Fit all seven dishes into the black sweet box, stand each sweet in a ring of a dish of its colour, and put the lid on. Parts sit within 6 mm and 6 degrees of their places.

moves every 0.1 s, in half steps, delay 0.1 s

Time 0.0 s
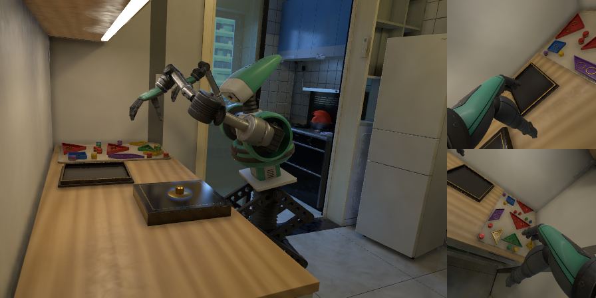C511 R446527698500600500403500476096t515488623i521606624m504606625r487607622l472604602e510546733 L419541590500600500597499524096t515512623i521394624m504394625r487393622l472396602e484521526

hold
Rm500498500
Ri498500500m500481499r500489501l500498501
Ri496500500m500456485r500458494l502476507
Ri495500500m502445462r502437467l506446496
Rm502458456r503449447l507439468
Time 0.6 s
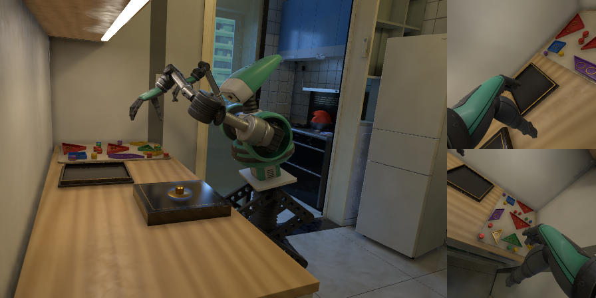C511 R446527698500600500403500476081t515488623i517606624m504562610r488563614l474577609e510546733 L419541590500600500597499524096t515512623i521394624m504394625r487393622l472396602e484521526

Ri498500500m502482469r502476456l505461455
Rr501496479l501489465
Rm500499494l500501483
Rm500500495r500500498
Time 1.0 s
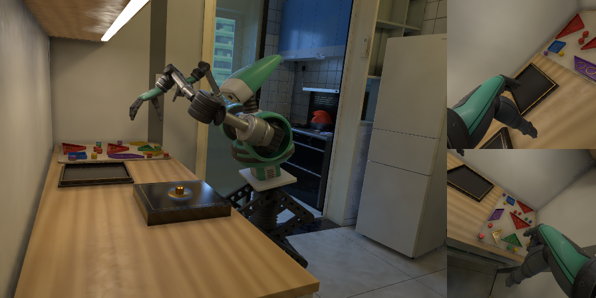C511 R446527698500600500403500476072t515488623i516605624m506544578r490539570l478539563e510546733 L419541590500600500597499524096t515512623i521394624m504394625r487393622l472396602e484521526

R498506499r500501496l501500497e487514500 L500508500e486528502
R496522499501500498500e470536496 L497524500e466582511
R496538499r500500498e462554493 L494542501501500498500e452620518
R496540499r500500499e461560492 L494544498e454624525
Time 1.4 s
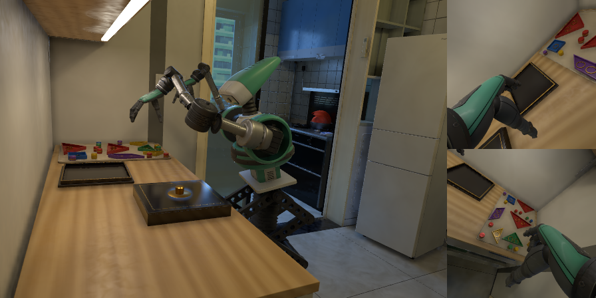C511 R446532698501600500403501476072t515488623i516605624m506544574r490540567l479539560e505553732 L419547590501600501597499524096t515512623i521394624m504394625r487393622l472396602e478536528

R500530500e469548494 L501530498e464602530
R509510502500500503500e487526497 L509508502499500502500e478556521
R512498502e500508500 L509496502
hold
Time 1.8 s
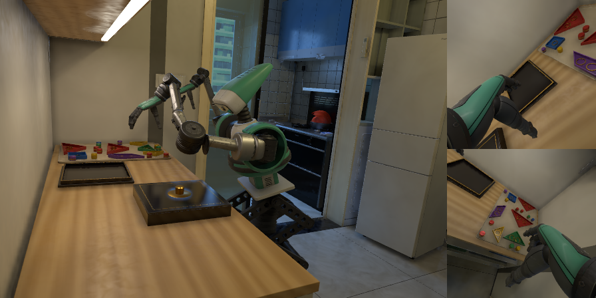C511 R446536698500600500403500476072t515488623i516605624m506544574r490540566l479539560e501559731 L419551590501600500597499524096t515512623i521394624m504394625r487393622l472396602e473550532

hold
hold
L501500496
Rt500506501i500495501 L517498475500498500500e511494470
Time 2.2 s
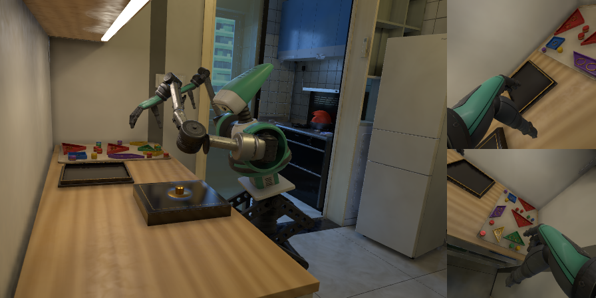C511 R446536698500600500403500476072t515488623i516605624m506544574r490540566l479539560e502559731 L419550590501600500597499524096t515512623i521394624m504394625r487393622l472396602e473549532

Rt500511501i500489501 L534498451500494500500e523486442
Rt500511501i500489501 L551496420500492500500e540478414
Rt500510500i499488496 L563496402500490500500e557476400
Rt500510494i499487487 L569494391500488500500e575472393
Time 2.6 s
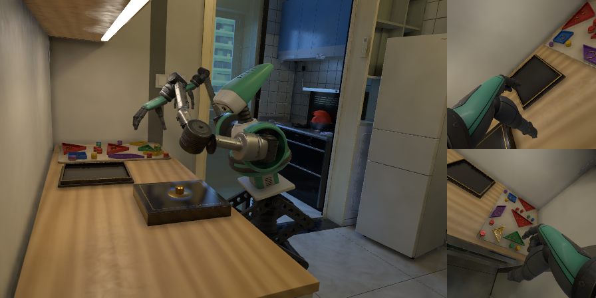C511 R446536697500600500403500476053t515500624i515592625m506544574r490540566l479539560e502559731 L429550574500600500595500530096t515512623i521394624m504394625r487393622l472396602e481546515

Rt500512486i501486483 L571492388498488499500e595464394
R502500501t500512483i501489487 L571494388500488497500e611458402
Rt501509487i502490494 L573492389500488497500e627460414
Rt501511494i501490499 L573496389500488497500e631474428
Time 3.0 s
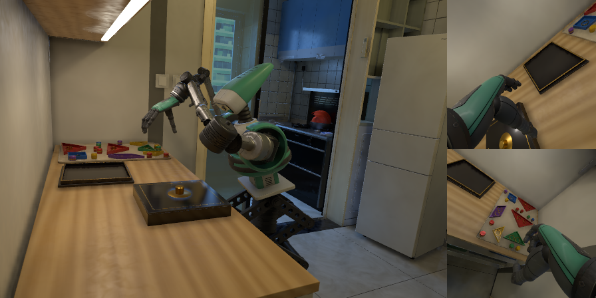C511 R446536698500600500403500476029t516515608i516575608m506544574r490540566l479539560e502559731 L444549550500600500592500538096t515512623i521394624m504394625r487393622l472396602e505538493

Rt501510498i501495500 L570492390498488499500e626494442
Rt500505500i500495500 L570492390498488499500
Rt500501500i500497500 L570492390498488499500
L570496390500488497500
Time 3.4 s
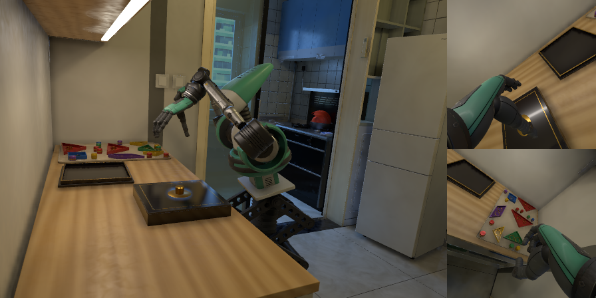C511 R446536698500600500403500476017t517523607i517568608m506544574r490540566l479539560e502559731 L459547527499600500589501546096t515512623i521394624m504394625r487393622l472396602e530541482

Rt500502500 L570494390500488497500
Rt501504500 L570492390500488500500
Rt500501499i500498499 L570494392498488499500
Rt501504498i501494498m500500498r500500498l500500498 L569494394498488499500
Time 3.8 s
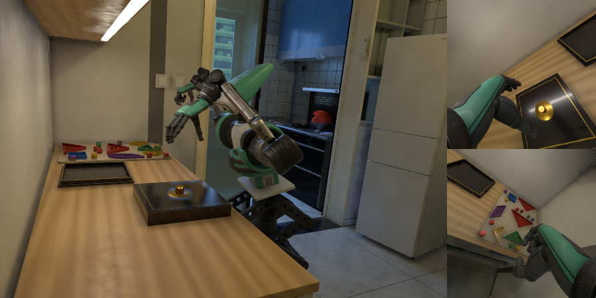C511 R446536698500600500403500476014t517526606i517567608m506544574r490540566l479539560e502559731 L475546503500600501584500554096t515512623i521394624m504394625r487393622l472396602e551551479

Rt500500499i500499500m501500500r500500499l500500499 L564494400498488499500
Rt500504499i500497499m500500499r500500499l500500499 L549496422498490499500
Rt500500501i499503501m500500501r500500501l500500501 L534498448498494499500
L516498474
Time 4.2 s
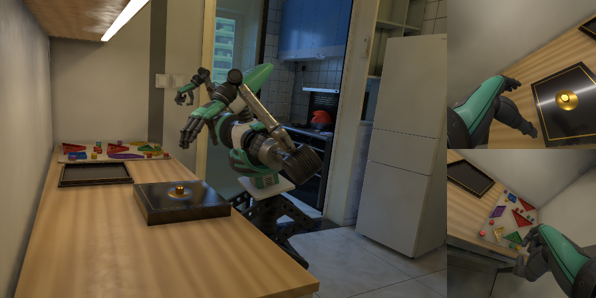C511 R446536697500600500403500476010t517528605i518564607m506544573r490540565l479539559e502559731 L486546485500600500580500559096t515512623i521394624m504394625r487393622l472396602e563556481

Rm500500501 L503498492500498500500
Ri500501500
hold
hold
R500500500
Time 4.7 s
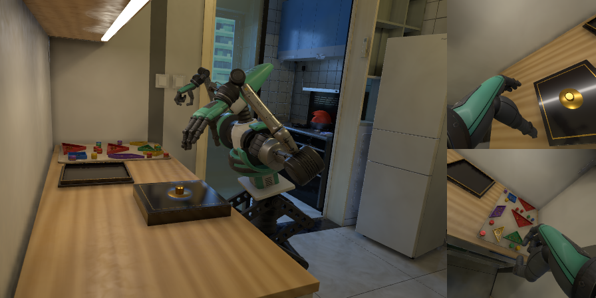C511 R446536698500600500403500476012t517527606i517566608m506543574r490540566l479539560e502559731 L486545484500600500580500560096t515512623i521394624m504394625r487393622l472396602e564556481

hold
R498502499500498500500
R498504499498496499500
R497506498500494497500
R496506499501492498500
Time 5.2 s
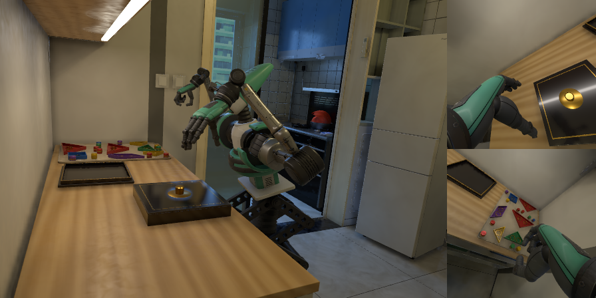C511 R446537697501600500404501473012t517527606i517566608m506543574r490540566l479539560e502559731 L486545484500600500580500560096t515512623i521394624m504394625r487393622l472396602e564556481

R495506496501490498500e491504498 Le501500498
R495508496501490496500
R494508495501488496500
R492510494501486496500e491504498 Le501500498
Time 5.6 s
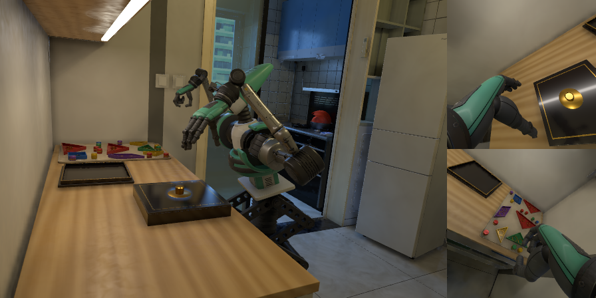C511 R445538696503600501406503465012t517527606i517566608m506543574r490540566l479539560e501560731 L486545484500600500580500560096t515512623i521394624m504394625r487393622l472396602e564556481

R492512494501486496500e492506497
R492512494501484496500e494506498
R492514491501484496500e491504498 Le500502497
R490514490501482496500e490506497
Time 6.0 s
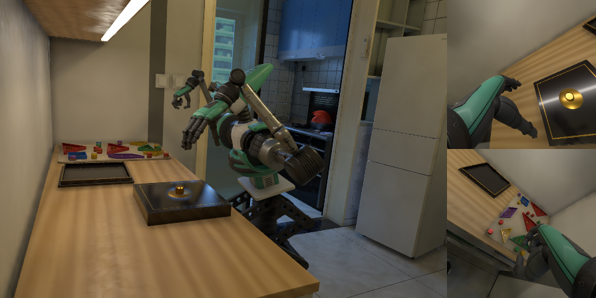C511 R443541695507600502411507455012t517527606i517566608m506543574r490540566l479539560e499561730 L486546485500600500580500560096t515512623i521394624m504394625r487393622l472396602e563556481

R490512490500480497500e490504497 Le497502498
R489514488501478496500e488504496 Le500502497
R489512488502478497500e488502496 Le501498498
R490514487502478497500e487502494
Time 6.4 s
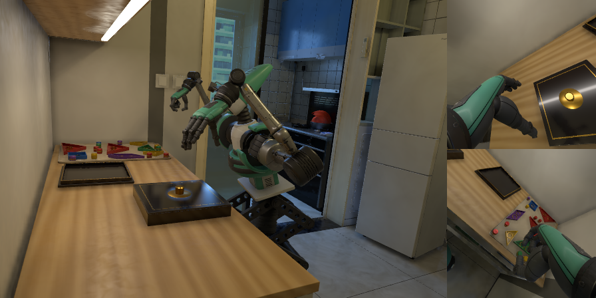C511 R440544692509600504420509441012t517527606i517566608m506543574r490540566l479539560e496561730 L486545484500600500580500560096t515512623i521394624m504394625r487393622l472396602e563557481

R488516486500476497500e487502494
R487516484500476497500e488502496
R488516486500476497500e488500496
R490518484501474496500e488498496
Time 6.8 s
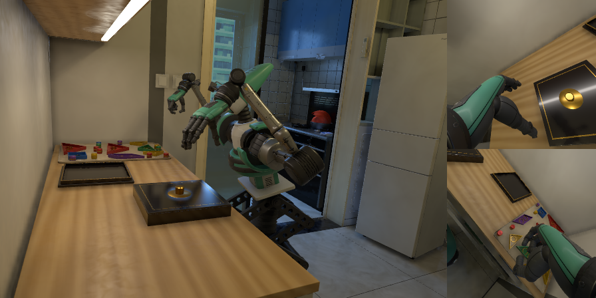C511 R438548689510599506432511427012t517527606i517566608m506543574r490540566l479539560e493561729 L486546485500600500580500560096t515512623i521394624m504394625r487393622l472396602e563556481

R487514484500474497500e488496496
R488514483501474498500e488496496
R490516484501474498500e482500493
R488514486500474497500e482498493
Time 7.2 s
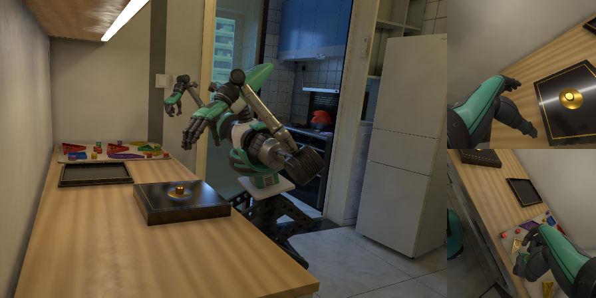C511 R435551685510599509448513415012t517527606i517566608m506543574r490540566l479539560e491560728 L486545484500600500580500560096t515512623i521394624m504394625r487393622l472396602e563556481

R488514486500474497500e488496496
R490514484500474500500
R491514485498476499500e488492496
R490514487498476499500e488492496
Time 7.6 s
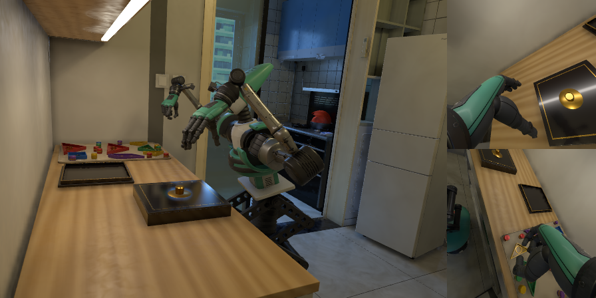C511 R433554682510599511466514407012t517527606i517566608m506543574r490540566l479539560e488559727 L486545485500600500580500560096t515512623i521394624m504394625r487393622l472396602e563556481

R489512488498476499500e490490497
R489514488498476499500e491486498
R491514493498478499500e494488498
R492514494500480500500e496492499
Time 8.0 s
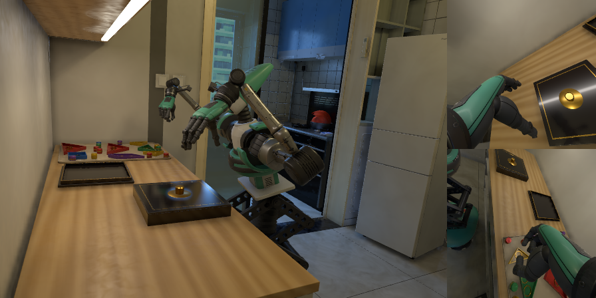C511 R430557680508599512483513402012t517527606i517566608m506543574r490540566l479539560e486557726 L486545484500600500580500560096t515512623i521394624m504394625r487393622l472396602e564556481

R492512494497480500500e497490500
R491512495497480500500e497490500
R491512498497482500500e498488499 Le494506501
R493512499497484500500e499490502
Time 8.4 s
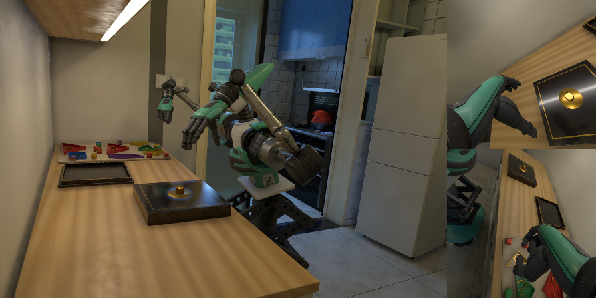C511 R428560679506599511497512401012t517527606i517566608m506543574r490540566l479539560e486555725 L486546485500600500580500560096t515512623i521394624m504394625r487393622l472396602e564556481

R494512501497484500500e500490500 Le497502500
R494512501497484500500e500488500 Le499498502
R495512503497486500500e502490501 Le499500502
R495512503496488499500
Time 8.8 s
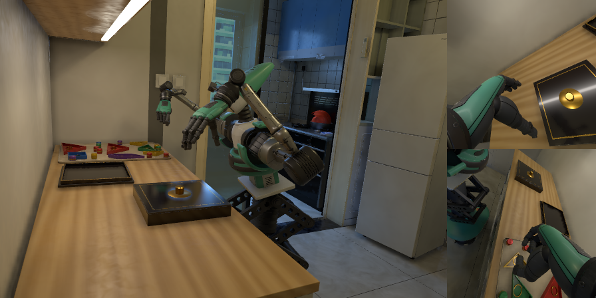C511 R427563679504599510509510401012t517527606i517566608m506543574r490540566l479539560e486553725 L486545485500600500580500560096t515512623i521394624m504394625r487393622l472396602e563556481

R495512506494488501500
R495512506496488502500
R495510506496490502500
R497508508497492500500
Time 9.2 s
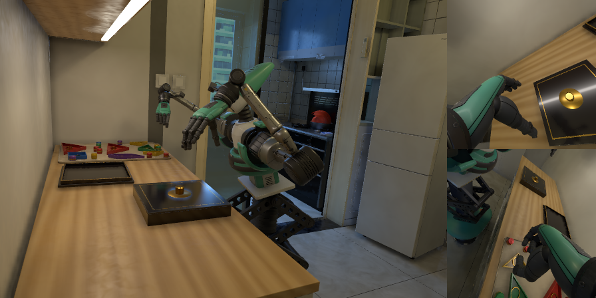C511 R425565680503600507517506402012t517527606i517566608m506543574r490540566l479539560e486553725 L486546485500600500580500560096t515512623i521394624m504394625r487393622l472396602e563556481

R497508508497492500500
R497508508496492502500
R497508508494494501500
R497508508496494499500
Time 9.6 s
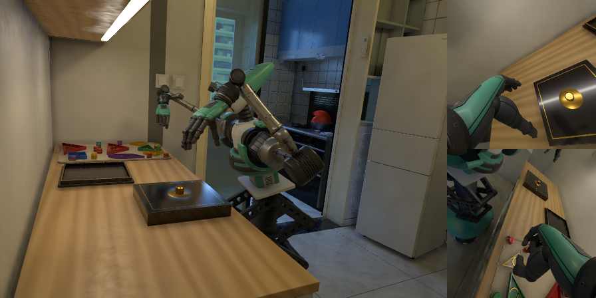C511 R425567681502600504522503403012t517527606i517566608m506543574r490540566l479539560e486554725 L486546484500600500580500560096t515512623i521394624m504394625r487393622l472396602e563556481

R499508507497496500500
R499506507496496502500
R498504506496496502500
R498504506
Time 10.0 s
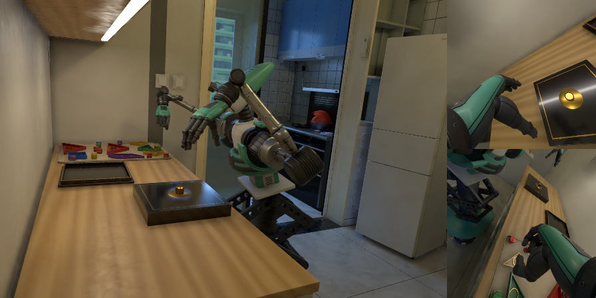C511 R424569683501600501526501403012t517527606i517566608m506543574r490540566l479539560e486554726 L486546484500600500580500560096t515512623i521394624m504394625r487393622l472396602e563556481

R499506504499498502500
R499504504499496502500
R500502503
hold
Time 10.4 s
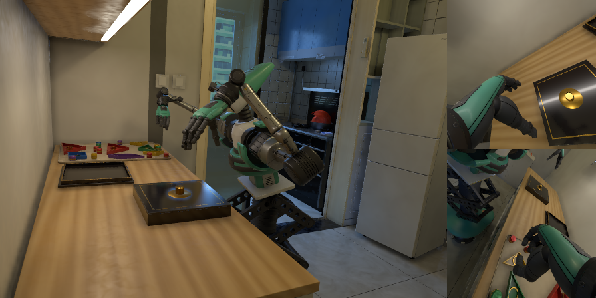C511 R424570684500600500528500404012t517527606i517566608m506543574r490540566l479539560e487554726 L486546485500600500580500560096t515512623i521394624m504394625r487393622l472396602e563556481

R500502500498500499500
hold
hold
hold
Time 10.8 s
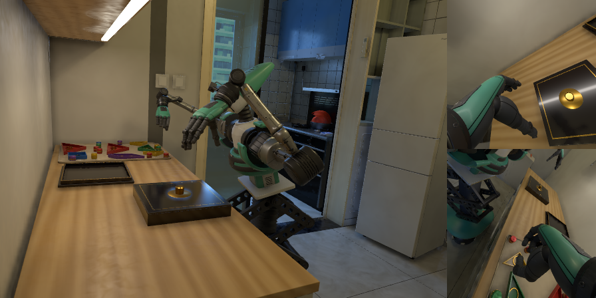C511 R424570684501600499528499404012t517527606i517566608m506543574r490540566l479539560e487554726 L486546484500600500580500560096t515512623i521394624m504394625r487393622l472396602e563556481

hold
R502498501
R500496503
R500496503
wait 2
B500497502
B500488507
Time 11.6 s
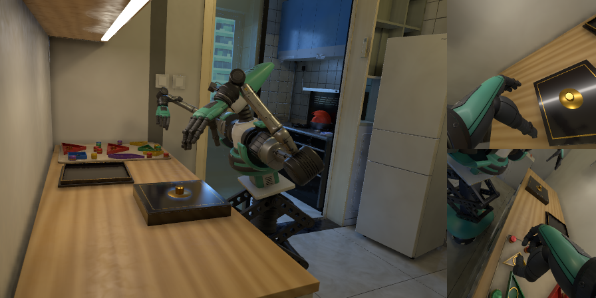C511 R424569684501600499528499404012t517527606i517566608m506543574r490540566l479539560e486554726 L486546484500600500580500560096t515512623i521394624m504394625r487393622l472396602e563556482

R500500503 B501476514
B502463521
B503453527
B503447532
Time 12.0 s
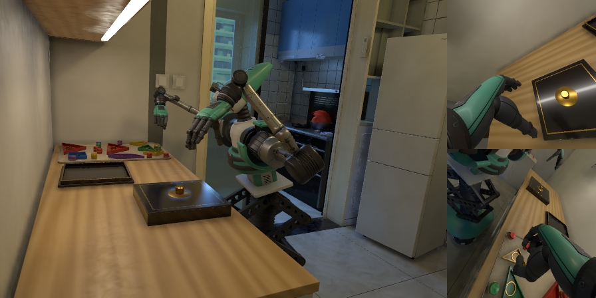C511 R417569689500600500532500405012t517527606i517566608m506543574r490540566l479539560e475554736 L489546493500600501577500564096t515512623i521394624m504394625r487393622l472396602e567556497

B503445533
L501500498 B503447532
B503452529
B502461524
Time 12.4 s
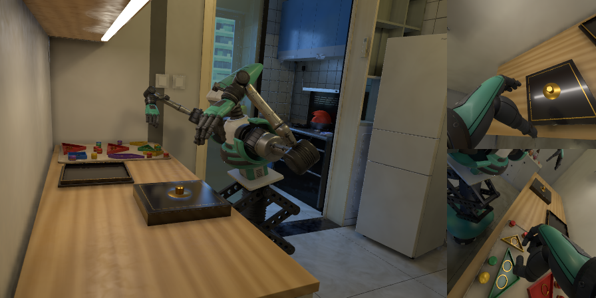C511 R403569698501600499541499409012t517527606i517566608m506543574r490540566l479539560e457554750 L493545510500600500570500571096t515512623i521394624m504394625r487393622l472396602e570556520

B501472516
L505502494500500500500 B501486508
hold
hold
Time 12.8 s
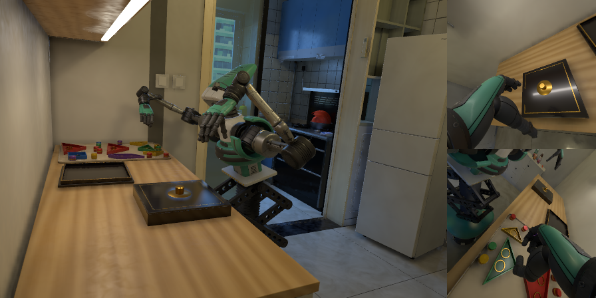C511 R396570702501600499545499411012t517527606i517566608m506543574r490540566l479539560e450554754 L494545517500600500567500574096t515512623i521394624m504394625r487393622l472396602e571556528

hold
hold
hold
hold
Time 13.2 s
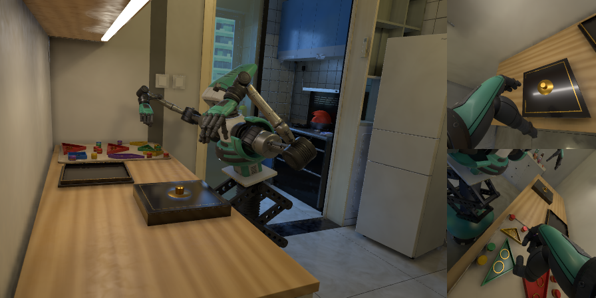C511 R396569701501600499545499411012t517527606i517566608m506543574r490540566l479539560e450554754 L495545517500600500567500574096t515512623i521394624m504394625r487393622l472396602e571556528

hold
hold
hold
R499524502
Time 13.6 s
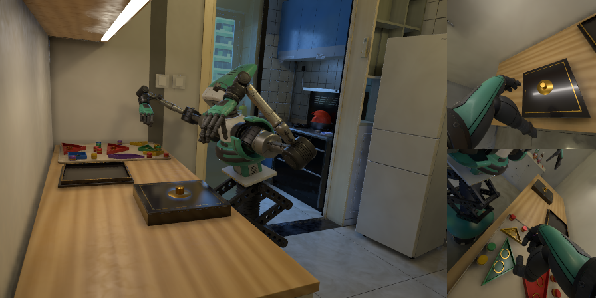C511 R396569701501600500545499411012t517527606i517566608m506543574r490540566l479539560e450554754 L495546516500600500567500574096t515512623i521394624m504394625r487393622l472396602e571556528

R500548500
R500566500
R497574500
R497578500
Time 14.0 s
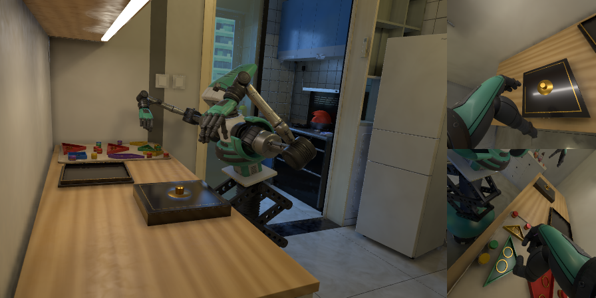C511 R396581701501600500545499411012t517527606i517566608m506543574r490540566l479539560e453556756 L495546516500600500567500574096t515512623i521394624m504394625r487393622l472396602e571556528

R497574500
R500560500
R500546500
R500536500
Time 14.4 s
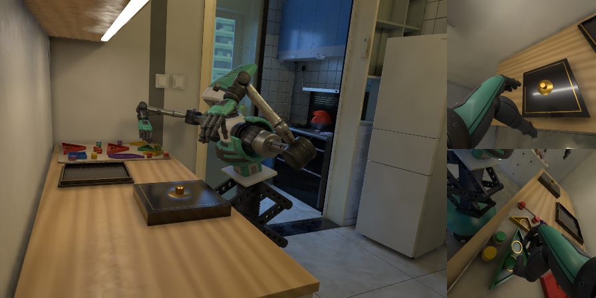C511 R396595701501600500545500411012t517527606i517566608m506543574r490540566l479539560e455557757 L495546516500600500567500574096t515512623i521394624m504394625r487393622l472396602e571556528

R500532500
R500530500
R500526500
R500514500
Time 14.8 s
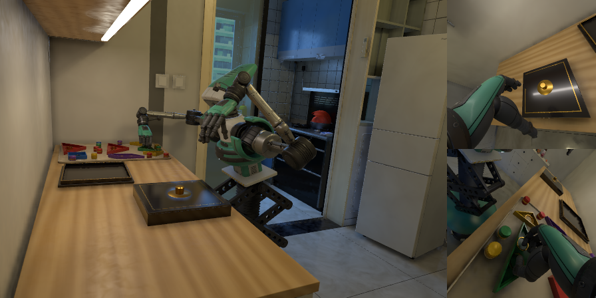C511 R396602701501600500545500411012t517527606i517566608m506543574r490540566l479539560e456557757 L495546516500600500567500574096t515512623i521394624m504394625r487393622l472396602e571556528

R500504500
hold
Rt500503500i500497500
Rt500505500i500495500
hold
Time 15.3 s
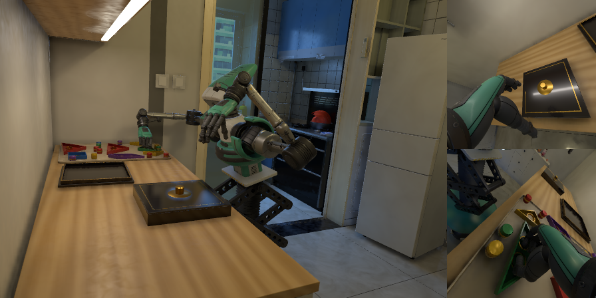C511 R396603701500600500545500411011t517528606i517565608m506543574r490540566l479539560e456557757 L495546516500600500567500574096t515512623i521394624m504394625r487393622l472396602e571556528

Ri500495500
Ri500495500
Rt500502500i500500499
Rt500503500i500501500
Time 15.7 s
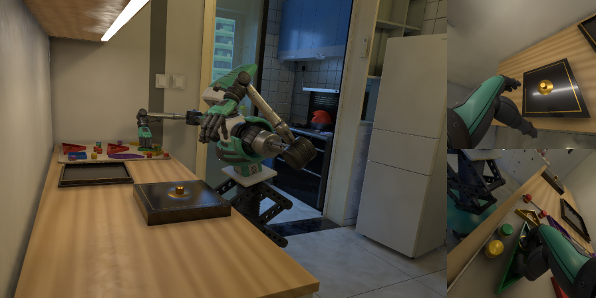C511 R396603701500600500545500411005t517532606i518560608m506543574r490540566l479539560e456557757 L495546516500600500567500574096t515512623i521394624m504394625r487393622l472396602e571557528

Rt500503500
Rt500504500
Rt500500499i500498499
Rt501503498i501494498m500500498r500500498l500500498
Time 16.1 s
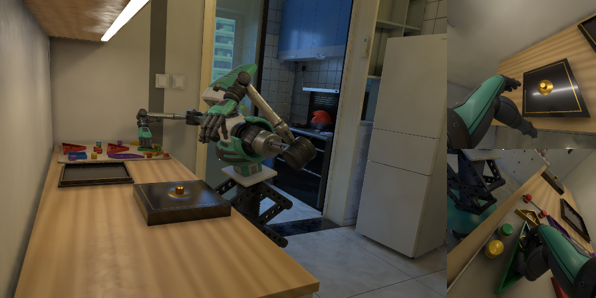C511 R396603701500600500545500411003t517534606i518561608m506544574r490540566l479539560e456557757 L495546516500600500567500574096t515512623i521394624m504394625r487393622l472396602e571556528

Rt501506496i501491496m500500497r500500497l501500497
Rt501504498i501495498m500500497
R502490501t501505497i501494497m500500497r500500497l501501497
R502478501t501503499i501497499m500500497r500500497
R500462500t500502499m500500497l500500498
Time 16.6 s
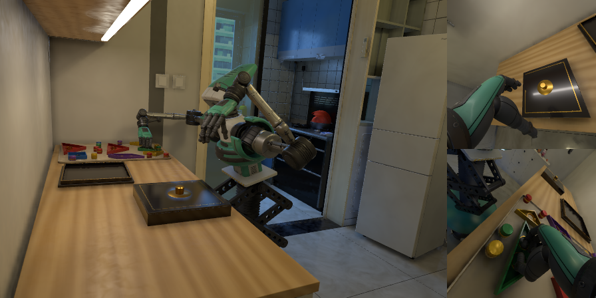C511 R396602701501600500545500411003t518534606i518560607m506544570r490540562l479540556e456557757 L495546516500600500567500574096t515512623i521394624m504394625r487393622l472396602e571557528

R500450500m500500497r500500497l500500498
R500434500t500504499i500496499m500500497l500500498
R500426500t500504498i500496498m500500497r500501498l500501498
R500434500t501505498i501495498r500501498l500501498
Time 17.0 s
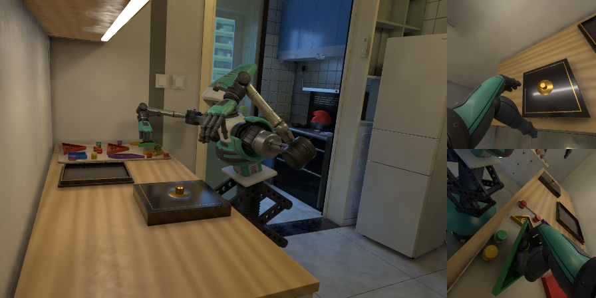C511 R396590701500600500545499411003t517534606i518560608m506544566r490540559l479540553e454556756 L495545516500600500567500574096t515512623i521394624m504394625r487393622l472396602e571556528

R500452500t501506497i501495497m500501498
R500474500t501507497i501494497m500501498r500501498l500501499
Rt501508496i501493496l500501499
Rt501509496i501492496r499501499
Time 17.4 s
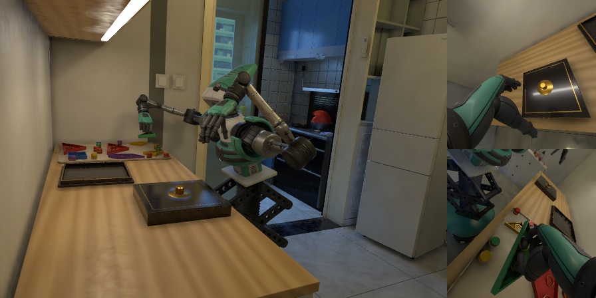C511 R396582701501600500545499411004t517533607i518560608m506545564r490541557l478541552e453556756 L495546516500600500567500574096t515512623i521394624m504394625r487393622l472396602e571556528

Rr499501499
Rr499502499
hold
hold
R501502498
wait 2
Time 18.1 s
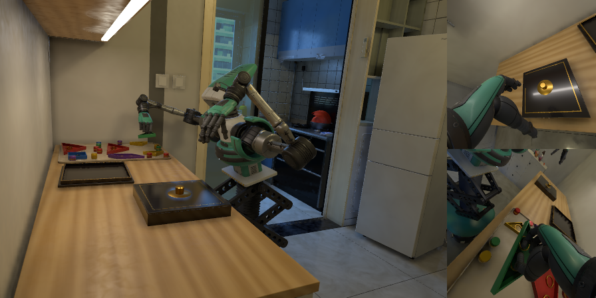C511 R396582701501600500545499411003t517534607i518560608m506545563r490543556l478542551e453556756 L495546516500600500567500574096t515512623i521394624m504394625r487393622l472396602e571556528

R500498500
hold
B501501504
B505503516
B511506533
B516509548
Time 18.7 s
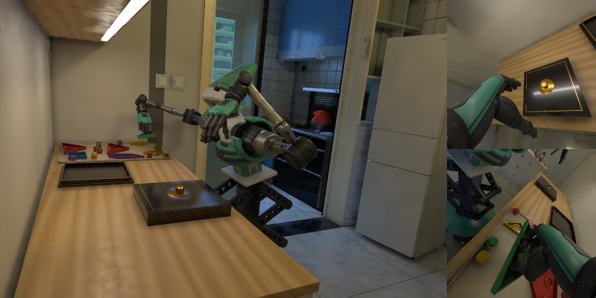C511 R393582695500600499548499412003t517534607i518560608m506545563r490543556l478542551e447556749 L499545514500600500565500576096t515512623i521394624m504394625r487393622l472396602e576556527

B519511559
B521512565
B521513566
B520512561
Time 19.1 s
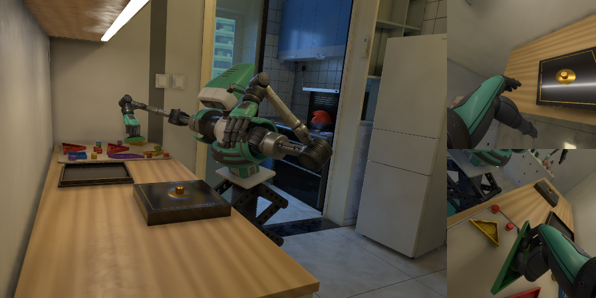C511 R383582660501600500563499422003t517534607i518560608m506545563r490543556l478542551e425556722 L518546501500600500550500586096t515512623i521394624m504394625r487393622l472396602e593556528

B517510551
B512507538
R499498504499500502500 B506503521
R501498506
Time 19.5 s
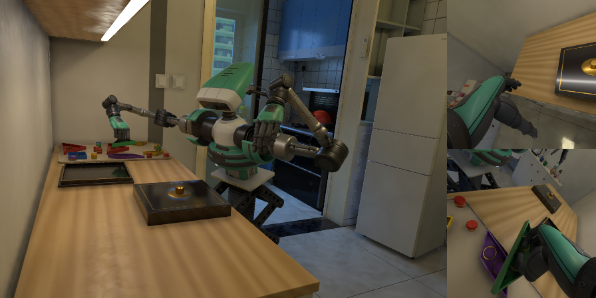C511 R379582632501600500573500431003t517534607i518560608m506545563r490543556l478542551e414556704 L535546493500600500538500593096t515512623i521394624m504394625r487393622l472396602e604557531

hold
hold
hold
hold
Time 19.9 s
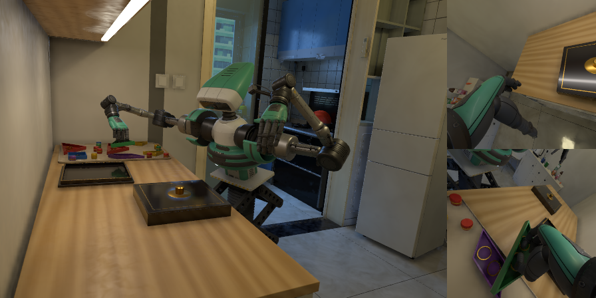C511 R379582632500600500573500432003t517534607i518560608m506545563r490543556l478542551e414556704 L536545494500600500538500593096t515512623i521394624m504394625r487393622l472396602e604556531

hold
hold
R489498481500512503500
R476498456501526506500
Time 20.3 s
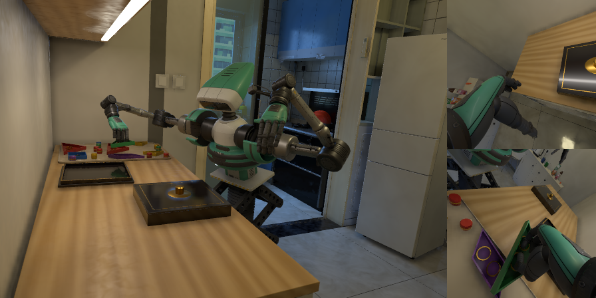C511 R379582632500600500572500431003t517534607i518560608m506545563r490543556l478542551e414556703 L536545494500600500538500593096t515512623i521394624m504394625r487393622l472396602e604556531

R464500433502542507500
R454500417503552510500
R450498409501556511500
R448496408500558513500
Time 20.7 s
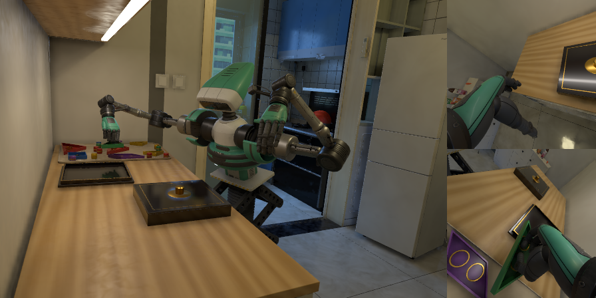C511 R370582617495600503546505412003t517534607i518560608m506545563r490543556l478542551e408557695 L536546494500600500538500593096t515512623i521394624m504394625r487393622l472396602e604556531

R448498408502558514500
R448498405502558514500e475496439
R448498405502558514500e475488432
R447498406502558514500
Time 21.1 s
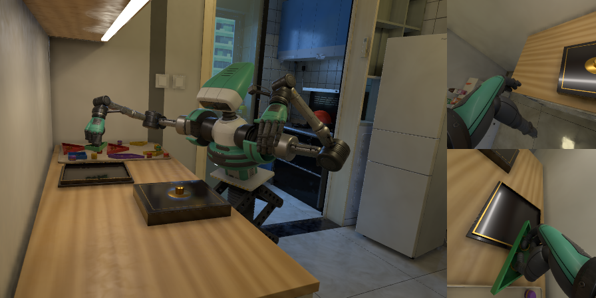C511 R358582598490599509505509401003t517534607i518560608m506545563r490543556l478542551e403556682 L536545494500600500538500593096t515512623i521394624m504394625r487393622l472396602e604556531

R450514409500556513500
R455530418501550511500
R470544448501532508500
R486544476499514507500
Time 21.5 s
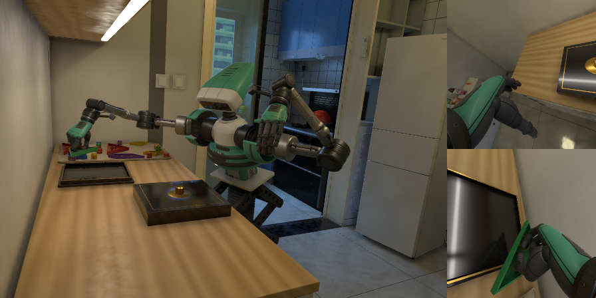C511 R348587580488598516467511406003t517534607i518560608m506545563r490543556l478542551e400556667 L536546494500600500538500593096t515512623i521394624m504394625r487393622l472396602e604557531

R497530495
R500508500499502502500
R502500501
hold
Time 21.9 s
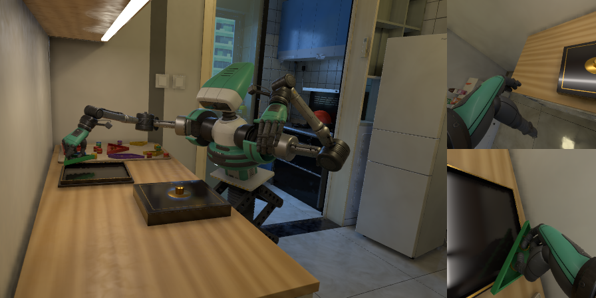C511 R347592579486598516463510408003t517534607i518560608m506545563r490543556l478542551e400558667 L536545494500600500538500593096t515512623i521394624m504394625r487393622l472396602e604556531

R501500498
R505506497500498500500
R511512496502498501500
R510518497
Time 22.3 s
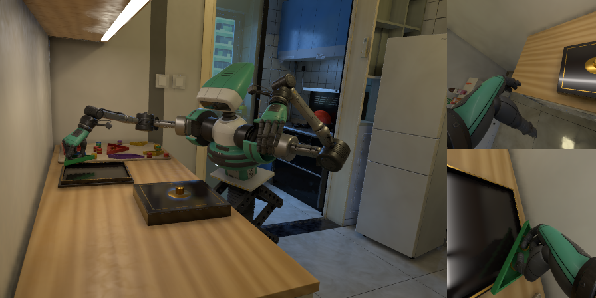C511 R348593578486598516464510407003t517534607i518560608m506545563r490543556l478542551e400558667 L536546494500600500538500593096t515512623i521394624m504394625r487393622l472396602e604557531

R504520498
R500522500
R499522502t501510495
R498518503
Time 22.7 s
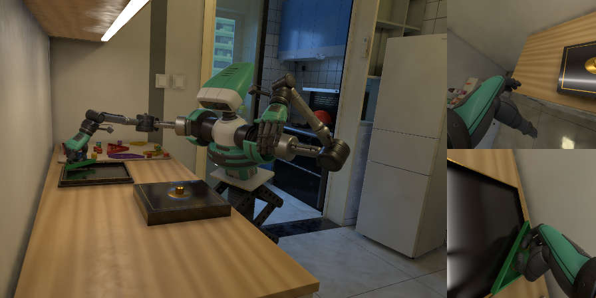C511 R348598578486598516464510407003t517534607i518560608m506545563r490543556l478542551e400560668 L536546494500600500538500593096t515512623i521394624m504394625r487393622l472396602e604557531

R496512505e500496503
R498506503
hold
hold
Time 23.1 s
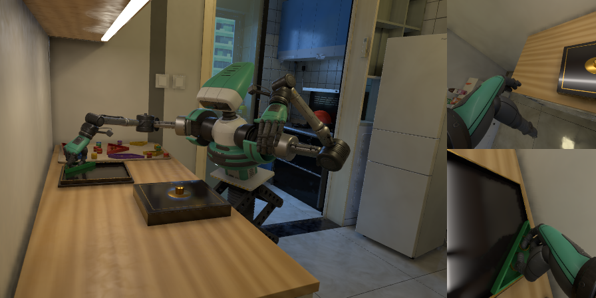C511 R348600578486598516464510407003t517534607i518560608m506545563r490543556l478542551e400559668 L536545494500600500538500593096t515512623i521394624m504394625r487393622l472396602e604556531

hold
hold
hold
hold
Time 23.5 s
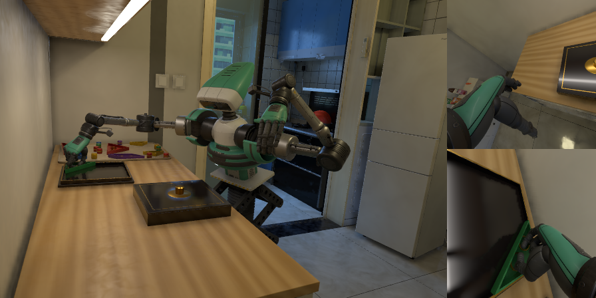C511 R348600578486598516464510407003t517534607i518560608m506545563r490543556l478542551e400559668 L536546494500600500538500593096t515512623i521394624m504394625r487393622l472396602e604556531

R501498498
hold
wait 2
Rt501505498i501496498
R500500500t500501500i500499500
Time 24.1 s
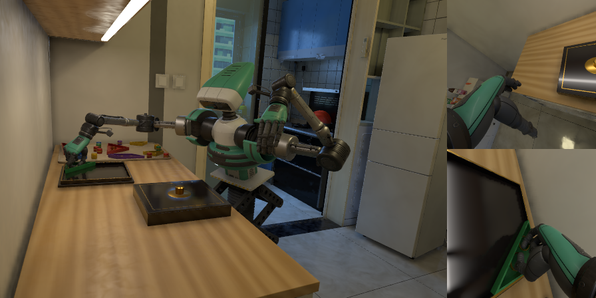C511 R348600578486598516464510407003t517534607i518560608m506545563r490543556l478542551e400559668 L536546494500600500538500593096t515512623i521394624m504394625r487393622l472396602e604556531

Rt500499500i500501500
Rt500498500i500502500
Rt500497501i500503500
Rt500498500m500500501
Rm500499504r500499502l500499501
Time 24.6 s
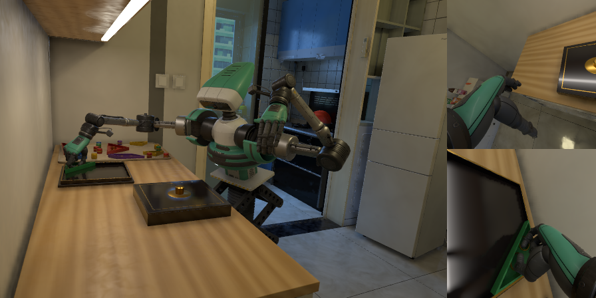C511 R348600578486598516464510407007t517531607i518562608m506545563r490543556l478542551e400559668 L536546494500600500538500593096t515512623i521394624m504394625r487393622l472396602e604556531

hold
R500484500l500499501
R500458500i499501500r500500502l500500501
R500434500m500500503r500499504l501499504
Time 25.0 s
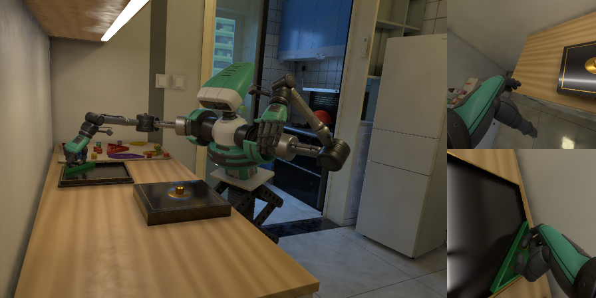C511 R348597578485598516464510407007t517531607i518563608m506544567r490542558l478541552e400558667 L536546494500600500538500593096t515512623i521394624m504394625r487393622l472396602e604556531

R502418501m500500505r500499504l501499503
R502420501m500500505r500499505
R500434500i500499500m500500504r500499504l500500502
R499456502
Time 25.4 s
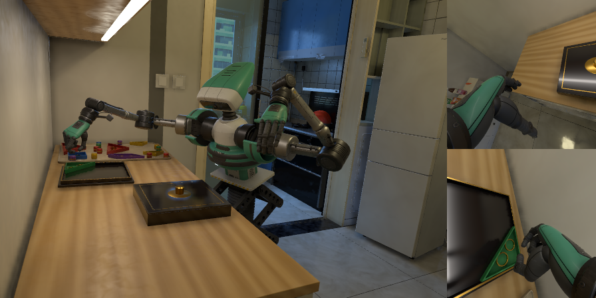C511 R348581578486598516464510407007t517531607i518564608m506543572r490540564l478540556e400554665 L536546494500600500538500593096t515512623i521394624m504394625r487393622l472396602e604556531

Rm500500502r500500502
Rl500500502
R500500500
hold
Rt500499501i500501502m500500501
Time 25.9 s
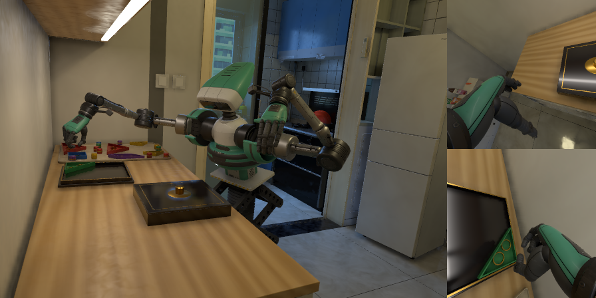C511 R348578578486598516464510407007t517531607i518563608m506543574r490540566l478540558e400553664 L536546494500600500538500593096t515512623i521394624m504394625r487393622l472396602e604556531

Rt501493509i499510511m499500509l501500500
Rt501479516i499524516m498514534
Rt500465515i502535513m497541547l501499501
Rt498468508i504529505m500555539
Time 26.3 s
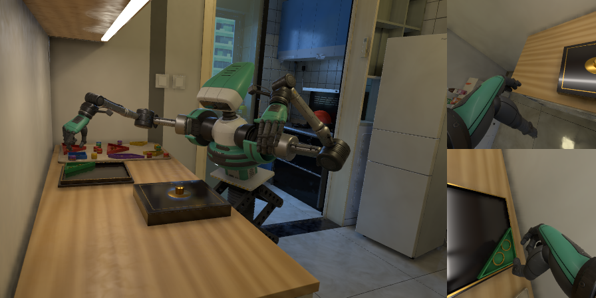C511 R348578578486598516464510407045t518511623i517588625m505555608r490540566l479540559e400553664 L536546494500600500538500593096t515512623i521394624m504394625r487393622l472396602e604556531

Rt498477501i506517500m500545517
Rt498490499i505507499m502528503
Rt499495499
hold
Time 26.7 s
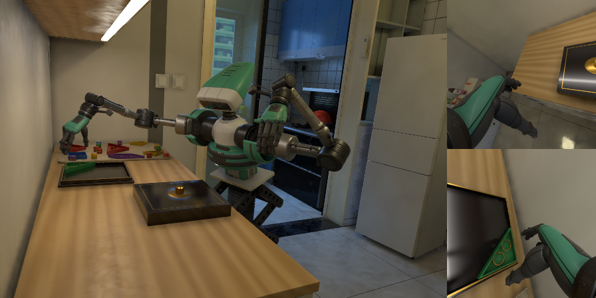C511 R348578578486598516464510407096t516488623i523605624m505604626r490540566l479539559e400553664 L536546494500600500538500593096t515512623i521394624m504394625r487393622l472396602e604556531

hold
R486498524497510498500t499506501i500492501m501495499
R467498551494520498500t499512501i500486501m501489499e501498534
R449500577491530498500t499515501i500486501m500489500e506500553
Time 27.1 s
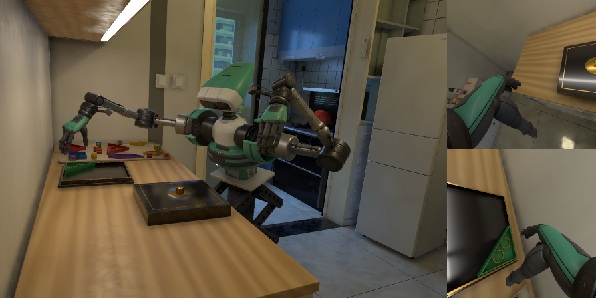C511 R345578583488598515457509410090t515494624i523597625m506601625r490540566l479539559e400553668 L536546494500600500538500593096t515512623i521394624m504394625r487393622l472396602e604556531

R438500594488538496500t500513500i500488500m500488500e508502557
R432496604487542494500t500512500i500488500m500488500
R430498608488544496500t500513500i500489500m500488500
R430498608488544496500t500513500i500488500m500488500
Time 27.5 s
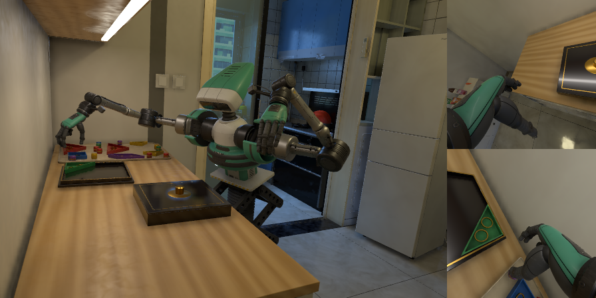C511 R331578605495599509433503426058t515510624i523582625m506585625r490540566l479539559e402554679 L536545494500600500538500593096t515512623i521394624m504394625r487393622l472396602e604557531

R430502608488542496500t500511500i500488500m500488500
R433512603488540496500t500509500i500488500m500488500
R442526589491536495500t500509500i500488500m500488500
R462538557494524498500t500509500i500494500m500488500
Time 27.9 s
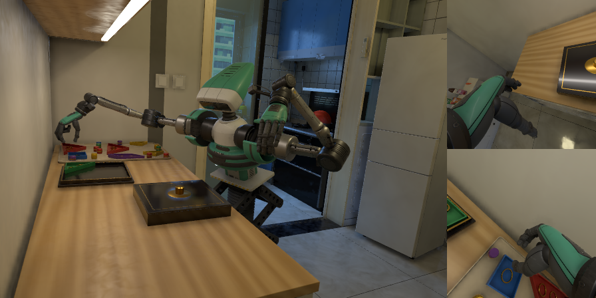C511 R317581626500600501414501449031t515523624i523567626m506570625r490540566l479539559e404555686 L536545494500600500538500593096t515512623i521394624m504394625r487393622l472396602e604557531

R483540525497510500500t500509500i500495500m500495500
R497526508t500504500m500496500
R500508500t500500499m500499500
Rt501504499i500497499m500495499r500500499l500500499
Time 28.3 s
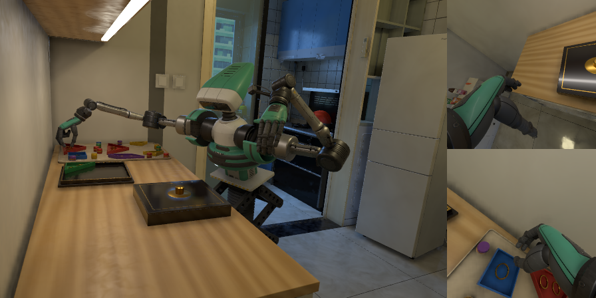C511 R315587630500600500412500453018t515530624i523562626m506563625r490540566l479539559e405557687 L536546494500600500538500593096t515512623i521394624m504394625r487393622l472396602e604557531

Rt500501500i500500499m500499500r500500501l500500501
R501502498t500503499i500498499m500499499r501500500l501500500
R504520498t500500501i500501500m500501500r500500501l500500501
R507536498500502500500i500501501e503504510
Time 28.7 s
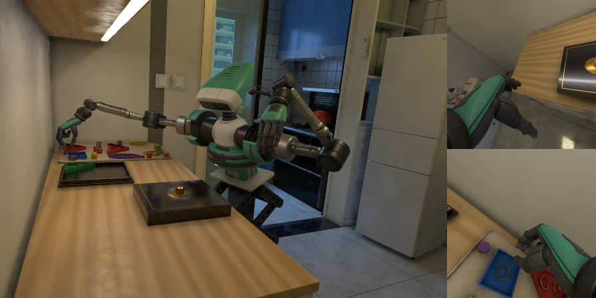C511 R315588629500600500412500453014t515532624i523561625m506562625r490540566l479539559e405557688 L536546494500600500538500593096t515512623i521394624m504394625r487393622l472396602e604557531

R505540497t500499501e503500510
R504536498
R503532500
R501526498
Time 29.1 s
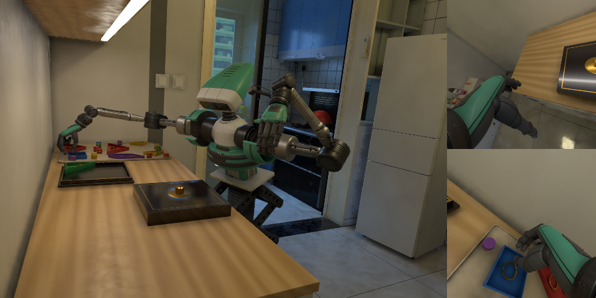C511 R316596629500600500411500454016t515531625i524562626m506562625r490540567l478539560e406558690 L536546494500600500538500593096t515512623i521394624m504394625r487393622l472396602e603557531

R500516500
hold
hold
R502500501501500498500t500503500i500496500m500498501
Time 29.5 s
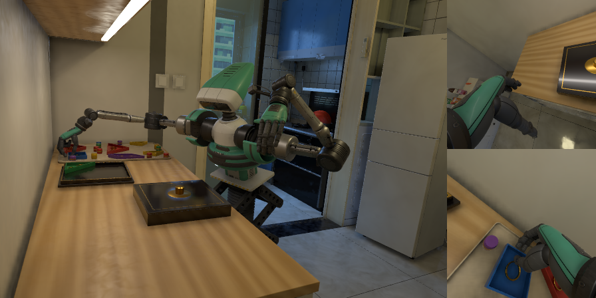C511 R316598629500600500411500454015t515532624i524562626m506562625r490540567l478539560e406558690 L536546494500600500538500593096t515512623i521394624m504394625r487393622l472396602e603557531

Rt500505500i500494500m500496501
Ri500494500m500495500
Rt500505500i500494500m500494500
Rt500504500i500498500m500494500
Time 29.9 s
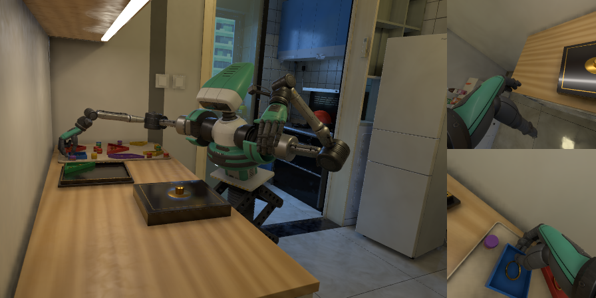C511 R316599629501600501411501454004t515537624i524556626m506557626r490540567l478539560e406558690 L536546494500600500538500593096t515512623i521394624m504394625r487393622l472396602e603557531

R500498500t500504500i500500499m500494500
R500496500m500499499
R500490500t500507497i499494498m499496497r500500499l501500499
R500478500t501515494i498490497m499493495r500500497l501500497
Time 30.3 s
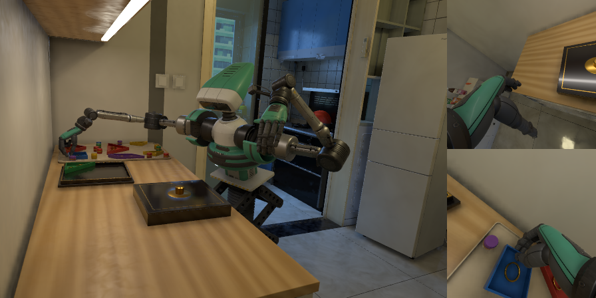C511 R316598629501600501411501454000t515540625i524555625m506555626r490540566l478539560e405558689 L536546494500600500538500593096t515512623i521394624m504394625r487393622l472396602e603557531

R500460500t502519491i498488496m499489494
R500444500m500490496r500500497l501500497
R500432500i498491497m499491496r500500497l501501497
R500430500t502519492m499492496r500500497
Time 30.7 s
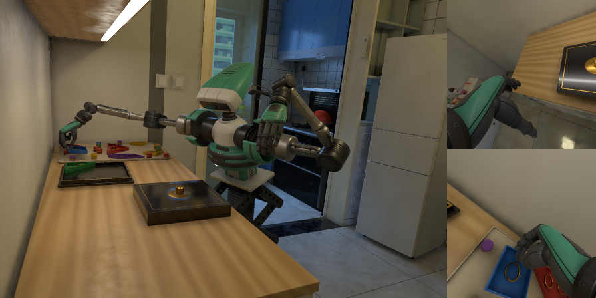C511 R316587629501600500411501454000t515540624i524552625m507553625r490540563l479539556e405556688 L536546494500600500538500593096t515512623i521394624m504394625r487393622l472396602e603557531

R500440500r500500497l500500498
R502458501r500500497l500500498
R502478501
R500492500r500501497l500501498
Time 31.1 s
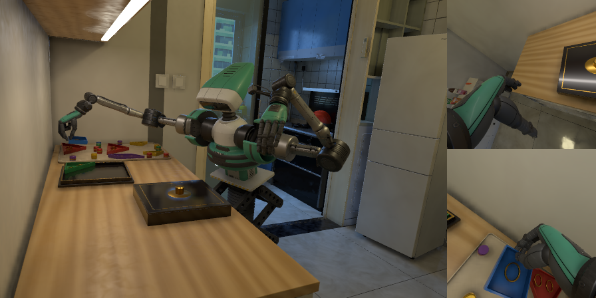C511 R316578629501600500411501454000t515540624i523552625m506553625r490540559l479540553e404554686 L536546494500600500538500593096t515512623i521394624m504394625r487393622l472396602e603557531

R500498500
hold
R502498497
R520500478500492500500i498491496r500501499l500501499
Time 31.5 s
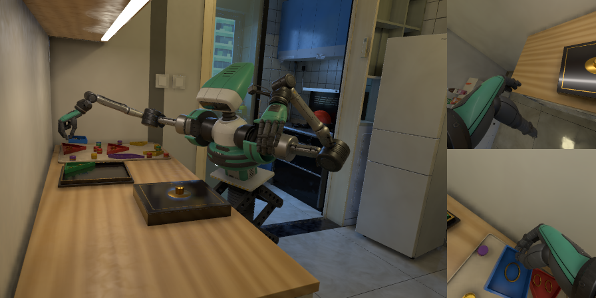C511 R316577629501600500411501454000t515540624i523552625m506553625r490541557l479541552e404554685 L536546494500600500538500593096t515512623i521394624m504394625r487393622l472396602e603557531

R541500456500484497500
R562500432501476496500
R578498411501470496500r499501499e498496493
R586498402501466496500
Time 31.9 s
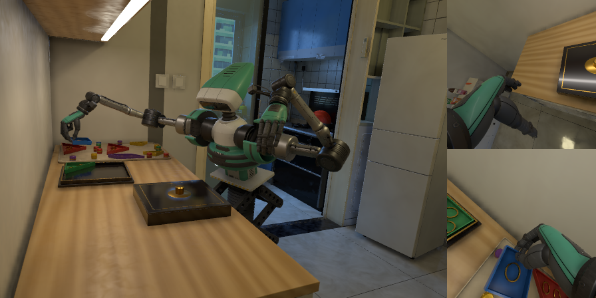C511 R328578614503600501420503440000t515540624i524552625m506553625r490542556l478542551e404554685 L536545494500600500538500593096t515512623i521394624m504394625r487393622l472396602e604557531

R587496400501466496500
R587500400501466496500
R586500402501466496500
R586500402501464496500e489496456
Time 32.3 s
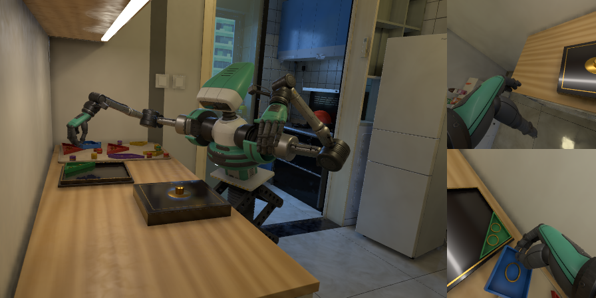C511 R347578593505600503438505421000t515540624i524552625m506553625r490542556l478542551e402555679 L536546494500600500538500593096t515512623i521394624m504394625r487393622l472396602e604556531

R587502403499466494500e491494454
R579516410499468494500
R567536423501472496500
R541548451500484497500m500493497r500501500
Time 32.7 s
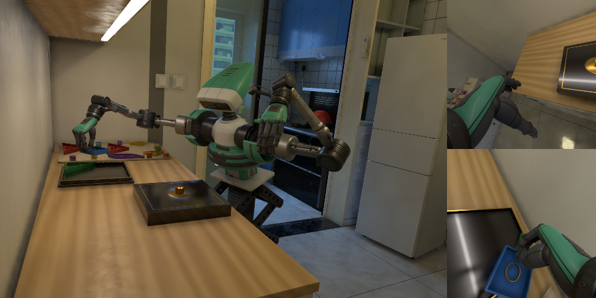C511 R364582573507600505459507409000t515540624i524552625m506553625r490542556l478542551e400555669 L536546494500600500538500593096t515512623i521394624m504394625r487393622l472396602e604557531

R518548481498494499500
R504528498
R500508503500500500500
hold
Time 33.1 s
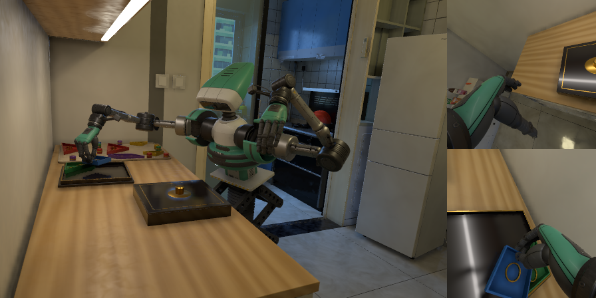C511 R366588571507600505462507408000t515540624i524552625m507553625r490543556l478542551e400557668 L536545494500600500538500593096t515512623i521394624m504394625r487393622l472396602e604556531

hold
R498510499502504504500
R496520499502508507500
R496526499
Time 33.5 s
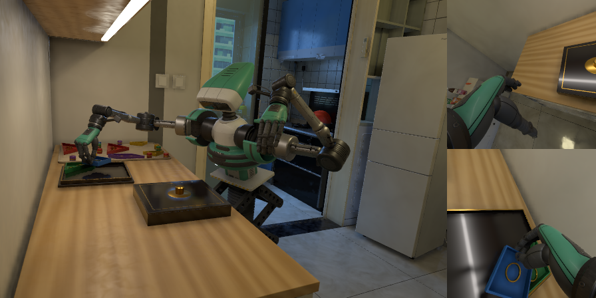C511 R365591571505600506459507409000t515540624i524552625m507553625r490543556l478542551e400558668 L536546494500600500538500593096t515512623i521394624m504394625r487393622l472396602e604556531

R497526500500502503500
R497524500
R496520502
hold
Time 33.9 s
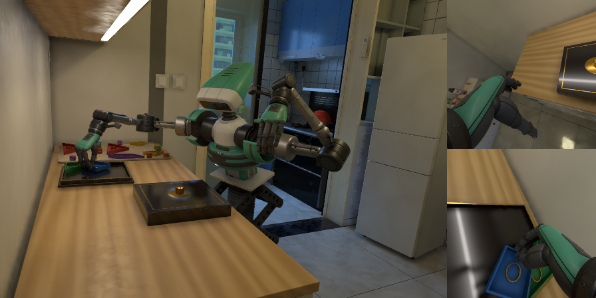C511 R365596571504600506458507410000t515540624i524552625m507553625r490543556l478542551e400560669 L536546494500600500538500593096t515512623i521394624m504394625r487393622l472396602e604557531

Rt503519492i497490496
R500500500
hold
hold
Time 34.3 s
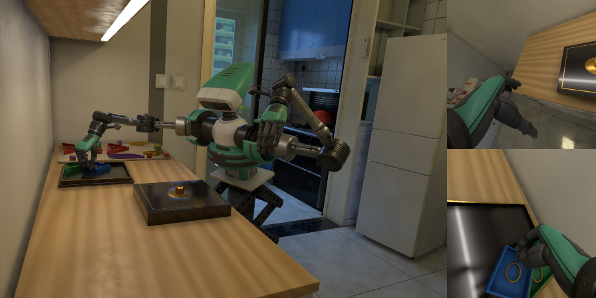C511 R364596571504600506458507410000t515540624i523552625m507553625r490543556l478542551e400560669 L536546494500600500538500593096t515512623i521394624m504394625r487393622l472396602e604556531

hold
Rt502510497i499495498m499496498
Rt500499500i500499500m500499500
Ri500501500m500501500
Rt500499500i500502500m500502500
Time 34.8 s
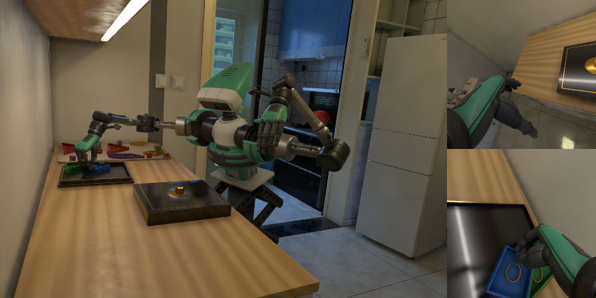C511 R364596571504600506458507410001t515537624i523553625m507554626r490543556l478542551e400560669 L536546494500600500538500593096t515512623i521394624m504394625r487393622l472396602e604557531

Rt500499500i500503500m500503500
Rt500498500i500503500m500503500
Rt500495500i500506500m500506500r500498503l500499503
Rt500496500r500497504
Rt500498500i500504500r500498506l501498506
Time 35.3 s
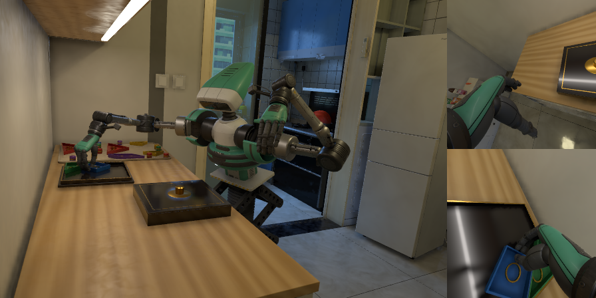C511 R364596571504600506458507410011t515533624i523559625m507560625r490541559l478541553e400560669 L536546494500600500538500593096t515512623i521394624m504394625r487393622l472396602e604557531

hold
R500484500i501501500l500500503
R500458500r500500502l500500502
R494432513500508500500t500498500i500502500m499501500r500500502l500500502e500472503
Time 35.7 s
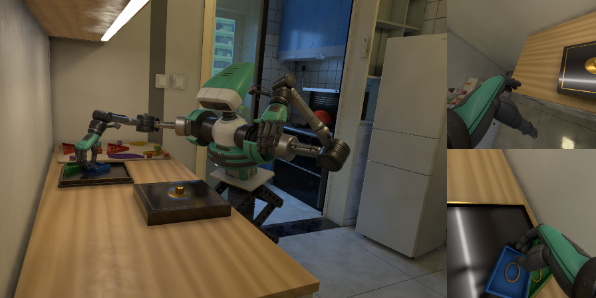C511 R364592571504600506458507410013t515533624i524560625m507561625r490540563l478540557e400559668 L536546494500600500538500593096t515512623i521394624m504394625r487393622l472396602e604557531

R483416538499520502500i500502500r500500502l501499502
R469428565498534503500r500500502
R457462586496548505500
R452490595496554505500
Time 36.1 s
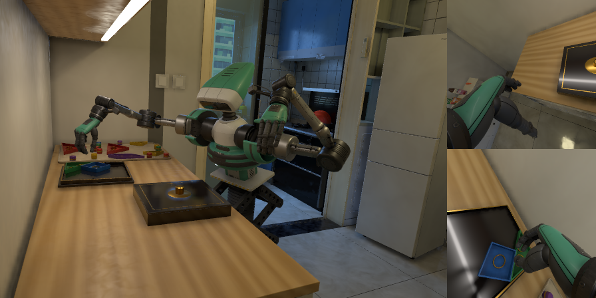C511 R358579583503600503437504422016t515531624i524562625m506562625r490540566l479539559e401554677 L536546494500600500538500593096t515512623i521394624m504394625r487393622l472396602e604556531

R451498594496552505500
R459500580498544503500
R471500559499534502500
R483500535500520503500
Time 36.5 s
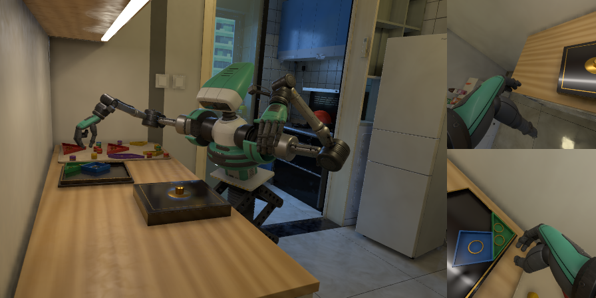C511 R350579600501600500415501447016t515531624i524562625m506562625r490540566l479539560e405555687 L536545494500600500538500593096t515512623i521394624m504394625r487393622l472396602e604557531

hold
hold
R500500500500500500500
hold
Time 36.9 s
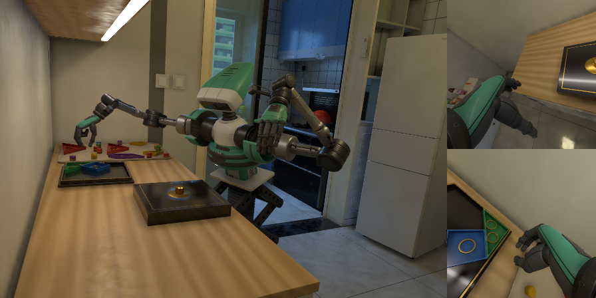C511 R349579602500600500413500450016t515531624i524562625m506562625r490540566l479539560e405555688 L536546494500600500538500593096t515512623i521394624m504394625r487393622l472396602e604557531

B500500498
B498500489
B496500477
B494500465
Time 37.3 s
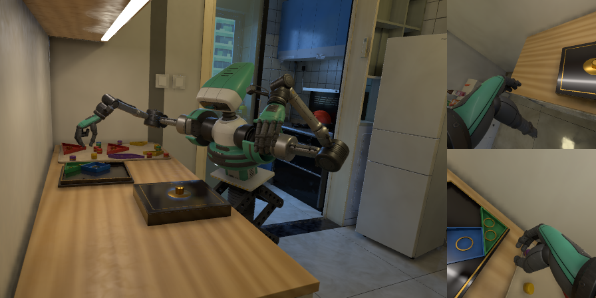C511 R348579608500600500412500453016t515531624i524562625m506562625r490540566l479539560e408555693 L531546494500600500541500591096t515512623i521394624m504394625r487393622l472396602e600557529

B493501454
B491501444
B490501436
B489501429
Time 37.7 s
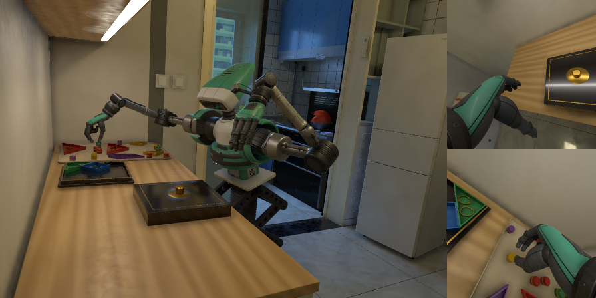C511 R349579640500600500405500468016t515531624i524562625m506562625r490540566l479539560e421555714 L511546497500600500555500583096t515512623i521394624m504394625r487393622l472396602e585557521

B488501425
B487501423
B488501423
B488501424
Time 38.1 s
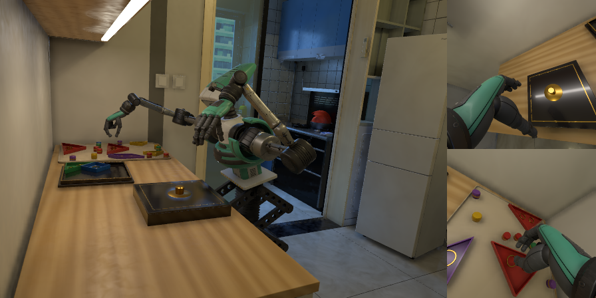C511 R359579684500600500400500490016t515531624i524562625m506562625r490540566l479539560e446555740 L484545508500600500573500569096t515512623i521394624m504394625r487393622l472396602e561556514

B488501429
B489501435
B491501443
B493500452
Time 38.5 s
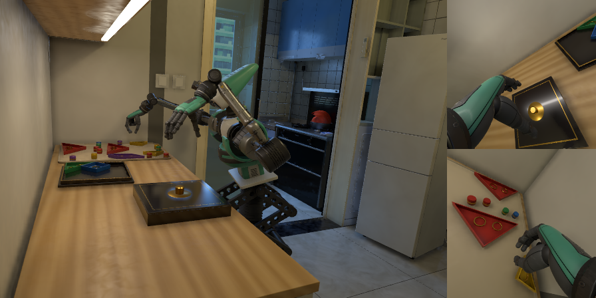C511 R375579720500600500401500510016t515531624i524562625m506562625r490540566l479539560e471555757 L464545522500600500585500553096t515512623i521394624m504394625r487393622l472396602e540556512

B495500464
B496500476
B498500488
hold
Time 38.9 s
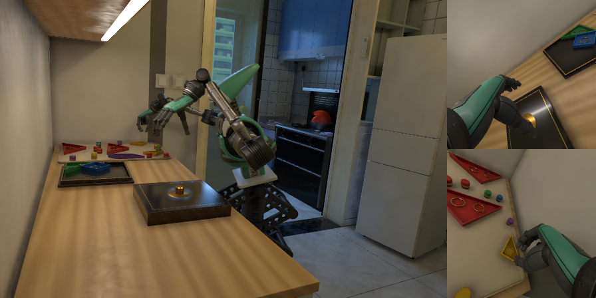C511 R383579733500600500402500518016t515531624i524562625m506562625r490540566l479539560e482555762 L456545529500600500589500546096t515512623i521394624m504394625r487393622l472396602e532556513

hold
hold
hold
R500522500
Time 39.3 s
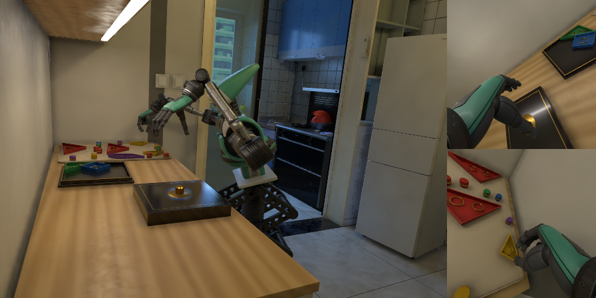C511 R383579733500600500402500518016t515531624i524562625m506562625r490540566l479539560e482555762 L456546529500600500589500546096t515512623i521394624m504394625r487393622l472396602e532557513

R498546499498500499500
R498558499
R498554499
R500546500
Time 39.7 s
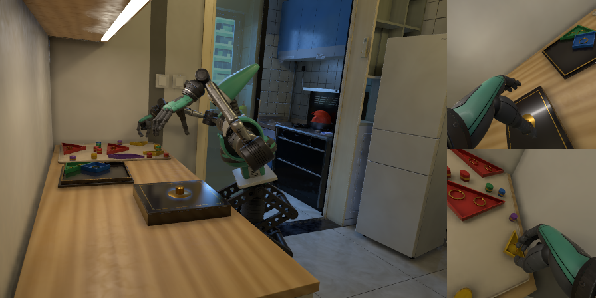C511 R383590732501600499402501518016t515531624i524562625m506562625r490540566l479539560e483557763 L456546529500600500589500546096t515512623i521394624m504394625r487393622l472396602e532557513

R500536500
R500530500
R500528500498500499500
R500516500
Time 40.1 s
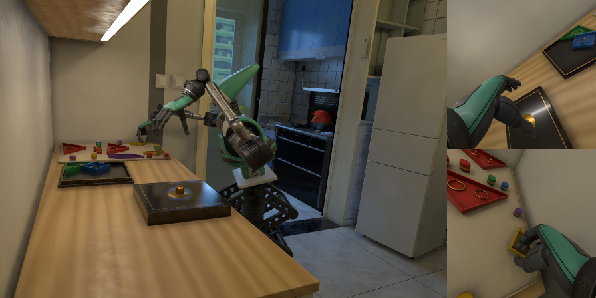C511 R383597732501600499402501518016t515531624i524562625m506562625r490540566l479539560e484559763 L456546529500600500589500546096t515512623i521394624m504394625r487393622l472396602e532557513

hold
hold
Rt500503500i500498500m501498500
Rt500505500i500496500m500495500
Rt500505500i500496500
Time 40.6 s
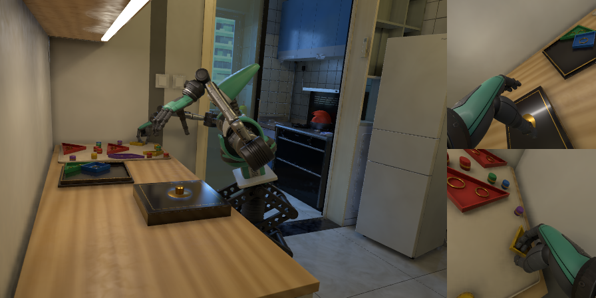C511 R383598732501600499402501518012t515533624i524561625m506560625r490540566l479539560e484559763 L456546529500600500589500546096t515512623i521394624m504394625r487393622l472396602e532557513

Rt500505500i500495500m500495500
Rt500504500i500495500m500495500
Rt500504500i500495500m501500500
Rt500504500i500495500m500501500
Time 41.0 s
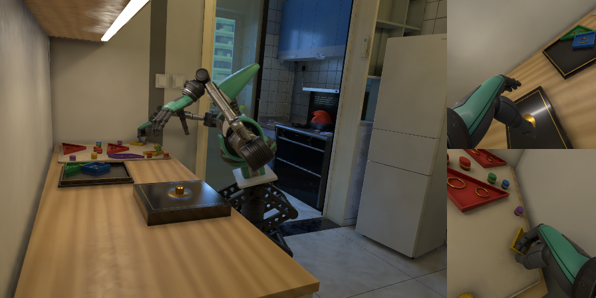C511 R382598732501600499402501518002t515538624i524555626m506555626r490540566l479539560e484559763 L456546529500600500589500546096t515512623i521394624m504394625r487393622l472396602e532557513

Rt500505500i499500500
Rt500503499i499498499m500497499
Rt501507497i499496498m500494498r500500498l500501498
Rt502510495i499493497m499493497r500500497l501500497
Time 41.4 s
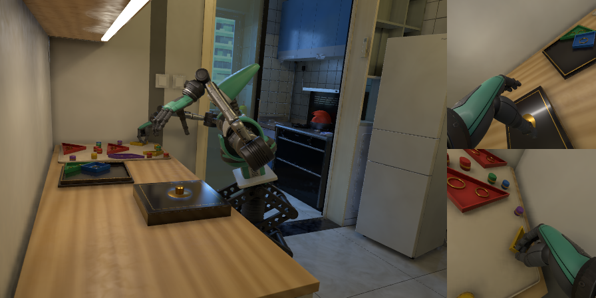C511 R383598732501600499402501518000t515540624i524555626m507555625r490540565l479539559e484559763 L456546529500600500589500546096t515512623i521394624m504394625r487393622l472396602e532557513

R502492501l501500497
R502478501t501511496i498493498m499495498r500500497l501500497
R500458500i499494498r500500497
R500444500l500500498
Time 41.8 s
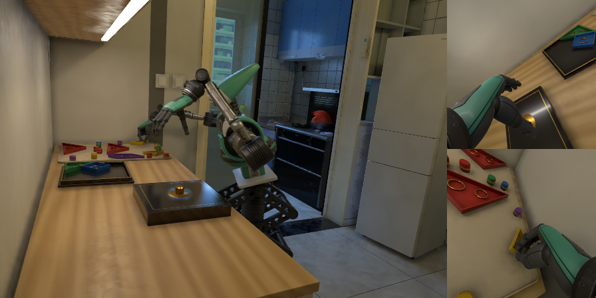C511 R383593732501600499402502518000t514540624i524554625m506554625r490540561l479539555e484558763 L456546529500600500589500546096t515512623i521394624m504394625r487393622l472396602e532557513

R500434500r500501497l500500498
R500430500
R500440500m500494497r500501497l500501498
R502458501
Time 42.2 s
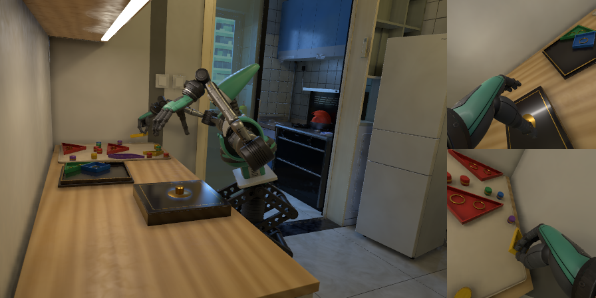C511 R383580732501600499402502518000t514540624i524553625m506555625r490541558l479540553e481556761 L456545529500600500589500546096t515512623i521394624m504394625r487393622l472396602e532557513

R502476501e498488499
Ri498495498r500501499l500501499
R500498500
hold
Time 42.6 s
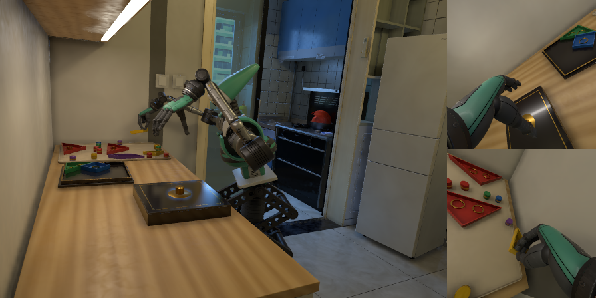C511 R383577732501600499402502518000t514540624i524554625m506554625r490542557l478541552e481554761 L456546529500600500589500546096t515512623i521394624m504394625r487393622l472396602e532557513

Rt502510497r499501499l500501499
hold
R502500501
hold
hold
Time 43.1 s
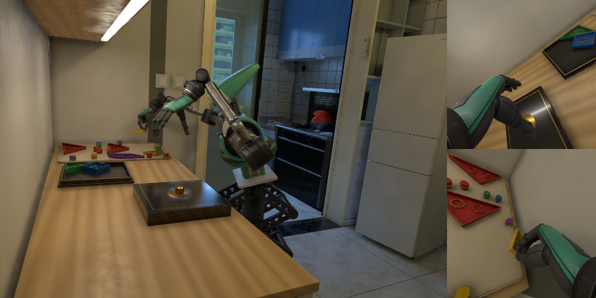C511 R383577732501600499402502518000t515540624i523554625m506554625r489543556l478542551e481555761 L456546529500600500589500546096t515512623i521394624m504394625r487393622l472396602e532557513

hold
B500502503
B499509513
R501498498502500501500 B498519527
B496529541
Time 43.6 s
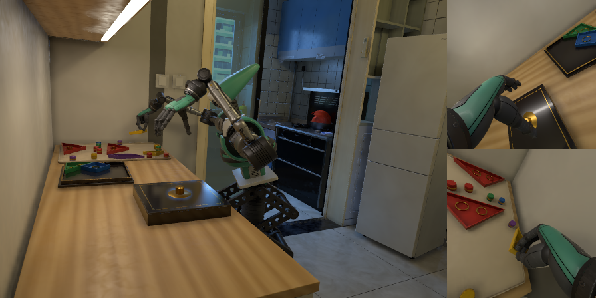C511 R380578723501600498401502514000t515540624i523554625m506554625r489543556l478542551e477555755 L461545523500600499587500550096t515512623i521394624m504394625r487393622l472396602e538556509

B495538554
B494544563
B493548569
B492550573
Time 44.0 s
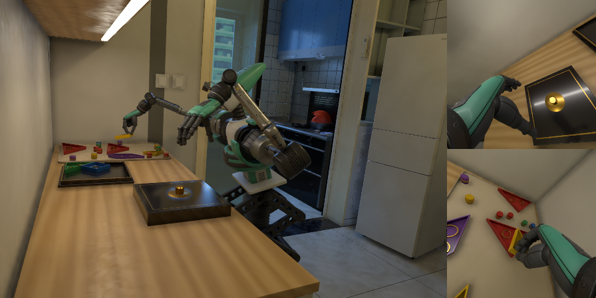C511 R373577673501600499400501496000t515540624i523554625m506554625r489543556l478542551e463555723 L489546491500600500576500565096t515512623i521394624m504394625r487393622l472396602e567556492

B492550573
B493548570
B494544564
B495537554
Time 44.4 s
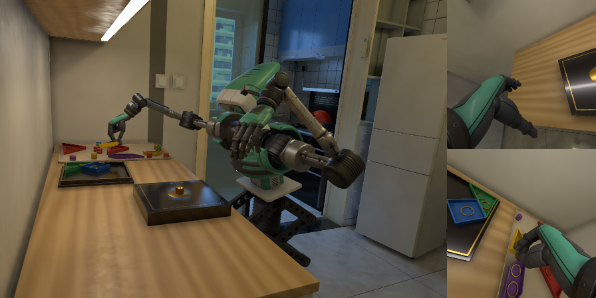C511 R376577617501600500403501475000t515540624i523554625m506554625r489543556l478542551e453555685 L528546462500600500561500579096t515512623i521394624m504394625r487393622l472396602e603557481

B496529542
B498519528
B499509514
hold
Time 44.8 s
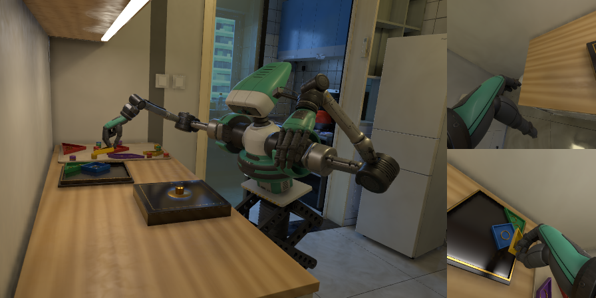C511 R381576593501600500406501466000t515540624i523554625m506554625r489543556l478542551e452555668 L547546453499600500554500584096t515512623i521394624m504394625r487393622l472396602e619557478

hold
R499500502
hold
hold
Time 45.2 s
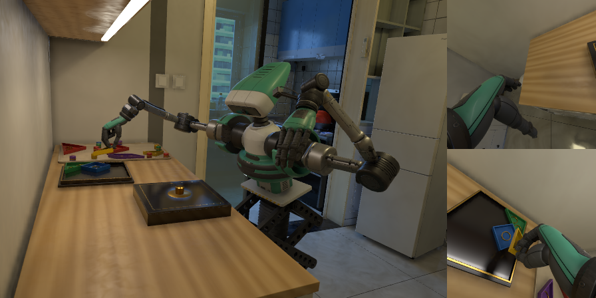C511 R381577594501600500406501466000t515540624i523554625m506554625r489543556l478542551e452555668 L546546454500600500554500584096t515512623i521394624m504394625r487393622l472396602e619557478

hold
hold
R502498501499512504500
R506498499501526508500
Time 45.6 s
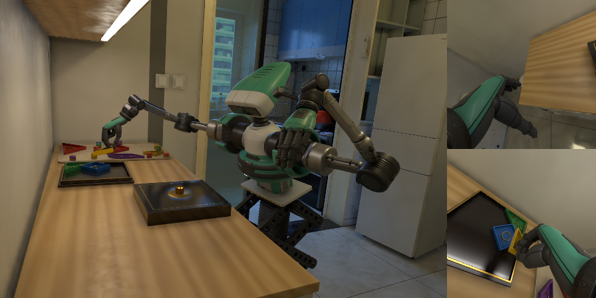C511 R381577594500600499405500470000t515540624i523554625m506554625r489543556l478542551e452555668 L546545454500600500554500584096t515512623i521394624m504394625r487393622l472396602e619557478

R508500499501538511500
R510502497502546514500
R508506499502552517500
R510510497502554517500
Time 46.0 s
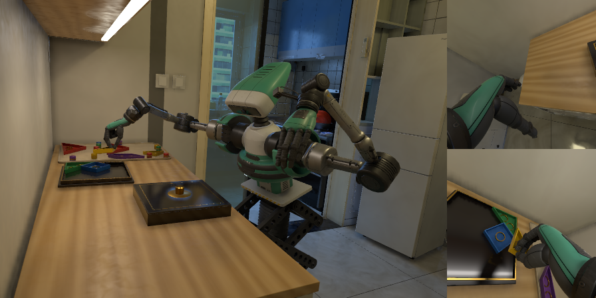C511 R382578594490600502400490502000t515540624i523554625m506554625r489543556l478542551e450555666 L546546454500600500554500584096t515512623i521394624m504394625r487393622l472396602e619556478

R510520497500554516500
R510530497500548516500
R506540499501534511500
R503540500501518506500e494506488
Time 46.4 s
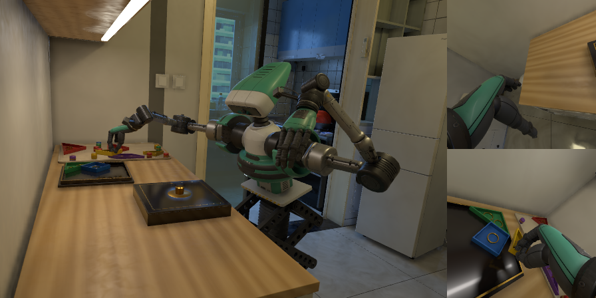C511 R384584594481598507408480535000t515540624i523554625m506554625r489543556l478542551e447557660 L546546454500600500554500584096t515512623i521394624m504394625r487393622l472396602e619557478

R502528501502508501500e498500496
hold
hold
hold
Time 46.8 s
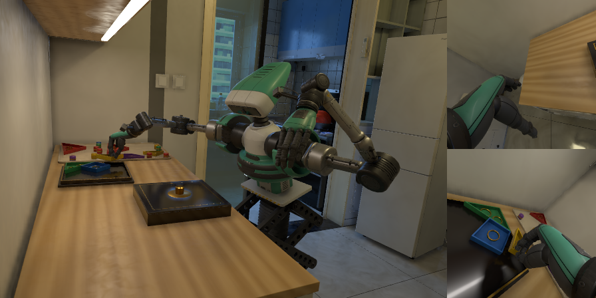C511 R384587594481598509410479538000t515540624i523554625m506554625r489543556l478542551e447557660 L546546454500600500554500584096t515512623i521394624m504394625r487393622l472396602e619556478

hold
hold
R500498497
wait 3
R500510497501500498500
R499522494503498500500
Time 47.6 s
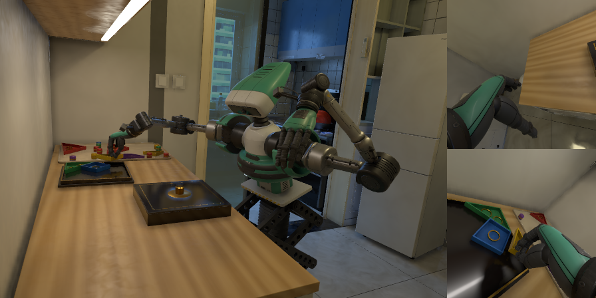C511 R384587593481598509410479538000t515540624i523554625m506554625r489543556l478542551e447558659 L546546454500600500554500584096t515512623i521394624m504394625r487393622l472396602e619556478

R499528494503498500500
R501528498
R500524500
R500520500
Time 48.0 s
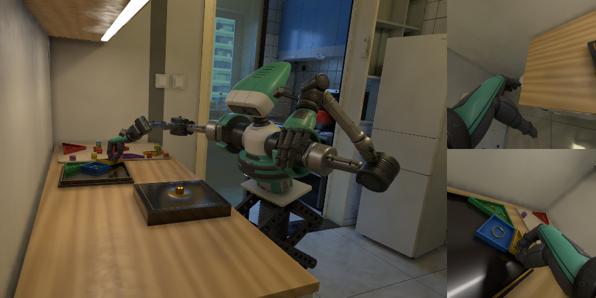C511 R383594593482598510409479537000t515540624i523554625m506554625r489543556l478542551e446559659 L546546454500600500554500584096t515512623i521394624m504394625r487393622l472396602e619557478

R500510500
hold
Rt501510497m499493497
hold
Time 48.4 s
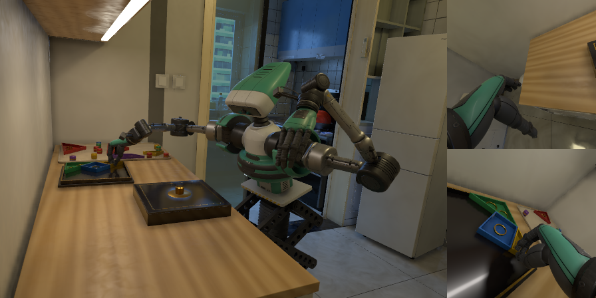C511 R383595592482598510409479537000t515541624i523554625m506554625r489543556l478542551e446560659 L546546454500600500554500584096t515512623i521394624m504394625r487393622l472396602e619556478

Rt501507498i500496499m500495498
Rt501502499i500499500m500498499
Rt500499500i500501500m500501500
Rt500499500i499501500m500502500
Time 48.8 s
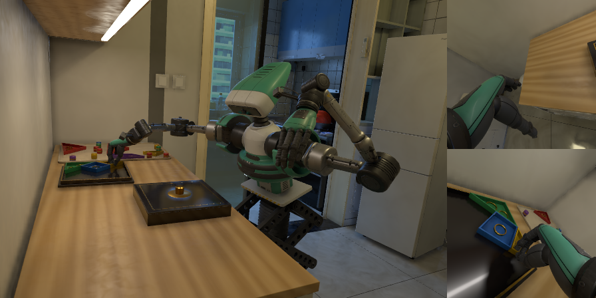C511 R383595592482598510409479537000t514540624i524554626m506555625r489543556l478542551e446560659 L546546454500600500554500584096t515512623i521394624m504394625r487393622l472396602e619556478

Rt500498500i500502500m500502500
Rt500498500i500502500m500502500
Rt500495500i500505500m500504500r500499501l500499501
Rr501497503l500500503
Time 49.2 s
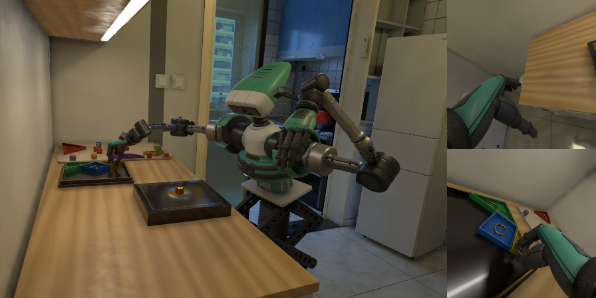C511 R383596592482598510409479537006t514537624i524557626m506558625r489542556l478542551e446560659 L546546454500600500554500584096t515512623i521394624m504394625r487393622l472396602e619557478

Rt501496500r500498506l500499504
Rr500499505l501498506
R502496501m500501500r500500503
R502472501r500500502l501500502
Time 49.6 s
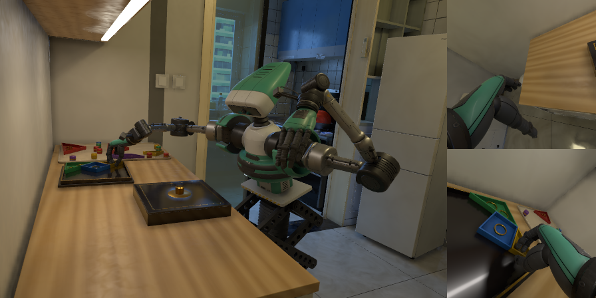C511 R383595593482598510409479537012t515533624i523561626m506560625r490540562l478540557e446560659 L546546454500600500554500584096t515512623i521394624m504394625r487393622l472396602e619557478

R501444506500502500500t500498500i500502500m500502500r500500502l500500502
R508426529498508499500r500500502
R518424561497514498500r500500502
R526448592494522495500r500500502
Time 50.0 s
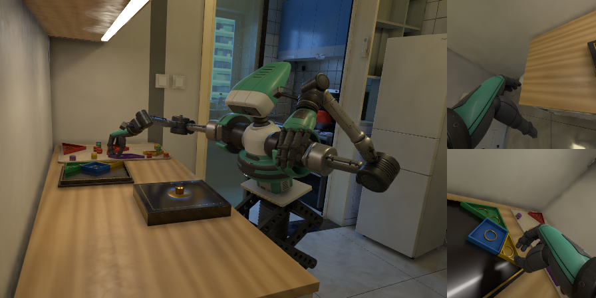C511 R385581599483598510411480542016t515531624i523562626m506562625r490540564l478540559e448556662 L546546454500600500554500584096t515512623i521394624m504394625r487393622l472396602e619556478

R533480613495528493500l501499501
R535498623495530493500
R534500624493530492500
R535502623493530492500
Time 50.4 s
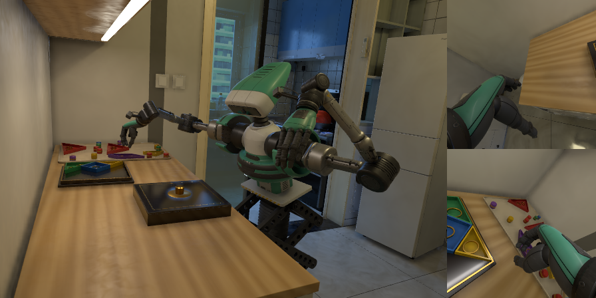C511 R393579624489599507422487561016t515531624i523563626m506562625r490540566l479539560e459556678 L546546454500600500554500584096t515512623i521394624m504394625r487393622l472396602e619557478

R537502624495530493500
R537500624495532493500
R535500623493532492500e570502553
R534502621493530492500e571510546
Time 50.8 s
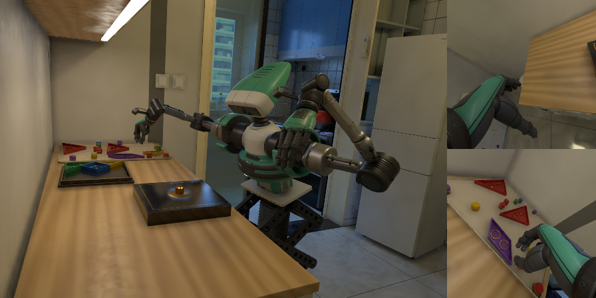C511 R401579650495600505437493577016t515531624i523563626m506562625r490540566l479539560e475555691 L546546454500600500554500584096t515512623i521394624m504394625r487393622l472396602e619557478

R535502620493530492500e573506540
R534512614495528493500e571500533
R530524603497524495500e564498525
R519534566497516498500e546494516
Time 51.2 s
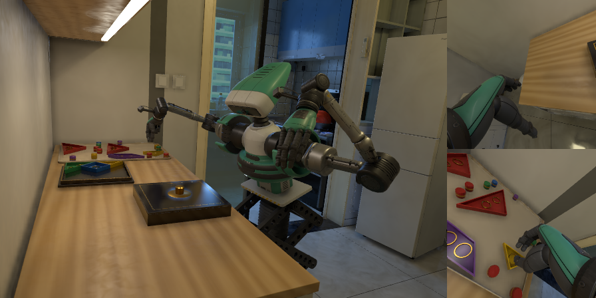C511 R409581675500600500454499589016t515531624i523563626m506562625r490540566l479539560e490556698 L546545454500600500554500584096t515512623i521394624m504394625r487393622l472396602e619556478

R509538530498508499500e525490507
R503526510
hold
hold
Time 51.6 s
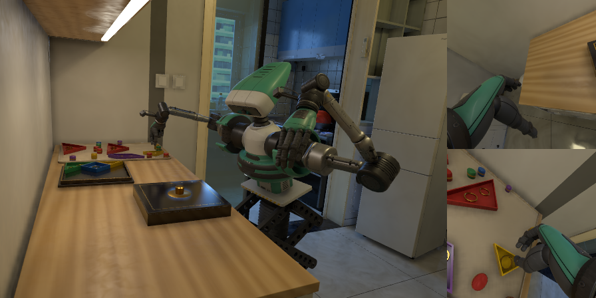C511 R410587679500600500457500590016t515531624i523563626m506562626r490540566l479539560e494555699 L546546454500600500554500584096t515512623i521394624m504394625r487393622l472396602e619556478

hold
R496516499
R493532499
R493536499500502497500
R496530502
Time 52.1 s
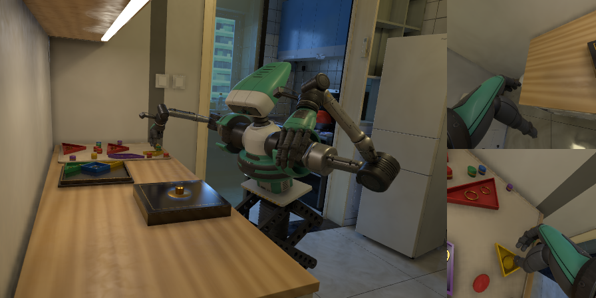C511 R409591679500600500457500590016t515531624i523563626m506562626r490540566l479539560e493554699 L546546454500600500554500584096t515512623i521394624m504394625r487393622l472396602e619556478

R498528499500500500500
R500524500
R502514501
hold
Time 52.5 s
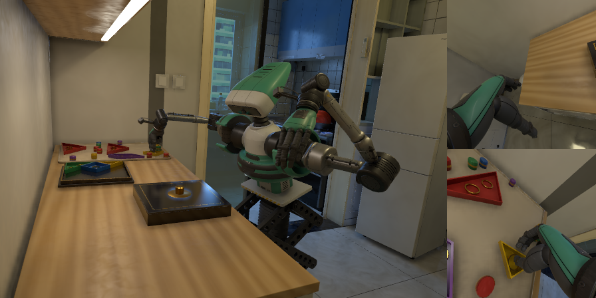C511 R408597679501600500458501591016t515531624i523563626m506562626r490540566l479539560e494554699 L546546454500600500554500584096t515512623i521394624m504394625r487393622l472396602e619556478

hold
Rt500502500i500496500m500497500
Rt500504500i500494500m500495500
Rt500504500i500494500m500495500
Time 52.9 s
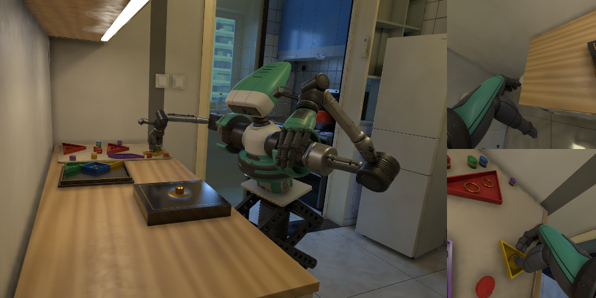C511 R409597679501600500458501591012t515533624i524559626m506560626r490540566l479539560e494554699 L546546454500600500554500584096t515512623i521394624m504394625r487393622l472396602e619556478

Rt500504500i500493499m500494499
Rt500504500i500494499m500494499
Rt500504500i500494500m500495500
Rt500504500m500496500
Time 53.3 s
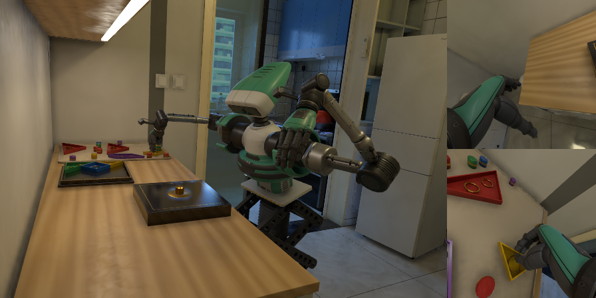C511 R409597679501600500458501591001t515537624i524553626m506554625r490540566l479539560e494554699 L546546454500600500554500584096t515512623i521394624m504394625r487393622l472396602e619556478

Rt500502499i499499499m500500499
Rt501506498i499497498m500498498r500501498l500501498
Rt501511496i499496497m500496497r500500497l501500497
R501498498l501500497
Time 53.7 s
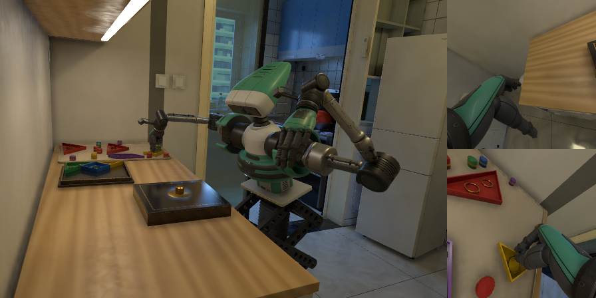C511 R409597679501600500458501591000t515537624i523551626m506553624r490540564l479539558e494554699 L546546454500600500554500584096t515512623i521394624m504394625r487393622l472396602e619556478

R501490498t501513496i499495498m500495499r500500497l501500497
R500478500i498494498r500500497
R499462502m499494498l500500498
R499446502r500500497l500500498
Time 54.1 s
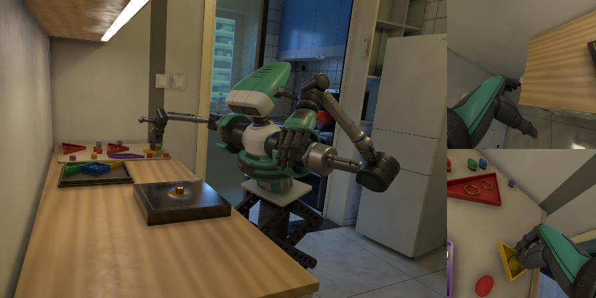C511 R408593679501600500458501591000t515538624i523552626m507552625r490540561l479539555e493554699 L546546454500600500554500584096t515512623i521394624m504394625r487393622l472396602e619556478

R500434500
R500430500r500501497l500501498
R500442500
R500458500e492486497
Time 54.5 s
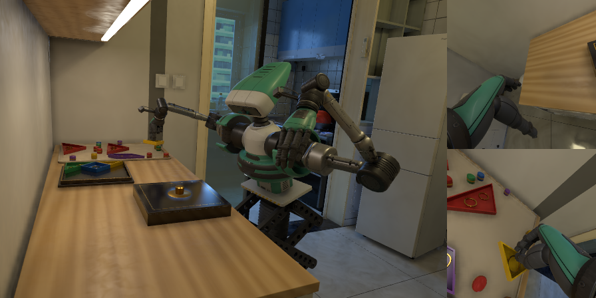C511 R408579679501600499458501591000t515538624i523552626m506552625r490540558l479540553e491554698 L546546454500600500554500584096t515512623i521394624m504394625r487393622l472396602e619556478

R500478500t502512496r500501499l500501498e497484498
R500492500
hold
Rr499501499l500501499
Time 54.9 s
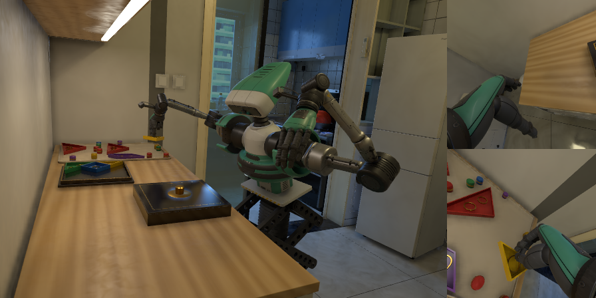C511 R408576679501600499458501591000t515538624i523552626m506552625r490541557l478541551e490552698 L546546454500600500554500584096t515512623i521394624m504394625r487393622l472396602e619556478

R498500496500498500500
R490498474500490500500e492488497
R481498447500480500500
R469500417502470501500
R458500395502462501500
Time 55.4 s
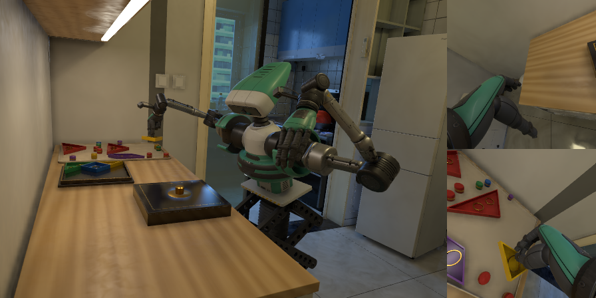C511 R405576671501600500449501586000t515538624i523552626m506552625r490542556l478542551e485551696 L546545454500600500554500584096t515512623i521394624m504394625r487393622l472396602e619556478

R451498385500458500500
R453498383500456500500
R454498381500456500500
R454498381499456502500
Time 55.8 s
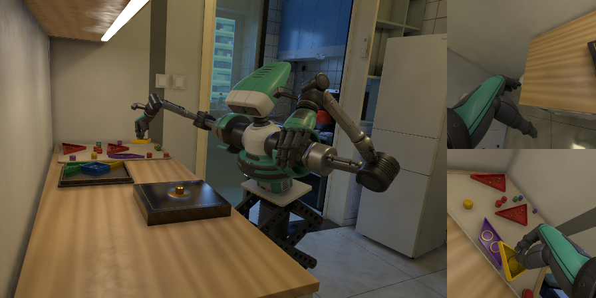C511 R395576646501600501424500565000t515538624i523552626m506552625r490542556l478542551e469554687 L546546454500600500554500584096t515512623i521394624m504394625r487393622l472396602e619556478

R454498381499456502500
R454498381500456503500
R452498380500456503500
R454498381500456500500e448508428
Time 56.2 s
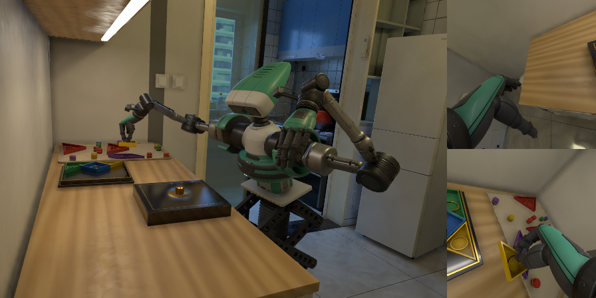C511 R385576620501600501407500537000t515538624i523552626m506552625r490542556l478542551e455559672 L546545454500600500554500584096t515512623i521394624m504394625r487393622l472396602e619556478

R453498383499454502500
R453496383500454503500
R453498383500456503500
R452498380499456502500
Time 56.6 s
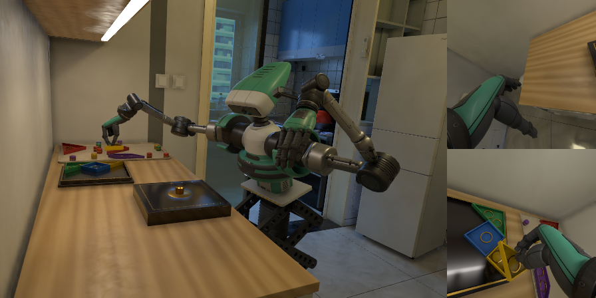C511 R374576595501600502400501504000t515538624i523552626m506552625r490542556l478542551e445560654 L546545454500600500554500584096t515512623i521394624m504394625r487393622l472396602e619556478

R451498382499456502500
R454502384500458503500e480486403
R458522395500462503500
R463542414498468503500
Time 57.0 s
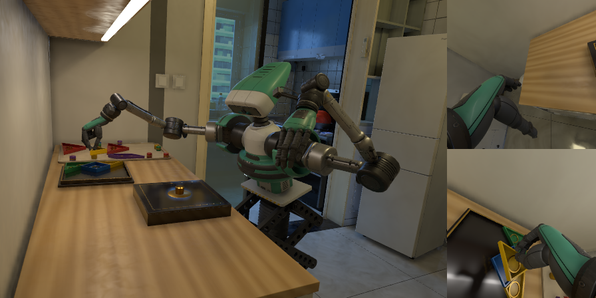C511 R364577569501600502404501472000t515538624i523552626m506552625r490542556l478542551e440558633 L546546454500600500554500584096t515512623i521394624m504394625r487393622l472396602e619557478

R476552450498480503500
R488548483
R497528500499498502500t501511496r500501500
hold
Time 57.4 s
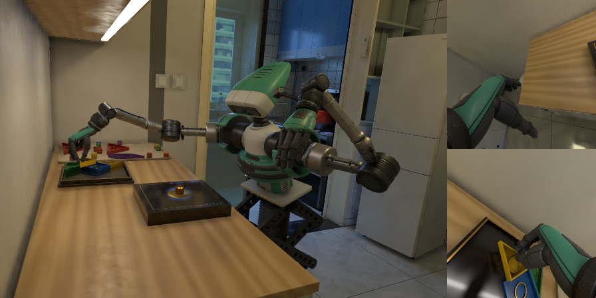C511 R360588559500600502408500460000t515538624i523552626m506552625r490542556l478542551e440561628 L546546454500600500554500584096t515512623i521394624m504394625r487393622l472396602e619557478

hold
hold
R502510501
R503522502498500499500
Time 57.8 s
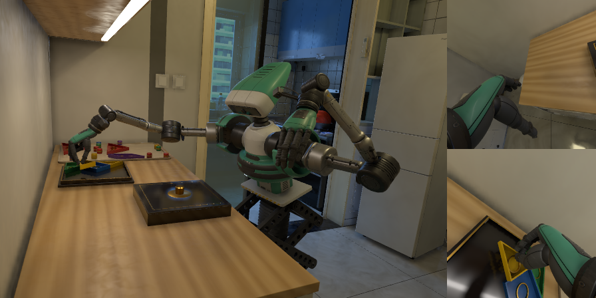C511 R360588560499600502408500460000t515538624i523552626m506552625r490543556l478542551e440562628 L546546454500600500554500584096t515512623i521394624m504394625r487393622l472396602e619556478

R500528503
R500528503498500499500
R500524503
R499518504
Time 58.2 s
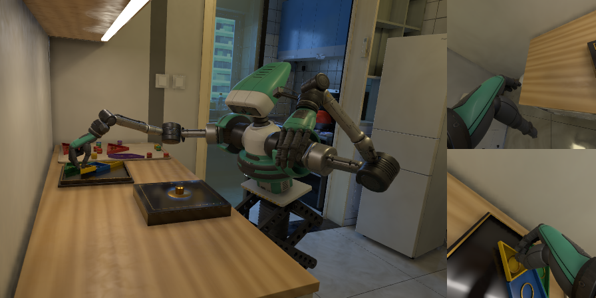C511 R360594560500600501408501460000t515538624i523552626m506552625r490543556l478542551e440565630 L546546454500600500554500584096t515512623i521394624m504394625r487393622l472396602e619557478

R499508504
hold
hold
R500500500501500498500
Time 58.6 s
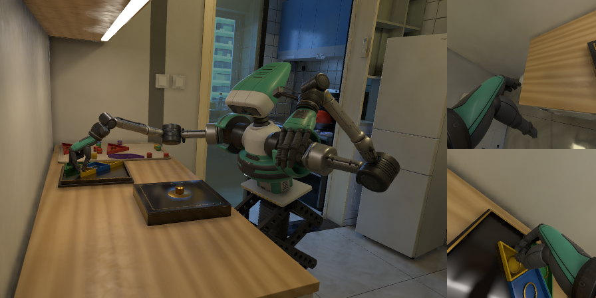C511 R360596561500600501408500460000t515538624i523552626m506552625r490543556l478542551e440565630 L546546454500600500554500584096t515512623i521394624m504394625r487393622l472396602e619557478

hold
hold
Rt501508498i499495498m500496498
Rt500503499i500498499m500499499
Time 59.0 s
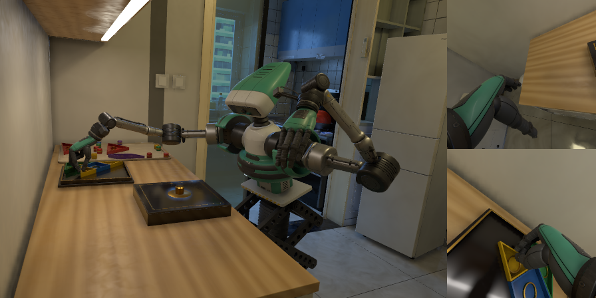C511 R360596561501600501408501460000t515538624i523552626m506552625r490543556l478542551e440565630 L546546454500600500554500584096t515512623i521394624m504394625r487393622l472396602e619557478

Rt500499500i500501500m500501500
Rt500499500i500502500m500502500
Rt500498500i500502500m500502500
Rt500498500i500503500m500503500
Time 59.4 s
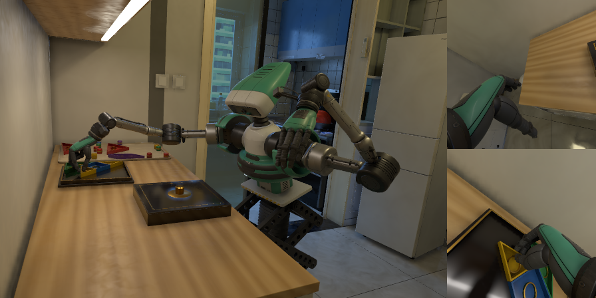C511 R360596561501600501408501460002t515536624i523553626m506554625r490543556l478542551e440565630 L546546454500600500554500584096t515512623i521394624m504394625r487393622l472396602e619557478

Rt500495500i500507500m500507500r500499501l500499501
R502500501t500496500i500507500r500498504
Rt500499500r500499503l500499504
Rr500499507l501497505
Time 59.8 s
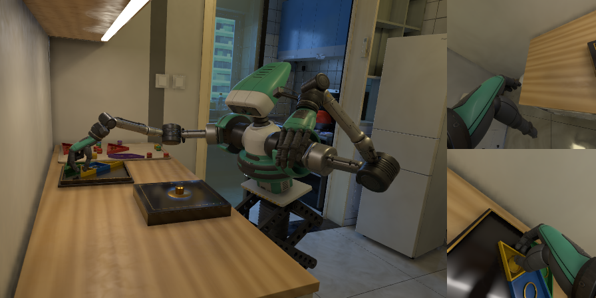C511 R360596561501600501408501460013t515532624i524560626m506560625r490541559l478541552e440565630 L546546454500600500554500584096t515512623i521394624m504394625r487393622l472396602e619557478

R500496500l501498506
R500478500l501499504
R500458500r500500502l500501503
R500440500r500500502l501500502
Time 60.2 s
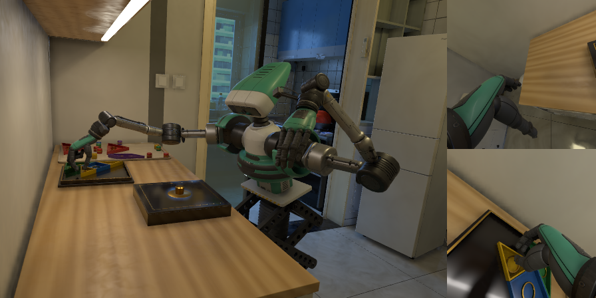C511 R360592561501600501408501460013t515533624i524561626m506561625r490541565l478539558e440563629 L546546454500600500554500584096t515512623i521394624m504394625r487393622l472396602e619557478

R502434501
R502442501e499468492
R500458500
R499478502
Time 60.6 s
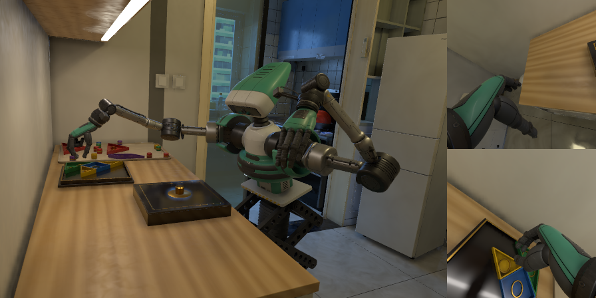C511 R360580561501600501408501460013t515533624i524561626m506561625r490541566l479539560e440557627 L546546454500600500554500584096t515512623i521394624m504394625r487393622l472396602e619557478

hold
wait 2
Rt500498500i500502500
Rt500489502i500513503m499494496
Rt500474502i497529502m499482476
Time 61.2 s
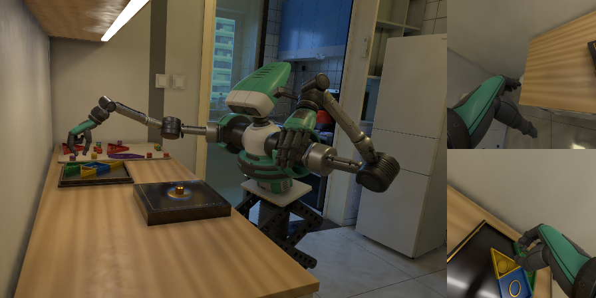C511 R360579561501600501408501460017t515530625i524565627m506559624r490541566l479539560e440557627 L546546454500600500554500584096t515512623i521394624m504394625r487393622l472396602e619557478

Rt500464500i494536499m500483460
Rt500466497i494531496m501491459
Ri494517496m501499477
Rm500500491
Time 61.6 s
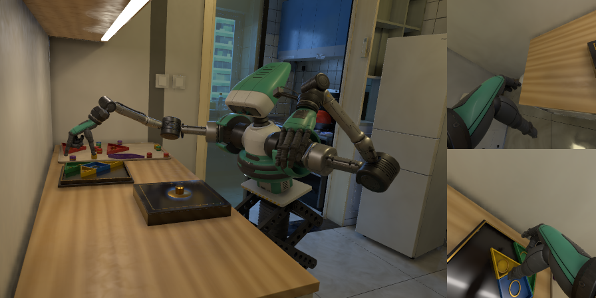C511 R360579561501600501408501460067t515491624i517604625m506543579r490541566l479539560e440557627 L546546454500600500554500584096t515512623i521394624m504394625r487393622l472396602e619557478

Rt500496499i498502499m500501496
hold
R506500515t501505501i500495501m500501498
R510500542497500500500t501512501i500489501m500500499
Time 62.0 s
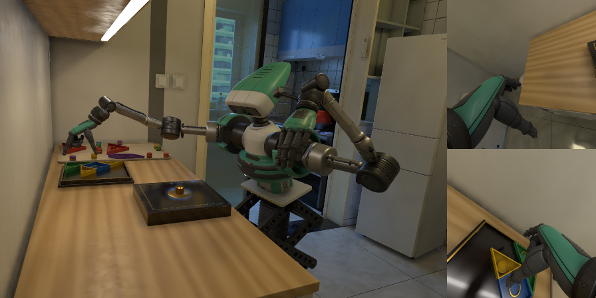C511 R361579562501600501408501460070t515488623i515604624m506544575r490541566l479539560e440557628 L546546454500600500554500584096t515512623i521394624m504394625r487393622l472396602e619557478

R517500575494502498500t500514501i499485499
R523500606492502497500t500511501i500486494
R528500622492500497500i500487486
R532500627494500495500t500502497i501488484
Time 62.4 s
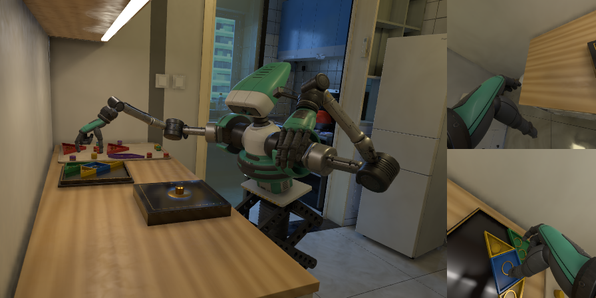C511 R365579582501600496408500461045t515503625i515584618m506543574r490541566l479539560e443562650 L546546454500600500554500584096t515512623i521394624m504394625r487393622l472396602e619557478

R532500627494500495500t500505493i501490489
R532500627492502494500t500510486i501490496
R530500629492502494500t501511484i501494500
R530500629492500497500t501510488i501495500
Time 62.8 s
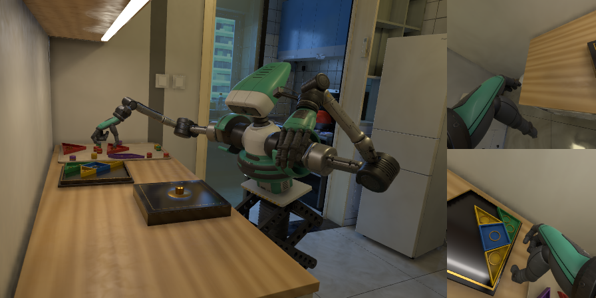C511 R372579609504600491407500462028t516514612i517571608m506543574r490541566l479539560e455561673 L546546454500600500554500584096t515512623i521394624m504394625r487393622l472396602e619557478

R530500626492500497500t501509494i501496500
R530502626492500494500t501509498
R528516619492500494500t500501499i500498499
R523540606492502497500t500502499i500496498m500500497r500500498l500501498e572470547
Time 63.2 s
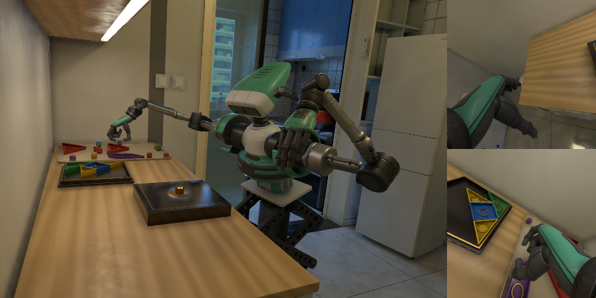C511 R379581636506599485407500462017t517523606i518567608m506543574r490541566l479539560e472552689 L546545454500600500554500584096t515512623i521394624m504394625r487393622l472396602e619557478

R517554575i499500500m500501500r500499500l500501500
R510554536497500498500t501504500i500501501m500500501
R503542510t500500501i500501500r500500501l500500501
R499520502t500502500i500497499m500500499r500501499l500500499
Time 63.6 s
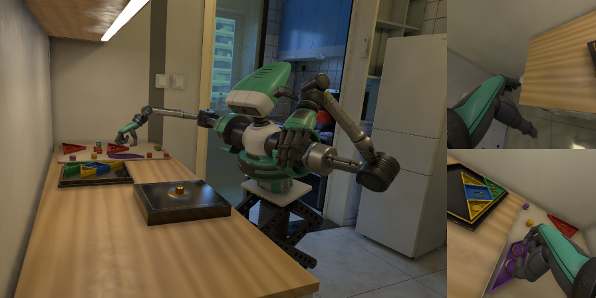C511 R381591646507598483407500463016t517525606i517567608m506543574r490540566l479540559e479550693 L546546454500600500554500584096t515512623i521394624m504394625r487393622l472396602e619557478

Rt499500500i500499500m500501500r500501500l500499500
Rt500503499i500498500m500500499
Rt500501500i499502501m500500501r500500501
R500510500i500502500
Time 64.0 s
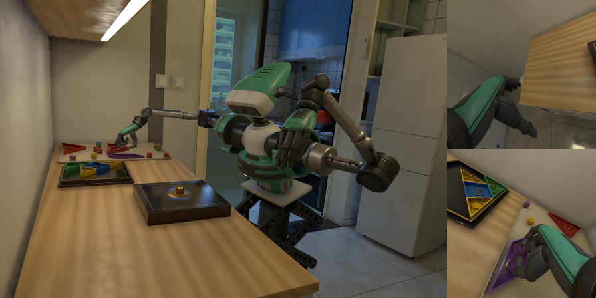C511 R381592646507598483407500463013t517526606i517566607m506544573r490541566l478539559e479550693 L546545454500600500554500584096t515512623i521394624m504394625r487393622l472396602e619557478

R502528501502502501500
R503538502
R504536501
R503532500
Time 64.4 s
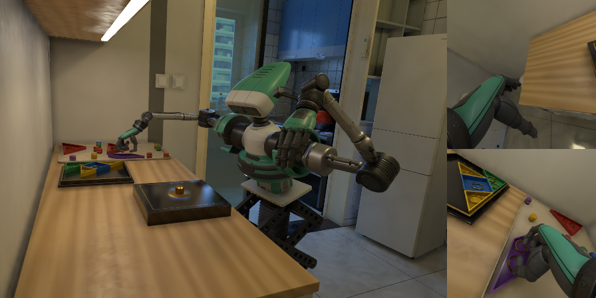C511 R381599646506598483407500464014t517526606i517568607m506544574r490540566l478539559e480549693 L546546454500600500554500584096t515512623i521394624m504394625r487393622l472396602e619557478

R500528500
R500520500
R502510501
R502504501
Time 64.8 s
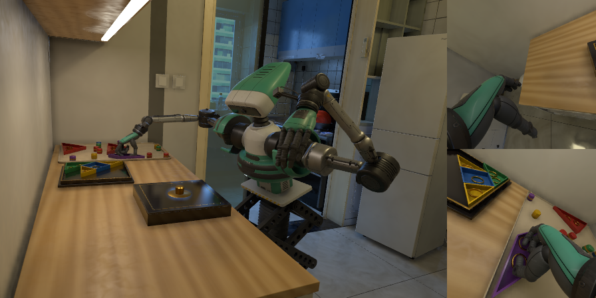C511 R381603646506598484407500464014t517527606i517568607m506544574r490540566l478539559e480549693 L546546454500600500554500584096t515512623i521394624m504394625r487393622l472396602e619557478

hold
Rt500502500i500498500
Rt500504500i500495500
hold
Rt500504500i500495500
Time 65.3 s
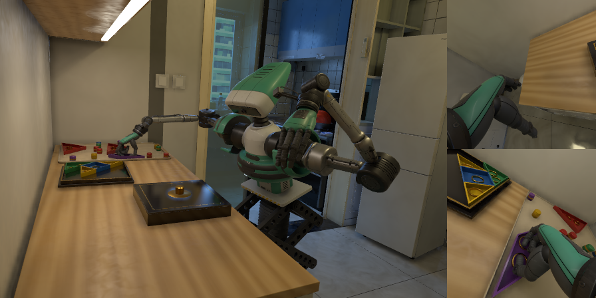C511 R382603646506598484407500464010t518529606i518564608m506544574r490540566l478539559e480549693 L546546454500600500554500584096t515512623i521394624m504394625r487393622l472396602e619557478

Ri500498500
Ri500501500
R500500500t500502500i500501500
Rt500500499i500497499
Rt500503498i501493498m500500497r500500497l501501498
Rt501506497i502491496
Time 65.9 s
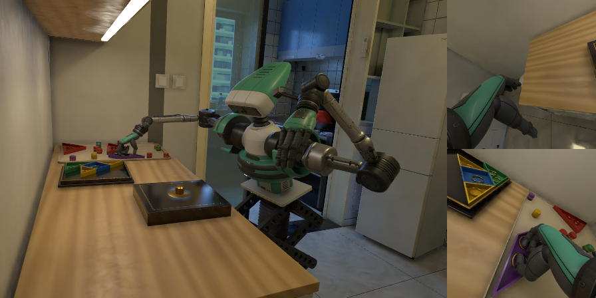C511 R382603646506598484407500464006t517531606i518562608m506544574r490540566l479539559e480550693 L546546454500600500554500584096t515512623i521394624m504394625r487393622l472396602e619557478

R500498500t501505498i501493497m500500497r500500497l501501497
R500490500t501507498i501493497m500500497r500500497
R500478500m500500497r500500497l500500498
R500462500i501493497m500500497r500500497l500500498
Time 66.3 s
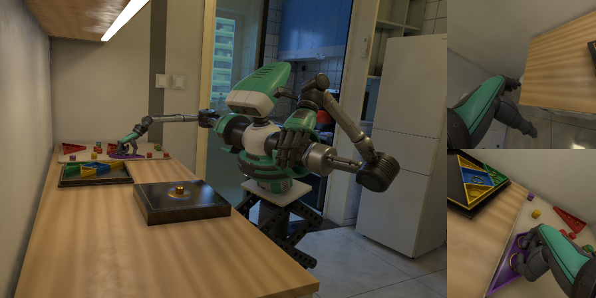C511 R381601646506598484407500464005t518532606i518560607m506544569r490540562l479540556e480549693 L546546454500600500554500584096t515512623i521394624m504394625r487393622l472396602e619557478

R500448500t501508496m500500497r500500497l500500498
R502434501i502492497m500500497l500501498
R500426500t501509495m500500497r500501497l500501498
R500434500i502491496m500500497l500501498
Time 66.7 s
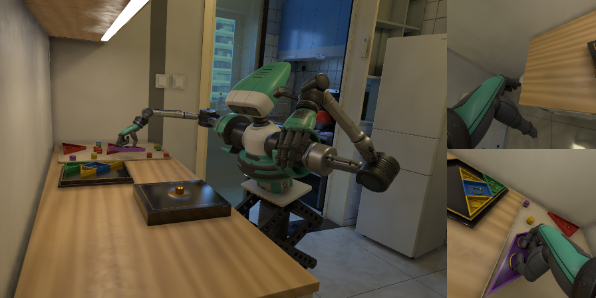C511 R381588646506598483407499464004t518533606i519561608m506544566r490541559l478541553e480549693 L546545454500600500554500584096t515512623i521394624m504394625r487393622l472396602e619557478

R500452500m500501498l500501498
R500474500m500501498r500501498
R500490500
hold
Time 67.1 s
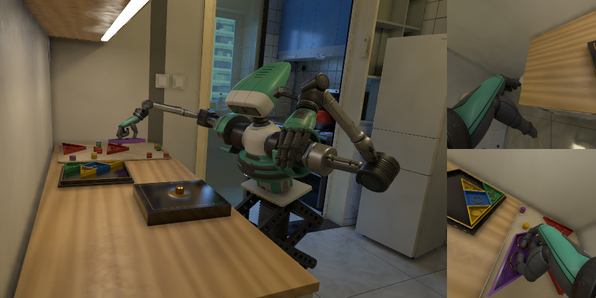C511 R381581646506598483407500464005t518533606i519561609m506545563r490542556l478542551e479549693 L546546454500600500554500584096t515512623i521394624m504394625r487393622l472396602e619557478

hold
B500501501
B502502510
B505504525
B508506541
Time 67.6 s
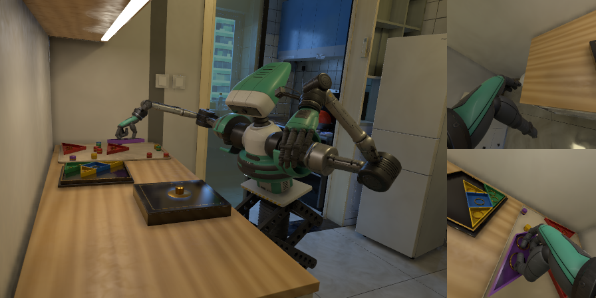C511 R380581639507598483408499460005t518533606i519561609m506545563r490542556l478542551e475549688 L551545453500600500551500586096t515512623i521394624m504394625r487393622l472396602e623556479

B510508554
B512510563
B513511566
B512510563
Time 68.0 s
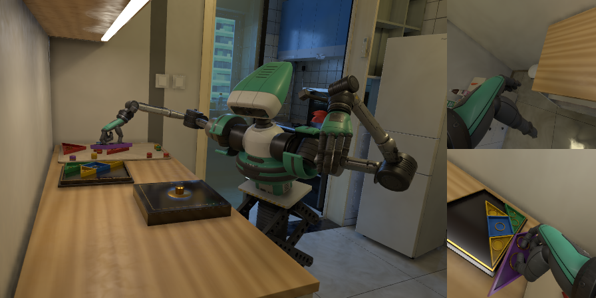C511 R373581599510598485417500445005t518533606i519561609m506545563r490542556l478542551e459549665 L575546446500600500534500594096t515512623i521394624m504394625r487393622l472396602e641557485

B511508556
B508507544
B505504528
hold
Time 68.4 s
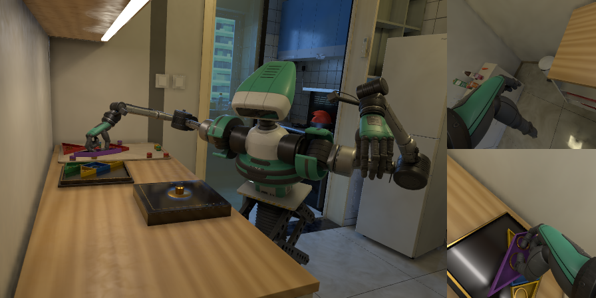C511 R374581569512598487425500434005t518533606i519561609m506545563r490542556l478542551e449549646 L593546444500600500522500598096t515512623i521394624m504394625r487393622l472396602e654557492

hold
hold
Rt501508497i501490494r499501500
hold
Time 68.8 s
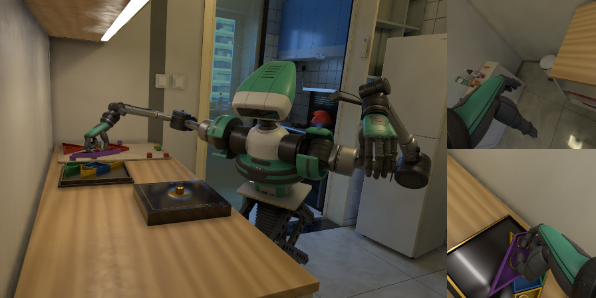C511 R373582569512598486425500434005t518533606i518561609m506545563r490542556l478542551e449549646 L594545444500600500521500598096t515512623i521394624m504394625r487393622l472396602e654557492

hold
hold
R497498498500512500500
R493498492500528500500
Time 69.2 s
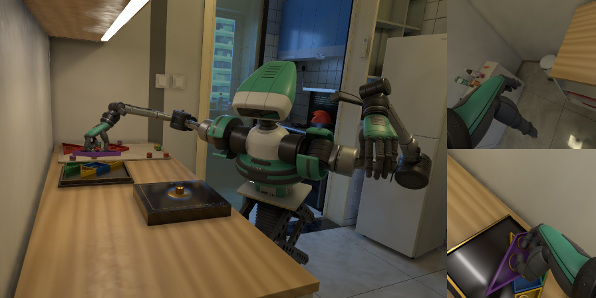C511 R373581568511598486423500437005t518532607i518560608m506545563r490543556l478542551e449549646 L594545444500600500522500598096t515512623i521394624m504394625r487393622l472396602e654557492

R490500487502542501500
R487498484502552501500
R484498482500556503500
R484498482500558503500
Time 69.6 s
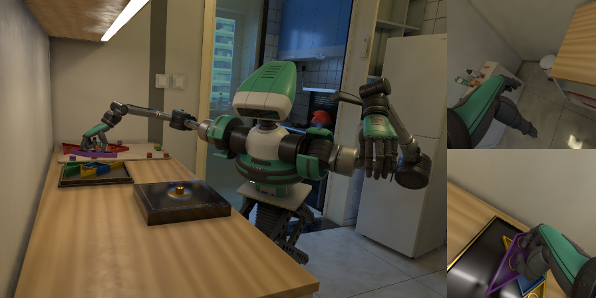C511 R370581565505599484405500468005t518532607i518560608m506545563r490543556l478542551e447549644 L594546444500600500522500598096t515512623i521394624m504394625r487393622l472396602e654557492

R485498480502558501500
R485498480502558501500
R484498482500560503500
R484498482500560503500
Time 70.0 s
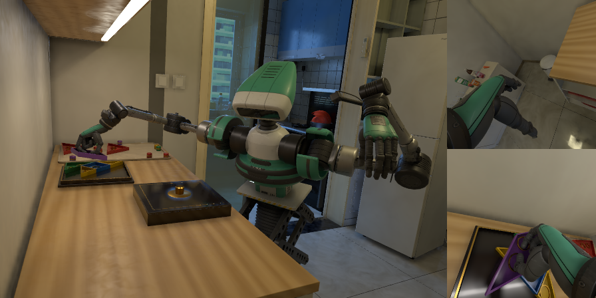C511 R366581561497599484401499511005t518532607i518560608m506545563r490543556l478542551e441555635 L594546444500600500522500598096t515512623i521394624m504394625r487393622l472396602e654557492

R485498480502558501500
R485500480502558501500
R485502480502558501500e470526415
R485504480503558500500t501509495i502492496
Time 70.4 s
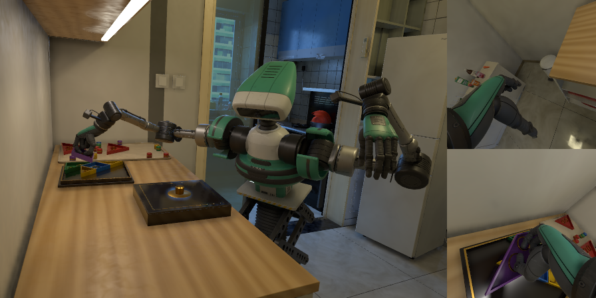C511 R363582557490599487415498552005t518532607i518560608m506545563r490543556l478542551e433563619 L594546444500600500522500598096t515512623i521394624m504394625r487393622l472396602e654557492

R485506480503558500500
R485514480502558501500
R483526479502558501500e494502411
R486536479503552500500e499484425
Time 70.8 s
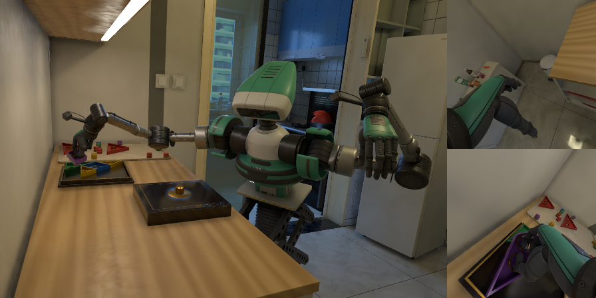C511 R359585554486599494444497583005t518532607i519560608m506545563r490543556l478542551e430565600 L594545444500600500522500598096t515512623i521394624m504394625r487393622l472396602e654557492

R493540487502536501500e499486453
R495540496502520501500
R497526500500508500500
R500510500
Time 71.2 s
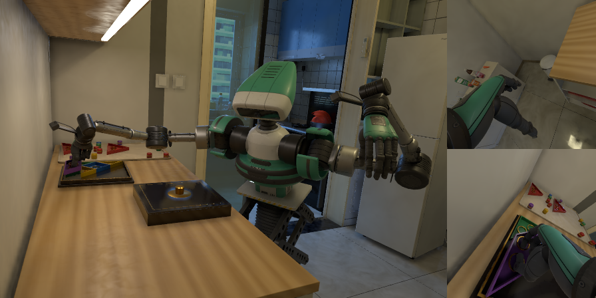C511 R358593552485599498461496592005t518532607i519560608m506545563r490543556l478542551e430564593 L594546444500600500522500598096t515512623i521394624m504394625r487393622l472396602e654557492

hold
hold
R497508500497498498500
R492518501492496497500
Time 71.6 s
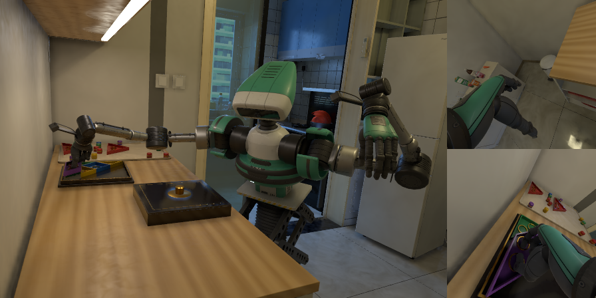C511 R358594552485599496460497592005t518532607i519560608m506545563r490543556l478542551e430564593 L594546444500600500522500598096t515512623i521394624m504394625r487393622l472396602e654557492

R494526501
R497526500498498499500
R500522500
R500518500
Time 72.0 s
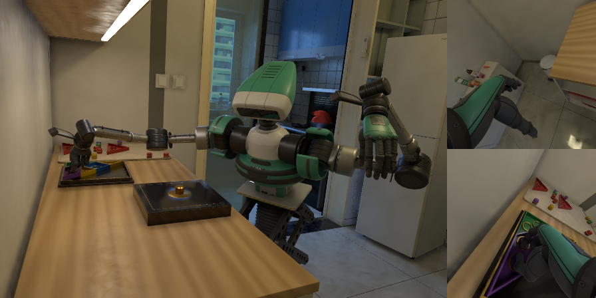C511 R357600552487599494459500591005t518532607i519560608m506545563r490543556l478542551e430566594 L594546444500600500522500598096t515512623i521394624m504394625r487393622l472396602e654557492

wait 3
R500500500t500505498i500496498
Rt500499500i500499500
Ri500501500
Rt500498500i500502500
Rt500498500i500503500
Rt500499500m500499504r500499502l500499501
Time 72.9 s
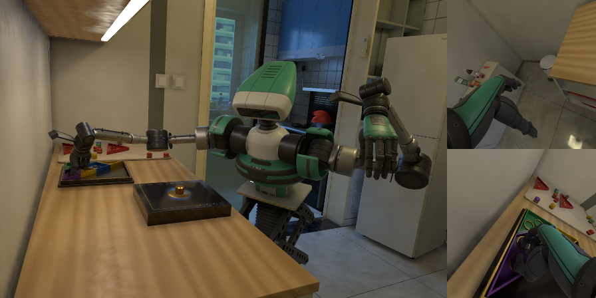C511 R357601552487599494459500591007t518531607i519562608m506545563r490543556l478542551e431567594 L594546444500600500522500598096t515512623i521394624m504394625r487393622l472396602e654557492

Rm500498507r500498506l501498505
Ri499501500m500499509r500500505l500499504
R502488501r500499503l500499503
R502466501i499500499m500501504r500500502l500500502
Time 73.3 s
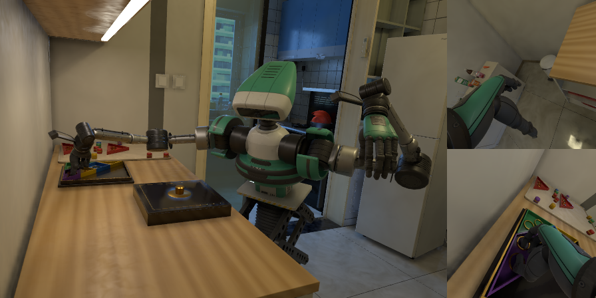C511 R357601552487599494459500591008t518531607i518564608m506543571r490541561l478540555e430567594 L594546444500600500522500598096t515512623i521394624m504394625r487393622l472396602e654557492

R499438504t499495501i499505499m500500502r500500502
R499412507t499490500i499510499m500500502r500500502l501500502
R495412529502492494500t499491500r500500502
R486432563506482489500t499493500i499506500r500500502l501500502
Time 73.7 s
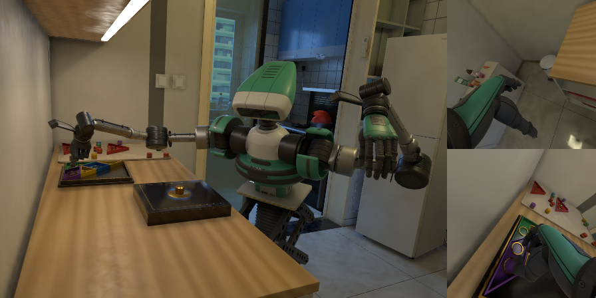C511 R356586553487599494458500591018t517524607i517570607m506543574r490541563l478540557e430561593 L594546444500600500522500598096t515512623i521394624m504394625r487393622l472396602e654557492

R479460588509478489500t499497499r500500502e498478557
R475484595509476489500e502486568
R480498583507478488500r500499501l500499501
R485500560505484491500
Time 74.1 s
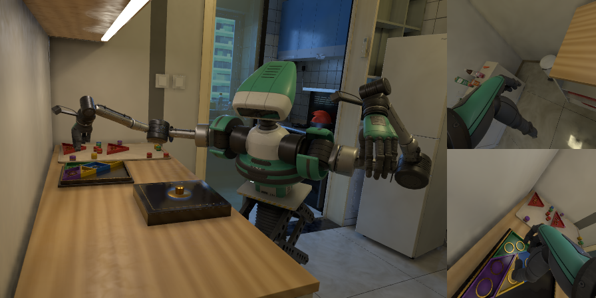C511 R352579571497600498444500583024t516520606i516574607m506543574r490541565l479540559e430557606 L594545444500600500522500598096t515512623i521394624m504394625r487393622l472396602e654557492

R491500534504490495500
R497500513
R500500503
hold
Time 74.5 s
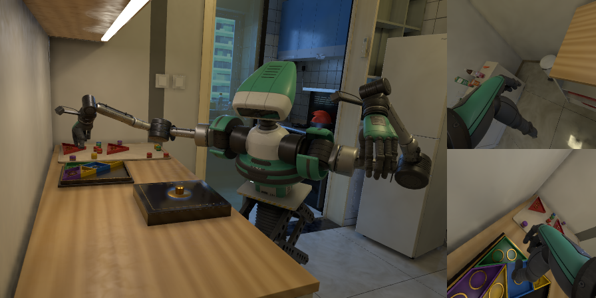C511 R351579578501600500438500579024t516519606i516574607m506543574r490540566l478539560e431557608 L594546444500600500522500598096t515512623i521394624m504394625r487393622l472396602e654557492

hold
B499498497
B494491486
B488481472
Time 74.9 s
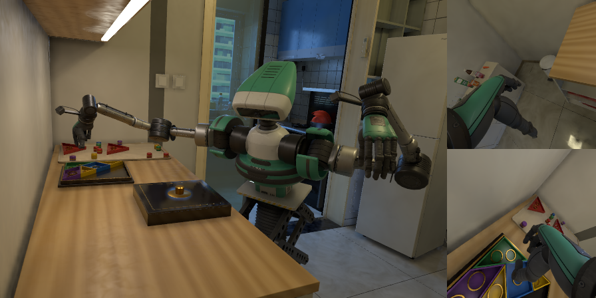C511 R351579582500600501440500580024t516519606i516574607m506543574r490540566l478539560e430557612 L591546444500600501523500597096t515512623i521394624m504394625r487393622l472396602e652557492

B483473458
B478466448
B475462441
B474462439
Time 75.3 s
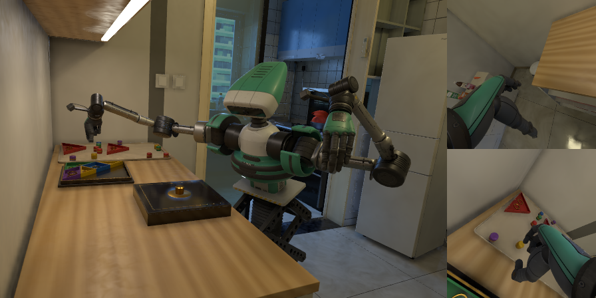C511 R347579630500600500452500588024t516519606i516574607m506543574r490540566l478539560e430557647 L564546458500600500537500593096t515512623i521394624m504394625r487393622l472396602e632557495

B475464441
B478467448
B483473459
B489482472
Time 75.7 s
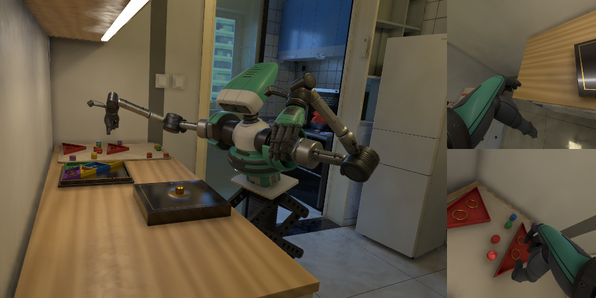C511 R351580679500600499466501594024t516519606i516574607m506543574r490540566l478539560e436557682 L539545476500600500551500586096t515512623i521394624m504394625r487393622l472396602e612556502

B495492487
hold
hold
hold
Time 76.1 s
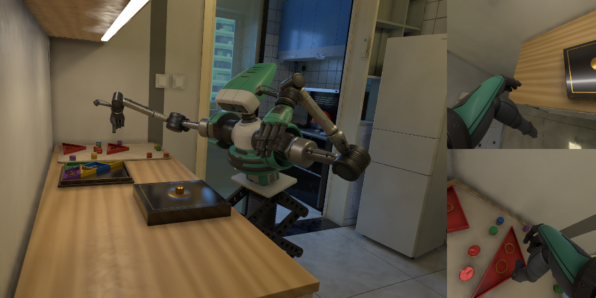C511 R352579685500600500469500595024t516519606i516574607m506543574r490540566l478539560e438557687 L536546477500600500553500585096t515512623i521394624m504394625r487393622l472396602e609557503

hold
hold
hold
hold
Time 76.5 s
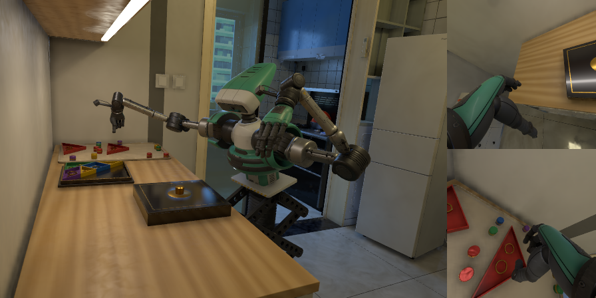C511 R352579685500600500469500595024t516519606i516574607m506543574r490540566l478539560e438557688 L536545478500600500553500585096t515512623i521394624m504394625r487393622l472396602e609557503

R500522500
R499546502
R498564503
R499570502
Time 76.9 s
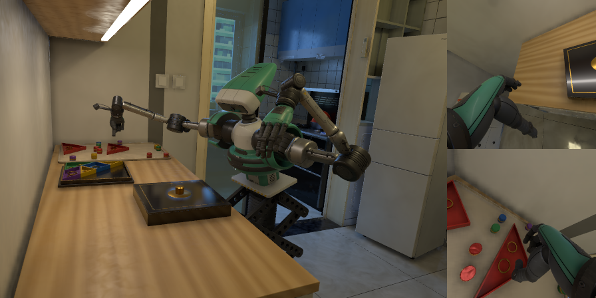C511 R352588685500600500469500595024t516519606i516574607m506543574r490540566l478539560e439560689 L536545478500600500553500585096t515512623i521394624m504394625r487393622l472396602e609557503

R500560500
R500544500
R499534502
R499532502
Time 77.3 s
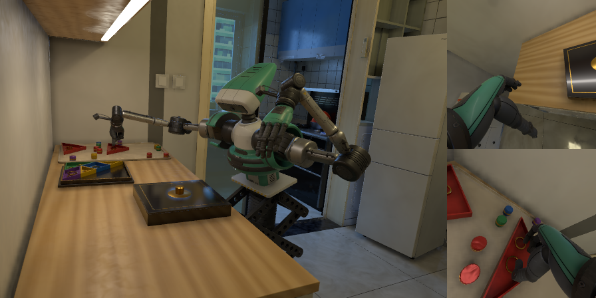C511 R352599685500600500469500595024t516519606i516574607m506543574r490540566l478539560e440563691 L536546478500600500553500585096t515512623i521394624m504394625r487393622l472396602e609557503

R500528500
R502526501
R502514501
R500504500
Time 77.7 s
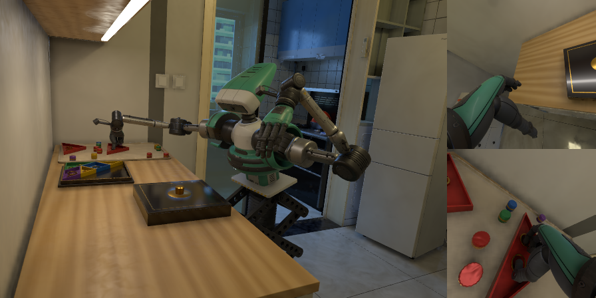C511 R352604686500600500469500595024t516519606i516574607m506543574r490540566l478539560e440564691 L536546478500600500553500585096t515512623i521394624m504394625r487393622l472396602e609557503

Rt501500500
R500502500501498498500t501504500i501495500
hold
R500502500500500500500i500495500
Ri500501500
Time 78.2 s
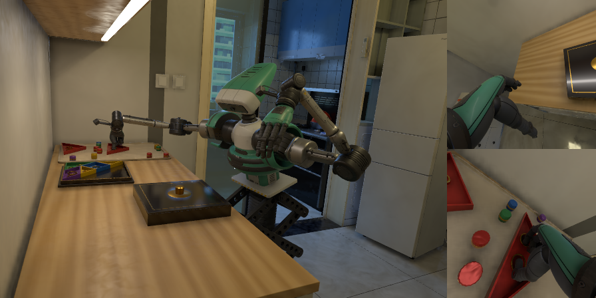C511 R352604686501600500468500595020t517522606i517571608m506543574r490540566l478539560e440564691 L536546478500600500553500585096t515512623i521394624m504394625r487393622l472396602e609557503

Rt500503500
Rt500503500
Rt500504500
hold
Rt501503500
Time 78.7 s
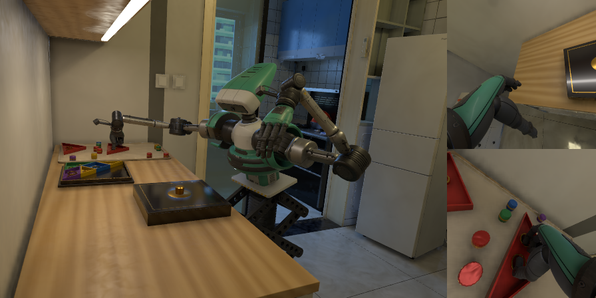C511 R352604686500600500468501595017t517526606i517572608m506543574r490540566l478539560e440564691 L536546478500600500553500585096t515512623i521394624m504394625r487393622l472396602e609557503

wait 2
Rt500502500
hold
Rt500498500i500499500
Rt500501499i500496499m500500499r500500499l501501499
Rm500500498r500500498l501501498
R500496500t500503499i500496499m500500497r500500497
R498486499l500500498
R498470499m500500498
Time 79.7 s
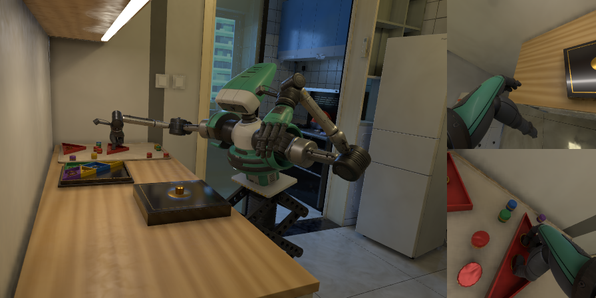C511 R352603686501600500468501595013t517528605i517569607m506543571r490540563l479540558e440564691 L536546478500600500553500585096t515512623i521394624m504394625r487393622l472396602e609557503

R501456498t500502499i500497499r500501499l500500499
R502442501t500503499i500497499m500500498r500501499l500500499
R502428501t500498501i500499501m500500504r500500503l500500503
R502428501t500501502i500497502
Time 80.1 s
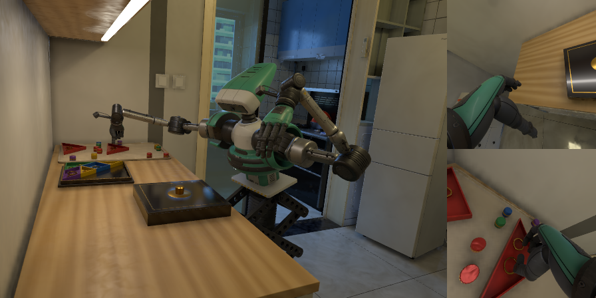C511 R352591686500600500468501595009t517531605i518566606m506543571r490541563l478539557e439561689 L536545478500600500553500585096t515512623i521394624m504394625r487393622l472396602e609557503

R500448500t500502502i500497502
R500476500i500495501e498488496
R500494500t501503500i501495500e500494500
Rt501503500i501494500e502498501
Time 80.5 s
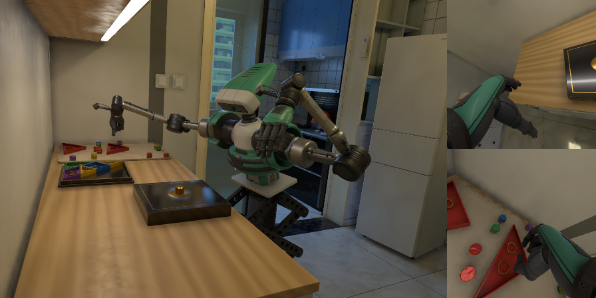C511 R352584685501600500468500595005t517533607i518561608m506543574r490540566l478539560e438559688 L536546478500600500553500585096t515512623i521394624m504394625r487393622l472396602e609556503

Rt500502500i501494500
Rt500502500i501494500
Rt500502499i501494499
Rt500503499
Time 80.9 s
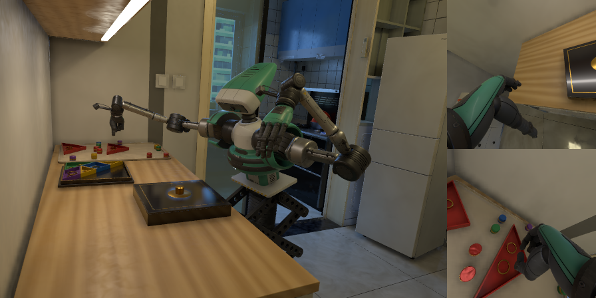C511 R352584685501600500468500595000t518536607i519554608m506543574r490540566l478539560e438559688 L536546478500600500553500585096t515512623i521394624m504394625r487393622l472396602e609556503

Rt500501500i500499500
R500490500t500494500i499511500
R502480501t499489501i498515500
R500500500t499484500i498515499
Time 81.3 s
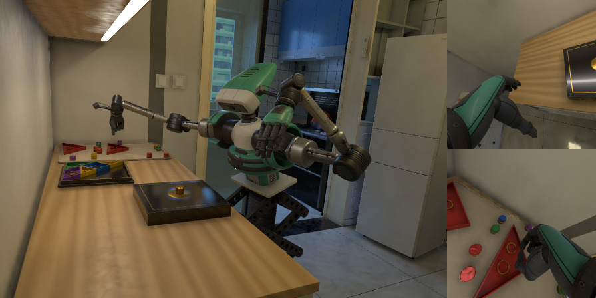C511 R352582686501600500468501595006t518532606i519561608m506543574r490540566l478539560e438558688 L536546478500600500553500585096t515512623i521394624m504394625r487393622l472396602e609556503

R500538500502500501500t499489501i498513500
R500556500t499492501
R499546502t499497500
R500526500t500499499
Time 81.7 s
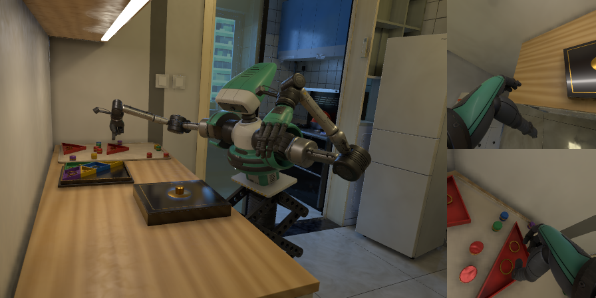C511 R352591686500600500468500595024t516520607i517574608m506543574r490540566l478539560e439561690 L536546478500600500553500585096t515512623i521394624m504394625r487393622l472396602e609556503

hold
hold
hold
hold
hold
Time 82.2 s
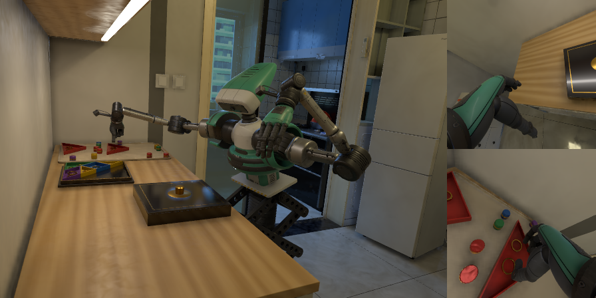C511 R352592686500600500468500595024t517520606i517574608m506543574r490540566l478539560e439561690 L536546478500600500553500585096t515512623i521394624m504394625r487393622l472396602e609556503

R499520502498498499500
R499540502
R499542502
R499536502
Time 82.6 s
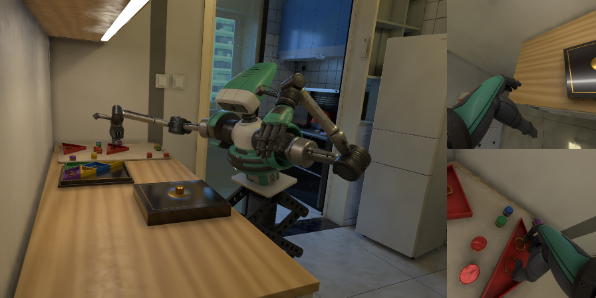C511 R352599686501600500468500595024t517520606i517574608m506543574r490540566l478539560e440563691 L536546478500600500553500585096t515512623i521394624m504394625r487393622l472396602e609556503

R500530500
R502526501
R502516501
hold
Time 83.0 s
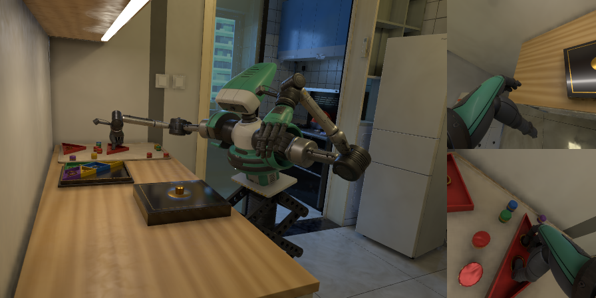C511 R352604686500600500468501595024t517520606i517574608m506543574r490540566l478539560e440564691 L536546478500600500553500585096t515512623i521394624m504394625r487393622l472396602e609556503

hold
Rt500502500i500497500
Rt500504500i500495500
R500502500500500500500i500495500
Rt501504500i501495500
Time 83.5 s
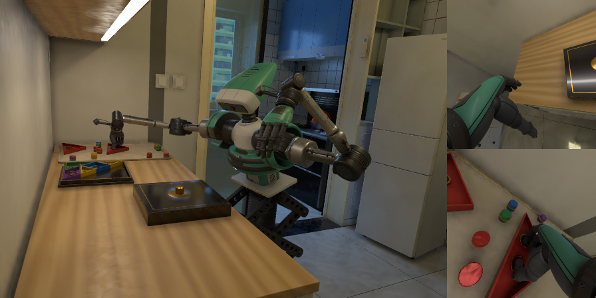C511 R352604686500600499468501595020t517521606i517570608m506543574r490540566l478539560e440564691 L536546478500600500553500585096t515512623i521394624m504394625r487393622l472396602e609556503

Rt500504500i500497500
Ri500500499
Rt500503500
Rt501503500i500501500
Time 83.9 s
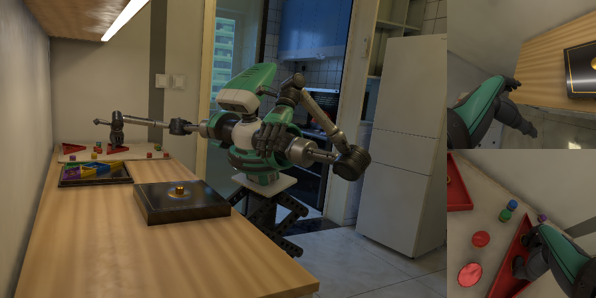C511 R352604686500600499468501595016t517526606i517570607m506543574r490540566l478539560e440565691 L536546478500600500553500585096t515512623i521394624m504394625r487393622l472396602e609556503

Rt501504500
hold
Rt500504500
Rt500499500
Rt500504498i501493498m500500498r500500499l501500499
Rt501510495i502488495m500500497r500500497l501500497
R500500500t502515494i503485493m500500497
R500490500m500500497r500500497l501500497
R500478500t501514494i502487494m500500497r500500497l501500498
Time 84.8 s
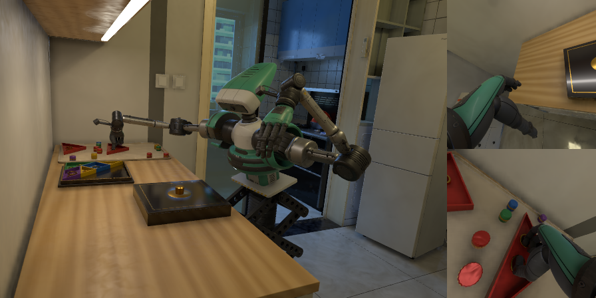C511 R352604686501600499468501595013t517527607i517568608m506544572r490540563l479539557e440564691 L536546478500600500553500585096t515512623i521394624m504394625r487393622l472396602e609556503

R500462500t500509496i501492497m500500497l500500498
R500448500t500507497i501494498m500500497r500500497l500500498
R502432501i501493497m500500497l500500498
R502424501t501509496i502491496m500500497r500501497l500501498
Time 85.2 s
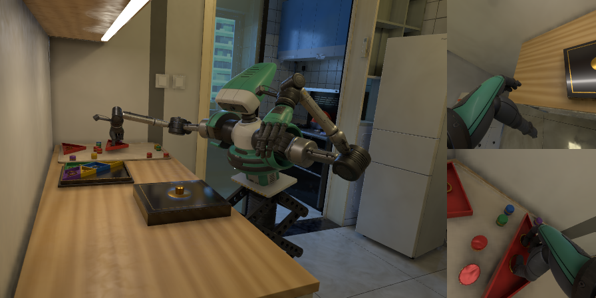C511 R352595686501600499468501595013t517528607i517568608m506544568r490540560l479540555e439562690 L536545478500600500553500585096t515512623i521394624m504394625r487393622l472396602e609556503

R500434500t501510495i502490495m500500497l500501498
R500452500t501512495i502488495m500500497r500501498l500501498
R502474501t501513494i502487494m500501498r500501498
Rt501515493i503485493l500501499
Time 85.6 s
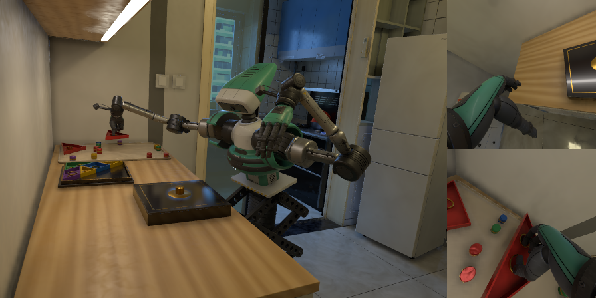C511 R352583686501600499468501595013t518528607i517568608m506544564r490541557l478541552e438559688 L536546478500600500553500585096t515512623i521394624m504394625r487393622l472396602e609556503

Rm500501499r499501499l500501499
Rt501516493i503484493r499502499
R500498497500498500500
R507498485500488500500e507496513
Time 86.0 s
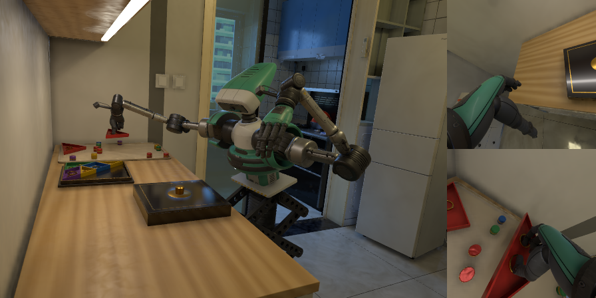C511 R352583686501600499467501595013t517528607i517568608m506545563r490543556l478542551e438559688 L536546478500600500553500585096t515512623i521394624m504394625r487393622l472396602e609556503

R512500469500476500500e516498525
R518500455502462501500
R522498443501450498500
R525498436501446498500
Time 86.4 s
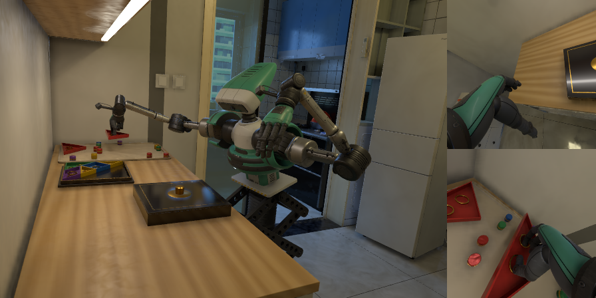C511 R354583678500600500448500585013t517528607i517568608m506545563r490543556l478542551e442559694 L536545478500600500553500585096t515512623i521394624m504394625r487393622l472396602e609556503

R525498433501444498500
R525500433500444500500
R527498434500444500500
R527498434500444500500
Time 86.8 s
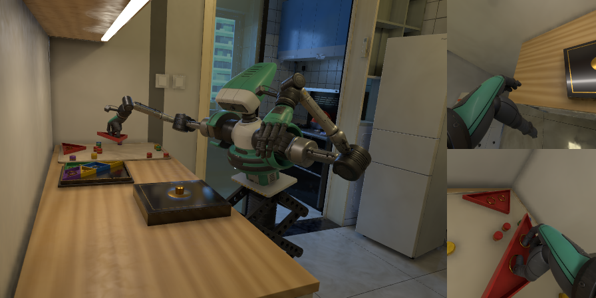C511 R359583664500600501418499557013t517528607i517568608m506545563r490543556l478542551e446559700 L536546478500600500553500585096t515512623i521394624m504394625r487393622l472396602e609556503

R525498433501444498500
R525498433501444498500
R525498433498442499500
R525498436498442499500
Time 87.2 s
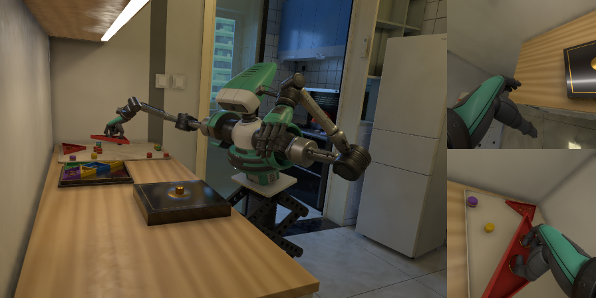C511 R365583649500600503402500518013t517528607i517568608m506545563r490543556l478542551e448558702 L536546478500600500553500585096t515512623i521394624m504394625r487393622l472396602e609556503

R525498436500444500500
R525498433500444500500
R525498433500444500500
R524498435500444500500
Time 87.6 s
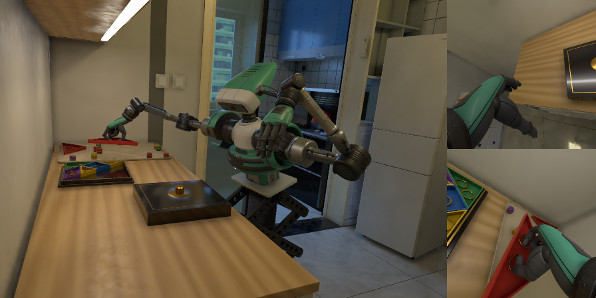C511 R370583635499600503403500476013t517528607i517568608m506545563r490543556l478542551e448559702 L536545478500600500553500585096t515512623i521394624m504394625r487393622l472396602e609556503

R524498435500444500500
R524498435500444500500e485502483
R525498436500444500500
R525498436500444500500
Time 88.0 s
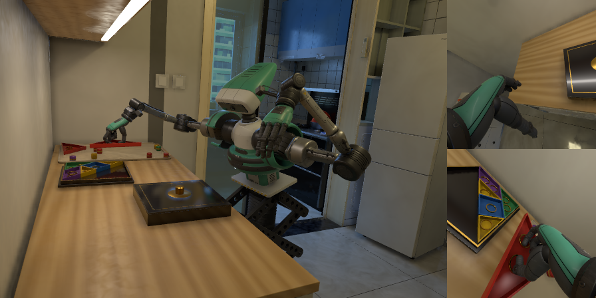C511 R375583621498600503422500438013t517528607i517568608m506545563r490543556l478542551e445560698 L536546478500600500553500585096t515512623i521394624m504394625r487393622l472396602e609557503

R524498435500446500500
R524498435500446500500
R525498436500444500500
R525498436502444501500
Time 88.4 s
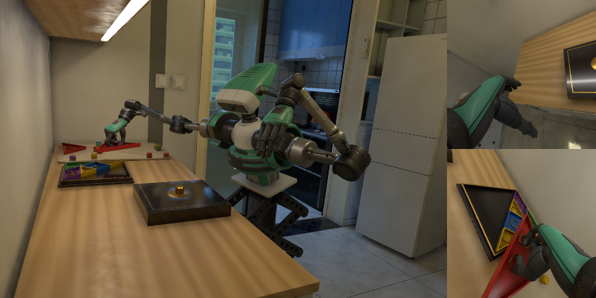C511 R380583606497600502453500412013t517528607i517568608m506545563r490543556l478542551e439563689 L536545478500600500553500585096t515512623i521394624m504394625r487393622l472396602e609556503

R524498435502444501500
R524498435500444500500
R524498435500444500500
R525498436500444500500e479498430
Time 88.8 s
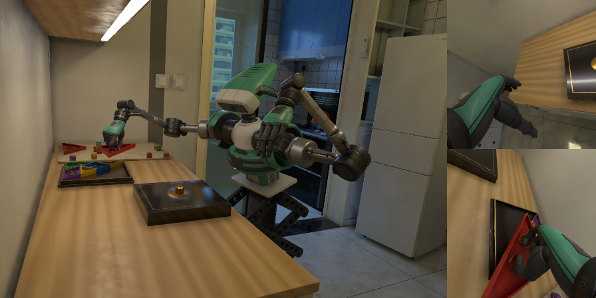C511 R385583592496600501494501400013t517528607i517568608m506545563r490543556l478542551e433565675 L536546478500600500553500585096t515512623i521394624m504394625r487393622l472396602e609556503

R525504436500446500500e482496427
R524520437500448503500e486504428
R520538442500452503500e491512434
R513546464500468500500e497514459
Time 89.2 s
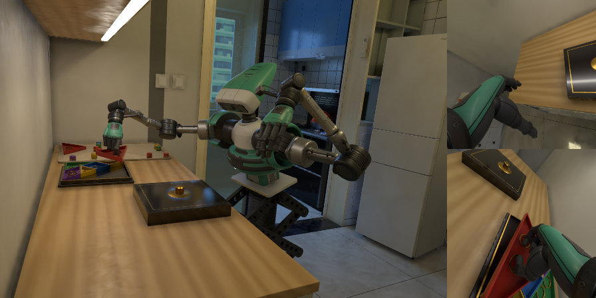C511 R391586578495600499534501406013t517528607i517568608m506545563r490543556l478542551e430565660 L536546478500600500553500585096t515512623i521394624m504394625r487393622l472396602e609556503

R506544487
R501526498500498500500
hold
hold
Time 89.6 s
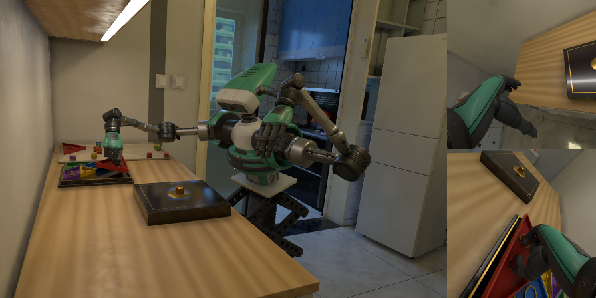C511 R392594574495600499543501410013t517528607i517568608m506545563r490543556l478542551e430568658 L536545478500600500553500585096t515512623i521394624m504394625r487393622l472396602e609556503

hold
R505508504497500500500
R507518508
R505524507497500500500
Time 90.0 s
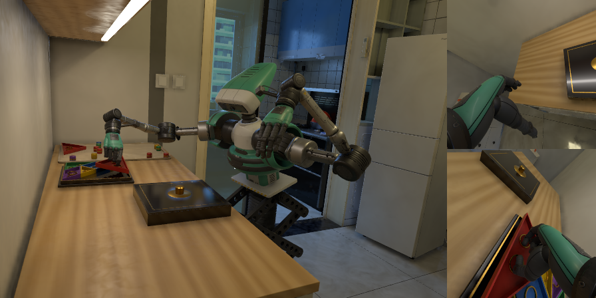C511 R392595575495600498543500410013t517528607i517568608m506545563r490543556l478542551e430569660 L536546478500600500553500585096t515512623i521394624m504394625r487393622l472396602e609556503

R503526502
R502524501
R502518501
hold
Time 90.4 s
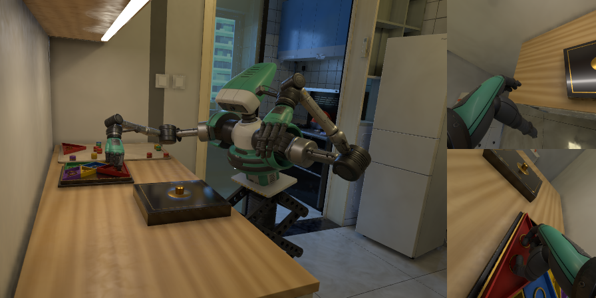C511 R393600575495600497543499410013t517528607i517568608m506545563r490543556l478542551e431571661 L536546478500600500553500585096t515512623i521394624m504394625r487393622l472396602e609556503

R500502503
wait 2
Rt501512494i502488494
Rt501504498i501496498
Rt500499500i500501500
R500502500t500498500
R500502500t500497500i500502500
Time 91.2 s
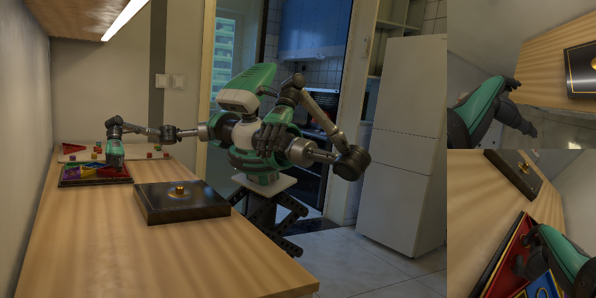C511 R393601576495600497543499410014t517528607i517568608m506545563r490543556l478542551e431572662 L536546478500600500553500585096t515512623i521394624m504394625r487393622l472396602e609556503

hold
R500496500i500502500
R500472500t500499501
R498440503500502500500t499497500i499502500m500500501
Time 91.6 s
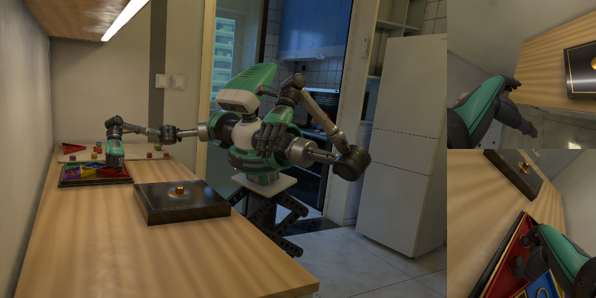C511 R393599575495600497543499410017t517525607i517571608m506545563r490543556l478542551e431571661 L536546478500600500553500585096t515512623i521394624m504394625r487393622l472396602e609556503

R494412513500512500500t499494501i499504500m500499505r500499502l500499501
R487404526500526497500t499495500m500498507r500498506l501498505e496460517
R476428540498542496500m500498508r500498504l500498504
R469464549498552496500t500499499m500500506r500498507l501499506
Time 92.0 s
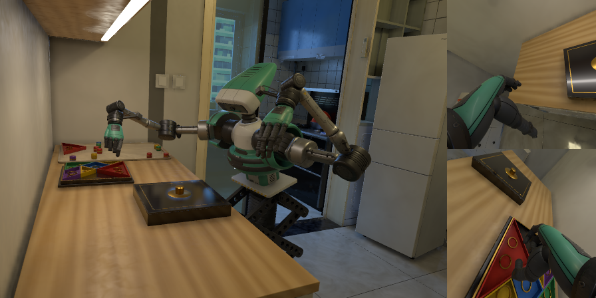C511 R390581581496600498526499403024t516520607i516574608m506543570r490541560l478540555e430564665 L536546478500600500553500585096t515512623i521394624m504394625r487393622l472396602e609557503

R465486554498556496500m500501504
R465496557498558496500r500500505l501500504
R465500557498558496500r500500502
R466500555498558496500m500500501
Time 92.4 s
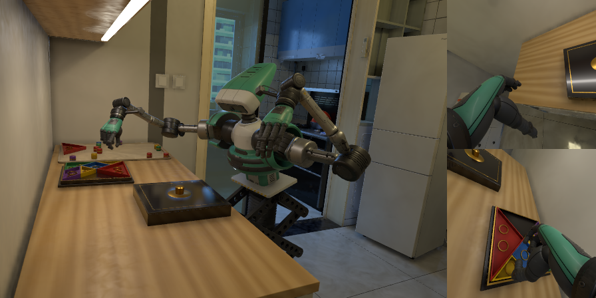C511 R382580593498600498483498402024t517520606i516575608m506544573r490540566l479539559e434564678 L536546478500600500553500585096t515512623i521394624m504394625r487393622l472396602e609557503

R465498554498558496500
R464500555498558496500
R465500557498558496500e519486541
R465498557498558496500
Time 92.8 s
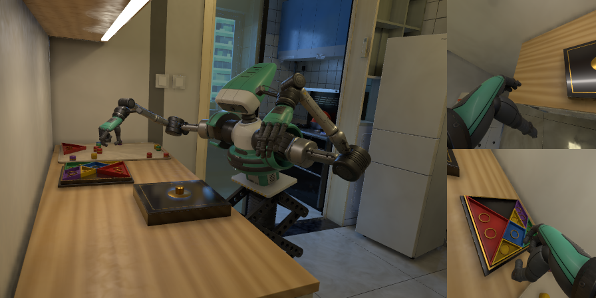C511 R375580605501600497443498418024t517520606i516575608m506544574r490540566l479539560e438562687 L536546478500600500553500585096t515512623i521394624m504394625r487393622l472396602e609557503

R465498557498558496500
R466500555500558497500
R466500555498558499500
R465498557497558498500
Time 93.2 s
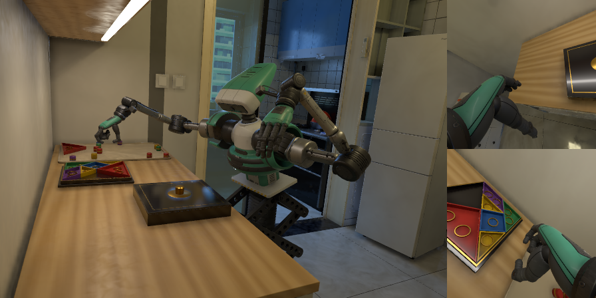C511 R367580617501600495413499450024t517520606i516575608m506544574r490540566l479539560e441560692 L536546478500600500553500585096t515512623i521394624m504394625r487393622l472396602e609557503

R465500557497558498500
R465500557497558500500
R465500557496558502500
R466498555496558502500
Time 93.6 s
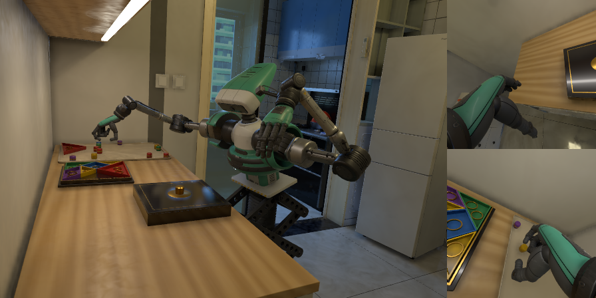C511 R360580630499600492400499492024t517520606i516575608m506544574r490540566l479539560e442560694 L536546478500600500553500585096t515512623i521394624m504394625r487393622l472396602e609557503

R466498555496556502500
R466498555498556503500
R466498555498558503500e490494484
R466498555496558502500
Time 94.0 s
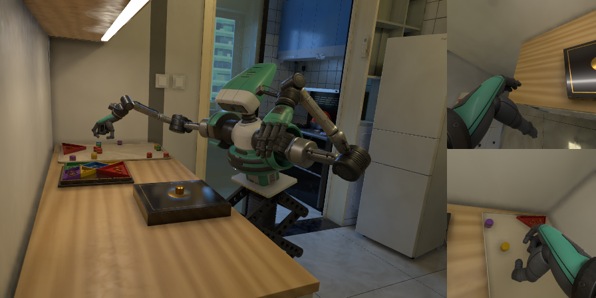C511 R352580642494599490406498534024t517520606i516575608m506544574r490540566l479539560e440560692 L536545478500600500553500585096t515512623i521394624m504394625r487393622l472396602e609556503

R466498555496558502500
R466500555498558503500
R465498554498558503500
R465498554496558502500
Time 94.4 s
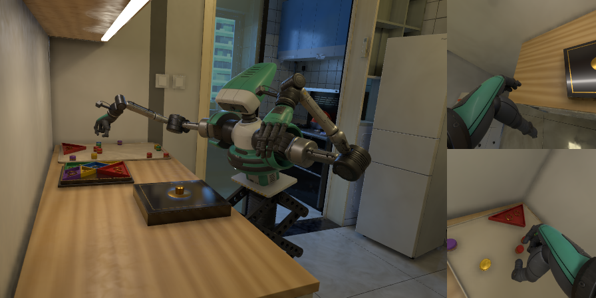C511 R345580654488599491430498571024t517520606i516575608m506544574r490540566l479539560e437560685 L536546478500600500553500585096t515512623i521394624m504394625r487393622l472396602e609556503

R466498552495556503500
R469500549498552503500
R476498540499542502500
R484498526499528502500
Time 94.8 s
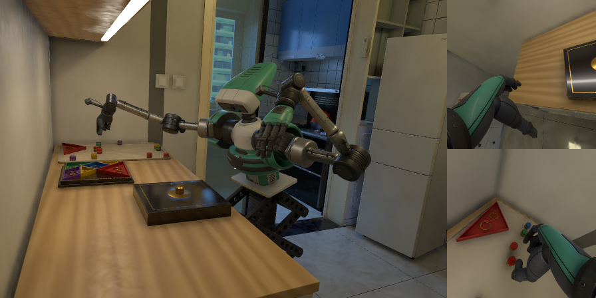C511 R338580664484599493461500592024t517520606i516575608m506544574r490540566l479539560e432558675 L536546478500600500553500585096t515512623i521394624m504394625r487393622l472396602e609556503

R493500512499514502500
hold
hold
R500498500
B500493503
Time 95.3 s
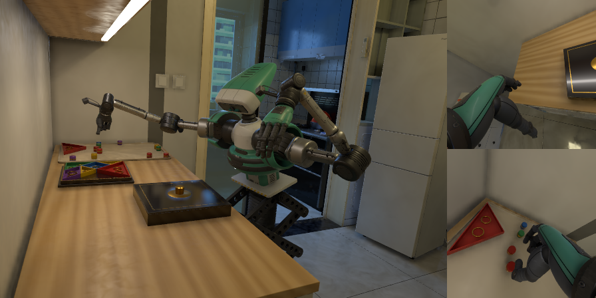C511 R337580666483598494467500594024t517520606i516575608m506544574r490540566l479539560e432557673 L536546478500600500553500585096t515512623i521394624m504394625r487393622l472396602e609556503

B501481508
R496504505500500500500 B502469514
B502458519
B503449523
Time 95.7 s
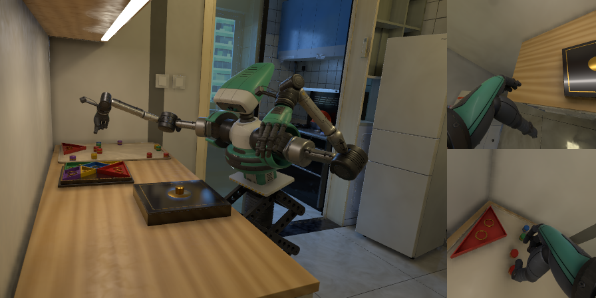C511 R330579667483598494464500593024t517520606i516575608m506544574r490540566l479539560e422557678 L535546485500600500551500586096t515512623i521394624m504394625r487393622l472396602e606556515

B503444525
B503442526
B504443526
B504448524
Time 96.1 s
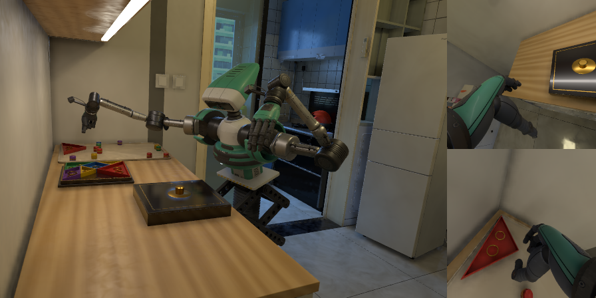C511 R312580669484598492457500590024t517520606i516575608m506544574r490540566l479539560e403557686 L529545503500600500544500590096t515512623i521394624m504394625r487393622l472396602e598556538

B502455520
B501465516
B501477510
hold
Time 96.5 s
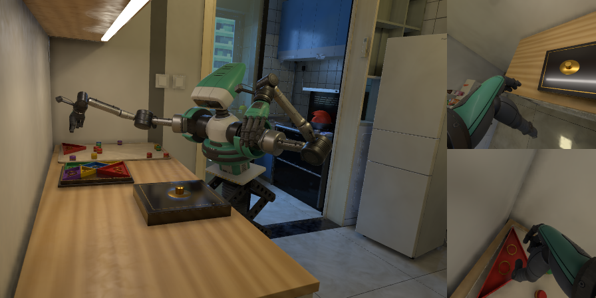C511 R298580670485598491452500588024t517520606i516575608m506544574r490540566l479539560e390557691 L524545516500600500539500592096t515512623i521394624m504394625r487393622l472396602e593556553

hold
hold
hold
hold
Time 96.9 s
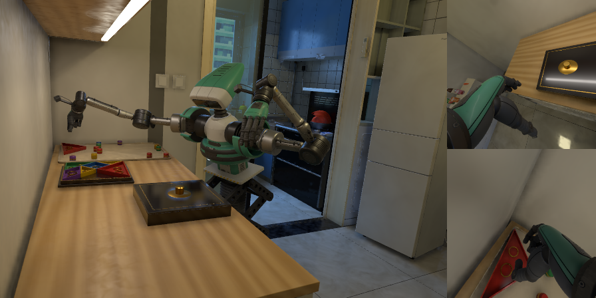C511 R298579669484598492452500588024t517520606i516575608m506544574r490540566l479539560e390557691 L525546516500600500538500592096t515512623i521394624m504394625r487393622l472396602e593556553

hold
hold
hold
hold
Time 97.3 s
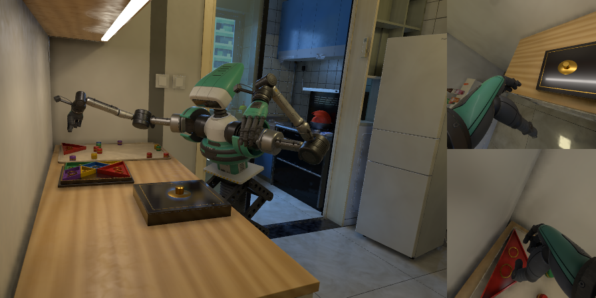C511 R298580670484598492452500588024t517520606i516575608m506544574r490540566l479539560e390557691 L524546516500600500539500592096t515512623i521394624m504394625r487393622l472396602e593556553

hold
R497528500
R497554498
R497560498
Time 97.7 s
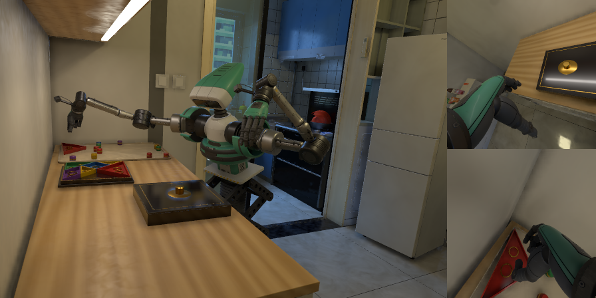C511 R297584670484598492452500588024t517520606i516575608m506544574r490540566l479539560e390559692 L524546516500600500539500592096t515512623i521394624m504394625r487393622l472396602e593556553

R498548499
R499528502
hold
hold
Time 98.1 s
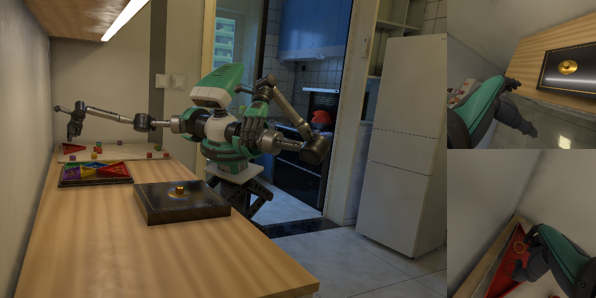C511 R297592669484598492452500588024t517520606i516575608m506544574r490540566l479539560e390562693 L524546516500600500539500592096t515512623i521394624m504394625r487393622l472396602e593556553

hold
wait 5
R502520501
R503540502498498499500
R502542501
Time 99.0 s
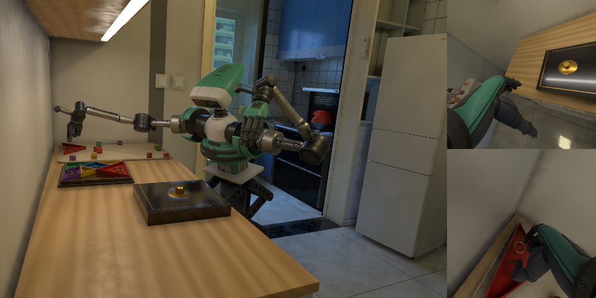C511 R297595670484598491452500588024t517520606i516575608m506544574r490540566l479539560e391564694 L524546516500600500539500592096t515512623i521394624m504394625r487393622l472396602e593556553

R500536500
R503532500
R503526500
R500516500
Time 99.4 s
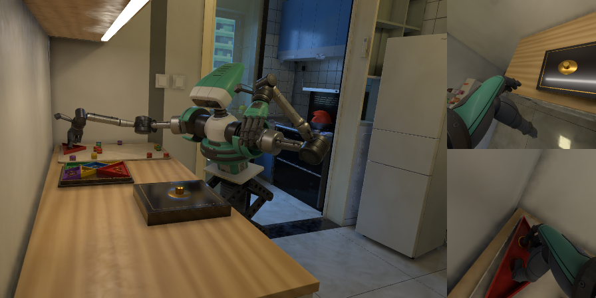C511 R298603670485598491451501587024t517520606i516575608m506544574r490540566l479539560e391567695 L524546516500600500539500592096t515512623i521394624m504394625r487393622l472396602e593556553

hold
hold
hold
Rt500504500i501494499
hold
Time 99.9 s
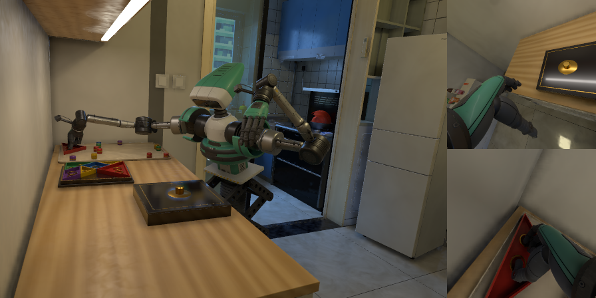C511 R297604670485598490451501587024t517520606i516573608m506544574r490540566l479539560e391567695 L524546516500600500539500592096t515512623i521394624m504394625r487393622l472396602e593556553

hold
Ri500495500
Ri500500501
Rt500503500i500501500
Rt500504500
Rt501505500
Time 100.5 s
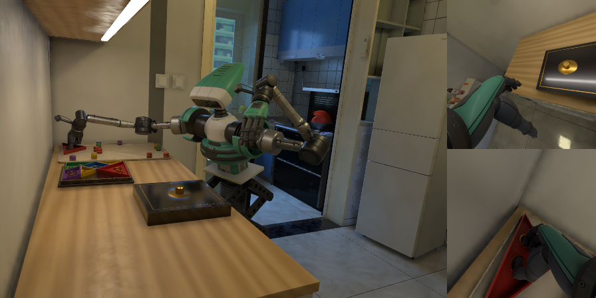C511 R297604670485598490451501587018t517524606i517569608m506544574r490540566l479539560e391567695 L524546516500600500539500592096t515512623i521394624m504394625r487393622l472396602e593556553

hold
Rt500504500
hold
Rt500501500
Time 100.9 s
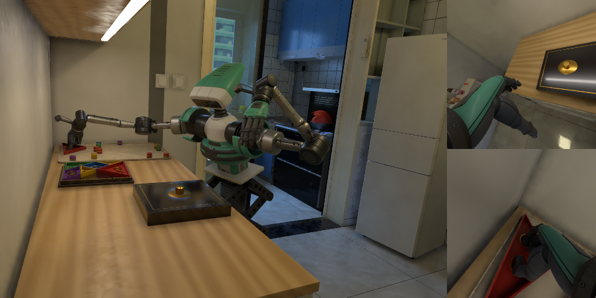C511 R297604670485598490451501587014t517527607i517569607m506544574r490540565l479539559e391567695 L524546516500600500539500592096t515512623i521394624m504394625r487393622l472396602e593556553

Rt500503498i501495498m500500499r500500499l500500499
Rt501509496i502489496m500500497r500500497l500500497
Rt501514494i503485494
Rt501514494m500500497r500500497l501501497
R500496500t501515493m500500497r500500497l501501498
R500486500t501516493i502485493m500500497l501501498
R500470500t501514494i501487494m500500497r500500497l500500498
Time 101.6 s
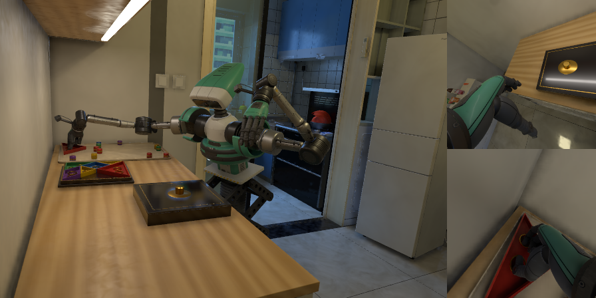C511 R298604670485598491451501587013t517528607i518568608m506544570r490540561l479540555e391567695 L524546516500600500539500592096t515512623i521394624m504394625r487393622l472396602e593556553

R500454500t501509497i501492497m500500497l500500498
R500438500t501507497i501494498m500500497r500501497l500500498
R502426501t501508496i501492497m500500497l500501498
R502428501t501510495i502490496m500500497r500501498l500501498e496466489
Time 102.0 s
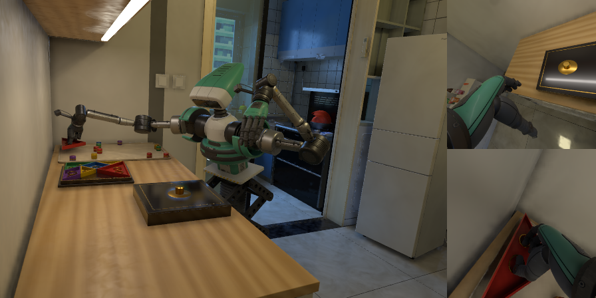C511 R297593670485598491451501587013t517528607i517568608m506544566r490540558l478541553e390562694 L524545516500600500539500592096t515512623i521394624m504394625r487393622l472396602e593556553

R502442501t501511495i502489495m500501498r500501498
R502462501t501513494i502487494m500501498r500501499
R500484500t502514493i503486493r500501499
Rt502515493i503485493r500502499
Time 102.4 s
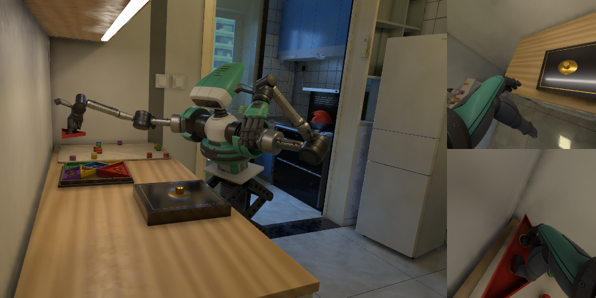C511 R298583670485598491451501587013t517528607i517568608m506545563r490542556l478542551e390558692 L524546516500600500539500592096t515512623i521394624m504394625r487393622l472396602e593556553

Rt502516493
hold
R510498487500496500500
R527498466500488500500
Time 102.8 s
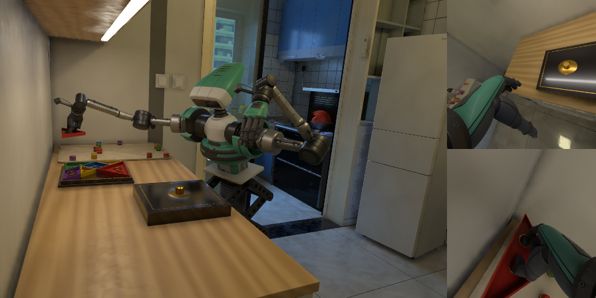C511 R298583669485598491451501587013t518528607i518568608m506545563r490543556l478542551e390558692 L524546516500600500539500592096t515512623i521394624m504394625r487393622l472396602e593556553

R546500439503478500500
R562500416503470500500
R573500399501464498500
R576498395500462500500e502508507
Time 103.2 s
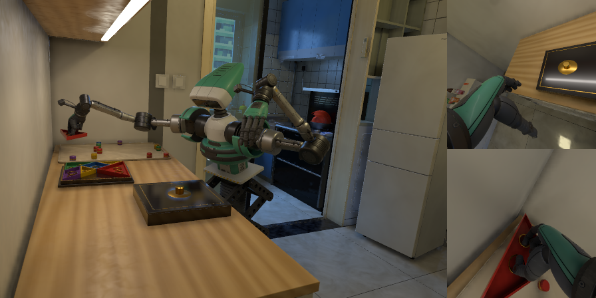C511 R308583654486598489436499577013t518528607i517568608m506545562r490543556l478542551e391562696 L524545517500600500539500592096t515512623i521394624m504394625r487393622l472396602e593556553

R578500393500460497500e500504497
R578500393500460497500e497506485
R578500393501460498500e497508475
R576498392501462498500e498506468
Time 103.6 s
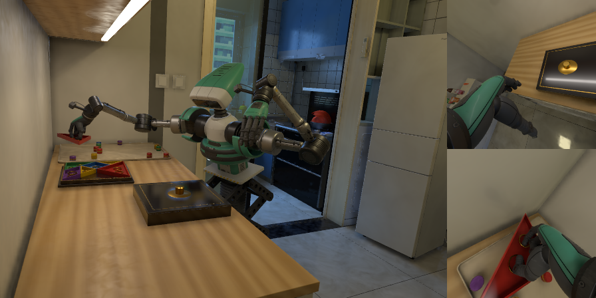C511 R324583631490599486417499555013t518528607i517568608m506545562r490543556l478542551e390564694 L524546517500600500539500592096t515512623i521394624m504394625r487393622l472396602e593556553

R576498392500462497500e497506459
R578500393500460500500e496506453
R576498392500460500500e499506450
R575498393500462500500e501504444
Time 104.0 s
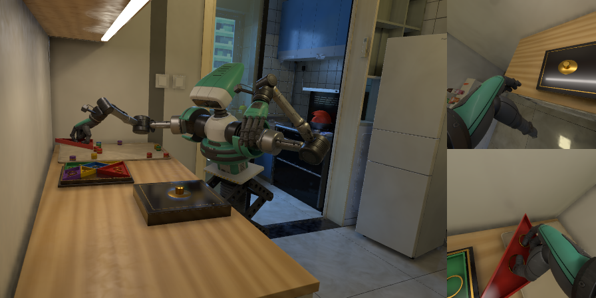C511 R341583608495599485404499529013t518528607i517568608m506545562r490543556l478542551e390565684 L524546516500600500539500592096t515512623i521394624m504394625r487393622l472396602e593556553

R576500395501462498500e503502441
R576498395501462498500e506500438
R575498393500462500500e510500436
R573498395500462500500e514500434
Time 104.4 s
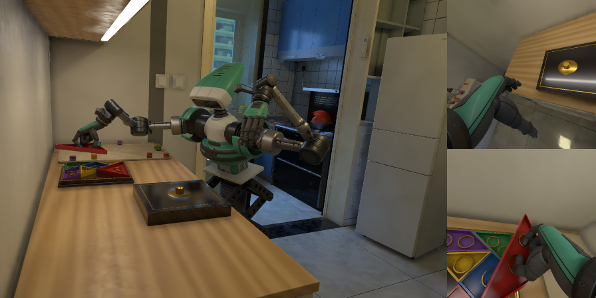C511 R357583584500599485400500501013t518528607i517568608m506545562r490543556l478542551e391565670 L524546516500600500539500592096t515512623i521394624m504394625r487393622l472396602e592556553

R575496393498460499500e518496432
R576498395500462500500e523496429
R573510399500464500500e525500433
R566530407500466500500e526508442
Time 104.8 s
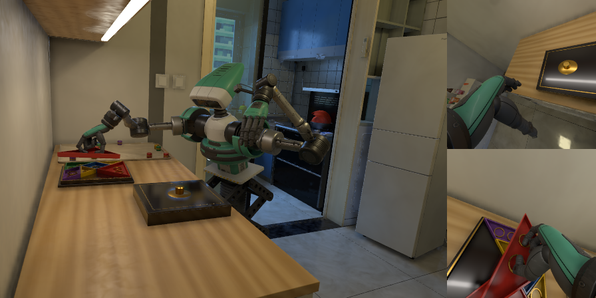C511 R373583561504599486404500472013t518528607i517568608m506545562r490543556l478542551e396564654 L524545516500600500539500592096t515512623i521394624m504394625r487393622l472396602e593556553

R548544431500474500500e521516461
R523550465e511522486
R506540492497496500500
hold
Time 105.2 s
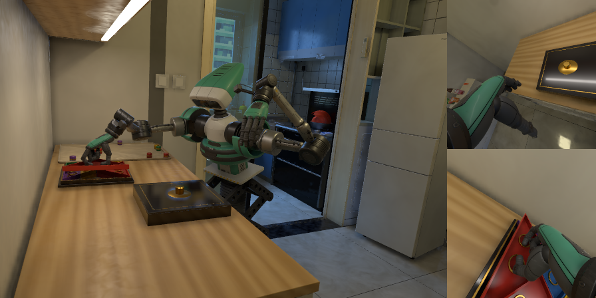C511 R382593549507599488409501458013t518528607i517568608m506545562r490543556l478542551e399568649 L524546516500600500539500592096t515512623i521394624m504394625r487393622l472396602e592557553

hold
hold
R500500500
hold
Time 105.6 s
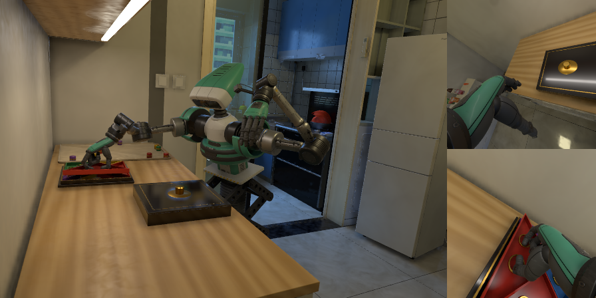C511 R382594549506599487410500457013t518528607i517568608m506545562r490543556l478542551e398568649 L524546516500600500539500592096t515512623i521394624m504394625r487393622l472396602e592557553

hold
hold
R500500500
hold
hold
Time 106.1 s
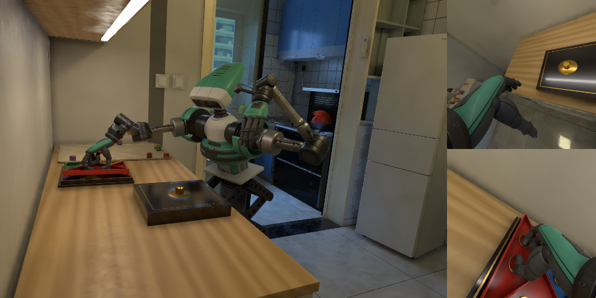C511 R382594549506599487410500457013t518528607i517568608m506545562r490543556l478542551e398568649 L524546516500600500539500592096t515512623i521394624m504394625r487393622l472396602e592557553

hold
R504506501
R508514499
R506520499
R503522500
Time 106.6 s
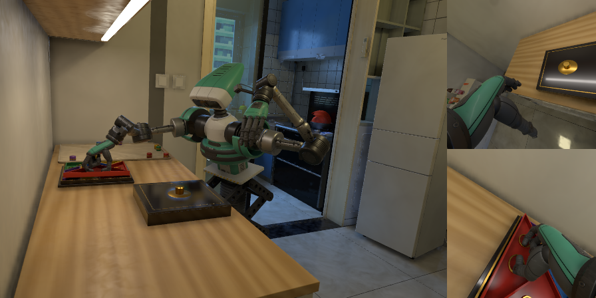C511 R383597548506599487409500457013t518528607i517568608m506545562r490543556l478542551e399570650 L524546516500600500539500592096t515512623i521394624m504394625r487393622l472396602e592557553

R500520500
R500516500
R500508500
hold
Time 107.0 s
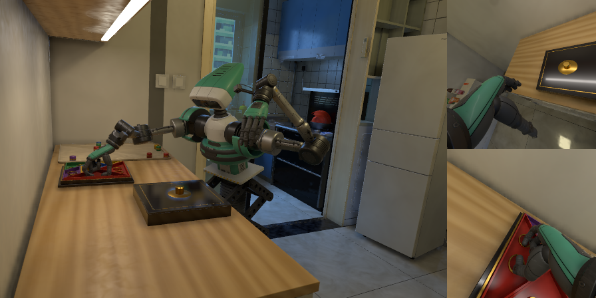C511 R383601548506599487409500457013t518528607i517568608m506545562r490543556l478542551e399572650 L524546516500600500539500592096t515512623i521394624m504394625r487393622l472396602e592557553

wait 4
R502496501
hold
hold
hold
R500486500
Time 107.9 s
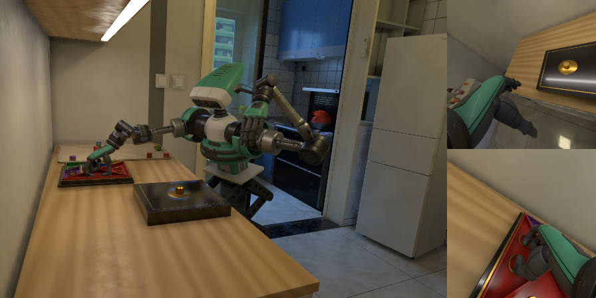C511 R383601548506599487410500457013t518528607i517568608m506545562r490543556l478542551e399572650 L524546516500600500539500592096t515512623i521394624m504394625r487393622l472396602e592557553

R500474500
R502470501
R502474501
R502484501
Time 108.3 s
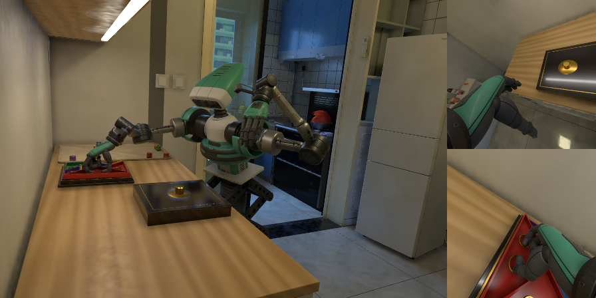C511 R383596548506599487409500458013t518528607i517568608m506545562r490543556l478542551e399570649 L524546516500600500539500592096t515512623i521394624m504394625r487393622l472396602e592557553

hold
hold
R499508502502498501500
R499516502
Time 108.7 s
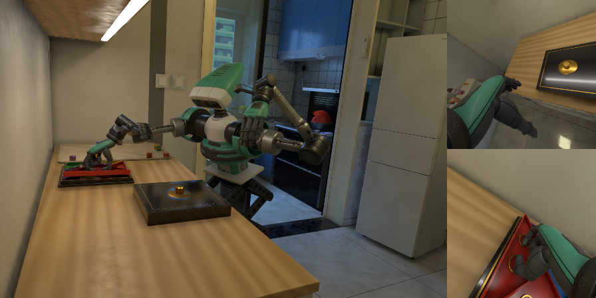C511 R383595548506599487410500457013t518528607i517568608m506545562r490543556l478542551e399570649 L524546516500600500539500592096t515512623i521394624m504394625r487393622l472396602e592557553

R500520500
R500518500
R500516500
R500512500
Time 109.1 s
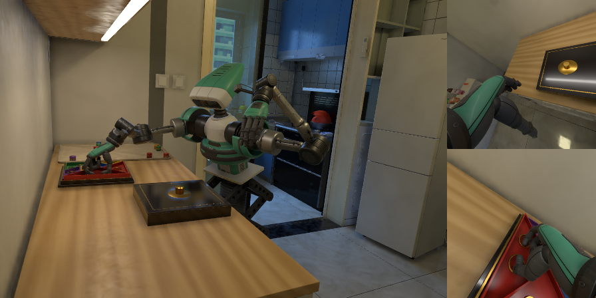C511 R383600549506599487410500457013t518528607i517568608m506545562r490543556l478542551e399572650 L524546516500600500539500592096t515512623i521394624m504394625r487393622l472396602e592557553

R500506500
hold
hold
R502500501t502512495i502488494
Rt501504498i501496498e499492502
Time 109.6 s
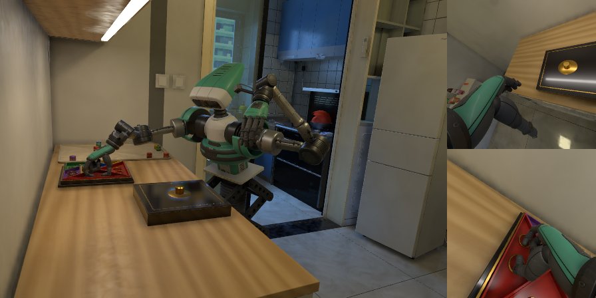C511 R383601548506599487410500457013t518528607i517568608m506545562r490543556l478542551e399572650 L524546516500600500539500592096t515512623i521394624m504394625r487393622l472396602e592557553

Rt500499500i500501500
R500498500t500498500
Rt499497500i499503500
hold
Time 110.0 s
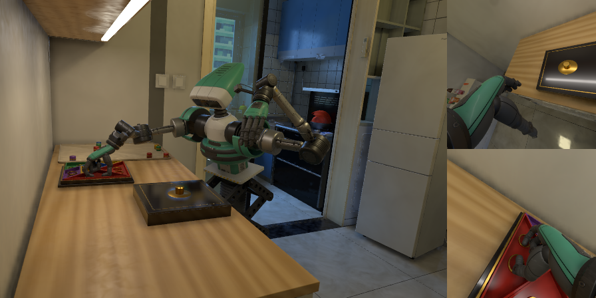C511 R383601548506599487410500457015t518527607i517569608m506545562r490543556l478542551e399571650 L524546516500600500539500592096t515512623i521394624m504394625r487393622l472396602e593556553

Rt499498500i500501500m500499504r500498504l500499501
hold
R500494500r500499502l500500501
R500472500r500500501l501500502
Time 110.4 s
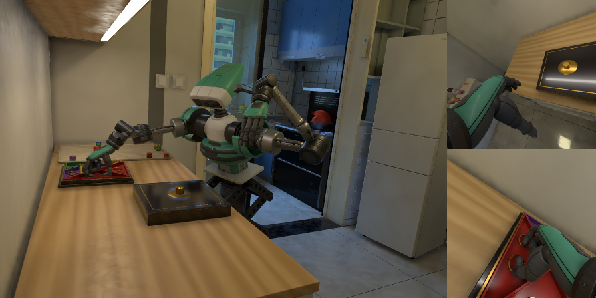C511 R383601548506599487410500457017t517525607i517570608m506544566r490541559l478541552e399571650 L524546516500600500539500592096t515512623i521394624m504394625r487393622l472396602e593556553

R502446501m500500503r500500502
R502426501t500499500m500500505r500499505l501498503
R502418501m500500506l500498503
R500428503m500500505r500499504l500498503
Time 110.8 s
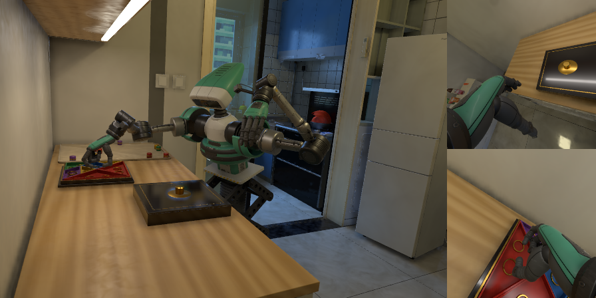C511 R383586548506599487410500456018t517524607i517570608m506544571r490541563l479539556e399565648 L524546516500600500539500592096t515512623i521394624m504394625r487393622l472396602e593556553

R500444503
R500470500r500500502l501500502
hold
R500498500
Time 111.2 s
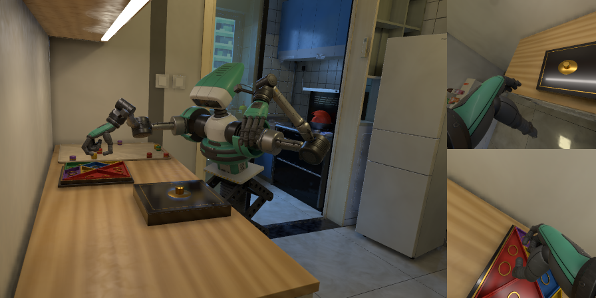C511 R383579549506599487410500456018t517524607i517570608m506544574r490540566l479539558e400562646 L524546516500600500539500592096t515512623i521394624m504394625r487393622l472396602e593556553

Rl500500501
hold
Rt500498504i499503506m500500505
Rt501489513i500514515m499501521
Rt502477517i503527516m498522542
Rt501470512i506528509m499555544
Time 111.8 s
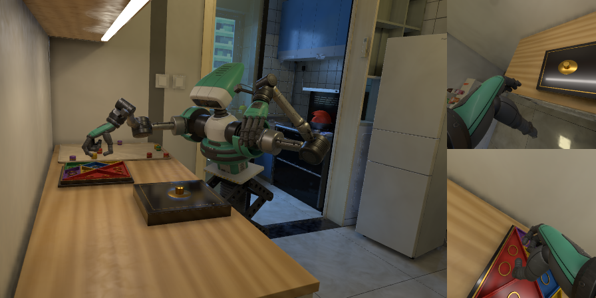C511 R383579549506599487410500456029t518517616i516580620m506543588r490540566l479538559e400561646 L524546516500600500539500592096t515512623i521394624m504394625r487393622l472396602e593556553

Rt500475504i506519502m501554529
Rt497486499m502541509
Ri502503499m501518500
hold
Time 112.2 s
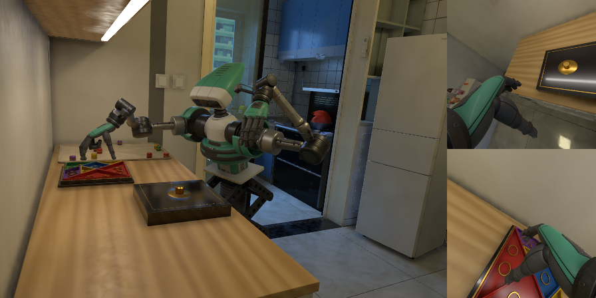C511 R383579549506599487410500457096t517489623i523605625m506601626r490540566l479538559e400561646 L524546516500600500539500592096t515512623i521394624m504394625r487393622l472396602e593556553

R499500504t499502501i501495501m500498500
R493500525502496501500t499508501i500489501m500490500
R483500550503492502500t499514501i500484501m500489500e473504550
R474500581503488502500t500513501i500487500m500489500e463508578
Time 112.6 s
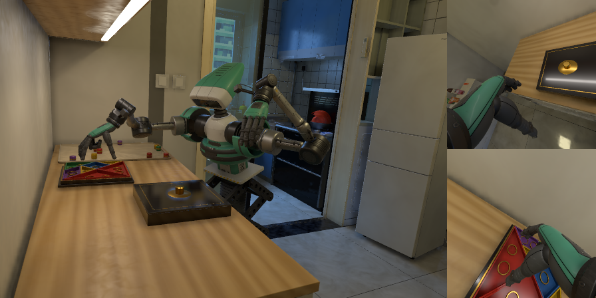C511 R382579552506599488411500455091t515492624i524597625m506599626r490540566l479538559e397562651 L524546516500600500539500592096t515512623i521394624m504394625r487393622l472396602e593556553

R466500603503484502500i500488500m500489500e463512598
R463498614505482504500i500488500m500488500
R463500617506482502500t500502498i500488500m500488500
R463500617506482502500t499507499i500489500m500488500
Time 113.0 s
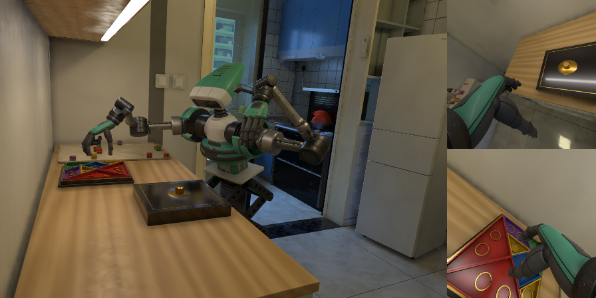C511 R375579574504599491417498445064t515504625i524580625m506585626r490540566l479538559e390565675 L524545517500600500539500592096t515512623i521394624m504394625r487393622l472396602e593556553

R462500615506480502500t500510500i500495500m500489500
R462500615506480502500t500511500i500497500m500494500
R462500615506482502500t500511500m500496500
R463500617508482503500t500502500i500497500m500497500e524480611
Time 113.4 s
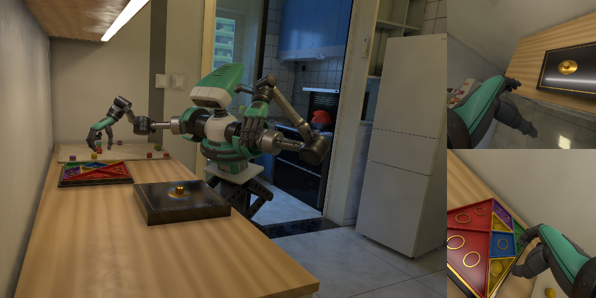C511 R366579599502600494425498434043t515515625i524573625m506573626r490540566l479538559e392565700 L524546516500600500539500592096t515512623i521394624m504394625r487393622l472396602e593556553

R463500617506482502500t500510498i499493499m500493498r500500498l500501499e534472609
R463498611506482502500t500503500i500499500m500500499r499500500l500501501
R467498602506484502500t500508499i500498500m500498499l500501500
R475500580504488501500t500500501i501504501m500504501r500500501l500500501
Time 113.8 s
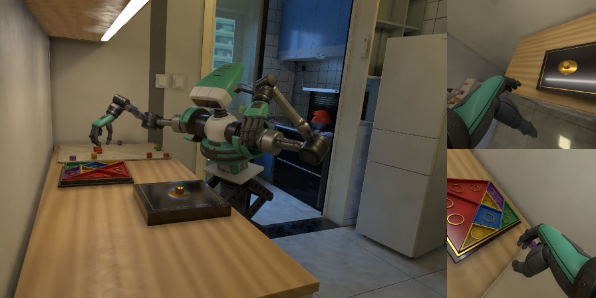C511 R358579624500600499435499424032t515522624i523569625m506569624r490540565l479539559e400560721 L524545517500600500539500592096t515512623i521394624m504394625r487393622l472396602e593556553

R483500553503492500500t500499500i500503500
R490500525
hold
R499500502500500500500
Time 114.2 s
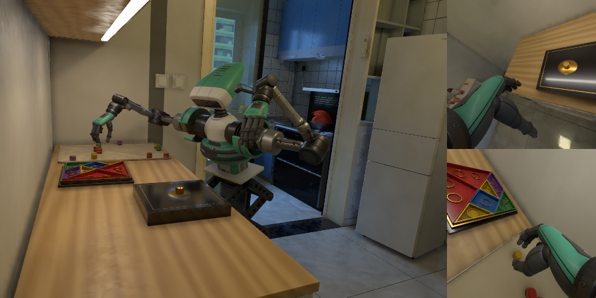C511 R355579634500600500439500421035t515522624i523572625m506572625r490540566l478539559e404557726 L524546517500600500539500592096t515512623i521394624m504394625r487393622l472396602e593556553

hold
hold
hold
B499503494
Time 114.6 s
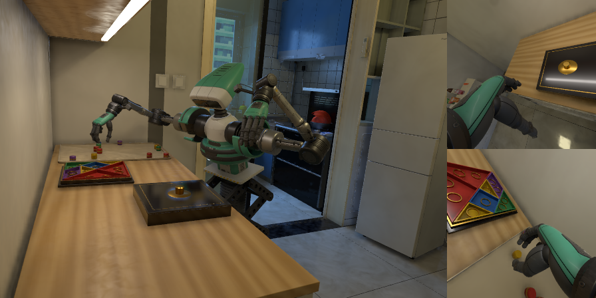C511 R355579634500600500439500421035t515522624i523572625m506572625r490540566l478539559e404557727 L524546516500600500539500592096t515512623i521394624m504394625r487393622l472396602e593556553

B497509482
B495516470
B494522459
R504496498 B493527448
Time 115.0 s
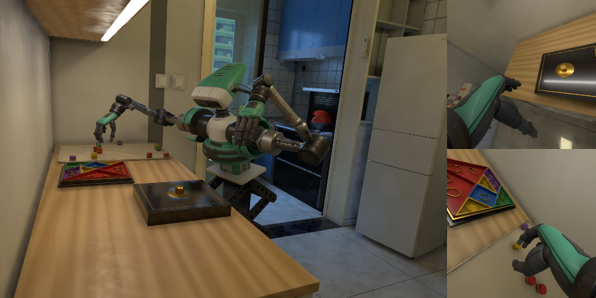C511 R359579644500600500432500427035t515522624i523572625m506572625r490540566l478539559e415557733 L518545513500600500546500589096t515512623i521394624m504394625r487393622l472396602e589556544

B491531439
B490535432
B490538427
B490540424
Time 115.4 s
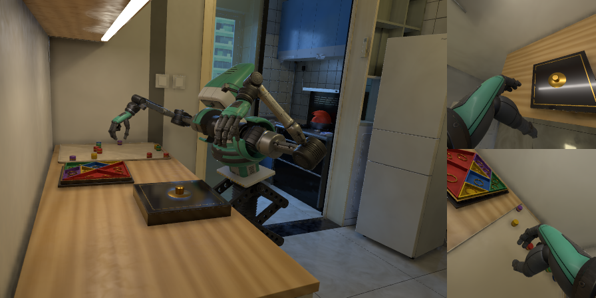C511 R372579668500600500419500441035t515522624i523572625m506572625r490540566l478539559e445557743 L502545508500600500563500578096t515512623i521394624m504394625r487393622l472396602e578556524

B490541423
B490540424
B490538427
B491535433
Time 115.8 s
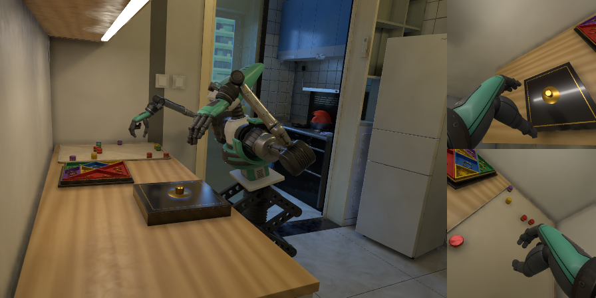C511 R393579690499600500408500461035t515522624i523572625m506572625r490540566l478539559e480557748 L483546505500600500579500562096t515512623i521394624m504394625r487393622l472396602e560556504

B492531440
B493526450
B494520461
B495514473
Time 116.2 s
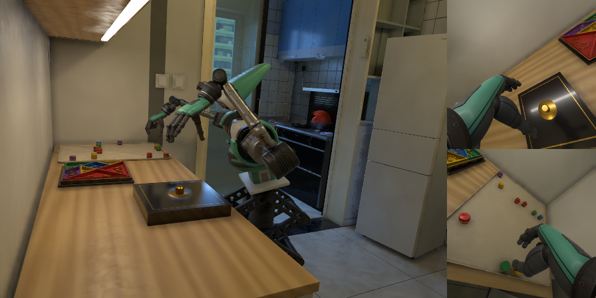C511 R409579702499600500403499476035t515522624i523572625m506572625r490540566l478539559e504557746 L469546506500600500587500549096t515512623i521394624m504394625r487393622l472396602e545556493

B497508485
hold
hold
hold
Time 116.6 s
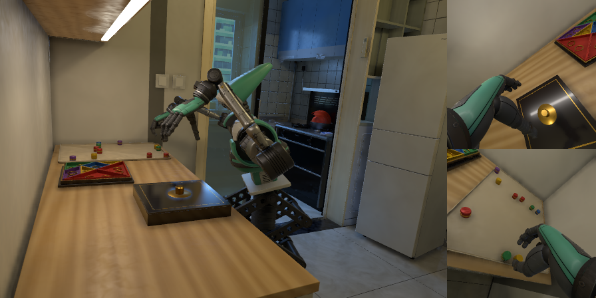C511 R412579705500600500402500478035t515522624i523572625m506572625r490540566l478539559e508557745 L467546506500600500589500546096t515512623i521394624m504394625r487393622l472396602e543556491

hold
hold
hold
hold
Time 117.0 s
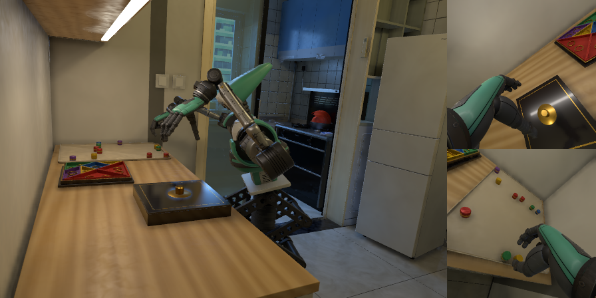C511 R412579705500600500402500478035t515522624i523572625m506572625r490540566l478539559e508557745 L467546506500600500589500546096t515512623i521394624m504394625r487393622l472396602e543556491

hold
R500520497
R498542493
R498550493498500499500
R498546493
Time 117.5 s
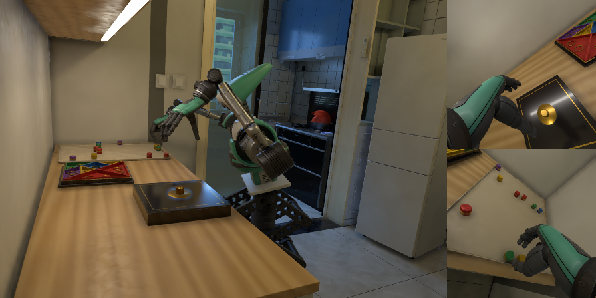C511 R411586704500600500402500479035t515522624i523572625m506572625r490540566l478539559e509557746 L467546506500600500589500547096t515512623i521394624m504394625r487393622l472396602e543556491

R499540494
R500532497
R500528500
R500524500
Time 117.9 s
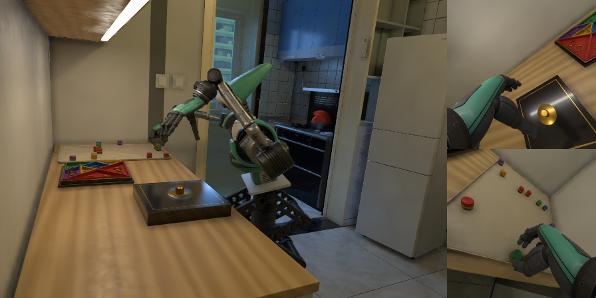C511 R411594703500600500402500479035t515522624i523572625m506572625r490540566l478539559e510558746 L467546506500600500589500547096t515512623i521394624m504394625r487393622l472396602e543556491

R502514501
R500504500
R501500498
Rt500502500i500498500m500497500
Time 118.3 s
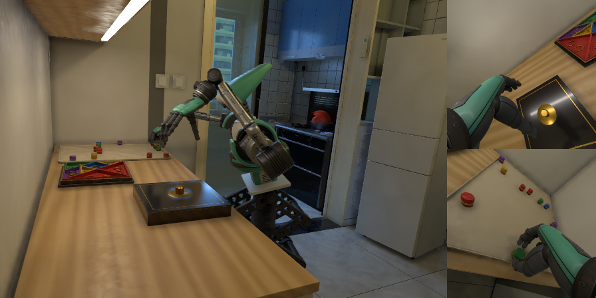C511 R411596703500600500402500479035t515522624i523572625m506572625r490540566l478539559e511558746 L467546506500600500589500547096t515512623i521394624m504394625r487393622l472396602e543556491

Rt500505500i500496500m500495500
Ri500496500m500495500
Rt500504500i500496500m500495500
Rt500503500i500496500m500495500
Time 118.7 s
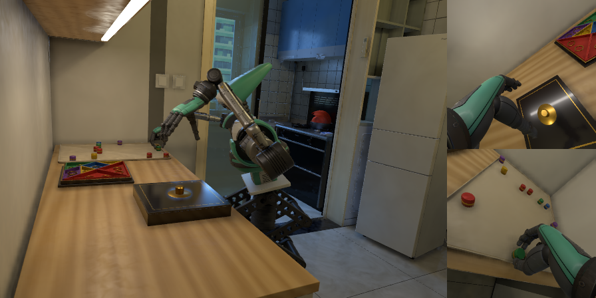C511 R411596703500600500402500479026t515526624i523568625m506567625r490540566l478539559e511558746 L467546506500600500589500546096t515512623i521394624m504394625r487393622l472396602e543556491

Rt500503500i500496500m500495500
Rt500499500i500496500m500500499
Ri500496500m500501499
Ri500495500
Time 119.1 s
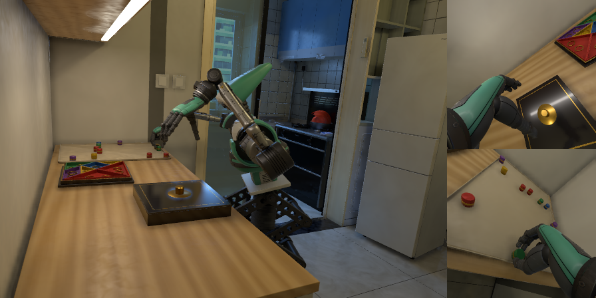C511 R411596703500600500402500479024t515526624i523563625m506566625r490540566l478539559e511558746 L467546506500600500589500546096t515512623i521394624m504394625r487393622l472396602e543556491

Ri500495500
Ri500495500
Rt500502500i500499500
Rt500507499i500499499m500498499r500500499l500500499
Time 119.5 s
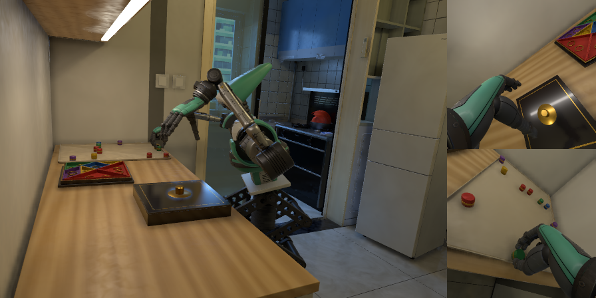C511 R411596703500600500402500479022t515525624i524559626m506566625r490540566l478539559e511558746 L467546506500600500589500547096t515512623i521394624m504394625r487393622l472396602e543556491

Rr500500497l501500497
R500498500i499497499m500497500
R500490500t501505499i499496499m500497500r500500497
R500478500t501506499i499495499m500496499r500500497l500500498
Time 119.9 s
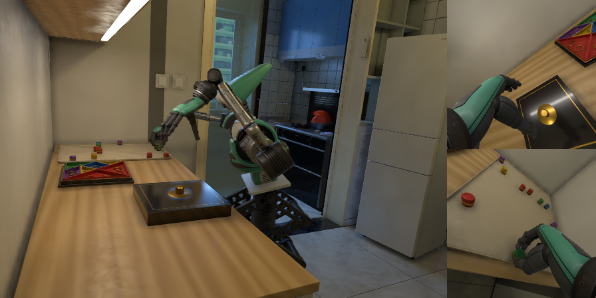C511 R411595703500600500402500479020t515527624i524559625m506565625r490540563l479539557e511558746 L467546506500600500589500546096t515512623i521394624m504394625r487393622l472396602e543556491

R500460500t501507499l500500498
R502446501t501508499m500496499r500500497l500501498
R502434501t501509498r500500497l501501498
R499430502l500501498
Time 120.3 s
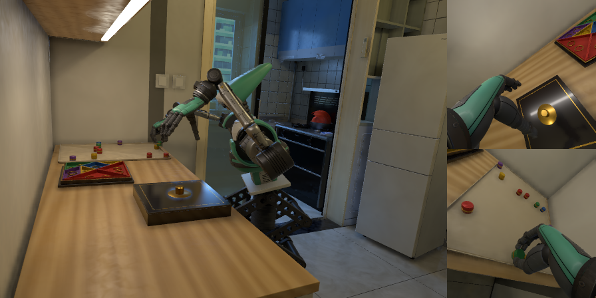C511 R411584703500600500402500479019t515528625i524559625m506564625r490540559l479540554e509558745 L467546506500600500589500547096t515512623i521394624m504394625r487393622l472396602e543556491

R500442500
R500458500t501508498i499495498r500501498l500501498
R500476500
hold
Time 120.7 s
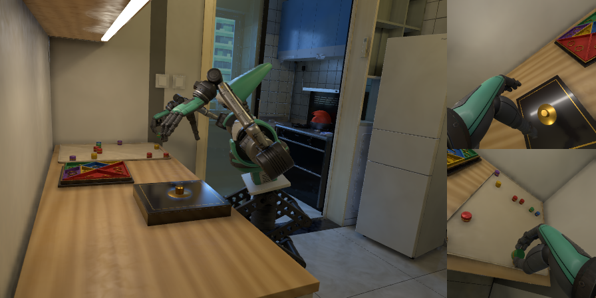C511 R411575703500600499402500478018t515528624i524559625m506564625r490541557l479541552e505558744 L467546506500600500589500546096t515512623i521394624m504394625r487393622l472396602e543556491

Rr499502499
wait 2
B501503507
B504508521
B507513535
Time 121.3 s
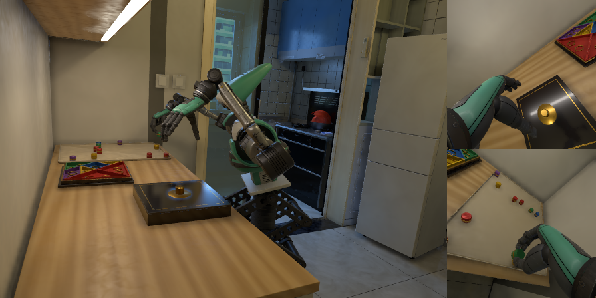C511 R410575700500600499403500477018t515528624i523558625m506564625r490543556l479541551e501558741 L469545505500600500588500548096t515512623i521394624m504394625r487393622l472396602e546556489

B509518547
B511523558
B513526567
B513527572
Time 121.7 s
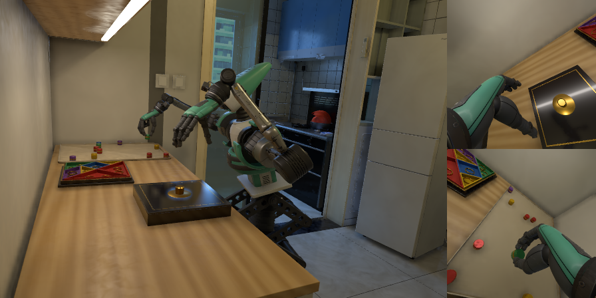C511 R396575668500600499407500462018t515528624i523558625m506564625r490543556l479541551e478558721 L484545484500600500579500561096t515512623i521394624m504394625r487393622l472396602e565556480

B513528573
B513528572
Ri500496499m500496498 B512526567
B511523560
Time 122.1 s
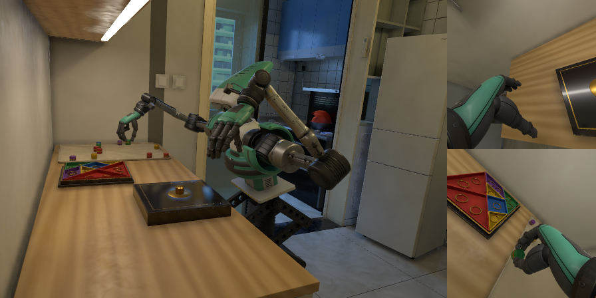C511 R385575620501600500418500443018t515528624i524558625m506564625r490543556l479541551e454558690 L511546459500600500564500576096t515512623i521394624m504394625r487393622l472396602e590556473

B510519549
B507514537
B504508522
hold
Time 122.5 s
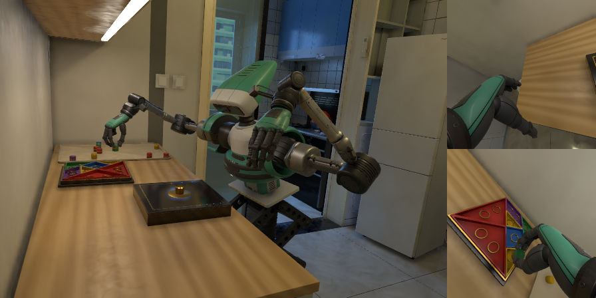C511 R384575590501600500426500433018t515528624i524558625m506564625r490543556l479541551e444558672 L530546447500600500554500584096t515512623i521394624m504394625r487393622l472396602e604556472

hold
hold
hold
hold
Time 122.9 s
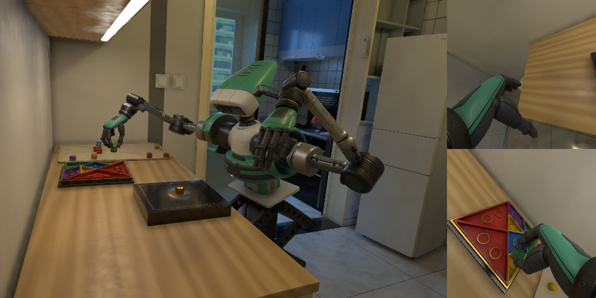C511 R384575589501600500426500432018t515528624i524558625m506564625r490543556l479541551e444558672 L531545448500600500553500585096t515512623i521394624m504394625r487393622l472396602e605556472

hold
hold
R477498490500502500500
R450498476500504500500
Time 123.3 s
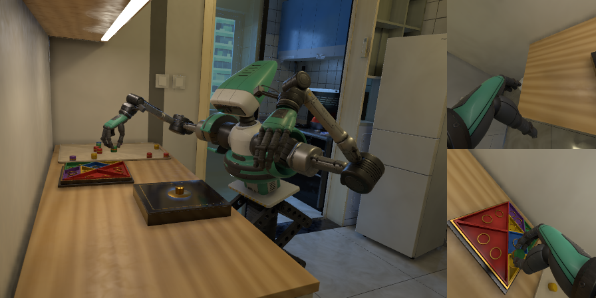C511 R384575589500600500426500432018t515528624i524558625m506564625r490543556l479541551e443559670 L531545447500600500553500585096t515512623i521394624m504394625r487393622l472396602e604556472

R423500462500506500500t501509498
R405498452500508503500t501510497m500495498
R396498448500508503500t501511497i498495499m500494498l500501500
R396502448500508503500t501512497
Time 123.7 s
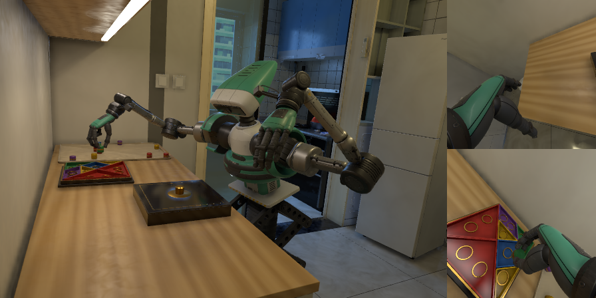C511 R366575581501600500423500436018t515528624i524558625m506564625r490543556l479541551e431564652 L531546447500600500553500585096t515512623i521394624m504394625r487393622l472396602e604556472

R407522454500508503500e469492414
R423544462500506503500i499494498
R453550478
R481544492
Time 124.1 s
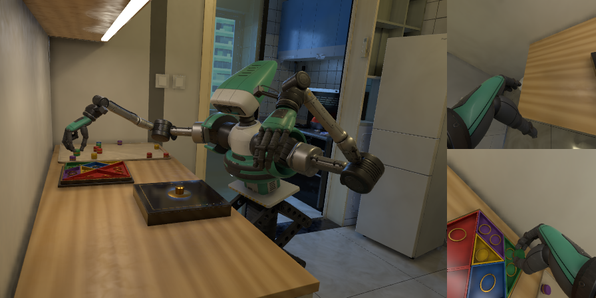C511 R348581572501600500421501439018t515528624i524558626m506564625r490543556l478542551e426564637 L531546447500600500553500585096t515512623i521394624m504394625r487393622l472396602e604556472

R494526501
Rt501508498i499497498m500496498
hold
hold
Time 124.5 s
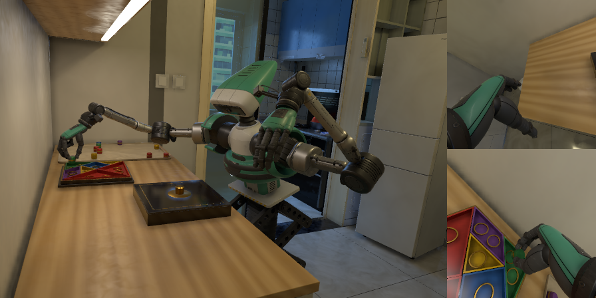C511 R347586571500600500420500440018t515528624i524559625m506564625r490543556l478542551e427565637 L531545447500600500553500585096t515512623i521394624m504394625r487393622l472396602e604556472

Rm500496499
hold
R502504501
R503512500500502500500
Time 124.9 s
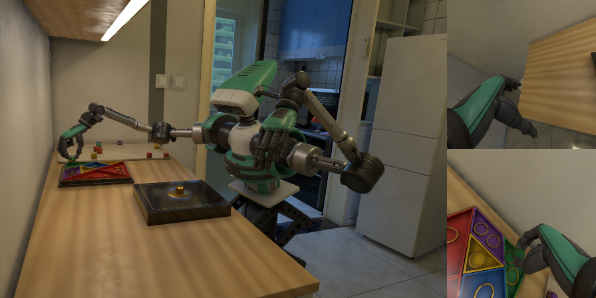C511 R347586571500600500420500440018t516528624i523559625m506564625r490543556l478542551e427565638 L531546447500600500553500585096t515512623i521394624m504394625r487393622l472396602e604556472

R503520500
R501522498
R500520500
R500518500
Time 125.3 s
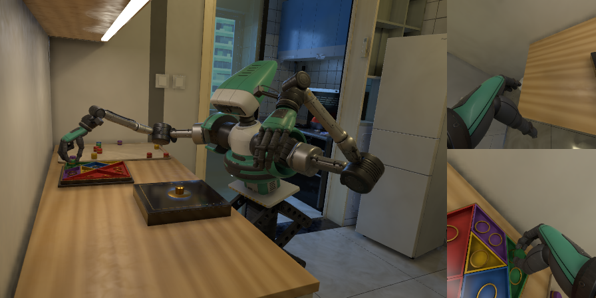C511 R347591571500600500420500440018t516528624i523559625m506564625r490543556l478542551e427567639 L531546447500600500553500585096t515512623i521394624m504394625r487393622l472396602e604556472

R500512500
hold
hold
hold
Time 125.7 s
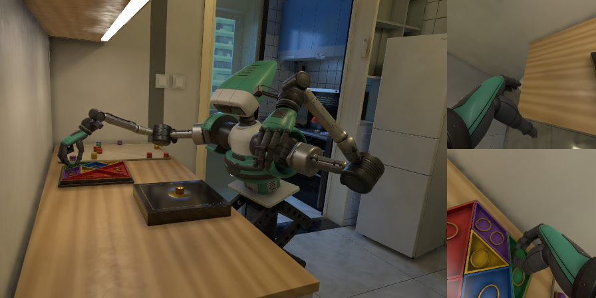C511 R347593571500600500420500440018t516528624i523559625m506564625r490543556l478542551e427568639 L531546447500600500553500585096t515512623i521394624m504394625r487393622l472396602e604556472

hold
hold
R501498498
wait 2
R500500500
hold
Rt500506499i500497500
Rt500502500i500499500m500499500
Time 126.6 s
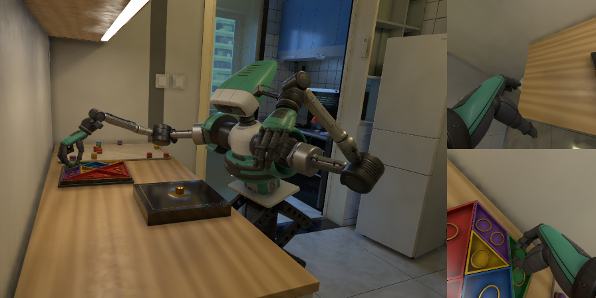C511 R347593571500600500420500440019t516528624i524559625m506564625r490543556l478542551e427568639 L531546447500600500553500585096t515512623i521394624m504394625r487393622l472396602e604556472

Rt500499500i500501500m500501500
Rt500499500m500502500
Rt500498500i500502500m500502500
Rt500498500i500503500m500502500
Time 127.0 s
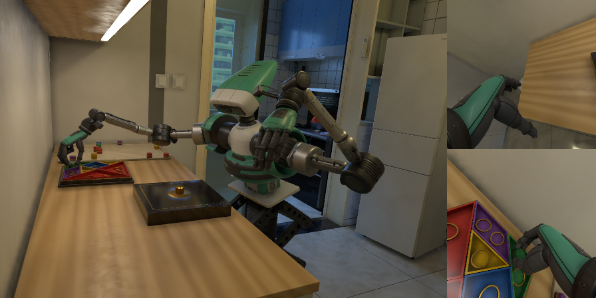C511 R347593571500600500420500440022t515526625i524560625m506566625r490543556l478542551e427568639 L531546447500600500553500585096t515512623i521394624m504394625r487393622l472396602e604556472

Rt500497500i500504500m500503500
Rt500498500i500507500r500498502l500499501
Rt500499500i500506500r500499504l501497503
Rl500499503
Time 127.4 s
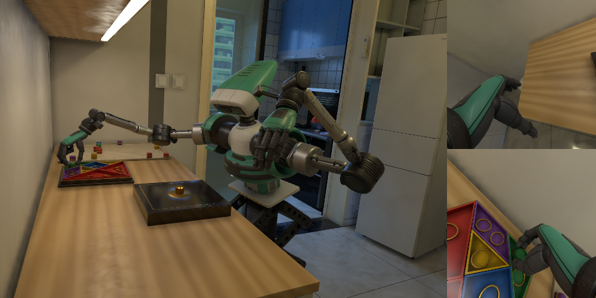C511 R347593571500600500420500440029t515524625i524567625m506569625r490541558l478541553e427568639 L531546447500600500553500585096t515512623i521394624m504394625r487393622l472396602e604556472

R500496500i500502500r500499507l501499505
R502478501l500499504
R503458502t500498500i500503500m500502500l501499504
R511438509501496498500r500500502
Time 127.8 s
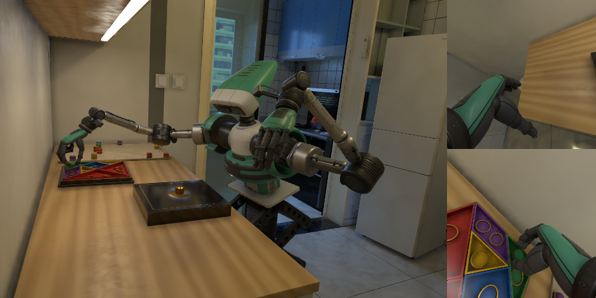C511 R347588571500600500420500440031t515523625i524569625m506570625r490540565l478539558e427566638 L531546447500600500553500585096t515512623i521394624m504394625r487393622l472396602e604556472

R520434513501492498500m500502500
R526452518500490500500l500500501
R525478520500490500500
R516494512
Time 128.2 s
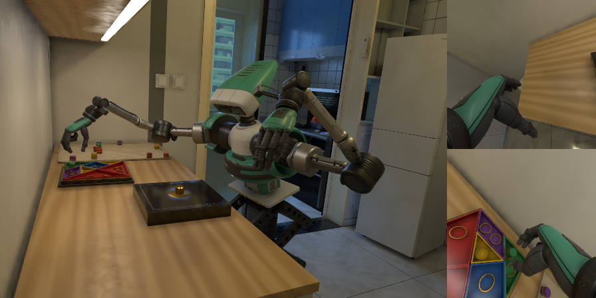C511 R352579574500600500424500435034t515522625i524571625m506572625r490540566l479539559e428564642 L531546447500600500553500585096t515512623i521394624m504394625r487393622l472396602e604556472

hold
R502500501
hold
hold
B499500494
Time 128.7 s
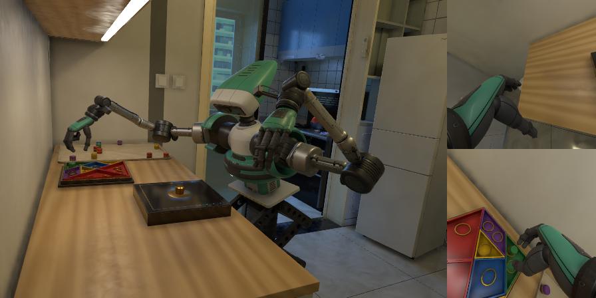C511 R353578575500600500424500435035t515522625i524571625m506572625r490540566l478539559e428564642 L531546447500600500553500585096t515512623i521394624m504394625r487393622l472396602e604556472

B497500483
B494499470
R500498503 B491498459
B489498449
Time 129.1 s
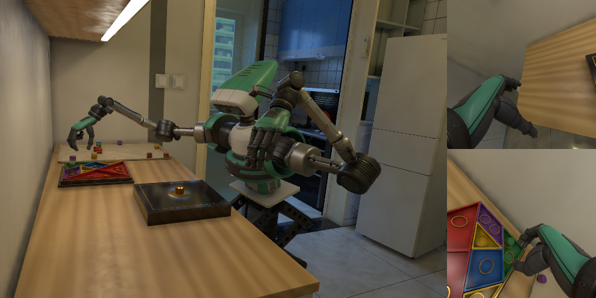C511 R353578589500600501420501440035t515522625i524571625m506572625r490540566l478539559e434564654 L523546450500600500559500581096t515512623i521394624m504394625r487393622l472396602e596556469

B488498440
B487498432
B486498427
B485498424
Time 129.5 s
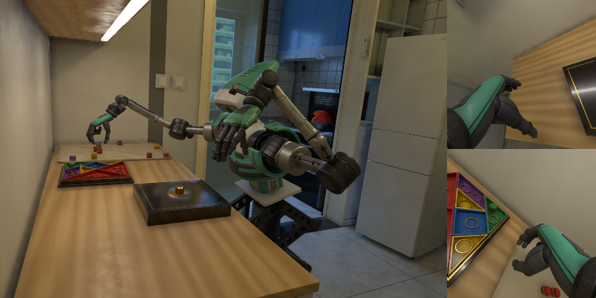C511 R361578629501600500410501456035t515522625i524571625m506572625r490540566l478539559e453564679 L502546461500600500573500569096t515512623i521394624m504394625r487393622l472396602e576556466

B484498422
B484498423
B486498427
B487498433
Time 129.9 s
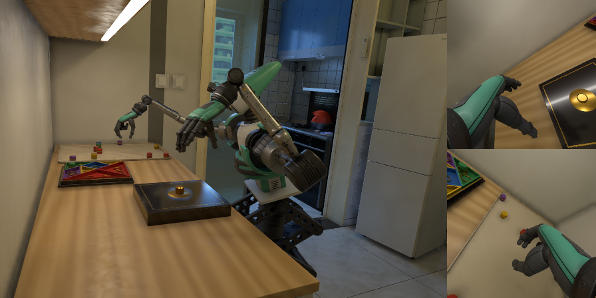C511 R380578675500600500403500477035t515522625i524571625m506572625r490540566l478539559e481564702 L479545479500600500587500550096t515512623i521394624m504394625r487393622l472396602e552556467

B488498440
B490499449
B492499460
B494499472
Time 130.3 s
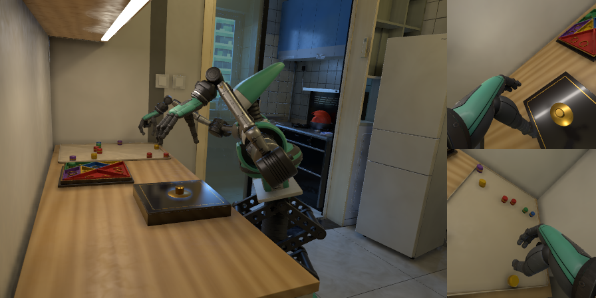C511 R401578706500600500400500494035t515522625i524571625m506572625r490540566l478539559e503564714 L465545496500600500594500535096t515512623i521394624m504394625r487393622l472396602e537556471

B497499484
hold
hold
hold
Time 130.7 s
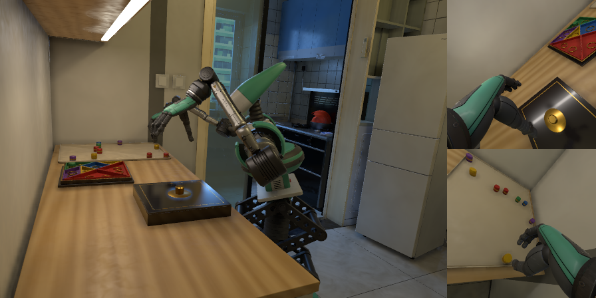C511 R406578712500600500400500498035t515522625i524571625m506572625r490540566l478539559e507564716 L462545500500600500595500531096t515512623i521394624m504394625r487393622l472396602e534556472

hold
hold
hold
hold
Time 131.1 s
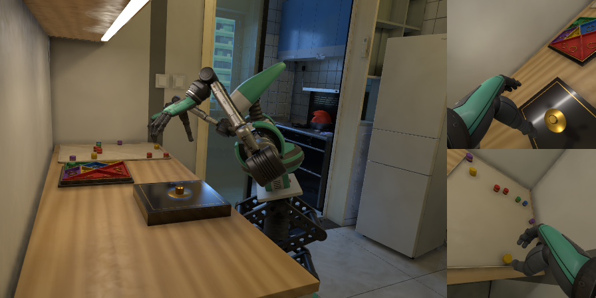C511 R406578712501600500400501498035t515522625i524571625m506572625r490540566l478539559e507564716 L462545500500600500595500531096t515512623i521394624m504394625r487393622l472396602e534556472

R502522501
R502544501
R502554501
R502550501499500502500
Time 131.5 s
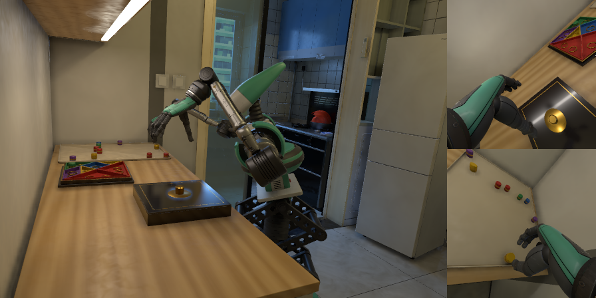C511 R406586712501600500400501498035t515522625i524571625m506572625r490540566l478539559e509567717 L462546500500600500595500531096t515512623i521394624m504394625r487393622l472396602e534556472

R502544501
R502534501
R500530500
R500526500
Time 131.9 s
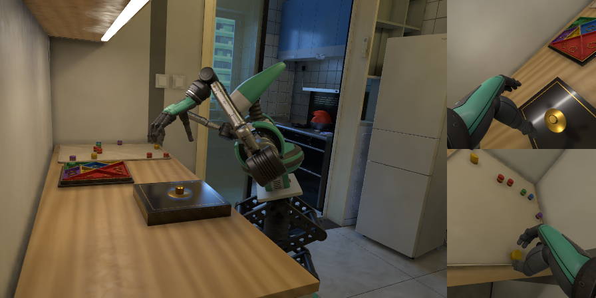C511 R406594713500600500400500498035t515522625i524571625m506572625r490540566l478539559e511570718 L462546500500600500595500531096t515512623i521394624m504394625r487393622l472396602e534556472

R500516500
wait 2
Rt500504500i500498500m500497500
Rt500506500i500495500m500495500
Rm500495500
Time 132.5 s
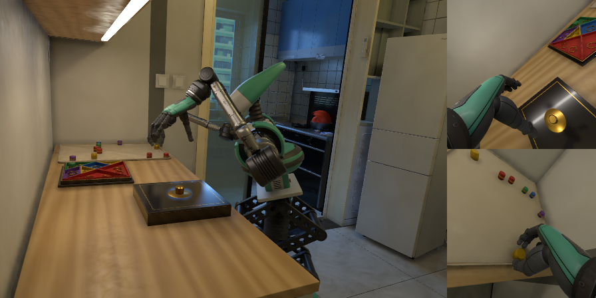C511 R406596713500600500400500498032t515524625i524571625m506570625r490540566l478539559e512571718 L462546500500600500595500531096t515512623i521394624m504394625r487393622l472396602e534556472

Rt500505500i500495500m500495500
Rt500505500i500495500m500495500
Rt500500499i500495500m500500499
Rt500499499i500495500m500501499
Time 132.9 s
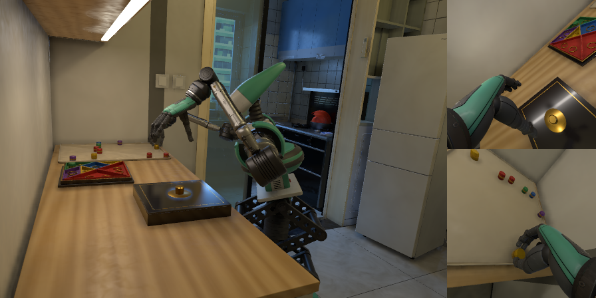C511 R406596713500600500400500498022t515528625i524564625m507566626r490540566l478539559e512571718 L462546500500600500595500531096t515512623i521394624m504394625r487393622l472396602e534556472

Ri500495500
Ri500495500
Rt500499500i500495500
Rt500502500i499499499
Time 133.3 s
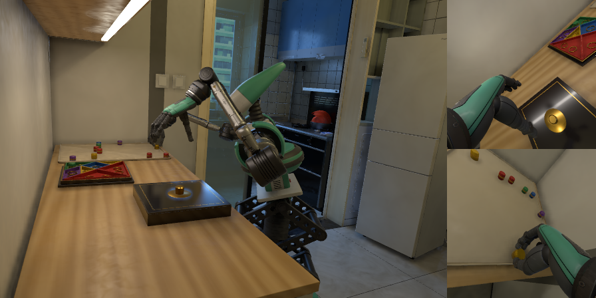C511 R406596713500600500400500498021t515526624i524558626m507567625r490540566l478539559e512571718 L462546500500600500595500531096t515512623i521394624m504394625r487393622l472396602e534556472

Rt500506499i499498499m500498500r500500498l501500499
R500498500t500506499r500500497l501500497
R500490500
R502478501i500497499m500497499r500500497l500500497
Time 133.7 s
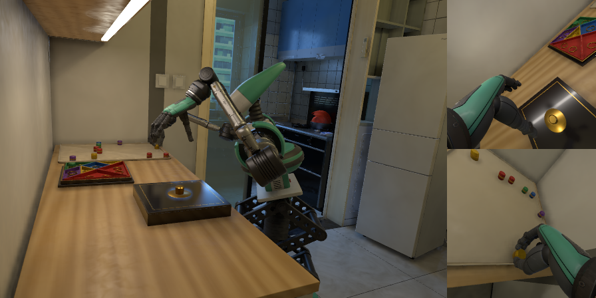C511 R406596713500600500400500498019t515529624i523557625m507567625r490540564l479539558e512570718 L462546500500600500595500531096t515512623i521394624m504394625r487393622l472396602e534556472

R502460501t501506499m500496499r500500497l500500498
R501446498t500503500l500500498
R501434498t500503500i500499500r500501497l500501498
R500430500t499500501i500498501m500498501r500500505l500500505
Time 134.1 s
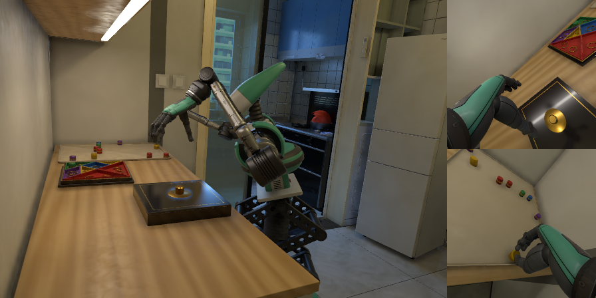C511 R407587713500600500400500498010t515534623i523555624m507563624r490540561l479539555e509567717 L462545500500600500595500531096t515512623i521394624m504394625r487393622l472396602e534556472

R502440501500502500500t500501501m500497501
R502458501t500502501i500497501m500497501
R502478501t500503500i500497500m500495500
R500492500t500504500m500495500
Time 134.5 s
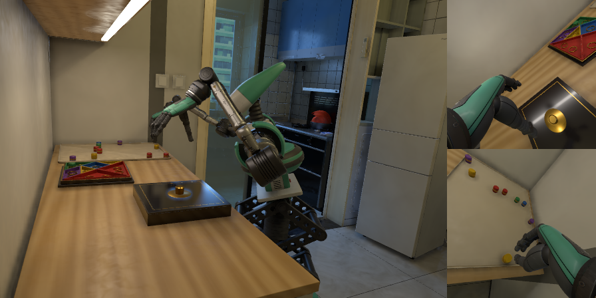C511 R407576713500600499400500499006t515535624i523553626m507560625r490540566l478539560e507564716 L462546500500600500595500531096t515512623i521394624m504394625r487393622l472396602e534556472

Rt500504500m500495500
R500502500t500498500i500507500m500502500
R499520502t500491500i500514500m500509500
R500540503t500485500i501518500m500515500
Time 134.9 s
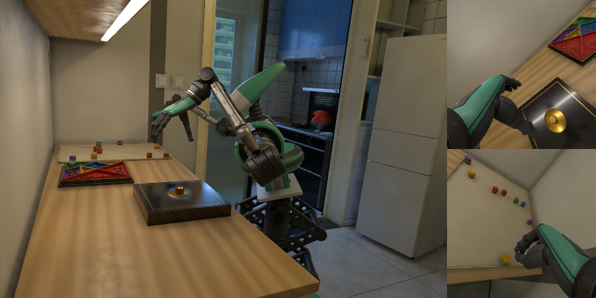C511 R406576713500600499400500499003t515537624i523554625m507557625r490540566l478539560e507564716 L462546500500600500595500531096t515512623i521394624m504394625r487393622l472396602e534556472

R500546503t500486500i500515500m500513500
R499538502
R500522500t500496500
hold
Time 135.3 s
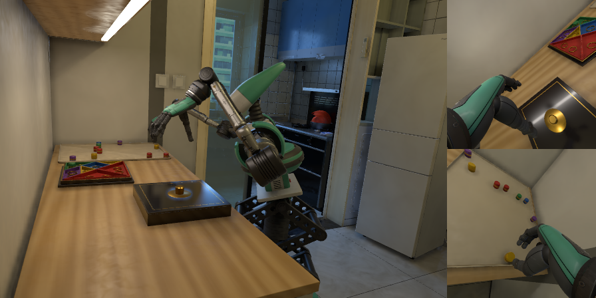C511 R406585713500600500400500499034t515522624i524571625m507572625r490540566l478539560e509568717 L462546500500600500595500531096t515512623i521394624m504394625r487393622l472396602e534556472

R500500500
hold
R500502500
R500518500501500498500
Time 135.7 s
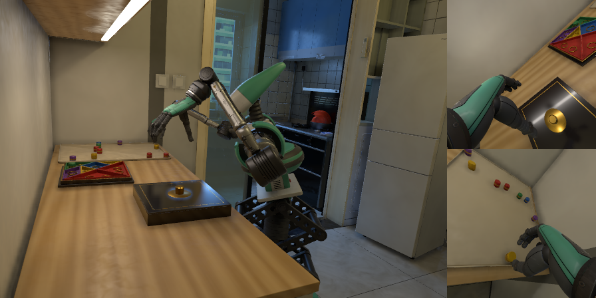C511 R406585713500600500400500499035t515521624i523572625m507572625r490540566l478539560e509568717 L462546500500600500595500531096t515512623i521394624m504394625r487393622l472396602e534556472

R499536502
R499542502
R500536500502500501500
R500530500
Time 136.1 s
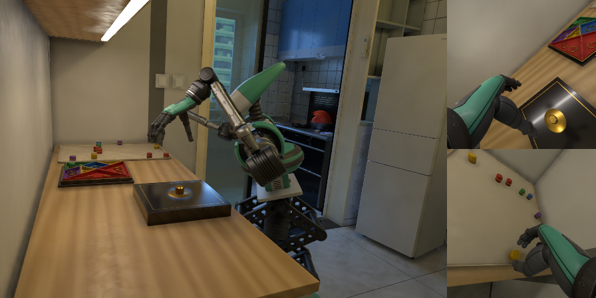C511 R406593714500600500400500499035t515521624i523572625m507572625r490540566l478539560e510570717 L462546500500600500595500531096t515512623i521394624m504394625r487393622l472396602e534556472

R502524501
R502514501
hold
hold
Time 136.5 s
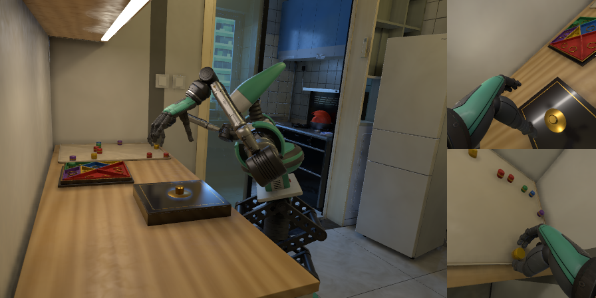C511 R406597714500600501400500499035t515521624i523572625m507572625r490540566l478539560e511572717 L462546500500600500595500531096t515512623i521394624m504394625r487393622l472396602e534556472

Rt500503500i500498500m500497500
Rt500506500i500496500m500495500
Ri500496500m500495500
Rt500504500i500496500m500495500
Rt500504500i500496500m500495500
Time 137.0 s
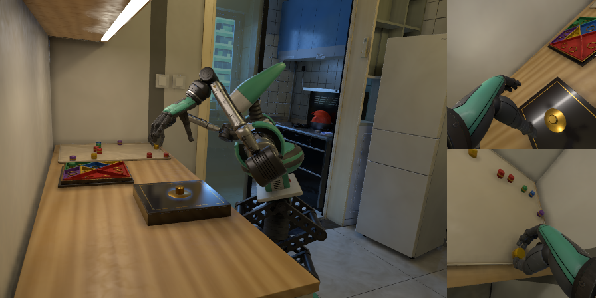C511 R406597714500600501400500499025t515527624i523567625m507567625r490540566l478539560e511572717 L462546500500600500595500531096t515512623i521394624m504394625r487393622l472396602e534556472

Rt500499500i500496500m500499500
Ri500496500
Ri500495500m500501499
Ri500495500
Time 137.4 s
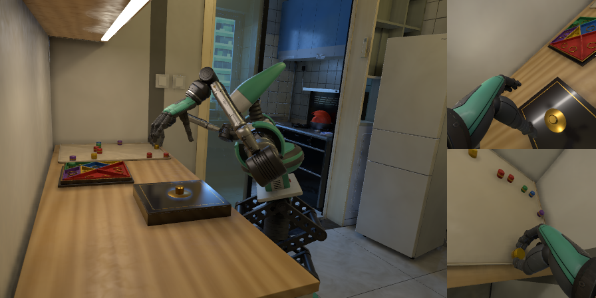C511 R406597714500600501400500499024t515526624i524562625m507566625r490540566l478539560e511572717 L462546500500600500595500531096t515512623i521394624m504394625r487393622l472396602e534556472

Ri500495500
Rt500504499i500499499m500498499l500500499
Rt501508498i500499499m500496499r500500497l500500497
R500498500t501507499m500497500l501500497
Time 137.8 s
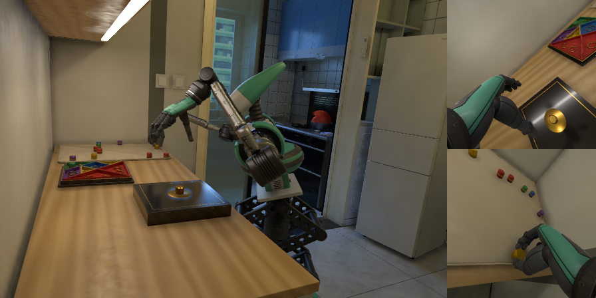C511 R406597714500600501400500499022t515526624i524561625m507565624r490540565l478539559e511572717 L462546500500600500595500531096t515512623i521394624m504394625r487393622l472396602e534556472

R500490500i499498499r500500497
R500478500t500506499i499497499m499497499r500500497l501501498
R500460500t500507499i499496499m499496499l500500498
R501446498r500500497l500500498
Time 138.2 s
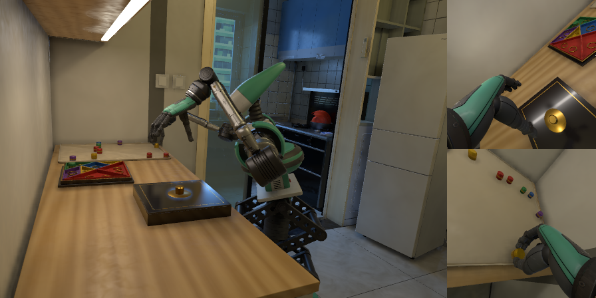C511 R406592714500600501400500499020t515528624i524561625m506565625r490540561l479540556e510570717 L462546500500600500595500531096t515512623i521394624m504394625r487393622l472396602e534556472

R501434498m500496499r500500497l500500498
R500430500t500507498i499496499l501501498
R500440500
R502456501m500496498r500501498l500501498
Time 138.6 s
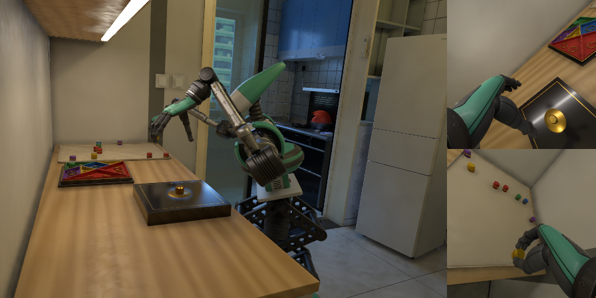C511 R406579713500600501400500499020t515528624i523560625m506565625r490540559l479540553e506566715 L462546500500600500595500531096t515512623i521394624m504394625r487393622l472396602e534556472

R502476501
hold
Rr499501499l500501499
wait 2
B500501506
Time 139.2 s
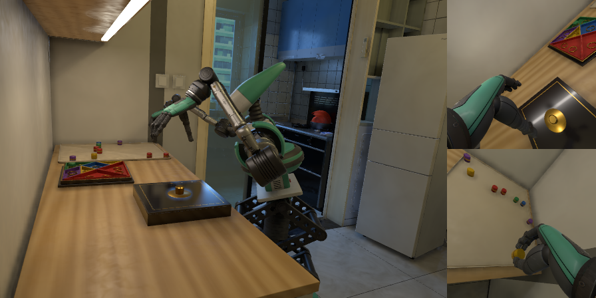C511 R406576714500600501400500499020t515528624i523560625m506564625r490542557l478542551e506564715 L462546500500600500595500531096t515512623i521394624m504394625r487393622l472396602e534556472

B500502518
B501504530
B501506541
B500507551
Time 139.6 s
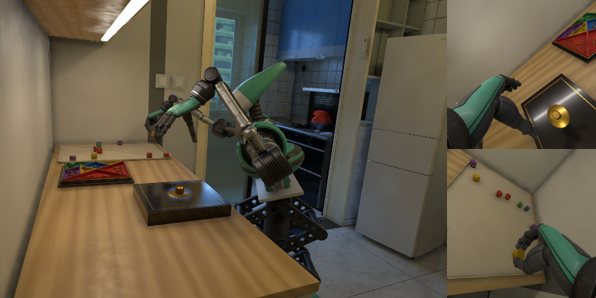C511 R399576702500600500400500493020t515528624i523560625m506564625r490542557l478542551e496564708 L468545493500600500593500537096t515512623i521394624m504394625r487393622l472396602e544556468

B500508561
Rt499507499i500497499r500501500 B501509568
R501498498 B501510573
B501510576
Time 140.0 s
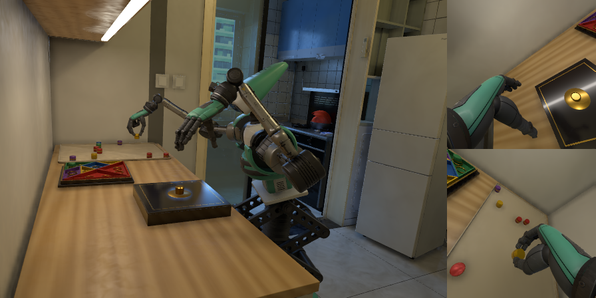C511 R382576665500600501403500474020t515528624i523560625m506564625r490542556l478542551e475564688 L489545472500600500584500554096t515512623i521394624m504394625r487393622l472396602e570556463

B501510577
B500510576
B500510572
B501509567
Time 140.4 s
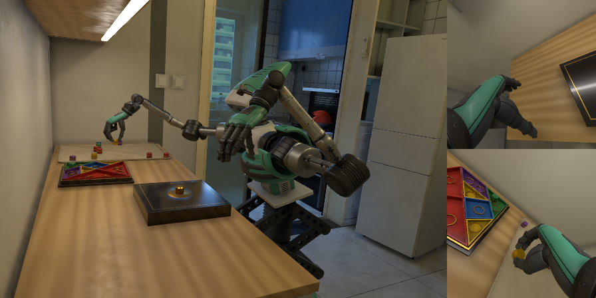C511 R371576617500600501412500453020t515528624i524560625m506565625r490542557l478542551e457564661 L519546454500600500570500572096t515512623i521394624m504394625r487393622l472396602e600556463

B501508559
B501507550
B500505539
B500503528
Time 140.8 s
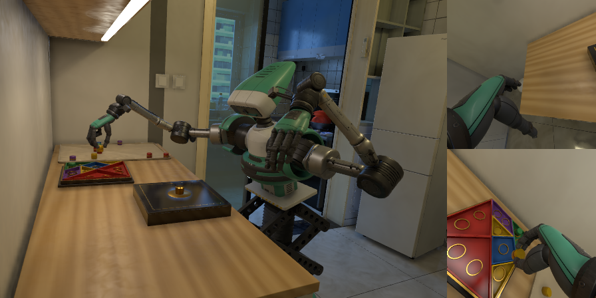C511 R370576581500600501421500439020t515528624i524560625m506565625r490542557l478542551e448564641 L544546444500600500557500582096t515512623i521394624m504394625r487393622l472396602e620556467

B500502515
hold
hold
hold
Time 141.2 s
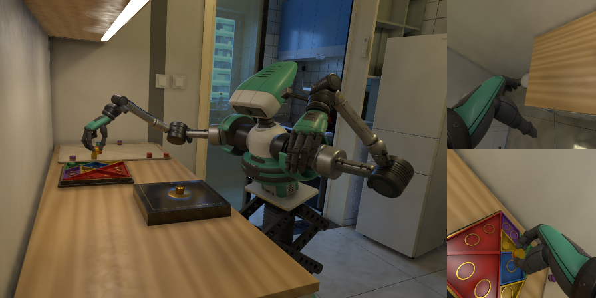C511 R371576573500600501423500436020t515528624i524560625m506565625r490542557l478542551e447564637 L550546443500600500554500584096t515512623i521394624m504394625r487393622l472396602e623556468

hold
hold
R492500481500502500500
R483506463500506500500
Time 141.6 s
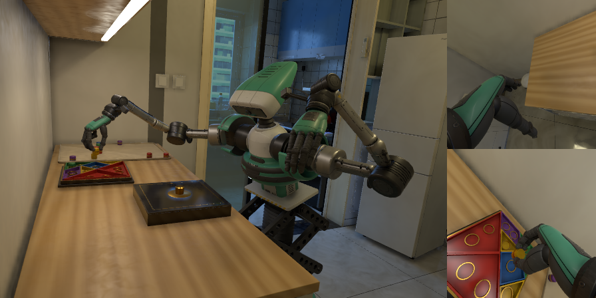C511 R370576571500600501423500436020t515528624i524560625m506565625r490542557l478542551e446564636 L550545443500600500554500584096t515512623i521394624m504394625r487393622l472396602e623556468

R481524454499508502500t500508498m500495499
R481540457499508502500
R487544472t500509497m500495498
R495534491t500508498
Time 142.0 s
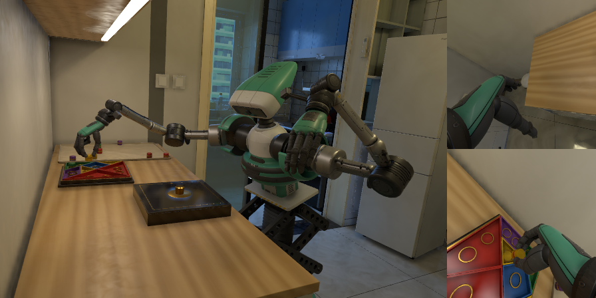C511 R366583563500600500420500440019t515528624i524560625m506565625r490542557l478542551e445566629 L549546443500600500554500584096t515512623i521394624m504394625r487393622l472396602e623556468

R500520500
hold
hold
hold
R500508497
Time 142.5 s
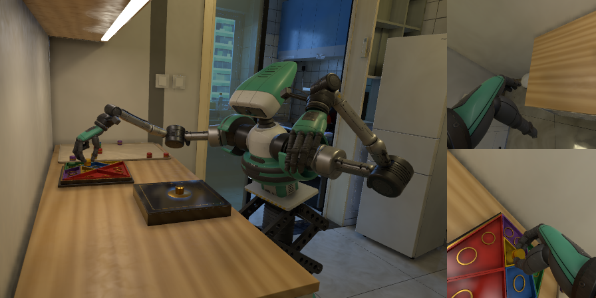C511 R366586563499600500420500440019t515528624i524560625m506564625r490542557l478542551e445567629 L550546443500600500554500584096t515512623i521394624m504394625r487393622l472396602e623556468

R500518497500500497500
R500524497
R500522500
R500520500
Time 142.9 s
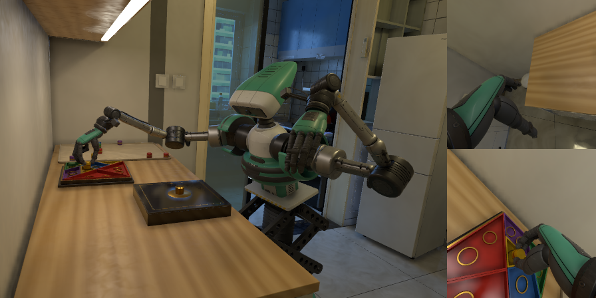C511 R366590562501600500420501440019t515528624i524560625m506564625r490542557l478542551e446569629 L550546443500600500554500584096t515512623i521394624m504394625r487393622l472396602e623556468

R500516500
hold
hold
hold
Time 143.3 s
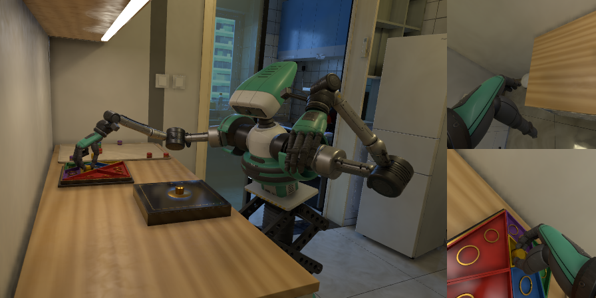C511 R366593562501600500420501440019t515528624i524560625m506564625r490542557l478542551e446570629 L550546443500600500554500584096t515512623i521394624m504394625r487393622l472396602e623556468

Rt500504499i500499499m500498499
R502500501t499500500i500499500m500499500
Rt500499500i500501500m500501500
Rt500498500i500502500m500502500
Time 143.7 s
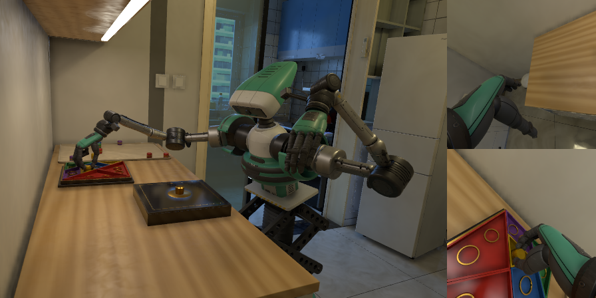C511 R366593562501600500420501440021t514526624i524560625m506565625r490542557l478542551e446570630 L550546443500600500554500584096t515512623i521394624m504394625r487393622l472396602e623556468

R500498500t500498500i500503500m500502500
Rt500497500i500503500m500503500
Rt500498500i500505500r500499502l500499501
Rt501500500i500506500l500498503
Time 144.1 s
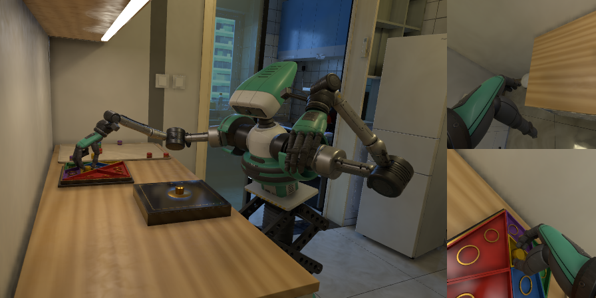C511 R366593562501600500420501440028t514524624i524564625m506568625r490542557l478542552e446570630 L550546443500600500554500584096t515512623i521394624m504394625r487393622l472396602e623556468

Rr500498506l500499502
Rr500499505l501499505
R502486501l501499504
R502462501r500500502l500500503
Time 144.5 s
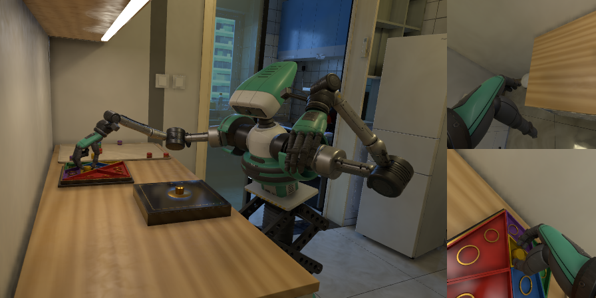C511 R366592562501600500420501440029t515524624i524569625m506569625r490540563l479540557e446570630 L549546443500600500554500584096t515512623i521394624m504394625r487393622l472396602e623556468

R515442507500498500500t500497500i500503500m500503500r500500502l500500502
R539436518500496500500r500500502
R551448526500494500500r500500502
R548474526500492500500l501500501e510496549
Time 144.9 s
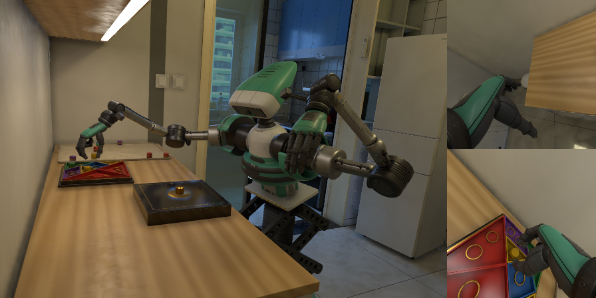C511 R373580565500600500422500438035t515522624i524572625m506572625r490540565l478540558e446567634 L550546443500600500554500584096t515512623i521394624m504394625r487393622l472396602e623556468

R535494517r500500501
hold
R503500502l500499501
hold
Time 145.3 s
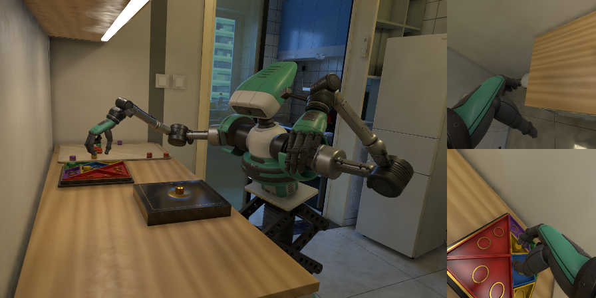C511 R377579567500600500423500436035t515522624i524572625m506572625r490540566l479539559e448567639 L550546443500600500554500584096t515512623i521394624m504394625r487393622l472396602e623556468

hold
R500500500
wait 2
R500500500
hold
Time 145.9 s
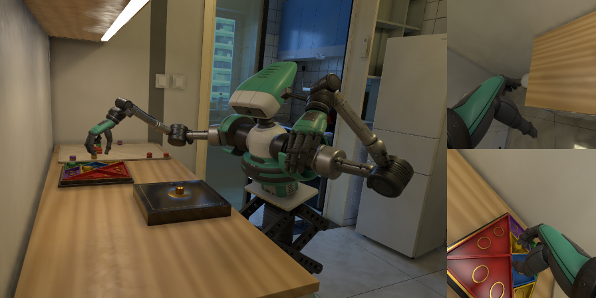C511 R377579568500600500423500436035t515522624i524572625m506572625r490540566l479539560e447567639 L550546443500600500554500584096t515512623i521394624m504394625r487393622l472396602e623556468

hold
B500501498
B499504489
B497509477
B496513464
B495517453
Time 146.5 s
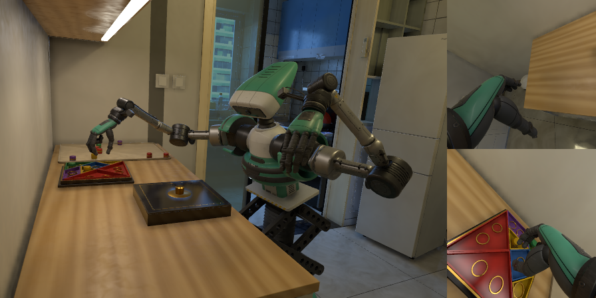C511 R379579575501600500420500440035t515522624i524572625m506572625r490540566l479539560e454567644 L545546443500600500558500582096t515512623i521394624m504394625r487393622l472396602e618556462

R500498500 B494521443
B493524435
B493526429
B493528425
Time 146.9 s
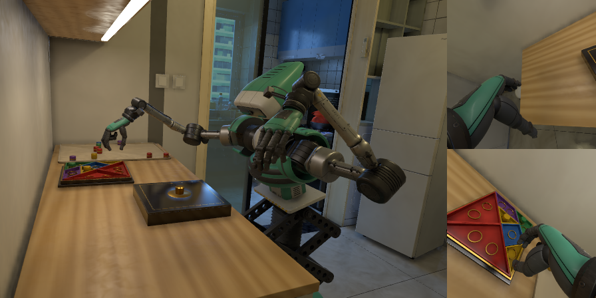C511 R387579602500600500411500455035t515522624i524572625m506572625r490540566l479539560e475567658 L527546443500600500571500570096t515512623i521394624m504394625r487393622l472396602e601556448

B493528423
B493528423
B493527425
B493526430
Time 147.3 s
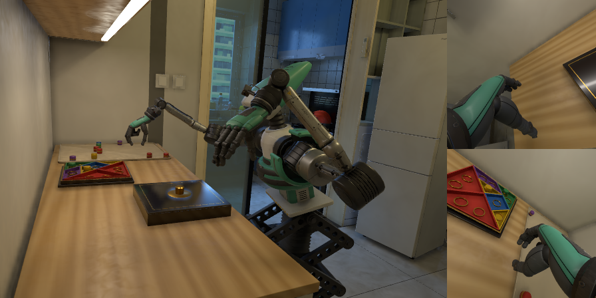C511 R405579634500600500403500477035t515522624i524572625m506572625r490540566l479539560e503567668 L504545447500600500585500552096t515512623i521394624m504394625r487393622l472396602e578556435

B494523437
B495520446
B495516456
B496512468
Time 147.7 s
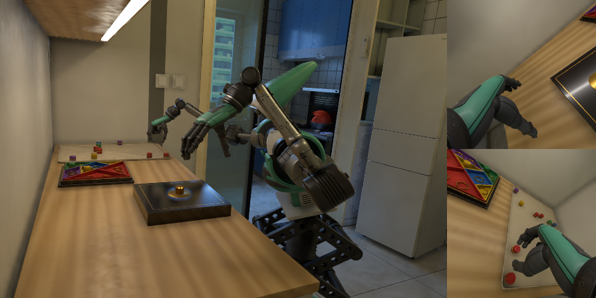C511 R423579656500600500400500494035t515522624i524572625m506572625r490540566l479539560e524567672 L488546454500600500593500536096t515512623i521394624m504394625r487393622l472396602e560556429

B498507480
hold
hold
hold
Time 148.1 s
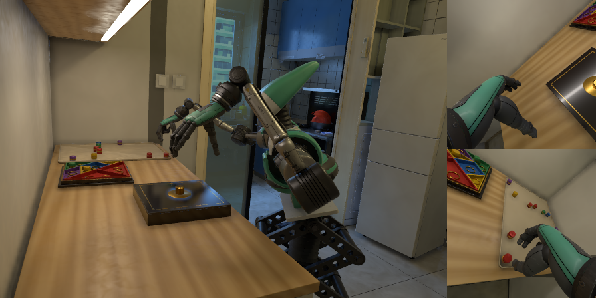C511 R429579661500600500400500499035t515522624i524572625m506572625r490540566l479539560e529567672 L484546456500600500595500531096t515512623i521394624m504394625r487393622l472396602e556556428

hold
hold
hold
hold
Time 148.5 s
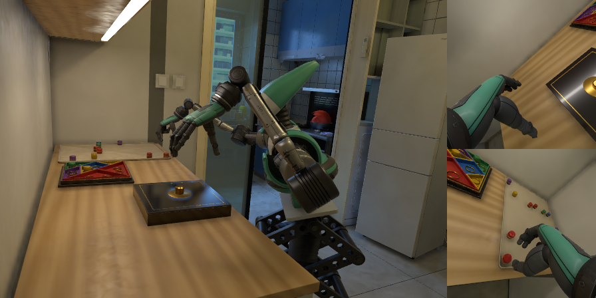C511 R429579661500600500400500499035t515522624i524572625m506572625r490540566l479539560e529567672 L484546456500600500595500531096t515512623i521394624m504394625r487393622l472396602e556556428

R500504500
R503522500
R503540500
R502550501500498500500
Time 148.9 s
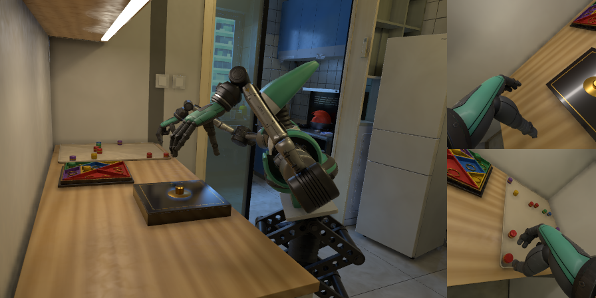C511 R429584661500600500400500499035t515522624i524572625m506572625r490540566l479539560e530569673 L484546456500600500595500531096t515512623i521394624m504394625r487393622l472396602e556556428

R503550500
R503542500
R500534500
R500528500
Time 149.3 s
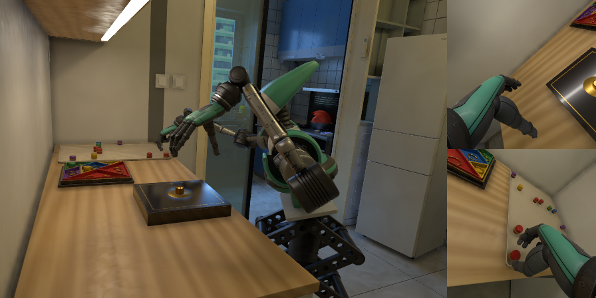C511 R429593661500600500400500499035t515522624i524572625m506572625r490540566l479539560e533572674 L484546456500600500595500531096t515512623i521394624m504394625r487393622l472396602e556556428

R500526500
hold
R501504498
hold
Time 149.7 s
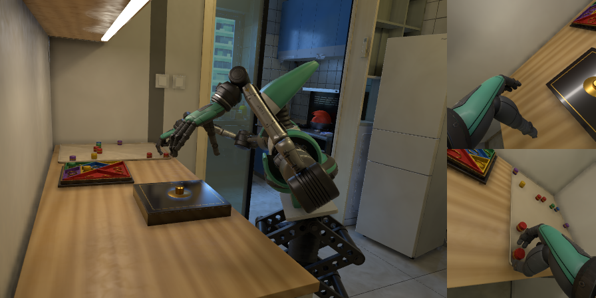C511 R430597661500600500400500499035t515522624i524572625m506572625r490540566l479539560e533573674 L484546456500600500595500531096t515512623i521394624m504394625r487393622l472396602e556556428

Rt500505500i500496500m500496500
hold
Rm500496500
Rt500504500i500496500m500496500
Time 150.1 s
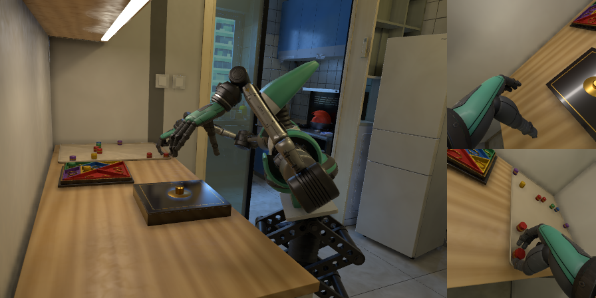C511 R430597661500600500400500499027t515526624i524568625m506568625r490540566l479539560e534573674 L484546456500600500595500531096t515512623i521394624m504394625r487393622l472396602e556556428

Rt500504500m500496500
Rt500504500i500496500m500496500
Rt500499500i500496500m500501500
hold
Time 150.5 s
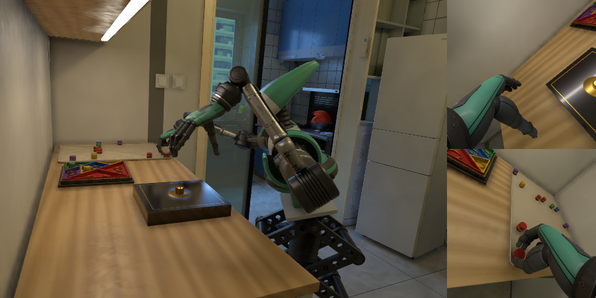C511 R430596661500600500400500499022t515528625i524564625m506566626r490540566l479539560e534573674 L484546456500600500595500531096t515512623i521394624m504394625r487393622l472396602e556556428

Ri500496501
Ri500496500
Ri500495500
Ri500494500
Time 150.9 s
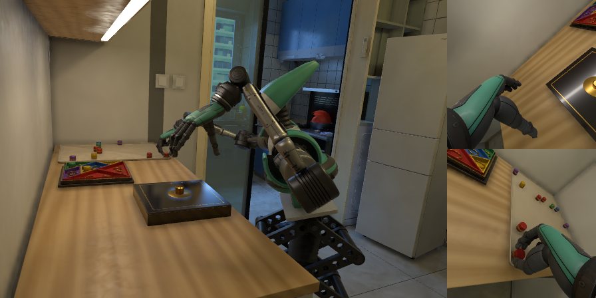C511 R430597661500600500400500499022t515526624i524559626m506567625r490540566l479539560e534573674 L484546456500600500595500531096t515512623i521394624m504394625r487393622l472396602e556556428

Rt500502500i499499500m500499500
Rt500508498i499498498m500497499r500500498l500501498
R502494501t501507498i499499498r500500497l501500497
R502484501t501506499i500497499m500497499l501500497
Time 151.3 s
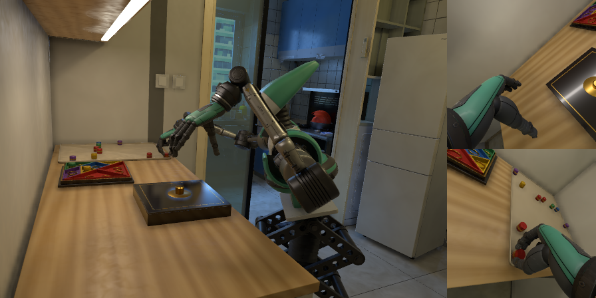C511 R430596661500600500400500499019t515529624i524559625m506566625r490540564l479539558e534573674 L484546456500600500595500531096t515512623i521394624m504394625r487393622l472396602e556556428

R500468500t501506499i499496499r500500497l501500497
R500454500t500507499i499495499m500496499r500500497
R500440500l500500498
R502430501t500508498r500500497l500501498
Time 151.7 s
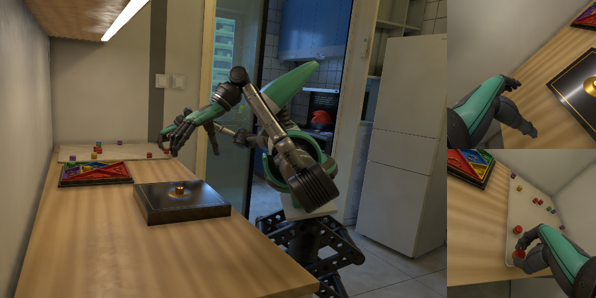C511 R429587661500600500400500498018t515529624i524558625m506566625r490540561l479539555e531570673 L484546456500600500595500531096t515512623i521394624m504394625r487393622l472396602e556556428

R502434501t501508498m500496499l500501498
R501448498r500501497l501501498
R500468500t501508498l500501498
R500486500
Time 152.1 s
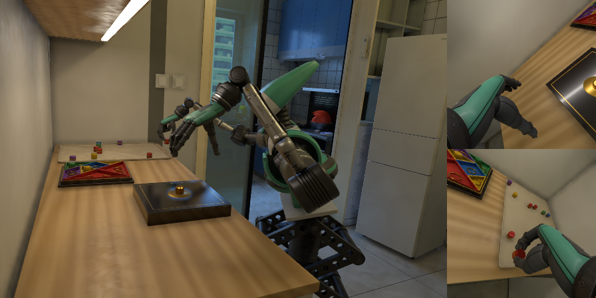C511 R430576661500600500400500498018t515529624i524558625m506566625r490541558l479541553e528566672 L484546456500600500595500531096t515512623i521394624m504394625r487393622l472396602e556556428

hold
Rr500501499l500501499
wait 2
Rr499501499
R502498501
R503498502
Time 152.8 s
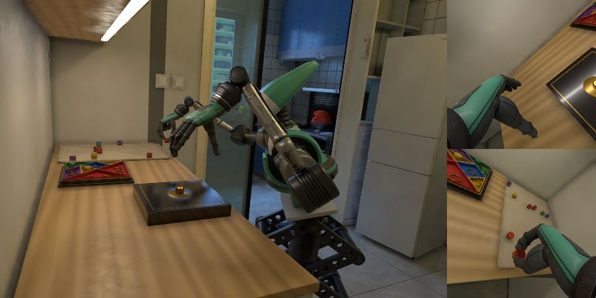C511 R430576661500600500400500498018t515529624i524558625m506566625r490542556l478542551e528566672 L484546456500600500595500531096t515512623i521394624m504394625r487393622l472396602e556556428

hold
hold
hold
B500500503
B501499511
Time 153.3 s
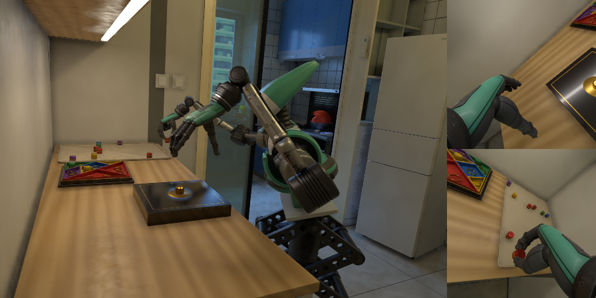C511 R430576661500600500400500498018t515529624i524558625m506566625r489542556l478542551e527566672 L484546456500600500595500532096t515512623i521394624m504394625r487393622l472396602e556556428

B502497523
B503496536
B503495548
B504494557
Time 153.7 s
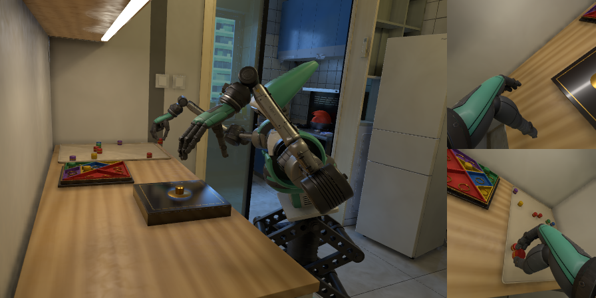C511 R418576646500600500401500488018t515529624i524558625m506566625r489542556l478542551e515566667 L493546448500600500591500541096t515512623i521394624m504394625r487393622l472396602e568556427

B505494565
B506493571
B506492575
B506492577
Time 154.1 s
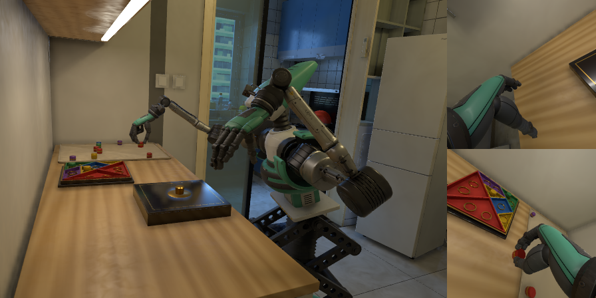C511 R401576612500600500405500467018t515529624i524558625m506566625r489542556l478542551e491566652 L515546433500600500581500559096t515512623i521394624m504394625r487393622l472396602e593556429

B505493577
B505493574
B505493568
B505493560
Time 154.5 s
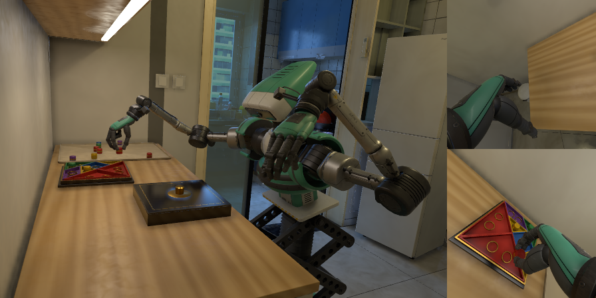C511 R391575573500600500415500448018t515529624i524558625m506566625r489542556l478542551e470566632 L542546424500600500566500575096t515512623i521394624m504394625r487393622l472396602e618556437

B504494551
B503496541
B502497530
B501498517
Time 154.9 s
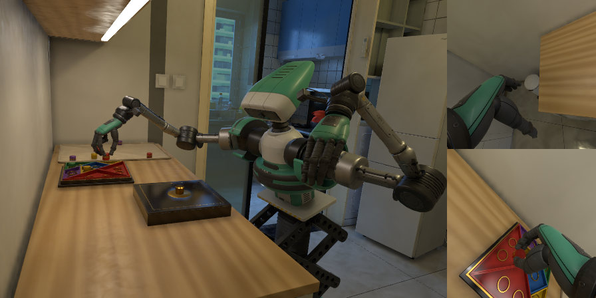C511 R389575550500600500422500437018t515529624i524558625m506566625r489542556l478542551e460566618 L558546421500600500556500583096t515512623i521394624m504394625r487393622l472396602e631556444

hold
hold
hold
hold
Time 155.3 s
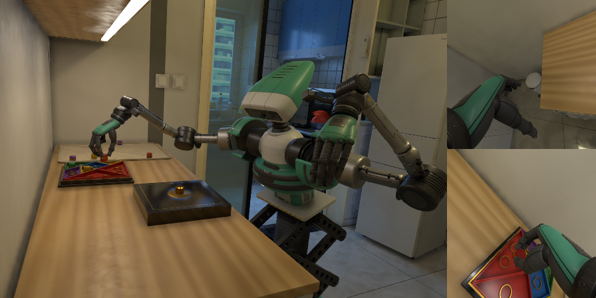C511 R389576548500600500423500436018t515529624i524558625m506566625r489542556l478542551e459566617 L559545421500600500555500584096t515512623i521394624m504394625r487393622l472396602e633556444

R481500492500502500500
R458504485500506500500
R445524479500506500500m500495498r500501499
R445544479500506503500t501510498m500494498
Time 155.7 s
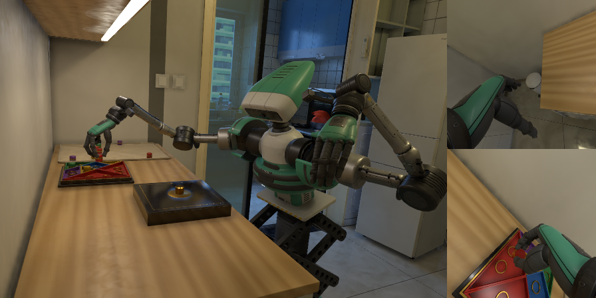C511 R381578546501600500421501439018t515529624i524558625m506566625r489542556l478542551e457565610 L559546421500600500555500584096t515512623i521394624m504394625r487393622l472396602e632556444

R463548486i499495498
R487540494t501511497
R497522500t501509498
hold
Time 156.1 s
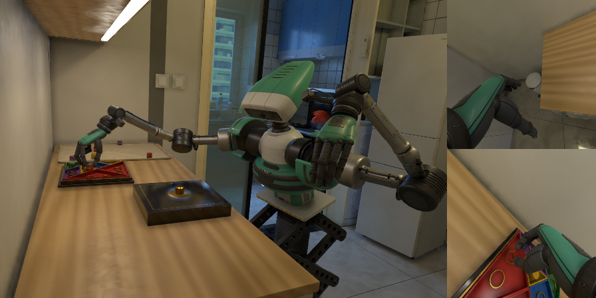C511 R377586544500600500420500440017t515529624i524557625m506565625r490543556l478542551e457568608 L559546421500600500555500584096t515512623i521394624m504394625r487393622l472396602e632556444

hold
hold
hold
Ri500496499
R501500498
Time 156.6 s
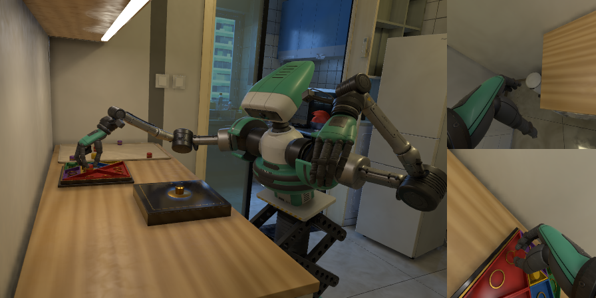C511 R376586544500600500420500440017t515529624i524557625m506565625r490543556l478542551e457568608 L559546421500600500555500584096t515512623i521394624m504394625r487393622l472396602e632556444

hold
Rt501508498i499497499m499496498
hold
hold
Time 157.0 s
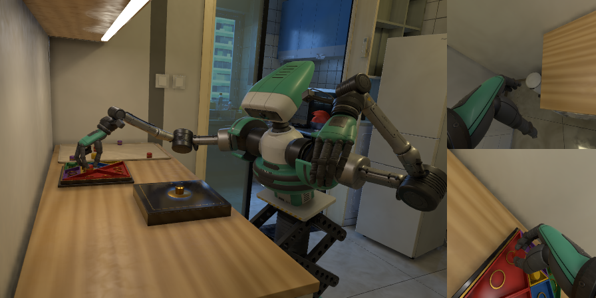C511 R376586544500600500420500440017t515529624i524557625m506565625r490543556l478542551e457568608 L559546421500600500555500584096t515512623i521394624m504394625r487393622l472396602e632556444

R500508500500502497500r500500501
R500518500
R500524500
R500524500
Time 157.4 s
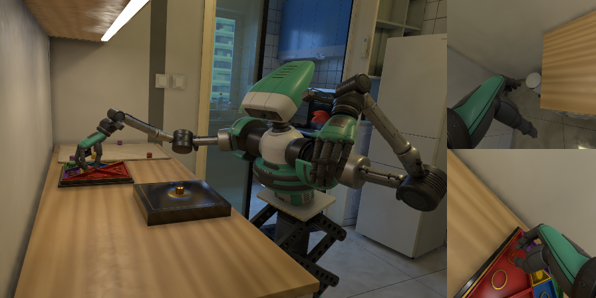C511 R376590544501600500419501441017t515529624i524557625m505565625r490543557l478542551e457569608 L559546421500600500555500584096t515512623i521394624m504394625r487393622l472396602e632556444

R500522500
R500516500
R500508500
hold
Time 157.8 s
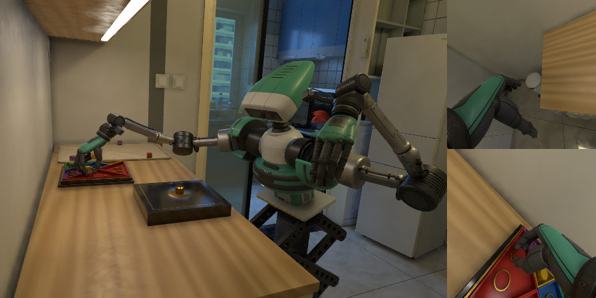C511 R376593543501600500419501441017t515529624i524557625m505565625r490543557l478542551e458571608 L559546421500600500555500584096t515512623i521394624m504394625r487393622l472396602e632556444

hold
Rt500506498i500498499m500497499
Rt500502500i500499500m500499500
Rt500499500i500501500m500501500
R502500501t500499500i500501500m500501500
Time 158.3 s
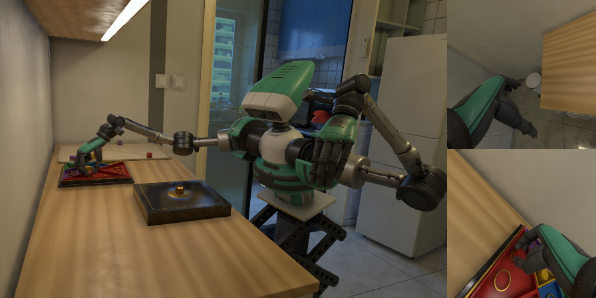C511 R376593544501600500419501441018t515528624i524558625m505566625r490543557l478542551e458571608 L559546421500600500555500584096t515512623i521394624m504394625r487393622l472396602e632556444

Rt500498500i500502500m500502500
Rt500498500i500503500m500502500
Rt500496500i500506500m500505500r500499501l500499501
Rt500497500i500509500r500498503l500500503
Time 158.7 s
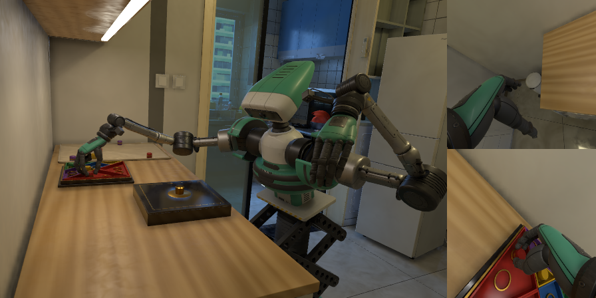C511 R377594544501600500419501441023t515526624i524560625m505568625r490543557l478542551e458571609 L559546421500600500555500584096t515512623i521394624m504394625r487393622l472396602e632556444

Rt500499500m501501500r500499503l500499504
Rm501498500r500499507l501497504
R500496500l501498505
R500478500r500499505
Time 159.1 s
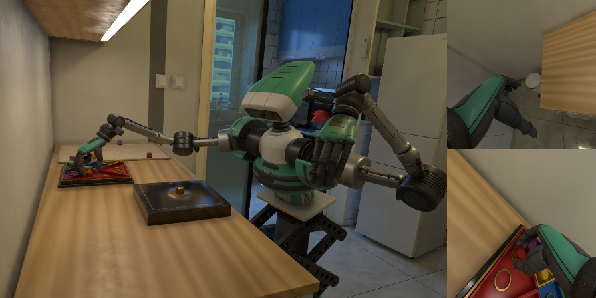C511 R377594544501600500419501441030t515524624i524568625m506570625r490541562l478539556e458571609 L559546421500600500555500584096t515512623i521394624m504394625r487393622l472396602e632556444

R502456504t500497500i499503500m500502500r500500502
R511438524500496500500r500500501l500500501
R522434546500492500500r500500501
R532454566500490500500i500501500
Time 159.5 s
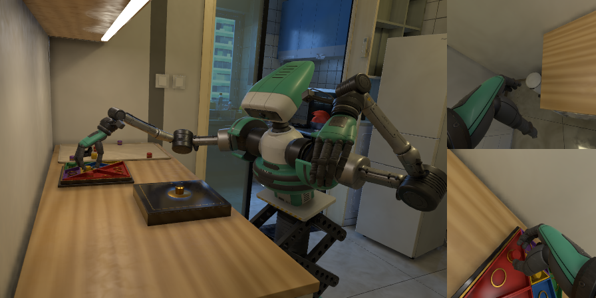C511 R378584547501600500421501439034t515522624i523571625m506571625r490540565l478539559e458567611 L559546421500600500555500584096t515512623i521394624m504394625r487393622l472396602e632556444

R535480574500488500500l501500501e521496576
R530496562500490500500
R520498542500494500500
R511502519501496498500
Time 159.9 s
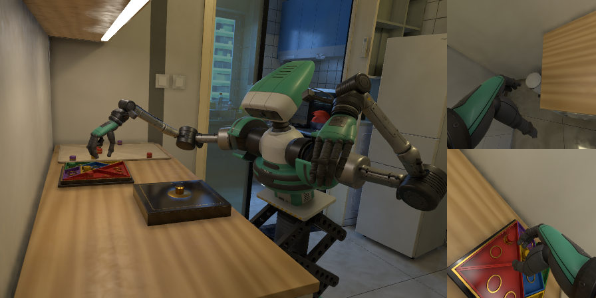C511 R384579560499600500425499434035t515522624i523572625m506571625r490540566l479539560e462567625 L559545421500600500555500584096t515512623i521394624m504394625r487393622l472396602e633556445

R503500505
hold
hold
hold
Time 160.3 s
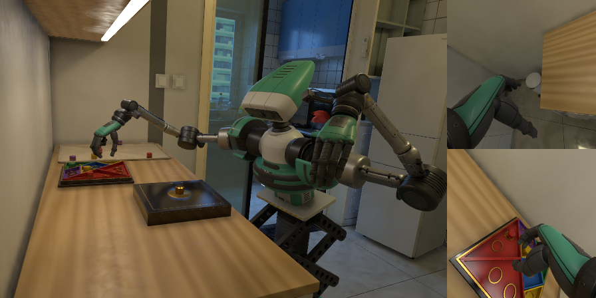C511 R385579562500600500426500433035t515522624i523572625m506571625r490540566l479539560e462567625 L559546421500600500555500584096t515512623i521394624m504394625r487393622l472396602e633556445

B500500493
B500500479
B500500465
B500500452
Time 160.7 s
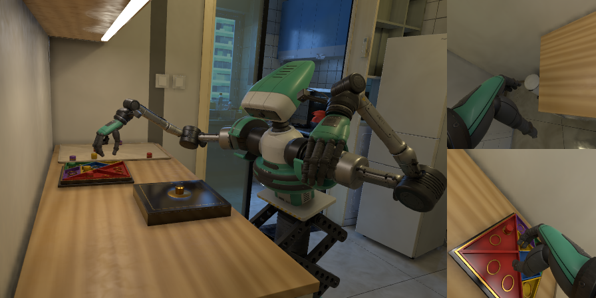C511 R386579573500600500422500437035t515522624i523572625m506571625r490540566l479539560e466567632 L551546422500600500560500580096t515512623i521394624m504394625r487393622l472396602e626556442

B500500441
B500500433
B500500429
B500500428
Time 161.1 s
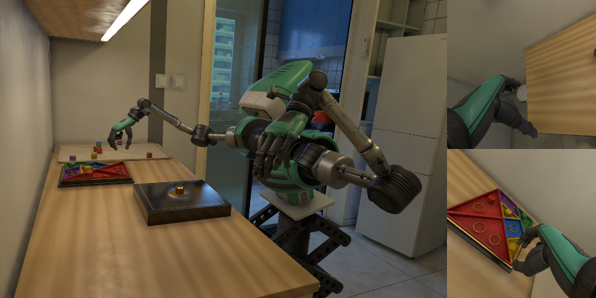C511 R391579610500600500412500453035t515522624i523572625m506571625r490540566l479539560e481567652 L524546430500600500574500567096t515512623i521394624m504394625r487393622l472396602e601556435

B500500430
B500500436
B501500445
B501500456
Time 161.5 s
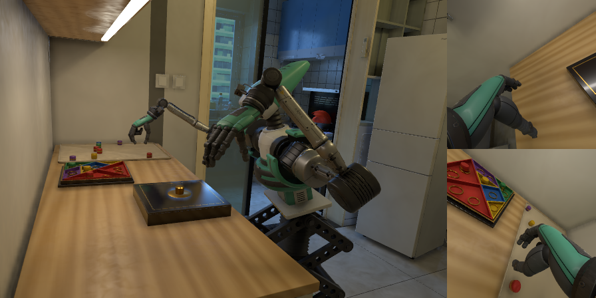C511 R403579645500600500404500471035t515522624i523572625m506571625r490540566l479539560e500567669 L500545443500600500585500552096t515512623i521394624m504394625r487393622l472396602e576556433

B500500469
B500500485
hold
hold
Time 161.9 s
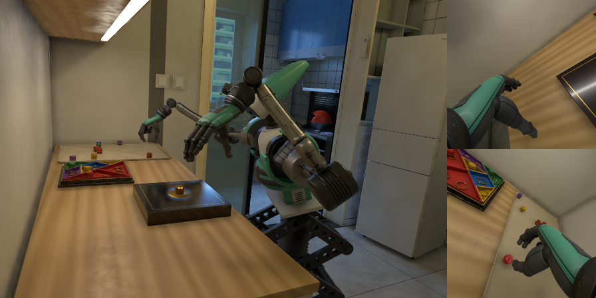C511 R408579655500600500403500477035t515522624i523572625m506571625r490540566l479539560e506567673 L493545448500600500588500547096t515512623i521394624m504394625r487393622l472396602e569556433

hold
hold
R502522504
R502542504
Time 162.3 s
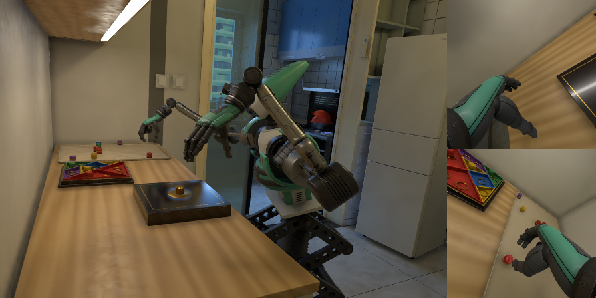C511 R408581655500600500403500477035t515522624i523572625m506571625r490540566l479539560e507568674 L493545448500600500588500547096t515512623i521394624m504394625r487393622l472396602e569556433

R503550505500502500500
R502548504
R502542504
R500534503
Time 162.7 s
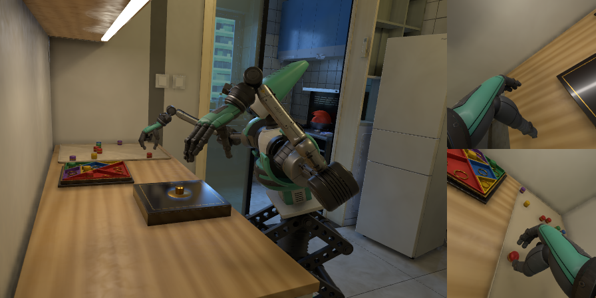C511 R409591656500600500403500477035t515522624i523572625m506571625r490540566l479539560e510571675 L493546448500600500588500547096t515512623i521394624m504394625r487393622l472396602e569556433

R500528500
R500526500
R500514500
hold
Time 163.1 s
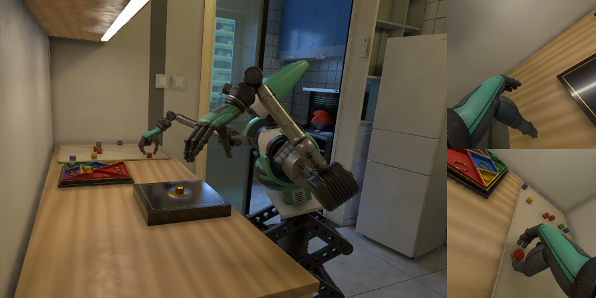C511 R409596656500600500403500478035t515522624i523572625m506571625r490540566l479539560e511572676 L493546448500600500588500547096t515512623i521394624m504394625r487393622l472396602e569556433

hold
Rt500503500i500497500m500498500
Rt500505500i500495500m500496500
Rt500505500m500496500
Rt500505500i500495500m500496500
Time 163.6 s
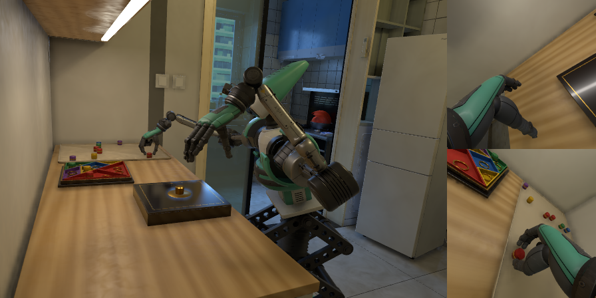C511 R409596656500600500403500478027t515526624i523568625m506568625r490540566l479539560e511572676 L493546448500600500588500547096t515512623i521394624m504394625r487393622l472396602e569556433

Rt500504500i500495500m500496500
Rt500504500i500495500m500496500
Rt500499500i500495500m500501500
Ri500495500
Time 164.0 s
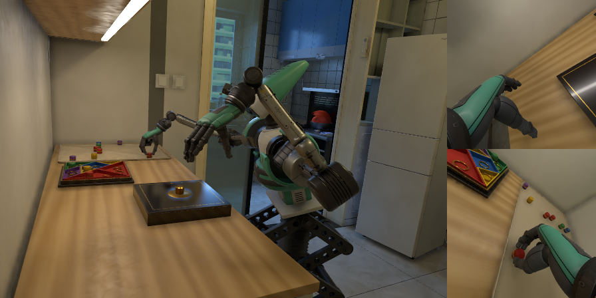C511 R409596656500600500403500478021t515528625i524562625m506566626r490540566l479539560e511572676 L493546448500600500588500547096t515512623i521394624m504394625r487393622l472396602e569556433

Ri500495500
Rt500504499i500499499m500498499
Rt501509498i499498499m500496499r500500498l500500498
Rt501507499r500500497
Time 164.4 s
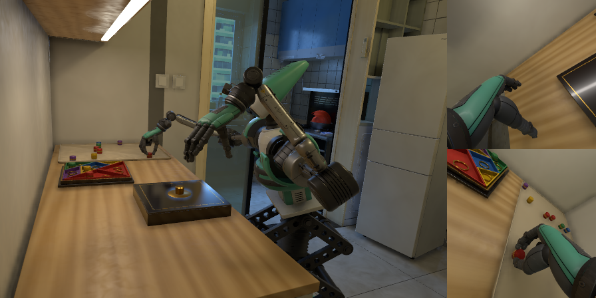C511 R409596656500600500403500478020t515528624i524560625m506566625r490540566l479539559e511572676 L493546448500600500588500547096t515512623i521394624m504394625r487393622l472396602e569556433

Rl500500497
R500490500t500506499i500497499m500496499r500500497
R502478501t500507498i500496499r500500497l501501497
R502460501t500508498
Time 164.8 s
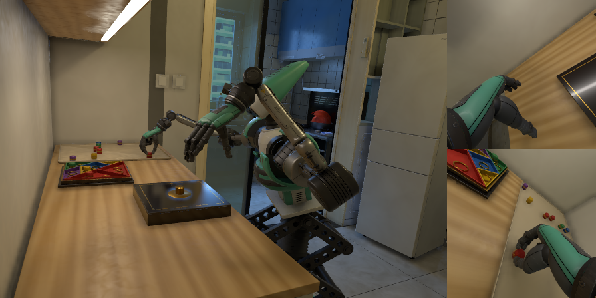C511 R409594656500600500403500478018t515529624i524559625m507566625r490540562l479539556e511572676 L493546448500600500588500547096t515512623i521394624m504394625r487393622l472396602e569556433

R500446500i499496499m500495499r500500497l501501498
R501434498t500508498l500500498
R502430501t500509498r500501497l500500498
R502440501m499495498l500500498
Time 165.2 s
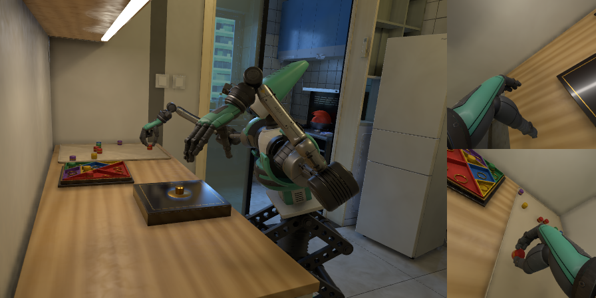C511 R409581656500600500403500477018t515529624i523559625m507566625r490540559l479540553e507568674 L493546448500600500588500547096t515512623i521394624m504394625r487393622l472396602e569556433

R500458500r500501498l500501498
R500478500r500501498
Rt501510498m500495498
Rr500501499l500501499
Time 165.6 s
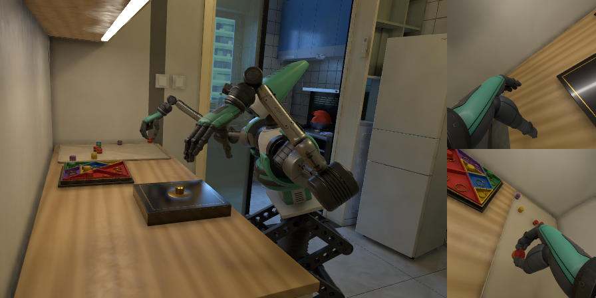C511 R409576656500600500403500477018t515529624i523559625m506565625r490542557l478541551e505566673 L493546448500600500588500547096t515512623i521394624m504394625r487393622l472396602e569556433

Ri500496498m500494498r499501499
hold
Rt500510497
R502498501
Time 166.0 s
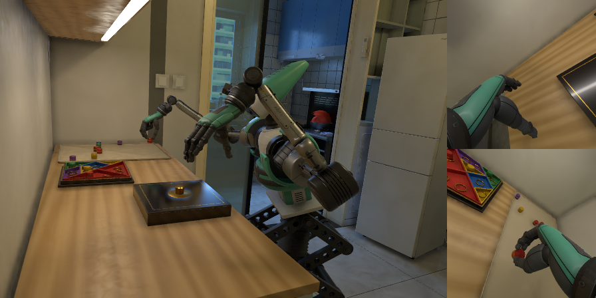C511 R409576656500600500403500477017t515530625i524558624m506565625r490542556l478542551e505566673 L493546448500600500588500547096t515512623i521394624m504394625r487393622l472396602e569556433

R502498504t500511497r500501500
hold
Ri499497499
Rt501511497
hold
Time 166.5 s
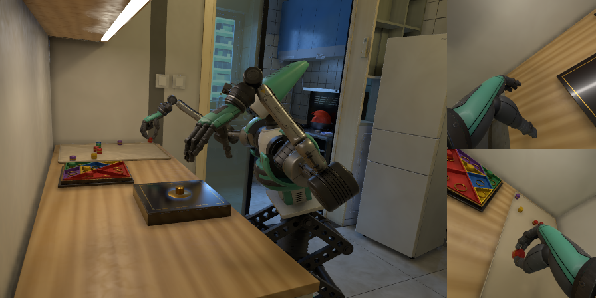C511 R409575656500600500403500477017t515530624i524558624m506565625r490543556l478542551e505566673 L493546448500600500588500547096t515512623i521394624m504394625r487393622l472396602e569556433

B500500503
B500500513
B500500527
B501499541
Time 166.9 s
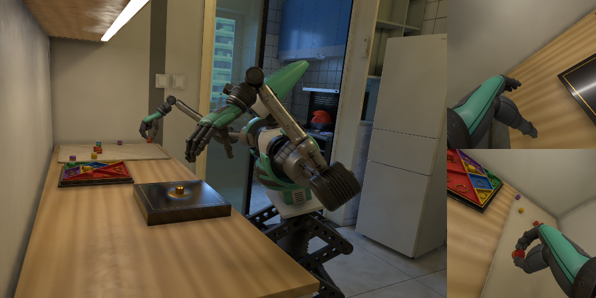C511 R406576652500600500403500475017t515530624i524558624m506565625r490543556l478542551e501566670 L496545446500600500587500549096t515512623i521394624m504394625r487393622l472396602e574556433

B501499553
B501500563
Rm500493497 B501500569
B501499572
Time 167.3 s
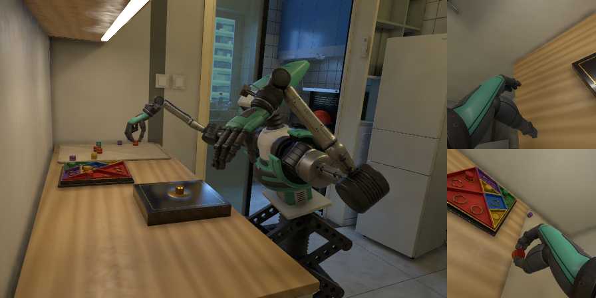C511 R393576622500600500409500459017t515530624i524558624m506565625r490543556l478542551e482566654 L516545434500600500577500563096t515512623i521394624m504394625r487393622l472396602e597556434

B500499573
B500499569
B501499562
B501500553
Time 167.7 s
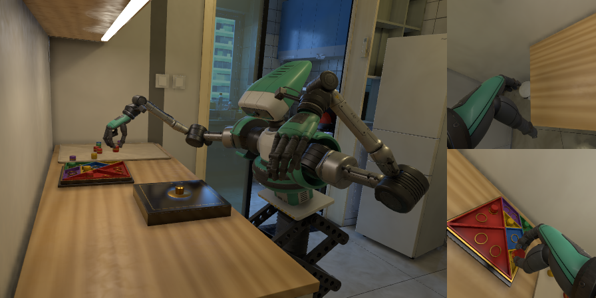C511 R385575582500600500420500441017t515530624i524558624m506565625r490543556l478542551e465566633 L545546424500600500563500578096t515512623i521394624m504394625r487393622l472396602e623556441

B501500541
B500500527
B500500512
hold
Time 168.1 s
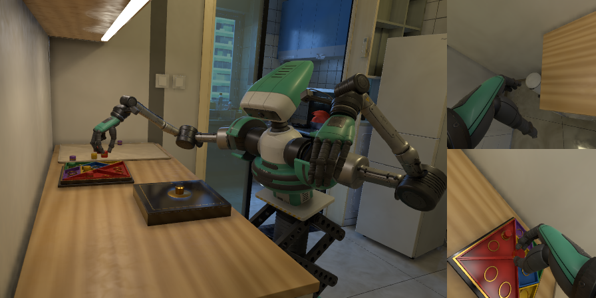C511 R384576561500600501426500432017t515530624i524558624m506565625r490543556l478542551e460566623 L560546421500600500554500584096t515512623i521394624m504394625r487393622l472396602e633556446

hold
hold
hold
hold
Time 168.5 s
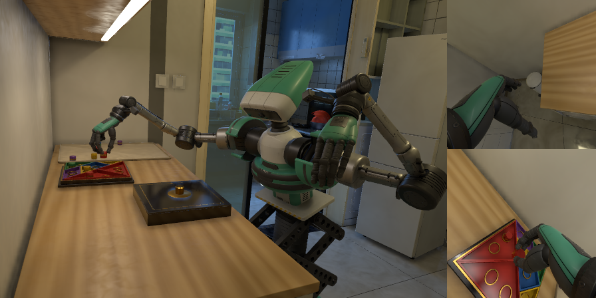C511 R384575561500600500426500432017t515530624i524558624m506565625r490543556l478542551e460566623 L559546421500600500554500584096t515512623i521394624m504394625r487393622l472396602e633556446

hold
hold
R512500482500494500500
R524506460500490500500
R530526447500486500500t500511497i499498500m500493497
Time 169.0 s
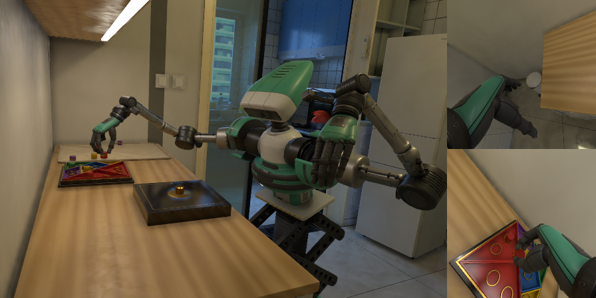C511 R386576557500600500429500430017t515530624i524558624m506565625r490543556l478542551e459567622 L559545421500600500554500584096t515512623i521394624m504394625r487393622l472396602e633556446

R528544448500486500500
R519548467500490500500
R507540488
R503524500
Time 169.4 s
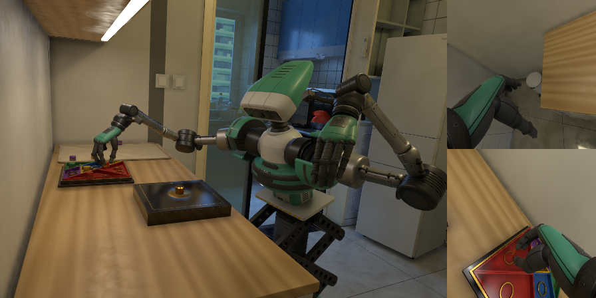C511 R390585550500600501434500425017t515530624i523559625m506565625r490543556l478542551e460571622 L559546421500600500554500584096t515512623i521394624m504394625r487393622l472396602e633556446

hold
hold
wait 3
R500498500
R500498497
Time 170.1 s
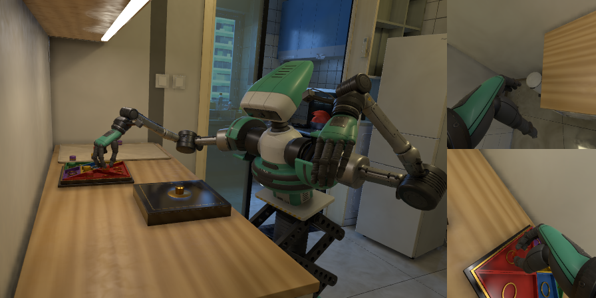C511 R390586550500600500434500425017t515530624i523559625m506565625r490543556l478542551e460572623 L559546421500600500554500584096t515512623i521394624m504394625r487393622l472396602e633556446

hold
hold
hold
R500510503
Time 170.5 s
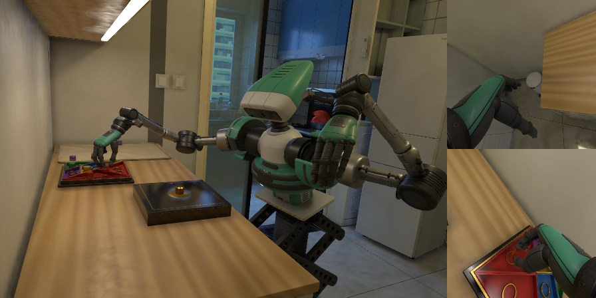C511 R390586550500600500434500425017t515530624i523559625m506565625r490543556l478542551e460572622 L559546421500600500554500584096t515512623i521394624m504394625r487393622l472396602e633556446

R500520503498500499500
R499524502
R500522500
R500520500
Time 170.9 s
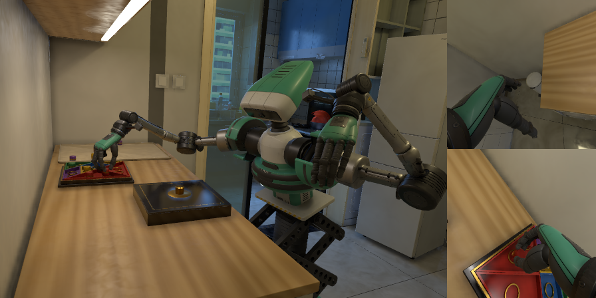C511 R390591550501600500434500425017t515530624i523559625m506565625r490543556l478542551e461573623 L559546421500600500554500584096t515512623i521394624m504394625r487393622l472396602e633556446

R500516500
hold
R502504501
hold
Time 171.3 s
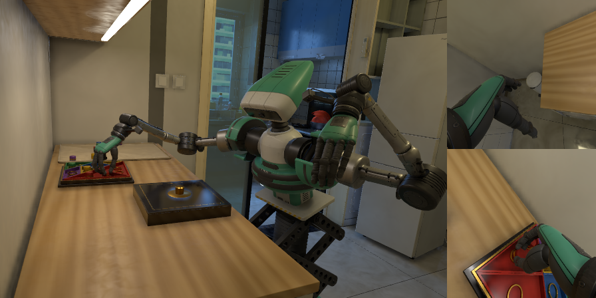C511 R390593550500600499434500425017t515530624i523559625m506566625r490543556l478542551e461574624 L559546421500600500554500584096t515512623i521394624m504394625r487393622l472396602e633556446

hold
Rt499508498m500494498
Rt500503500i500499500m500498500
Rt500499500i500501500m500501500
Rt500499500i500502500m500501500
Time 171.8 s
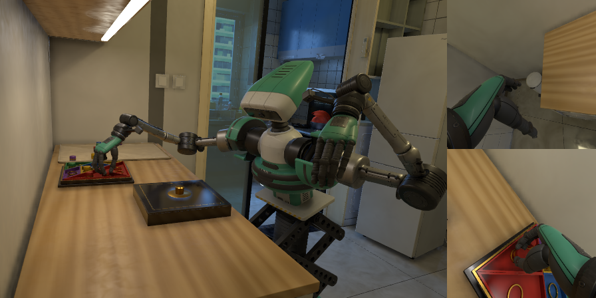C511 R390593550500600499434500425019t514529625i523559625m506567625r490543556l478542551e461574624 L559546421500600500554500584096t515512623i521394624m504394625r487393622l472396602e633556446

Rt500498500i500502500m500502500
Rt500498500i500503500m500502500
Rt500496500i500506500m500504500r500499501l500499501
R500498500i500508500r500500503
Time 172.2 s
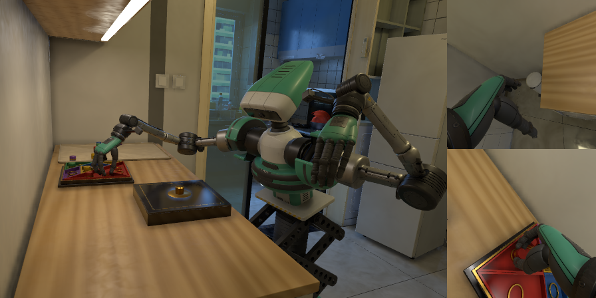C511 R390594550500600500434500425025t514526625i523563625m506569625r490543556l478542551e462574624 L559546421500600500554500584096t515512623i521394624m504394625r487393622l472396602e633556446

Rt501498500m500501500r500499504l501498505
Rm500499500r500499503l501499504
R500494500m500498500r500498506l501499506
R500476500
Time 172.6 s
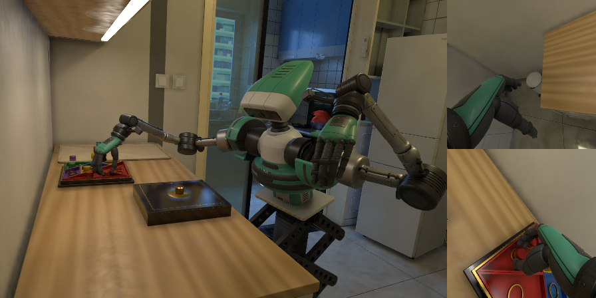C511 R390593550500600500434500425030t515524625i523569625m506570625r490541561l479540556e461574624 L559546421500600500554500584096t515512623i521394624m504394625r487393622l472396602e633556446

R496456505502500501500t500497500i500503500m500502500r500499504l500499504
R482438519505502504500r500500502l500500502
R466432537508504509500
R446452554513504513500r500500501
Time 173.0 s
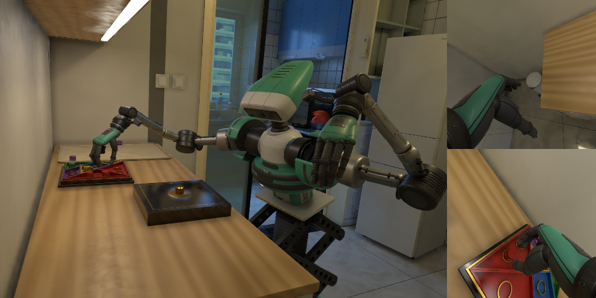C511 R386581554497600503433500426035t515522625i523572625m506572625r490541565l478539560e459569621 L559546421500600500554500584096t515512623i521394624m504394625r487393622l472396602e633556446

R432480569516506515500
R430496572516506518500
R435500566516506518500e499484504
R452500551513504513500
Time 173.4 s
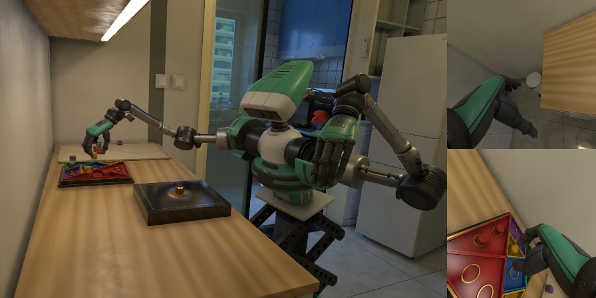C511 R372579569486598515430501429035t515522625i523572625m506572625r490540566l478539560e458566620 L559546421500600500554500584096t515512623i521394624m504394625r487393622l472396602e633556446

R467498535508504509500
R483500518505502507500
hold
R500500500
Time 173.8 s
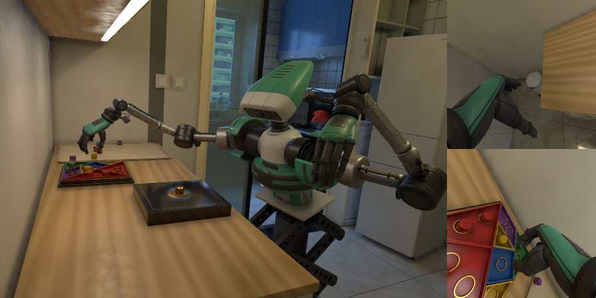C511 R367579574482597519429501430035t515522625i523572625m506572625r490540566l478539560e458565620 L559546421500600500554500584096t515512623i521394624m504394625r487393622l472396602e633556445

hold
hold
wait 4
B500498499
B500491495
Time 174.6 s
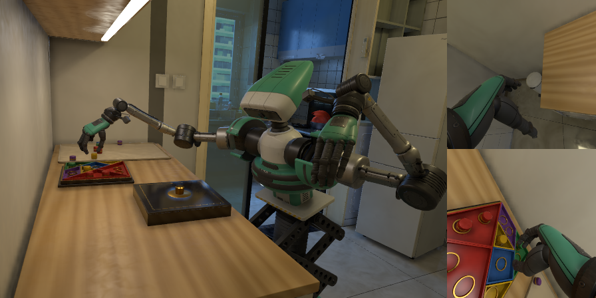C511 R367579574482597519429501430035t515522625i523572625m506572625r490540566l478539560e458565621 L559546421500600500554500584096t515512623i521394624m504394625r487393622l472396602e633556446

B500482490
B499473485
B499464480
R499502504 B499456475
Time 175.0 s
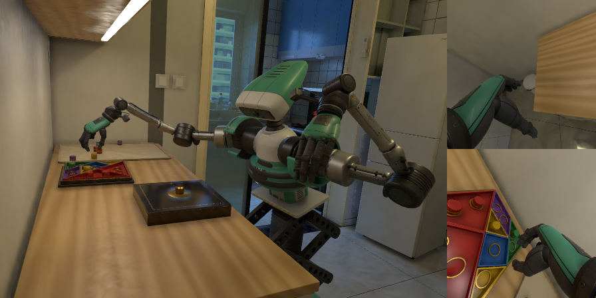C511 R362579592483596520426501433035t515522625i523572625m506572625r490540566l478539560e455565635 L547546431500600500557500582096t515512623i521394624m504394625r487393622l472396602e621556453

B498450471
B497445468
B497441466
B498438464
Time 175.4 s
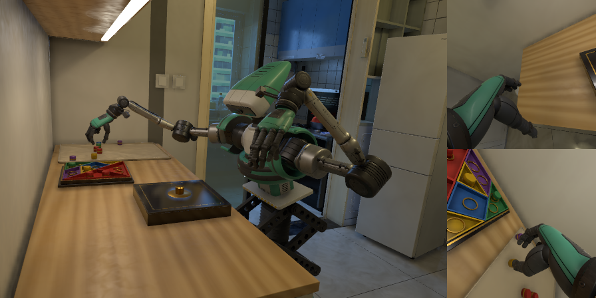C511 R353579633485597522420501440035t515522625i523572625m506572625r490540566l478539560e450565666 L523546455500600500565500576096t515512623i521394624m504394625r487393622l472396602e599556469

B498437463
B497437464
B497439465
B498442467
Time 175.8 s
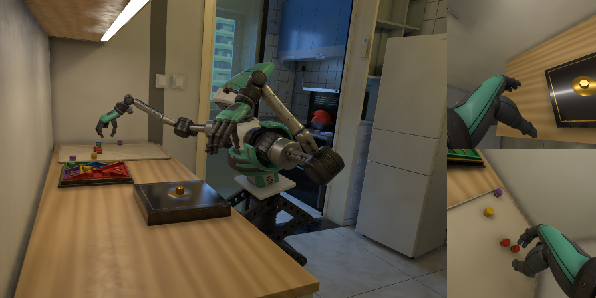C511 R348579680488597523414501449035t515522625i523572625m506572625r490540566l478539560e448565703 L497545485500600500573500569096t515512623i521394624m504394625r487393622l472396602e575556491

B498447470
B498454474
B499461477
B499469482
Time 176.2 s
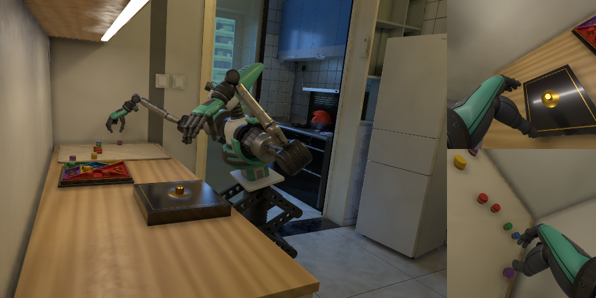C511 R348579716489597523410501456035t515522625i523572625m506572625r490540566l478539560e449565730 L480545510500600500578500562096t515512623i521394624m504394625r487393622l472396602e558556508

B499478488
B500488493
hold
hold
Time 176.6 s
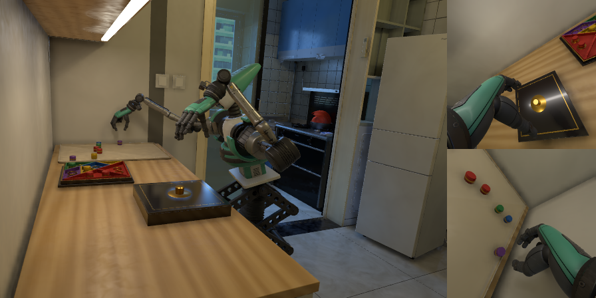C511 R348579727490597524409501459035t515522625i523572625m506572625r490540566l478539560e450565739 L476545517500600500580500560096t515512623i521394624m504394625r487393622l472396602e553556514

hold
hold
hold
hold
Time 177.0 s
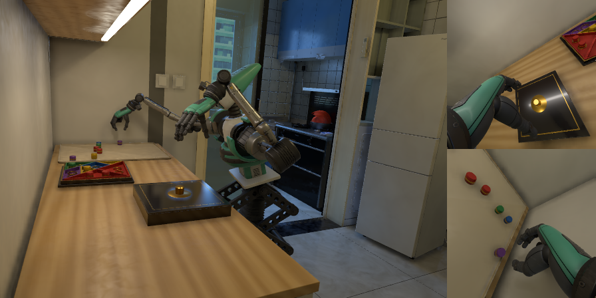C511 R348579727490597524409501459035t515522625i523572625m506572625r490540566l478539560e450565738 L476545517500600500580500560096t515512623i521394624m504394625r487393622l472396602e553556514

hold
R502520494
R503544490
R502554488
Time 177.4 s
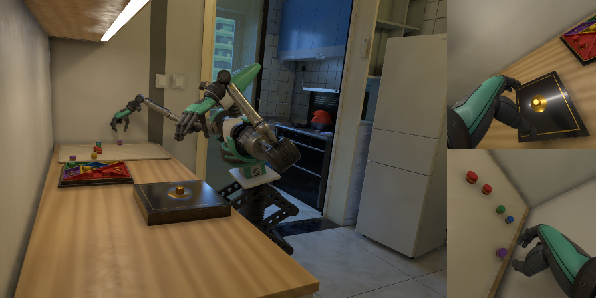C511 R349584725490597524409501459035t515522625i523572625m506572625r490540566l478539560e451567739 L476546517500600500580500561096t515512623i521394624m504394625r487393622l472396602e553556514

R502550491499498502500
R502542494
R501534496
R500530497
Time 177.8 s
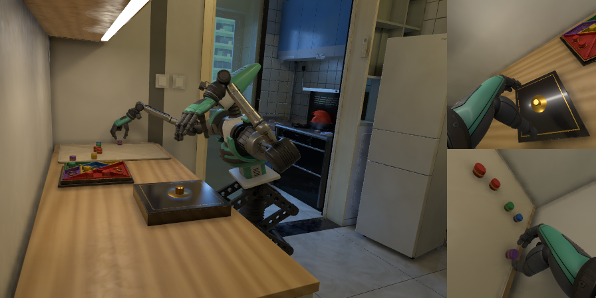C511 R349593724489597524409500458035t515522625i523572625m506572625r490540566l478539560e453570741 L476546517500600500580500561096t515512623i521394624m504394625r487393622l472396602e553556514

R500526500
R502516501
hold
hold
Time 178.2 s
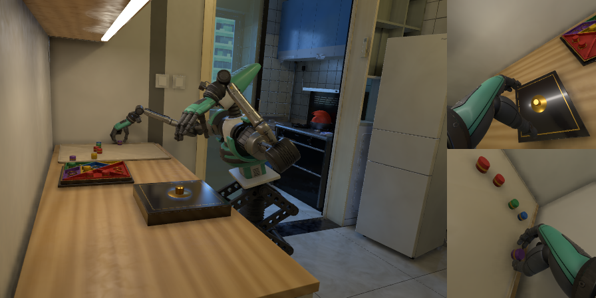C511 R349597724489597524409500458035t515522625i523572625m506572625r490540566l478539560e454572741 L476545517500600500580500561096t515512623i521394624m504394625r487393622l472396602e553556514

Rt500503500i500497500m500498500
Rt500506500i500495500m500496500
Ri500495500m500496500
Rt500505500i500495500m500496500
Rt500505500i500495500m500496500
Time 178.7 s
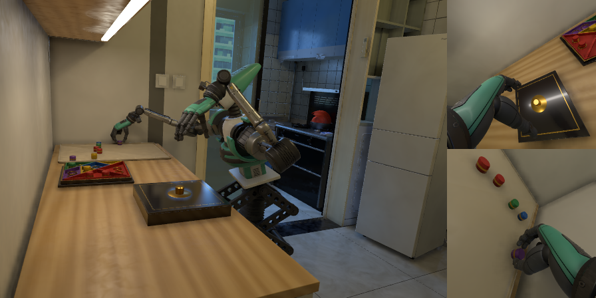C511 R349597724489597524409500458026t515527625i523567625m506568625r490540566l478539560e454572741 L476546517500600500580500561096t515512623i521394624m504394625r487393622l472396602e553556514

Ri500495500m500495500
Rt500499500i500495500m500501500
Ri500495500m500501500
Ri500495500
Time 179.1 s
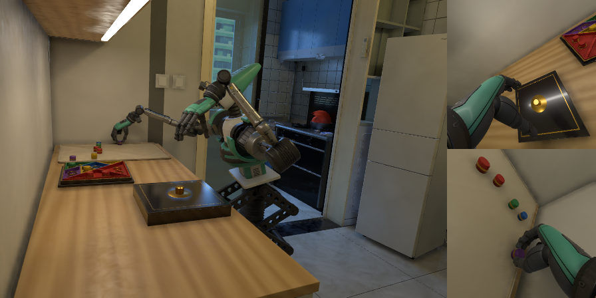C511 R349597724489597524409500458021t515528625i523561626m506567626r490540566l478539560e454572741 L476546517500600500580500561096t515512623i521394624m504394625r487393622l472396602e553556514

Ri500494500
Rt500501500i500494500
Rt500502500i500497500m500499500
Rt500507499i500498499m500497499r500500499l501500499
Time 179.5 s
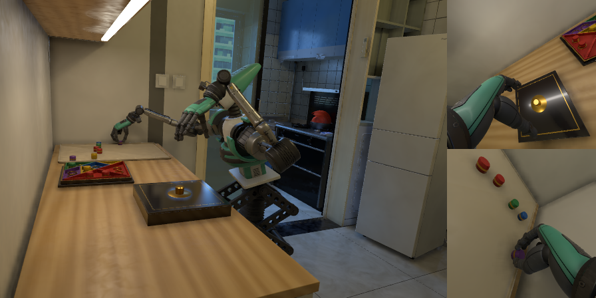C511 R349597724489597524409500458019t515527625i524555626m506568626r490540566l478539560e454572741 L476546517500600500580500561096t515512623i521394624m504394625r487393622l472396602e553556514

Rt500508499i499498499m500496499r500500497l501500497
R500498500t500507498m500496499
R500488500i500498499m500496499r500500497
R500478500t500506499i500497499m500495499r500500497l500500498
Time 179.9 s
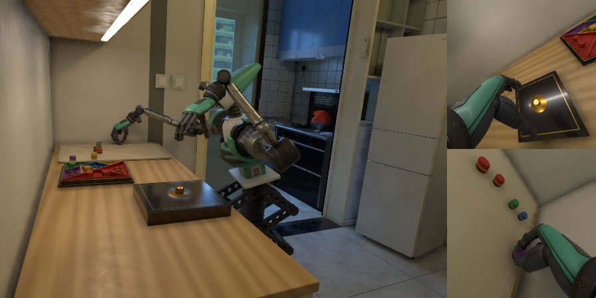C511 R349597724489597524409500458014t515531624i523554625m506566625r490540563l479539557e454571741 L476546517500600500580500561096t515512623i521394624m504394625r487393622l472396602e553556514

R500460500t500507498l500500498
R500446500m500495498r500500497l500500498
R502434501t500508498i499497499m500493498r500501497l501501498
R503430500l501501498
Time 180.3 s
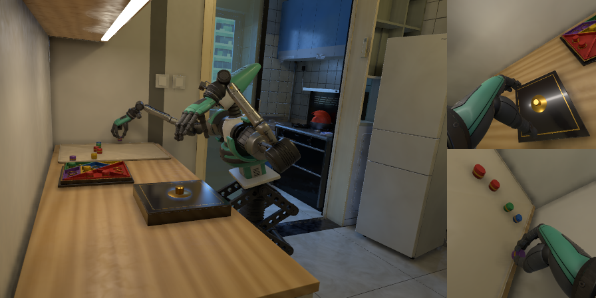C511 R349587724489597523409500458012t515532624i524553625m507566626r490540560l479539555e452568740 L476546517500600500580500561096t515512623i521394624m504394625r487393622l472396602e553556514

R501440498r500501498l500501498
R500458500t501506498i500498499r500501498l500500498
R500478500t501505498i500497499m500498499l500501498
Rt500499502i501500501m500498501r500499508l500498507
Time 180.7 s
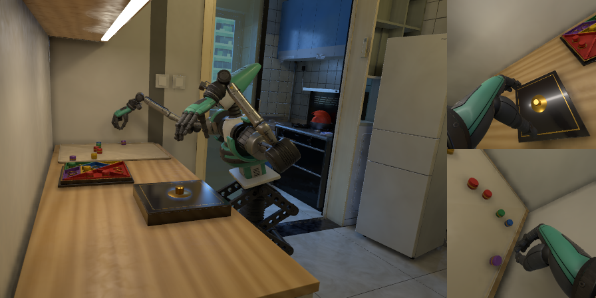C511 R349576723489597523409500458000t515540622i523550624m506559624r490542557l479541552e449565737 L476546517500600500580500561096t515512623i521394624m504394625r487393622l472396602e553556514

hold
Rt500499502i500500501m500498502l500499507
Rt500503501m500496501
Rt500504500m500495500
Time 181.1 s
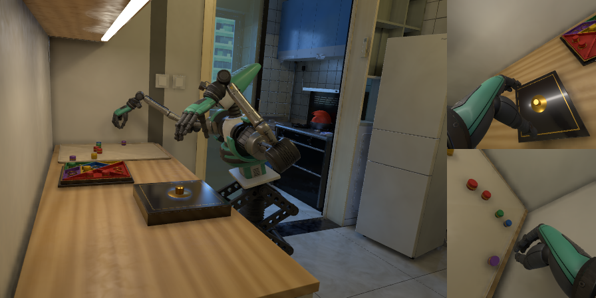C511 R349576723489597523409500458000t515538624i524550625m506557625r490540565l478539559e449565737 L476546517500600500580500561096t515512623i521394624m504394625r487393622l472396602e553556514

Rt500504500m500494500
Rt500504498i500498499m500498499
R500500500500504500500i500498499m500500499l500500499
R503500500497514500500t500496500i501506501m500507500
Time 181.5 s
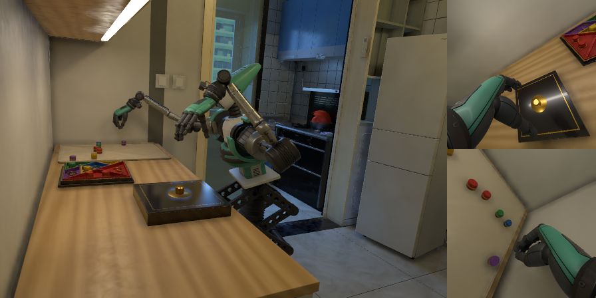C511 R349576723489597523409500458000t515541624i524551625m507552625r490540566l478539560e449565737 L476546517500600500580500561096t515512623i521394624m504394625r487393622l472396602e553556514

R504502501493524502500t500485501i501515501m500515501
R506502502490536503500t500481500i500519500m500516500l501500500
R506502502490546503500t500485500m500513500
R507504501490550503500i499509500
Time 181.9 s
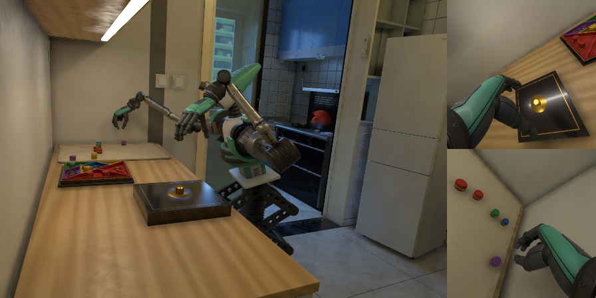C511 R350576724493598520402497479025t515527624i525566626m507567625r490540566l479539559e450566738 L476545517500600500580500561096t515512623i521394624m504394625r487393622l472396602e553556514

R507504501489550501500i499504500
R508506503488550503500
R508506503488550503500
R509506505489550501500
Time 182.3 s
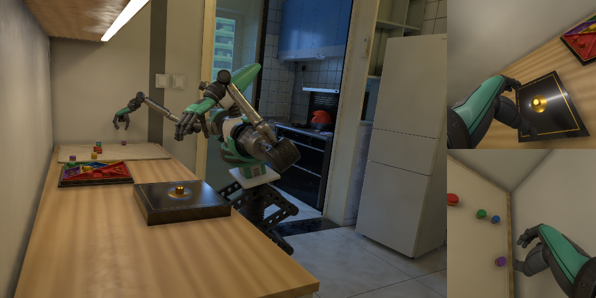C511 R352578724498599514402495517035t515522624i523572626m507572625r490540566l479539559e450567737 L476546517500600500580500561096t515512623i521394624m504394625r487393622l472396602e553556514

R509508502489550501500
R507510501490550503500
R508512503490548503500e490500487
R508514503489546501500e492498488
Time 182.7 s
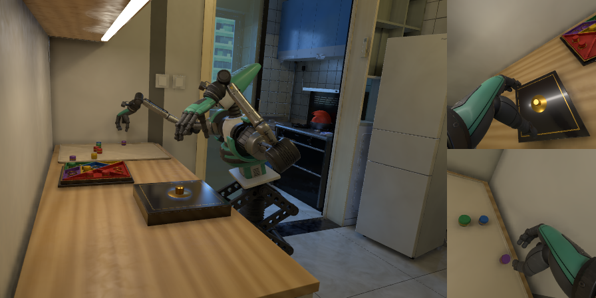C511 R354580724500600506415497552035t515522624i523572626m507572625r490540566l479539559e448568735 L476546517500600500580500561096t515512623i521394624m504394625r487393622l472396602e553556514

R508518503492540501500
R506524502494528501500
R502522501497516500500
hold
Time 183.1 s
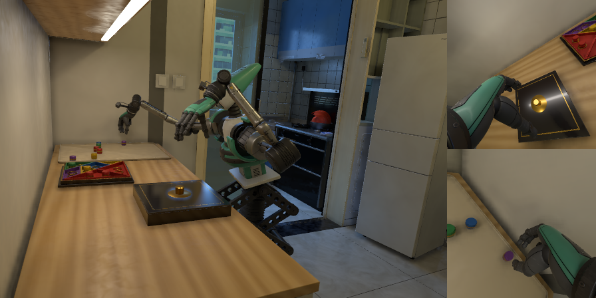C511 R355585725500600500431500572035t515522624i523572626m507572625r490540566l479539559e447569733 L476546517500600500580500561096t515512623i521394624m504394625r487393622l472396602e553556514

hold
R503498500500500500500
hold
R500500500
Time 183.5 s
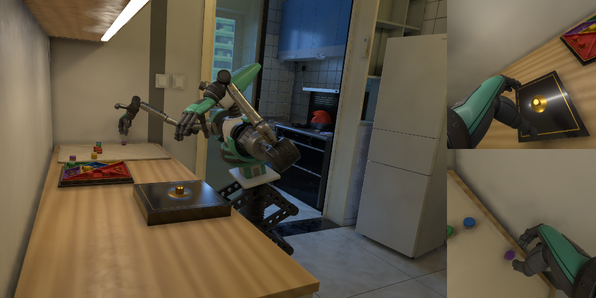C511 R355585724500600500432500573035t515522624i523572626m507572625r490540566l479539559e447569733 L476546517500600500580500561096t515512623i521394624m504394625r487393622l472396602e553556514

R497508500
R494524501
R493538499
R494540498
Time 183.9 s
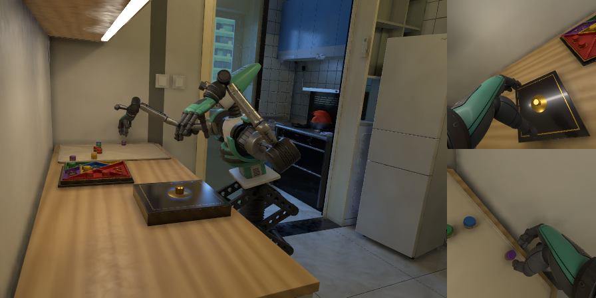C511 R354589724500600500432500573035t515522624i523572626m507572625r490540566l479539559e447571733 L476546517500600500580500561096t515512623i521394624m504394625r487393622l472396602e553556514

R497534500
R499530502
R500522500
R501512498
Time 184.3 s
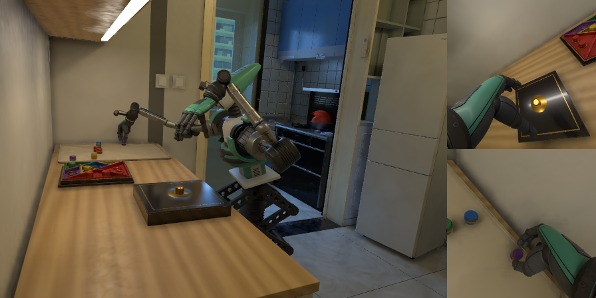C511 R354596724500600500432500573035t515522624i523572626m507572625r490540566l479539559e448574733 L476546517500600500580500561096t515512623i521394624m504394625r487393622l472396602e553556514

hold
hold
Rt500506500i500495500m500495500
hold
Rt500506500i500494500m500495500
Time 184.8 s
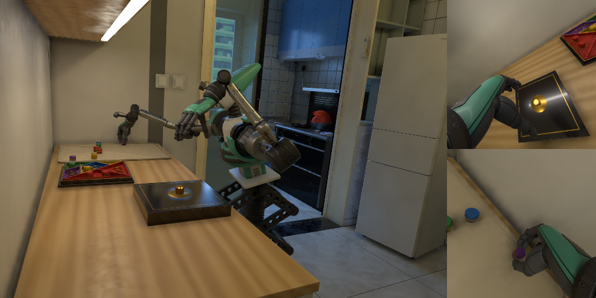C511 R354597724500600500432500573030t515525625i523570626m507569625r490540566l479539559e448574733 L476546517500600500580500561096t515512623i521394624m504394625r487393622l472396602e553556514

Rt500505500i500494500m500495500
Rt500505500i500494500m500497500
Rt500499500i500494500m500500499
Ri500494499m500500499
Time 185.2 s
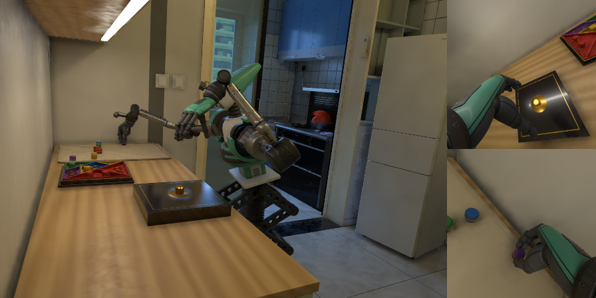C511 R354597724500600500432500573021t515528625i524563626m507566626r490540566l479539559e448574733 L476546517500600500580500561096t515512623i521394624m504394625r487393622l472396602e553556514

Rt500504499i500498499m500497499
Rt501511498i500498499m500495499r500500499l500500499
Ri500500499r500500497l500500497
R500496500t501510498i499498500m499495499
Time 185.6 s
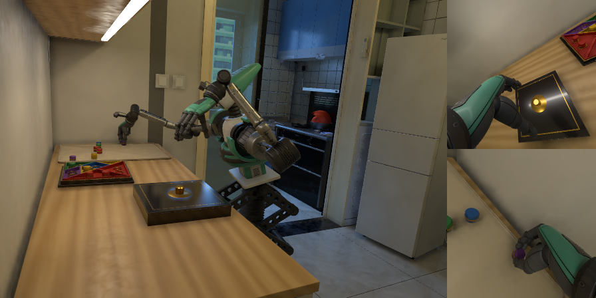C511 R354597724500600500432500573019t515529625i524561625m507566625r490540565l479539559e448574733 L476546517500600500580500561096t515512623i521394624m504394625r487393622l472396602e553556514

R502486501t501510497i499497499m499494498r500500497
R502472501i499496499r500500497l501501498
R502456501l501501498
R500444500t500509498r500500497l500501498
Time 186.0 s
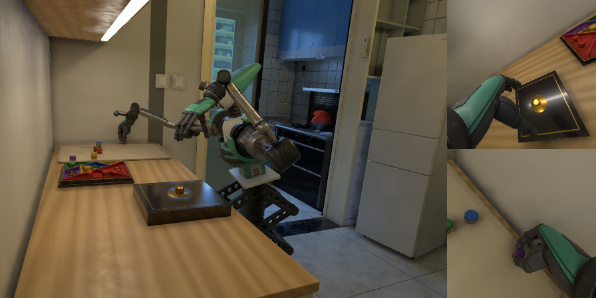C511 R354593724500600500432500573018t516530624i524561625m506566626r490540561l479540555e447572733 L476546517500600500580500561096t515512623i521394624m504394625r487393622l472396602e553556514

R500432500r500500497l500500498
R502432501m500493498l500500498
R502444501t500510498r500501498l500501498
R502464501l500501498
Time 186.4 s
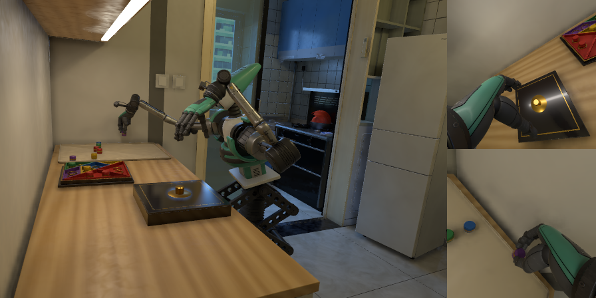C511 R354579724500600500432500573018t515530625i524561625m506566626r491540558l479540553e444566730 L476546517500600500580500561096t515512623i521394624m504394625r487393622l472396602e553556514

R500484500t500511497r499501499
R500496500i499496499m500493497r499501499l500501499
hold
Rr500501499
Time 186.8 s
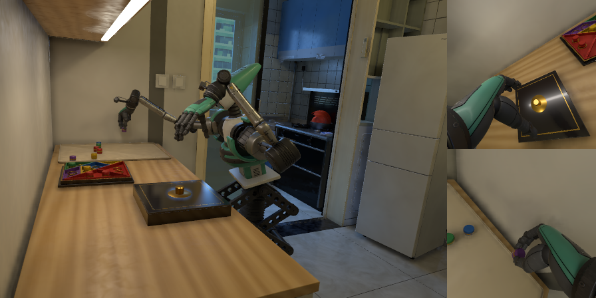C511 R354576724500600500432500573018t515530625i523561625m506566626r490542557l478542551e444566730 L476546517500600500580500561096t515512623i521394624m504394625r487393622l472396602e553556514

Rt500511497r500501499
Rt500512497
Rr500501499
R500498503
Ri500495498
hold
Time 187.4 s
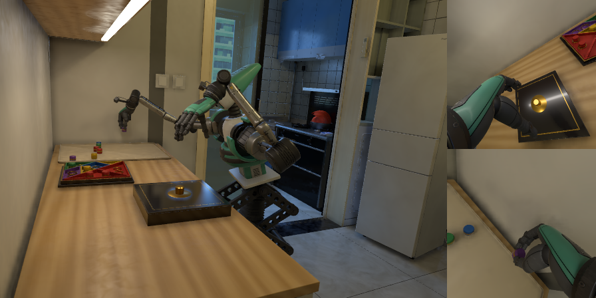C511 R354576725500600500432500573018t515530625i523561625m506566625r490543556l478542551e444565730 L476546517500600500580500561096t515512623i521394624m504394625r487393622l472396602e553556514

hold
B500500502
B501500508
B501500517
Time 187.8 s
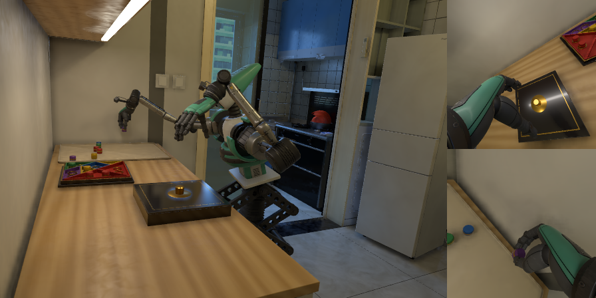C511 R353576724500600500432500573018t515530625i524560625m506565625r490543556l478542551e443565729 L477545516500600500579500561096t515512623i521394624m504394625r487393622l472396602e555556514

B502500528
Rt499512496i499497499m500492497 B503500538
B504499548
B504499556
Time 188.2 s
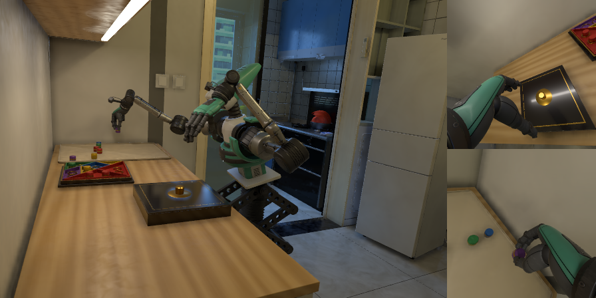C511 R346576705500600500425500566018t515530624i524560625m506565625r490543556l478542551e433565717 L488545511500600500573500568096t515512623i521394624m504394625r487393622l472396602e568556516

B505500563
B506500569
B506500575
B506500578
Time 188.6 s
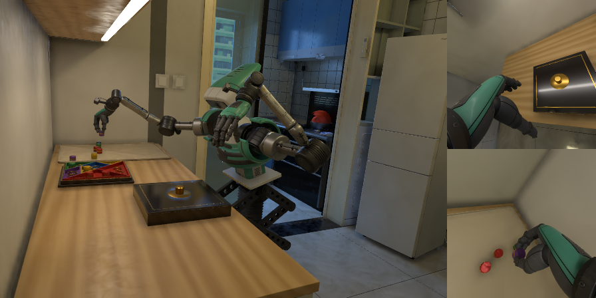C511 R335576665500600500414500550018t514530624i524560625m506565625r490543556l478542551e418565693 L513546502500600500558500581096t515512623i521394624m504394625r487393622l472396602e591556523

B506500579
Rt501512497 B506499580
B506499579
B506500577
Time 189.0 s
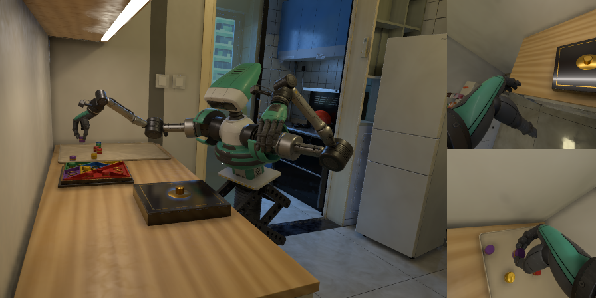C511 R333576615500600500404500528018t514530624i524560625m506565625r490543556l478542551e407565661 L545546498500600500538500593096t515512623i521394624m504394625r487393622l472396602e615556538

B506500573
B506500567
B505500560
B504500553
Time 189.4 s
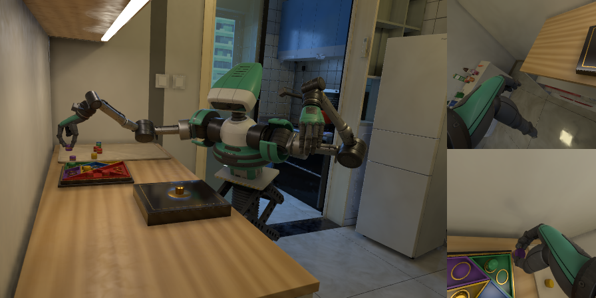C511 R342576571500600500400500507018t515530624i524560625m506565625r490543556l478542551e404565633 L573546501500600500517500599096t515512623i521394624m504394625r487393622l472396602e633556554

B503499544
B502499534
B502500524
R500500500498500499500 B501500514
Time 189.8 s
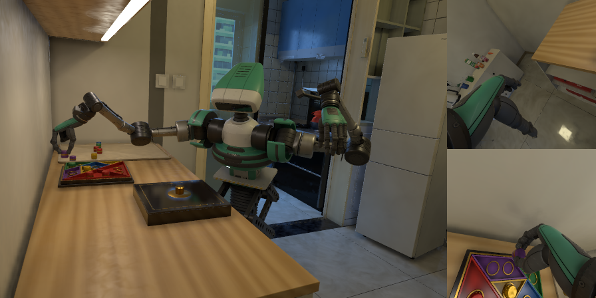C511 R351576547500600500400500495018t515530624i524560625m507565625r490543556l478542551e405565618 L589546506500600500505500600096t515512623i521394624m504394625r487393622l472396602e641556565

hold
hold
hold
hold
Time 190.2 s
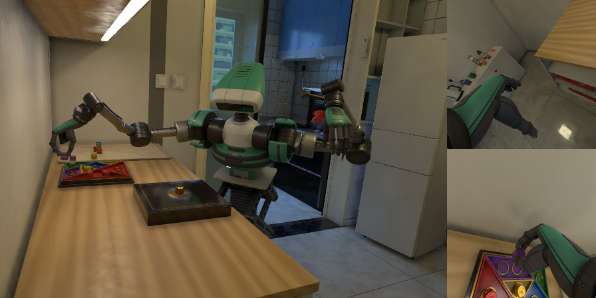C511 R352576544500600500400500494018t515530624i524560625m507565625r490543556l478542551e405565617 L591545507500600500503500600096t515512623i521394624m504394625r487393622l472396602e642556566

hold
R503498500500488500500
R506498502500474500500
R508500503500460500500
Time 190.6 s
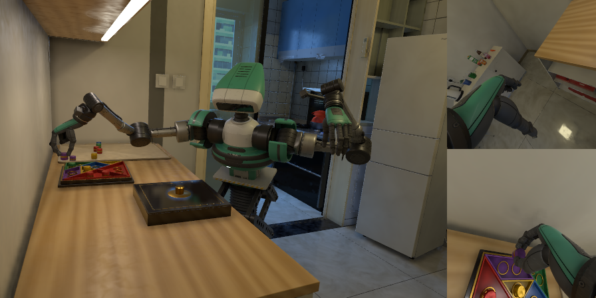C511 R353576543500600500401500487018t515530624i524560625m507565625r490543556l478542551e405566619 L591546507500600500503500600096t515512623i521394624m504394625r487393622l472396602e642556565

R509502505500450500500
R510500503502446501500
R510500503502444501500
R510502503500442500500
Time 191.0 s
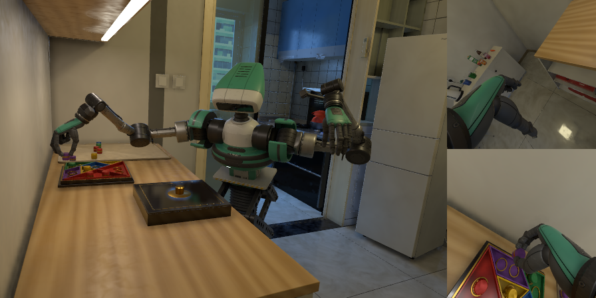C511 R355576544500600501412500452018t515530624i524560625m507565625r490543556l478542551e403568627 L591545507500600500503500600096t515512623i521394624m504394625r487393622l472396602e642556566

R510504503500444500500
R510504503500444500500t502512497i499497500m499491496
R510506503501444498500
R510508503501444498500
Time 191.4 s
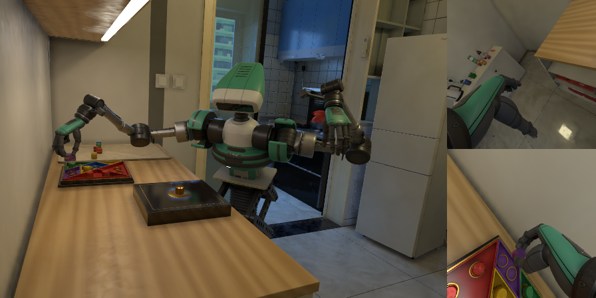C511 R357577545499600500440500420018t515530624i523560625m506565625r490543556l478542551e402569632 L591546507500600500503500600096t515512623i521394624m504394625r487393622l472396602e642556565

R510512503500444500500
R510516503500446500500
R509524502500450500500
R507530501500462500500
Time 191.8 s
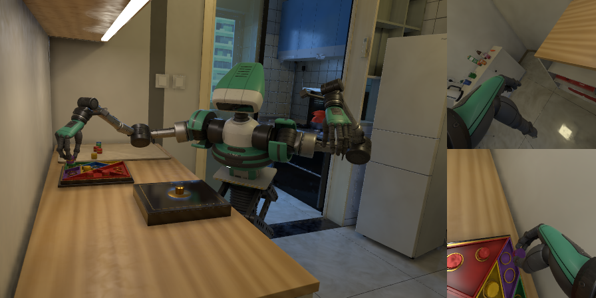C511 R359580545499600500476500403018t516530624i523560626m506565625r490543556l478542551e402570632 L591545507500600500503500600096t515512623i521394624m504394625r487393622l472396602e642556565

R503534502500478500500t499512497
R502522501
R500508503500498500500
hold
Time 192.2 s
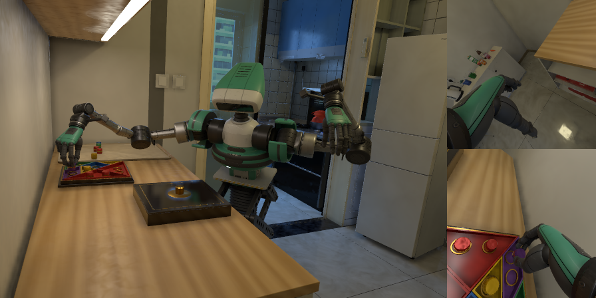C511 R360586545499600500491500400018t515530624i523560626m506565625r490543556l478542551e403572632 L591546507500600500503500600096t515512623i521394624m504394625r487393622l472396602e642556565

R500498500
R500500500
R502508501501500496500
R502516501e499500504
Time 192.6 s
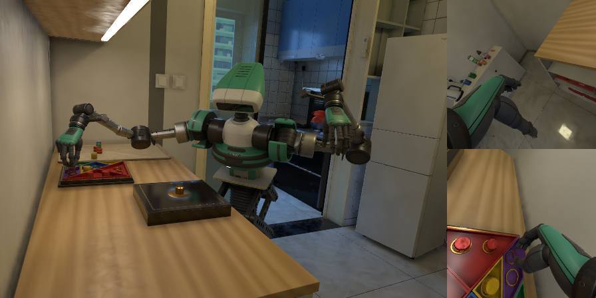C511 R360587545500600500491500400018t515530625i523560626m506565625r490543556l478542551e403572632 L591546507500600500503500600096t515512623i521394624m504394625r487393622l472396602e642556565

R502522501501500496500e500502510
R500524503
R500522500
R500516500
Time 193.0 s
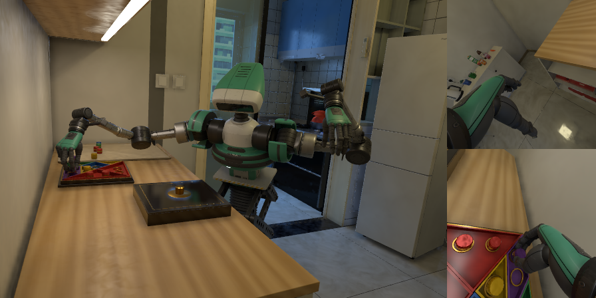C511 R360592546502600501491501400018t515530625i523560626m506565625r490543556l478542551e403573634 L591546507500600500503500600096t515512623i521394624m504394625r487393622l472396602e642556565

hold
hold
hold
R500500500t499506499i500498500m500496499
Rt500501500i500499500m500499500
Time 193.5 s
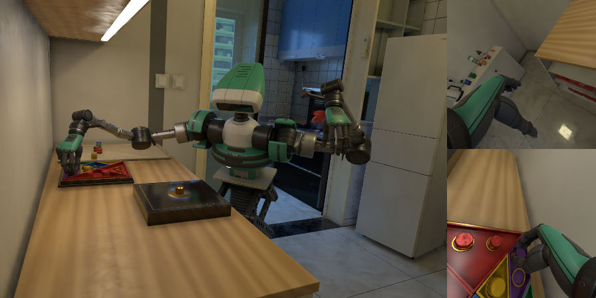C511 R360593546502600500491501400018t515530625i523560626m506565625r490543556l478542551e403573634 L591546507500600500503500600096t515512623i521394624m504394625r487393622l472396602e642556565

Rt500499500i500501500m500501500
Rt500499500i500502500m500502500
Rt500498500i500503500m500502500
Rt500498500i500503500m500503500
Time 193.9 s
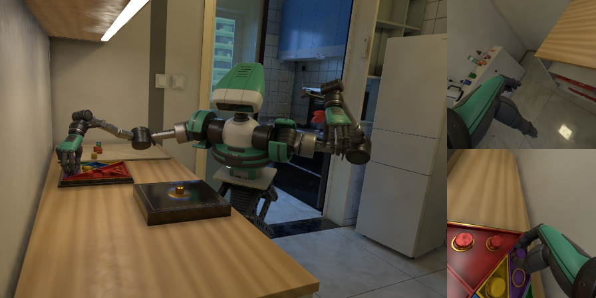C511 R360593546502600500491501400022t515527625i523562626m506567625r490543556l478542551e403573634 L591546507500600500503500600096t515512623i521394624m504394625r487393622l472396602e642556565

Rt500496500i500508500m500504500r500499504l501498502
Rt500498500m500503500l500499503
Rm501500500r500498507l501498506
Rl500499504
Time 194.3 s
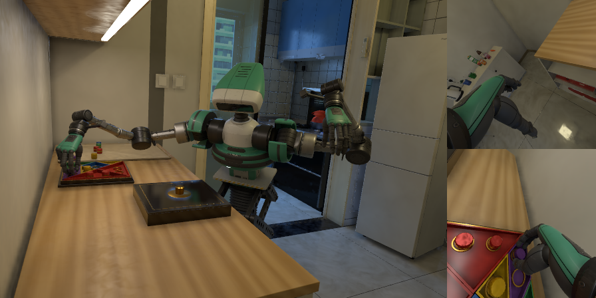C511 R360593546502600500491501400030t515524625i523569626m506571625r490542559l478541553e403573634 L591546507500600500503500600096t515512623i521394624m504394625r487393622l472396602e642556565

R500486500r500500503
R500464500499502502500i500499500r500500502l500500502
R493446492499512502500t500497499i500502499m500502500r500500502
R483438479499528502500l500500502
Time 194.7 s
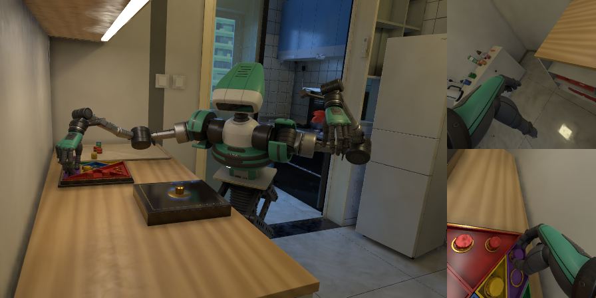C511 R360588545502600500489500401030t515524625i523570626m507569625r490541564l478540557e403571632 L591546507500600500503500600096t515512623i521394624m504394625r487393622l472396602e642556565

R477448471499540502500r500500502
R474470469500546503500t500499500i500501500r500499501
R477486471500540503500
R485494478499528502500l501499501
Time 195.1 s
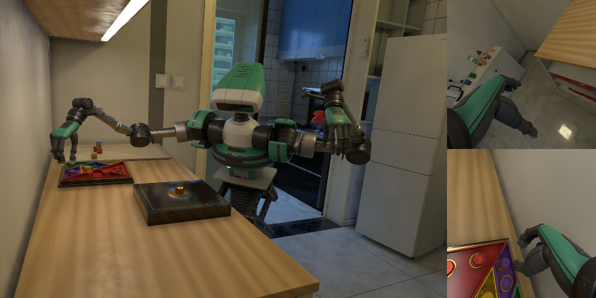C511 R355579539501600500461500408035t515521624i523572625m507571625r490540566l478540559e403567624 L591546507500600500503500600096t515512623i521394624m504394625r487393622l472396602e642556565

R490498487498518503500
hold
hold
hold
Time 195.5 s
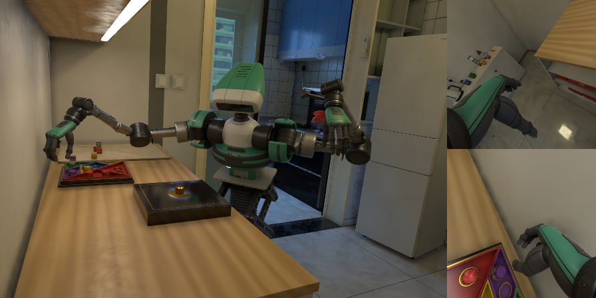C511 R353579537499600499451499413035t515521624i524572625m507571625r490540566l479539560e404567623 L591546507500600500503500600096t515512623i521394624m504394625r487393622l472396602e642556565

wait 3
R500500500
R501500498501500498500
hold
R500500500
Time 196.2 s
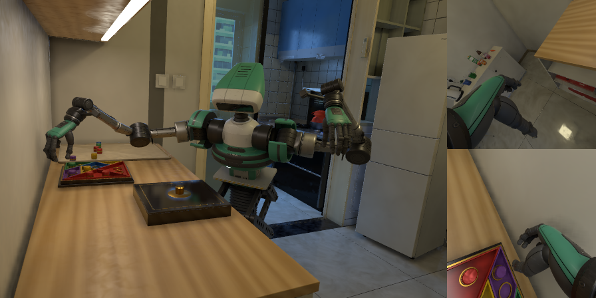C511 R353579537500600500452500413035t515521624i524572625m507571625r490540566l479539560e404567623 L591546507500600500503500600096t515512623i521394624m504394625r487393622l472396602e642556565

hold
hold
B499499494
B497496483
B495494470
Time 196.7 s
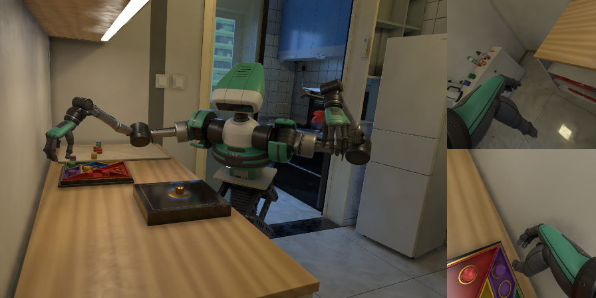C511 R351579541500600500450500414035t515521624i524572625m507571625r490540566l479539560e403567627 L588546506500600500506500600096t515512623i521394624m504394625r487393622l472396602e639556564

B492492459
B490490449
B489488440
B488486432
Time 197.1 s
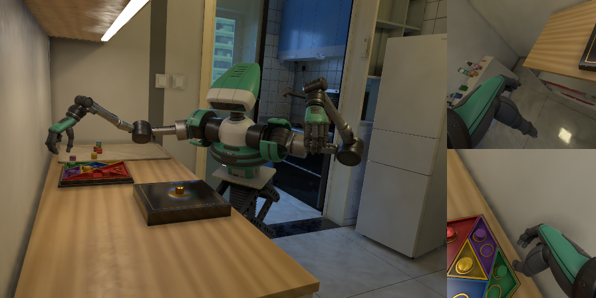C511 R336579575500600500437500422035t515521624i524572625m507571625r490540566l479539560e401567651 L565546506500600500520500598096t515512623i521394624m504394625r487393622l472396602e625556554

B486485426
R500500503 B486485423
B486485423
B486485424
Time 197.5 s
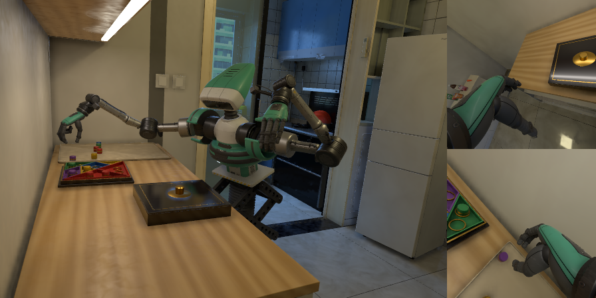C511 R324579630500600500421500438035t515521624i524572625m507571625r490540566l479539560e404567690 L531545510500600500542500591096t515512623i521394624m504394625r487393622l472396602e601556544

B486486427
B487487432
B489488440
B491490449
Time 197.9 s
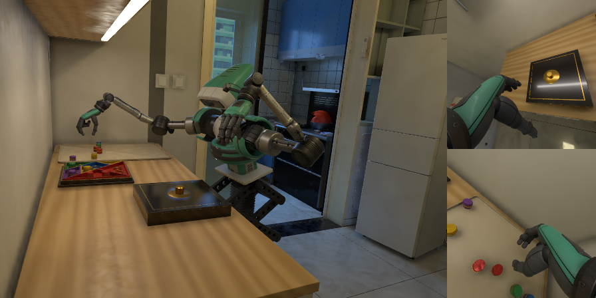C511 R324579681500600499410500455035t515521624i524572625m507571625r490540566l479539560e415567722 L503545521500600500560500580096t515512623i521394624m504394625r487393622l472396602e578556540

B493492460
B495494472
B497497484
hold
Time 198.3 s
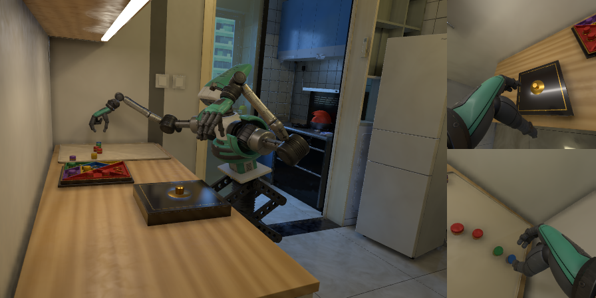C511 R327579703500600499407499464035t515521624i524572625m507571625r490540566l479539560e421567736 L491545528500600500567500575096t515512623i521394624m504394625r487393622l472396602e567556540

hold
hold
hold
hold
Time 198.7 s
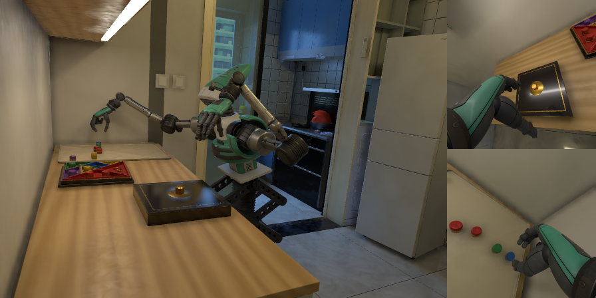C511 R327579703500600500407500464035t515521624i524572625m507571625r490540566l479539560e421567736 L491546527500600500567500575096t515512623i521394624m504394625r487393622l472396602e567556540

hold
hold
R494520501500508500500
R490542503500516500500
R488554503500518500500
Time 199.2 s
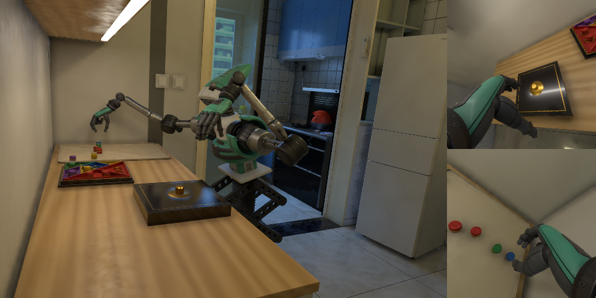C511 R327582703500600500405500468035t515521624i524572625m507571625r490540566l479539560e422569736 L491546527500600500567500575096t515512623i521394624m504394625r487393622l472396602e567556540

R489550504500516500500
R494542501500512500500
R497534500
R497528500
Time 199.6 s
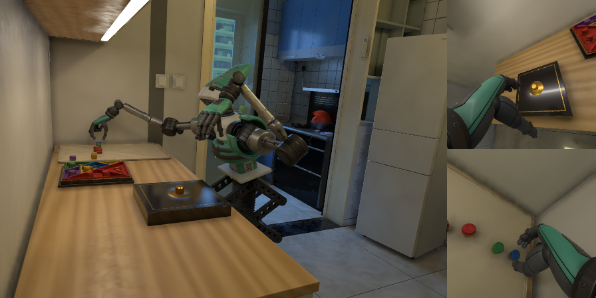C511 R325592703500600500403500478035t515521624i524572625m507571625r490540566l479539560e423573737 L491546527500600500567500575096t515512623i521394624m504394625r487393622l472396602e567556540

R500524500
R500514500
hold
hold
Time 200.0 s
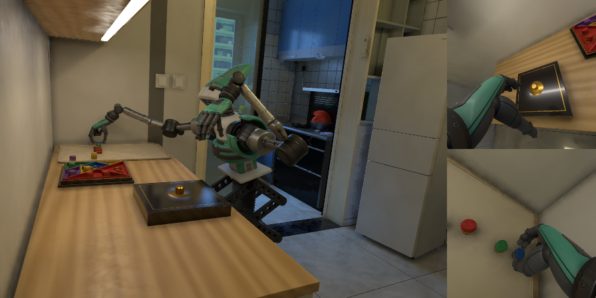C511 R324597703500600500402500478035t515521624i524572625m507571625r490540566l479539560e423574737 L491546528500600500567500575096t515512623i521394624m504394625r487393622l472396602e567556540

R503500500t500503500i500498500m500497500
Rt500505500i500496500m500495500
Ri500496500m500495500
R500498500t500504500i500496500m500495500
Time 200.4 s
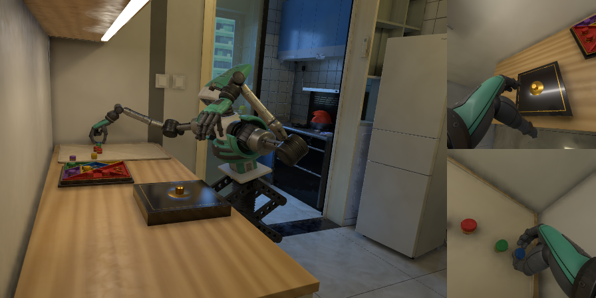C511 R325597703500600500402500478027t515525624i523569625m507567625r490540566l479539560e424574738 L491546528500600500567500575096t515512623i521394624m504394625r487393622l472396602e567556540

Rt500504500i500496500m500495500
Rt500504500i500496500m500497500
Rt500499500i500496500m500500499
Ri500496500
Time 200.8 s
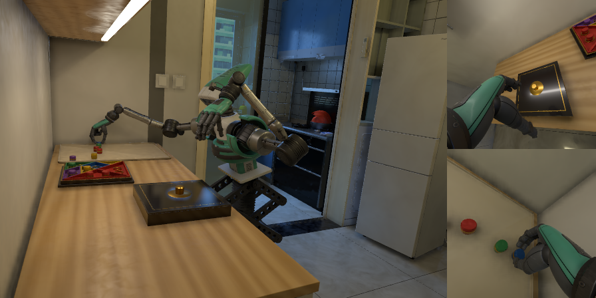C511 R325597703500600500402500478023t515527625i523564625m507566626r490540566l479539560e423574738 L491546528500600500567500575096t515512623i521394624m504394625r487393622l472396602e567556540

Ri500496500
Ri500496500
Ri500496500
Ri500495500
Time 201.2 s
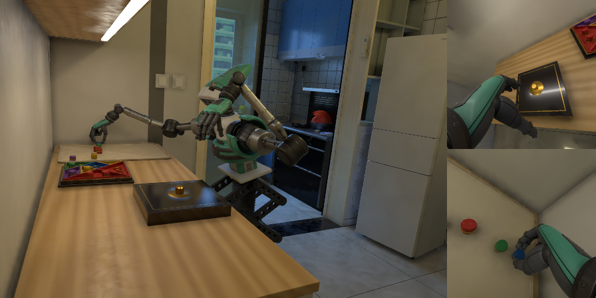C511 R325597703500600500403500478022t515525624i524559625m507566625r490540566l479539560e423574738 L491546528500600500567500575096t515512623i521394624m504394625r487393622l472396602e567556540

Ri500495500
Rt501505499i500499499m500499500l500500499
R500498500t501507499m500498500r500501498l500500498
R500490500r500500497l500500497
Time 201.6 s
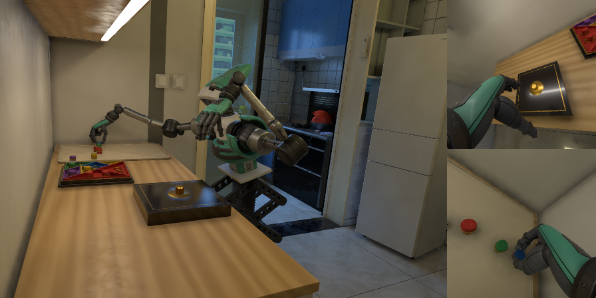C511 R325597703500600500403500478019t515527624i524558625m507566625r490540565l479539559e423574737 L491546528500600500567500575096t515512623i521394624m504394625r487393622l472396602e567556540

R500478500t500506499i499497499m500497499r500500497
R500460500i499496499m499496498r500500497l501501497
R502446501t500506499i499495499m499495498r500500497
R502434501t500507498i499496499r500500497l501501498
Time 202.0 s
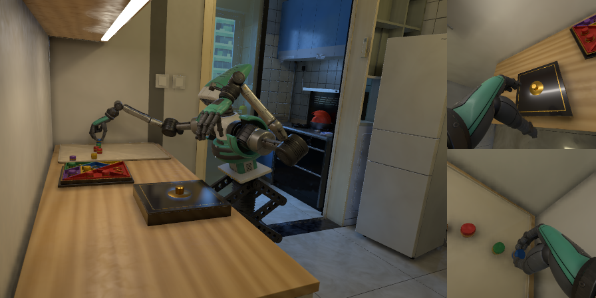C511 R325589703500600500403500478018t515528624i524557625m506565625r490540561l479540555e422571736 L491546528500600500567500575096t515512623i521394624m504394625r487393622l472396602e567556540

R502430501t500508498r500500497l500500498
R500440500t500509498l500500498
R500456500500502500500m500496499r500501498l500500498
R500478500r500501498l500501498
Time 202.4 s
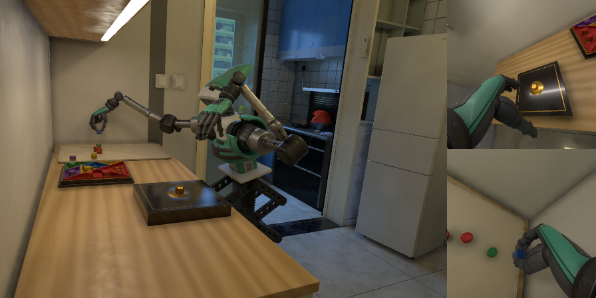C511 R325577703500600500402500478017t515528624i523557625m506565625r490540559l479540553e420565733 L491546527500600500567500575096t515512623i521394624m504394625r487393622l472396602e567556540

Rm500495499
Ri500496499r499501498
Rt501509498l500501499
Rm500495498r499501499
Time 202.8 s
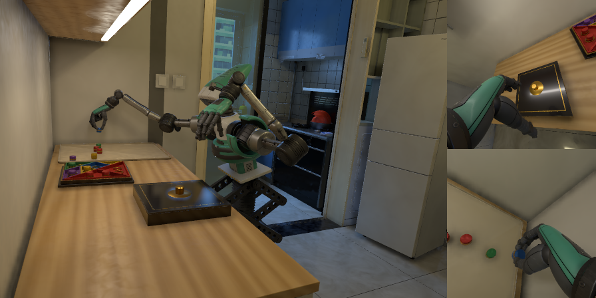C511 R325576703500600500402500478017t515528624i524556625m506565625r490541556l478541551e420565733 L491546528500600500567500575096t515512623i521394624m504394625r487393622l472396602e567556540

R502498501
Rt500509498i499497499r500502499 B500504504
B501516516
B502532530
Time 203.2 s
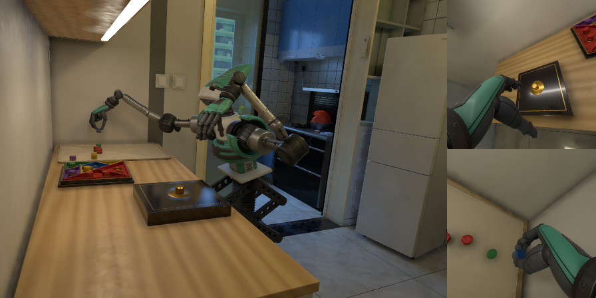C511 R324577698500600499403500476017t515528624i524556625m506564625r490543556l478542551e419565728 L494545526500600499565500576096t515512623i521394624m504394625r487393622l472396602e571556538

Rt500510498 B503543541
B503547544
Rm500494498 B503541539
B502528527
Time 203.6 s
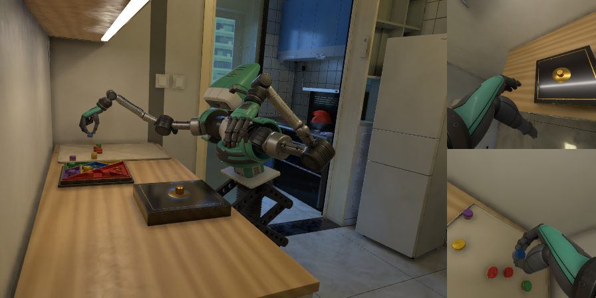C511 R330575652500600501406500465016t514529624i524556625m506564625r490543555l478542551e420565696 L520546502500600501555500583096t515512623i521394624m504394625r487393622l472396602e593556526

hold
hold
Rt501511497i499496499
hold
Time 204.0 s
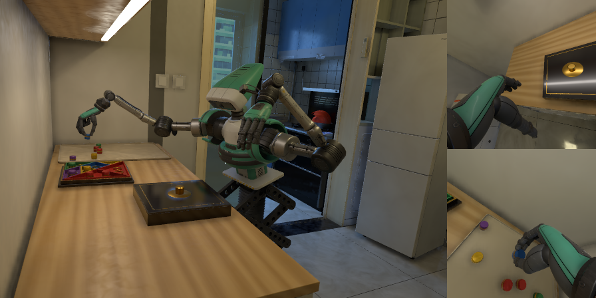C511 R331576648500600500407500463016t514529624i524556625m506564625r490543555l478542551e420565692 L523545502500600500554500584096t515512623i521394624m504394625r487393622l472396602e597556525

hold
hold
hold
hold
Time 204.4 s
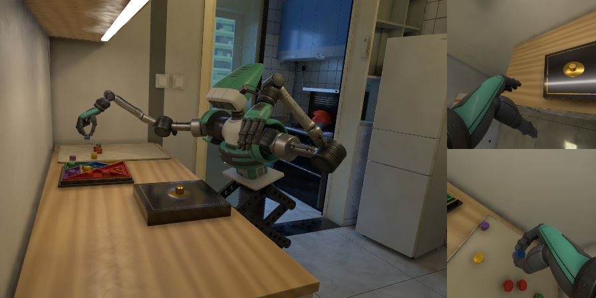C511 R331576647500600500407500463016t514529624i524556625m506564625r490543555l478542551e420565691 L524546500500600500554500584096t515512623i521394624m504394625r487393622l472396602e597556525

hold
hold
R513498480500494500500
R526500457500488500500
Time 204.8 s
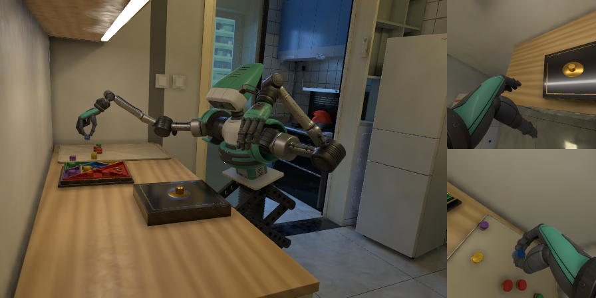C511 R332576646500600500408500461016t514529624i524556625m506564625r490543555l478542551e420565692 L523546501500600500554500584096t515512623i521394624m504394625r487393622l472396602e597556525

R540500430500480500500
R550500412500474500500
R556500404500472500500
R559500401500472500500
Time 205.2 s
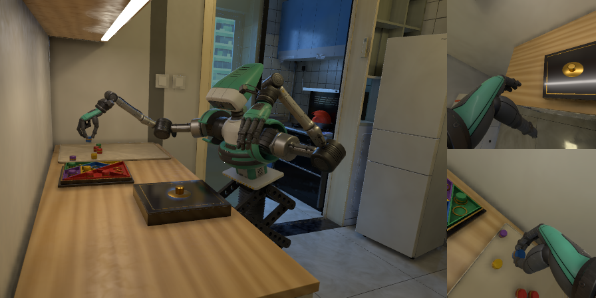C511 R342576628500600500416500446016t514529624i524556625m506564625r490543555l478542551e420568687 L523546501500600500554500584096t515512623i521394624m504394625r487393622l472396602e597556525

R557500400500470500500
R557500400501470498500
R559498401501470498500
R559498401500472500500e499496453
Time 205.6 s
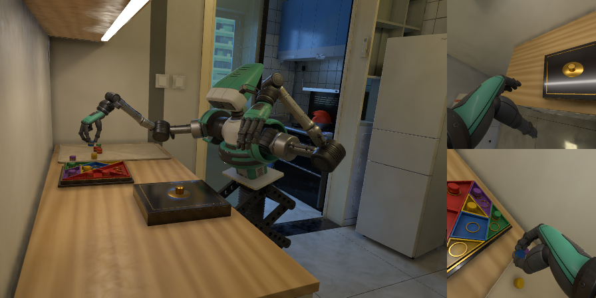C511 R354576606500600501430500429016t514529624i524556625m506564625r490543555l478542551e419570678 L523546501500600500554500584096t515512623i521394624m504394625r487393622l472396602e597556525

R557500400500472500500
R556502404500472500500
R550522415500474500500
R540540430499478502500
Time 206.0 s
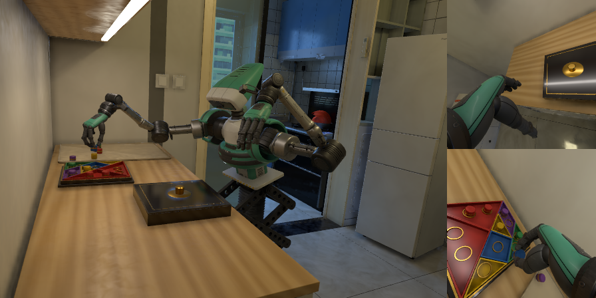C511 R366578586499600501446501416016t514529624i524556625m506564625r490543555l478542551e419570667 L523546501500600500554500584096t515512623i521394624m504394625r487393622l472396602e597556525

R524548457
R510540485498496499500
R502522497
hold
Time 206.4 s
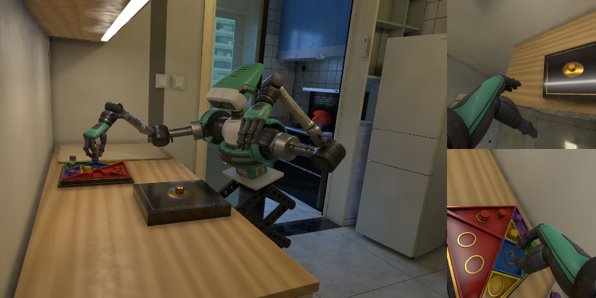C511 R369586580500600501451500413016t514529624i524556625m506564625r490543555l478542551e421574665 L523546501500600500554500584096t515512623i521394624m504394625r487393622l472396602e597556525

hold
Rt500510497m500493497
hold
R499500502
R500498503
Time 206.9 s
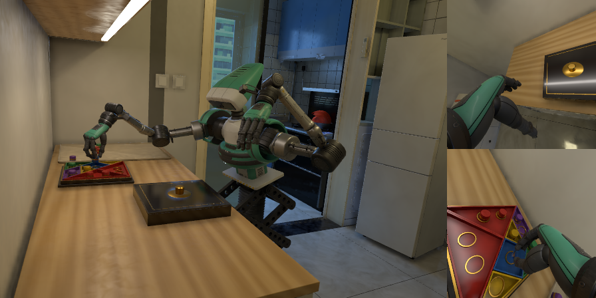C511 R369586580500600500451500413016t514528624i523556625m506564625r490543555l478542551e421574665 L523546501500600500554500584096t515512623i521394624m504394625r487393622l472396602e597556525

R500498503
hold
hold
Re497490508
Re492478517
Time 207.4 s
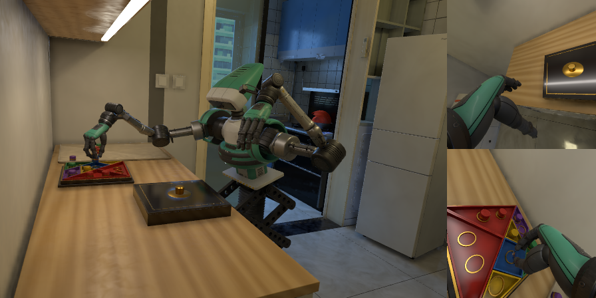C511 R369586580500600500451500413016t514528624i523556625m506564625r490543555l478542551e420573666 L523546501500600500554500584096t515512623i521394624m504394625r487393622l472396602e597556525

Re491472521
R500500500e491472521
R500500500e493472518
Re497484510
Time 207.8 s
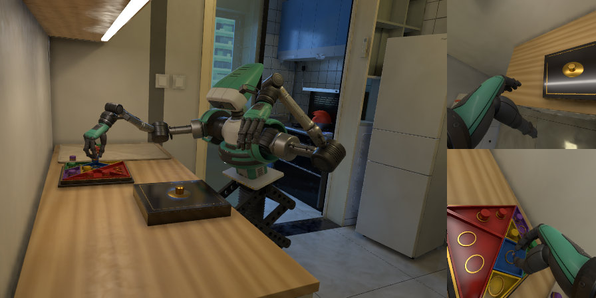C511 R369586580499600500451500413016t514528624i523556625m506564625r490543555l478542551e419568670 L523546501500600500554500584096t515512623i521394624m504394625r487393622l472396602e597556525

hold
hold
hold
R501510498501498498500
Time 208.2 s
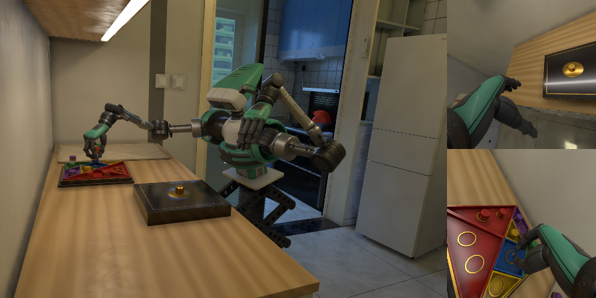C511 R369586580499600500451500413016t514528624i523555625m506564625r490543555l478542551e419567670 L523546501500600500554500584096t515512623i521394624m504394625r487393622l472396602e597556525

R502520497500498497500
R502524497
R500524500
R500522500
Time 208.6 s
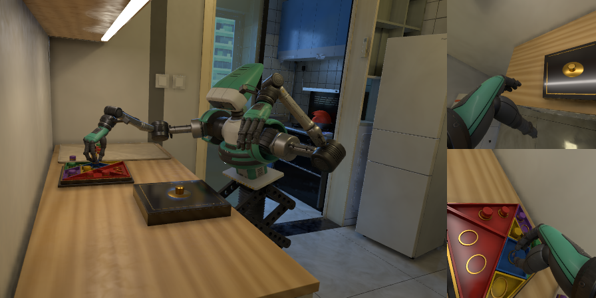C511 R369591579501600500451500413016t514528624i523556625m506564625r490543555l478542551e419569670 L523546501500600500554500584096t515512623i521394624m504394625r487393622l472396602e597556525

R502518501501500498500
hold
R500504500500500500500
hold
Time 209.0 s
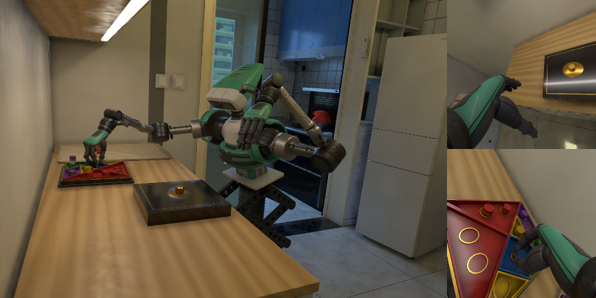C511 R369593579501600500451501413016t514528624i523556625m506564625r490543555l478542551e419570671 L524545501500600500554500584096t515512623i521394624m504394625r487393622l472396602e597556525

hold
Rt501508498i499498499m500495498
Rt500503500i500499500m500498500
Rt500499500i500501500m500501500
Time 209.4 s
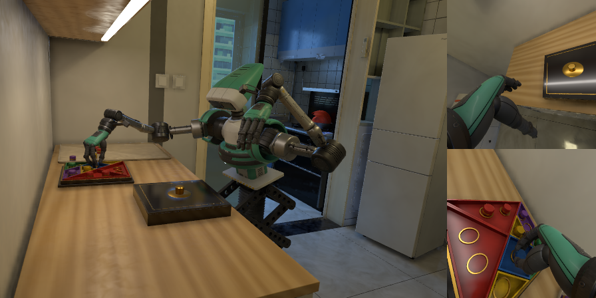C511 R369593579501600500451501413017t514528624i523556625m506565625r490543555l478542551e419570671 L524546501500600500554500584096t515512623i521394624m504394625r487393622l472396602e597556525

Rt500499500i500501500m500501500
Rt500498500i500502500m500502500
Rt500498500i500503500m500502500
Rt500495500i500507500m500505500r500499501l500499501
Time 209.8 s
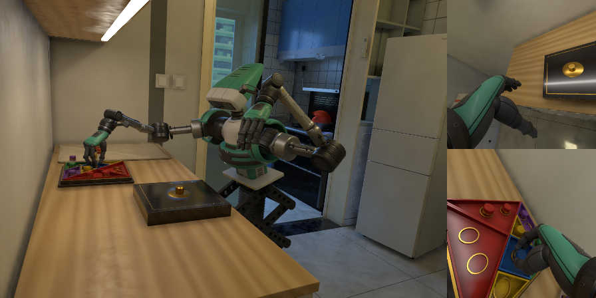C511 R369594579501600500451501413022t514526624i524558625m506567625r490543555l478542551e419570671 L523546501500600500554500584096t515512623i521394624m504394625r487393622l472396602e597556525

Rt501496500i500511500r500499502
Rt501499500m500502500r500498506l501498505
Rm500499500r500499504l501499504
R500494500r500498507
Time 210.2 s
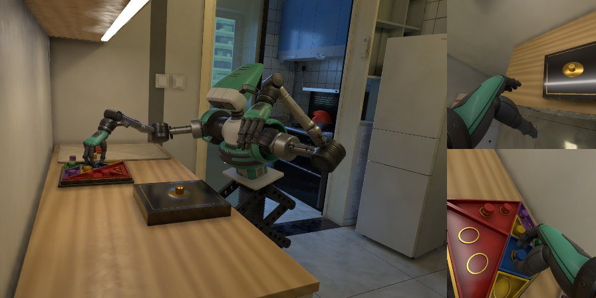C511 R369594579501600500451501413031t514523624i524569625m506570625r490541560l479540555e419570671 L523546501500600500554500584096t515512623i521394624m504394625r487393622l472396602e597556525

R500472503r500499505l500500502
R497448510500504500500t500498500i500503500m500502500
R486436540500514500500r500500502l500500502
R475440573500526500500
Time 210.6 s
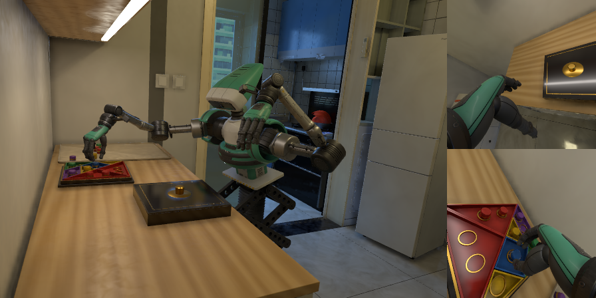C511 R368584583501600500447501415034t514522624i524571625m506571625r490540565l478540557e418567672 L523546500500600500554500584096t515512623i521394624m504394625r487393622l472396602e597556525

R464462599500538500500l500500502
R459486613500542500500e503494579
R456500616500544500500e508496580
R456502616500544500500l501500501e511496573
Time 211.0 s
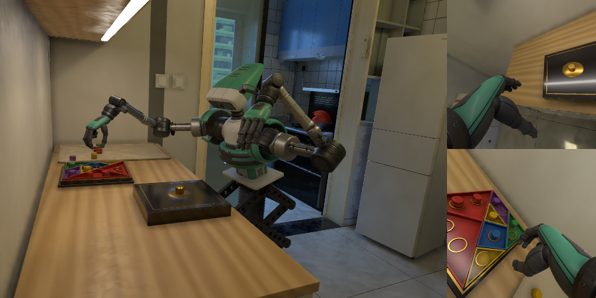C511 R359580606501600500424500435035t514522624i524572625m506572625r490540566l478540559e419565688 L523545501500600500554500584096t515512623i521394624m504394625r487393622l472396602e597556525

R459500616501544498500e515494568
R459498616501544498500
R458500617502544501500
R456500616502544501500
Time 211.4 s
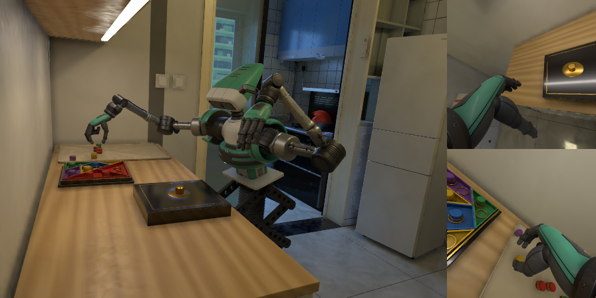C511 R350580631501600500407500463035t514522624i524572625m506572625r490540566l479540559e423564702 L523546501500600500554500584096t515512623i521394624m504394625r487393622l472396602e597556525

R456498616500544500500
R458500617500544500500
R458500617500544500500
R457498614502544501500
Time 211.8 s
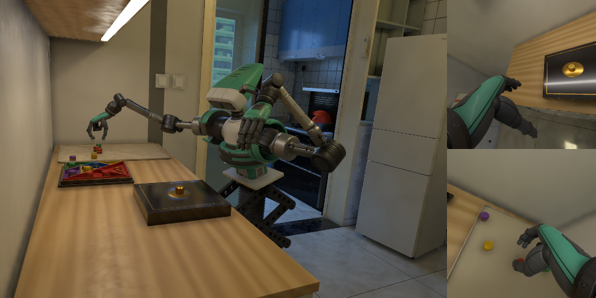C511 R341580657501600499400501495035t514522624i524572625m506572625r490540566l479540559e427563710 L523546501500600500554500584096t515512623i521394624m504394625r487393622l472396602e597556525

R456498616502544501500
R457500614502544501500e504488511
R458506610500542500500e503490505
R463514601500538500500e498494499
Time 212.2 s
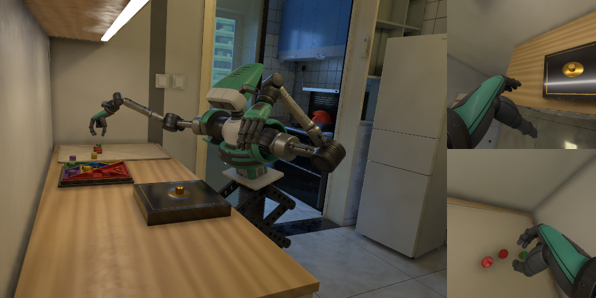C511 R332580682501600499404501528035t514522624i524572625m506572625r490540566l479540559e428561712 L523546501500600500554500584096t515512623i521394624m504394625r487393622l472396602e597556525

R474526568502526501500
R487534533502512501500
R495524509502504501500
hold
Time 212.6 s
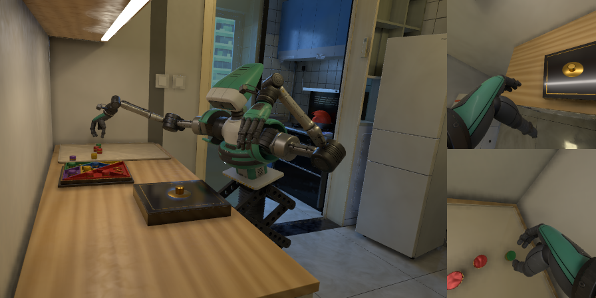C511 R329586692500600499408500540035t514522624i524572625m506572625r490540566l479540559e428562712 L523546501500600500554500584096t515512623i521394624m504394625r487393622l472396602e597556525

hold
hold
R500516500
R497534500501500498500
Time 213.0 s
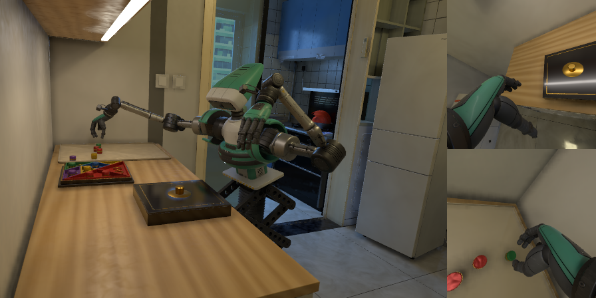C511 R329587692500600500408500540035t514522624i524572625m506572625r490540566l479540559e428562713 L523545501500600500554500584096t515512623i521394624m504394625r487393622l472396602e597556525

R496538499
R498532499
R501526498
R500522500
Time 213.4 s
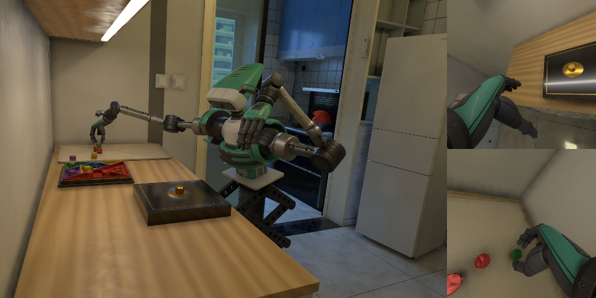C511 R328595692501600500408500540035t514522624i524572625m506572625r490540566l479540559e429564713 L523546501500600500554500584096t515512623i521394624m504394625r487393622l472396602e597556525

R500514500
hold
hold
Rt501503500i500497500m500498500
Rt501505500i500495500m500495500
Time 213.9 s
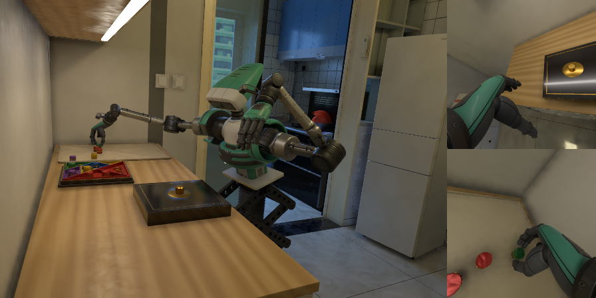C511 R328596692501600500408500540034t515522624i524571625m506571625r490540566l479540559e429564714 L523546501500600500554500584096t515512623i521394624m504394625r487393622l472396602e597556525

Ri500495500
Rt500504500i500495500m500495500
Rt500504500i500495500m500495500
Rt500504500i500495500m501500500
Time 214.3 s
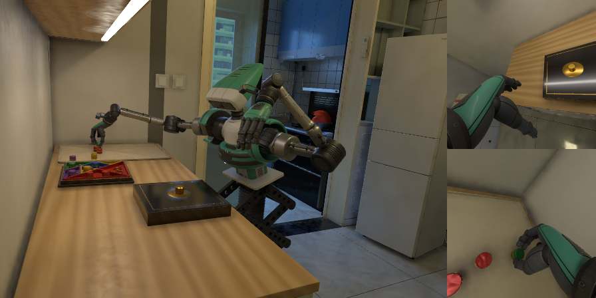C511 R328596692501600500408500540024t515527624i524565625m506566626r490540566l479540559e429564714 L523546501500600500554500584096t515512623i521394624m504394625r487393622l472396602e597556525

Rt500499500i500495500m500501500
Ri500495500
Rt500504499i500499499m500497499
Rt501510498i499498499m500495499r500501498l500500499
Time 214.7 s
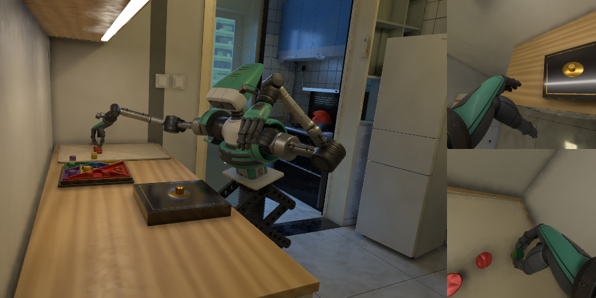C511 R328596692501600500408500540023t515526625i524561626m506567625r490540566l479540559e429564714 L523546501500600500554500584096t515512623i521394624m504394625r487393622l472396602e597556525

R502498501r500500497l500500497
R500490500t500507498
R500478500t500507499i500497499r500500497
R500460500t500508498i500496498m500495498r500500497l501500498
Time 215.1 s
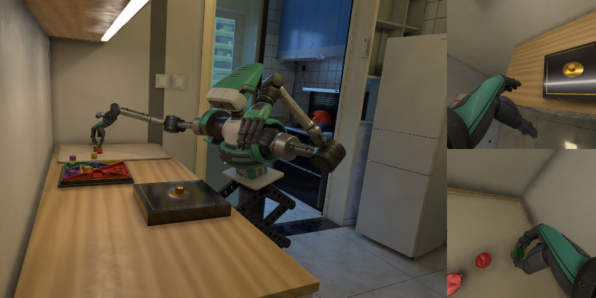C511 R328594691501600500408500540021t515528624i523562626m507566626r490540563l479540557e429564713 L523546501500600500554500584096t515512623i521394624m504394625r487393622l472396602e597556525

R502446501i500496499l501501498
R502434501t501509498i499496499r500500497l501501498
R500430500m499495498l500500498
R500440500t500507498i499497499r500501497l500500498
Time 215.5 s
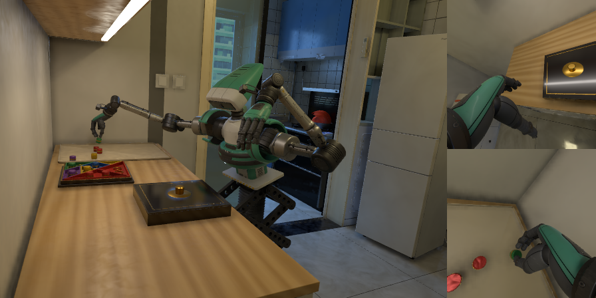C511 R328581691501600500408501540010t516535623i523559624m506562624r490540560l479540554e427561710 L523545501500600500554500584096t515512623i521394624m504394625r487393622l472396602e597556525

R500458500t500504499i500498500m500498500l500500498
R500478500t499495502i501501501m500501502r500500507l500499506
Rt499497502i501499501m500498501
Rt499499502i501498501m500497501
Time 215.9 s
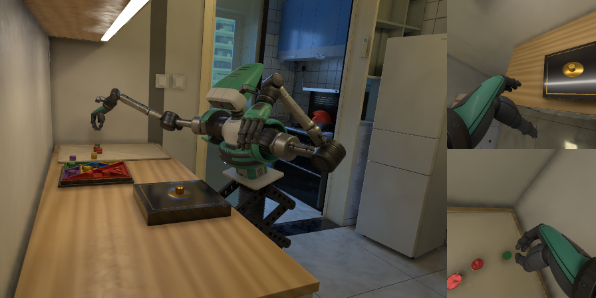C511 R328575691501600500408501540010t515534624i524558625m506561625r491540564l479539558e425559708 L523546501500600500554500584096t515512623i521394624m504394625r487393622l472396602e597556525

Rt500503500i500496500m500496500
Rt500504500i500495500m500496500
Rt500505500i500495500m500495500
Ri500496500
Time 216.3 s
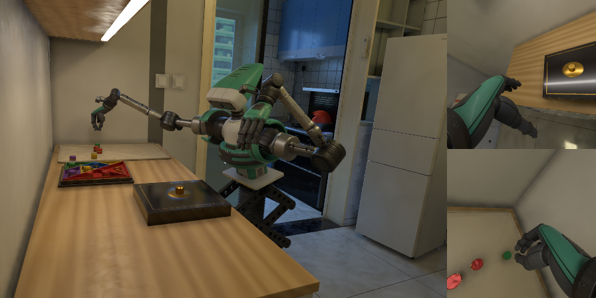C511 R328575691501600500408501540001t515538624i524553626m506556625r490540566l479539559e425559708 L523546501500600500554500584096t515512623i521394624m504394625r487393622l472396602e597556525

R502500497500496500500t500494500i500510500m500506500
R507500485500486500500t500487500i500515500m500513500
R513502474500474500500t500483500i500518500m500516500
R517504462500462500500i500512500m500512500
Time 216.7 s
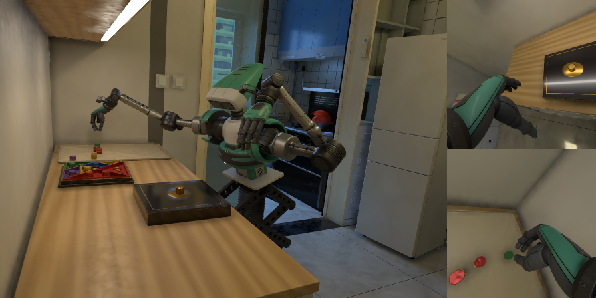C511 R329576688501600501405500530022t515529624i524565626m506566625r490540566l479539559e426560710 L523546501500600500554500584096t515512623i521394624m504394625r487393622l472396602e597556525

R521504455500454500500
R522506453500450500500
R523506452498450499500
R523506452498450499500
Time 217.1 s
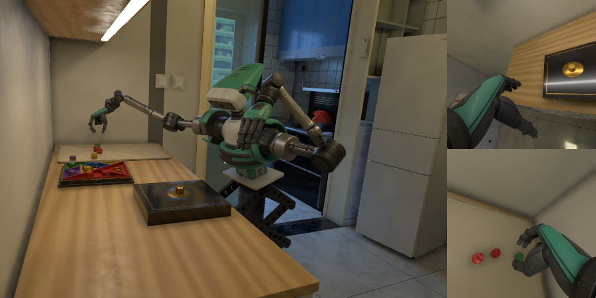C511 R334577678500600501400500495035t515522624i524572626m506572625r490540566l479539559e429561714 L523546501500600500554500584096t515512623i521394624m504394625r487393622l472396602e597556525

R521506451498448499500
R521506451500448500500
R520510452500450500500
R521518455498454499500
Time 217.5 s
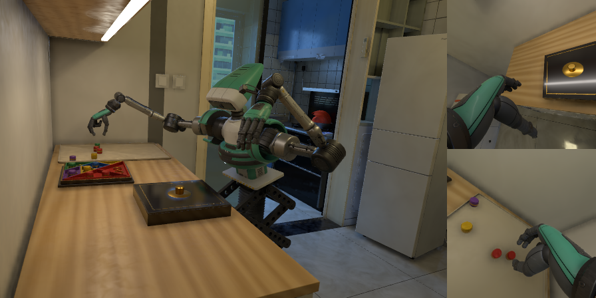C511 R338579668500600501409500457035t515522624i524572626m506572625r490540566l479539559e429563714 L523546501500600500554500584096t515512623i521394624m504394625r487393622l472396602e597556525

R517526462498462499500
R510532477500476500500
R504528488498488499500
R502514497498496499500
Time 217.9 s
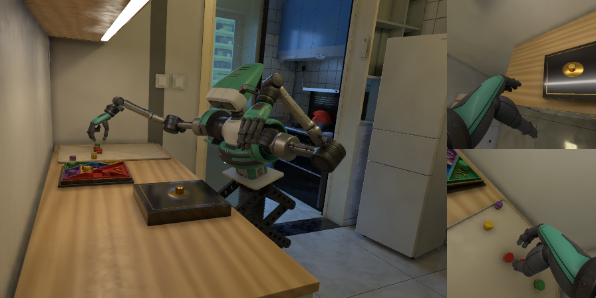C511 R341585662500600500420500440035t515522624i524572626m506572625r490540566l479539559e429565714 L523546501500600500554500584096t515512623i521394624m504394625r487393622l472396602e597556525

hold
hold
R500518503
R502536504
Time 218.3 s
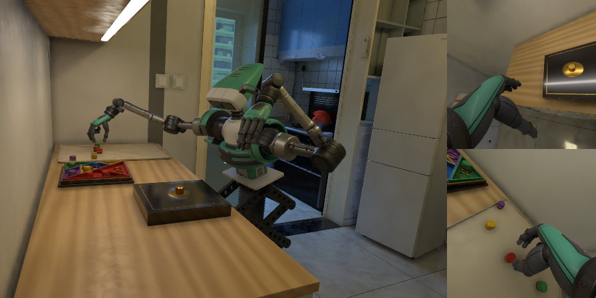C511 R341587662500600500420500440035t515522624i524572626m506572625r490540566l479539559e429565714 L523546501500600500554500584096t515512623i521394624m504394625r487393622l472396602e597556525

R502540504
R503534502
R502528501e508498512
R500524500
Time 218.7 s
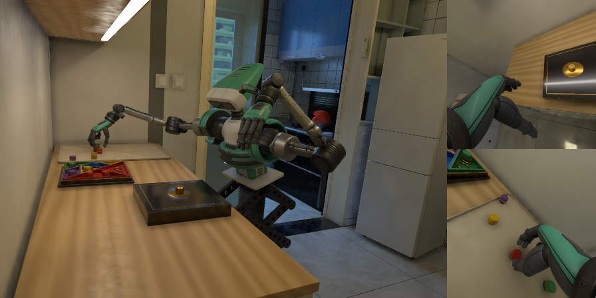C511 R341594663500600500420500440035t515522624i524572626m506572625r490540566l479539559e431566717 L523546501500600500554500584096t515512623i521394624m504394625r487393622l472396602e597556525

R500514500
hold
hold
Rt500503500i500496500m500498500
Rt500505500i500494500m500495500
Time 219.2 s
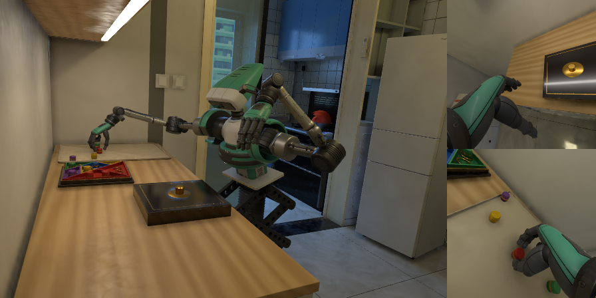C511 R341596662500600500420500440034t515522624i524571626m506572625r490540566l479539559e432566717 L523546501500600500554500584096t515512623i521394624m504394625r487393622l472396602e597556525

Rt500505500i500494500
Rt500505500i500494500m500495500
Rt500504500i500494500m500495500
Rt500504500i500494500m500495500
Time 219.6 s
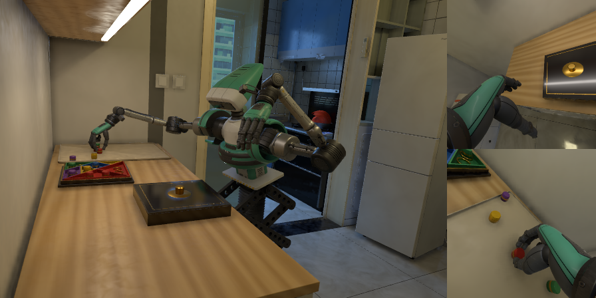C511 R341596663500600500420500440022t515528625i524563626m506567625r490540566l479539559e432566717 L523546501500600500554500584096t515512623i521394624m504394625r487393622l472396602e597556525

Rt500499500i500494500m500501500
Rt500503499i499498499m500499499
Rt501508498i499497499m500497499r500500499l500500499
Rt501511497i499497498m500495498r500500497l501500497
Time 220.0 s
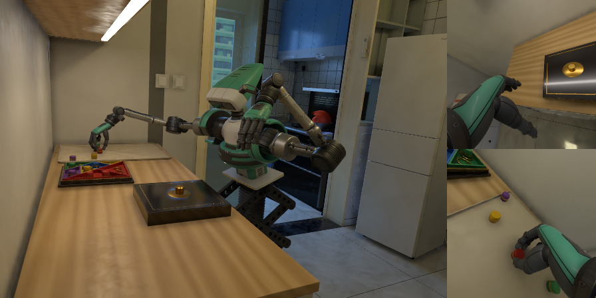C511 R341596662500600500420500440021t515528624i524561626m506566625r490540566l479539559e432566717 L523546501500600500554500584096t515512623i521394624m504394625r487393622l472396602e597556525

R500498500t501508498i499497499m500497499
R500490500t501508498i499496499m500496499r500500497
R500478500i499496499r500500497l500500498
R500460500l500500498
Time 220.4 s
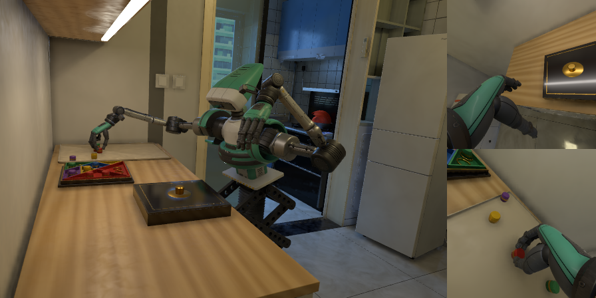C511 R341594663500600500420500440019t515529624i524561626m506565625r491540562l479539556e431566717 L523546501500600500554500584096t515512623i521394624m504394625r487393622l472396602e597556525

R502444501r500500497l500500498
R502434501r500500497l500501498
R500430500502502501500
R500440500
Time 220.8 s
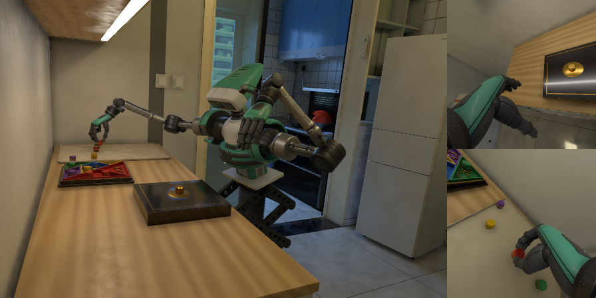C511 R341581663500600500420500441019t515529624i524561626m506565625r491540559l479540553e429563714 L523545501500600500554500584096t515512623i521394624m504394625r487393622l472396602e597556525

R502458501500500500500t500508498r499501499l500501498
R502478501
hold
Rm500496498r500501499l500501499
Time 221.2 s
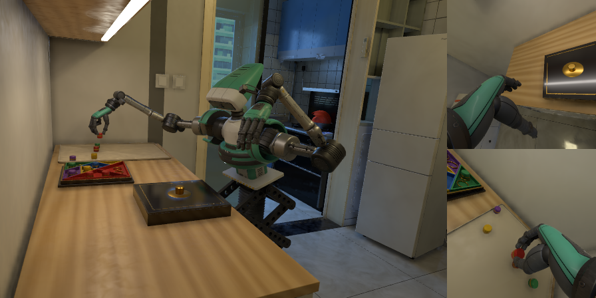C511 R341575663500600500420500441019t515529624i524561626m506565626r490541558l478541552e428562712 L523546501500600500554500584096t515512623i521394624m504394625r487393622l472396602e597556525

hold
R502498497
R513498477500498500500
R527500453500494500500
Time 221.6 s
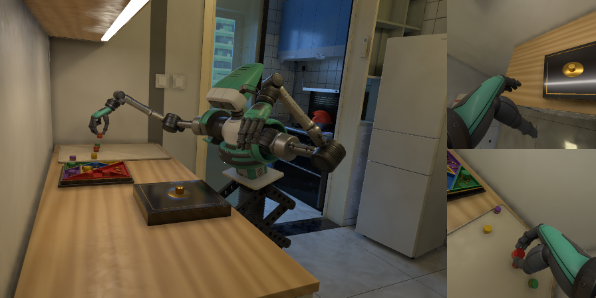C511 R342575661500600500420500440019t515529624i524561626m506565625r490542557l478542551e428562712 L523545501500600500554500584096t515512623i521394624m504394625r487393622l472396602e597556525

R545500428500490500500
R557500410500488500500e496504492
R563500399500486500500r500501499e492504484
R562500396500486500500t501509498m500495498e487506474
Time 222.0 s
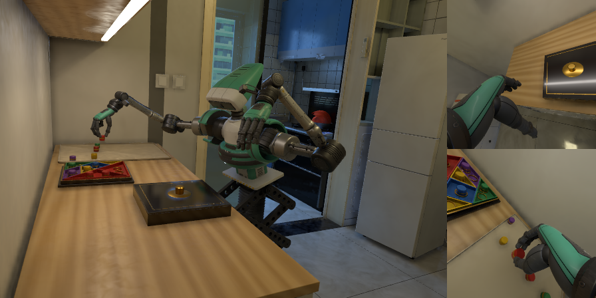C511 R353575642499600500425500433019t515529624i524561626m506565625r490542557l478542551e427563710 L523545501500600500554500584096t515512623i521394624m504394625r487393622l472396602e597556525

R563500395500486500500t501510497i499495498m500494498
R563500395500486500500t501511497
R564498397498486499500
R564500397498488499500
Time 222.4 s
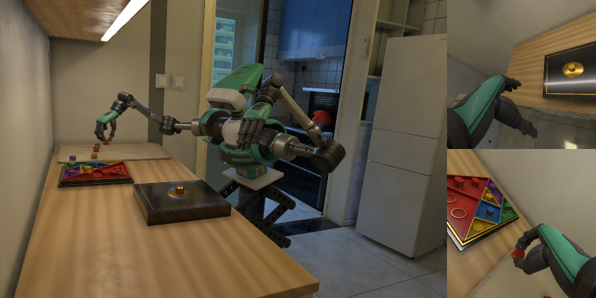C511 R367575619500600500433500426019t515529624i524560625m506565625r490542556l478542551e423566701 L523546501500600500554500584096t515512623i521394624m504394625r487393622l472396602e597556525

R564498397500488500500
R562500396500486500500
R563498395499486502500e487498433
R562500396499486502500e490494428
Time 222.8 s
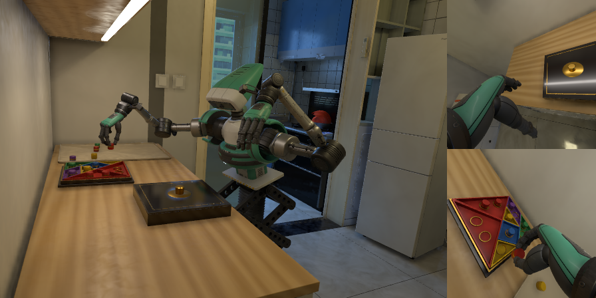C511 R380576596499600500440500420019t515529624i524560625m506565625r490542556l478542551e419567687 L523546501500600500554500584096t515512623i521394624m504394625r487393622l472396602e597556525

R564498397498486499500e494496424
R563502399498486499500e498498422
R556522407500488500500
R547540422499490502500
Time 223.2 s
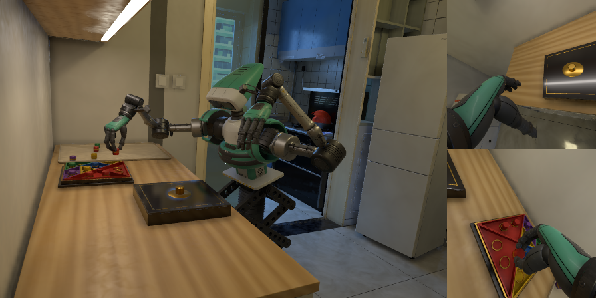C511 R393577574500600501449500414019t515529624i524560625m506565625r490542556l478542551e419566670 L523546501500600500554500584096t515512623i521394624m504394625r487393622l472396602e597556525

R526548454
R511544483
R504526498498498499500
hold
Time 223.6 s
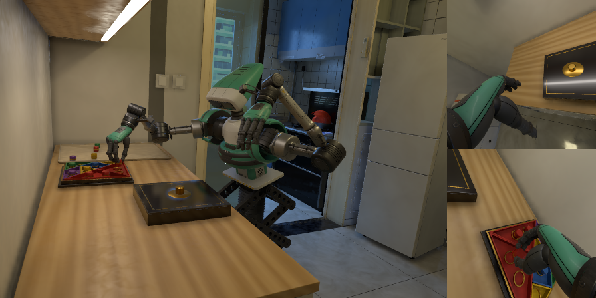C511 R397586568500600500451500413019t515529624i524560625m506565625r490542556l478542551e419570667 L523546501500600500554500584096t515512623i521394624m504394625r487393622l472396602e597556525

hold
hold
R499508502
R499518502501500498500
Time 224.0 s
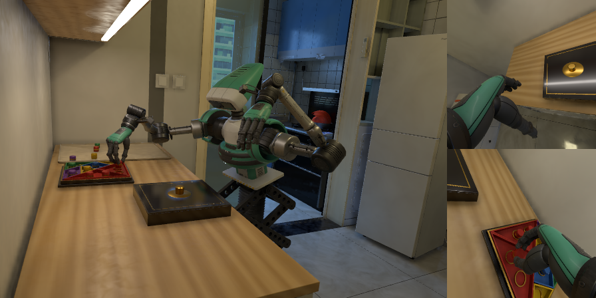C511 R397587568500600500451500413019t515529624i524560625m506565625r490542556l478542551e420571668 L523546501500600500554500584096t515512623i521394624m504394625r487393622l472396602e597556525

R500524500
R500524500
R500520500
R500516500
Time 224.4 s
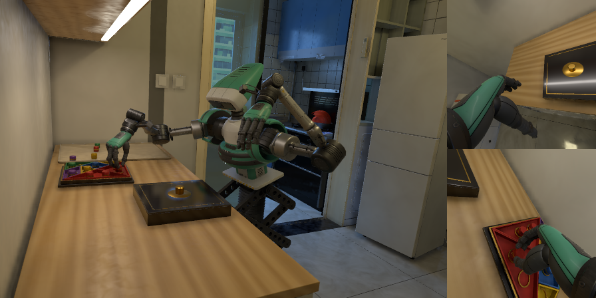C511 R397592568501600500451501413019t515529624i524560625m506565625r490542556l478542551e420573668 L523546501500600500554500584096t515512623i521394624m504394625r487393622l472396602e597556525

hold
hold
hold
Rt501508498i500497499m499495498
Rt500503500i500499500m500498500
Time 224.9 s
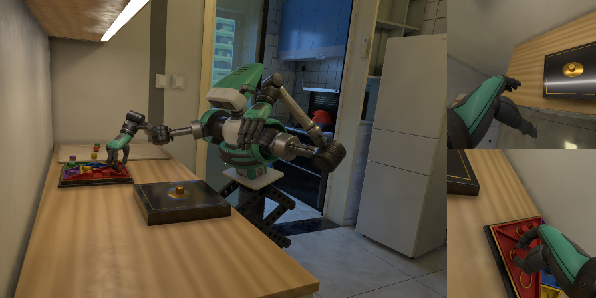C511 R397593568500600500451501413019t515529624i524560625m506565625r490542556l478542551e420574668 L523546501500600500554500584096t515512623i521394624m504394625r487393622l472396602e597556525

Rt500499500i500501500m500501500
Rt500499500i500501500
Rt500498500i500502500m500502500
Rt500498500i500503500m500503500
Rt500497500i500503500m500504500
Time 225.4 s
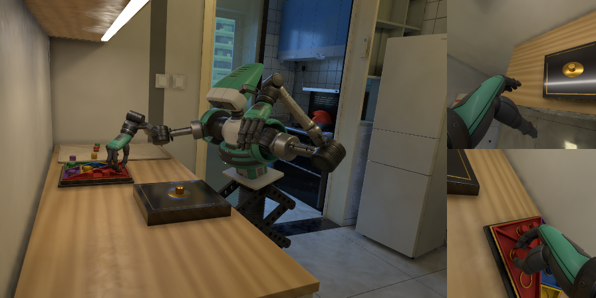C511 R397593568501600500451501413024t515526624i524563625m506568625r490542556l478542551e420574668 L523546501500600500554500584096t515512623i521394624m504394625r487393622l472396602e597556525

Ri500504500m500502500r500500501l500500501
Rt500499500i500505500r500500503l501498503
Rm500499500r500499504l500499503
R502496501r500498507l501498505
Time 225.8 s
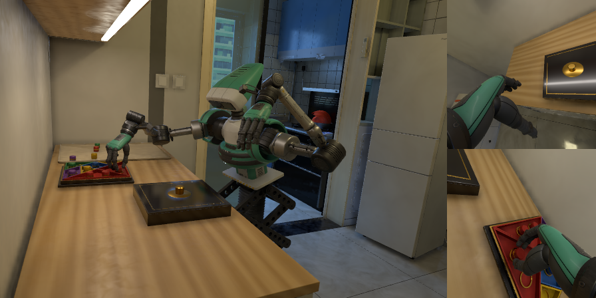C511 R397593568501600500451501413029t515524624i524568625m506570625r490542559l478540553e420574668 L523546501500600500554500584096t515512623i521394624m504394625r487393622l472396602e597556525

R500474503l500499503
R495448509500504500500t500497500i500503500m500503500r500500503
R481434533500510500500r500500502l500500502
R466438562500518500500r500500502e492468539
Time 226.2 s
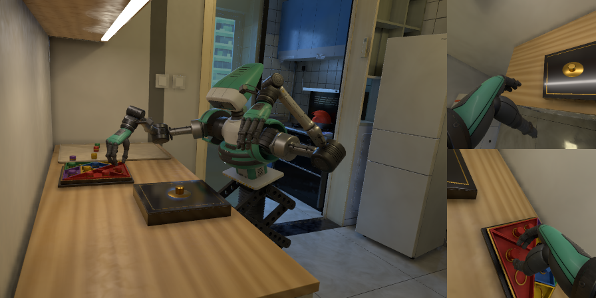C511 R395584571501600500448501414034t515523624i524571625m506571625r490541564l478539557e419570669 L523546500500600500554500584096t515512623i521394624m504394625r487393622l472396602e597556525

R450460588500526500500
R443486603500530500500l500500502
R440498608500530500500
R438500607500530500500
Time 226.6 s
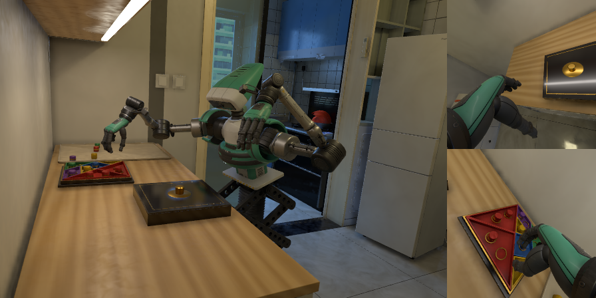C511 R384579592500600500432500427035t515522624i524572625m506572625r490540566l478539559e419568684 L523546501500600500554500584096t515512623i521394624m504394625r487393622l472396602e597556525

R439498605500530500500
R441500606501532498500
R441500606503532500500e517486565
R439500605502530501500
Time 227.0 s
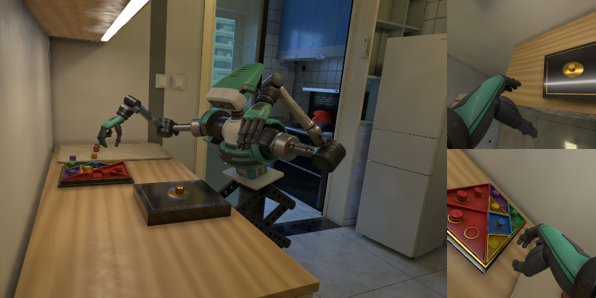C511 R371579615501600500416501445035t515522624i524572625m506572625r490540566l478539560e423567700 L523546501500600500554500584096t515512623i521394624m504394625r487393622l472396602e597556525

R439498605500530500500
R440500608500532500500
R440498608500532500500
R439498605502530501500
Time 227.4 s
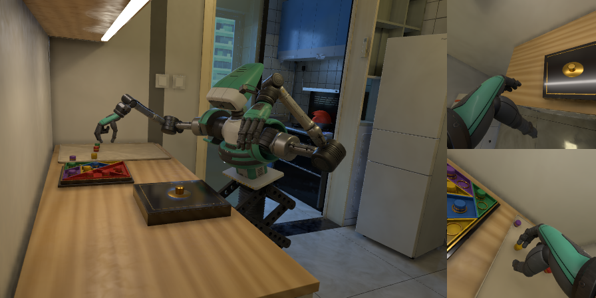C511 R357579639500600500406500466035t515522624i524572625m506572625r490540566l478539560e427564710 L523546501500600500554500584096t515512623i521394624m504394625r487393622l472396602e597556525

R439498605502530501500
R438500607500532500500
R440498608500532500500
R441498606502530501500e506488512
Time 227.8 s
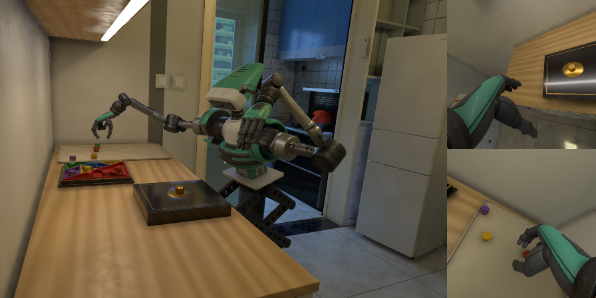C511 R344579662501600500401501489035t515522624i524572625m506572625r490540566l478539560e430563715 L523546501500600500554500584096t515512623i521394624m504394625r487393622l472396602e597556525

R439498605500530503500e502488507
R439500605500532503500e495490496
R440504601502530501500
R448514591502526501500
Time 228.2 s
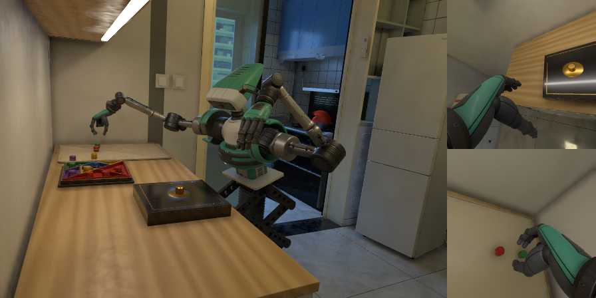C511 R332579685500600500401500511035t515522624i524572625m506572625r490540566l478539560e429561715 L523545501500600500554500584096t515512623i521394624m504394625r487393622l472396602e597556525

R465526559502518501500
R482532529502510501500
R494524508
R499508502
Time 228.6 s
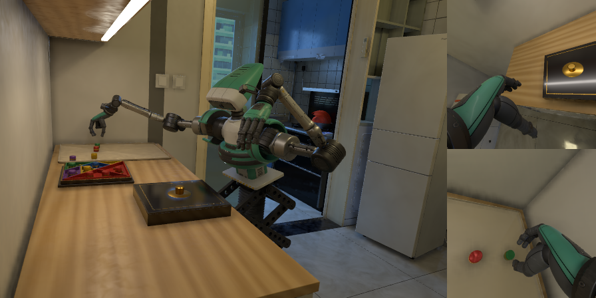C511 R327585694500600500402500520035t515522624i524572625m506572625r490540566l478539560e429562713 L523546501500600500554500584096t515512623i521394624m504394625r487393622l472396602e597556525

hold
hold
hold
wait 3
R498518496
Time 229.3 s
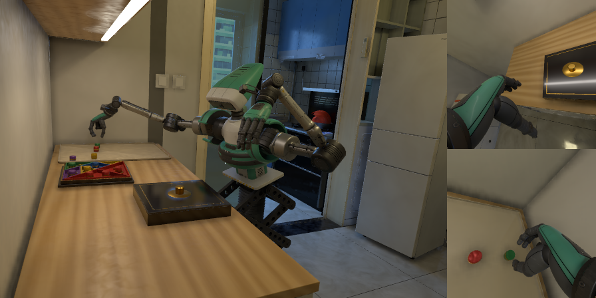C511 R327585694500600500402500520035t515522624i524572625m506572625r490540566l478539560e429562714 L523546501500600500554500584096t515512623i521394624m504394625r487393622l472396602e597556525

R495538493497498500500
R495542493
R497534498
R501530498
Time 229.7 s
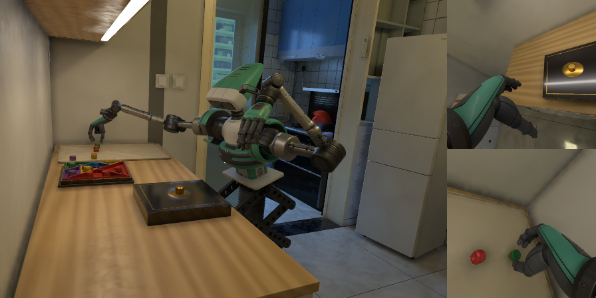C511 R326593693500600499402500519035t515522624i524572625m506572625r490540566l478539560e429564714 L523546501500600500554500584096t515512623i521394624m504394625r487393622l472396602e597556525

R501526498
R500516500
hold
hold
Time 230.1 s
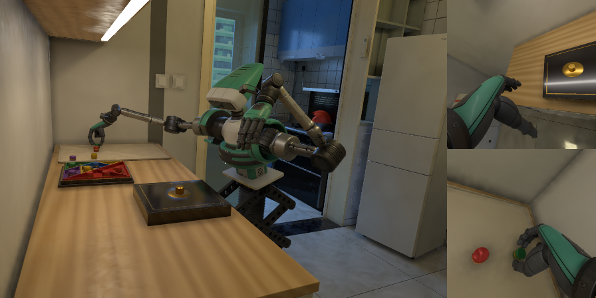C511 R326597693500600499402500520035t515522624i524572625m506572625r490540566l478539560e430565715 L523546501500600500554500584096t515512623i521394624m504394625r487393622l472396602e597556525

Rt500503500i500497500m500497500
Rt500505500i500495500m500495500
Ri500495500
Rt500504500i500495500m500495500
Rt500504500i500495500m500495500
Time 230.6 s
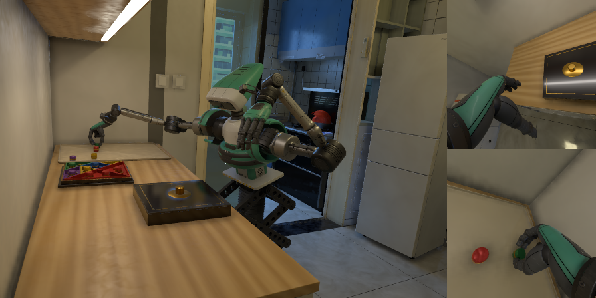C511 R326597693500600499402500520025t515526624i524566625m506567625r490540566l478539560e430565715 L523546501500600500554500584096t515512623i521394624m504394625r487393622l472396602e597556525

Rt500504500i500495500m500495500
Rt500499500i500495500m500501500
Ri500495500
Ri500495500m500501499
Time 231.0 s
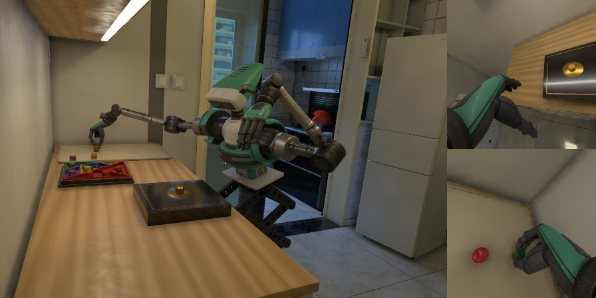C511 R326597693500600499402500520022t515526624i524560626m506567626r490540566l478539560e430565715 L523546501500600500554500584096t515512623i521394624m504394625r487393622l472396602e597556525

Ri500494500
Ri500494500
Rt501505499i499498499m500498500
R500498500t501507499r500500498l501500498
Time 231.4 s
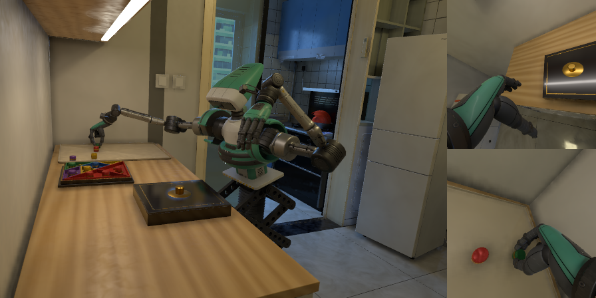C511 R326597693500600499402500520020t515526624i524556626m506566625r490540566l478539560e430565715 L523546501500600500554500584096t515512623i521394624m504394625r487393622l472396602e597556525

R500490500r500500497
R502478501t500507499i499497499m500497499l501500497
R502460501i499495499m500496499r500500497
R502444501t500507498i499494498m500495498r500500497l500500498
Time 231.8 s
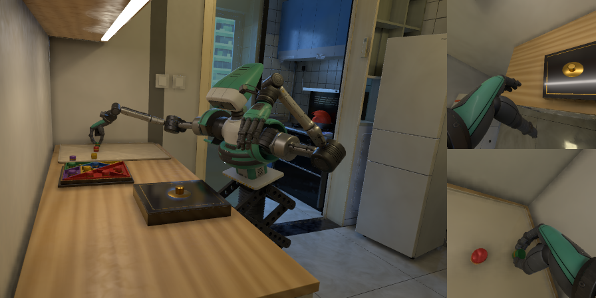C511 R326592693500600499402500520018t515528624i524557626m506566625r490540563l479540557e429564714 L523546501500600500554500584096t515512623i521394624m504394625r487393622l472396602e597556525

R500434500i499495498l500500498
R500430500t501509498i499495498r500500497l500500498
R502440501l500501498
R502458501
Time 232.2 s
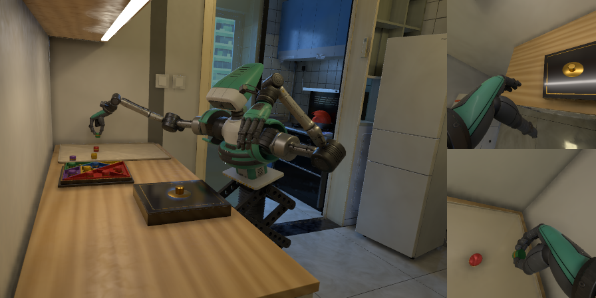C511 R326579693500600499402500519017t514528624i524556625m506565625r490540559l479540554e427560711 L523546501500600500554500584096t515512623i521394624m504394625r487393622l472396602e597556525

R500478500r500501498l500501498
R500492500
hold
Rr499501499l500501499
hold
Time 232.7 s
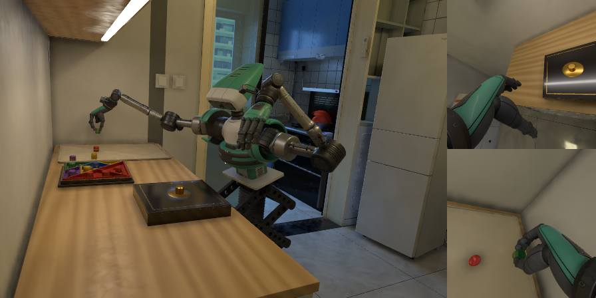C511 R326576693500600499402500519017t514528624i524556625m506565625r490542557l478542552e426560710 L523546501500600500554500584096t515512623i521394624m504394625r487393622l472396602e597556525

hold
R506500474502498501500
R513500442502494501500
R523500411500490500500e495502491
R528498392500488500500m500496499r500501499
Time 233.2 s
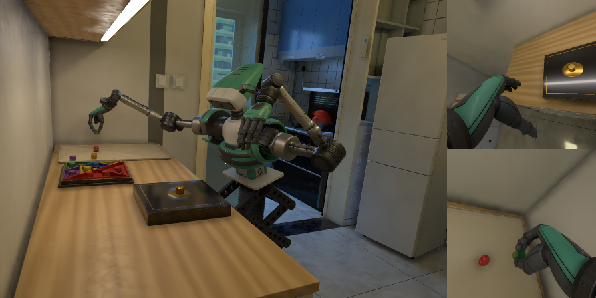C511 R328576682499600500401499515017t514528624i524556625m506565625r490542557l478542552e426560709 L523545501500600500554500584096t515512623i521394624m504394625r487393622l472396602e597556525

R528498382500488500500
R529500377500486500500t501511498m500495499
R529500377500486500500t501512497m499494498
R529500377500486500500l500500499
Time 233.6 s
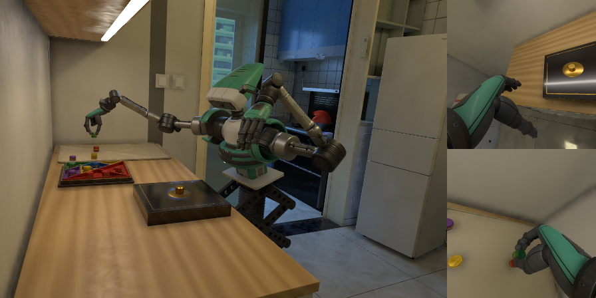C511 R334576655499600500400499506017t514529624i524556625m506565625r490542556l478542551e423562701 L523546501500600500554500584096t515512623i521394624m504394625r487393622l472396602e597556525

R530498378500486500500e482498445
R530498378500488500500t501508498i500496499m500495498e485496439
R530500378498488499500e485496432
R529500377498486499500
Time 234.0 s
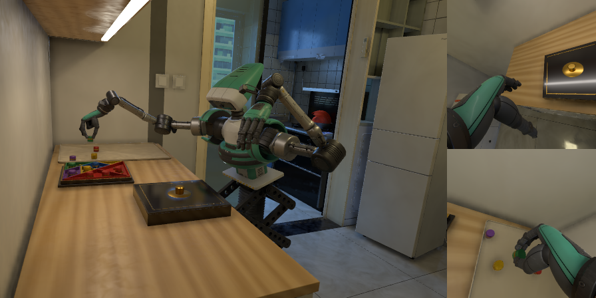C511 R341576629499600500400499496017t515529624i524556625m506565625r490543556l478542551e419562687 L523545501500600500554500584096t515512623i521394624m504394625r487393622l472396602e597556525

R529500377500486500500i499497499
R529498377502486501500l501500501
R529498377502488501500t500508498
R529502380499488502500
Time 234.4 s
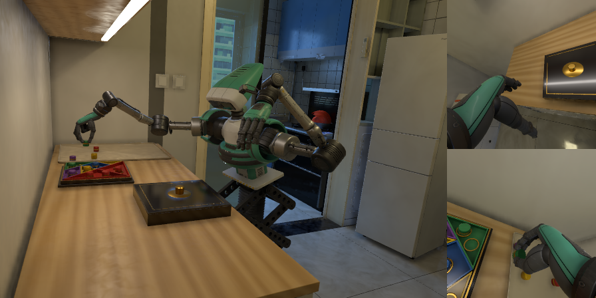C511 R347576602500600501401500486017t515529624i524556625m506565625r490543556l478542551e418560669 L523546501500600500554500584096t515512623i521394624m504394625r487393622l472396602e597556525

R527518389499488502500
R522532405500488500500t501510498
R512542440i499496499m500494498e510506465
R506544477t501512497
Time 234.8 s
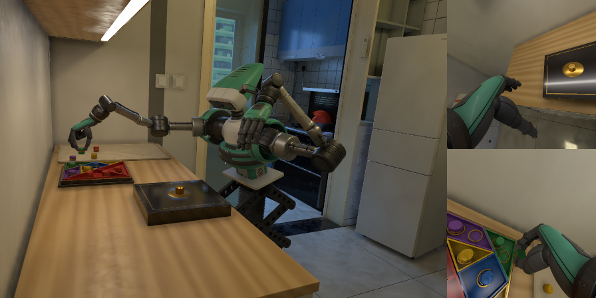C511 R351583582500600501402500478017t515529624i524556625m506565625r490543556l478542551e421560655 L523546500500600500554500584096t515512623i521394624m504394625r487393622l472396602e597556525

R501528498499500502500i499495498
R499508502t500508498i499497499m500495498
R500498500
hold
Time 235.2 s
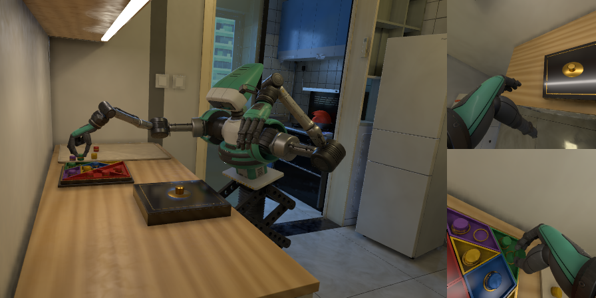C511 R351586581499600501402499478017t514529624i524556626m506565625r490543556l478542551e421562655 L523545501500600500554500584096t515512623i521394624m504394625r487393622l472396602e597556525

R503500500
R501510498498500499500
R501518498500500497500
R501524498500500497500
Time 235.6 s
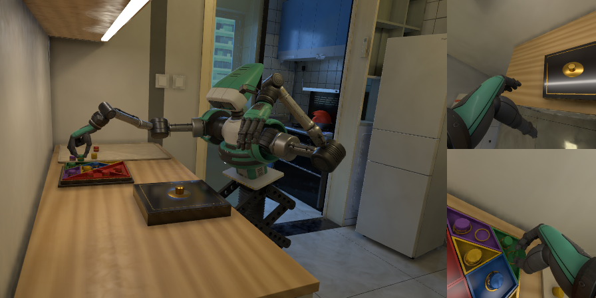C511 R351588581500600501402500478017t514529624i524556626m506565625r490543556l478542551e421563655 L523546501500600500554500584096t515512623i521394624m504394625r487393622l472396602e597556525

R501524498
R500520500
R500516500
hold
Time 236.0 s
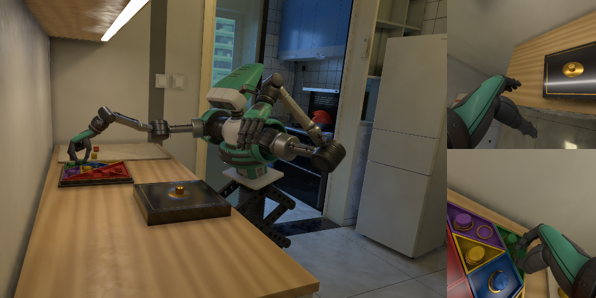C511 R352593581500600500402501478017t514529624i524556626m506565625r490543556l478542551e421565656 L523546501500600500554500584096t515512623i521394624m504394625r487393622l472396602e597556525

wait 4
R502498501
hold
hold
hold
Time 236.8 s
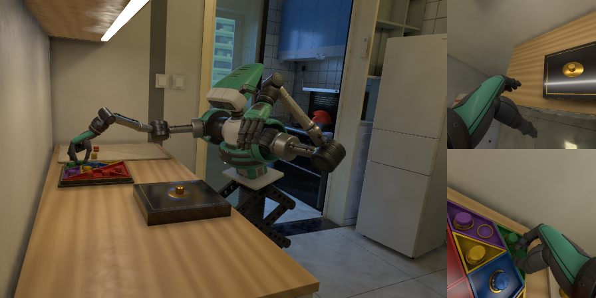C511 R352593581500600500402501478017t514529624i524556626m506565625r490543556l478542551e421565656 L523546501500600500554500584096t515512623i521394624m504394625r487393622l472396602e597556525

Rt500504499i500499499m500497499
Rt500499500i500499500m500499500
Ri500501500m500501500
Rt500499500i500502500m500502500
Rt500499500i500503500m500503500
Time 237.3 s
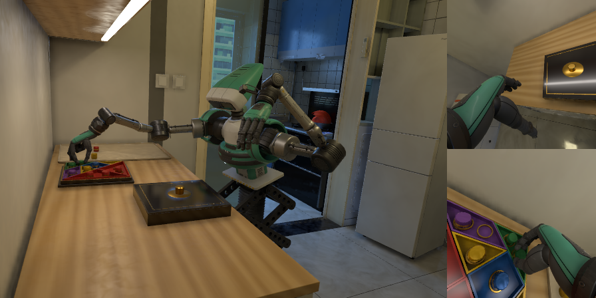C511 R352593581500600500402501478019t514527625i524557626m506566626r490543556l478542551e421566656 L523546501500600500554500584096t515512623i521394624m504394625r487393622l472396602e597556525

Rt500497500i500504500m500503500
Rt501495500i500510500m500505500r500500503l500498502
Rt501497500i500510500m500503500r500499504l500499503
Rt501500500m500500499r500498507l501498506
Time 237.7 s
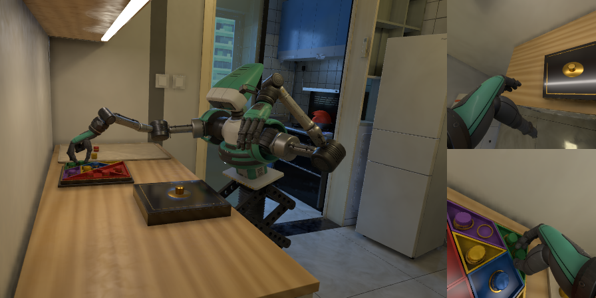C511 R352593581500600500402501478029t514523625i524564626m506571626r490542558l478541552e421565656 L523546501500600500554500584096t515512623i521394624m504394625r487393622l472396602e597556525

Rm500498500
R500484503r500501503l500500503
R499460504r500500502l500500502
R496440525500498500500t500498500i500503500m500502500r500500502
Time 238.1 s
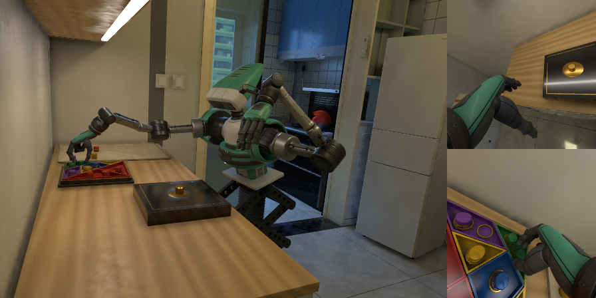C511 R352591581500600500402501478030t515524625i524569626m506570625r490541563l478540558e421564656 L523546501500600500554500584096t515512623i521394624m504394625r487393622l472396602e597556525

R490434558500496500500r500499502
R481448592500494500500l500500501
R476476611500492500500t500499500e486502591
R474496620501492498500
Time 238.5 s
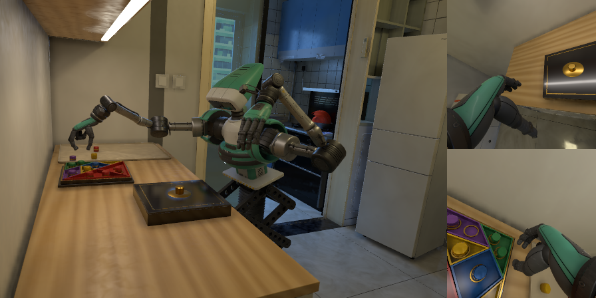C511 R349579595500600500403500475034t515522625i524572626m506572625r490541566l478539559e418562669 L524546501500600500554500584096t515512623i521394624m504394625r487393622l472396602e597556525

R474500622501492498500
R474500622500490500500
R474498622500490500500
R474500622501492498500
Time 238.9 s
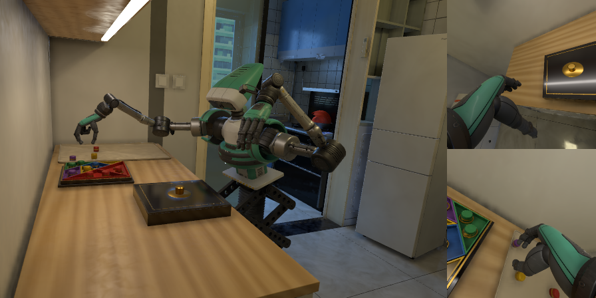C511 R343579622500600500405500468035t515522624i524572626m506572625r490541566l478539559e420565689 L523546501500600500554500584096t515512623i521394624m504394625r487393622l472396602e597556525

R474500622501492498500
R473500624500492500500e519492569
R473498624498492499500e521488563
R474504620498492499500
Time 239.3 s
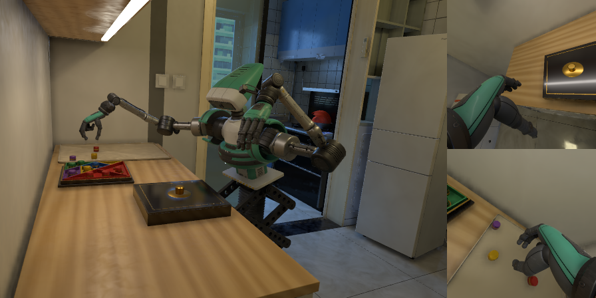C511 R337579649500600500407500463035t515522624i524572626m506572625r490541566l478539559e424564704 L523546501500600500554500584096t515512623i521394624m504394625r487393622l472396602e597556525

R476510614500492500500
R480520589
R489534552501498498500
R495530519
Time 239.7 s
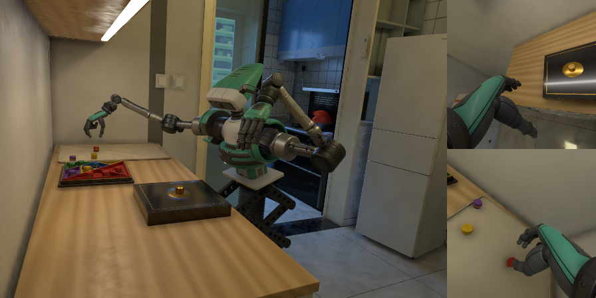C511 R333582670500600500409500458035t515522624i524572626m506572625r490541566l478539559e427564711 L523545501500600500554500584096t515512623i521394624m504394625r487393622l472396602e597556525

R499516504
hold
hold
hold
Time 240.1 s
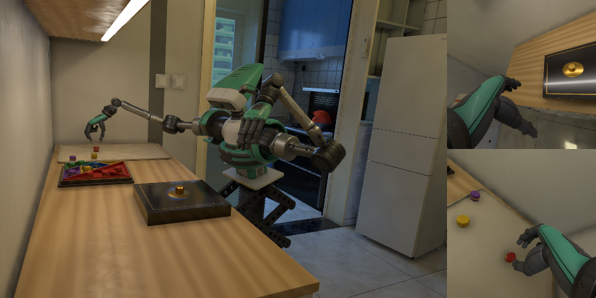C511 R333586671501600500409501458035t515522624i524572626m506572625r490541566l478539559e428564712 L523546501500600500554500584096t515512623i521394624m504394625r487393622l472396602e597556525

R502518501
R503536502499500502500
R503540502
R502534501
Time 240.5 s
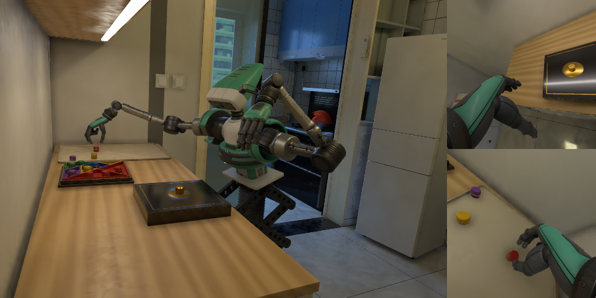C511 R333592672500600500409500458035t515522624i524572626m506572625r490541566l478539559e429566714 L523546501500600500554500584096t515512623i521394624m504394625r487393622l472396602e597556525

R501530498
R501524498
R500514500
R500504500
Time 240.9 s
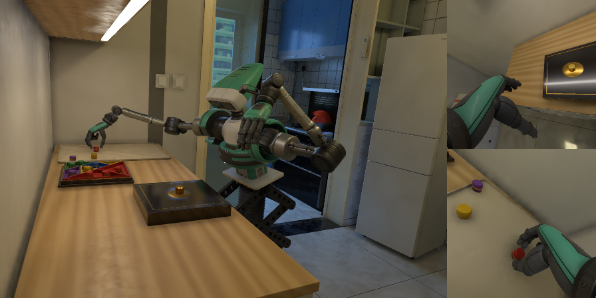C511 R333597672500600500409500458035t515522624i524572626m506572625r490541566l478539559e430567715 L523546501500600500554500584096t515512623i521394624m504394625r487393622l472396602e597556525

hold
Rt500503500i500496500m500497500
Rt500506500i500494500m500495500
Ri500494500m500495500
Rt500505500i500494500m500495500
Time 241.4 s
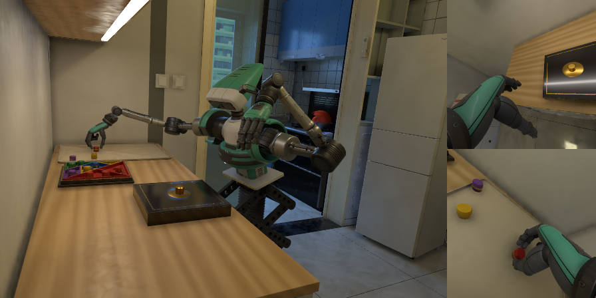C511 R333597672500600500409500458027t515526625i524568626m506568625r490541566l478539559e430567715 L523546501500600500554500584096t515512623i521394624m504394625r487393622l472396602e597556525

Rt500505500i500494500m500495500
Rt500500499i500494500m500500499
Rt500499500i499494500
Ri499493499m500500499
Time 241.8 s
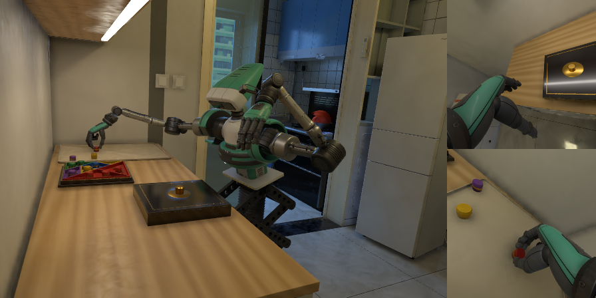C511 R333597672500600500409500458021t515527625i524561626m506567625r490541566l478539559e430567715 L523546501500600500554500584096t515512623i521394624m504394625r487393622l472396602e597556525

Rt500505499i499498499m500498500
Rt501510498i500499499m500496500r500500498l501500498
R500498500t501509498r500500497
R500490500i500498499l501500497
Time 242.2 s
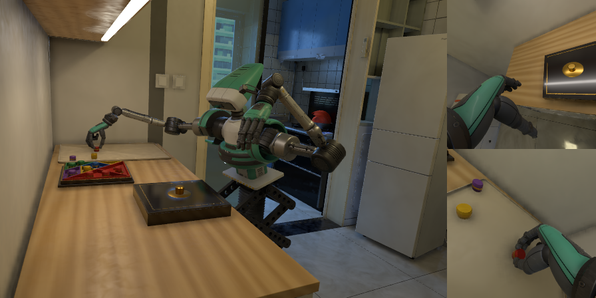C511 R333597672500600500409500458019t515529624i524560626m506566626r490541565l479539558e430567715 L523546501500600500554500584096t515512623i521394624m504394625r487393622l472396602e597556525

R500478500i499496499m500495499r500500497
R502460501t501508498m500495498r500500497l500500498
R502446501l500500498
R500434500r500500497l500501498
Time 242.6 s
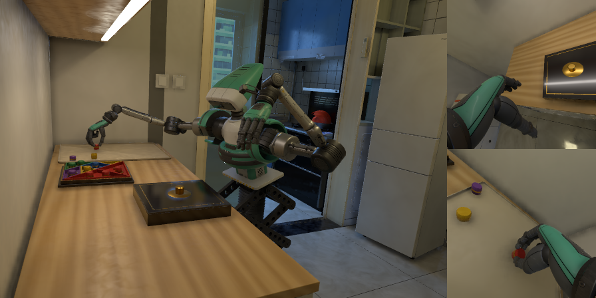C511 R333591672500600500409500458018t515529624i524559626m506566626r490540561l479540556e429565714 L523546501500600500554500584096t515512623i521394624m504394625r487393622l472396602e597556525

R500430500t500508498l501501498
R502440501
R502456501m500495498r500501498l500501498
R500478503
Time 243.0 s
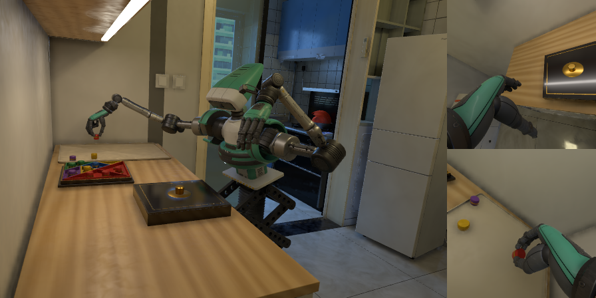C511 R333578672500600499409500458017t515530624i524558625m506566625r490540559l479540553e427562710 L523546501500600500554500584096t515512623i521394624m504394625r487393622l472396602e597556525

R500492500
Ri500499500r500501499
hold
R502500497
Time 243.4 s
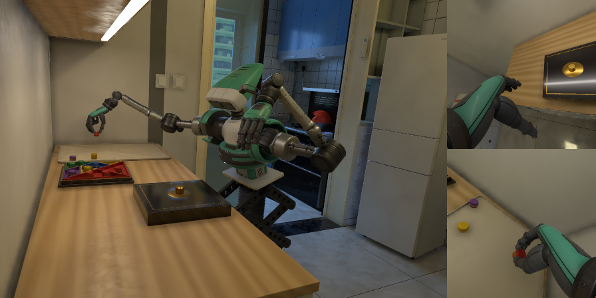C511 R333576672500600500409500458017t515530624i524557625m506566625r490542557l478541552e426562710 L523546501500600500554500584096t515512623i521394624m504394625r487393622l472396602e597556525

R515500478500496500500e504498508
R529500457502490501500e506498512
R546498432502486501500
R560500412500482500500i500500499r499501499l500500499
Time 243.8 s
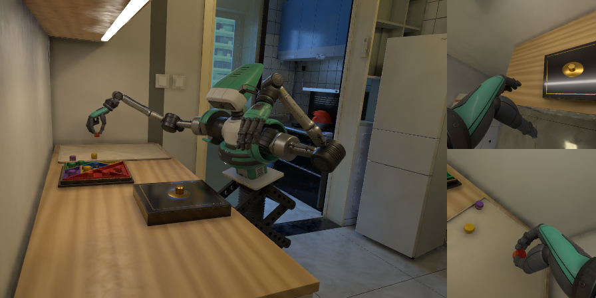C511 R337576665499600500411500454017t515530624i524557625m506566625r490542557l478541552e427562711 L523546501500600500554500584096t515512623i521394624m504394625r487393622l472396602e597556525

R566500401498480499500i500499499m500493497
R568500398498480499500t500509498
R568500398501480498500t500510498i500498500m500492497
R567500400500478500500
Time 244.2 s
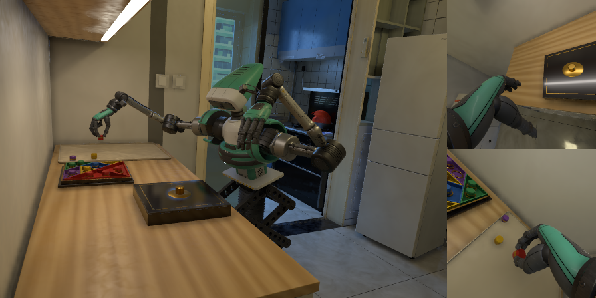C511 R351576644499600500419499442017t515530624i524557625m506566625r490543556l478541551e426565709 L523546501500600500554500584096t515512623i521394624m504394625r487393622l472396602e597556525

R567500400498478499500
R567500400498480499500e484506462
R567500400500480500500e484502456
R567500400500480500500t499509497i499500499m499493497e483504448
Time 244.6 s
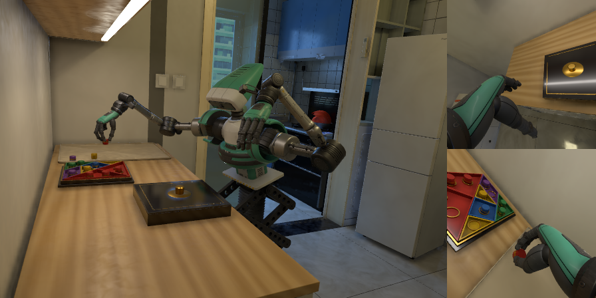C511 R365576622499600500429500430016t515530624i524557625m507566625r490543556l478541551e423566701 L523545501500600500554500584096t515512623i521394624m504394625r487393622l472396602e597556525

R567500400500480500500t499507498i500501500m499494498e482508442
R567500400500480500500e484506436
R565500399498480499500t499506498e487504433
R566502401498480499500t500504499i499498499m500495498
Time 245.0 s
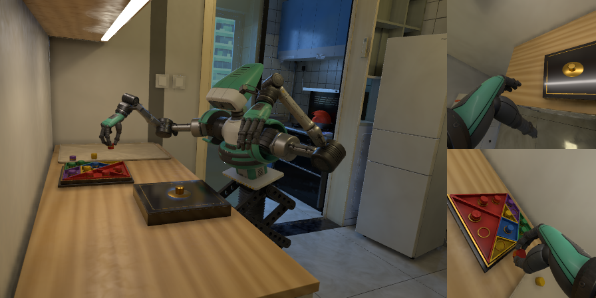C511 R380576600499600500440500420017t515530624i524558625m506566625r490543556l478541551e420567688 L523545501500600500554500584096t515512623i521394624m504394625r487393622l472396602e597556525

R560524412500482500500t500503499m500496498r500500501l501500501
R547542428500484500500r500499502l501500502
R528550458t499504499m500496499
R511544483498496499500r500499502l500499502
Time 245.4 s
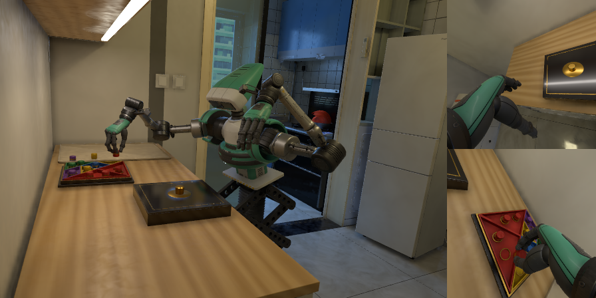C511 R391582582500600501451501413016t515530624i523556624m506565625r490542558l479541552e419571678 L523546501500600500554500584096t515512623i521394624m504394625r487393622l472396602e597556525

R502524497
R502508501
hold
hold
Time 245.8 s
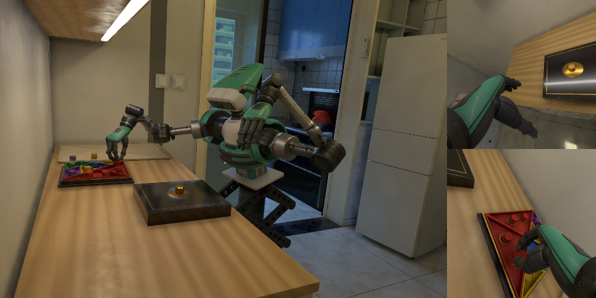C511 R392587581500600500452500413016t515530624i523556624m506565625r490541559l478540554e420573678 L523545501500600500554500584096t515512623i521394624m504394625r487393622l472396602e597556525

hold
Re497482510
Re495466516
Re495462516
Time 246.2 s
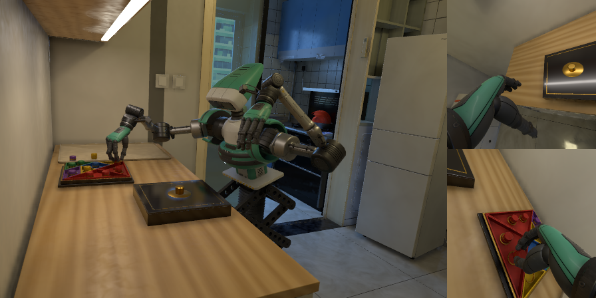C511 R392587581500600500451500413016t515530624i523556624m506565625r490541559l478540554e419569680 L523545501500600500554500584096t515512623i521394624m504394625r487393622l472396602e597556525

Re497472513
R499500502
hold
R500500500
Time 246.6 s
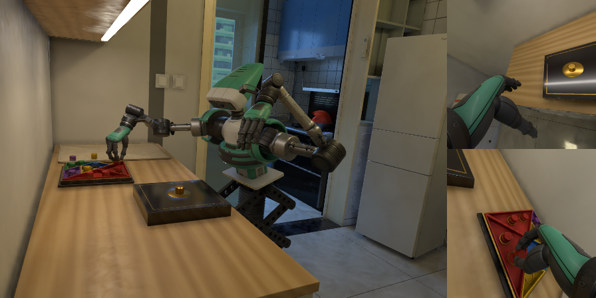C511 R392587581500600500451500413016t515530624i523556624m506565625r490541559l478540554e419566682 L523546501500600500554500584096t515512623i521394624m504394625r487393622l472396602e597556525

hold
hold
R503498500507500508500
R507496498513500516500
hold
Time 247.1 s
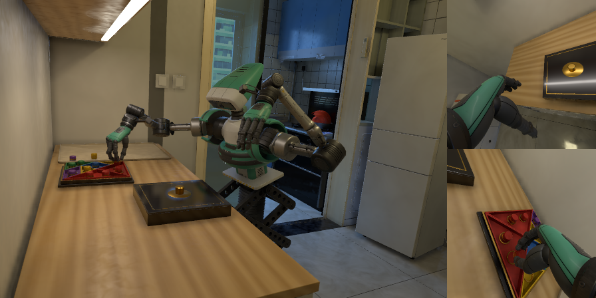C511 R392587581495600505451502413016t515530624i523556624m506565625r490541559l478540554e418565680 L523546501500600500554500584096t515512623i521394624m504394625r487393622l472396602e597556525

hold
R500500500502500501500
hold
R500498500
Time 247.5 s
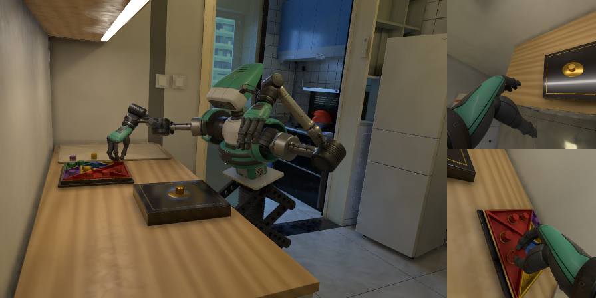C511 R392587581493600507451502413016t515530624i523556624m506565625r490541559l478540554e418564679 L523546501500600500554500584096t515512623i521394624m504394625r487393622l472396602e597556525

R500500500
R502508501498500499500
R502518501496500499500
R499522502
R500522500
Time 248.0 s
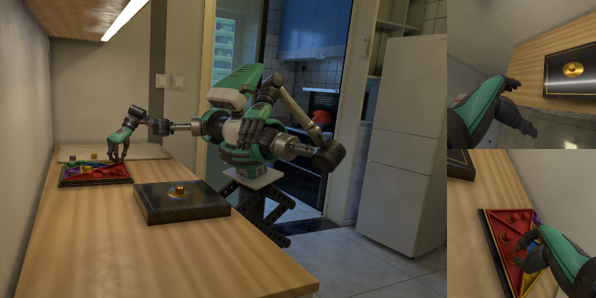C511 R392589581493600505451501413016t515530624i523556624m506565625r490541559l478540554e419566681 L523546501500600500554500584096t515512623i521394624m504394625r487393622l472396602e597556525

R500518500
R500516500
hold
Rt501504500
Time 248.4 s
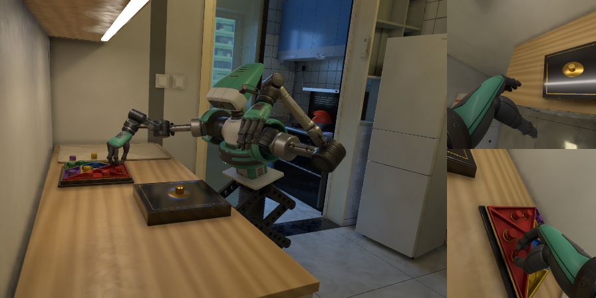C511 R392593581493600505451501413016t515530624i523556624m506565625r490541559l478540554e419567681 L523546501500600500554500584096t515512623i521394624m504394625r487393622l472396602e597556525

hold
R500502500
Rt500503499m500497499
Rt500501500m500499500
Rt499499500i500501500m500501500
Rt500498500i500502500m500502500
Rt500498500i500503500m500502500
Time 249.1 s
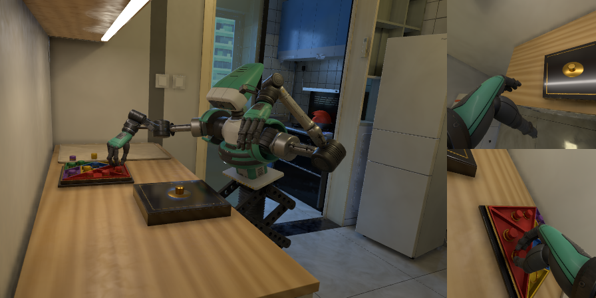C511 R392593581493600505451501413017t515529625i523557624m506566625r490541559l478540554e419568681 L523546501500600500554500584096t515512623i521394624m504394625r487393622l472396602e597556525

Rt500497500i500503500m500503500
Rt500496500i500507501m500504500r500500501l500500501
Ri501509501m500502500r500499503l501499502
Rr500499505l501498503
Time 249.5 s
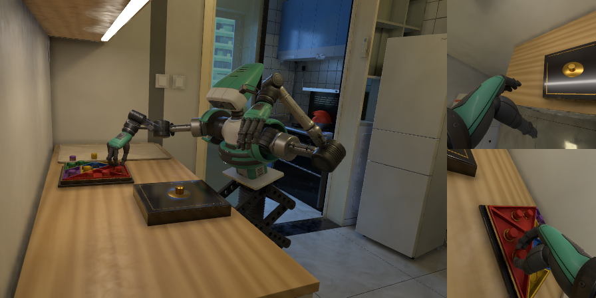C511 R392594581493600505451501413026t515525625i523562625m506570625r490541560l478540554e419568681 L523546501500600500554500584096t515512623i521394624m504394625r487393622l472396602e597556525

Ri501505500r500499505l501499503
R500494500i500502500r500499503
R499470502r500500502l500500502
R493444509500502500500t500498500i500503500m500502500e496470499
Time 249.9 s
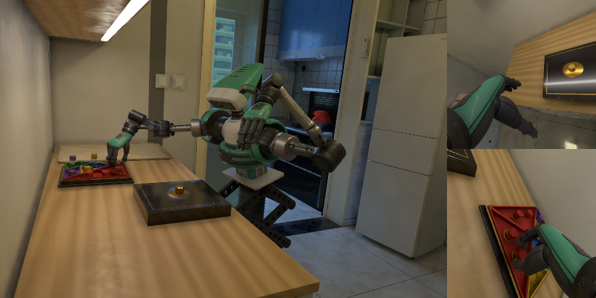C511 R392593581493600505451501413030t515524625i524569625m506570625r490540565l479539558e419567681 L523546501500600500554500584096t515512623i521394624m504394625r487393622l472396602e597556525

R470434535501504498500
R445440563500508497500t500498500l500500501
R426462584498510496500
R415486594495512496500
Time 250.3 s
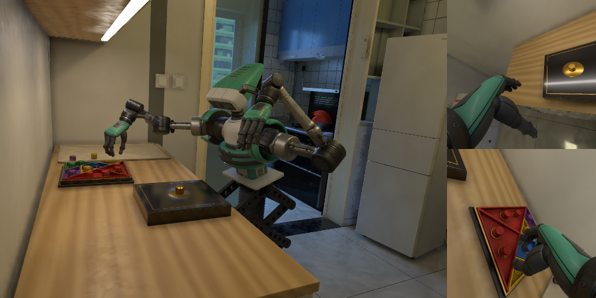C511 R384580590494600505448501415034t515522625i524571625m506572625r490540566l478539559e419562687 L524546501500600500554500584096t515512623i521394624m504394625r487393622l472396602e597556525

R412498598495512496500
R412500598498512496500
R412500598498512496500e510492539
R411500595498512496500e509490530
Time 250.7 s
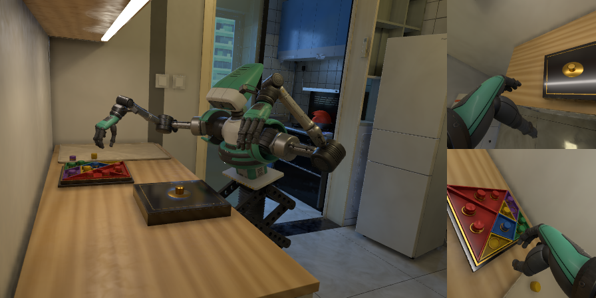C511 R365579611498600502440501420034t515522625i524572625m506572625r490540566l478539559e421562698 L523546501500600500554500584096t515512623i521394624m504394625r487393622l472396602e597556525

R414506595497510498500
R421514586498510499500
R447528560498508499500
R475534528
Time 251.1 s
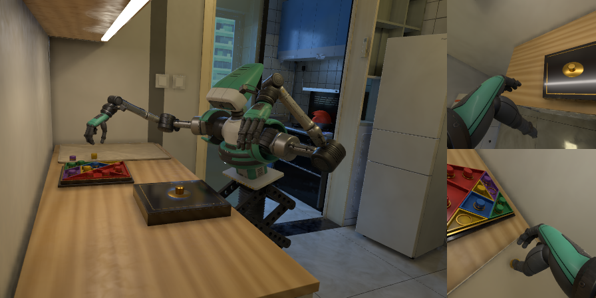C511 R348582631500600500434501425034t515522625i524572625m506572625r490540566l478539559e423562701 L523545501500600500554500584096t515512623i521394624m504394625r487393622l472396602e597556525

R493524509
R499508502
hold
R500500500
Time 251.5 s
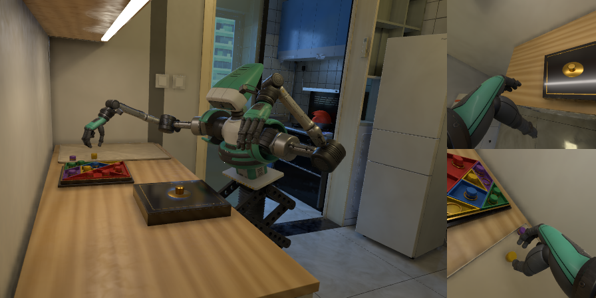C511 R346586633500600500434500425034t515522625i524572625m506572625r490540566l478539559e423563702 L523546501500600500554500584096t515512623i521394624m504394625r487393622l472396602e597556525

R500502500
R499518502
R498534503
R498536503
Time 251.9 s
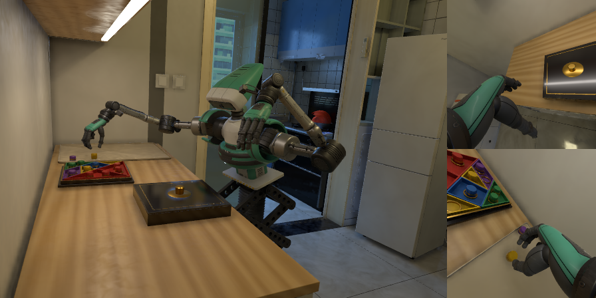C511 R346590633500600500434500425034t515522625i524572625m506572625r490540566l478539559e423564703 L523546501500600500554500584096t515512623i521394624m504394625r487393622l472396602e597556525

R499532502
R500528500
R501524498
R501514498
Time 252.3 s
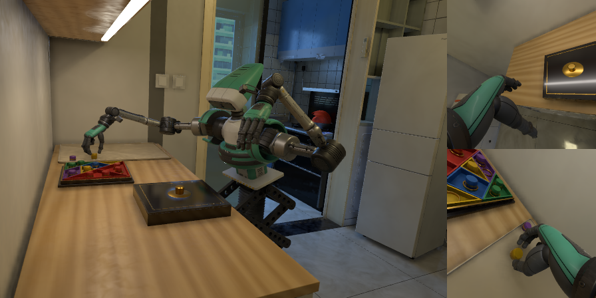C511 R345596634500600500434500425034t515522625i524572625m506572625r490540566l478539559e424566704 L523546501500600500554500584096t515512623i521394624m504394625r487393622l472396602e597556525

hold
hold
Rt500504500i500498500m500498500
Rt500506500i500496500m500495500
Rt500506500
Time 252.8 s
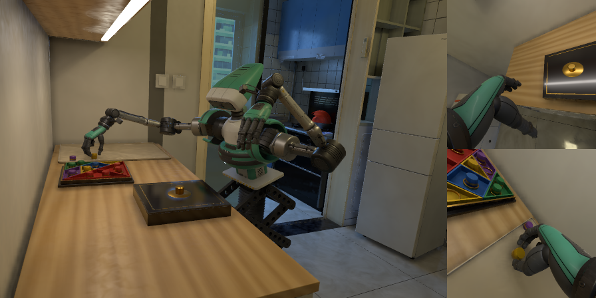C511 R345597633500600500434500425029t515525625i524570625m506570625r490540566l478539559e424566704 L523546501500600500554500584096t515512623i521394624m504394625r487393622l472396602e597556525

Rt500505500i500496500m500495500
Rt500505500i500496500m500495500
Rt500500499m501500500
Ri500496501m500501500
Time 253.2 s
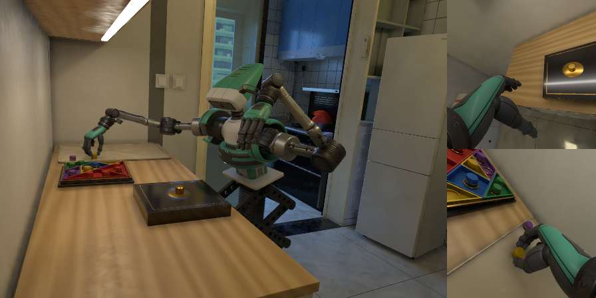C511 R345597633500600500434500425022t515528625i524565625m506566626r490540566l478539559e424566704 L523546501500600500554500584096t515512623i521394624m504394625r487393622l472396602e597556525

Rt500499499i500496500
Ri500495500
Rt500503500i499499499m500497499
Rt500507499i499499499m500496499r500500498l501501498
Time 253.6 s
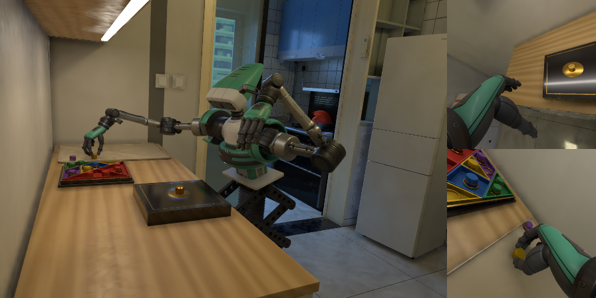C511 R345597633500600500434500425023t515527624i524562626m506567625r490540566l478539559e424566704 L523546501500600500554500584096t515512623i521394624m504394625r487393622l472396602e597556525

Rt500506499m500497499r500500497
R502498501i500498499m500497499l501501497
R502490501t500506499i500497499r500500497
R500478500t501507498i500496499m500496498r500500497l500500498
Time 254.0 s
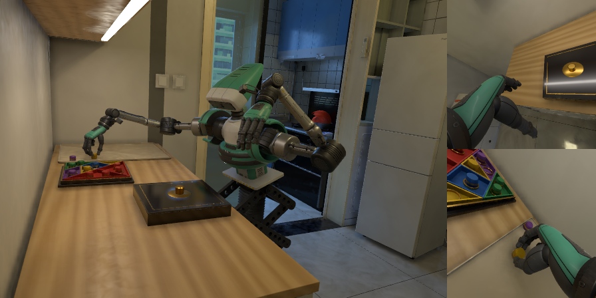C511 R346596634500600500434500425021t515528624i524562625m506566625r490540563l479540556e424566704 L523546501500600500554500584096t515512623i521394624m504394625r487393622l472396602e597556525

R500460500m500496499l500500498
R500446500r500500497l500501498
R500434500t500507499m500496499l501501498e495472491
R500430500r500501497l500501498e493470487
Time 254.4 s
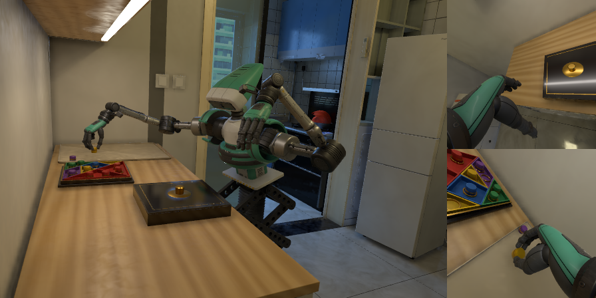C511 R345585633500600500434500425020t515529624i524562625m506566625r490540559l479541554e423562702 L523546501500600500554500584096t515512623i521394624m504394625r487393622l472396602e597556525

R500440503t500508498m500495498l500501498
R502458501t500509498i499496499r500501498l500501498
R500478500502500501500m500494498r500501498
R500492500
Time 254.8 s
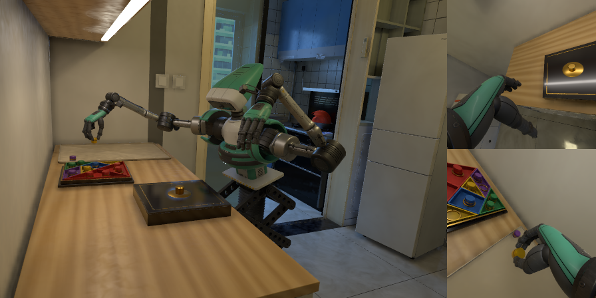C511 R345576633500600500434500425019t515529624i524561625m506565625r490541557l478542552e422559700 L523546501500600500554500584096t515512623i521394624m504394625r487393622l472396602e597556525

Rr500501499
Rt501510497r500502499
hold
hold
R517498482500510500500t501510497i499496499
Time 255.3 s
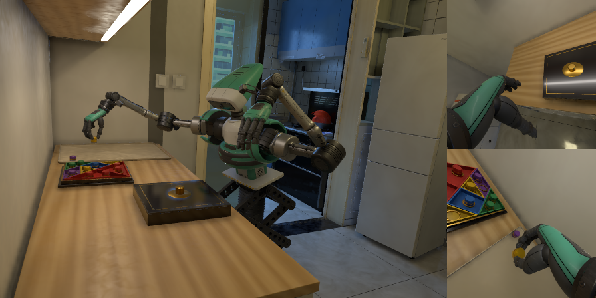C511 R345576633500600501434500425019t515529624i524561625m506565625r490543556l478542551e422559700 L523546501500600500554500584096t515512623i521394624m504394625r487393622l472396602e597556525

R533498462500524500500
R550500443500536500500t500511497
R563500427499544502500
R570498418499550502500
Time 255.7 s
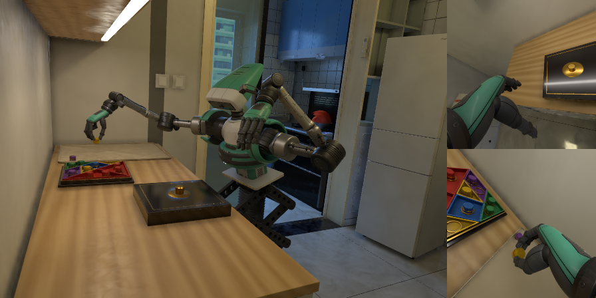C511 R353576624500600501420501440019t515530624i524562625m506565625r490543556l478542551e422560699 L523545501500600500554500584096t515512623i521394624m504394625r487393622l472396602e597556525

R572498416498552499500
R572498416498554499500e484490434
R570502418500552500500e487488423
R565518424500546500500e491498421
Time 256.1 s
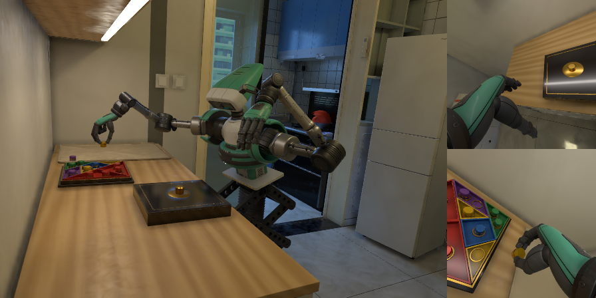C511 R369576606500600500403500475019t515530624i524561625m506565625r490543556l478542551e419558686 L523546501500600500554500584096t515512623i521394624m504394625r487393622l472396602e597556525

R555538437500540500500e495508429
R534548461500526500500
R512540484i500498500m499492498
R503524500
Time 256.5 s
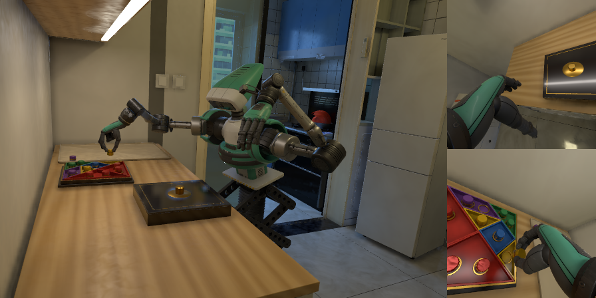C511 R378584595500600501400500499017t515530624i523559624m506566625r490543556l478542551e418561676 L523546500500600500554500584096t515512623i521394624m504394625r487393622l472396602e597556525

Rt500506499i500501501m500493498
hold
Rr499500500
R500500497t500504499i500499499m500496498r499499501
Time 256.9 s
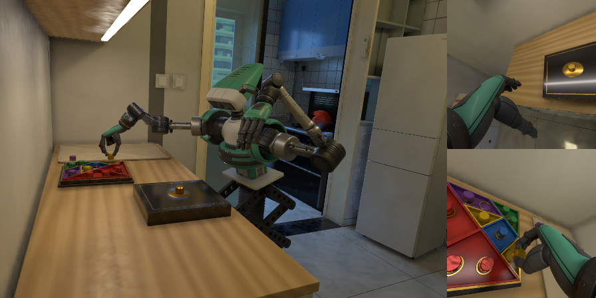C511 R379586595500600500400500498018t515530624i523560626m506566626r490543556l478542551e418562677 L523545501500600500554500584096t515512623i521394624m504394625r487393622l472396602e597556525

R498506493500500497500r500499502l500499501
R496514492i500500499r500499502l500499502
R498522493t500505499m500495498
R500526497t500507499i500499500m500494498
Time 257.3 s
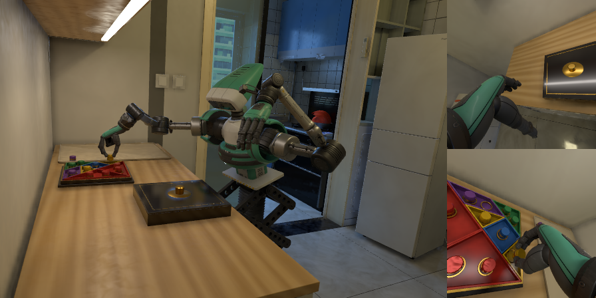C511 R378588593501600500400501499019t515529624i523560625m506566626r490542558l478541553e418563675 L523546501500600500554500584096t515512623i521394624m504394625r487393622l472396602e597556525

R501524498t500504499i500499500m500496499
R500518500r500500501
Rt500505499m499495498
Rt500506499m499494498l501500500
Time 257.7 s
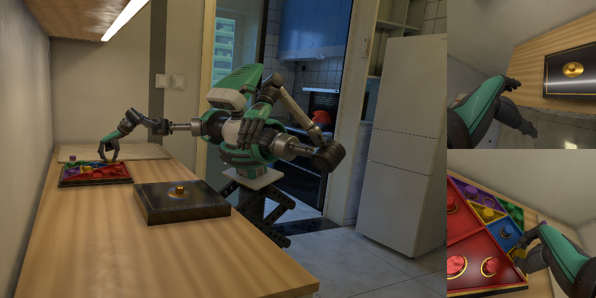C511 R378593593501600500400501498019t515529624i523560625m507566626r490542558l478541553e418565676 L523546501500600500554500584096t515512623i521394624m504394625r487393622l472396602e597556525

R500500500t500507498i500499500r500500499
Rt500504499m500496499
Rr500500499
Rt500505499m500495498r500500501
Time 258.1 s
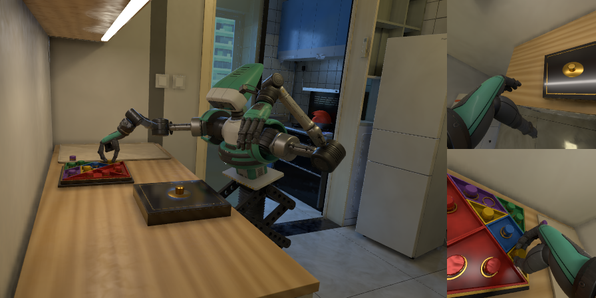C511 R378593593501600500400501499018t515529624i524560625m506566626r490542558l479541553e418565676 L523546501500600500554500584096t515512623i521394624m504394625r487393622l472396602e597556525

Rt500503499m500497499r500500501
Rt500501500i500501500m499500500r500500499
Rt500499500m500501500r500500499
Rt500498500i500502500m500502500
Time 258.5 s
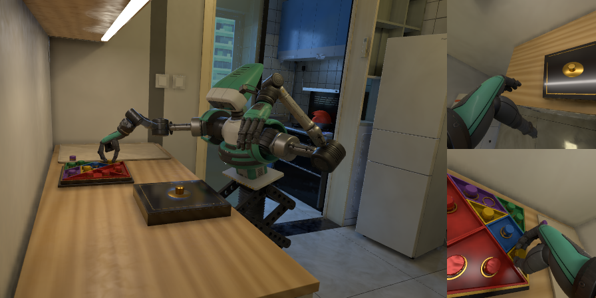C511 R378593593501600500400501499020t515529624i524560625m505567626r490542558l479541553e418565676 L523546501500600500554500584096t515512623i521394624m504394625r487393622l472396602e597556525

Rt500498500i500503500m500502500
Rt500497500i500504500m500503500
Ri500505500r500500501l500500501
Rt500498500i500506500m501501499r500499504
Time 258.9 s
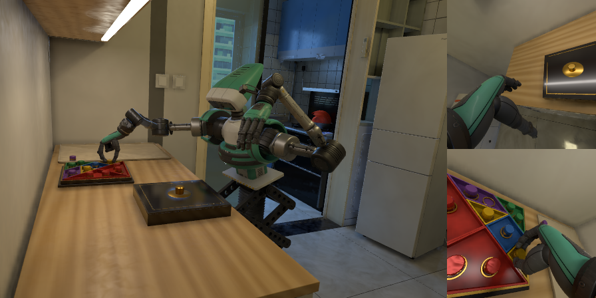C511 R378593593501600500400501499025t515526624i524564625m505570626r490542558l479541553e418565676 L523546501500600500554500584096t515512623i521394624m504394625r487393622l472396602e597556525

Rr500499504l500499502
Rr500500504
R500484503m500499500r500501503l501498503
R499456504r500500502l501498503
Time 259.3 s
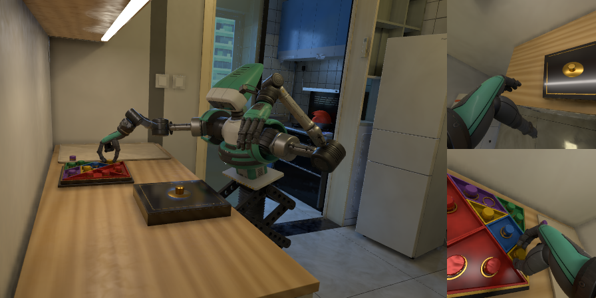C511 R378593593501600500400501498029t515525624i524569625m506570625r490541563l478540555e418564676 L523546501500600500554500584096t515512623i521394624m504394625r487393622l472396602e597556525

R487438523500494500500t500497500i500503500m500502500r500500502
R466436555500484500500l500500502e501472550
R449452587500474500500r500499501
R439476605498468499500r500499501
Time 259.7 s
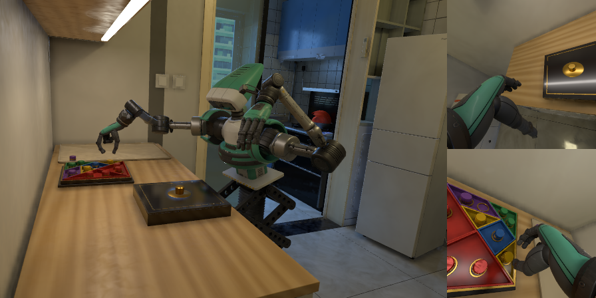C511 R373580601501600500400501491034t515523624i524571625m506571625r490541565l479538558e419559685 L523546500500600500554500584096t515512623i521394624m504394625r487393622l472396602e597556525

R434498611501466498500l500501501
R433500610500466500500
R434500609500466500500
R434500611500466500500
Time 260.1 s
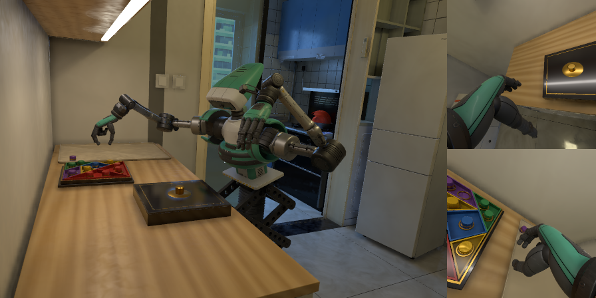C511 R359579625501600500406501466035t515522624i524572625m506572625r490540566l479539559e424560704 L523546501500600500554500584096t515512623i521394624m504394625r487393622l472396602e597556525

R434500611499468502500e523492551
R434500609499468502500e517490537
R445498592499472502500
R460500566500480500500
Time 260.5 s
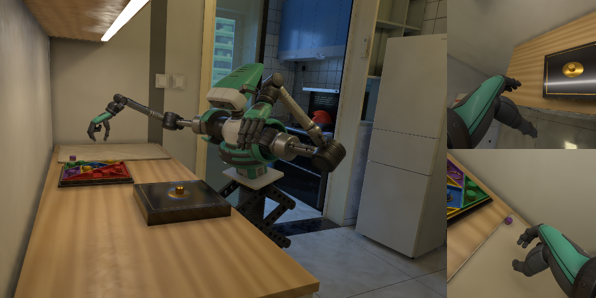C511 R345579649501600500417501444035t515522624i524572625m506572625r490540566l479539559e427559712 L523546501500600500554500584096t515512623i521394624m504394625r487393622l472396602e597557525

R477498538502488501500
R490498515
hold
R500500500500500500500
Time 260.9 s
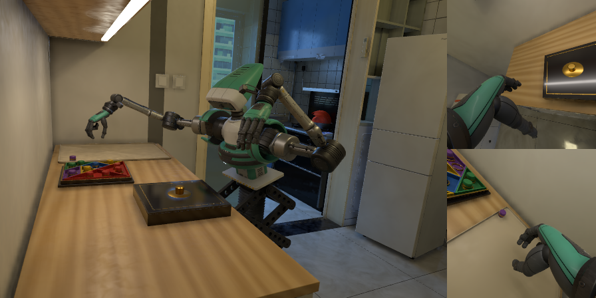C511 R341579656500600500421500438035t515522624i524572625m506572625r490540566l479539559e427559711 L523545501500600500554500584096t515512623i521394624m504394625r487393622l472396602e597556525

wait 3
B501500501
B506498510
B514496526
R498502496 B522494542
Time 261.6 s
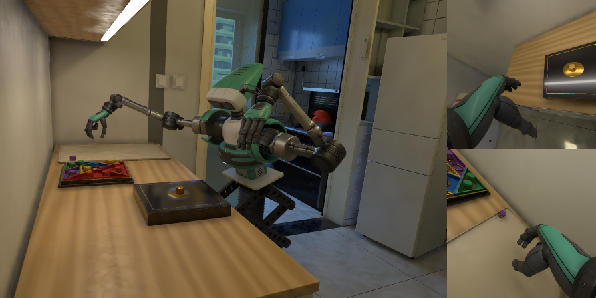C511 R339579651500600499423500436035t515522624i524572625m506572625r490540566l479539559e422559706 L526545500500600500552500586096t515512623i521394624m504394625r487393622l472396602e598556526

B527493549
B526493547
B520495537
B510497520
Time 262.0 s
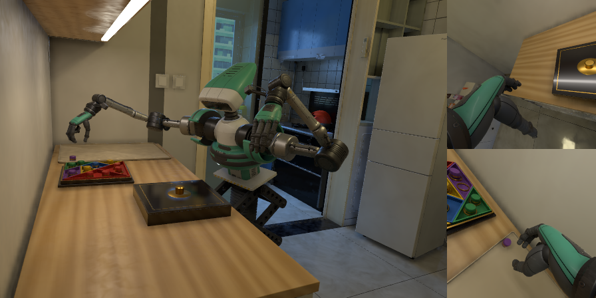C511 R329580618501600500432501426035t515522624i524572625m506572625r490540566l479539559e405559686 L533546494500600500540500592096t515512623i521394624m504394625r487393622l472396602e603556531

hold
hold
hold
hold
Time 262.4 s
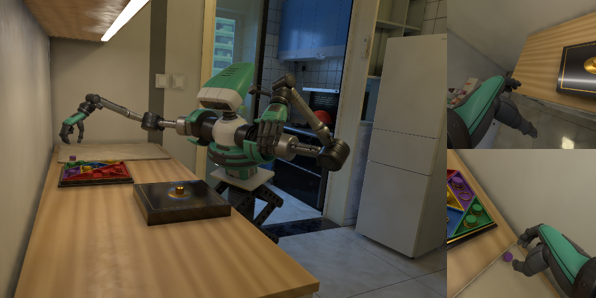C511 R329579614500600500434500425035t515522624i524572625m506572625r490540566l479539559e403559684 L536545495500600500538500593096t515512623i521394624m504394625r487393622l472396602e604556531

hold
hold
hold
R500520503
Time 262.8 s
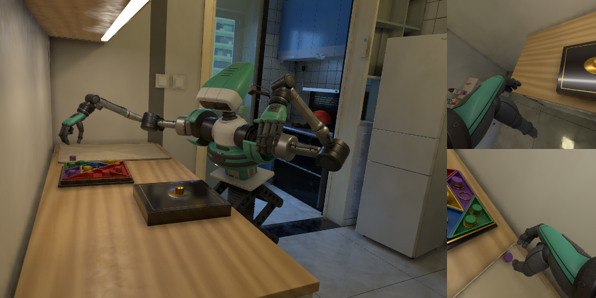C511 R328579614501600500434500425035t515522624i524572625m506572625r490540566l479539559e403559684 L536546494500600500538500593096t515512623i521394624m504394625r487393622l472396602e604556531

R499544502
R497554500
R497548500
R500540500
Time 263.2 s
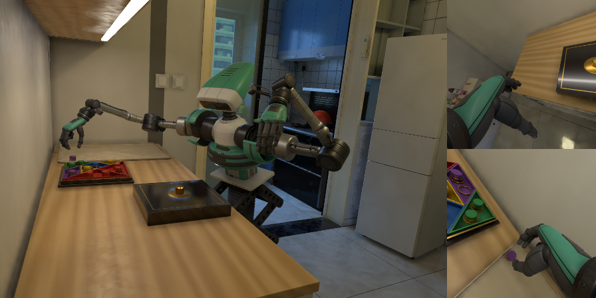C511 R328588614501600500434500425035t515522624i524572625m506572625r490540566l479539559e404562687 L536546494500600500538500593096t515512623i521394624m504394625r487393622l472396602e604556531

R502534501
R500530500
R500526500
R500516500
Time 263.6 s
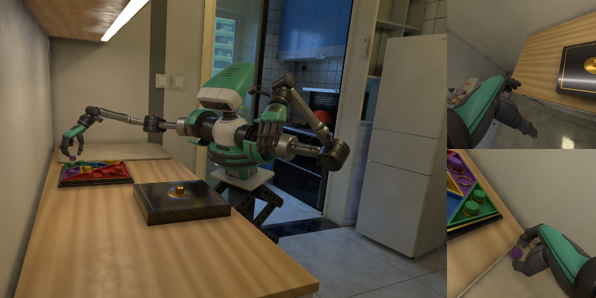C511 R328595614501600500434500425035t515522624i524572625m506572625r490540566l479539559e405563688 L536546494500600500538500593096t515512623i521394624m504394625r487393622l472396602e604556531

hold
hold
Rt500502500i500499500m500498500
Rt500505500i500497500m500496500
Rm500496500
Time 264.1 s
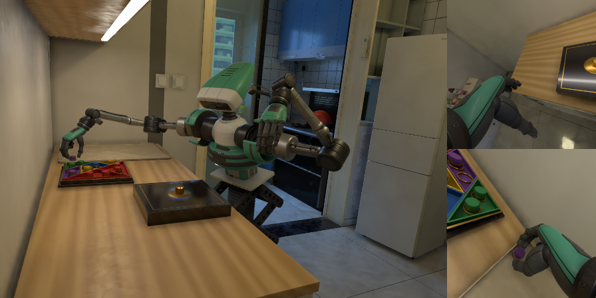C511 R328597614501600500434500425031t515524624i524571625m506570625r490540566l479539559e405563688 L536546494500600500538500593096t515512623i521394624m504394625r487393622l472396602e604556531

Rt500504500i500497500m500496500
Rt500504500i500497500m500496500
Rt500504500i500497500m500496500
Rt500499500i500497500m500501500
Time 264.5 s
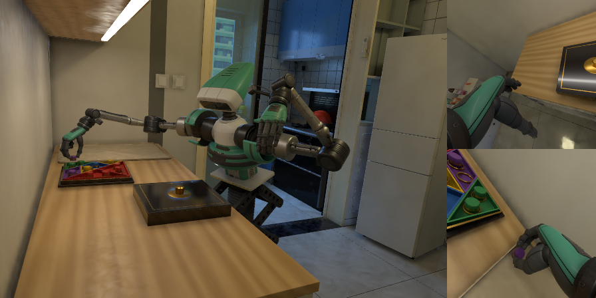C511 R328597614501600500434500425024t515528625i524567625m506567625r490540566l479539559e405563688 L536546494500600500538500593096t515512623i521394624m504394625r487393622l472396602e604556531

Ri500497501m500501500
Ri500497501
Ri500496500
Ri500494500
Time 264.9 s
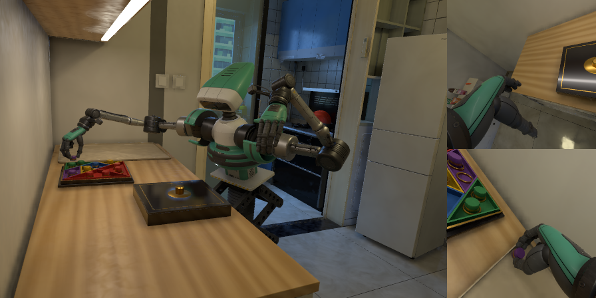C511 R328597614501600500434500425024t515526624i524563626m506568625r490540566l479539559e405563688 L536546494500600500538500593096t515512623i521394624m504394625r487393622l472396602e604556531

Ri500493500
Rt500504499i500498499m500498499
Rt500509498i499498498m500497499r500500498l500500498
R502498501t501509498m500497499r500500497l501500497
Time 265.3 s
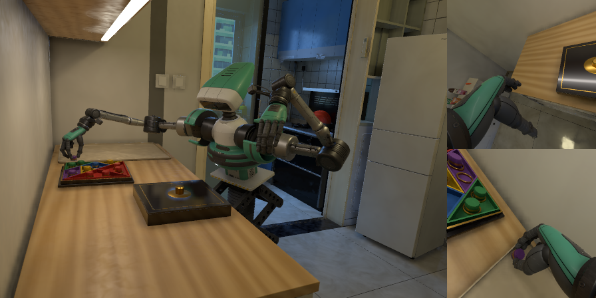C511 R328597614501600500434500425022t515527624i524561626m506566625r490540565l479539559e405563688 L536546494500600500538500593096t515512623i521394624m504394625r487393622l472396602e604556531

R502490501i499496499m500497500
R499478502t501507499i499495499m500496499r500500497l501501497
R500460500t501507499r500500497
R500444500l500500498
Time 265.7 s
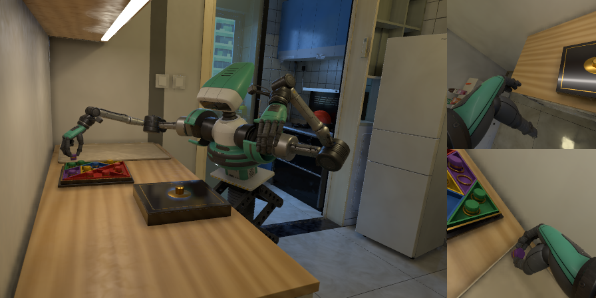C511 R328592615501600500434500425021t515528624i524561626m506565625r490540561l479540555e405563687 L536546494500600500538500593096t515512623i521394624m504394625r487393622l472396602e604556531

R500432500500500503500t501508498r500500497l500500498
R500430500
R502440501
R502456501r499501498l500501498
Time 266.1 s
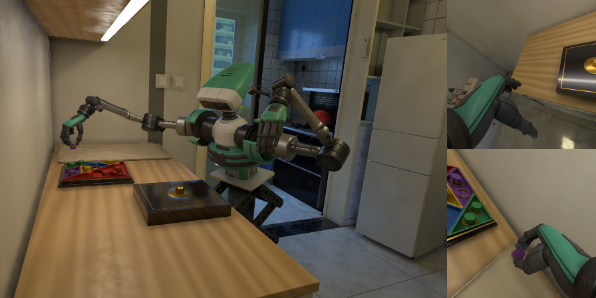C511 R328578615499600500434499425020t515528624i524562626m506565625r491540559l479540553e403560684 L536546494500600500538500593096t515512623i521394624m504394625r487393622l472396602e604556531

R500478500
hold
Rr500502499l500501499
hold
hold
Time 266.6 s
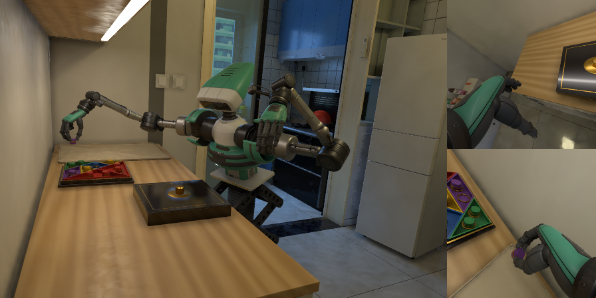C511 R328576615500600500434500425020t515528624i524562626m506565625r490542557l478542551e403559683 L536546494500600500538500593096t515512623i521394624m504394625r487393622l472396602e604556531

hold
hold
R501500498
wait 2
R500498500
hold
R506498489500496500500
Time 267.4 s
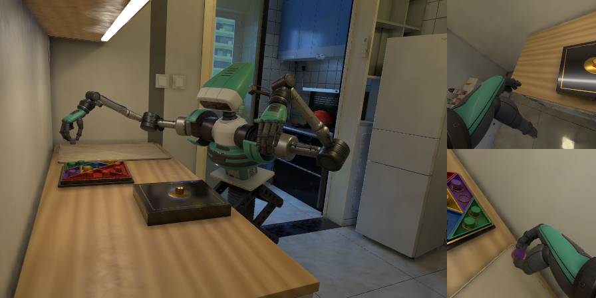C511 R328576614500600500434500425020t515528624i524562626m506565625r490542557l478542551e403559683 L536546494500600500538500593096t515512623i521394624m504394625r487393622l472396602e604556531

R515498468500490500500e497494490
R526500442500482500500
R538498417500474500500
R544500402500470500500
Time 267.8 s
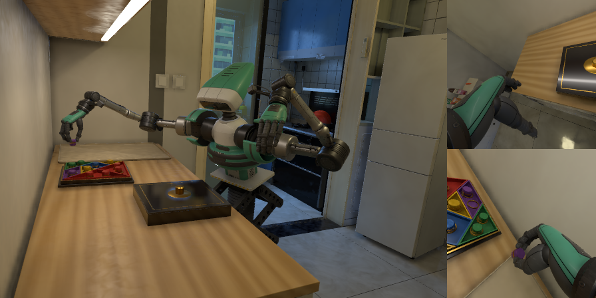C511 R333576603500600500444500417020t515528624i524562626m506565625r490542557l478542551e401559678 L536545494500600500538500593096t515512623i521394624m504394625r487393622l472396602e604557531

R547498397500468500500
R548498395500468500500
R548498395500468500500
R547498397500468500500
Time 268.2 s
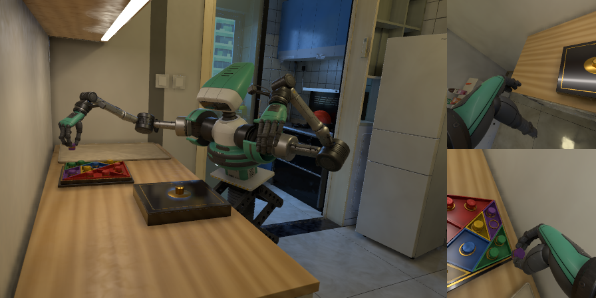C511 R343576580500600500465500406020t515528624i524562626m506565625r490542557l478542551e399559662 L536545494500600500538500593096t515512623i521394624m504394625r487393622l472396602e603557531

R547498397500468500500e505486420
R544512402499470502500
R539530416499474502500t501509498i499494498m500496498r500501499
R527546440500482500500t501510498m500495498
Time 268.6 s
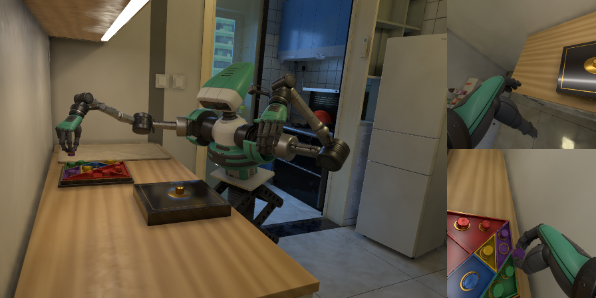C511 R353579559499600500487500401020t515528624i524561626m506565625r490543556l478542551e401558646 L536546494500600500538500593096t515512623i521394624m504394625r487393622l472396602e604556531

R512546472498492499500t501511497
R503532492t501509498m499496499
R502514501t501507498i500496499m499497499
hold
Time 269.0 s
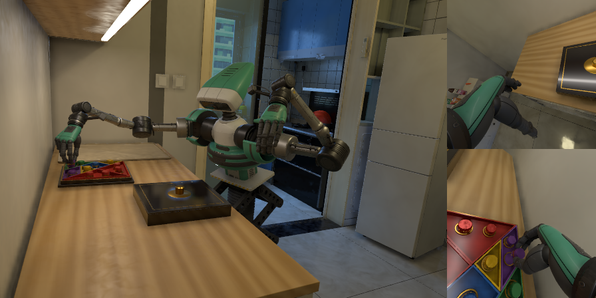C511 R354586555500600500491500400020t515528624i524561625m506565625r490543556l478542551e401561644 L536545494500600500538500593096t515512623i521394624m504394625r487393622l472396602e604556531

Rm500497499
hold
R499504504500498500500
R498512509
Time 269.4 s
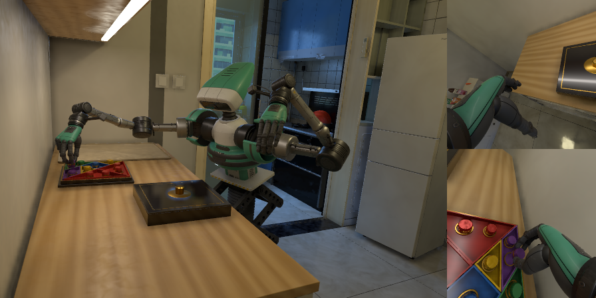C511 R354586555500600499491499400020t516528624i524561625m506565625r490543556l478542551e401561644 L536546494500600500538500593096t515512623i521394624m504394625r487393622l472396602e604556531

R500520510
R501524506501500498500
R502524501
R501522498
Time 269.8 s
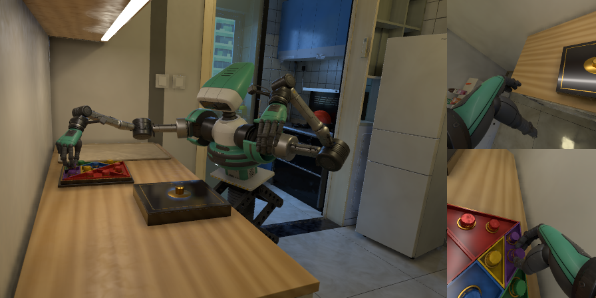C511 R354591556501600500491500400020t516528624i524561625m506565625r490543556l478542551e401564646 L536546494500600500538500593096t515512623i521394624m504394625r487393622l472396602e604556531

R500514500
R500504500
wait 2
Rt500504499i499498499m500498499
Rt499500500i500499500m500499500
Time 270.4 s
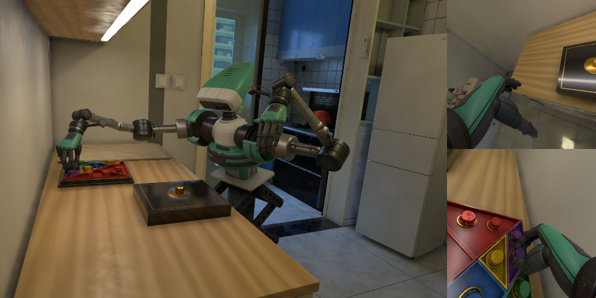C511 R354593556501600500491500400020t516528624i524561625m506565625r490543556l478542551e401565646 L536546494500600500538500593096t515512623i521394624m504394625r487393622l472396602e604556531

Rt500499500i500501500m500501500
Rt500499500i500502500m500502500
Rt500498500i500503500m500503500
Rt500497500i500503500m500503500
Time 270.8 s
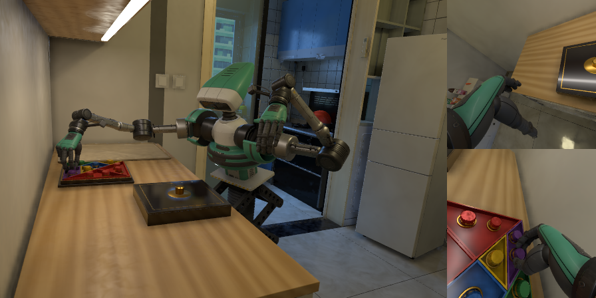C511 R354593556501600500491500400023t515526624i524563625m506567625r490543556l478542551e401565646 L536546494500600500538500593096t515512623i521394624m504394625r487393622l472396602e604556531

Rt500498500i500503500r500499501l500500501
Ri500505500r500498503l501498503
R502486501r500497505l501498505
R502458501r500498506l500499503
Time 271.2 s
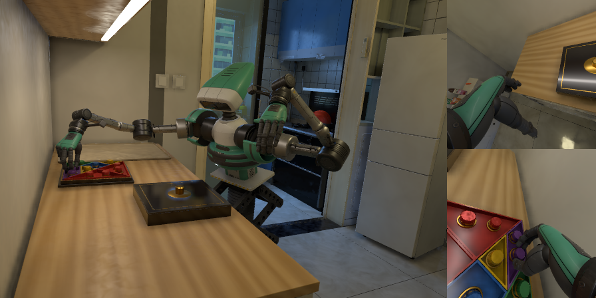C511 R354593556501600500491500400029t515524624i524567625m506569625r490542558l478541553e401564646 L536546494500600500538500593096t515512623i521394624m504394625r487393622l472396602e604556531

R522436492t500495500i499506500m500505500r500500504l500499502
R553430478r500500504l500500502
R583444464502498501500r500500502e500478497
R603472454r500500502l500500502
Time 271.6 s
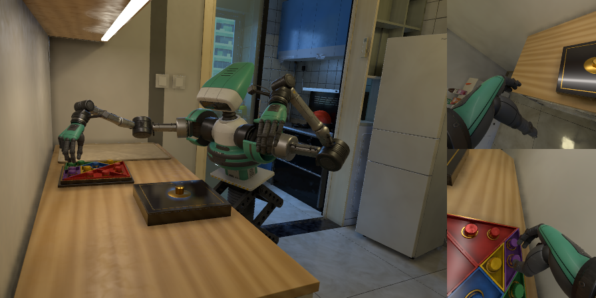C511 R362580553500600500492500400038t515520624i523573626m506574625r490540564l478539556e401559645 L536545494500600500538500593096t515512623i521394624m504394625r487393622l472396602e604556531

R614496450500498500500r500500502l500500502
R617502450
R617502450500498500500
R617500450l501500501
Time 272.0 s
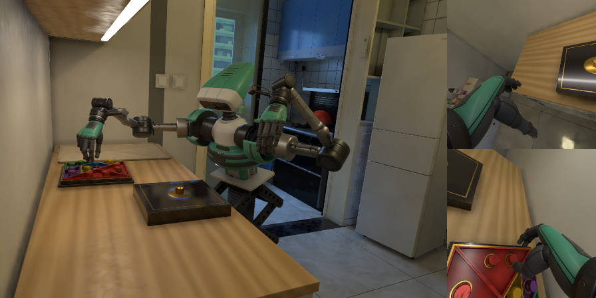C511 R386578542500600500493500400040t515519624i523574626m506574625r490540566l478540559e402561641 L536546494500600500538500593096t515512623i521394624m504394625r487393622l472396602e604556531

R617500450498498499500e511496463
R617500450498498499500e515492456
R617500450500496500500e521494448
R617502450e526494442
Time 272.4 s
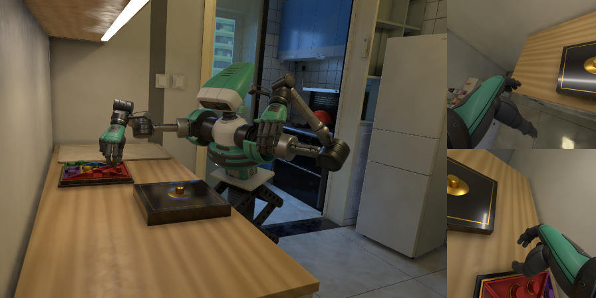C511 R411579531500600500494500400040t515519624i523574626m506574625r490540566l479539559e405560632 L536546494500600500538500593096t515512623i521394624m504394625r487393622l472396602e604556531

R615500449e531492438
R615500449500498500500e537490435
R615500449e543488437
R615500449497498500500
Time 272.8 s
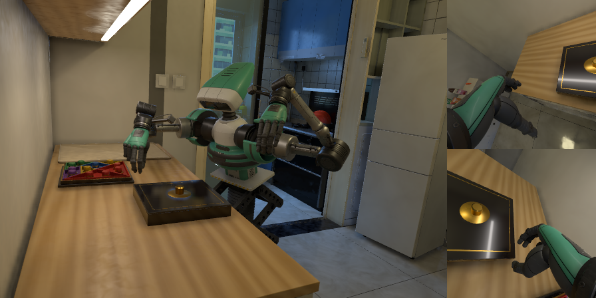C511 R436579519500600501496501400040t515519624i523574626m506574625r490540566l479540559e413558617 L536546494500600500538500593096t515512623i521394624m504394625r487393622l472396602e603557531

R615498449497498500500
R613502452
R594500460500498500500e554480451
R568498470e539470470
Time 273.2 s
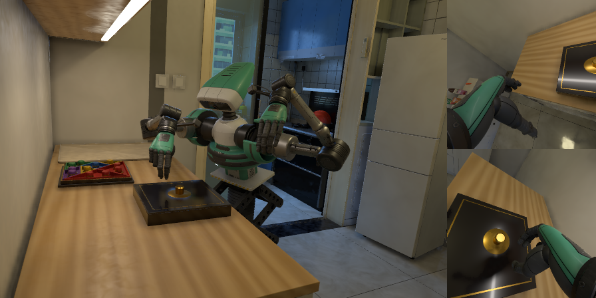C511 R461579508499600501498501400040t515519624i523574626m506574625r490540566l479540559e426555604 L536546494500600500538500593096t515512623i521394624m504394625r487393622l472396602e604556531

R539498483e522476485
R517498495e508490496
Re499498502
R499500502
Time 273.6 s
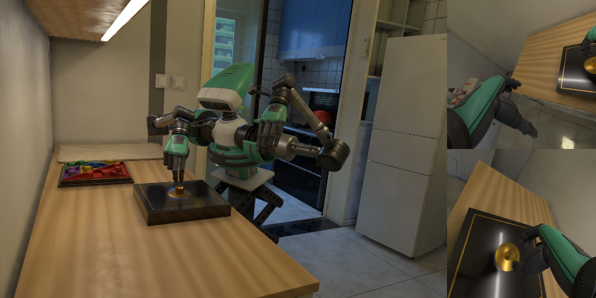C511 R468579505499600501498501400040t515519624i523574626m506574625r490540566l479540559e429551602 L536545494500600500538500593096t515512623i521394624m504394625r487393622l472396602e604556531

hold
hold
R503516500498498499500e495500503
R506532499500498497500e492498507
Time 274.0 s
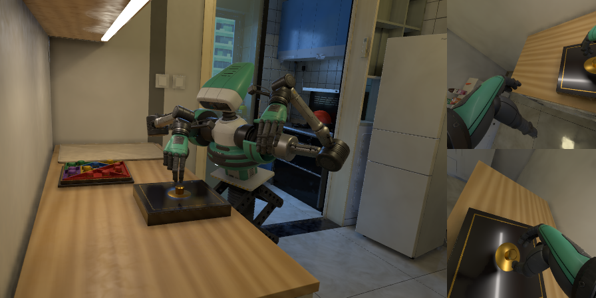C511 R468579505499600500498500400040t515519624i523574626m506574625r490540566l479540559e429551602 L536546494500600500538500593096t515512623i521394624m504394625r487393622l472396602e603557531

R503536500500500497500e493504505
R503530500500500497500e495510503
R503526500
R502524501
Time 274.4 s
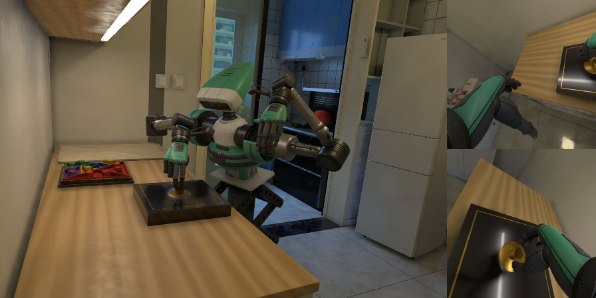C511 R469587504501600500499500400040t515519624i523574626m506574625r490540566l479540559e428553603 L536546494500600500538500593096t515512623i521394624m504394625r487393622l472396602e603557531

R499514502
hold
hold
Rt500502500i500497500m500498500
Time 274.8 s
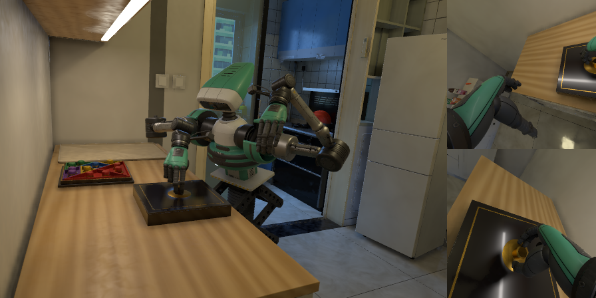C511 R469589505501600500499500400040t515519624i523574626m506574625r490540566l479540559e427554603 L536546494500600500538500593096t515512623i521394624m504394625r487393622l472396602e603557531

Rt500505500i500495500m500496500
Ri500495500
Rt500504500i500495500m500496500
Rt500503500i500495500m500496500
Rt500503500i500495500m500496500
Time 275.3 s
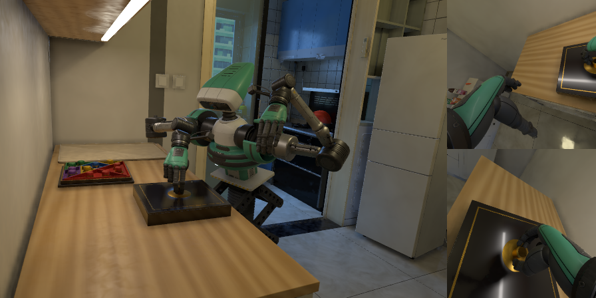C511 R469589505501600500499500400029t515524624i523568626m506569625r490540566l479540559e427554603 L536546494500600500538500593096t515512623i521394624m504394625r487393622l472396602e603557531

Rt500503500i500495500m500496500
Rt500503500i500499500m501500500
Rt500499500i500498499
Rt500508498i500495498m500496498r500500499l500500499
Rt501516495i499490497m499491497r500500497l500500497
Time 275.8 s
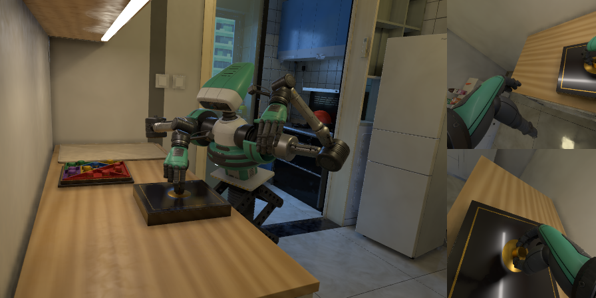C511 R469589505501600500499500400022t515528624i524563625m506567625r490540565l479540558e427554603 L536546494500600500538500593096t515512623i521394624m504394625r487393622l472396602e603557531

Rt501515496i499491498m499492498
R500496500r500500497
R500484500t501514496m500493498r500500497l501501498
R500468500t501515496r500500497l501501498
R502442501t502517495i498491497m500492497r500500497l500501498e506456502
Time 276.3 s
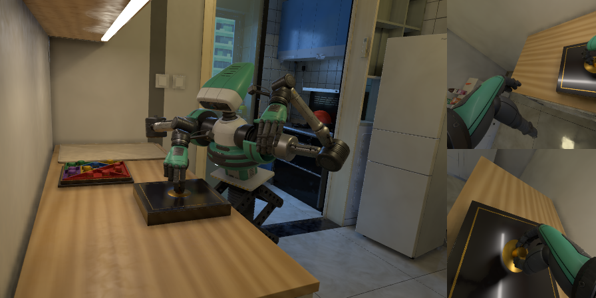C511 R469586504502600500499500400021t515528624i524563625m506566625r490540561l479540555e428553603 L536546494500600500538500593096t515512623i521394624m504394625r487393622l472396602e603557531

R500424503t502519494i498490496m500491496r500500497l500500498e509430505
R500424503t502521493i498489496m500490496l500500498e512432504
R502440501t502522493i498488496m500489496r500501497l500500498e512450504
R502466501l500501498e508470503
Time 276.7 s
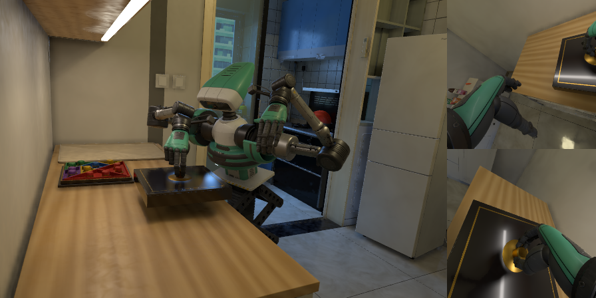C511 R469572505501600500499500400021t515528624i524562625m506566625r490540558l479541553e430540604 L536546494500600500538500593096t515512623i521394624m504394625r487393622l472396602e604556531

Re502486504
Rr499501499l500501499
hold
R498496503
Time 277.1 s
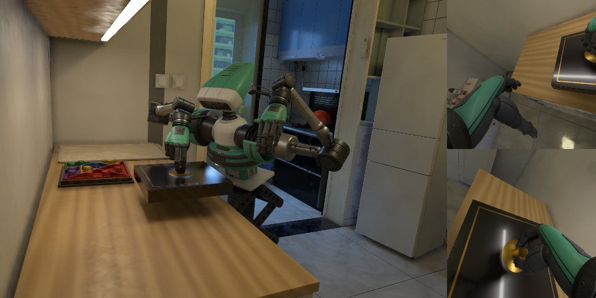C511 R469571505501600500499500400021t515528624i524562625m506566625r490542557l478542551e430538604 L536546494500600500538500593096t515512623i521394624m504394625r487393622l472396602e604556531

R480498512r500502499
R462498526
R439498541
R423496551499500502500
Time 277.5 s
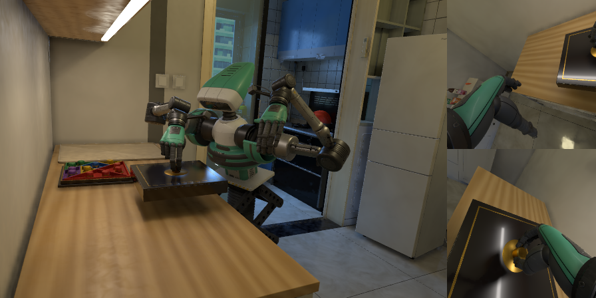C511 R461571510501600500499500400021t515528624i524562625m506566625r490543556l478542551e423539610 L536546494500600500538500593096t515512623i521394624m504394625r487393622l472396602e604556531

R417496556e440504565
R417496556
R418498555
R418498555502502501500
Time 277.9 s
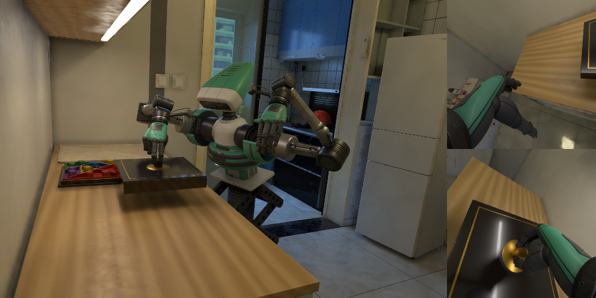C511 R443571522501600499499499400021t515528624i524562625m506566625r490543556l478542551e411542624 L536546494500600500538500593096t515512623i521394624m504394625r487393622l472396602e604556531

R417498556
R417496556e468510566
R417498556e472508567
R418498555e476510568
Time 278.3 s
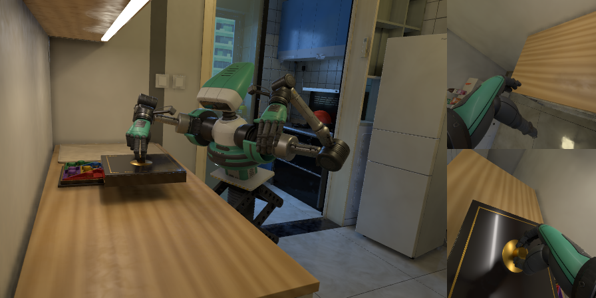C511 R425571534500600499498499400021t515528624i524562625m506566625r490543556l478542551e404544638 L536546494500600500538500593096t515512623i521394624m504394625r487393622l472396602e604557531

R420496556
R418496555500500503500
R417498556
R417498556
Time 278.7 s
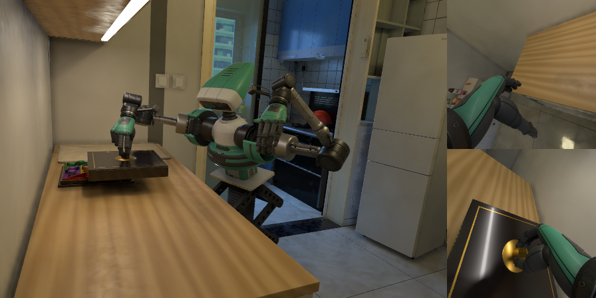C511 R407571546499600499498499400021t515528624i524562625m506566625r490543556l478542551e401548652 L536546494500600500538500593096t515512623i521394624m504394625r487393622l472396602e604556531

R418496555e494508552
R418496555e497506549
R418496555e499506546
R418498555499500502500e500508541
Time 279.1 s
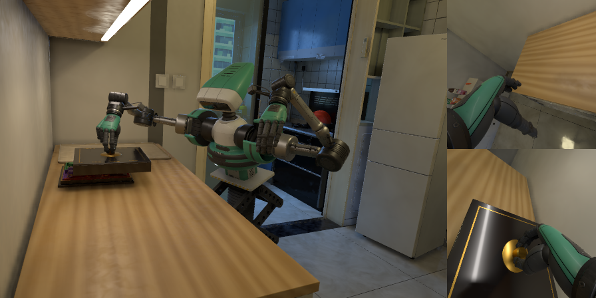C511 R389571558499600498498498400021t515528624i524562625m506566625r490543556l478542551e400550662 L536546494500600500538500593096t515512623i521394624m504394625r487393622l472396602e603557531

R427506557496500502500e501512544
R439516554493500505500e503516551
R463518540491500505500
R488516524492500504500
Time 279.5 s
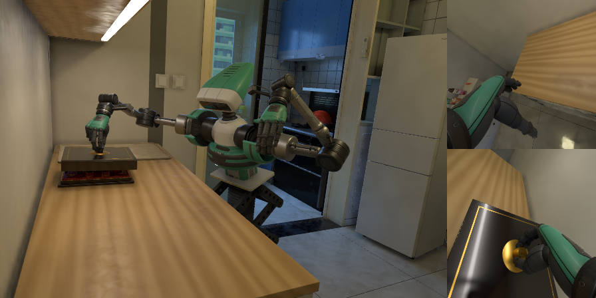C511 R376575569496600494498493400021t515528624i524562625m506566625r490543556l478542551e400553673 L535546494500600500538500593096t515512623i521394624m504394625r487393622l472396602e603557531

R501510511495500503500
hold
hold
hold
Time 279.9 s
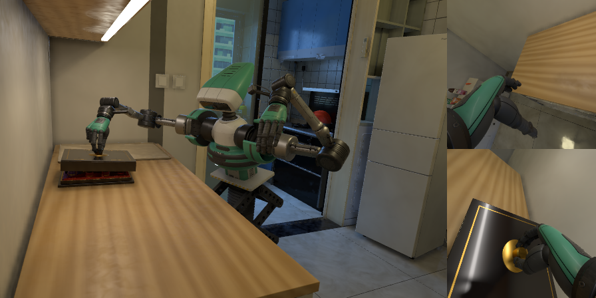C511 R375577570494599491498491400021t515528624i524562625m506566625r490543556l478542551e401554675 L536546494500600500538500593096t515512623i521394624m504394625r487393622l472396602e603557531

R498506499
R496514499
R497518498
R498514496
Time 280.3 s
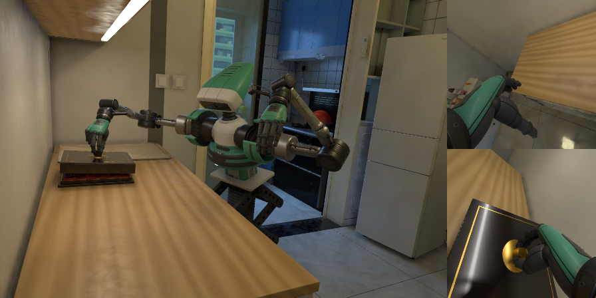C511 R375579570494599491498491400021t515528624i524562625m506566625r490543556l478542551e401555675 L536546494500600500538500593096t515512623i521394624m504394625r487393622l472396602e603557531

R498506493
R497500490
R497500490
R498504493501500498500
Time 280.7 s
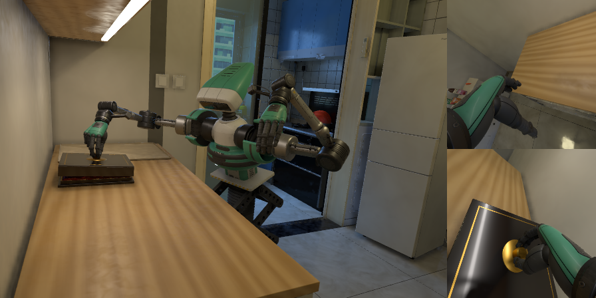C511 R374581568495599491498491400021t515528624i524562625m506566625r490543556l478542551e401556673 L536546494500600500538500593096t515512623i521394624m504394625r487393622l472396602e603557531

R498510496504500498500
R500514497507500498500
R501516498510500497500
R501514498507500498500
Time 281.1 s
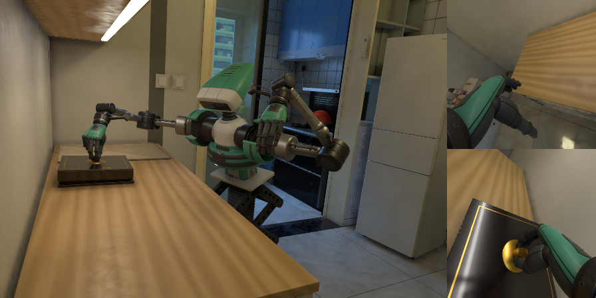C511 R374585567497600496498496400021t515528624i524562625m506566625r490543556l478542551e400556671 L536546494500600500538500593096t515512623i521394624m504394625r487393622l472396602e603557531

R500508500504500498500
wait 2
R502500501
R502502501t502516496i499492498m500491497
Rt501506499i500497499m500497499
Rt500499500i500501500m500501500
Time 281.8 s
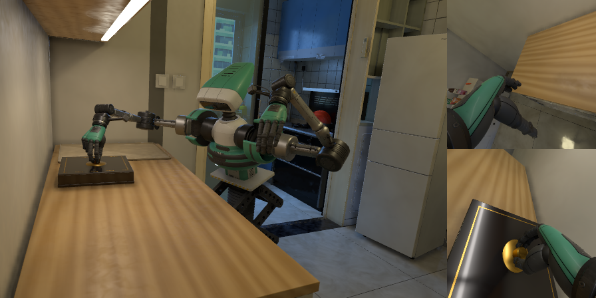C511 R374586567497600498498498400022t515527624i524562625m506566625r490543556l478542551e400556670 L536546494500600500538500593096t515512623i521394624m504394625r487393622l472396602e603557531

Rt500499500i500501500m500501500
Rt500498500i499502500m500502500
Rt500498500i500502500m500502500
Rt500494500i500508500m500505500r500499501l500499501
Ri500508500m500506500r500499502l500500503
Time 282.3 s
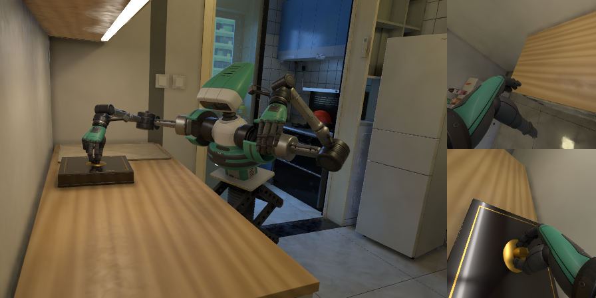C511 R374586567498600498498498400027t515525624i524565625m506569626r490543556l478542551e400556670 L536546494500600500538500593096t515512623i521394624m504394625r487393622l472396602e603557531

Ri500507500m500504500r500498506l500498505
Rr500499504l500499503
R500494500r500499507l501498505
R500470500r500499505
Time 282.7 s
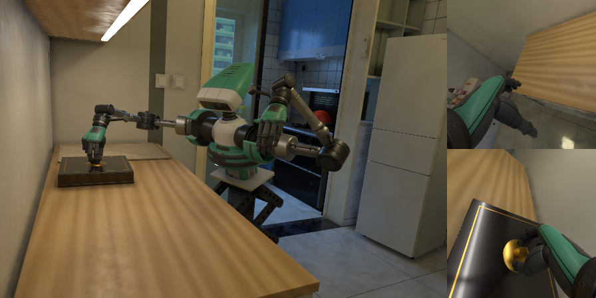C511 R374586567498600498498498400038t515520624i524573625m506574626r490541561l478540555e400556670 L536546494500600500538500593096t515512623i521394624m504394625r487393622l472396602e603557531

R503442502r500499503l501499503
R513410510r500500502l500500502e502464497
R524392521501502498500r500500501
R540394540
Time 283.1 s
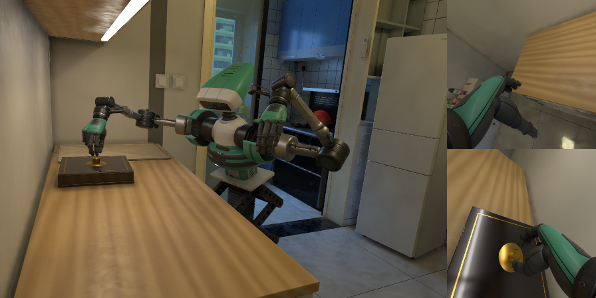C511 R375571568498600498498498400038t515520624i524573625m506574626r490540566l479539559e400550669 L536545494500600500538500593096t515512623i521394624m504394625r487393622l472396602e604556531

R553414552504500498500
R545436546504500498500
R533458532502500497500
R519480515
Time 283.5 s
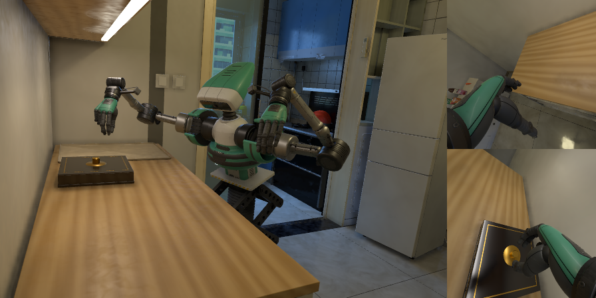C511 R385555578499600500497500400038t515520624i524573625m506574626r490540566l478539560e402546674 L536546494500600500538500593096t515512623i521394624m504394625r487393622l472396602e604556531

hold
hold
hold
hold
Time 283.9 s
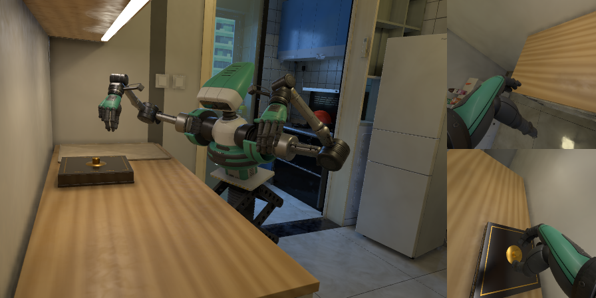C511 R387553579500600500497500400038t515520624i524573625m506574626r490540566l478539560e402546674 L536546494500600500538500593096t515512623i521394624m504394625r487393622l472396602e604556531

hold
hold
hold
hold
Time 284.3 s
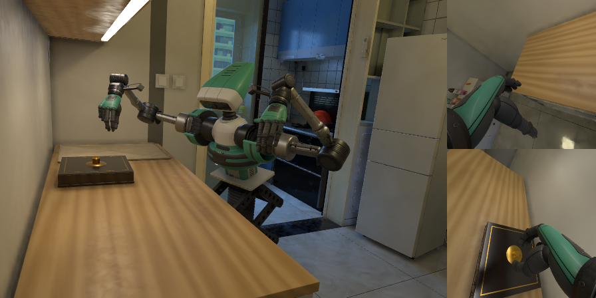C511 R387553579500600500497500400038t515520624i524573625m506574626r490540566l478539560e402546674 L536546494500600500538500593096t515512623i521394624m504394625r487393622l472396602e604556531

hold
hold
hold
hold
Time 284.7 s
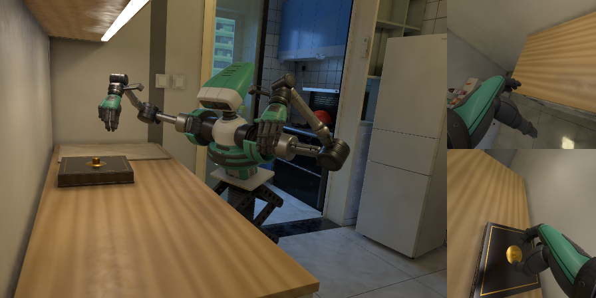C511 R387553579500600500497500400038t515520624i524573625m506574626r490540566l478539560e402546674 L536546494500600500538500593096t515512623i521394624m504394625r487393622l472396602e604556531

done
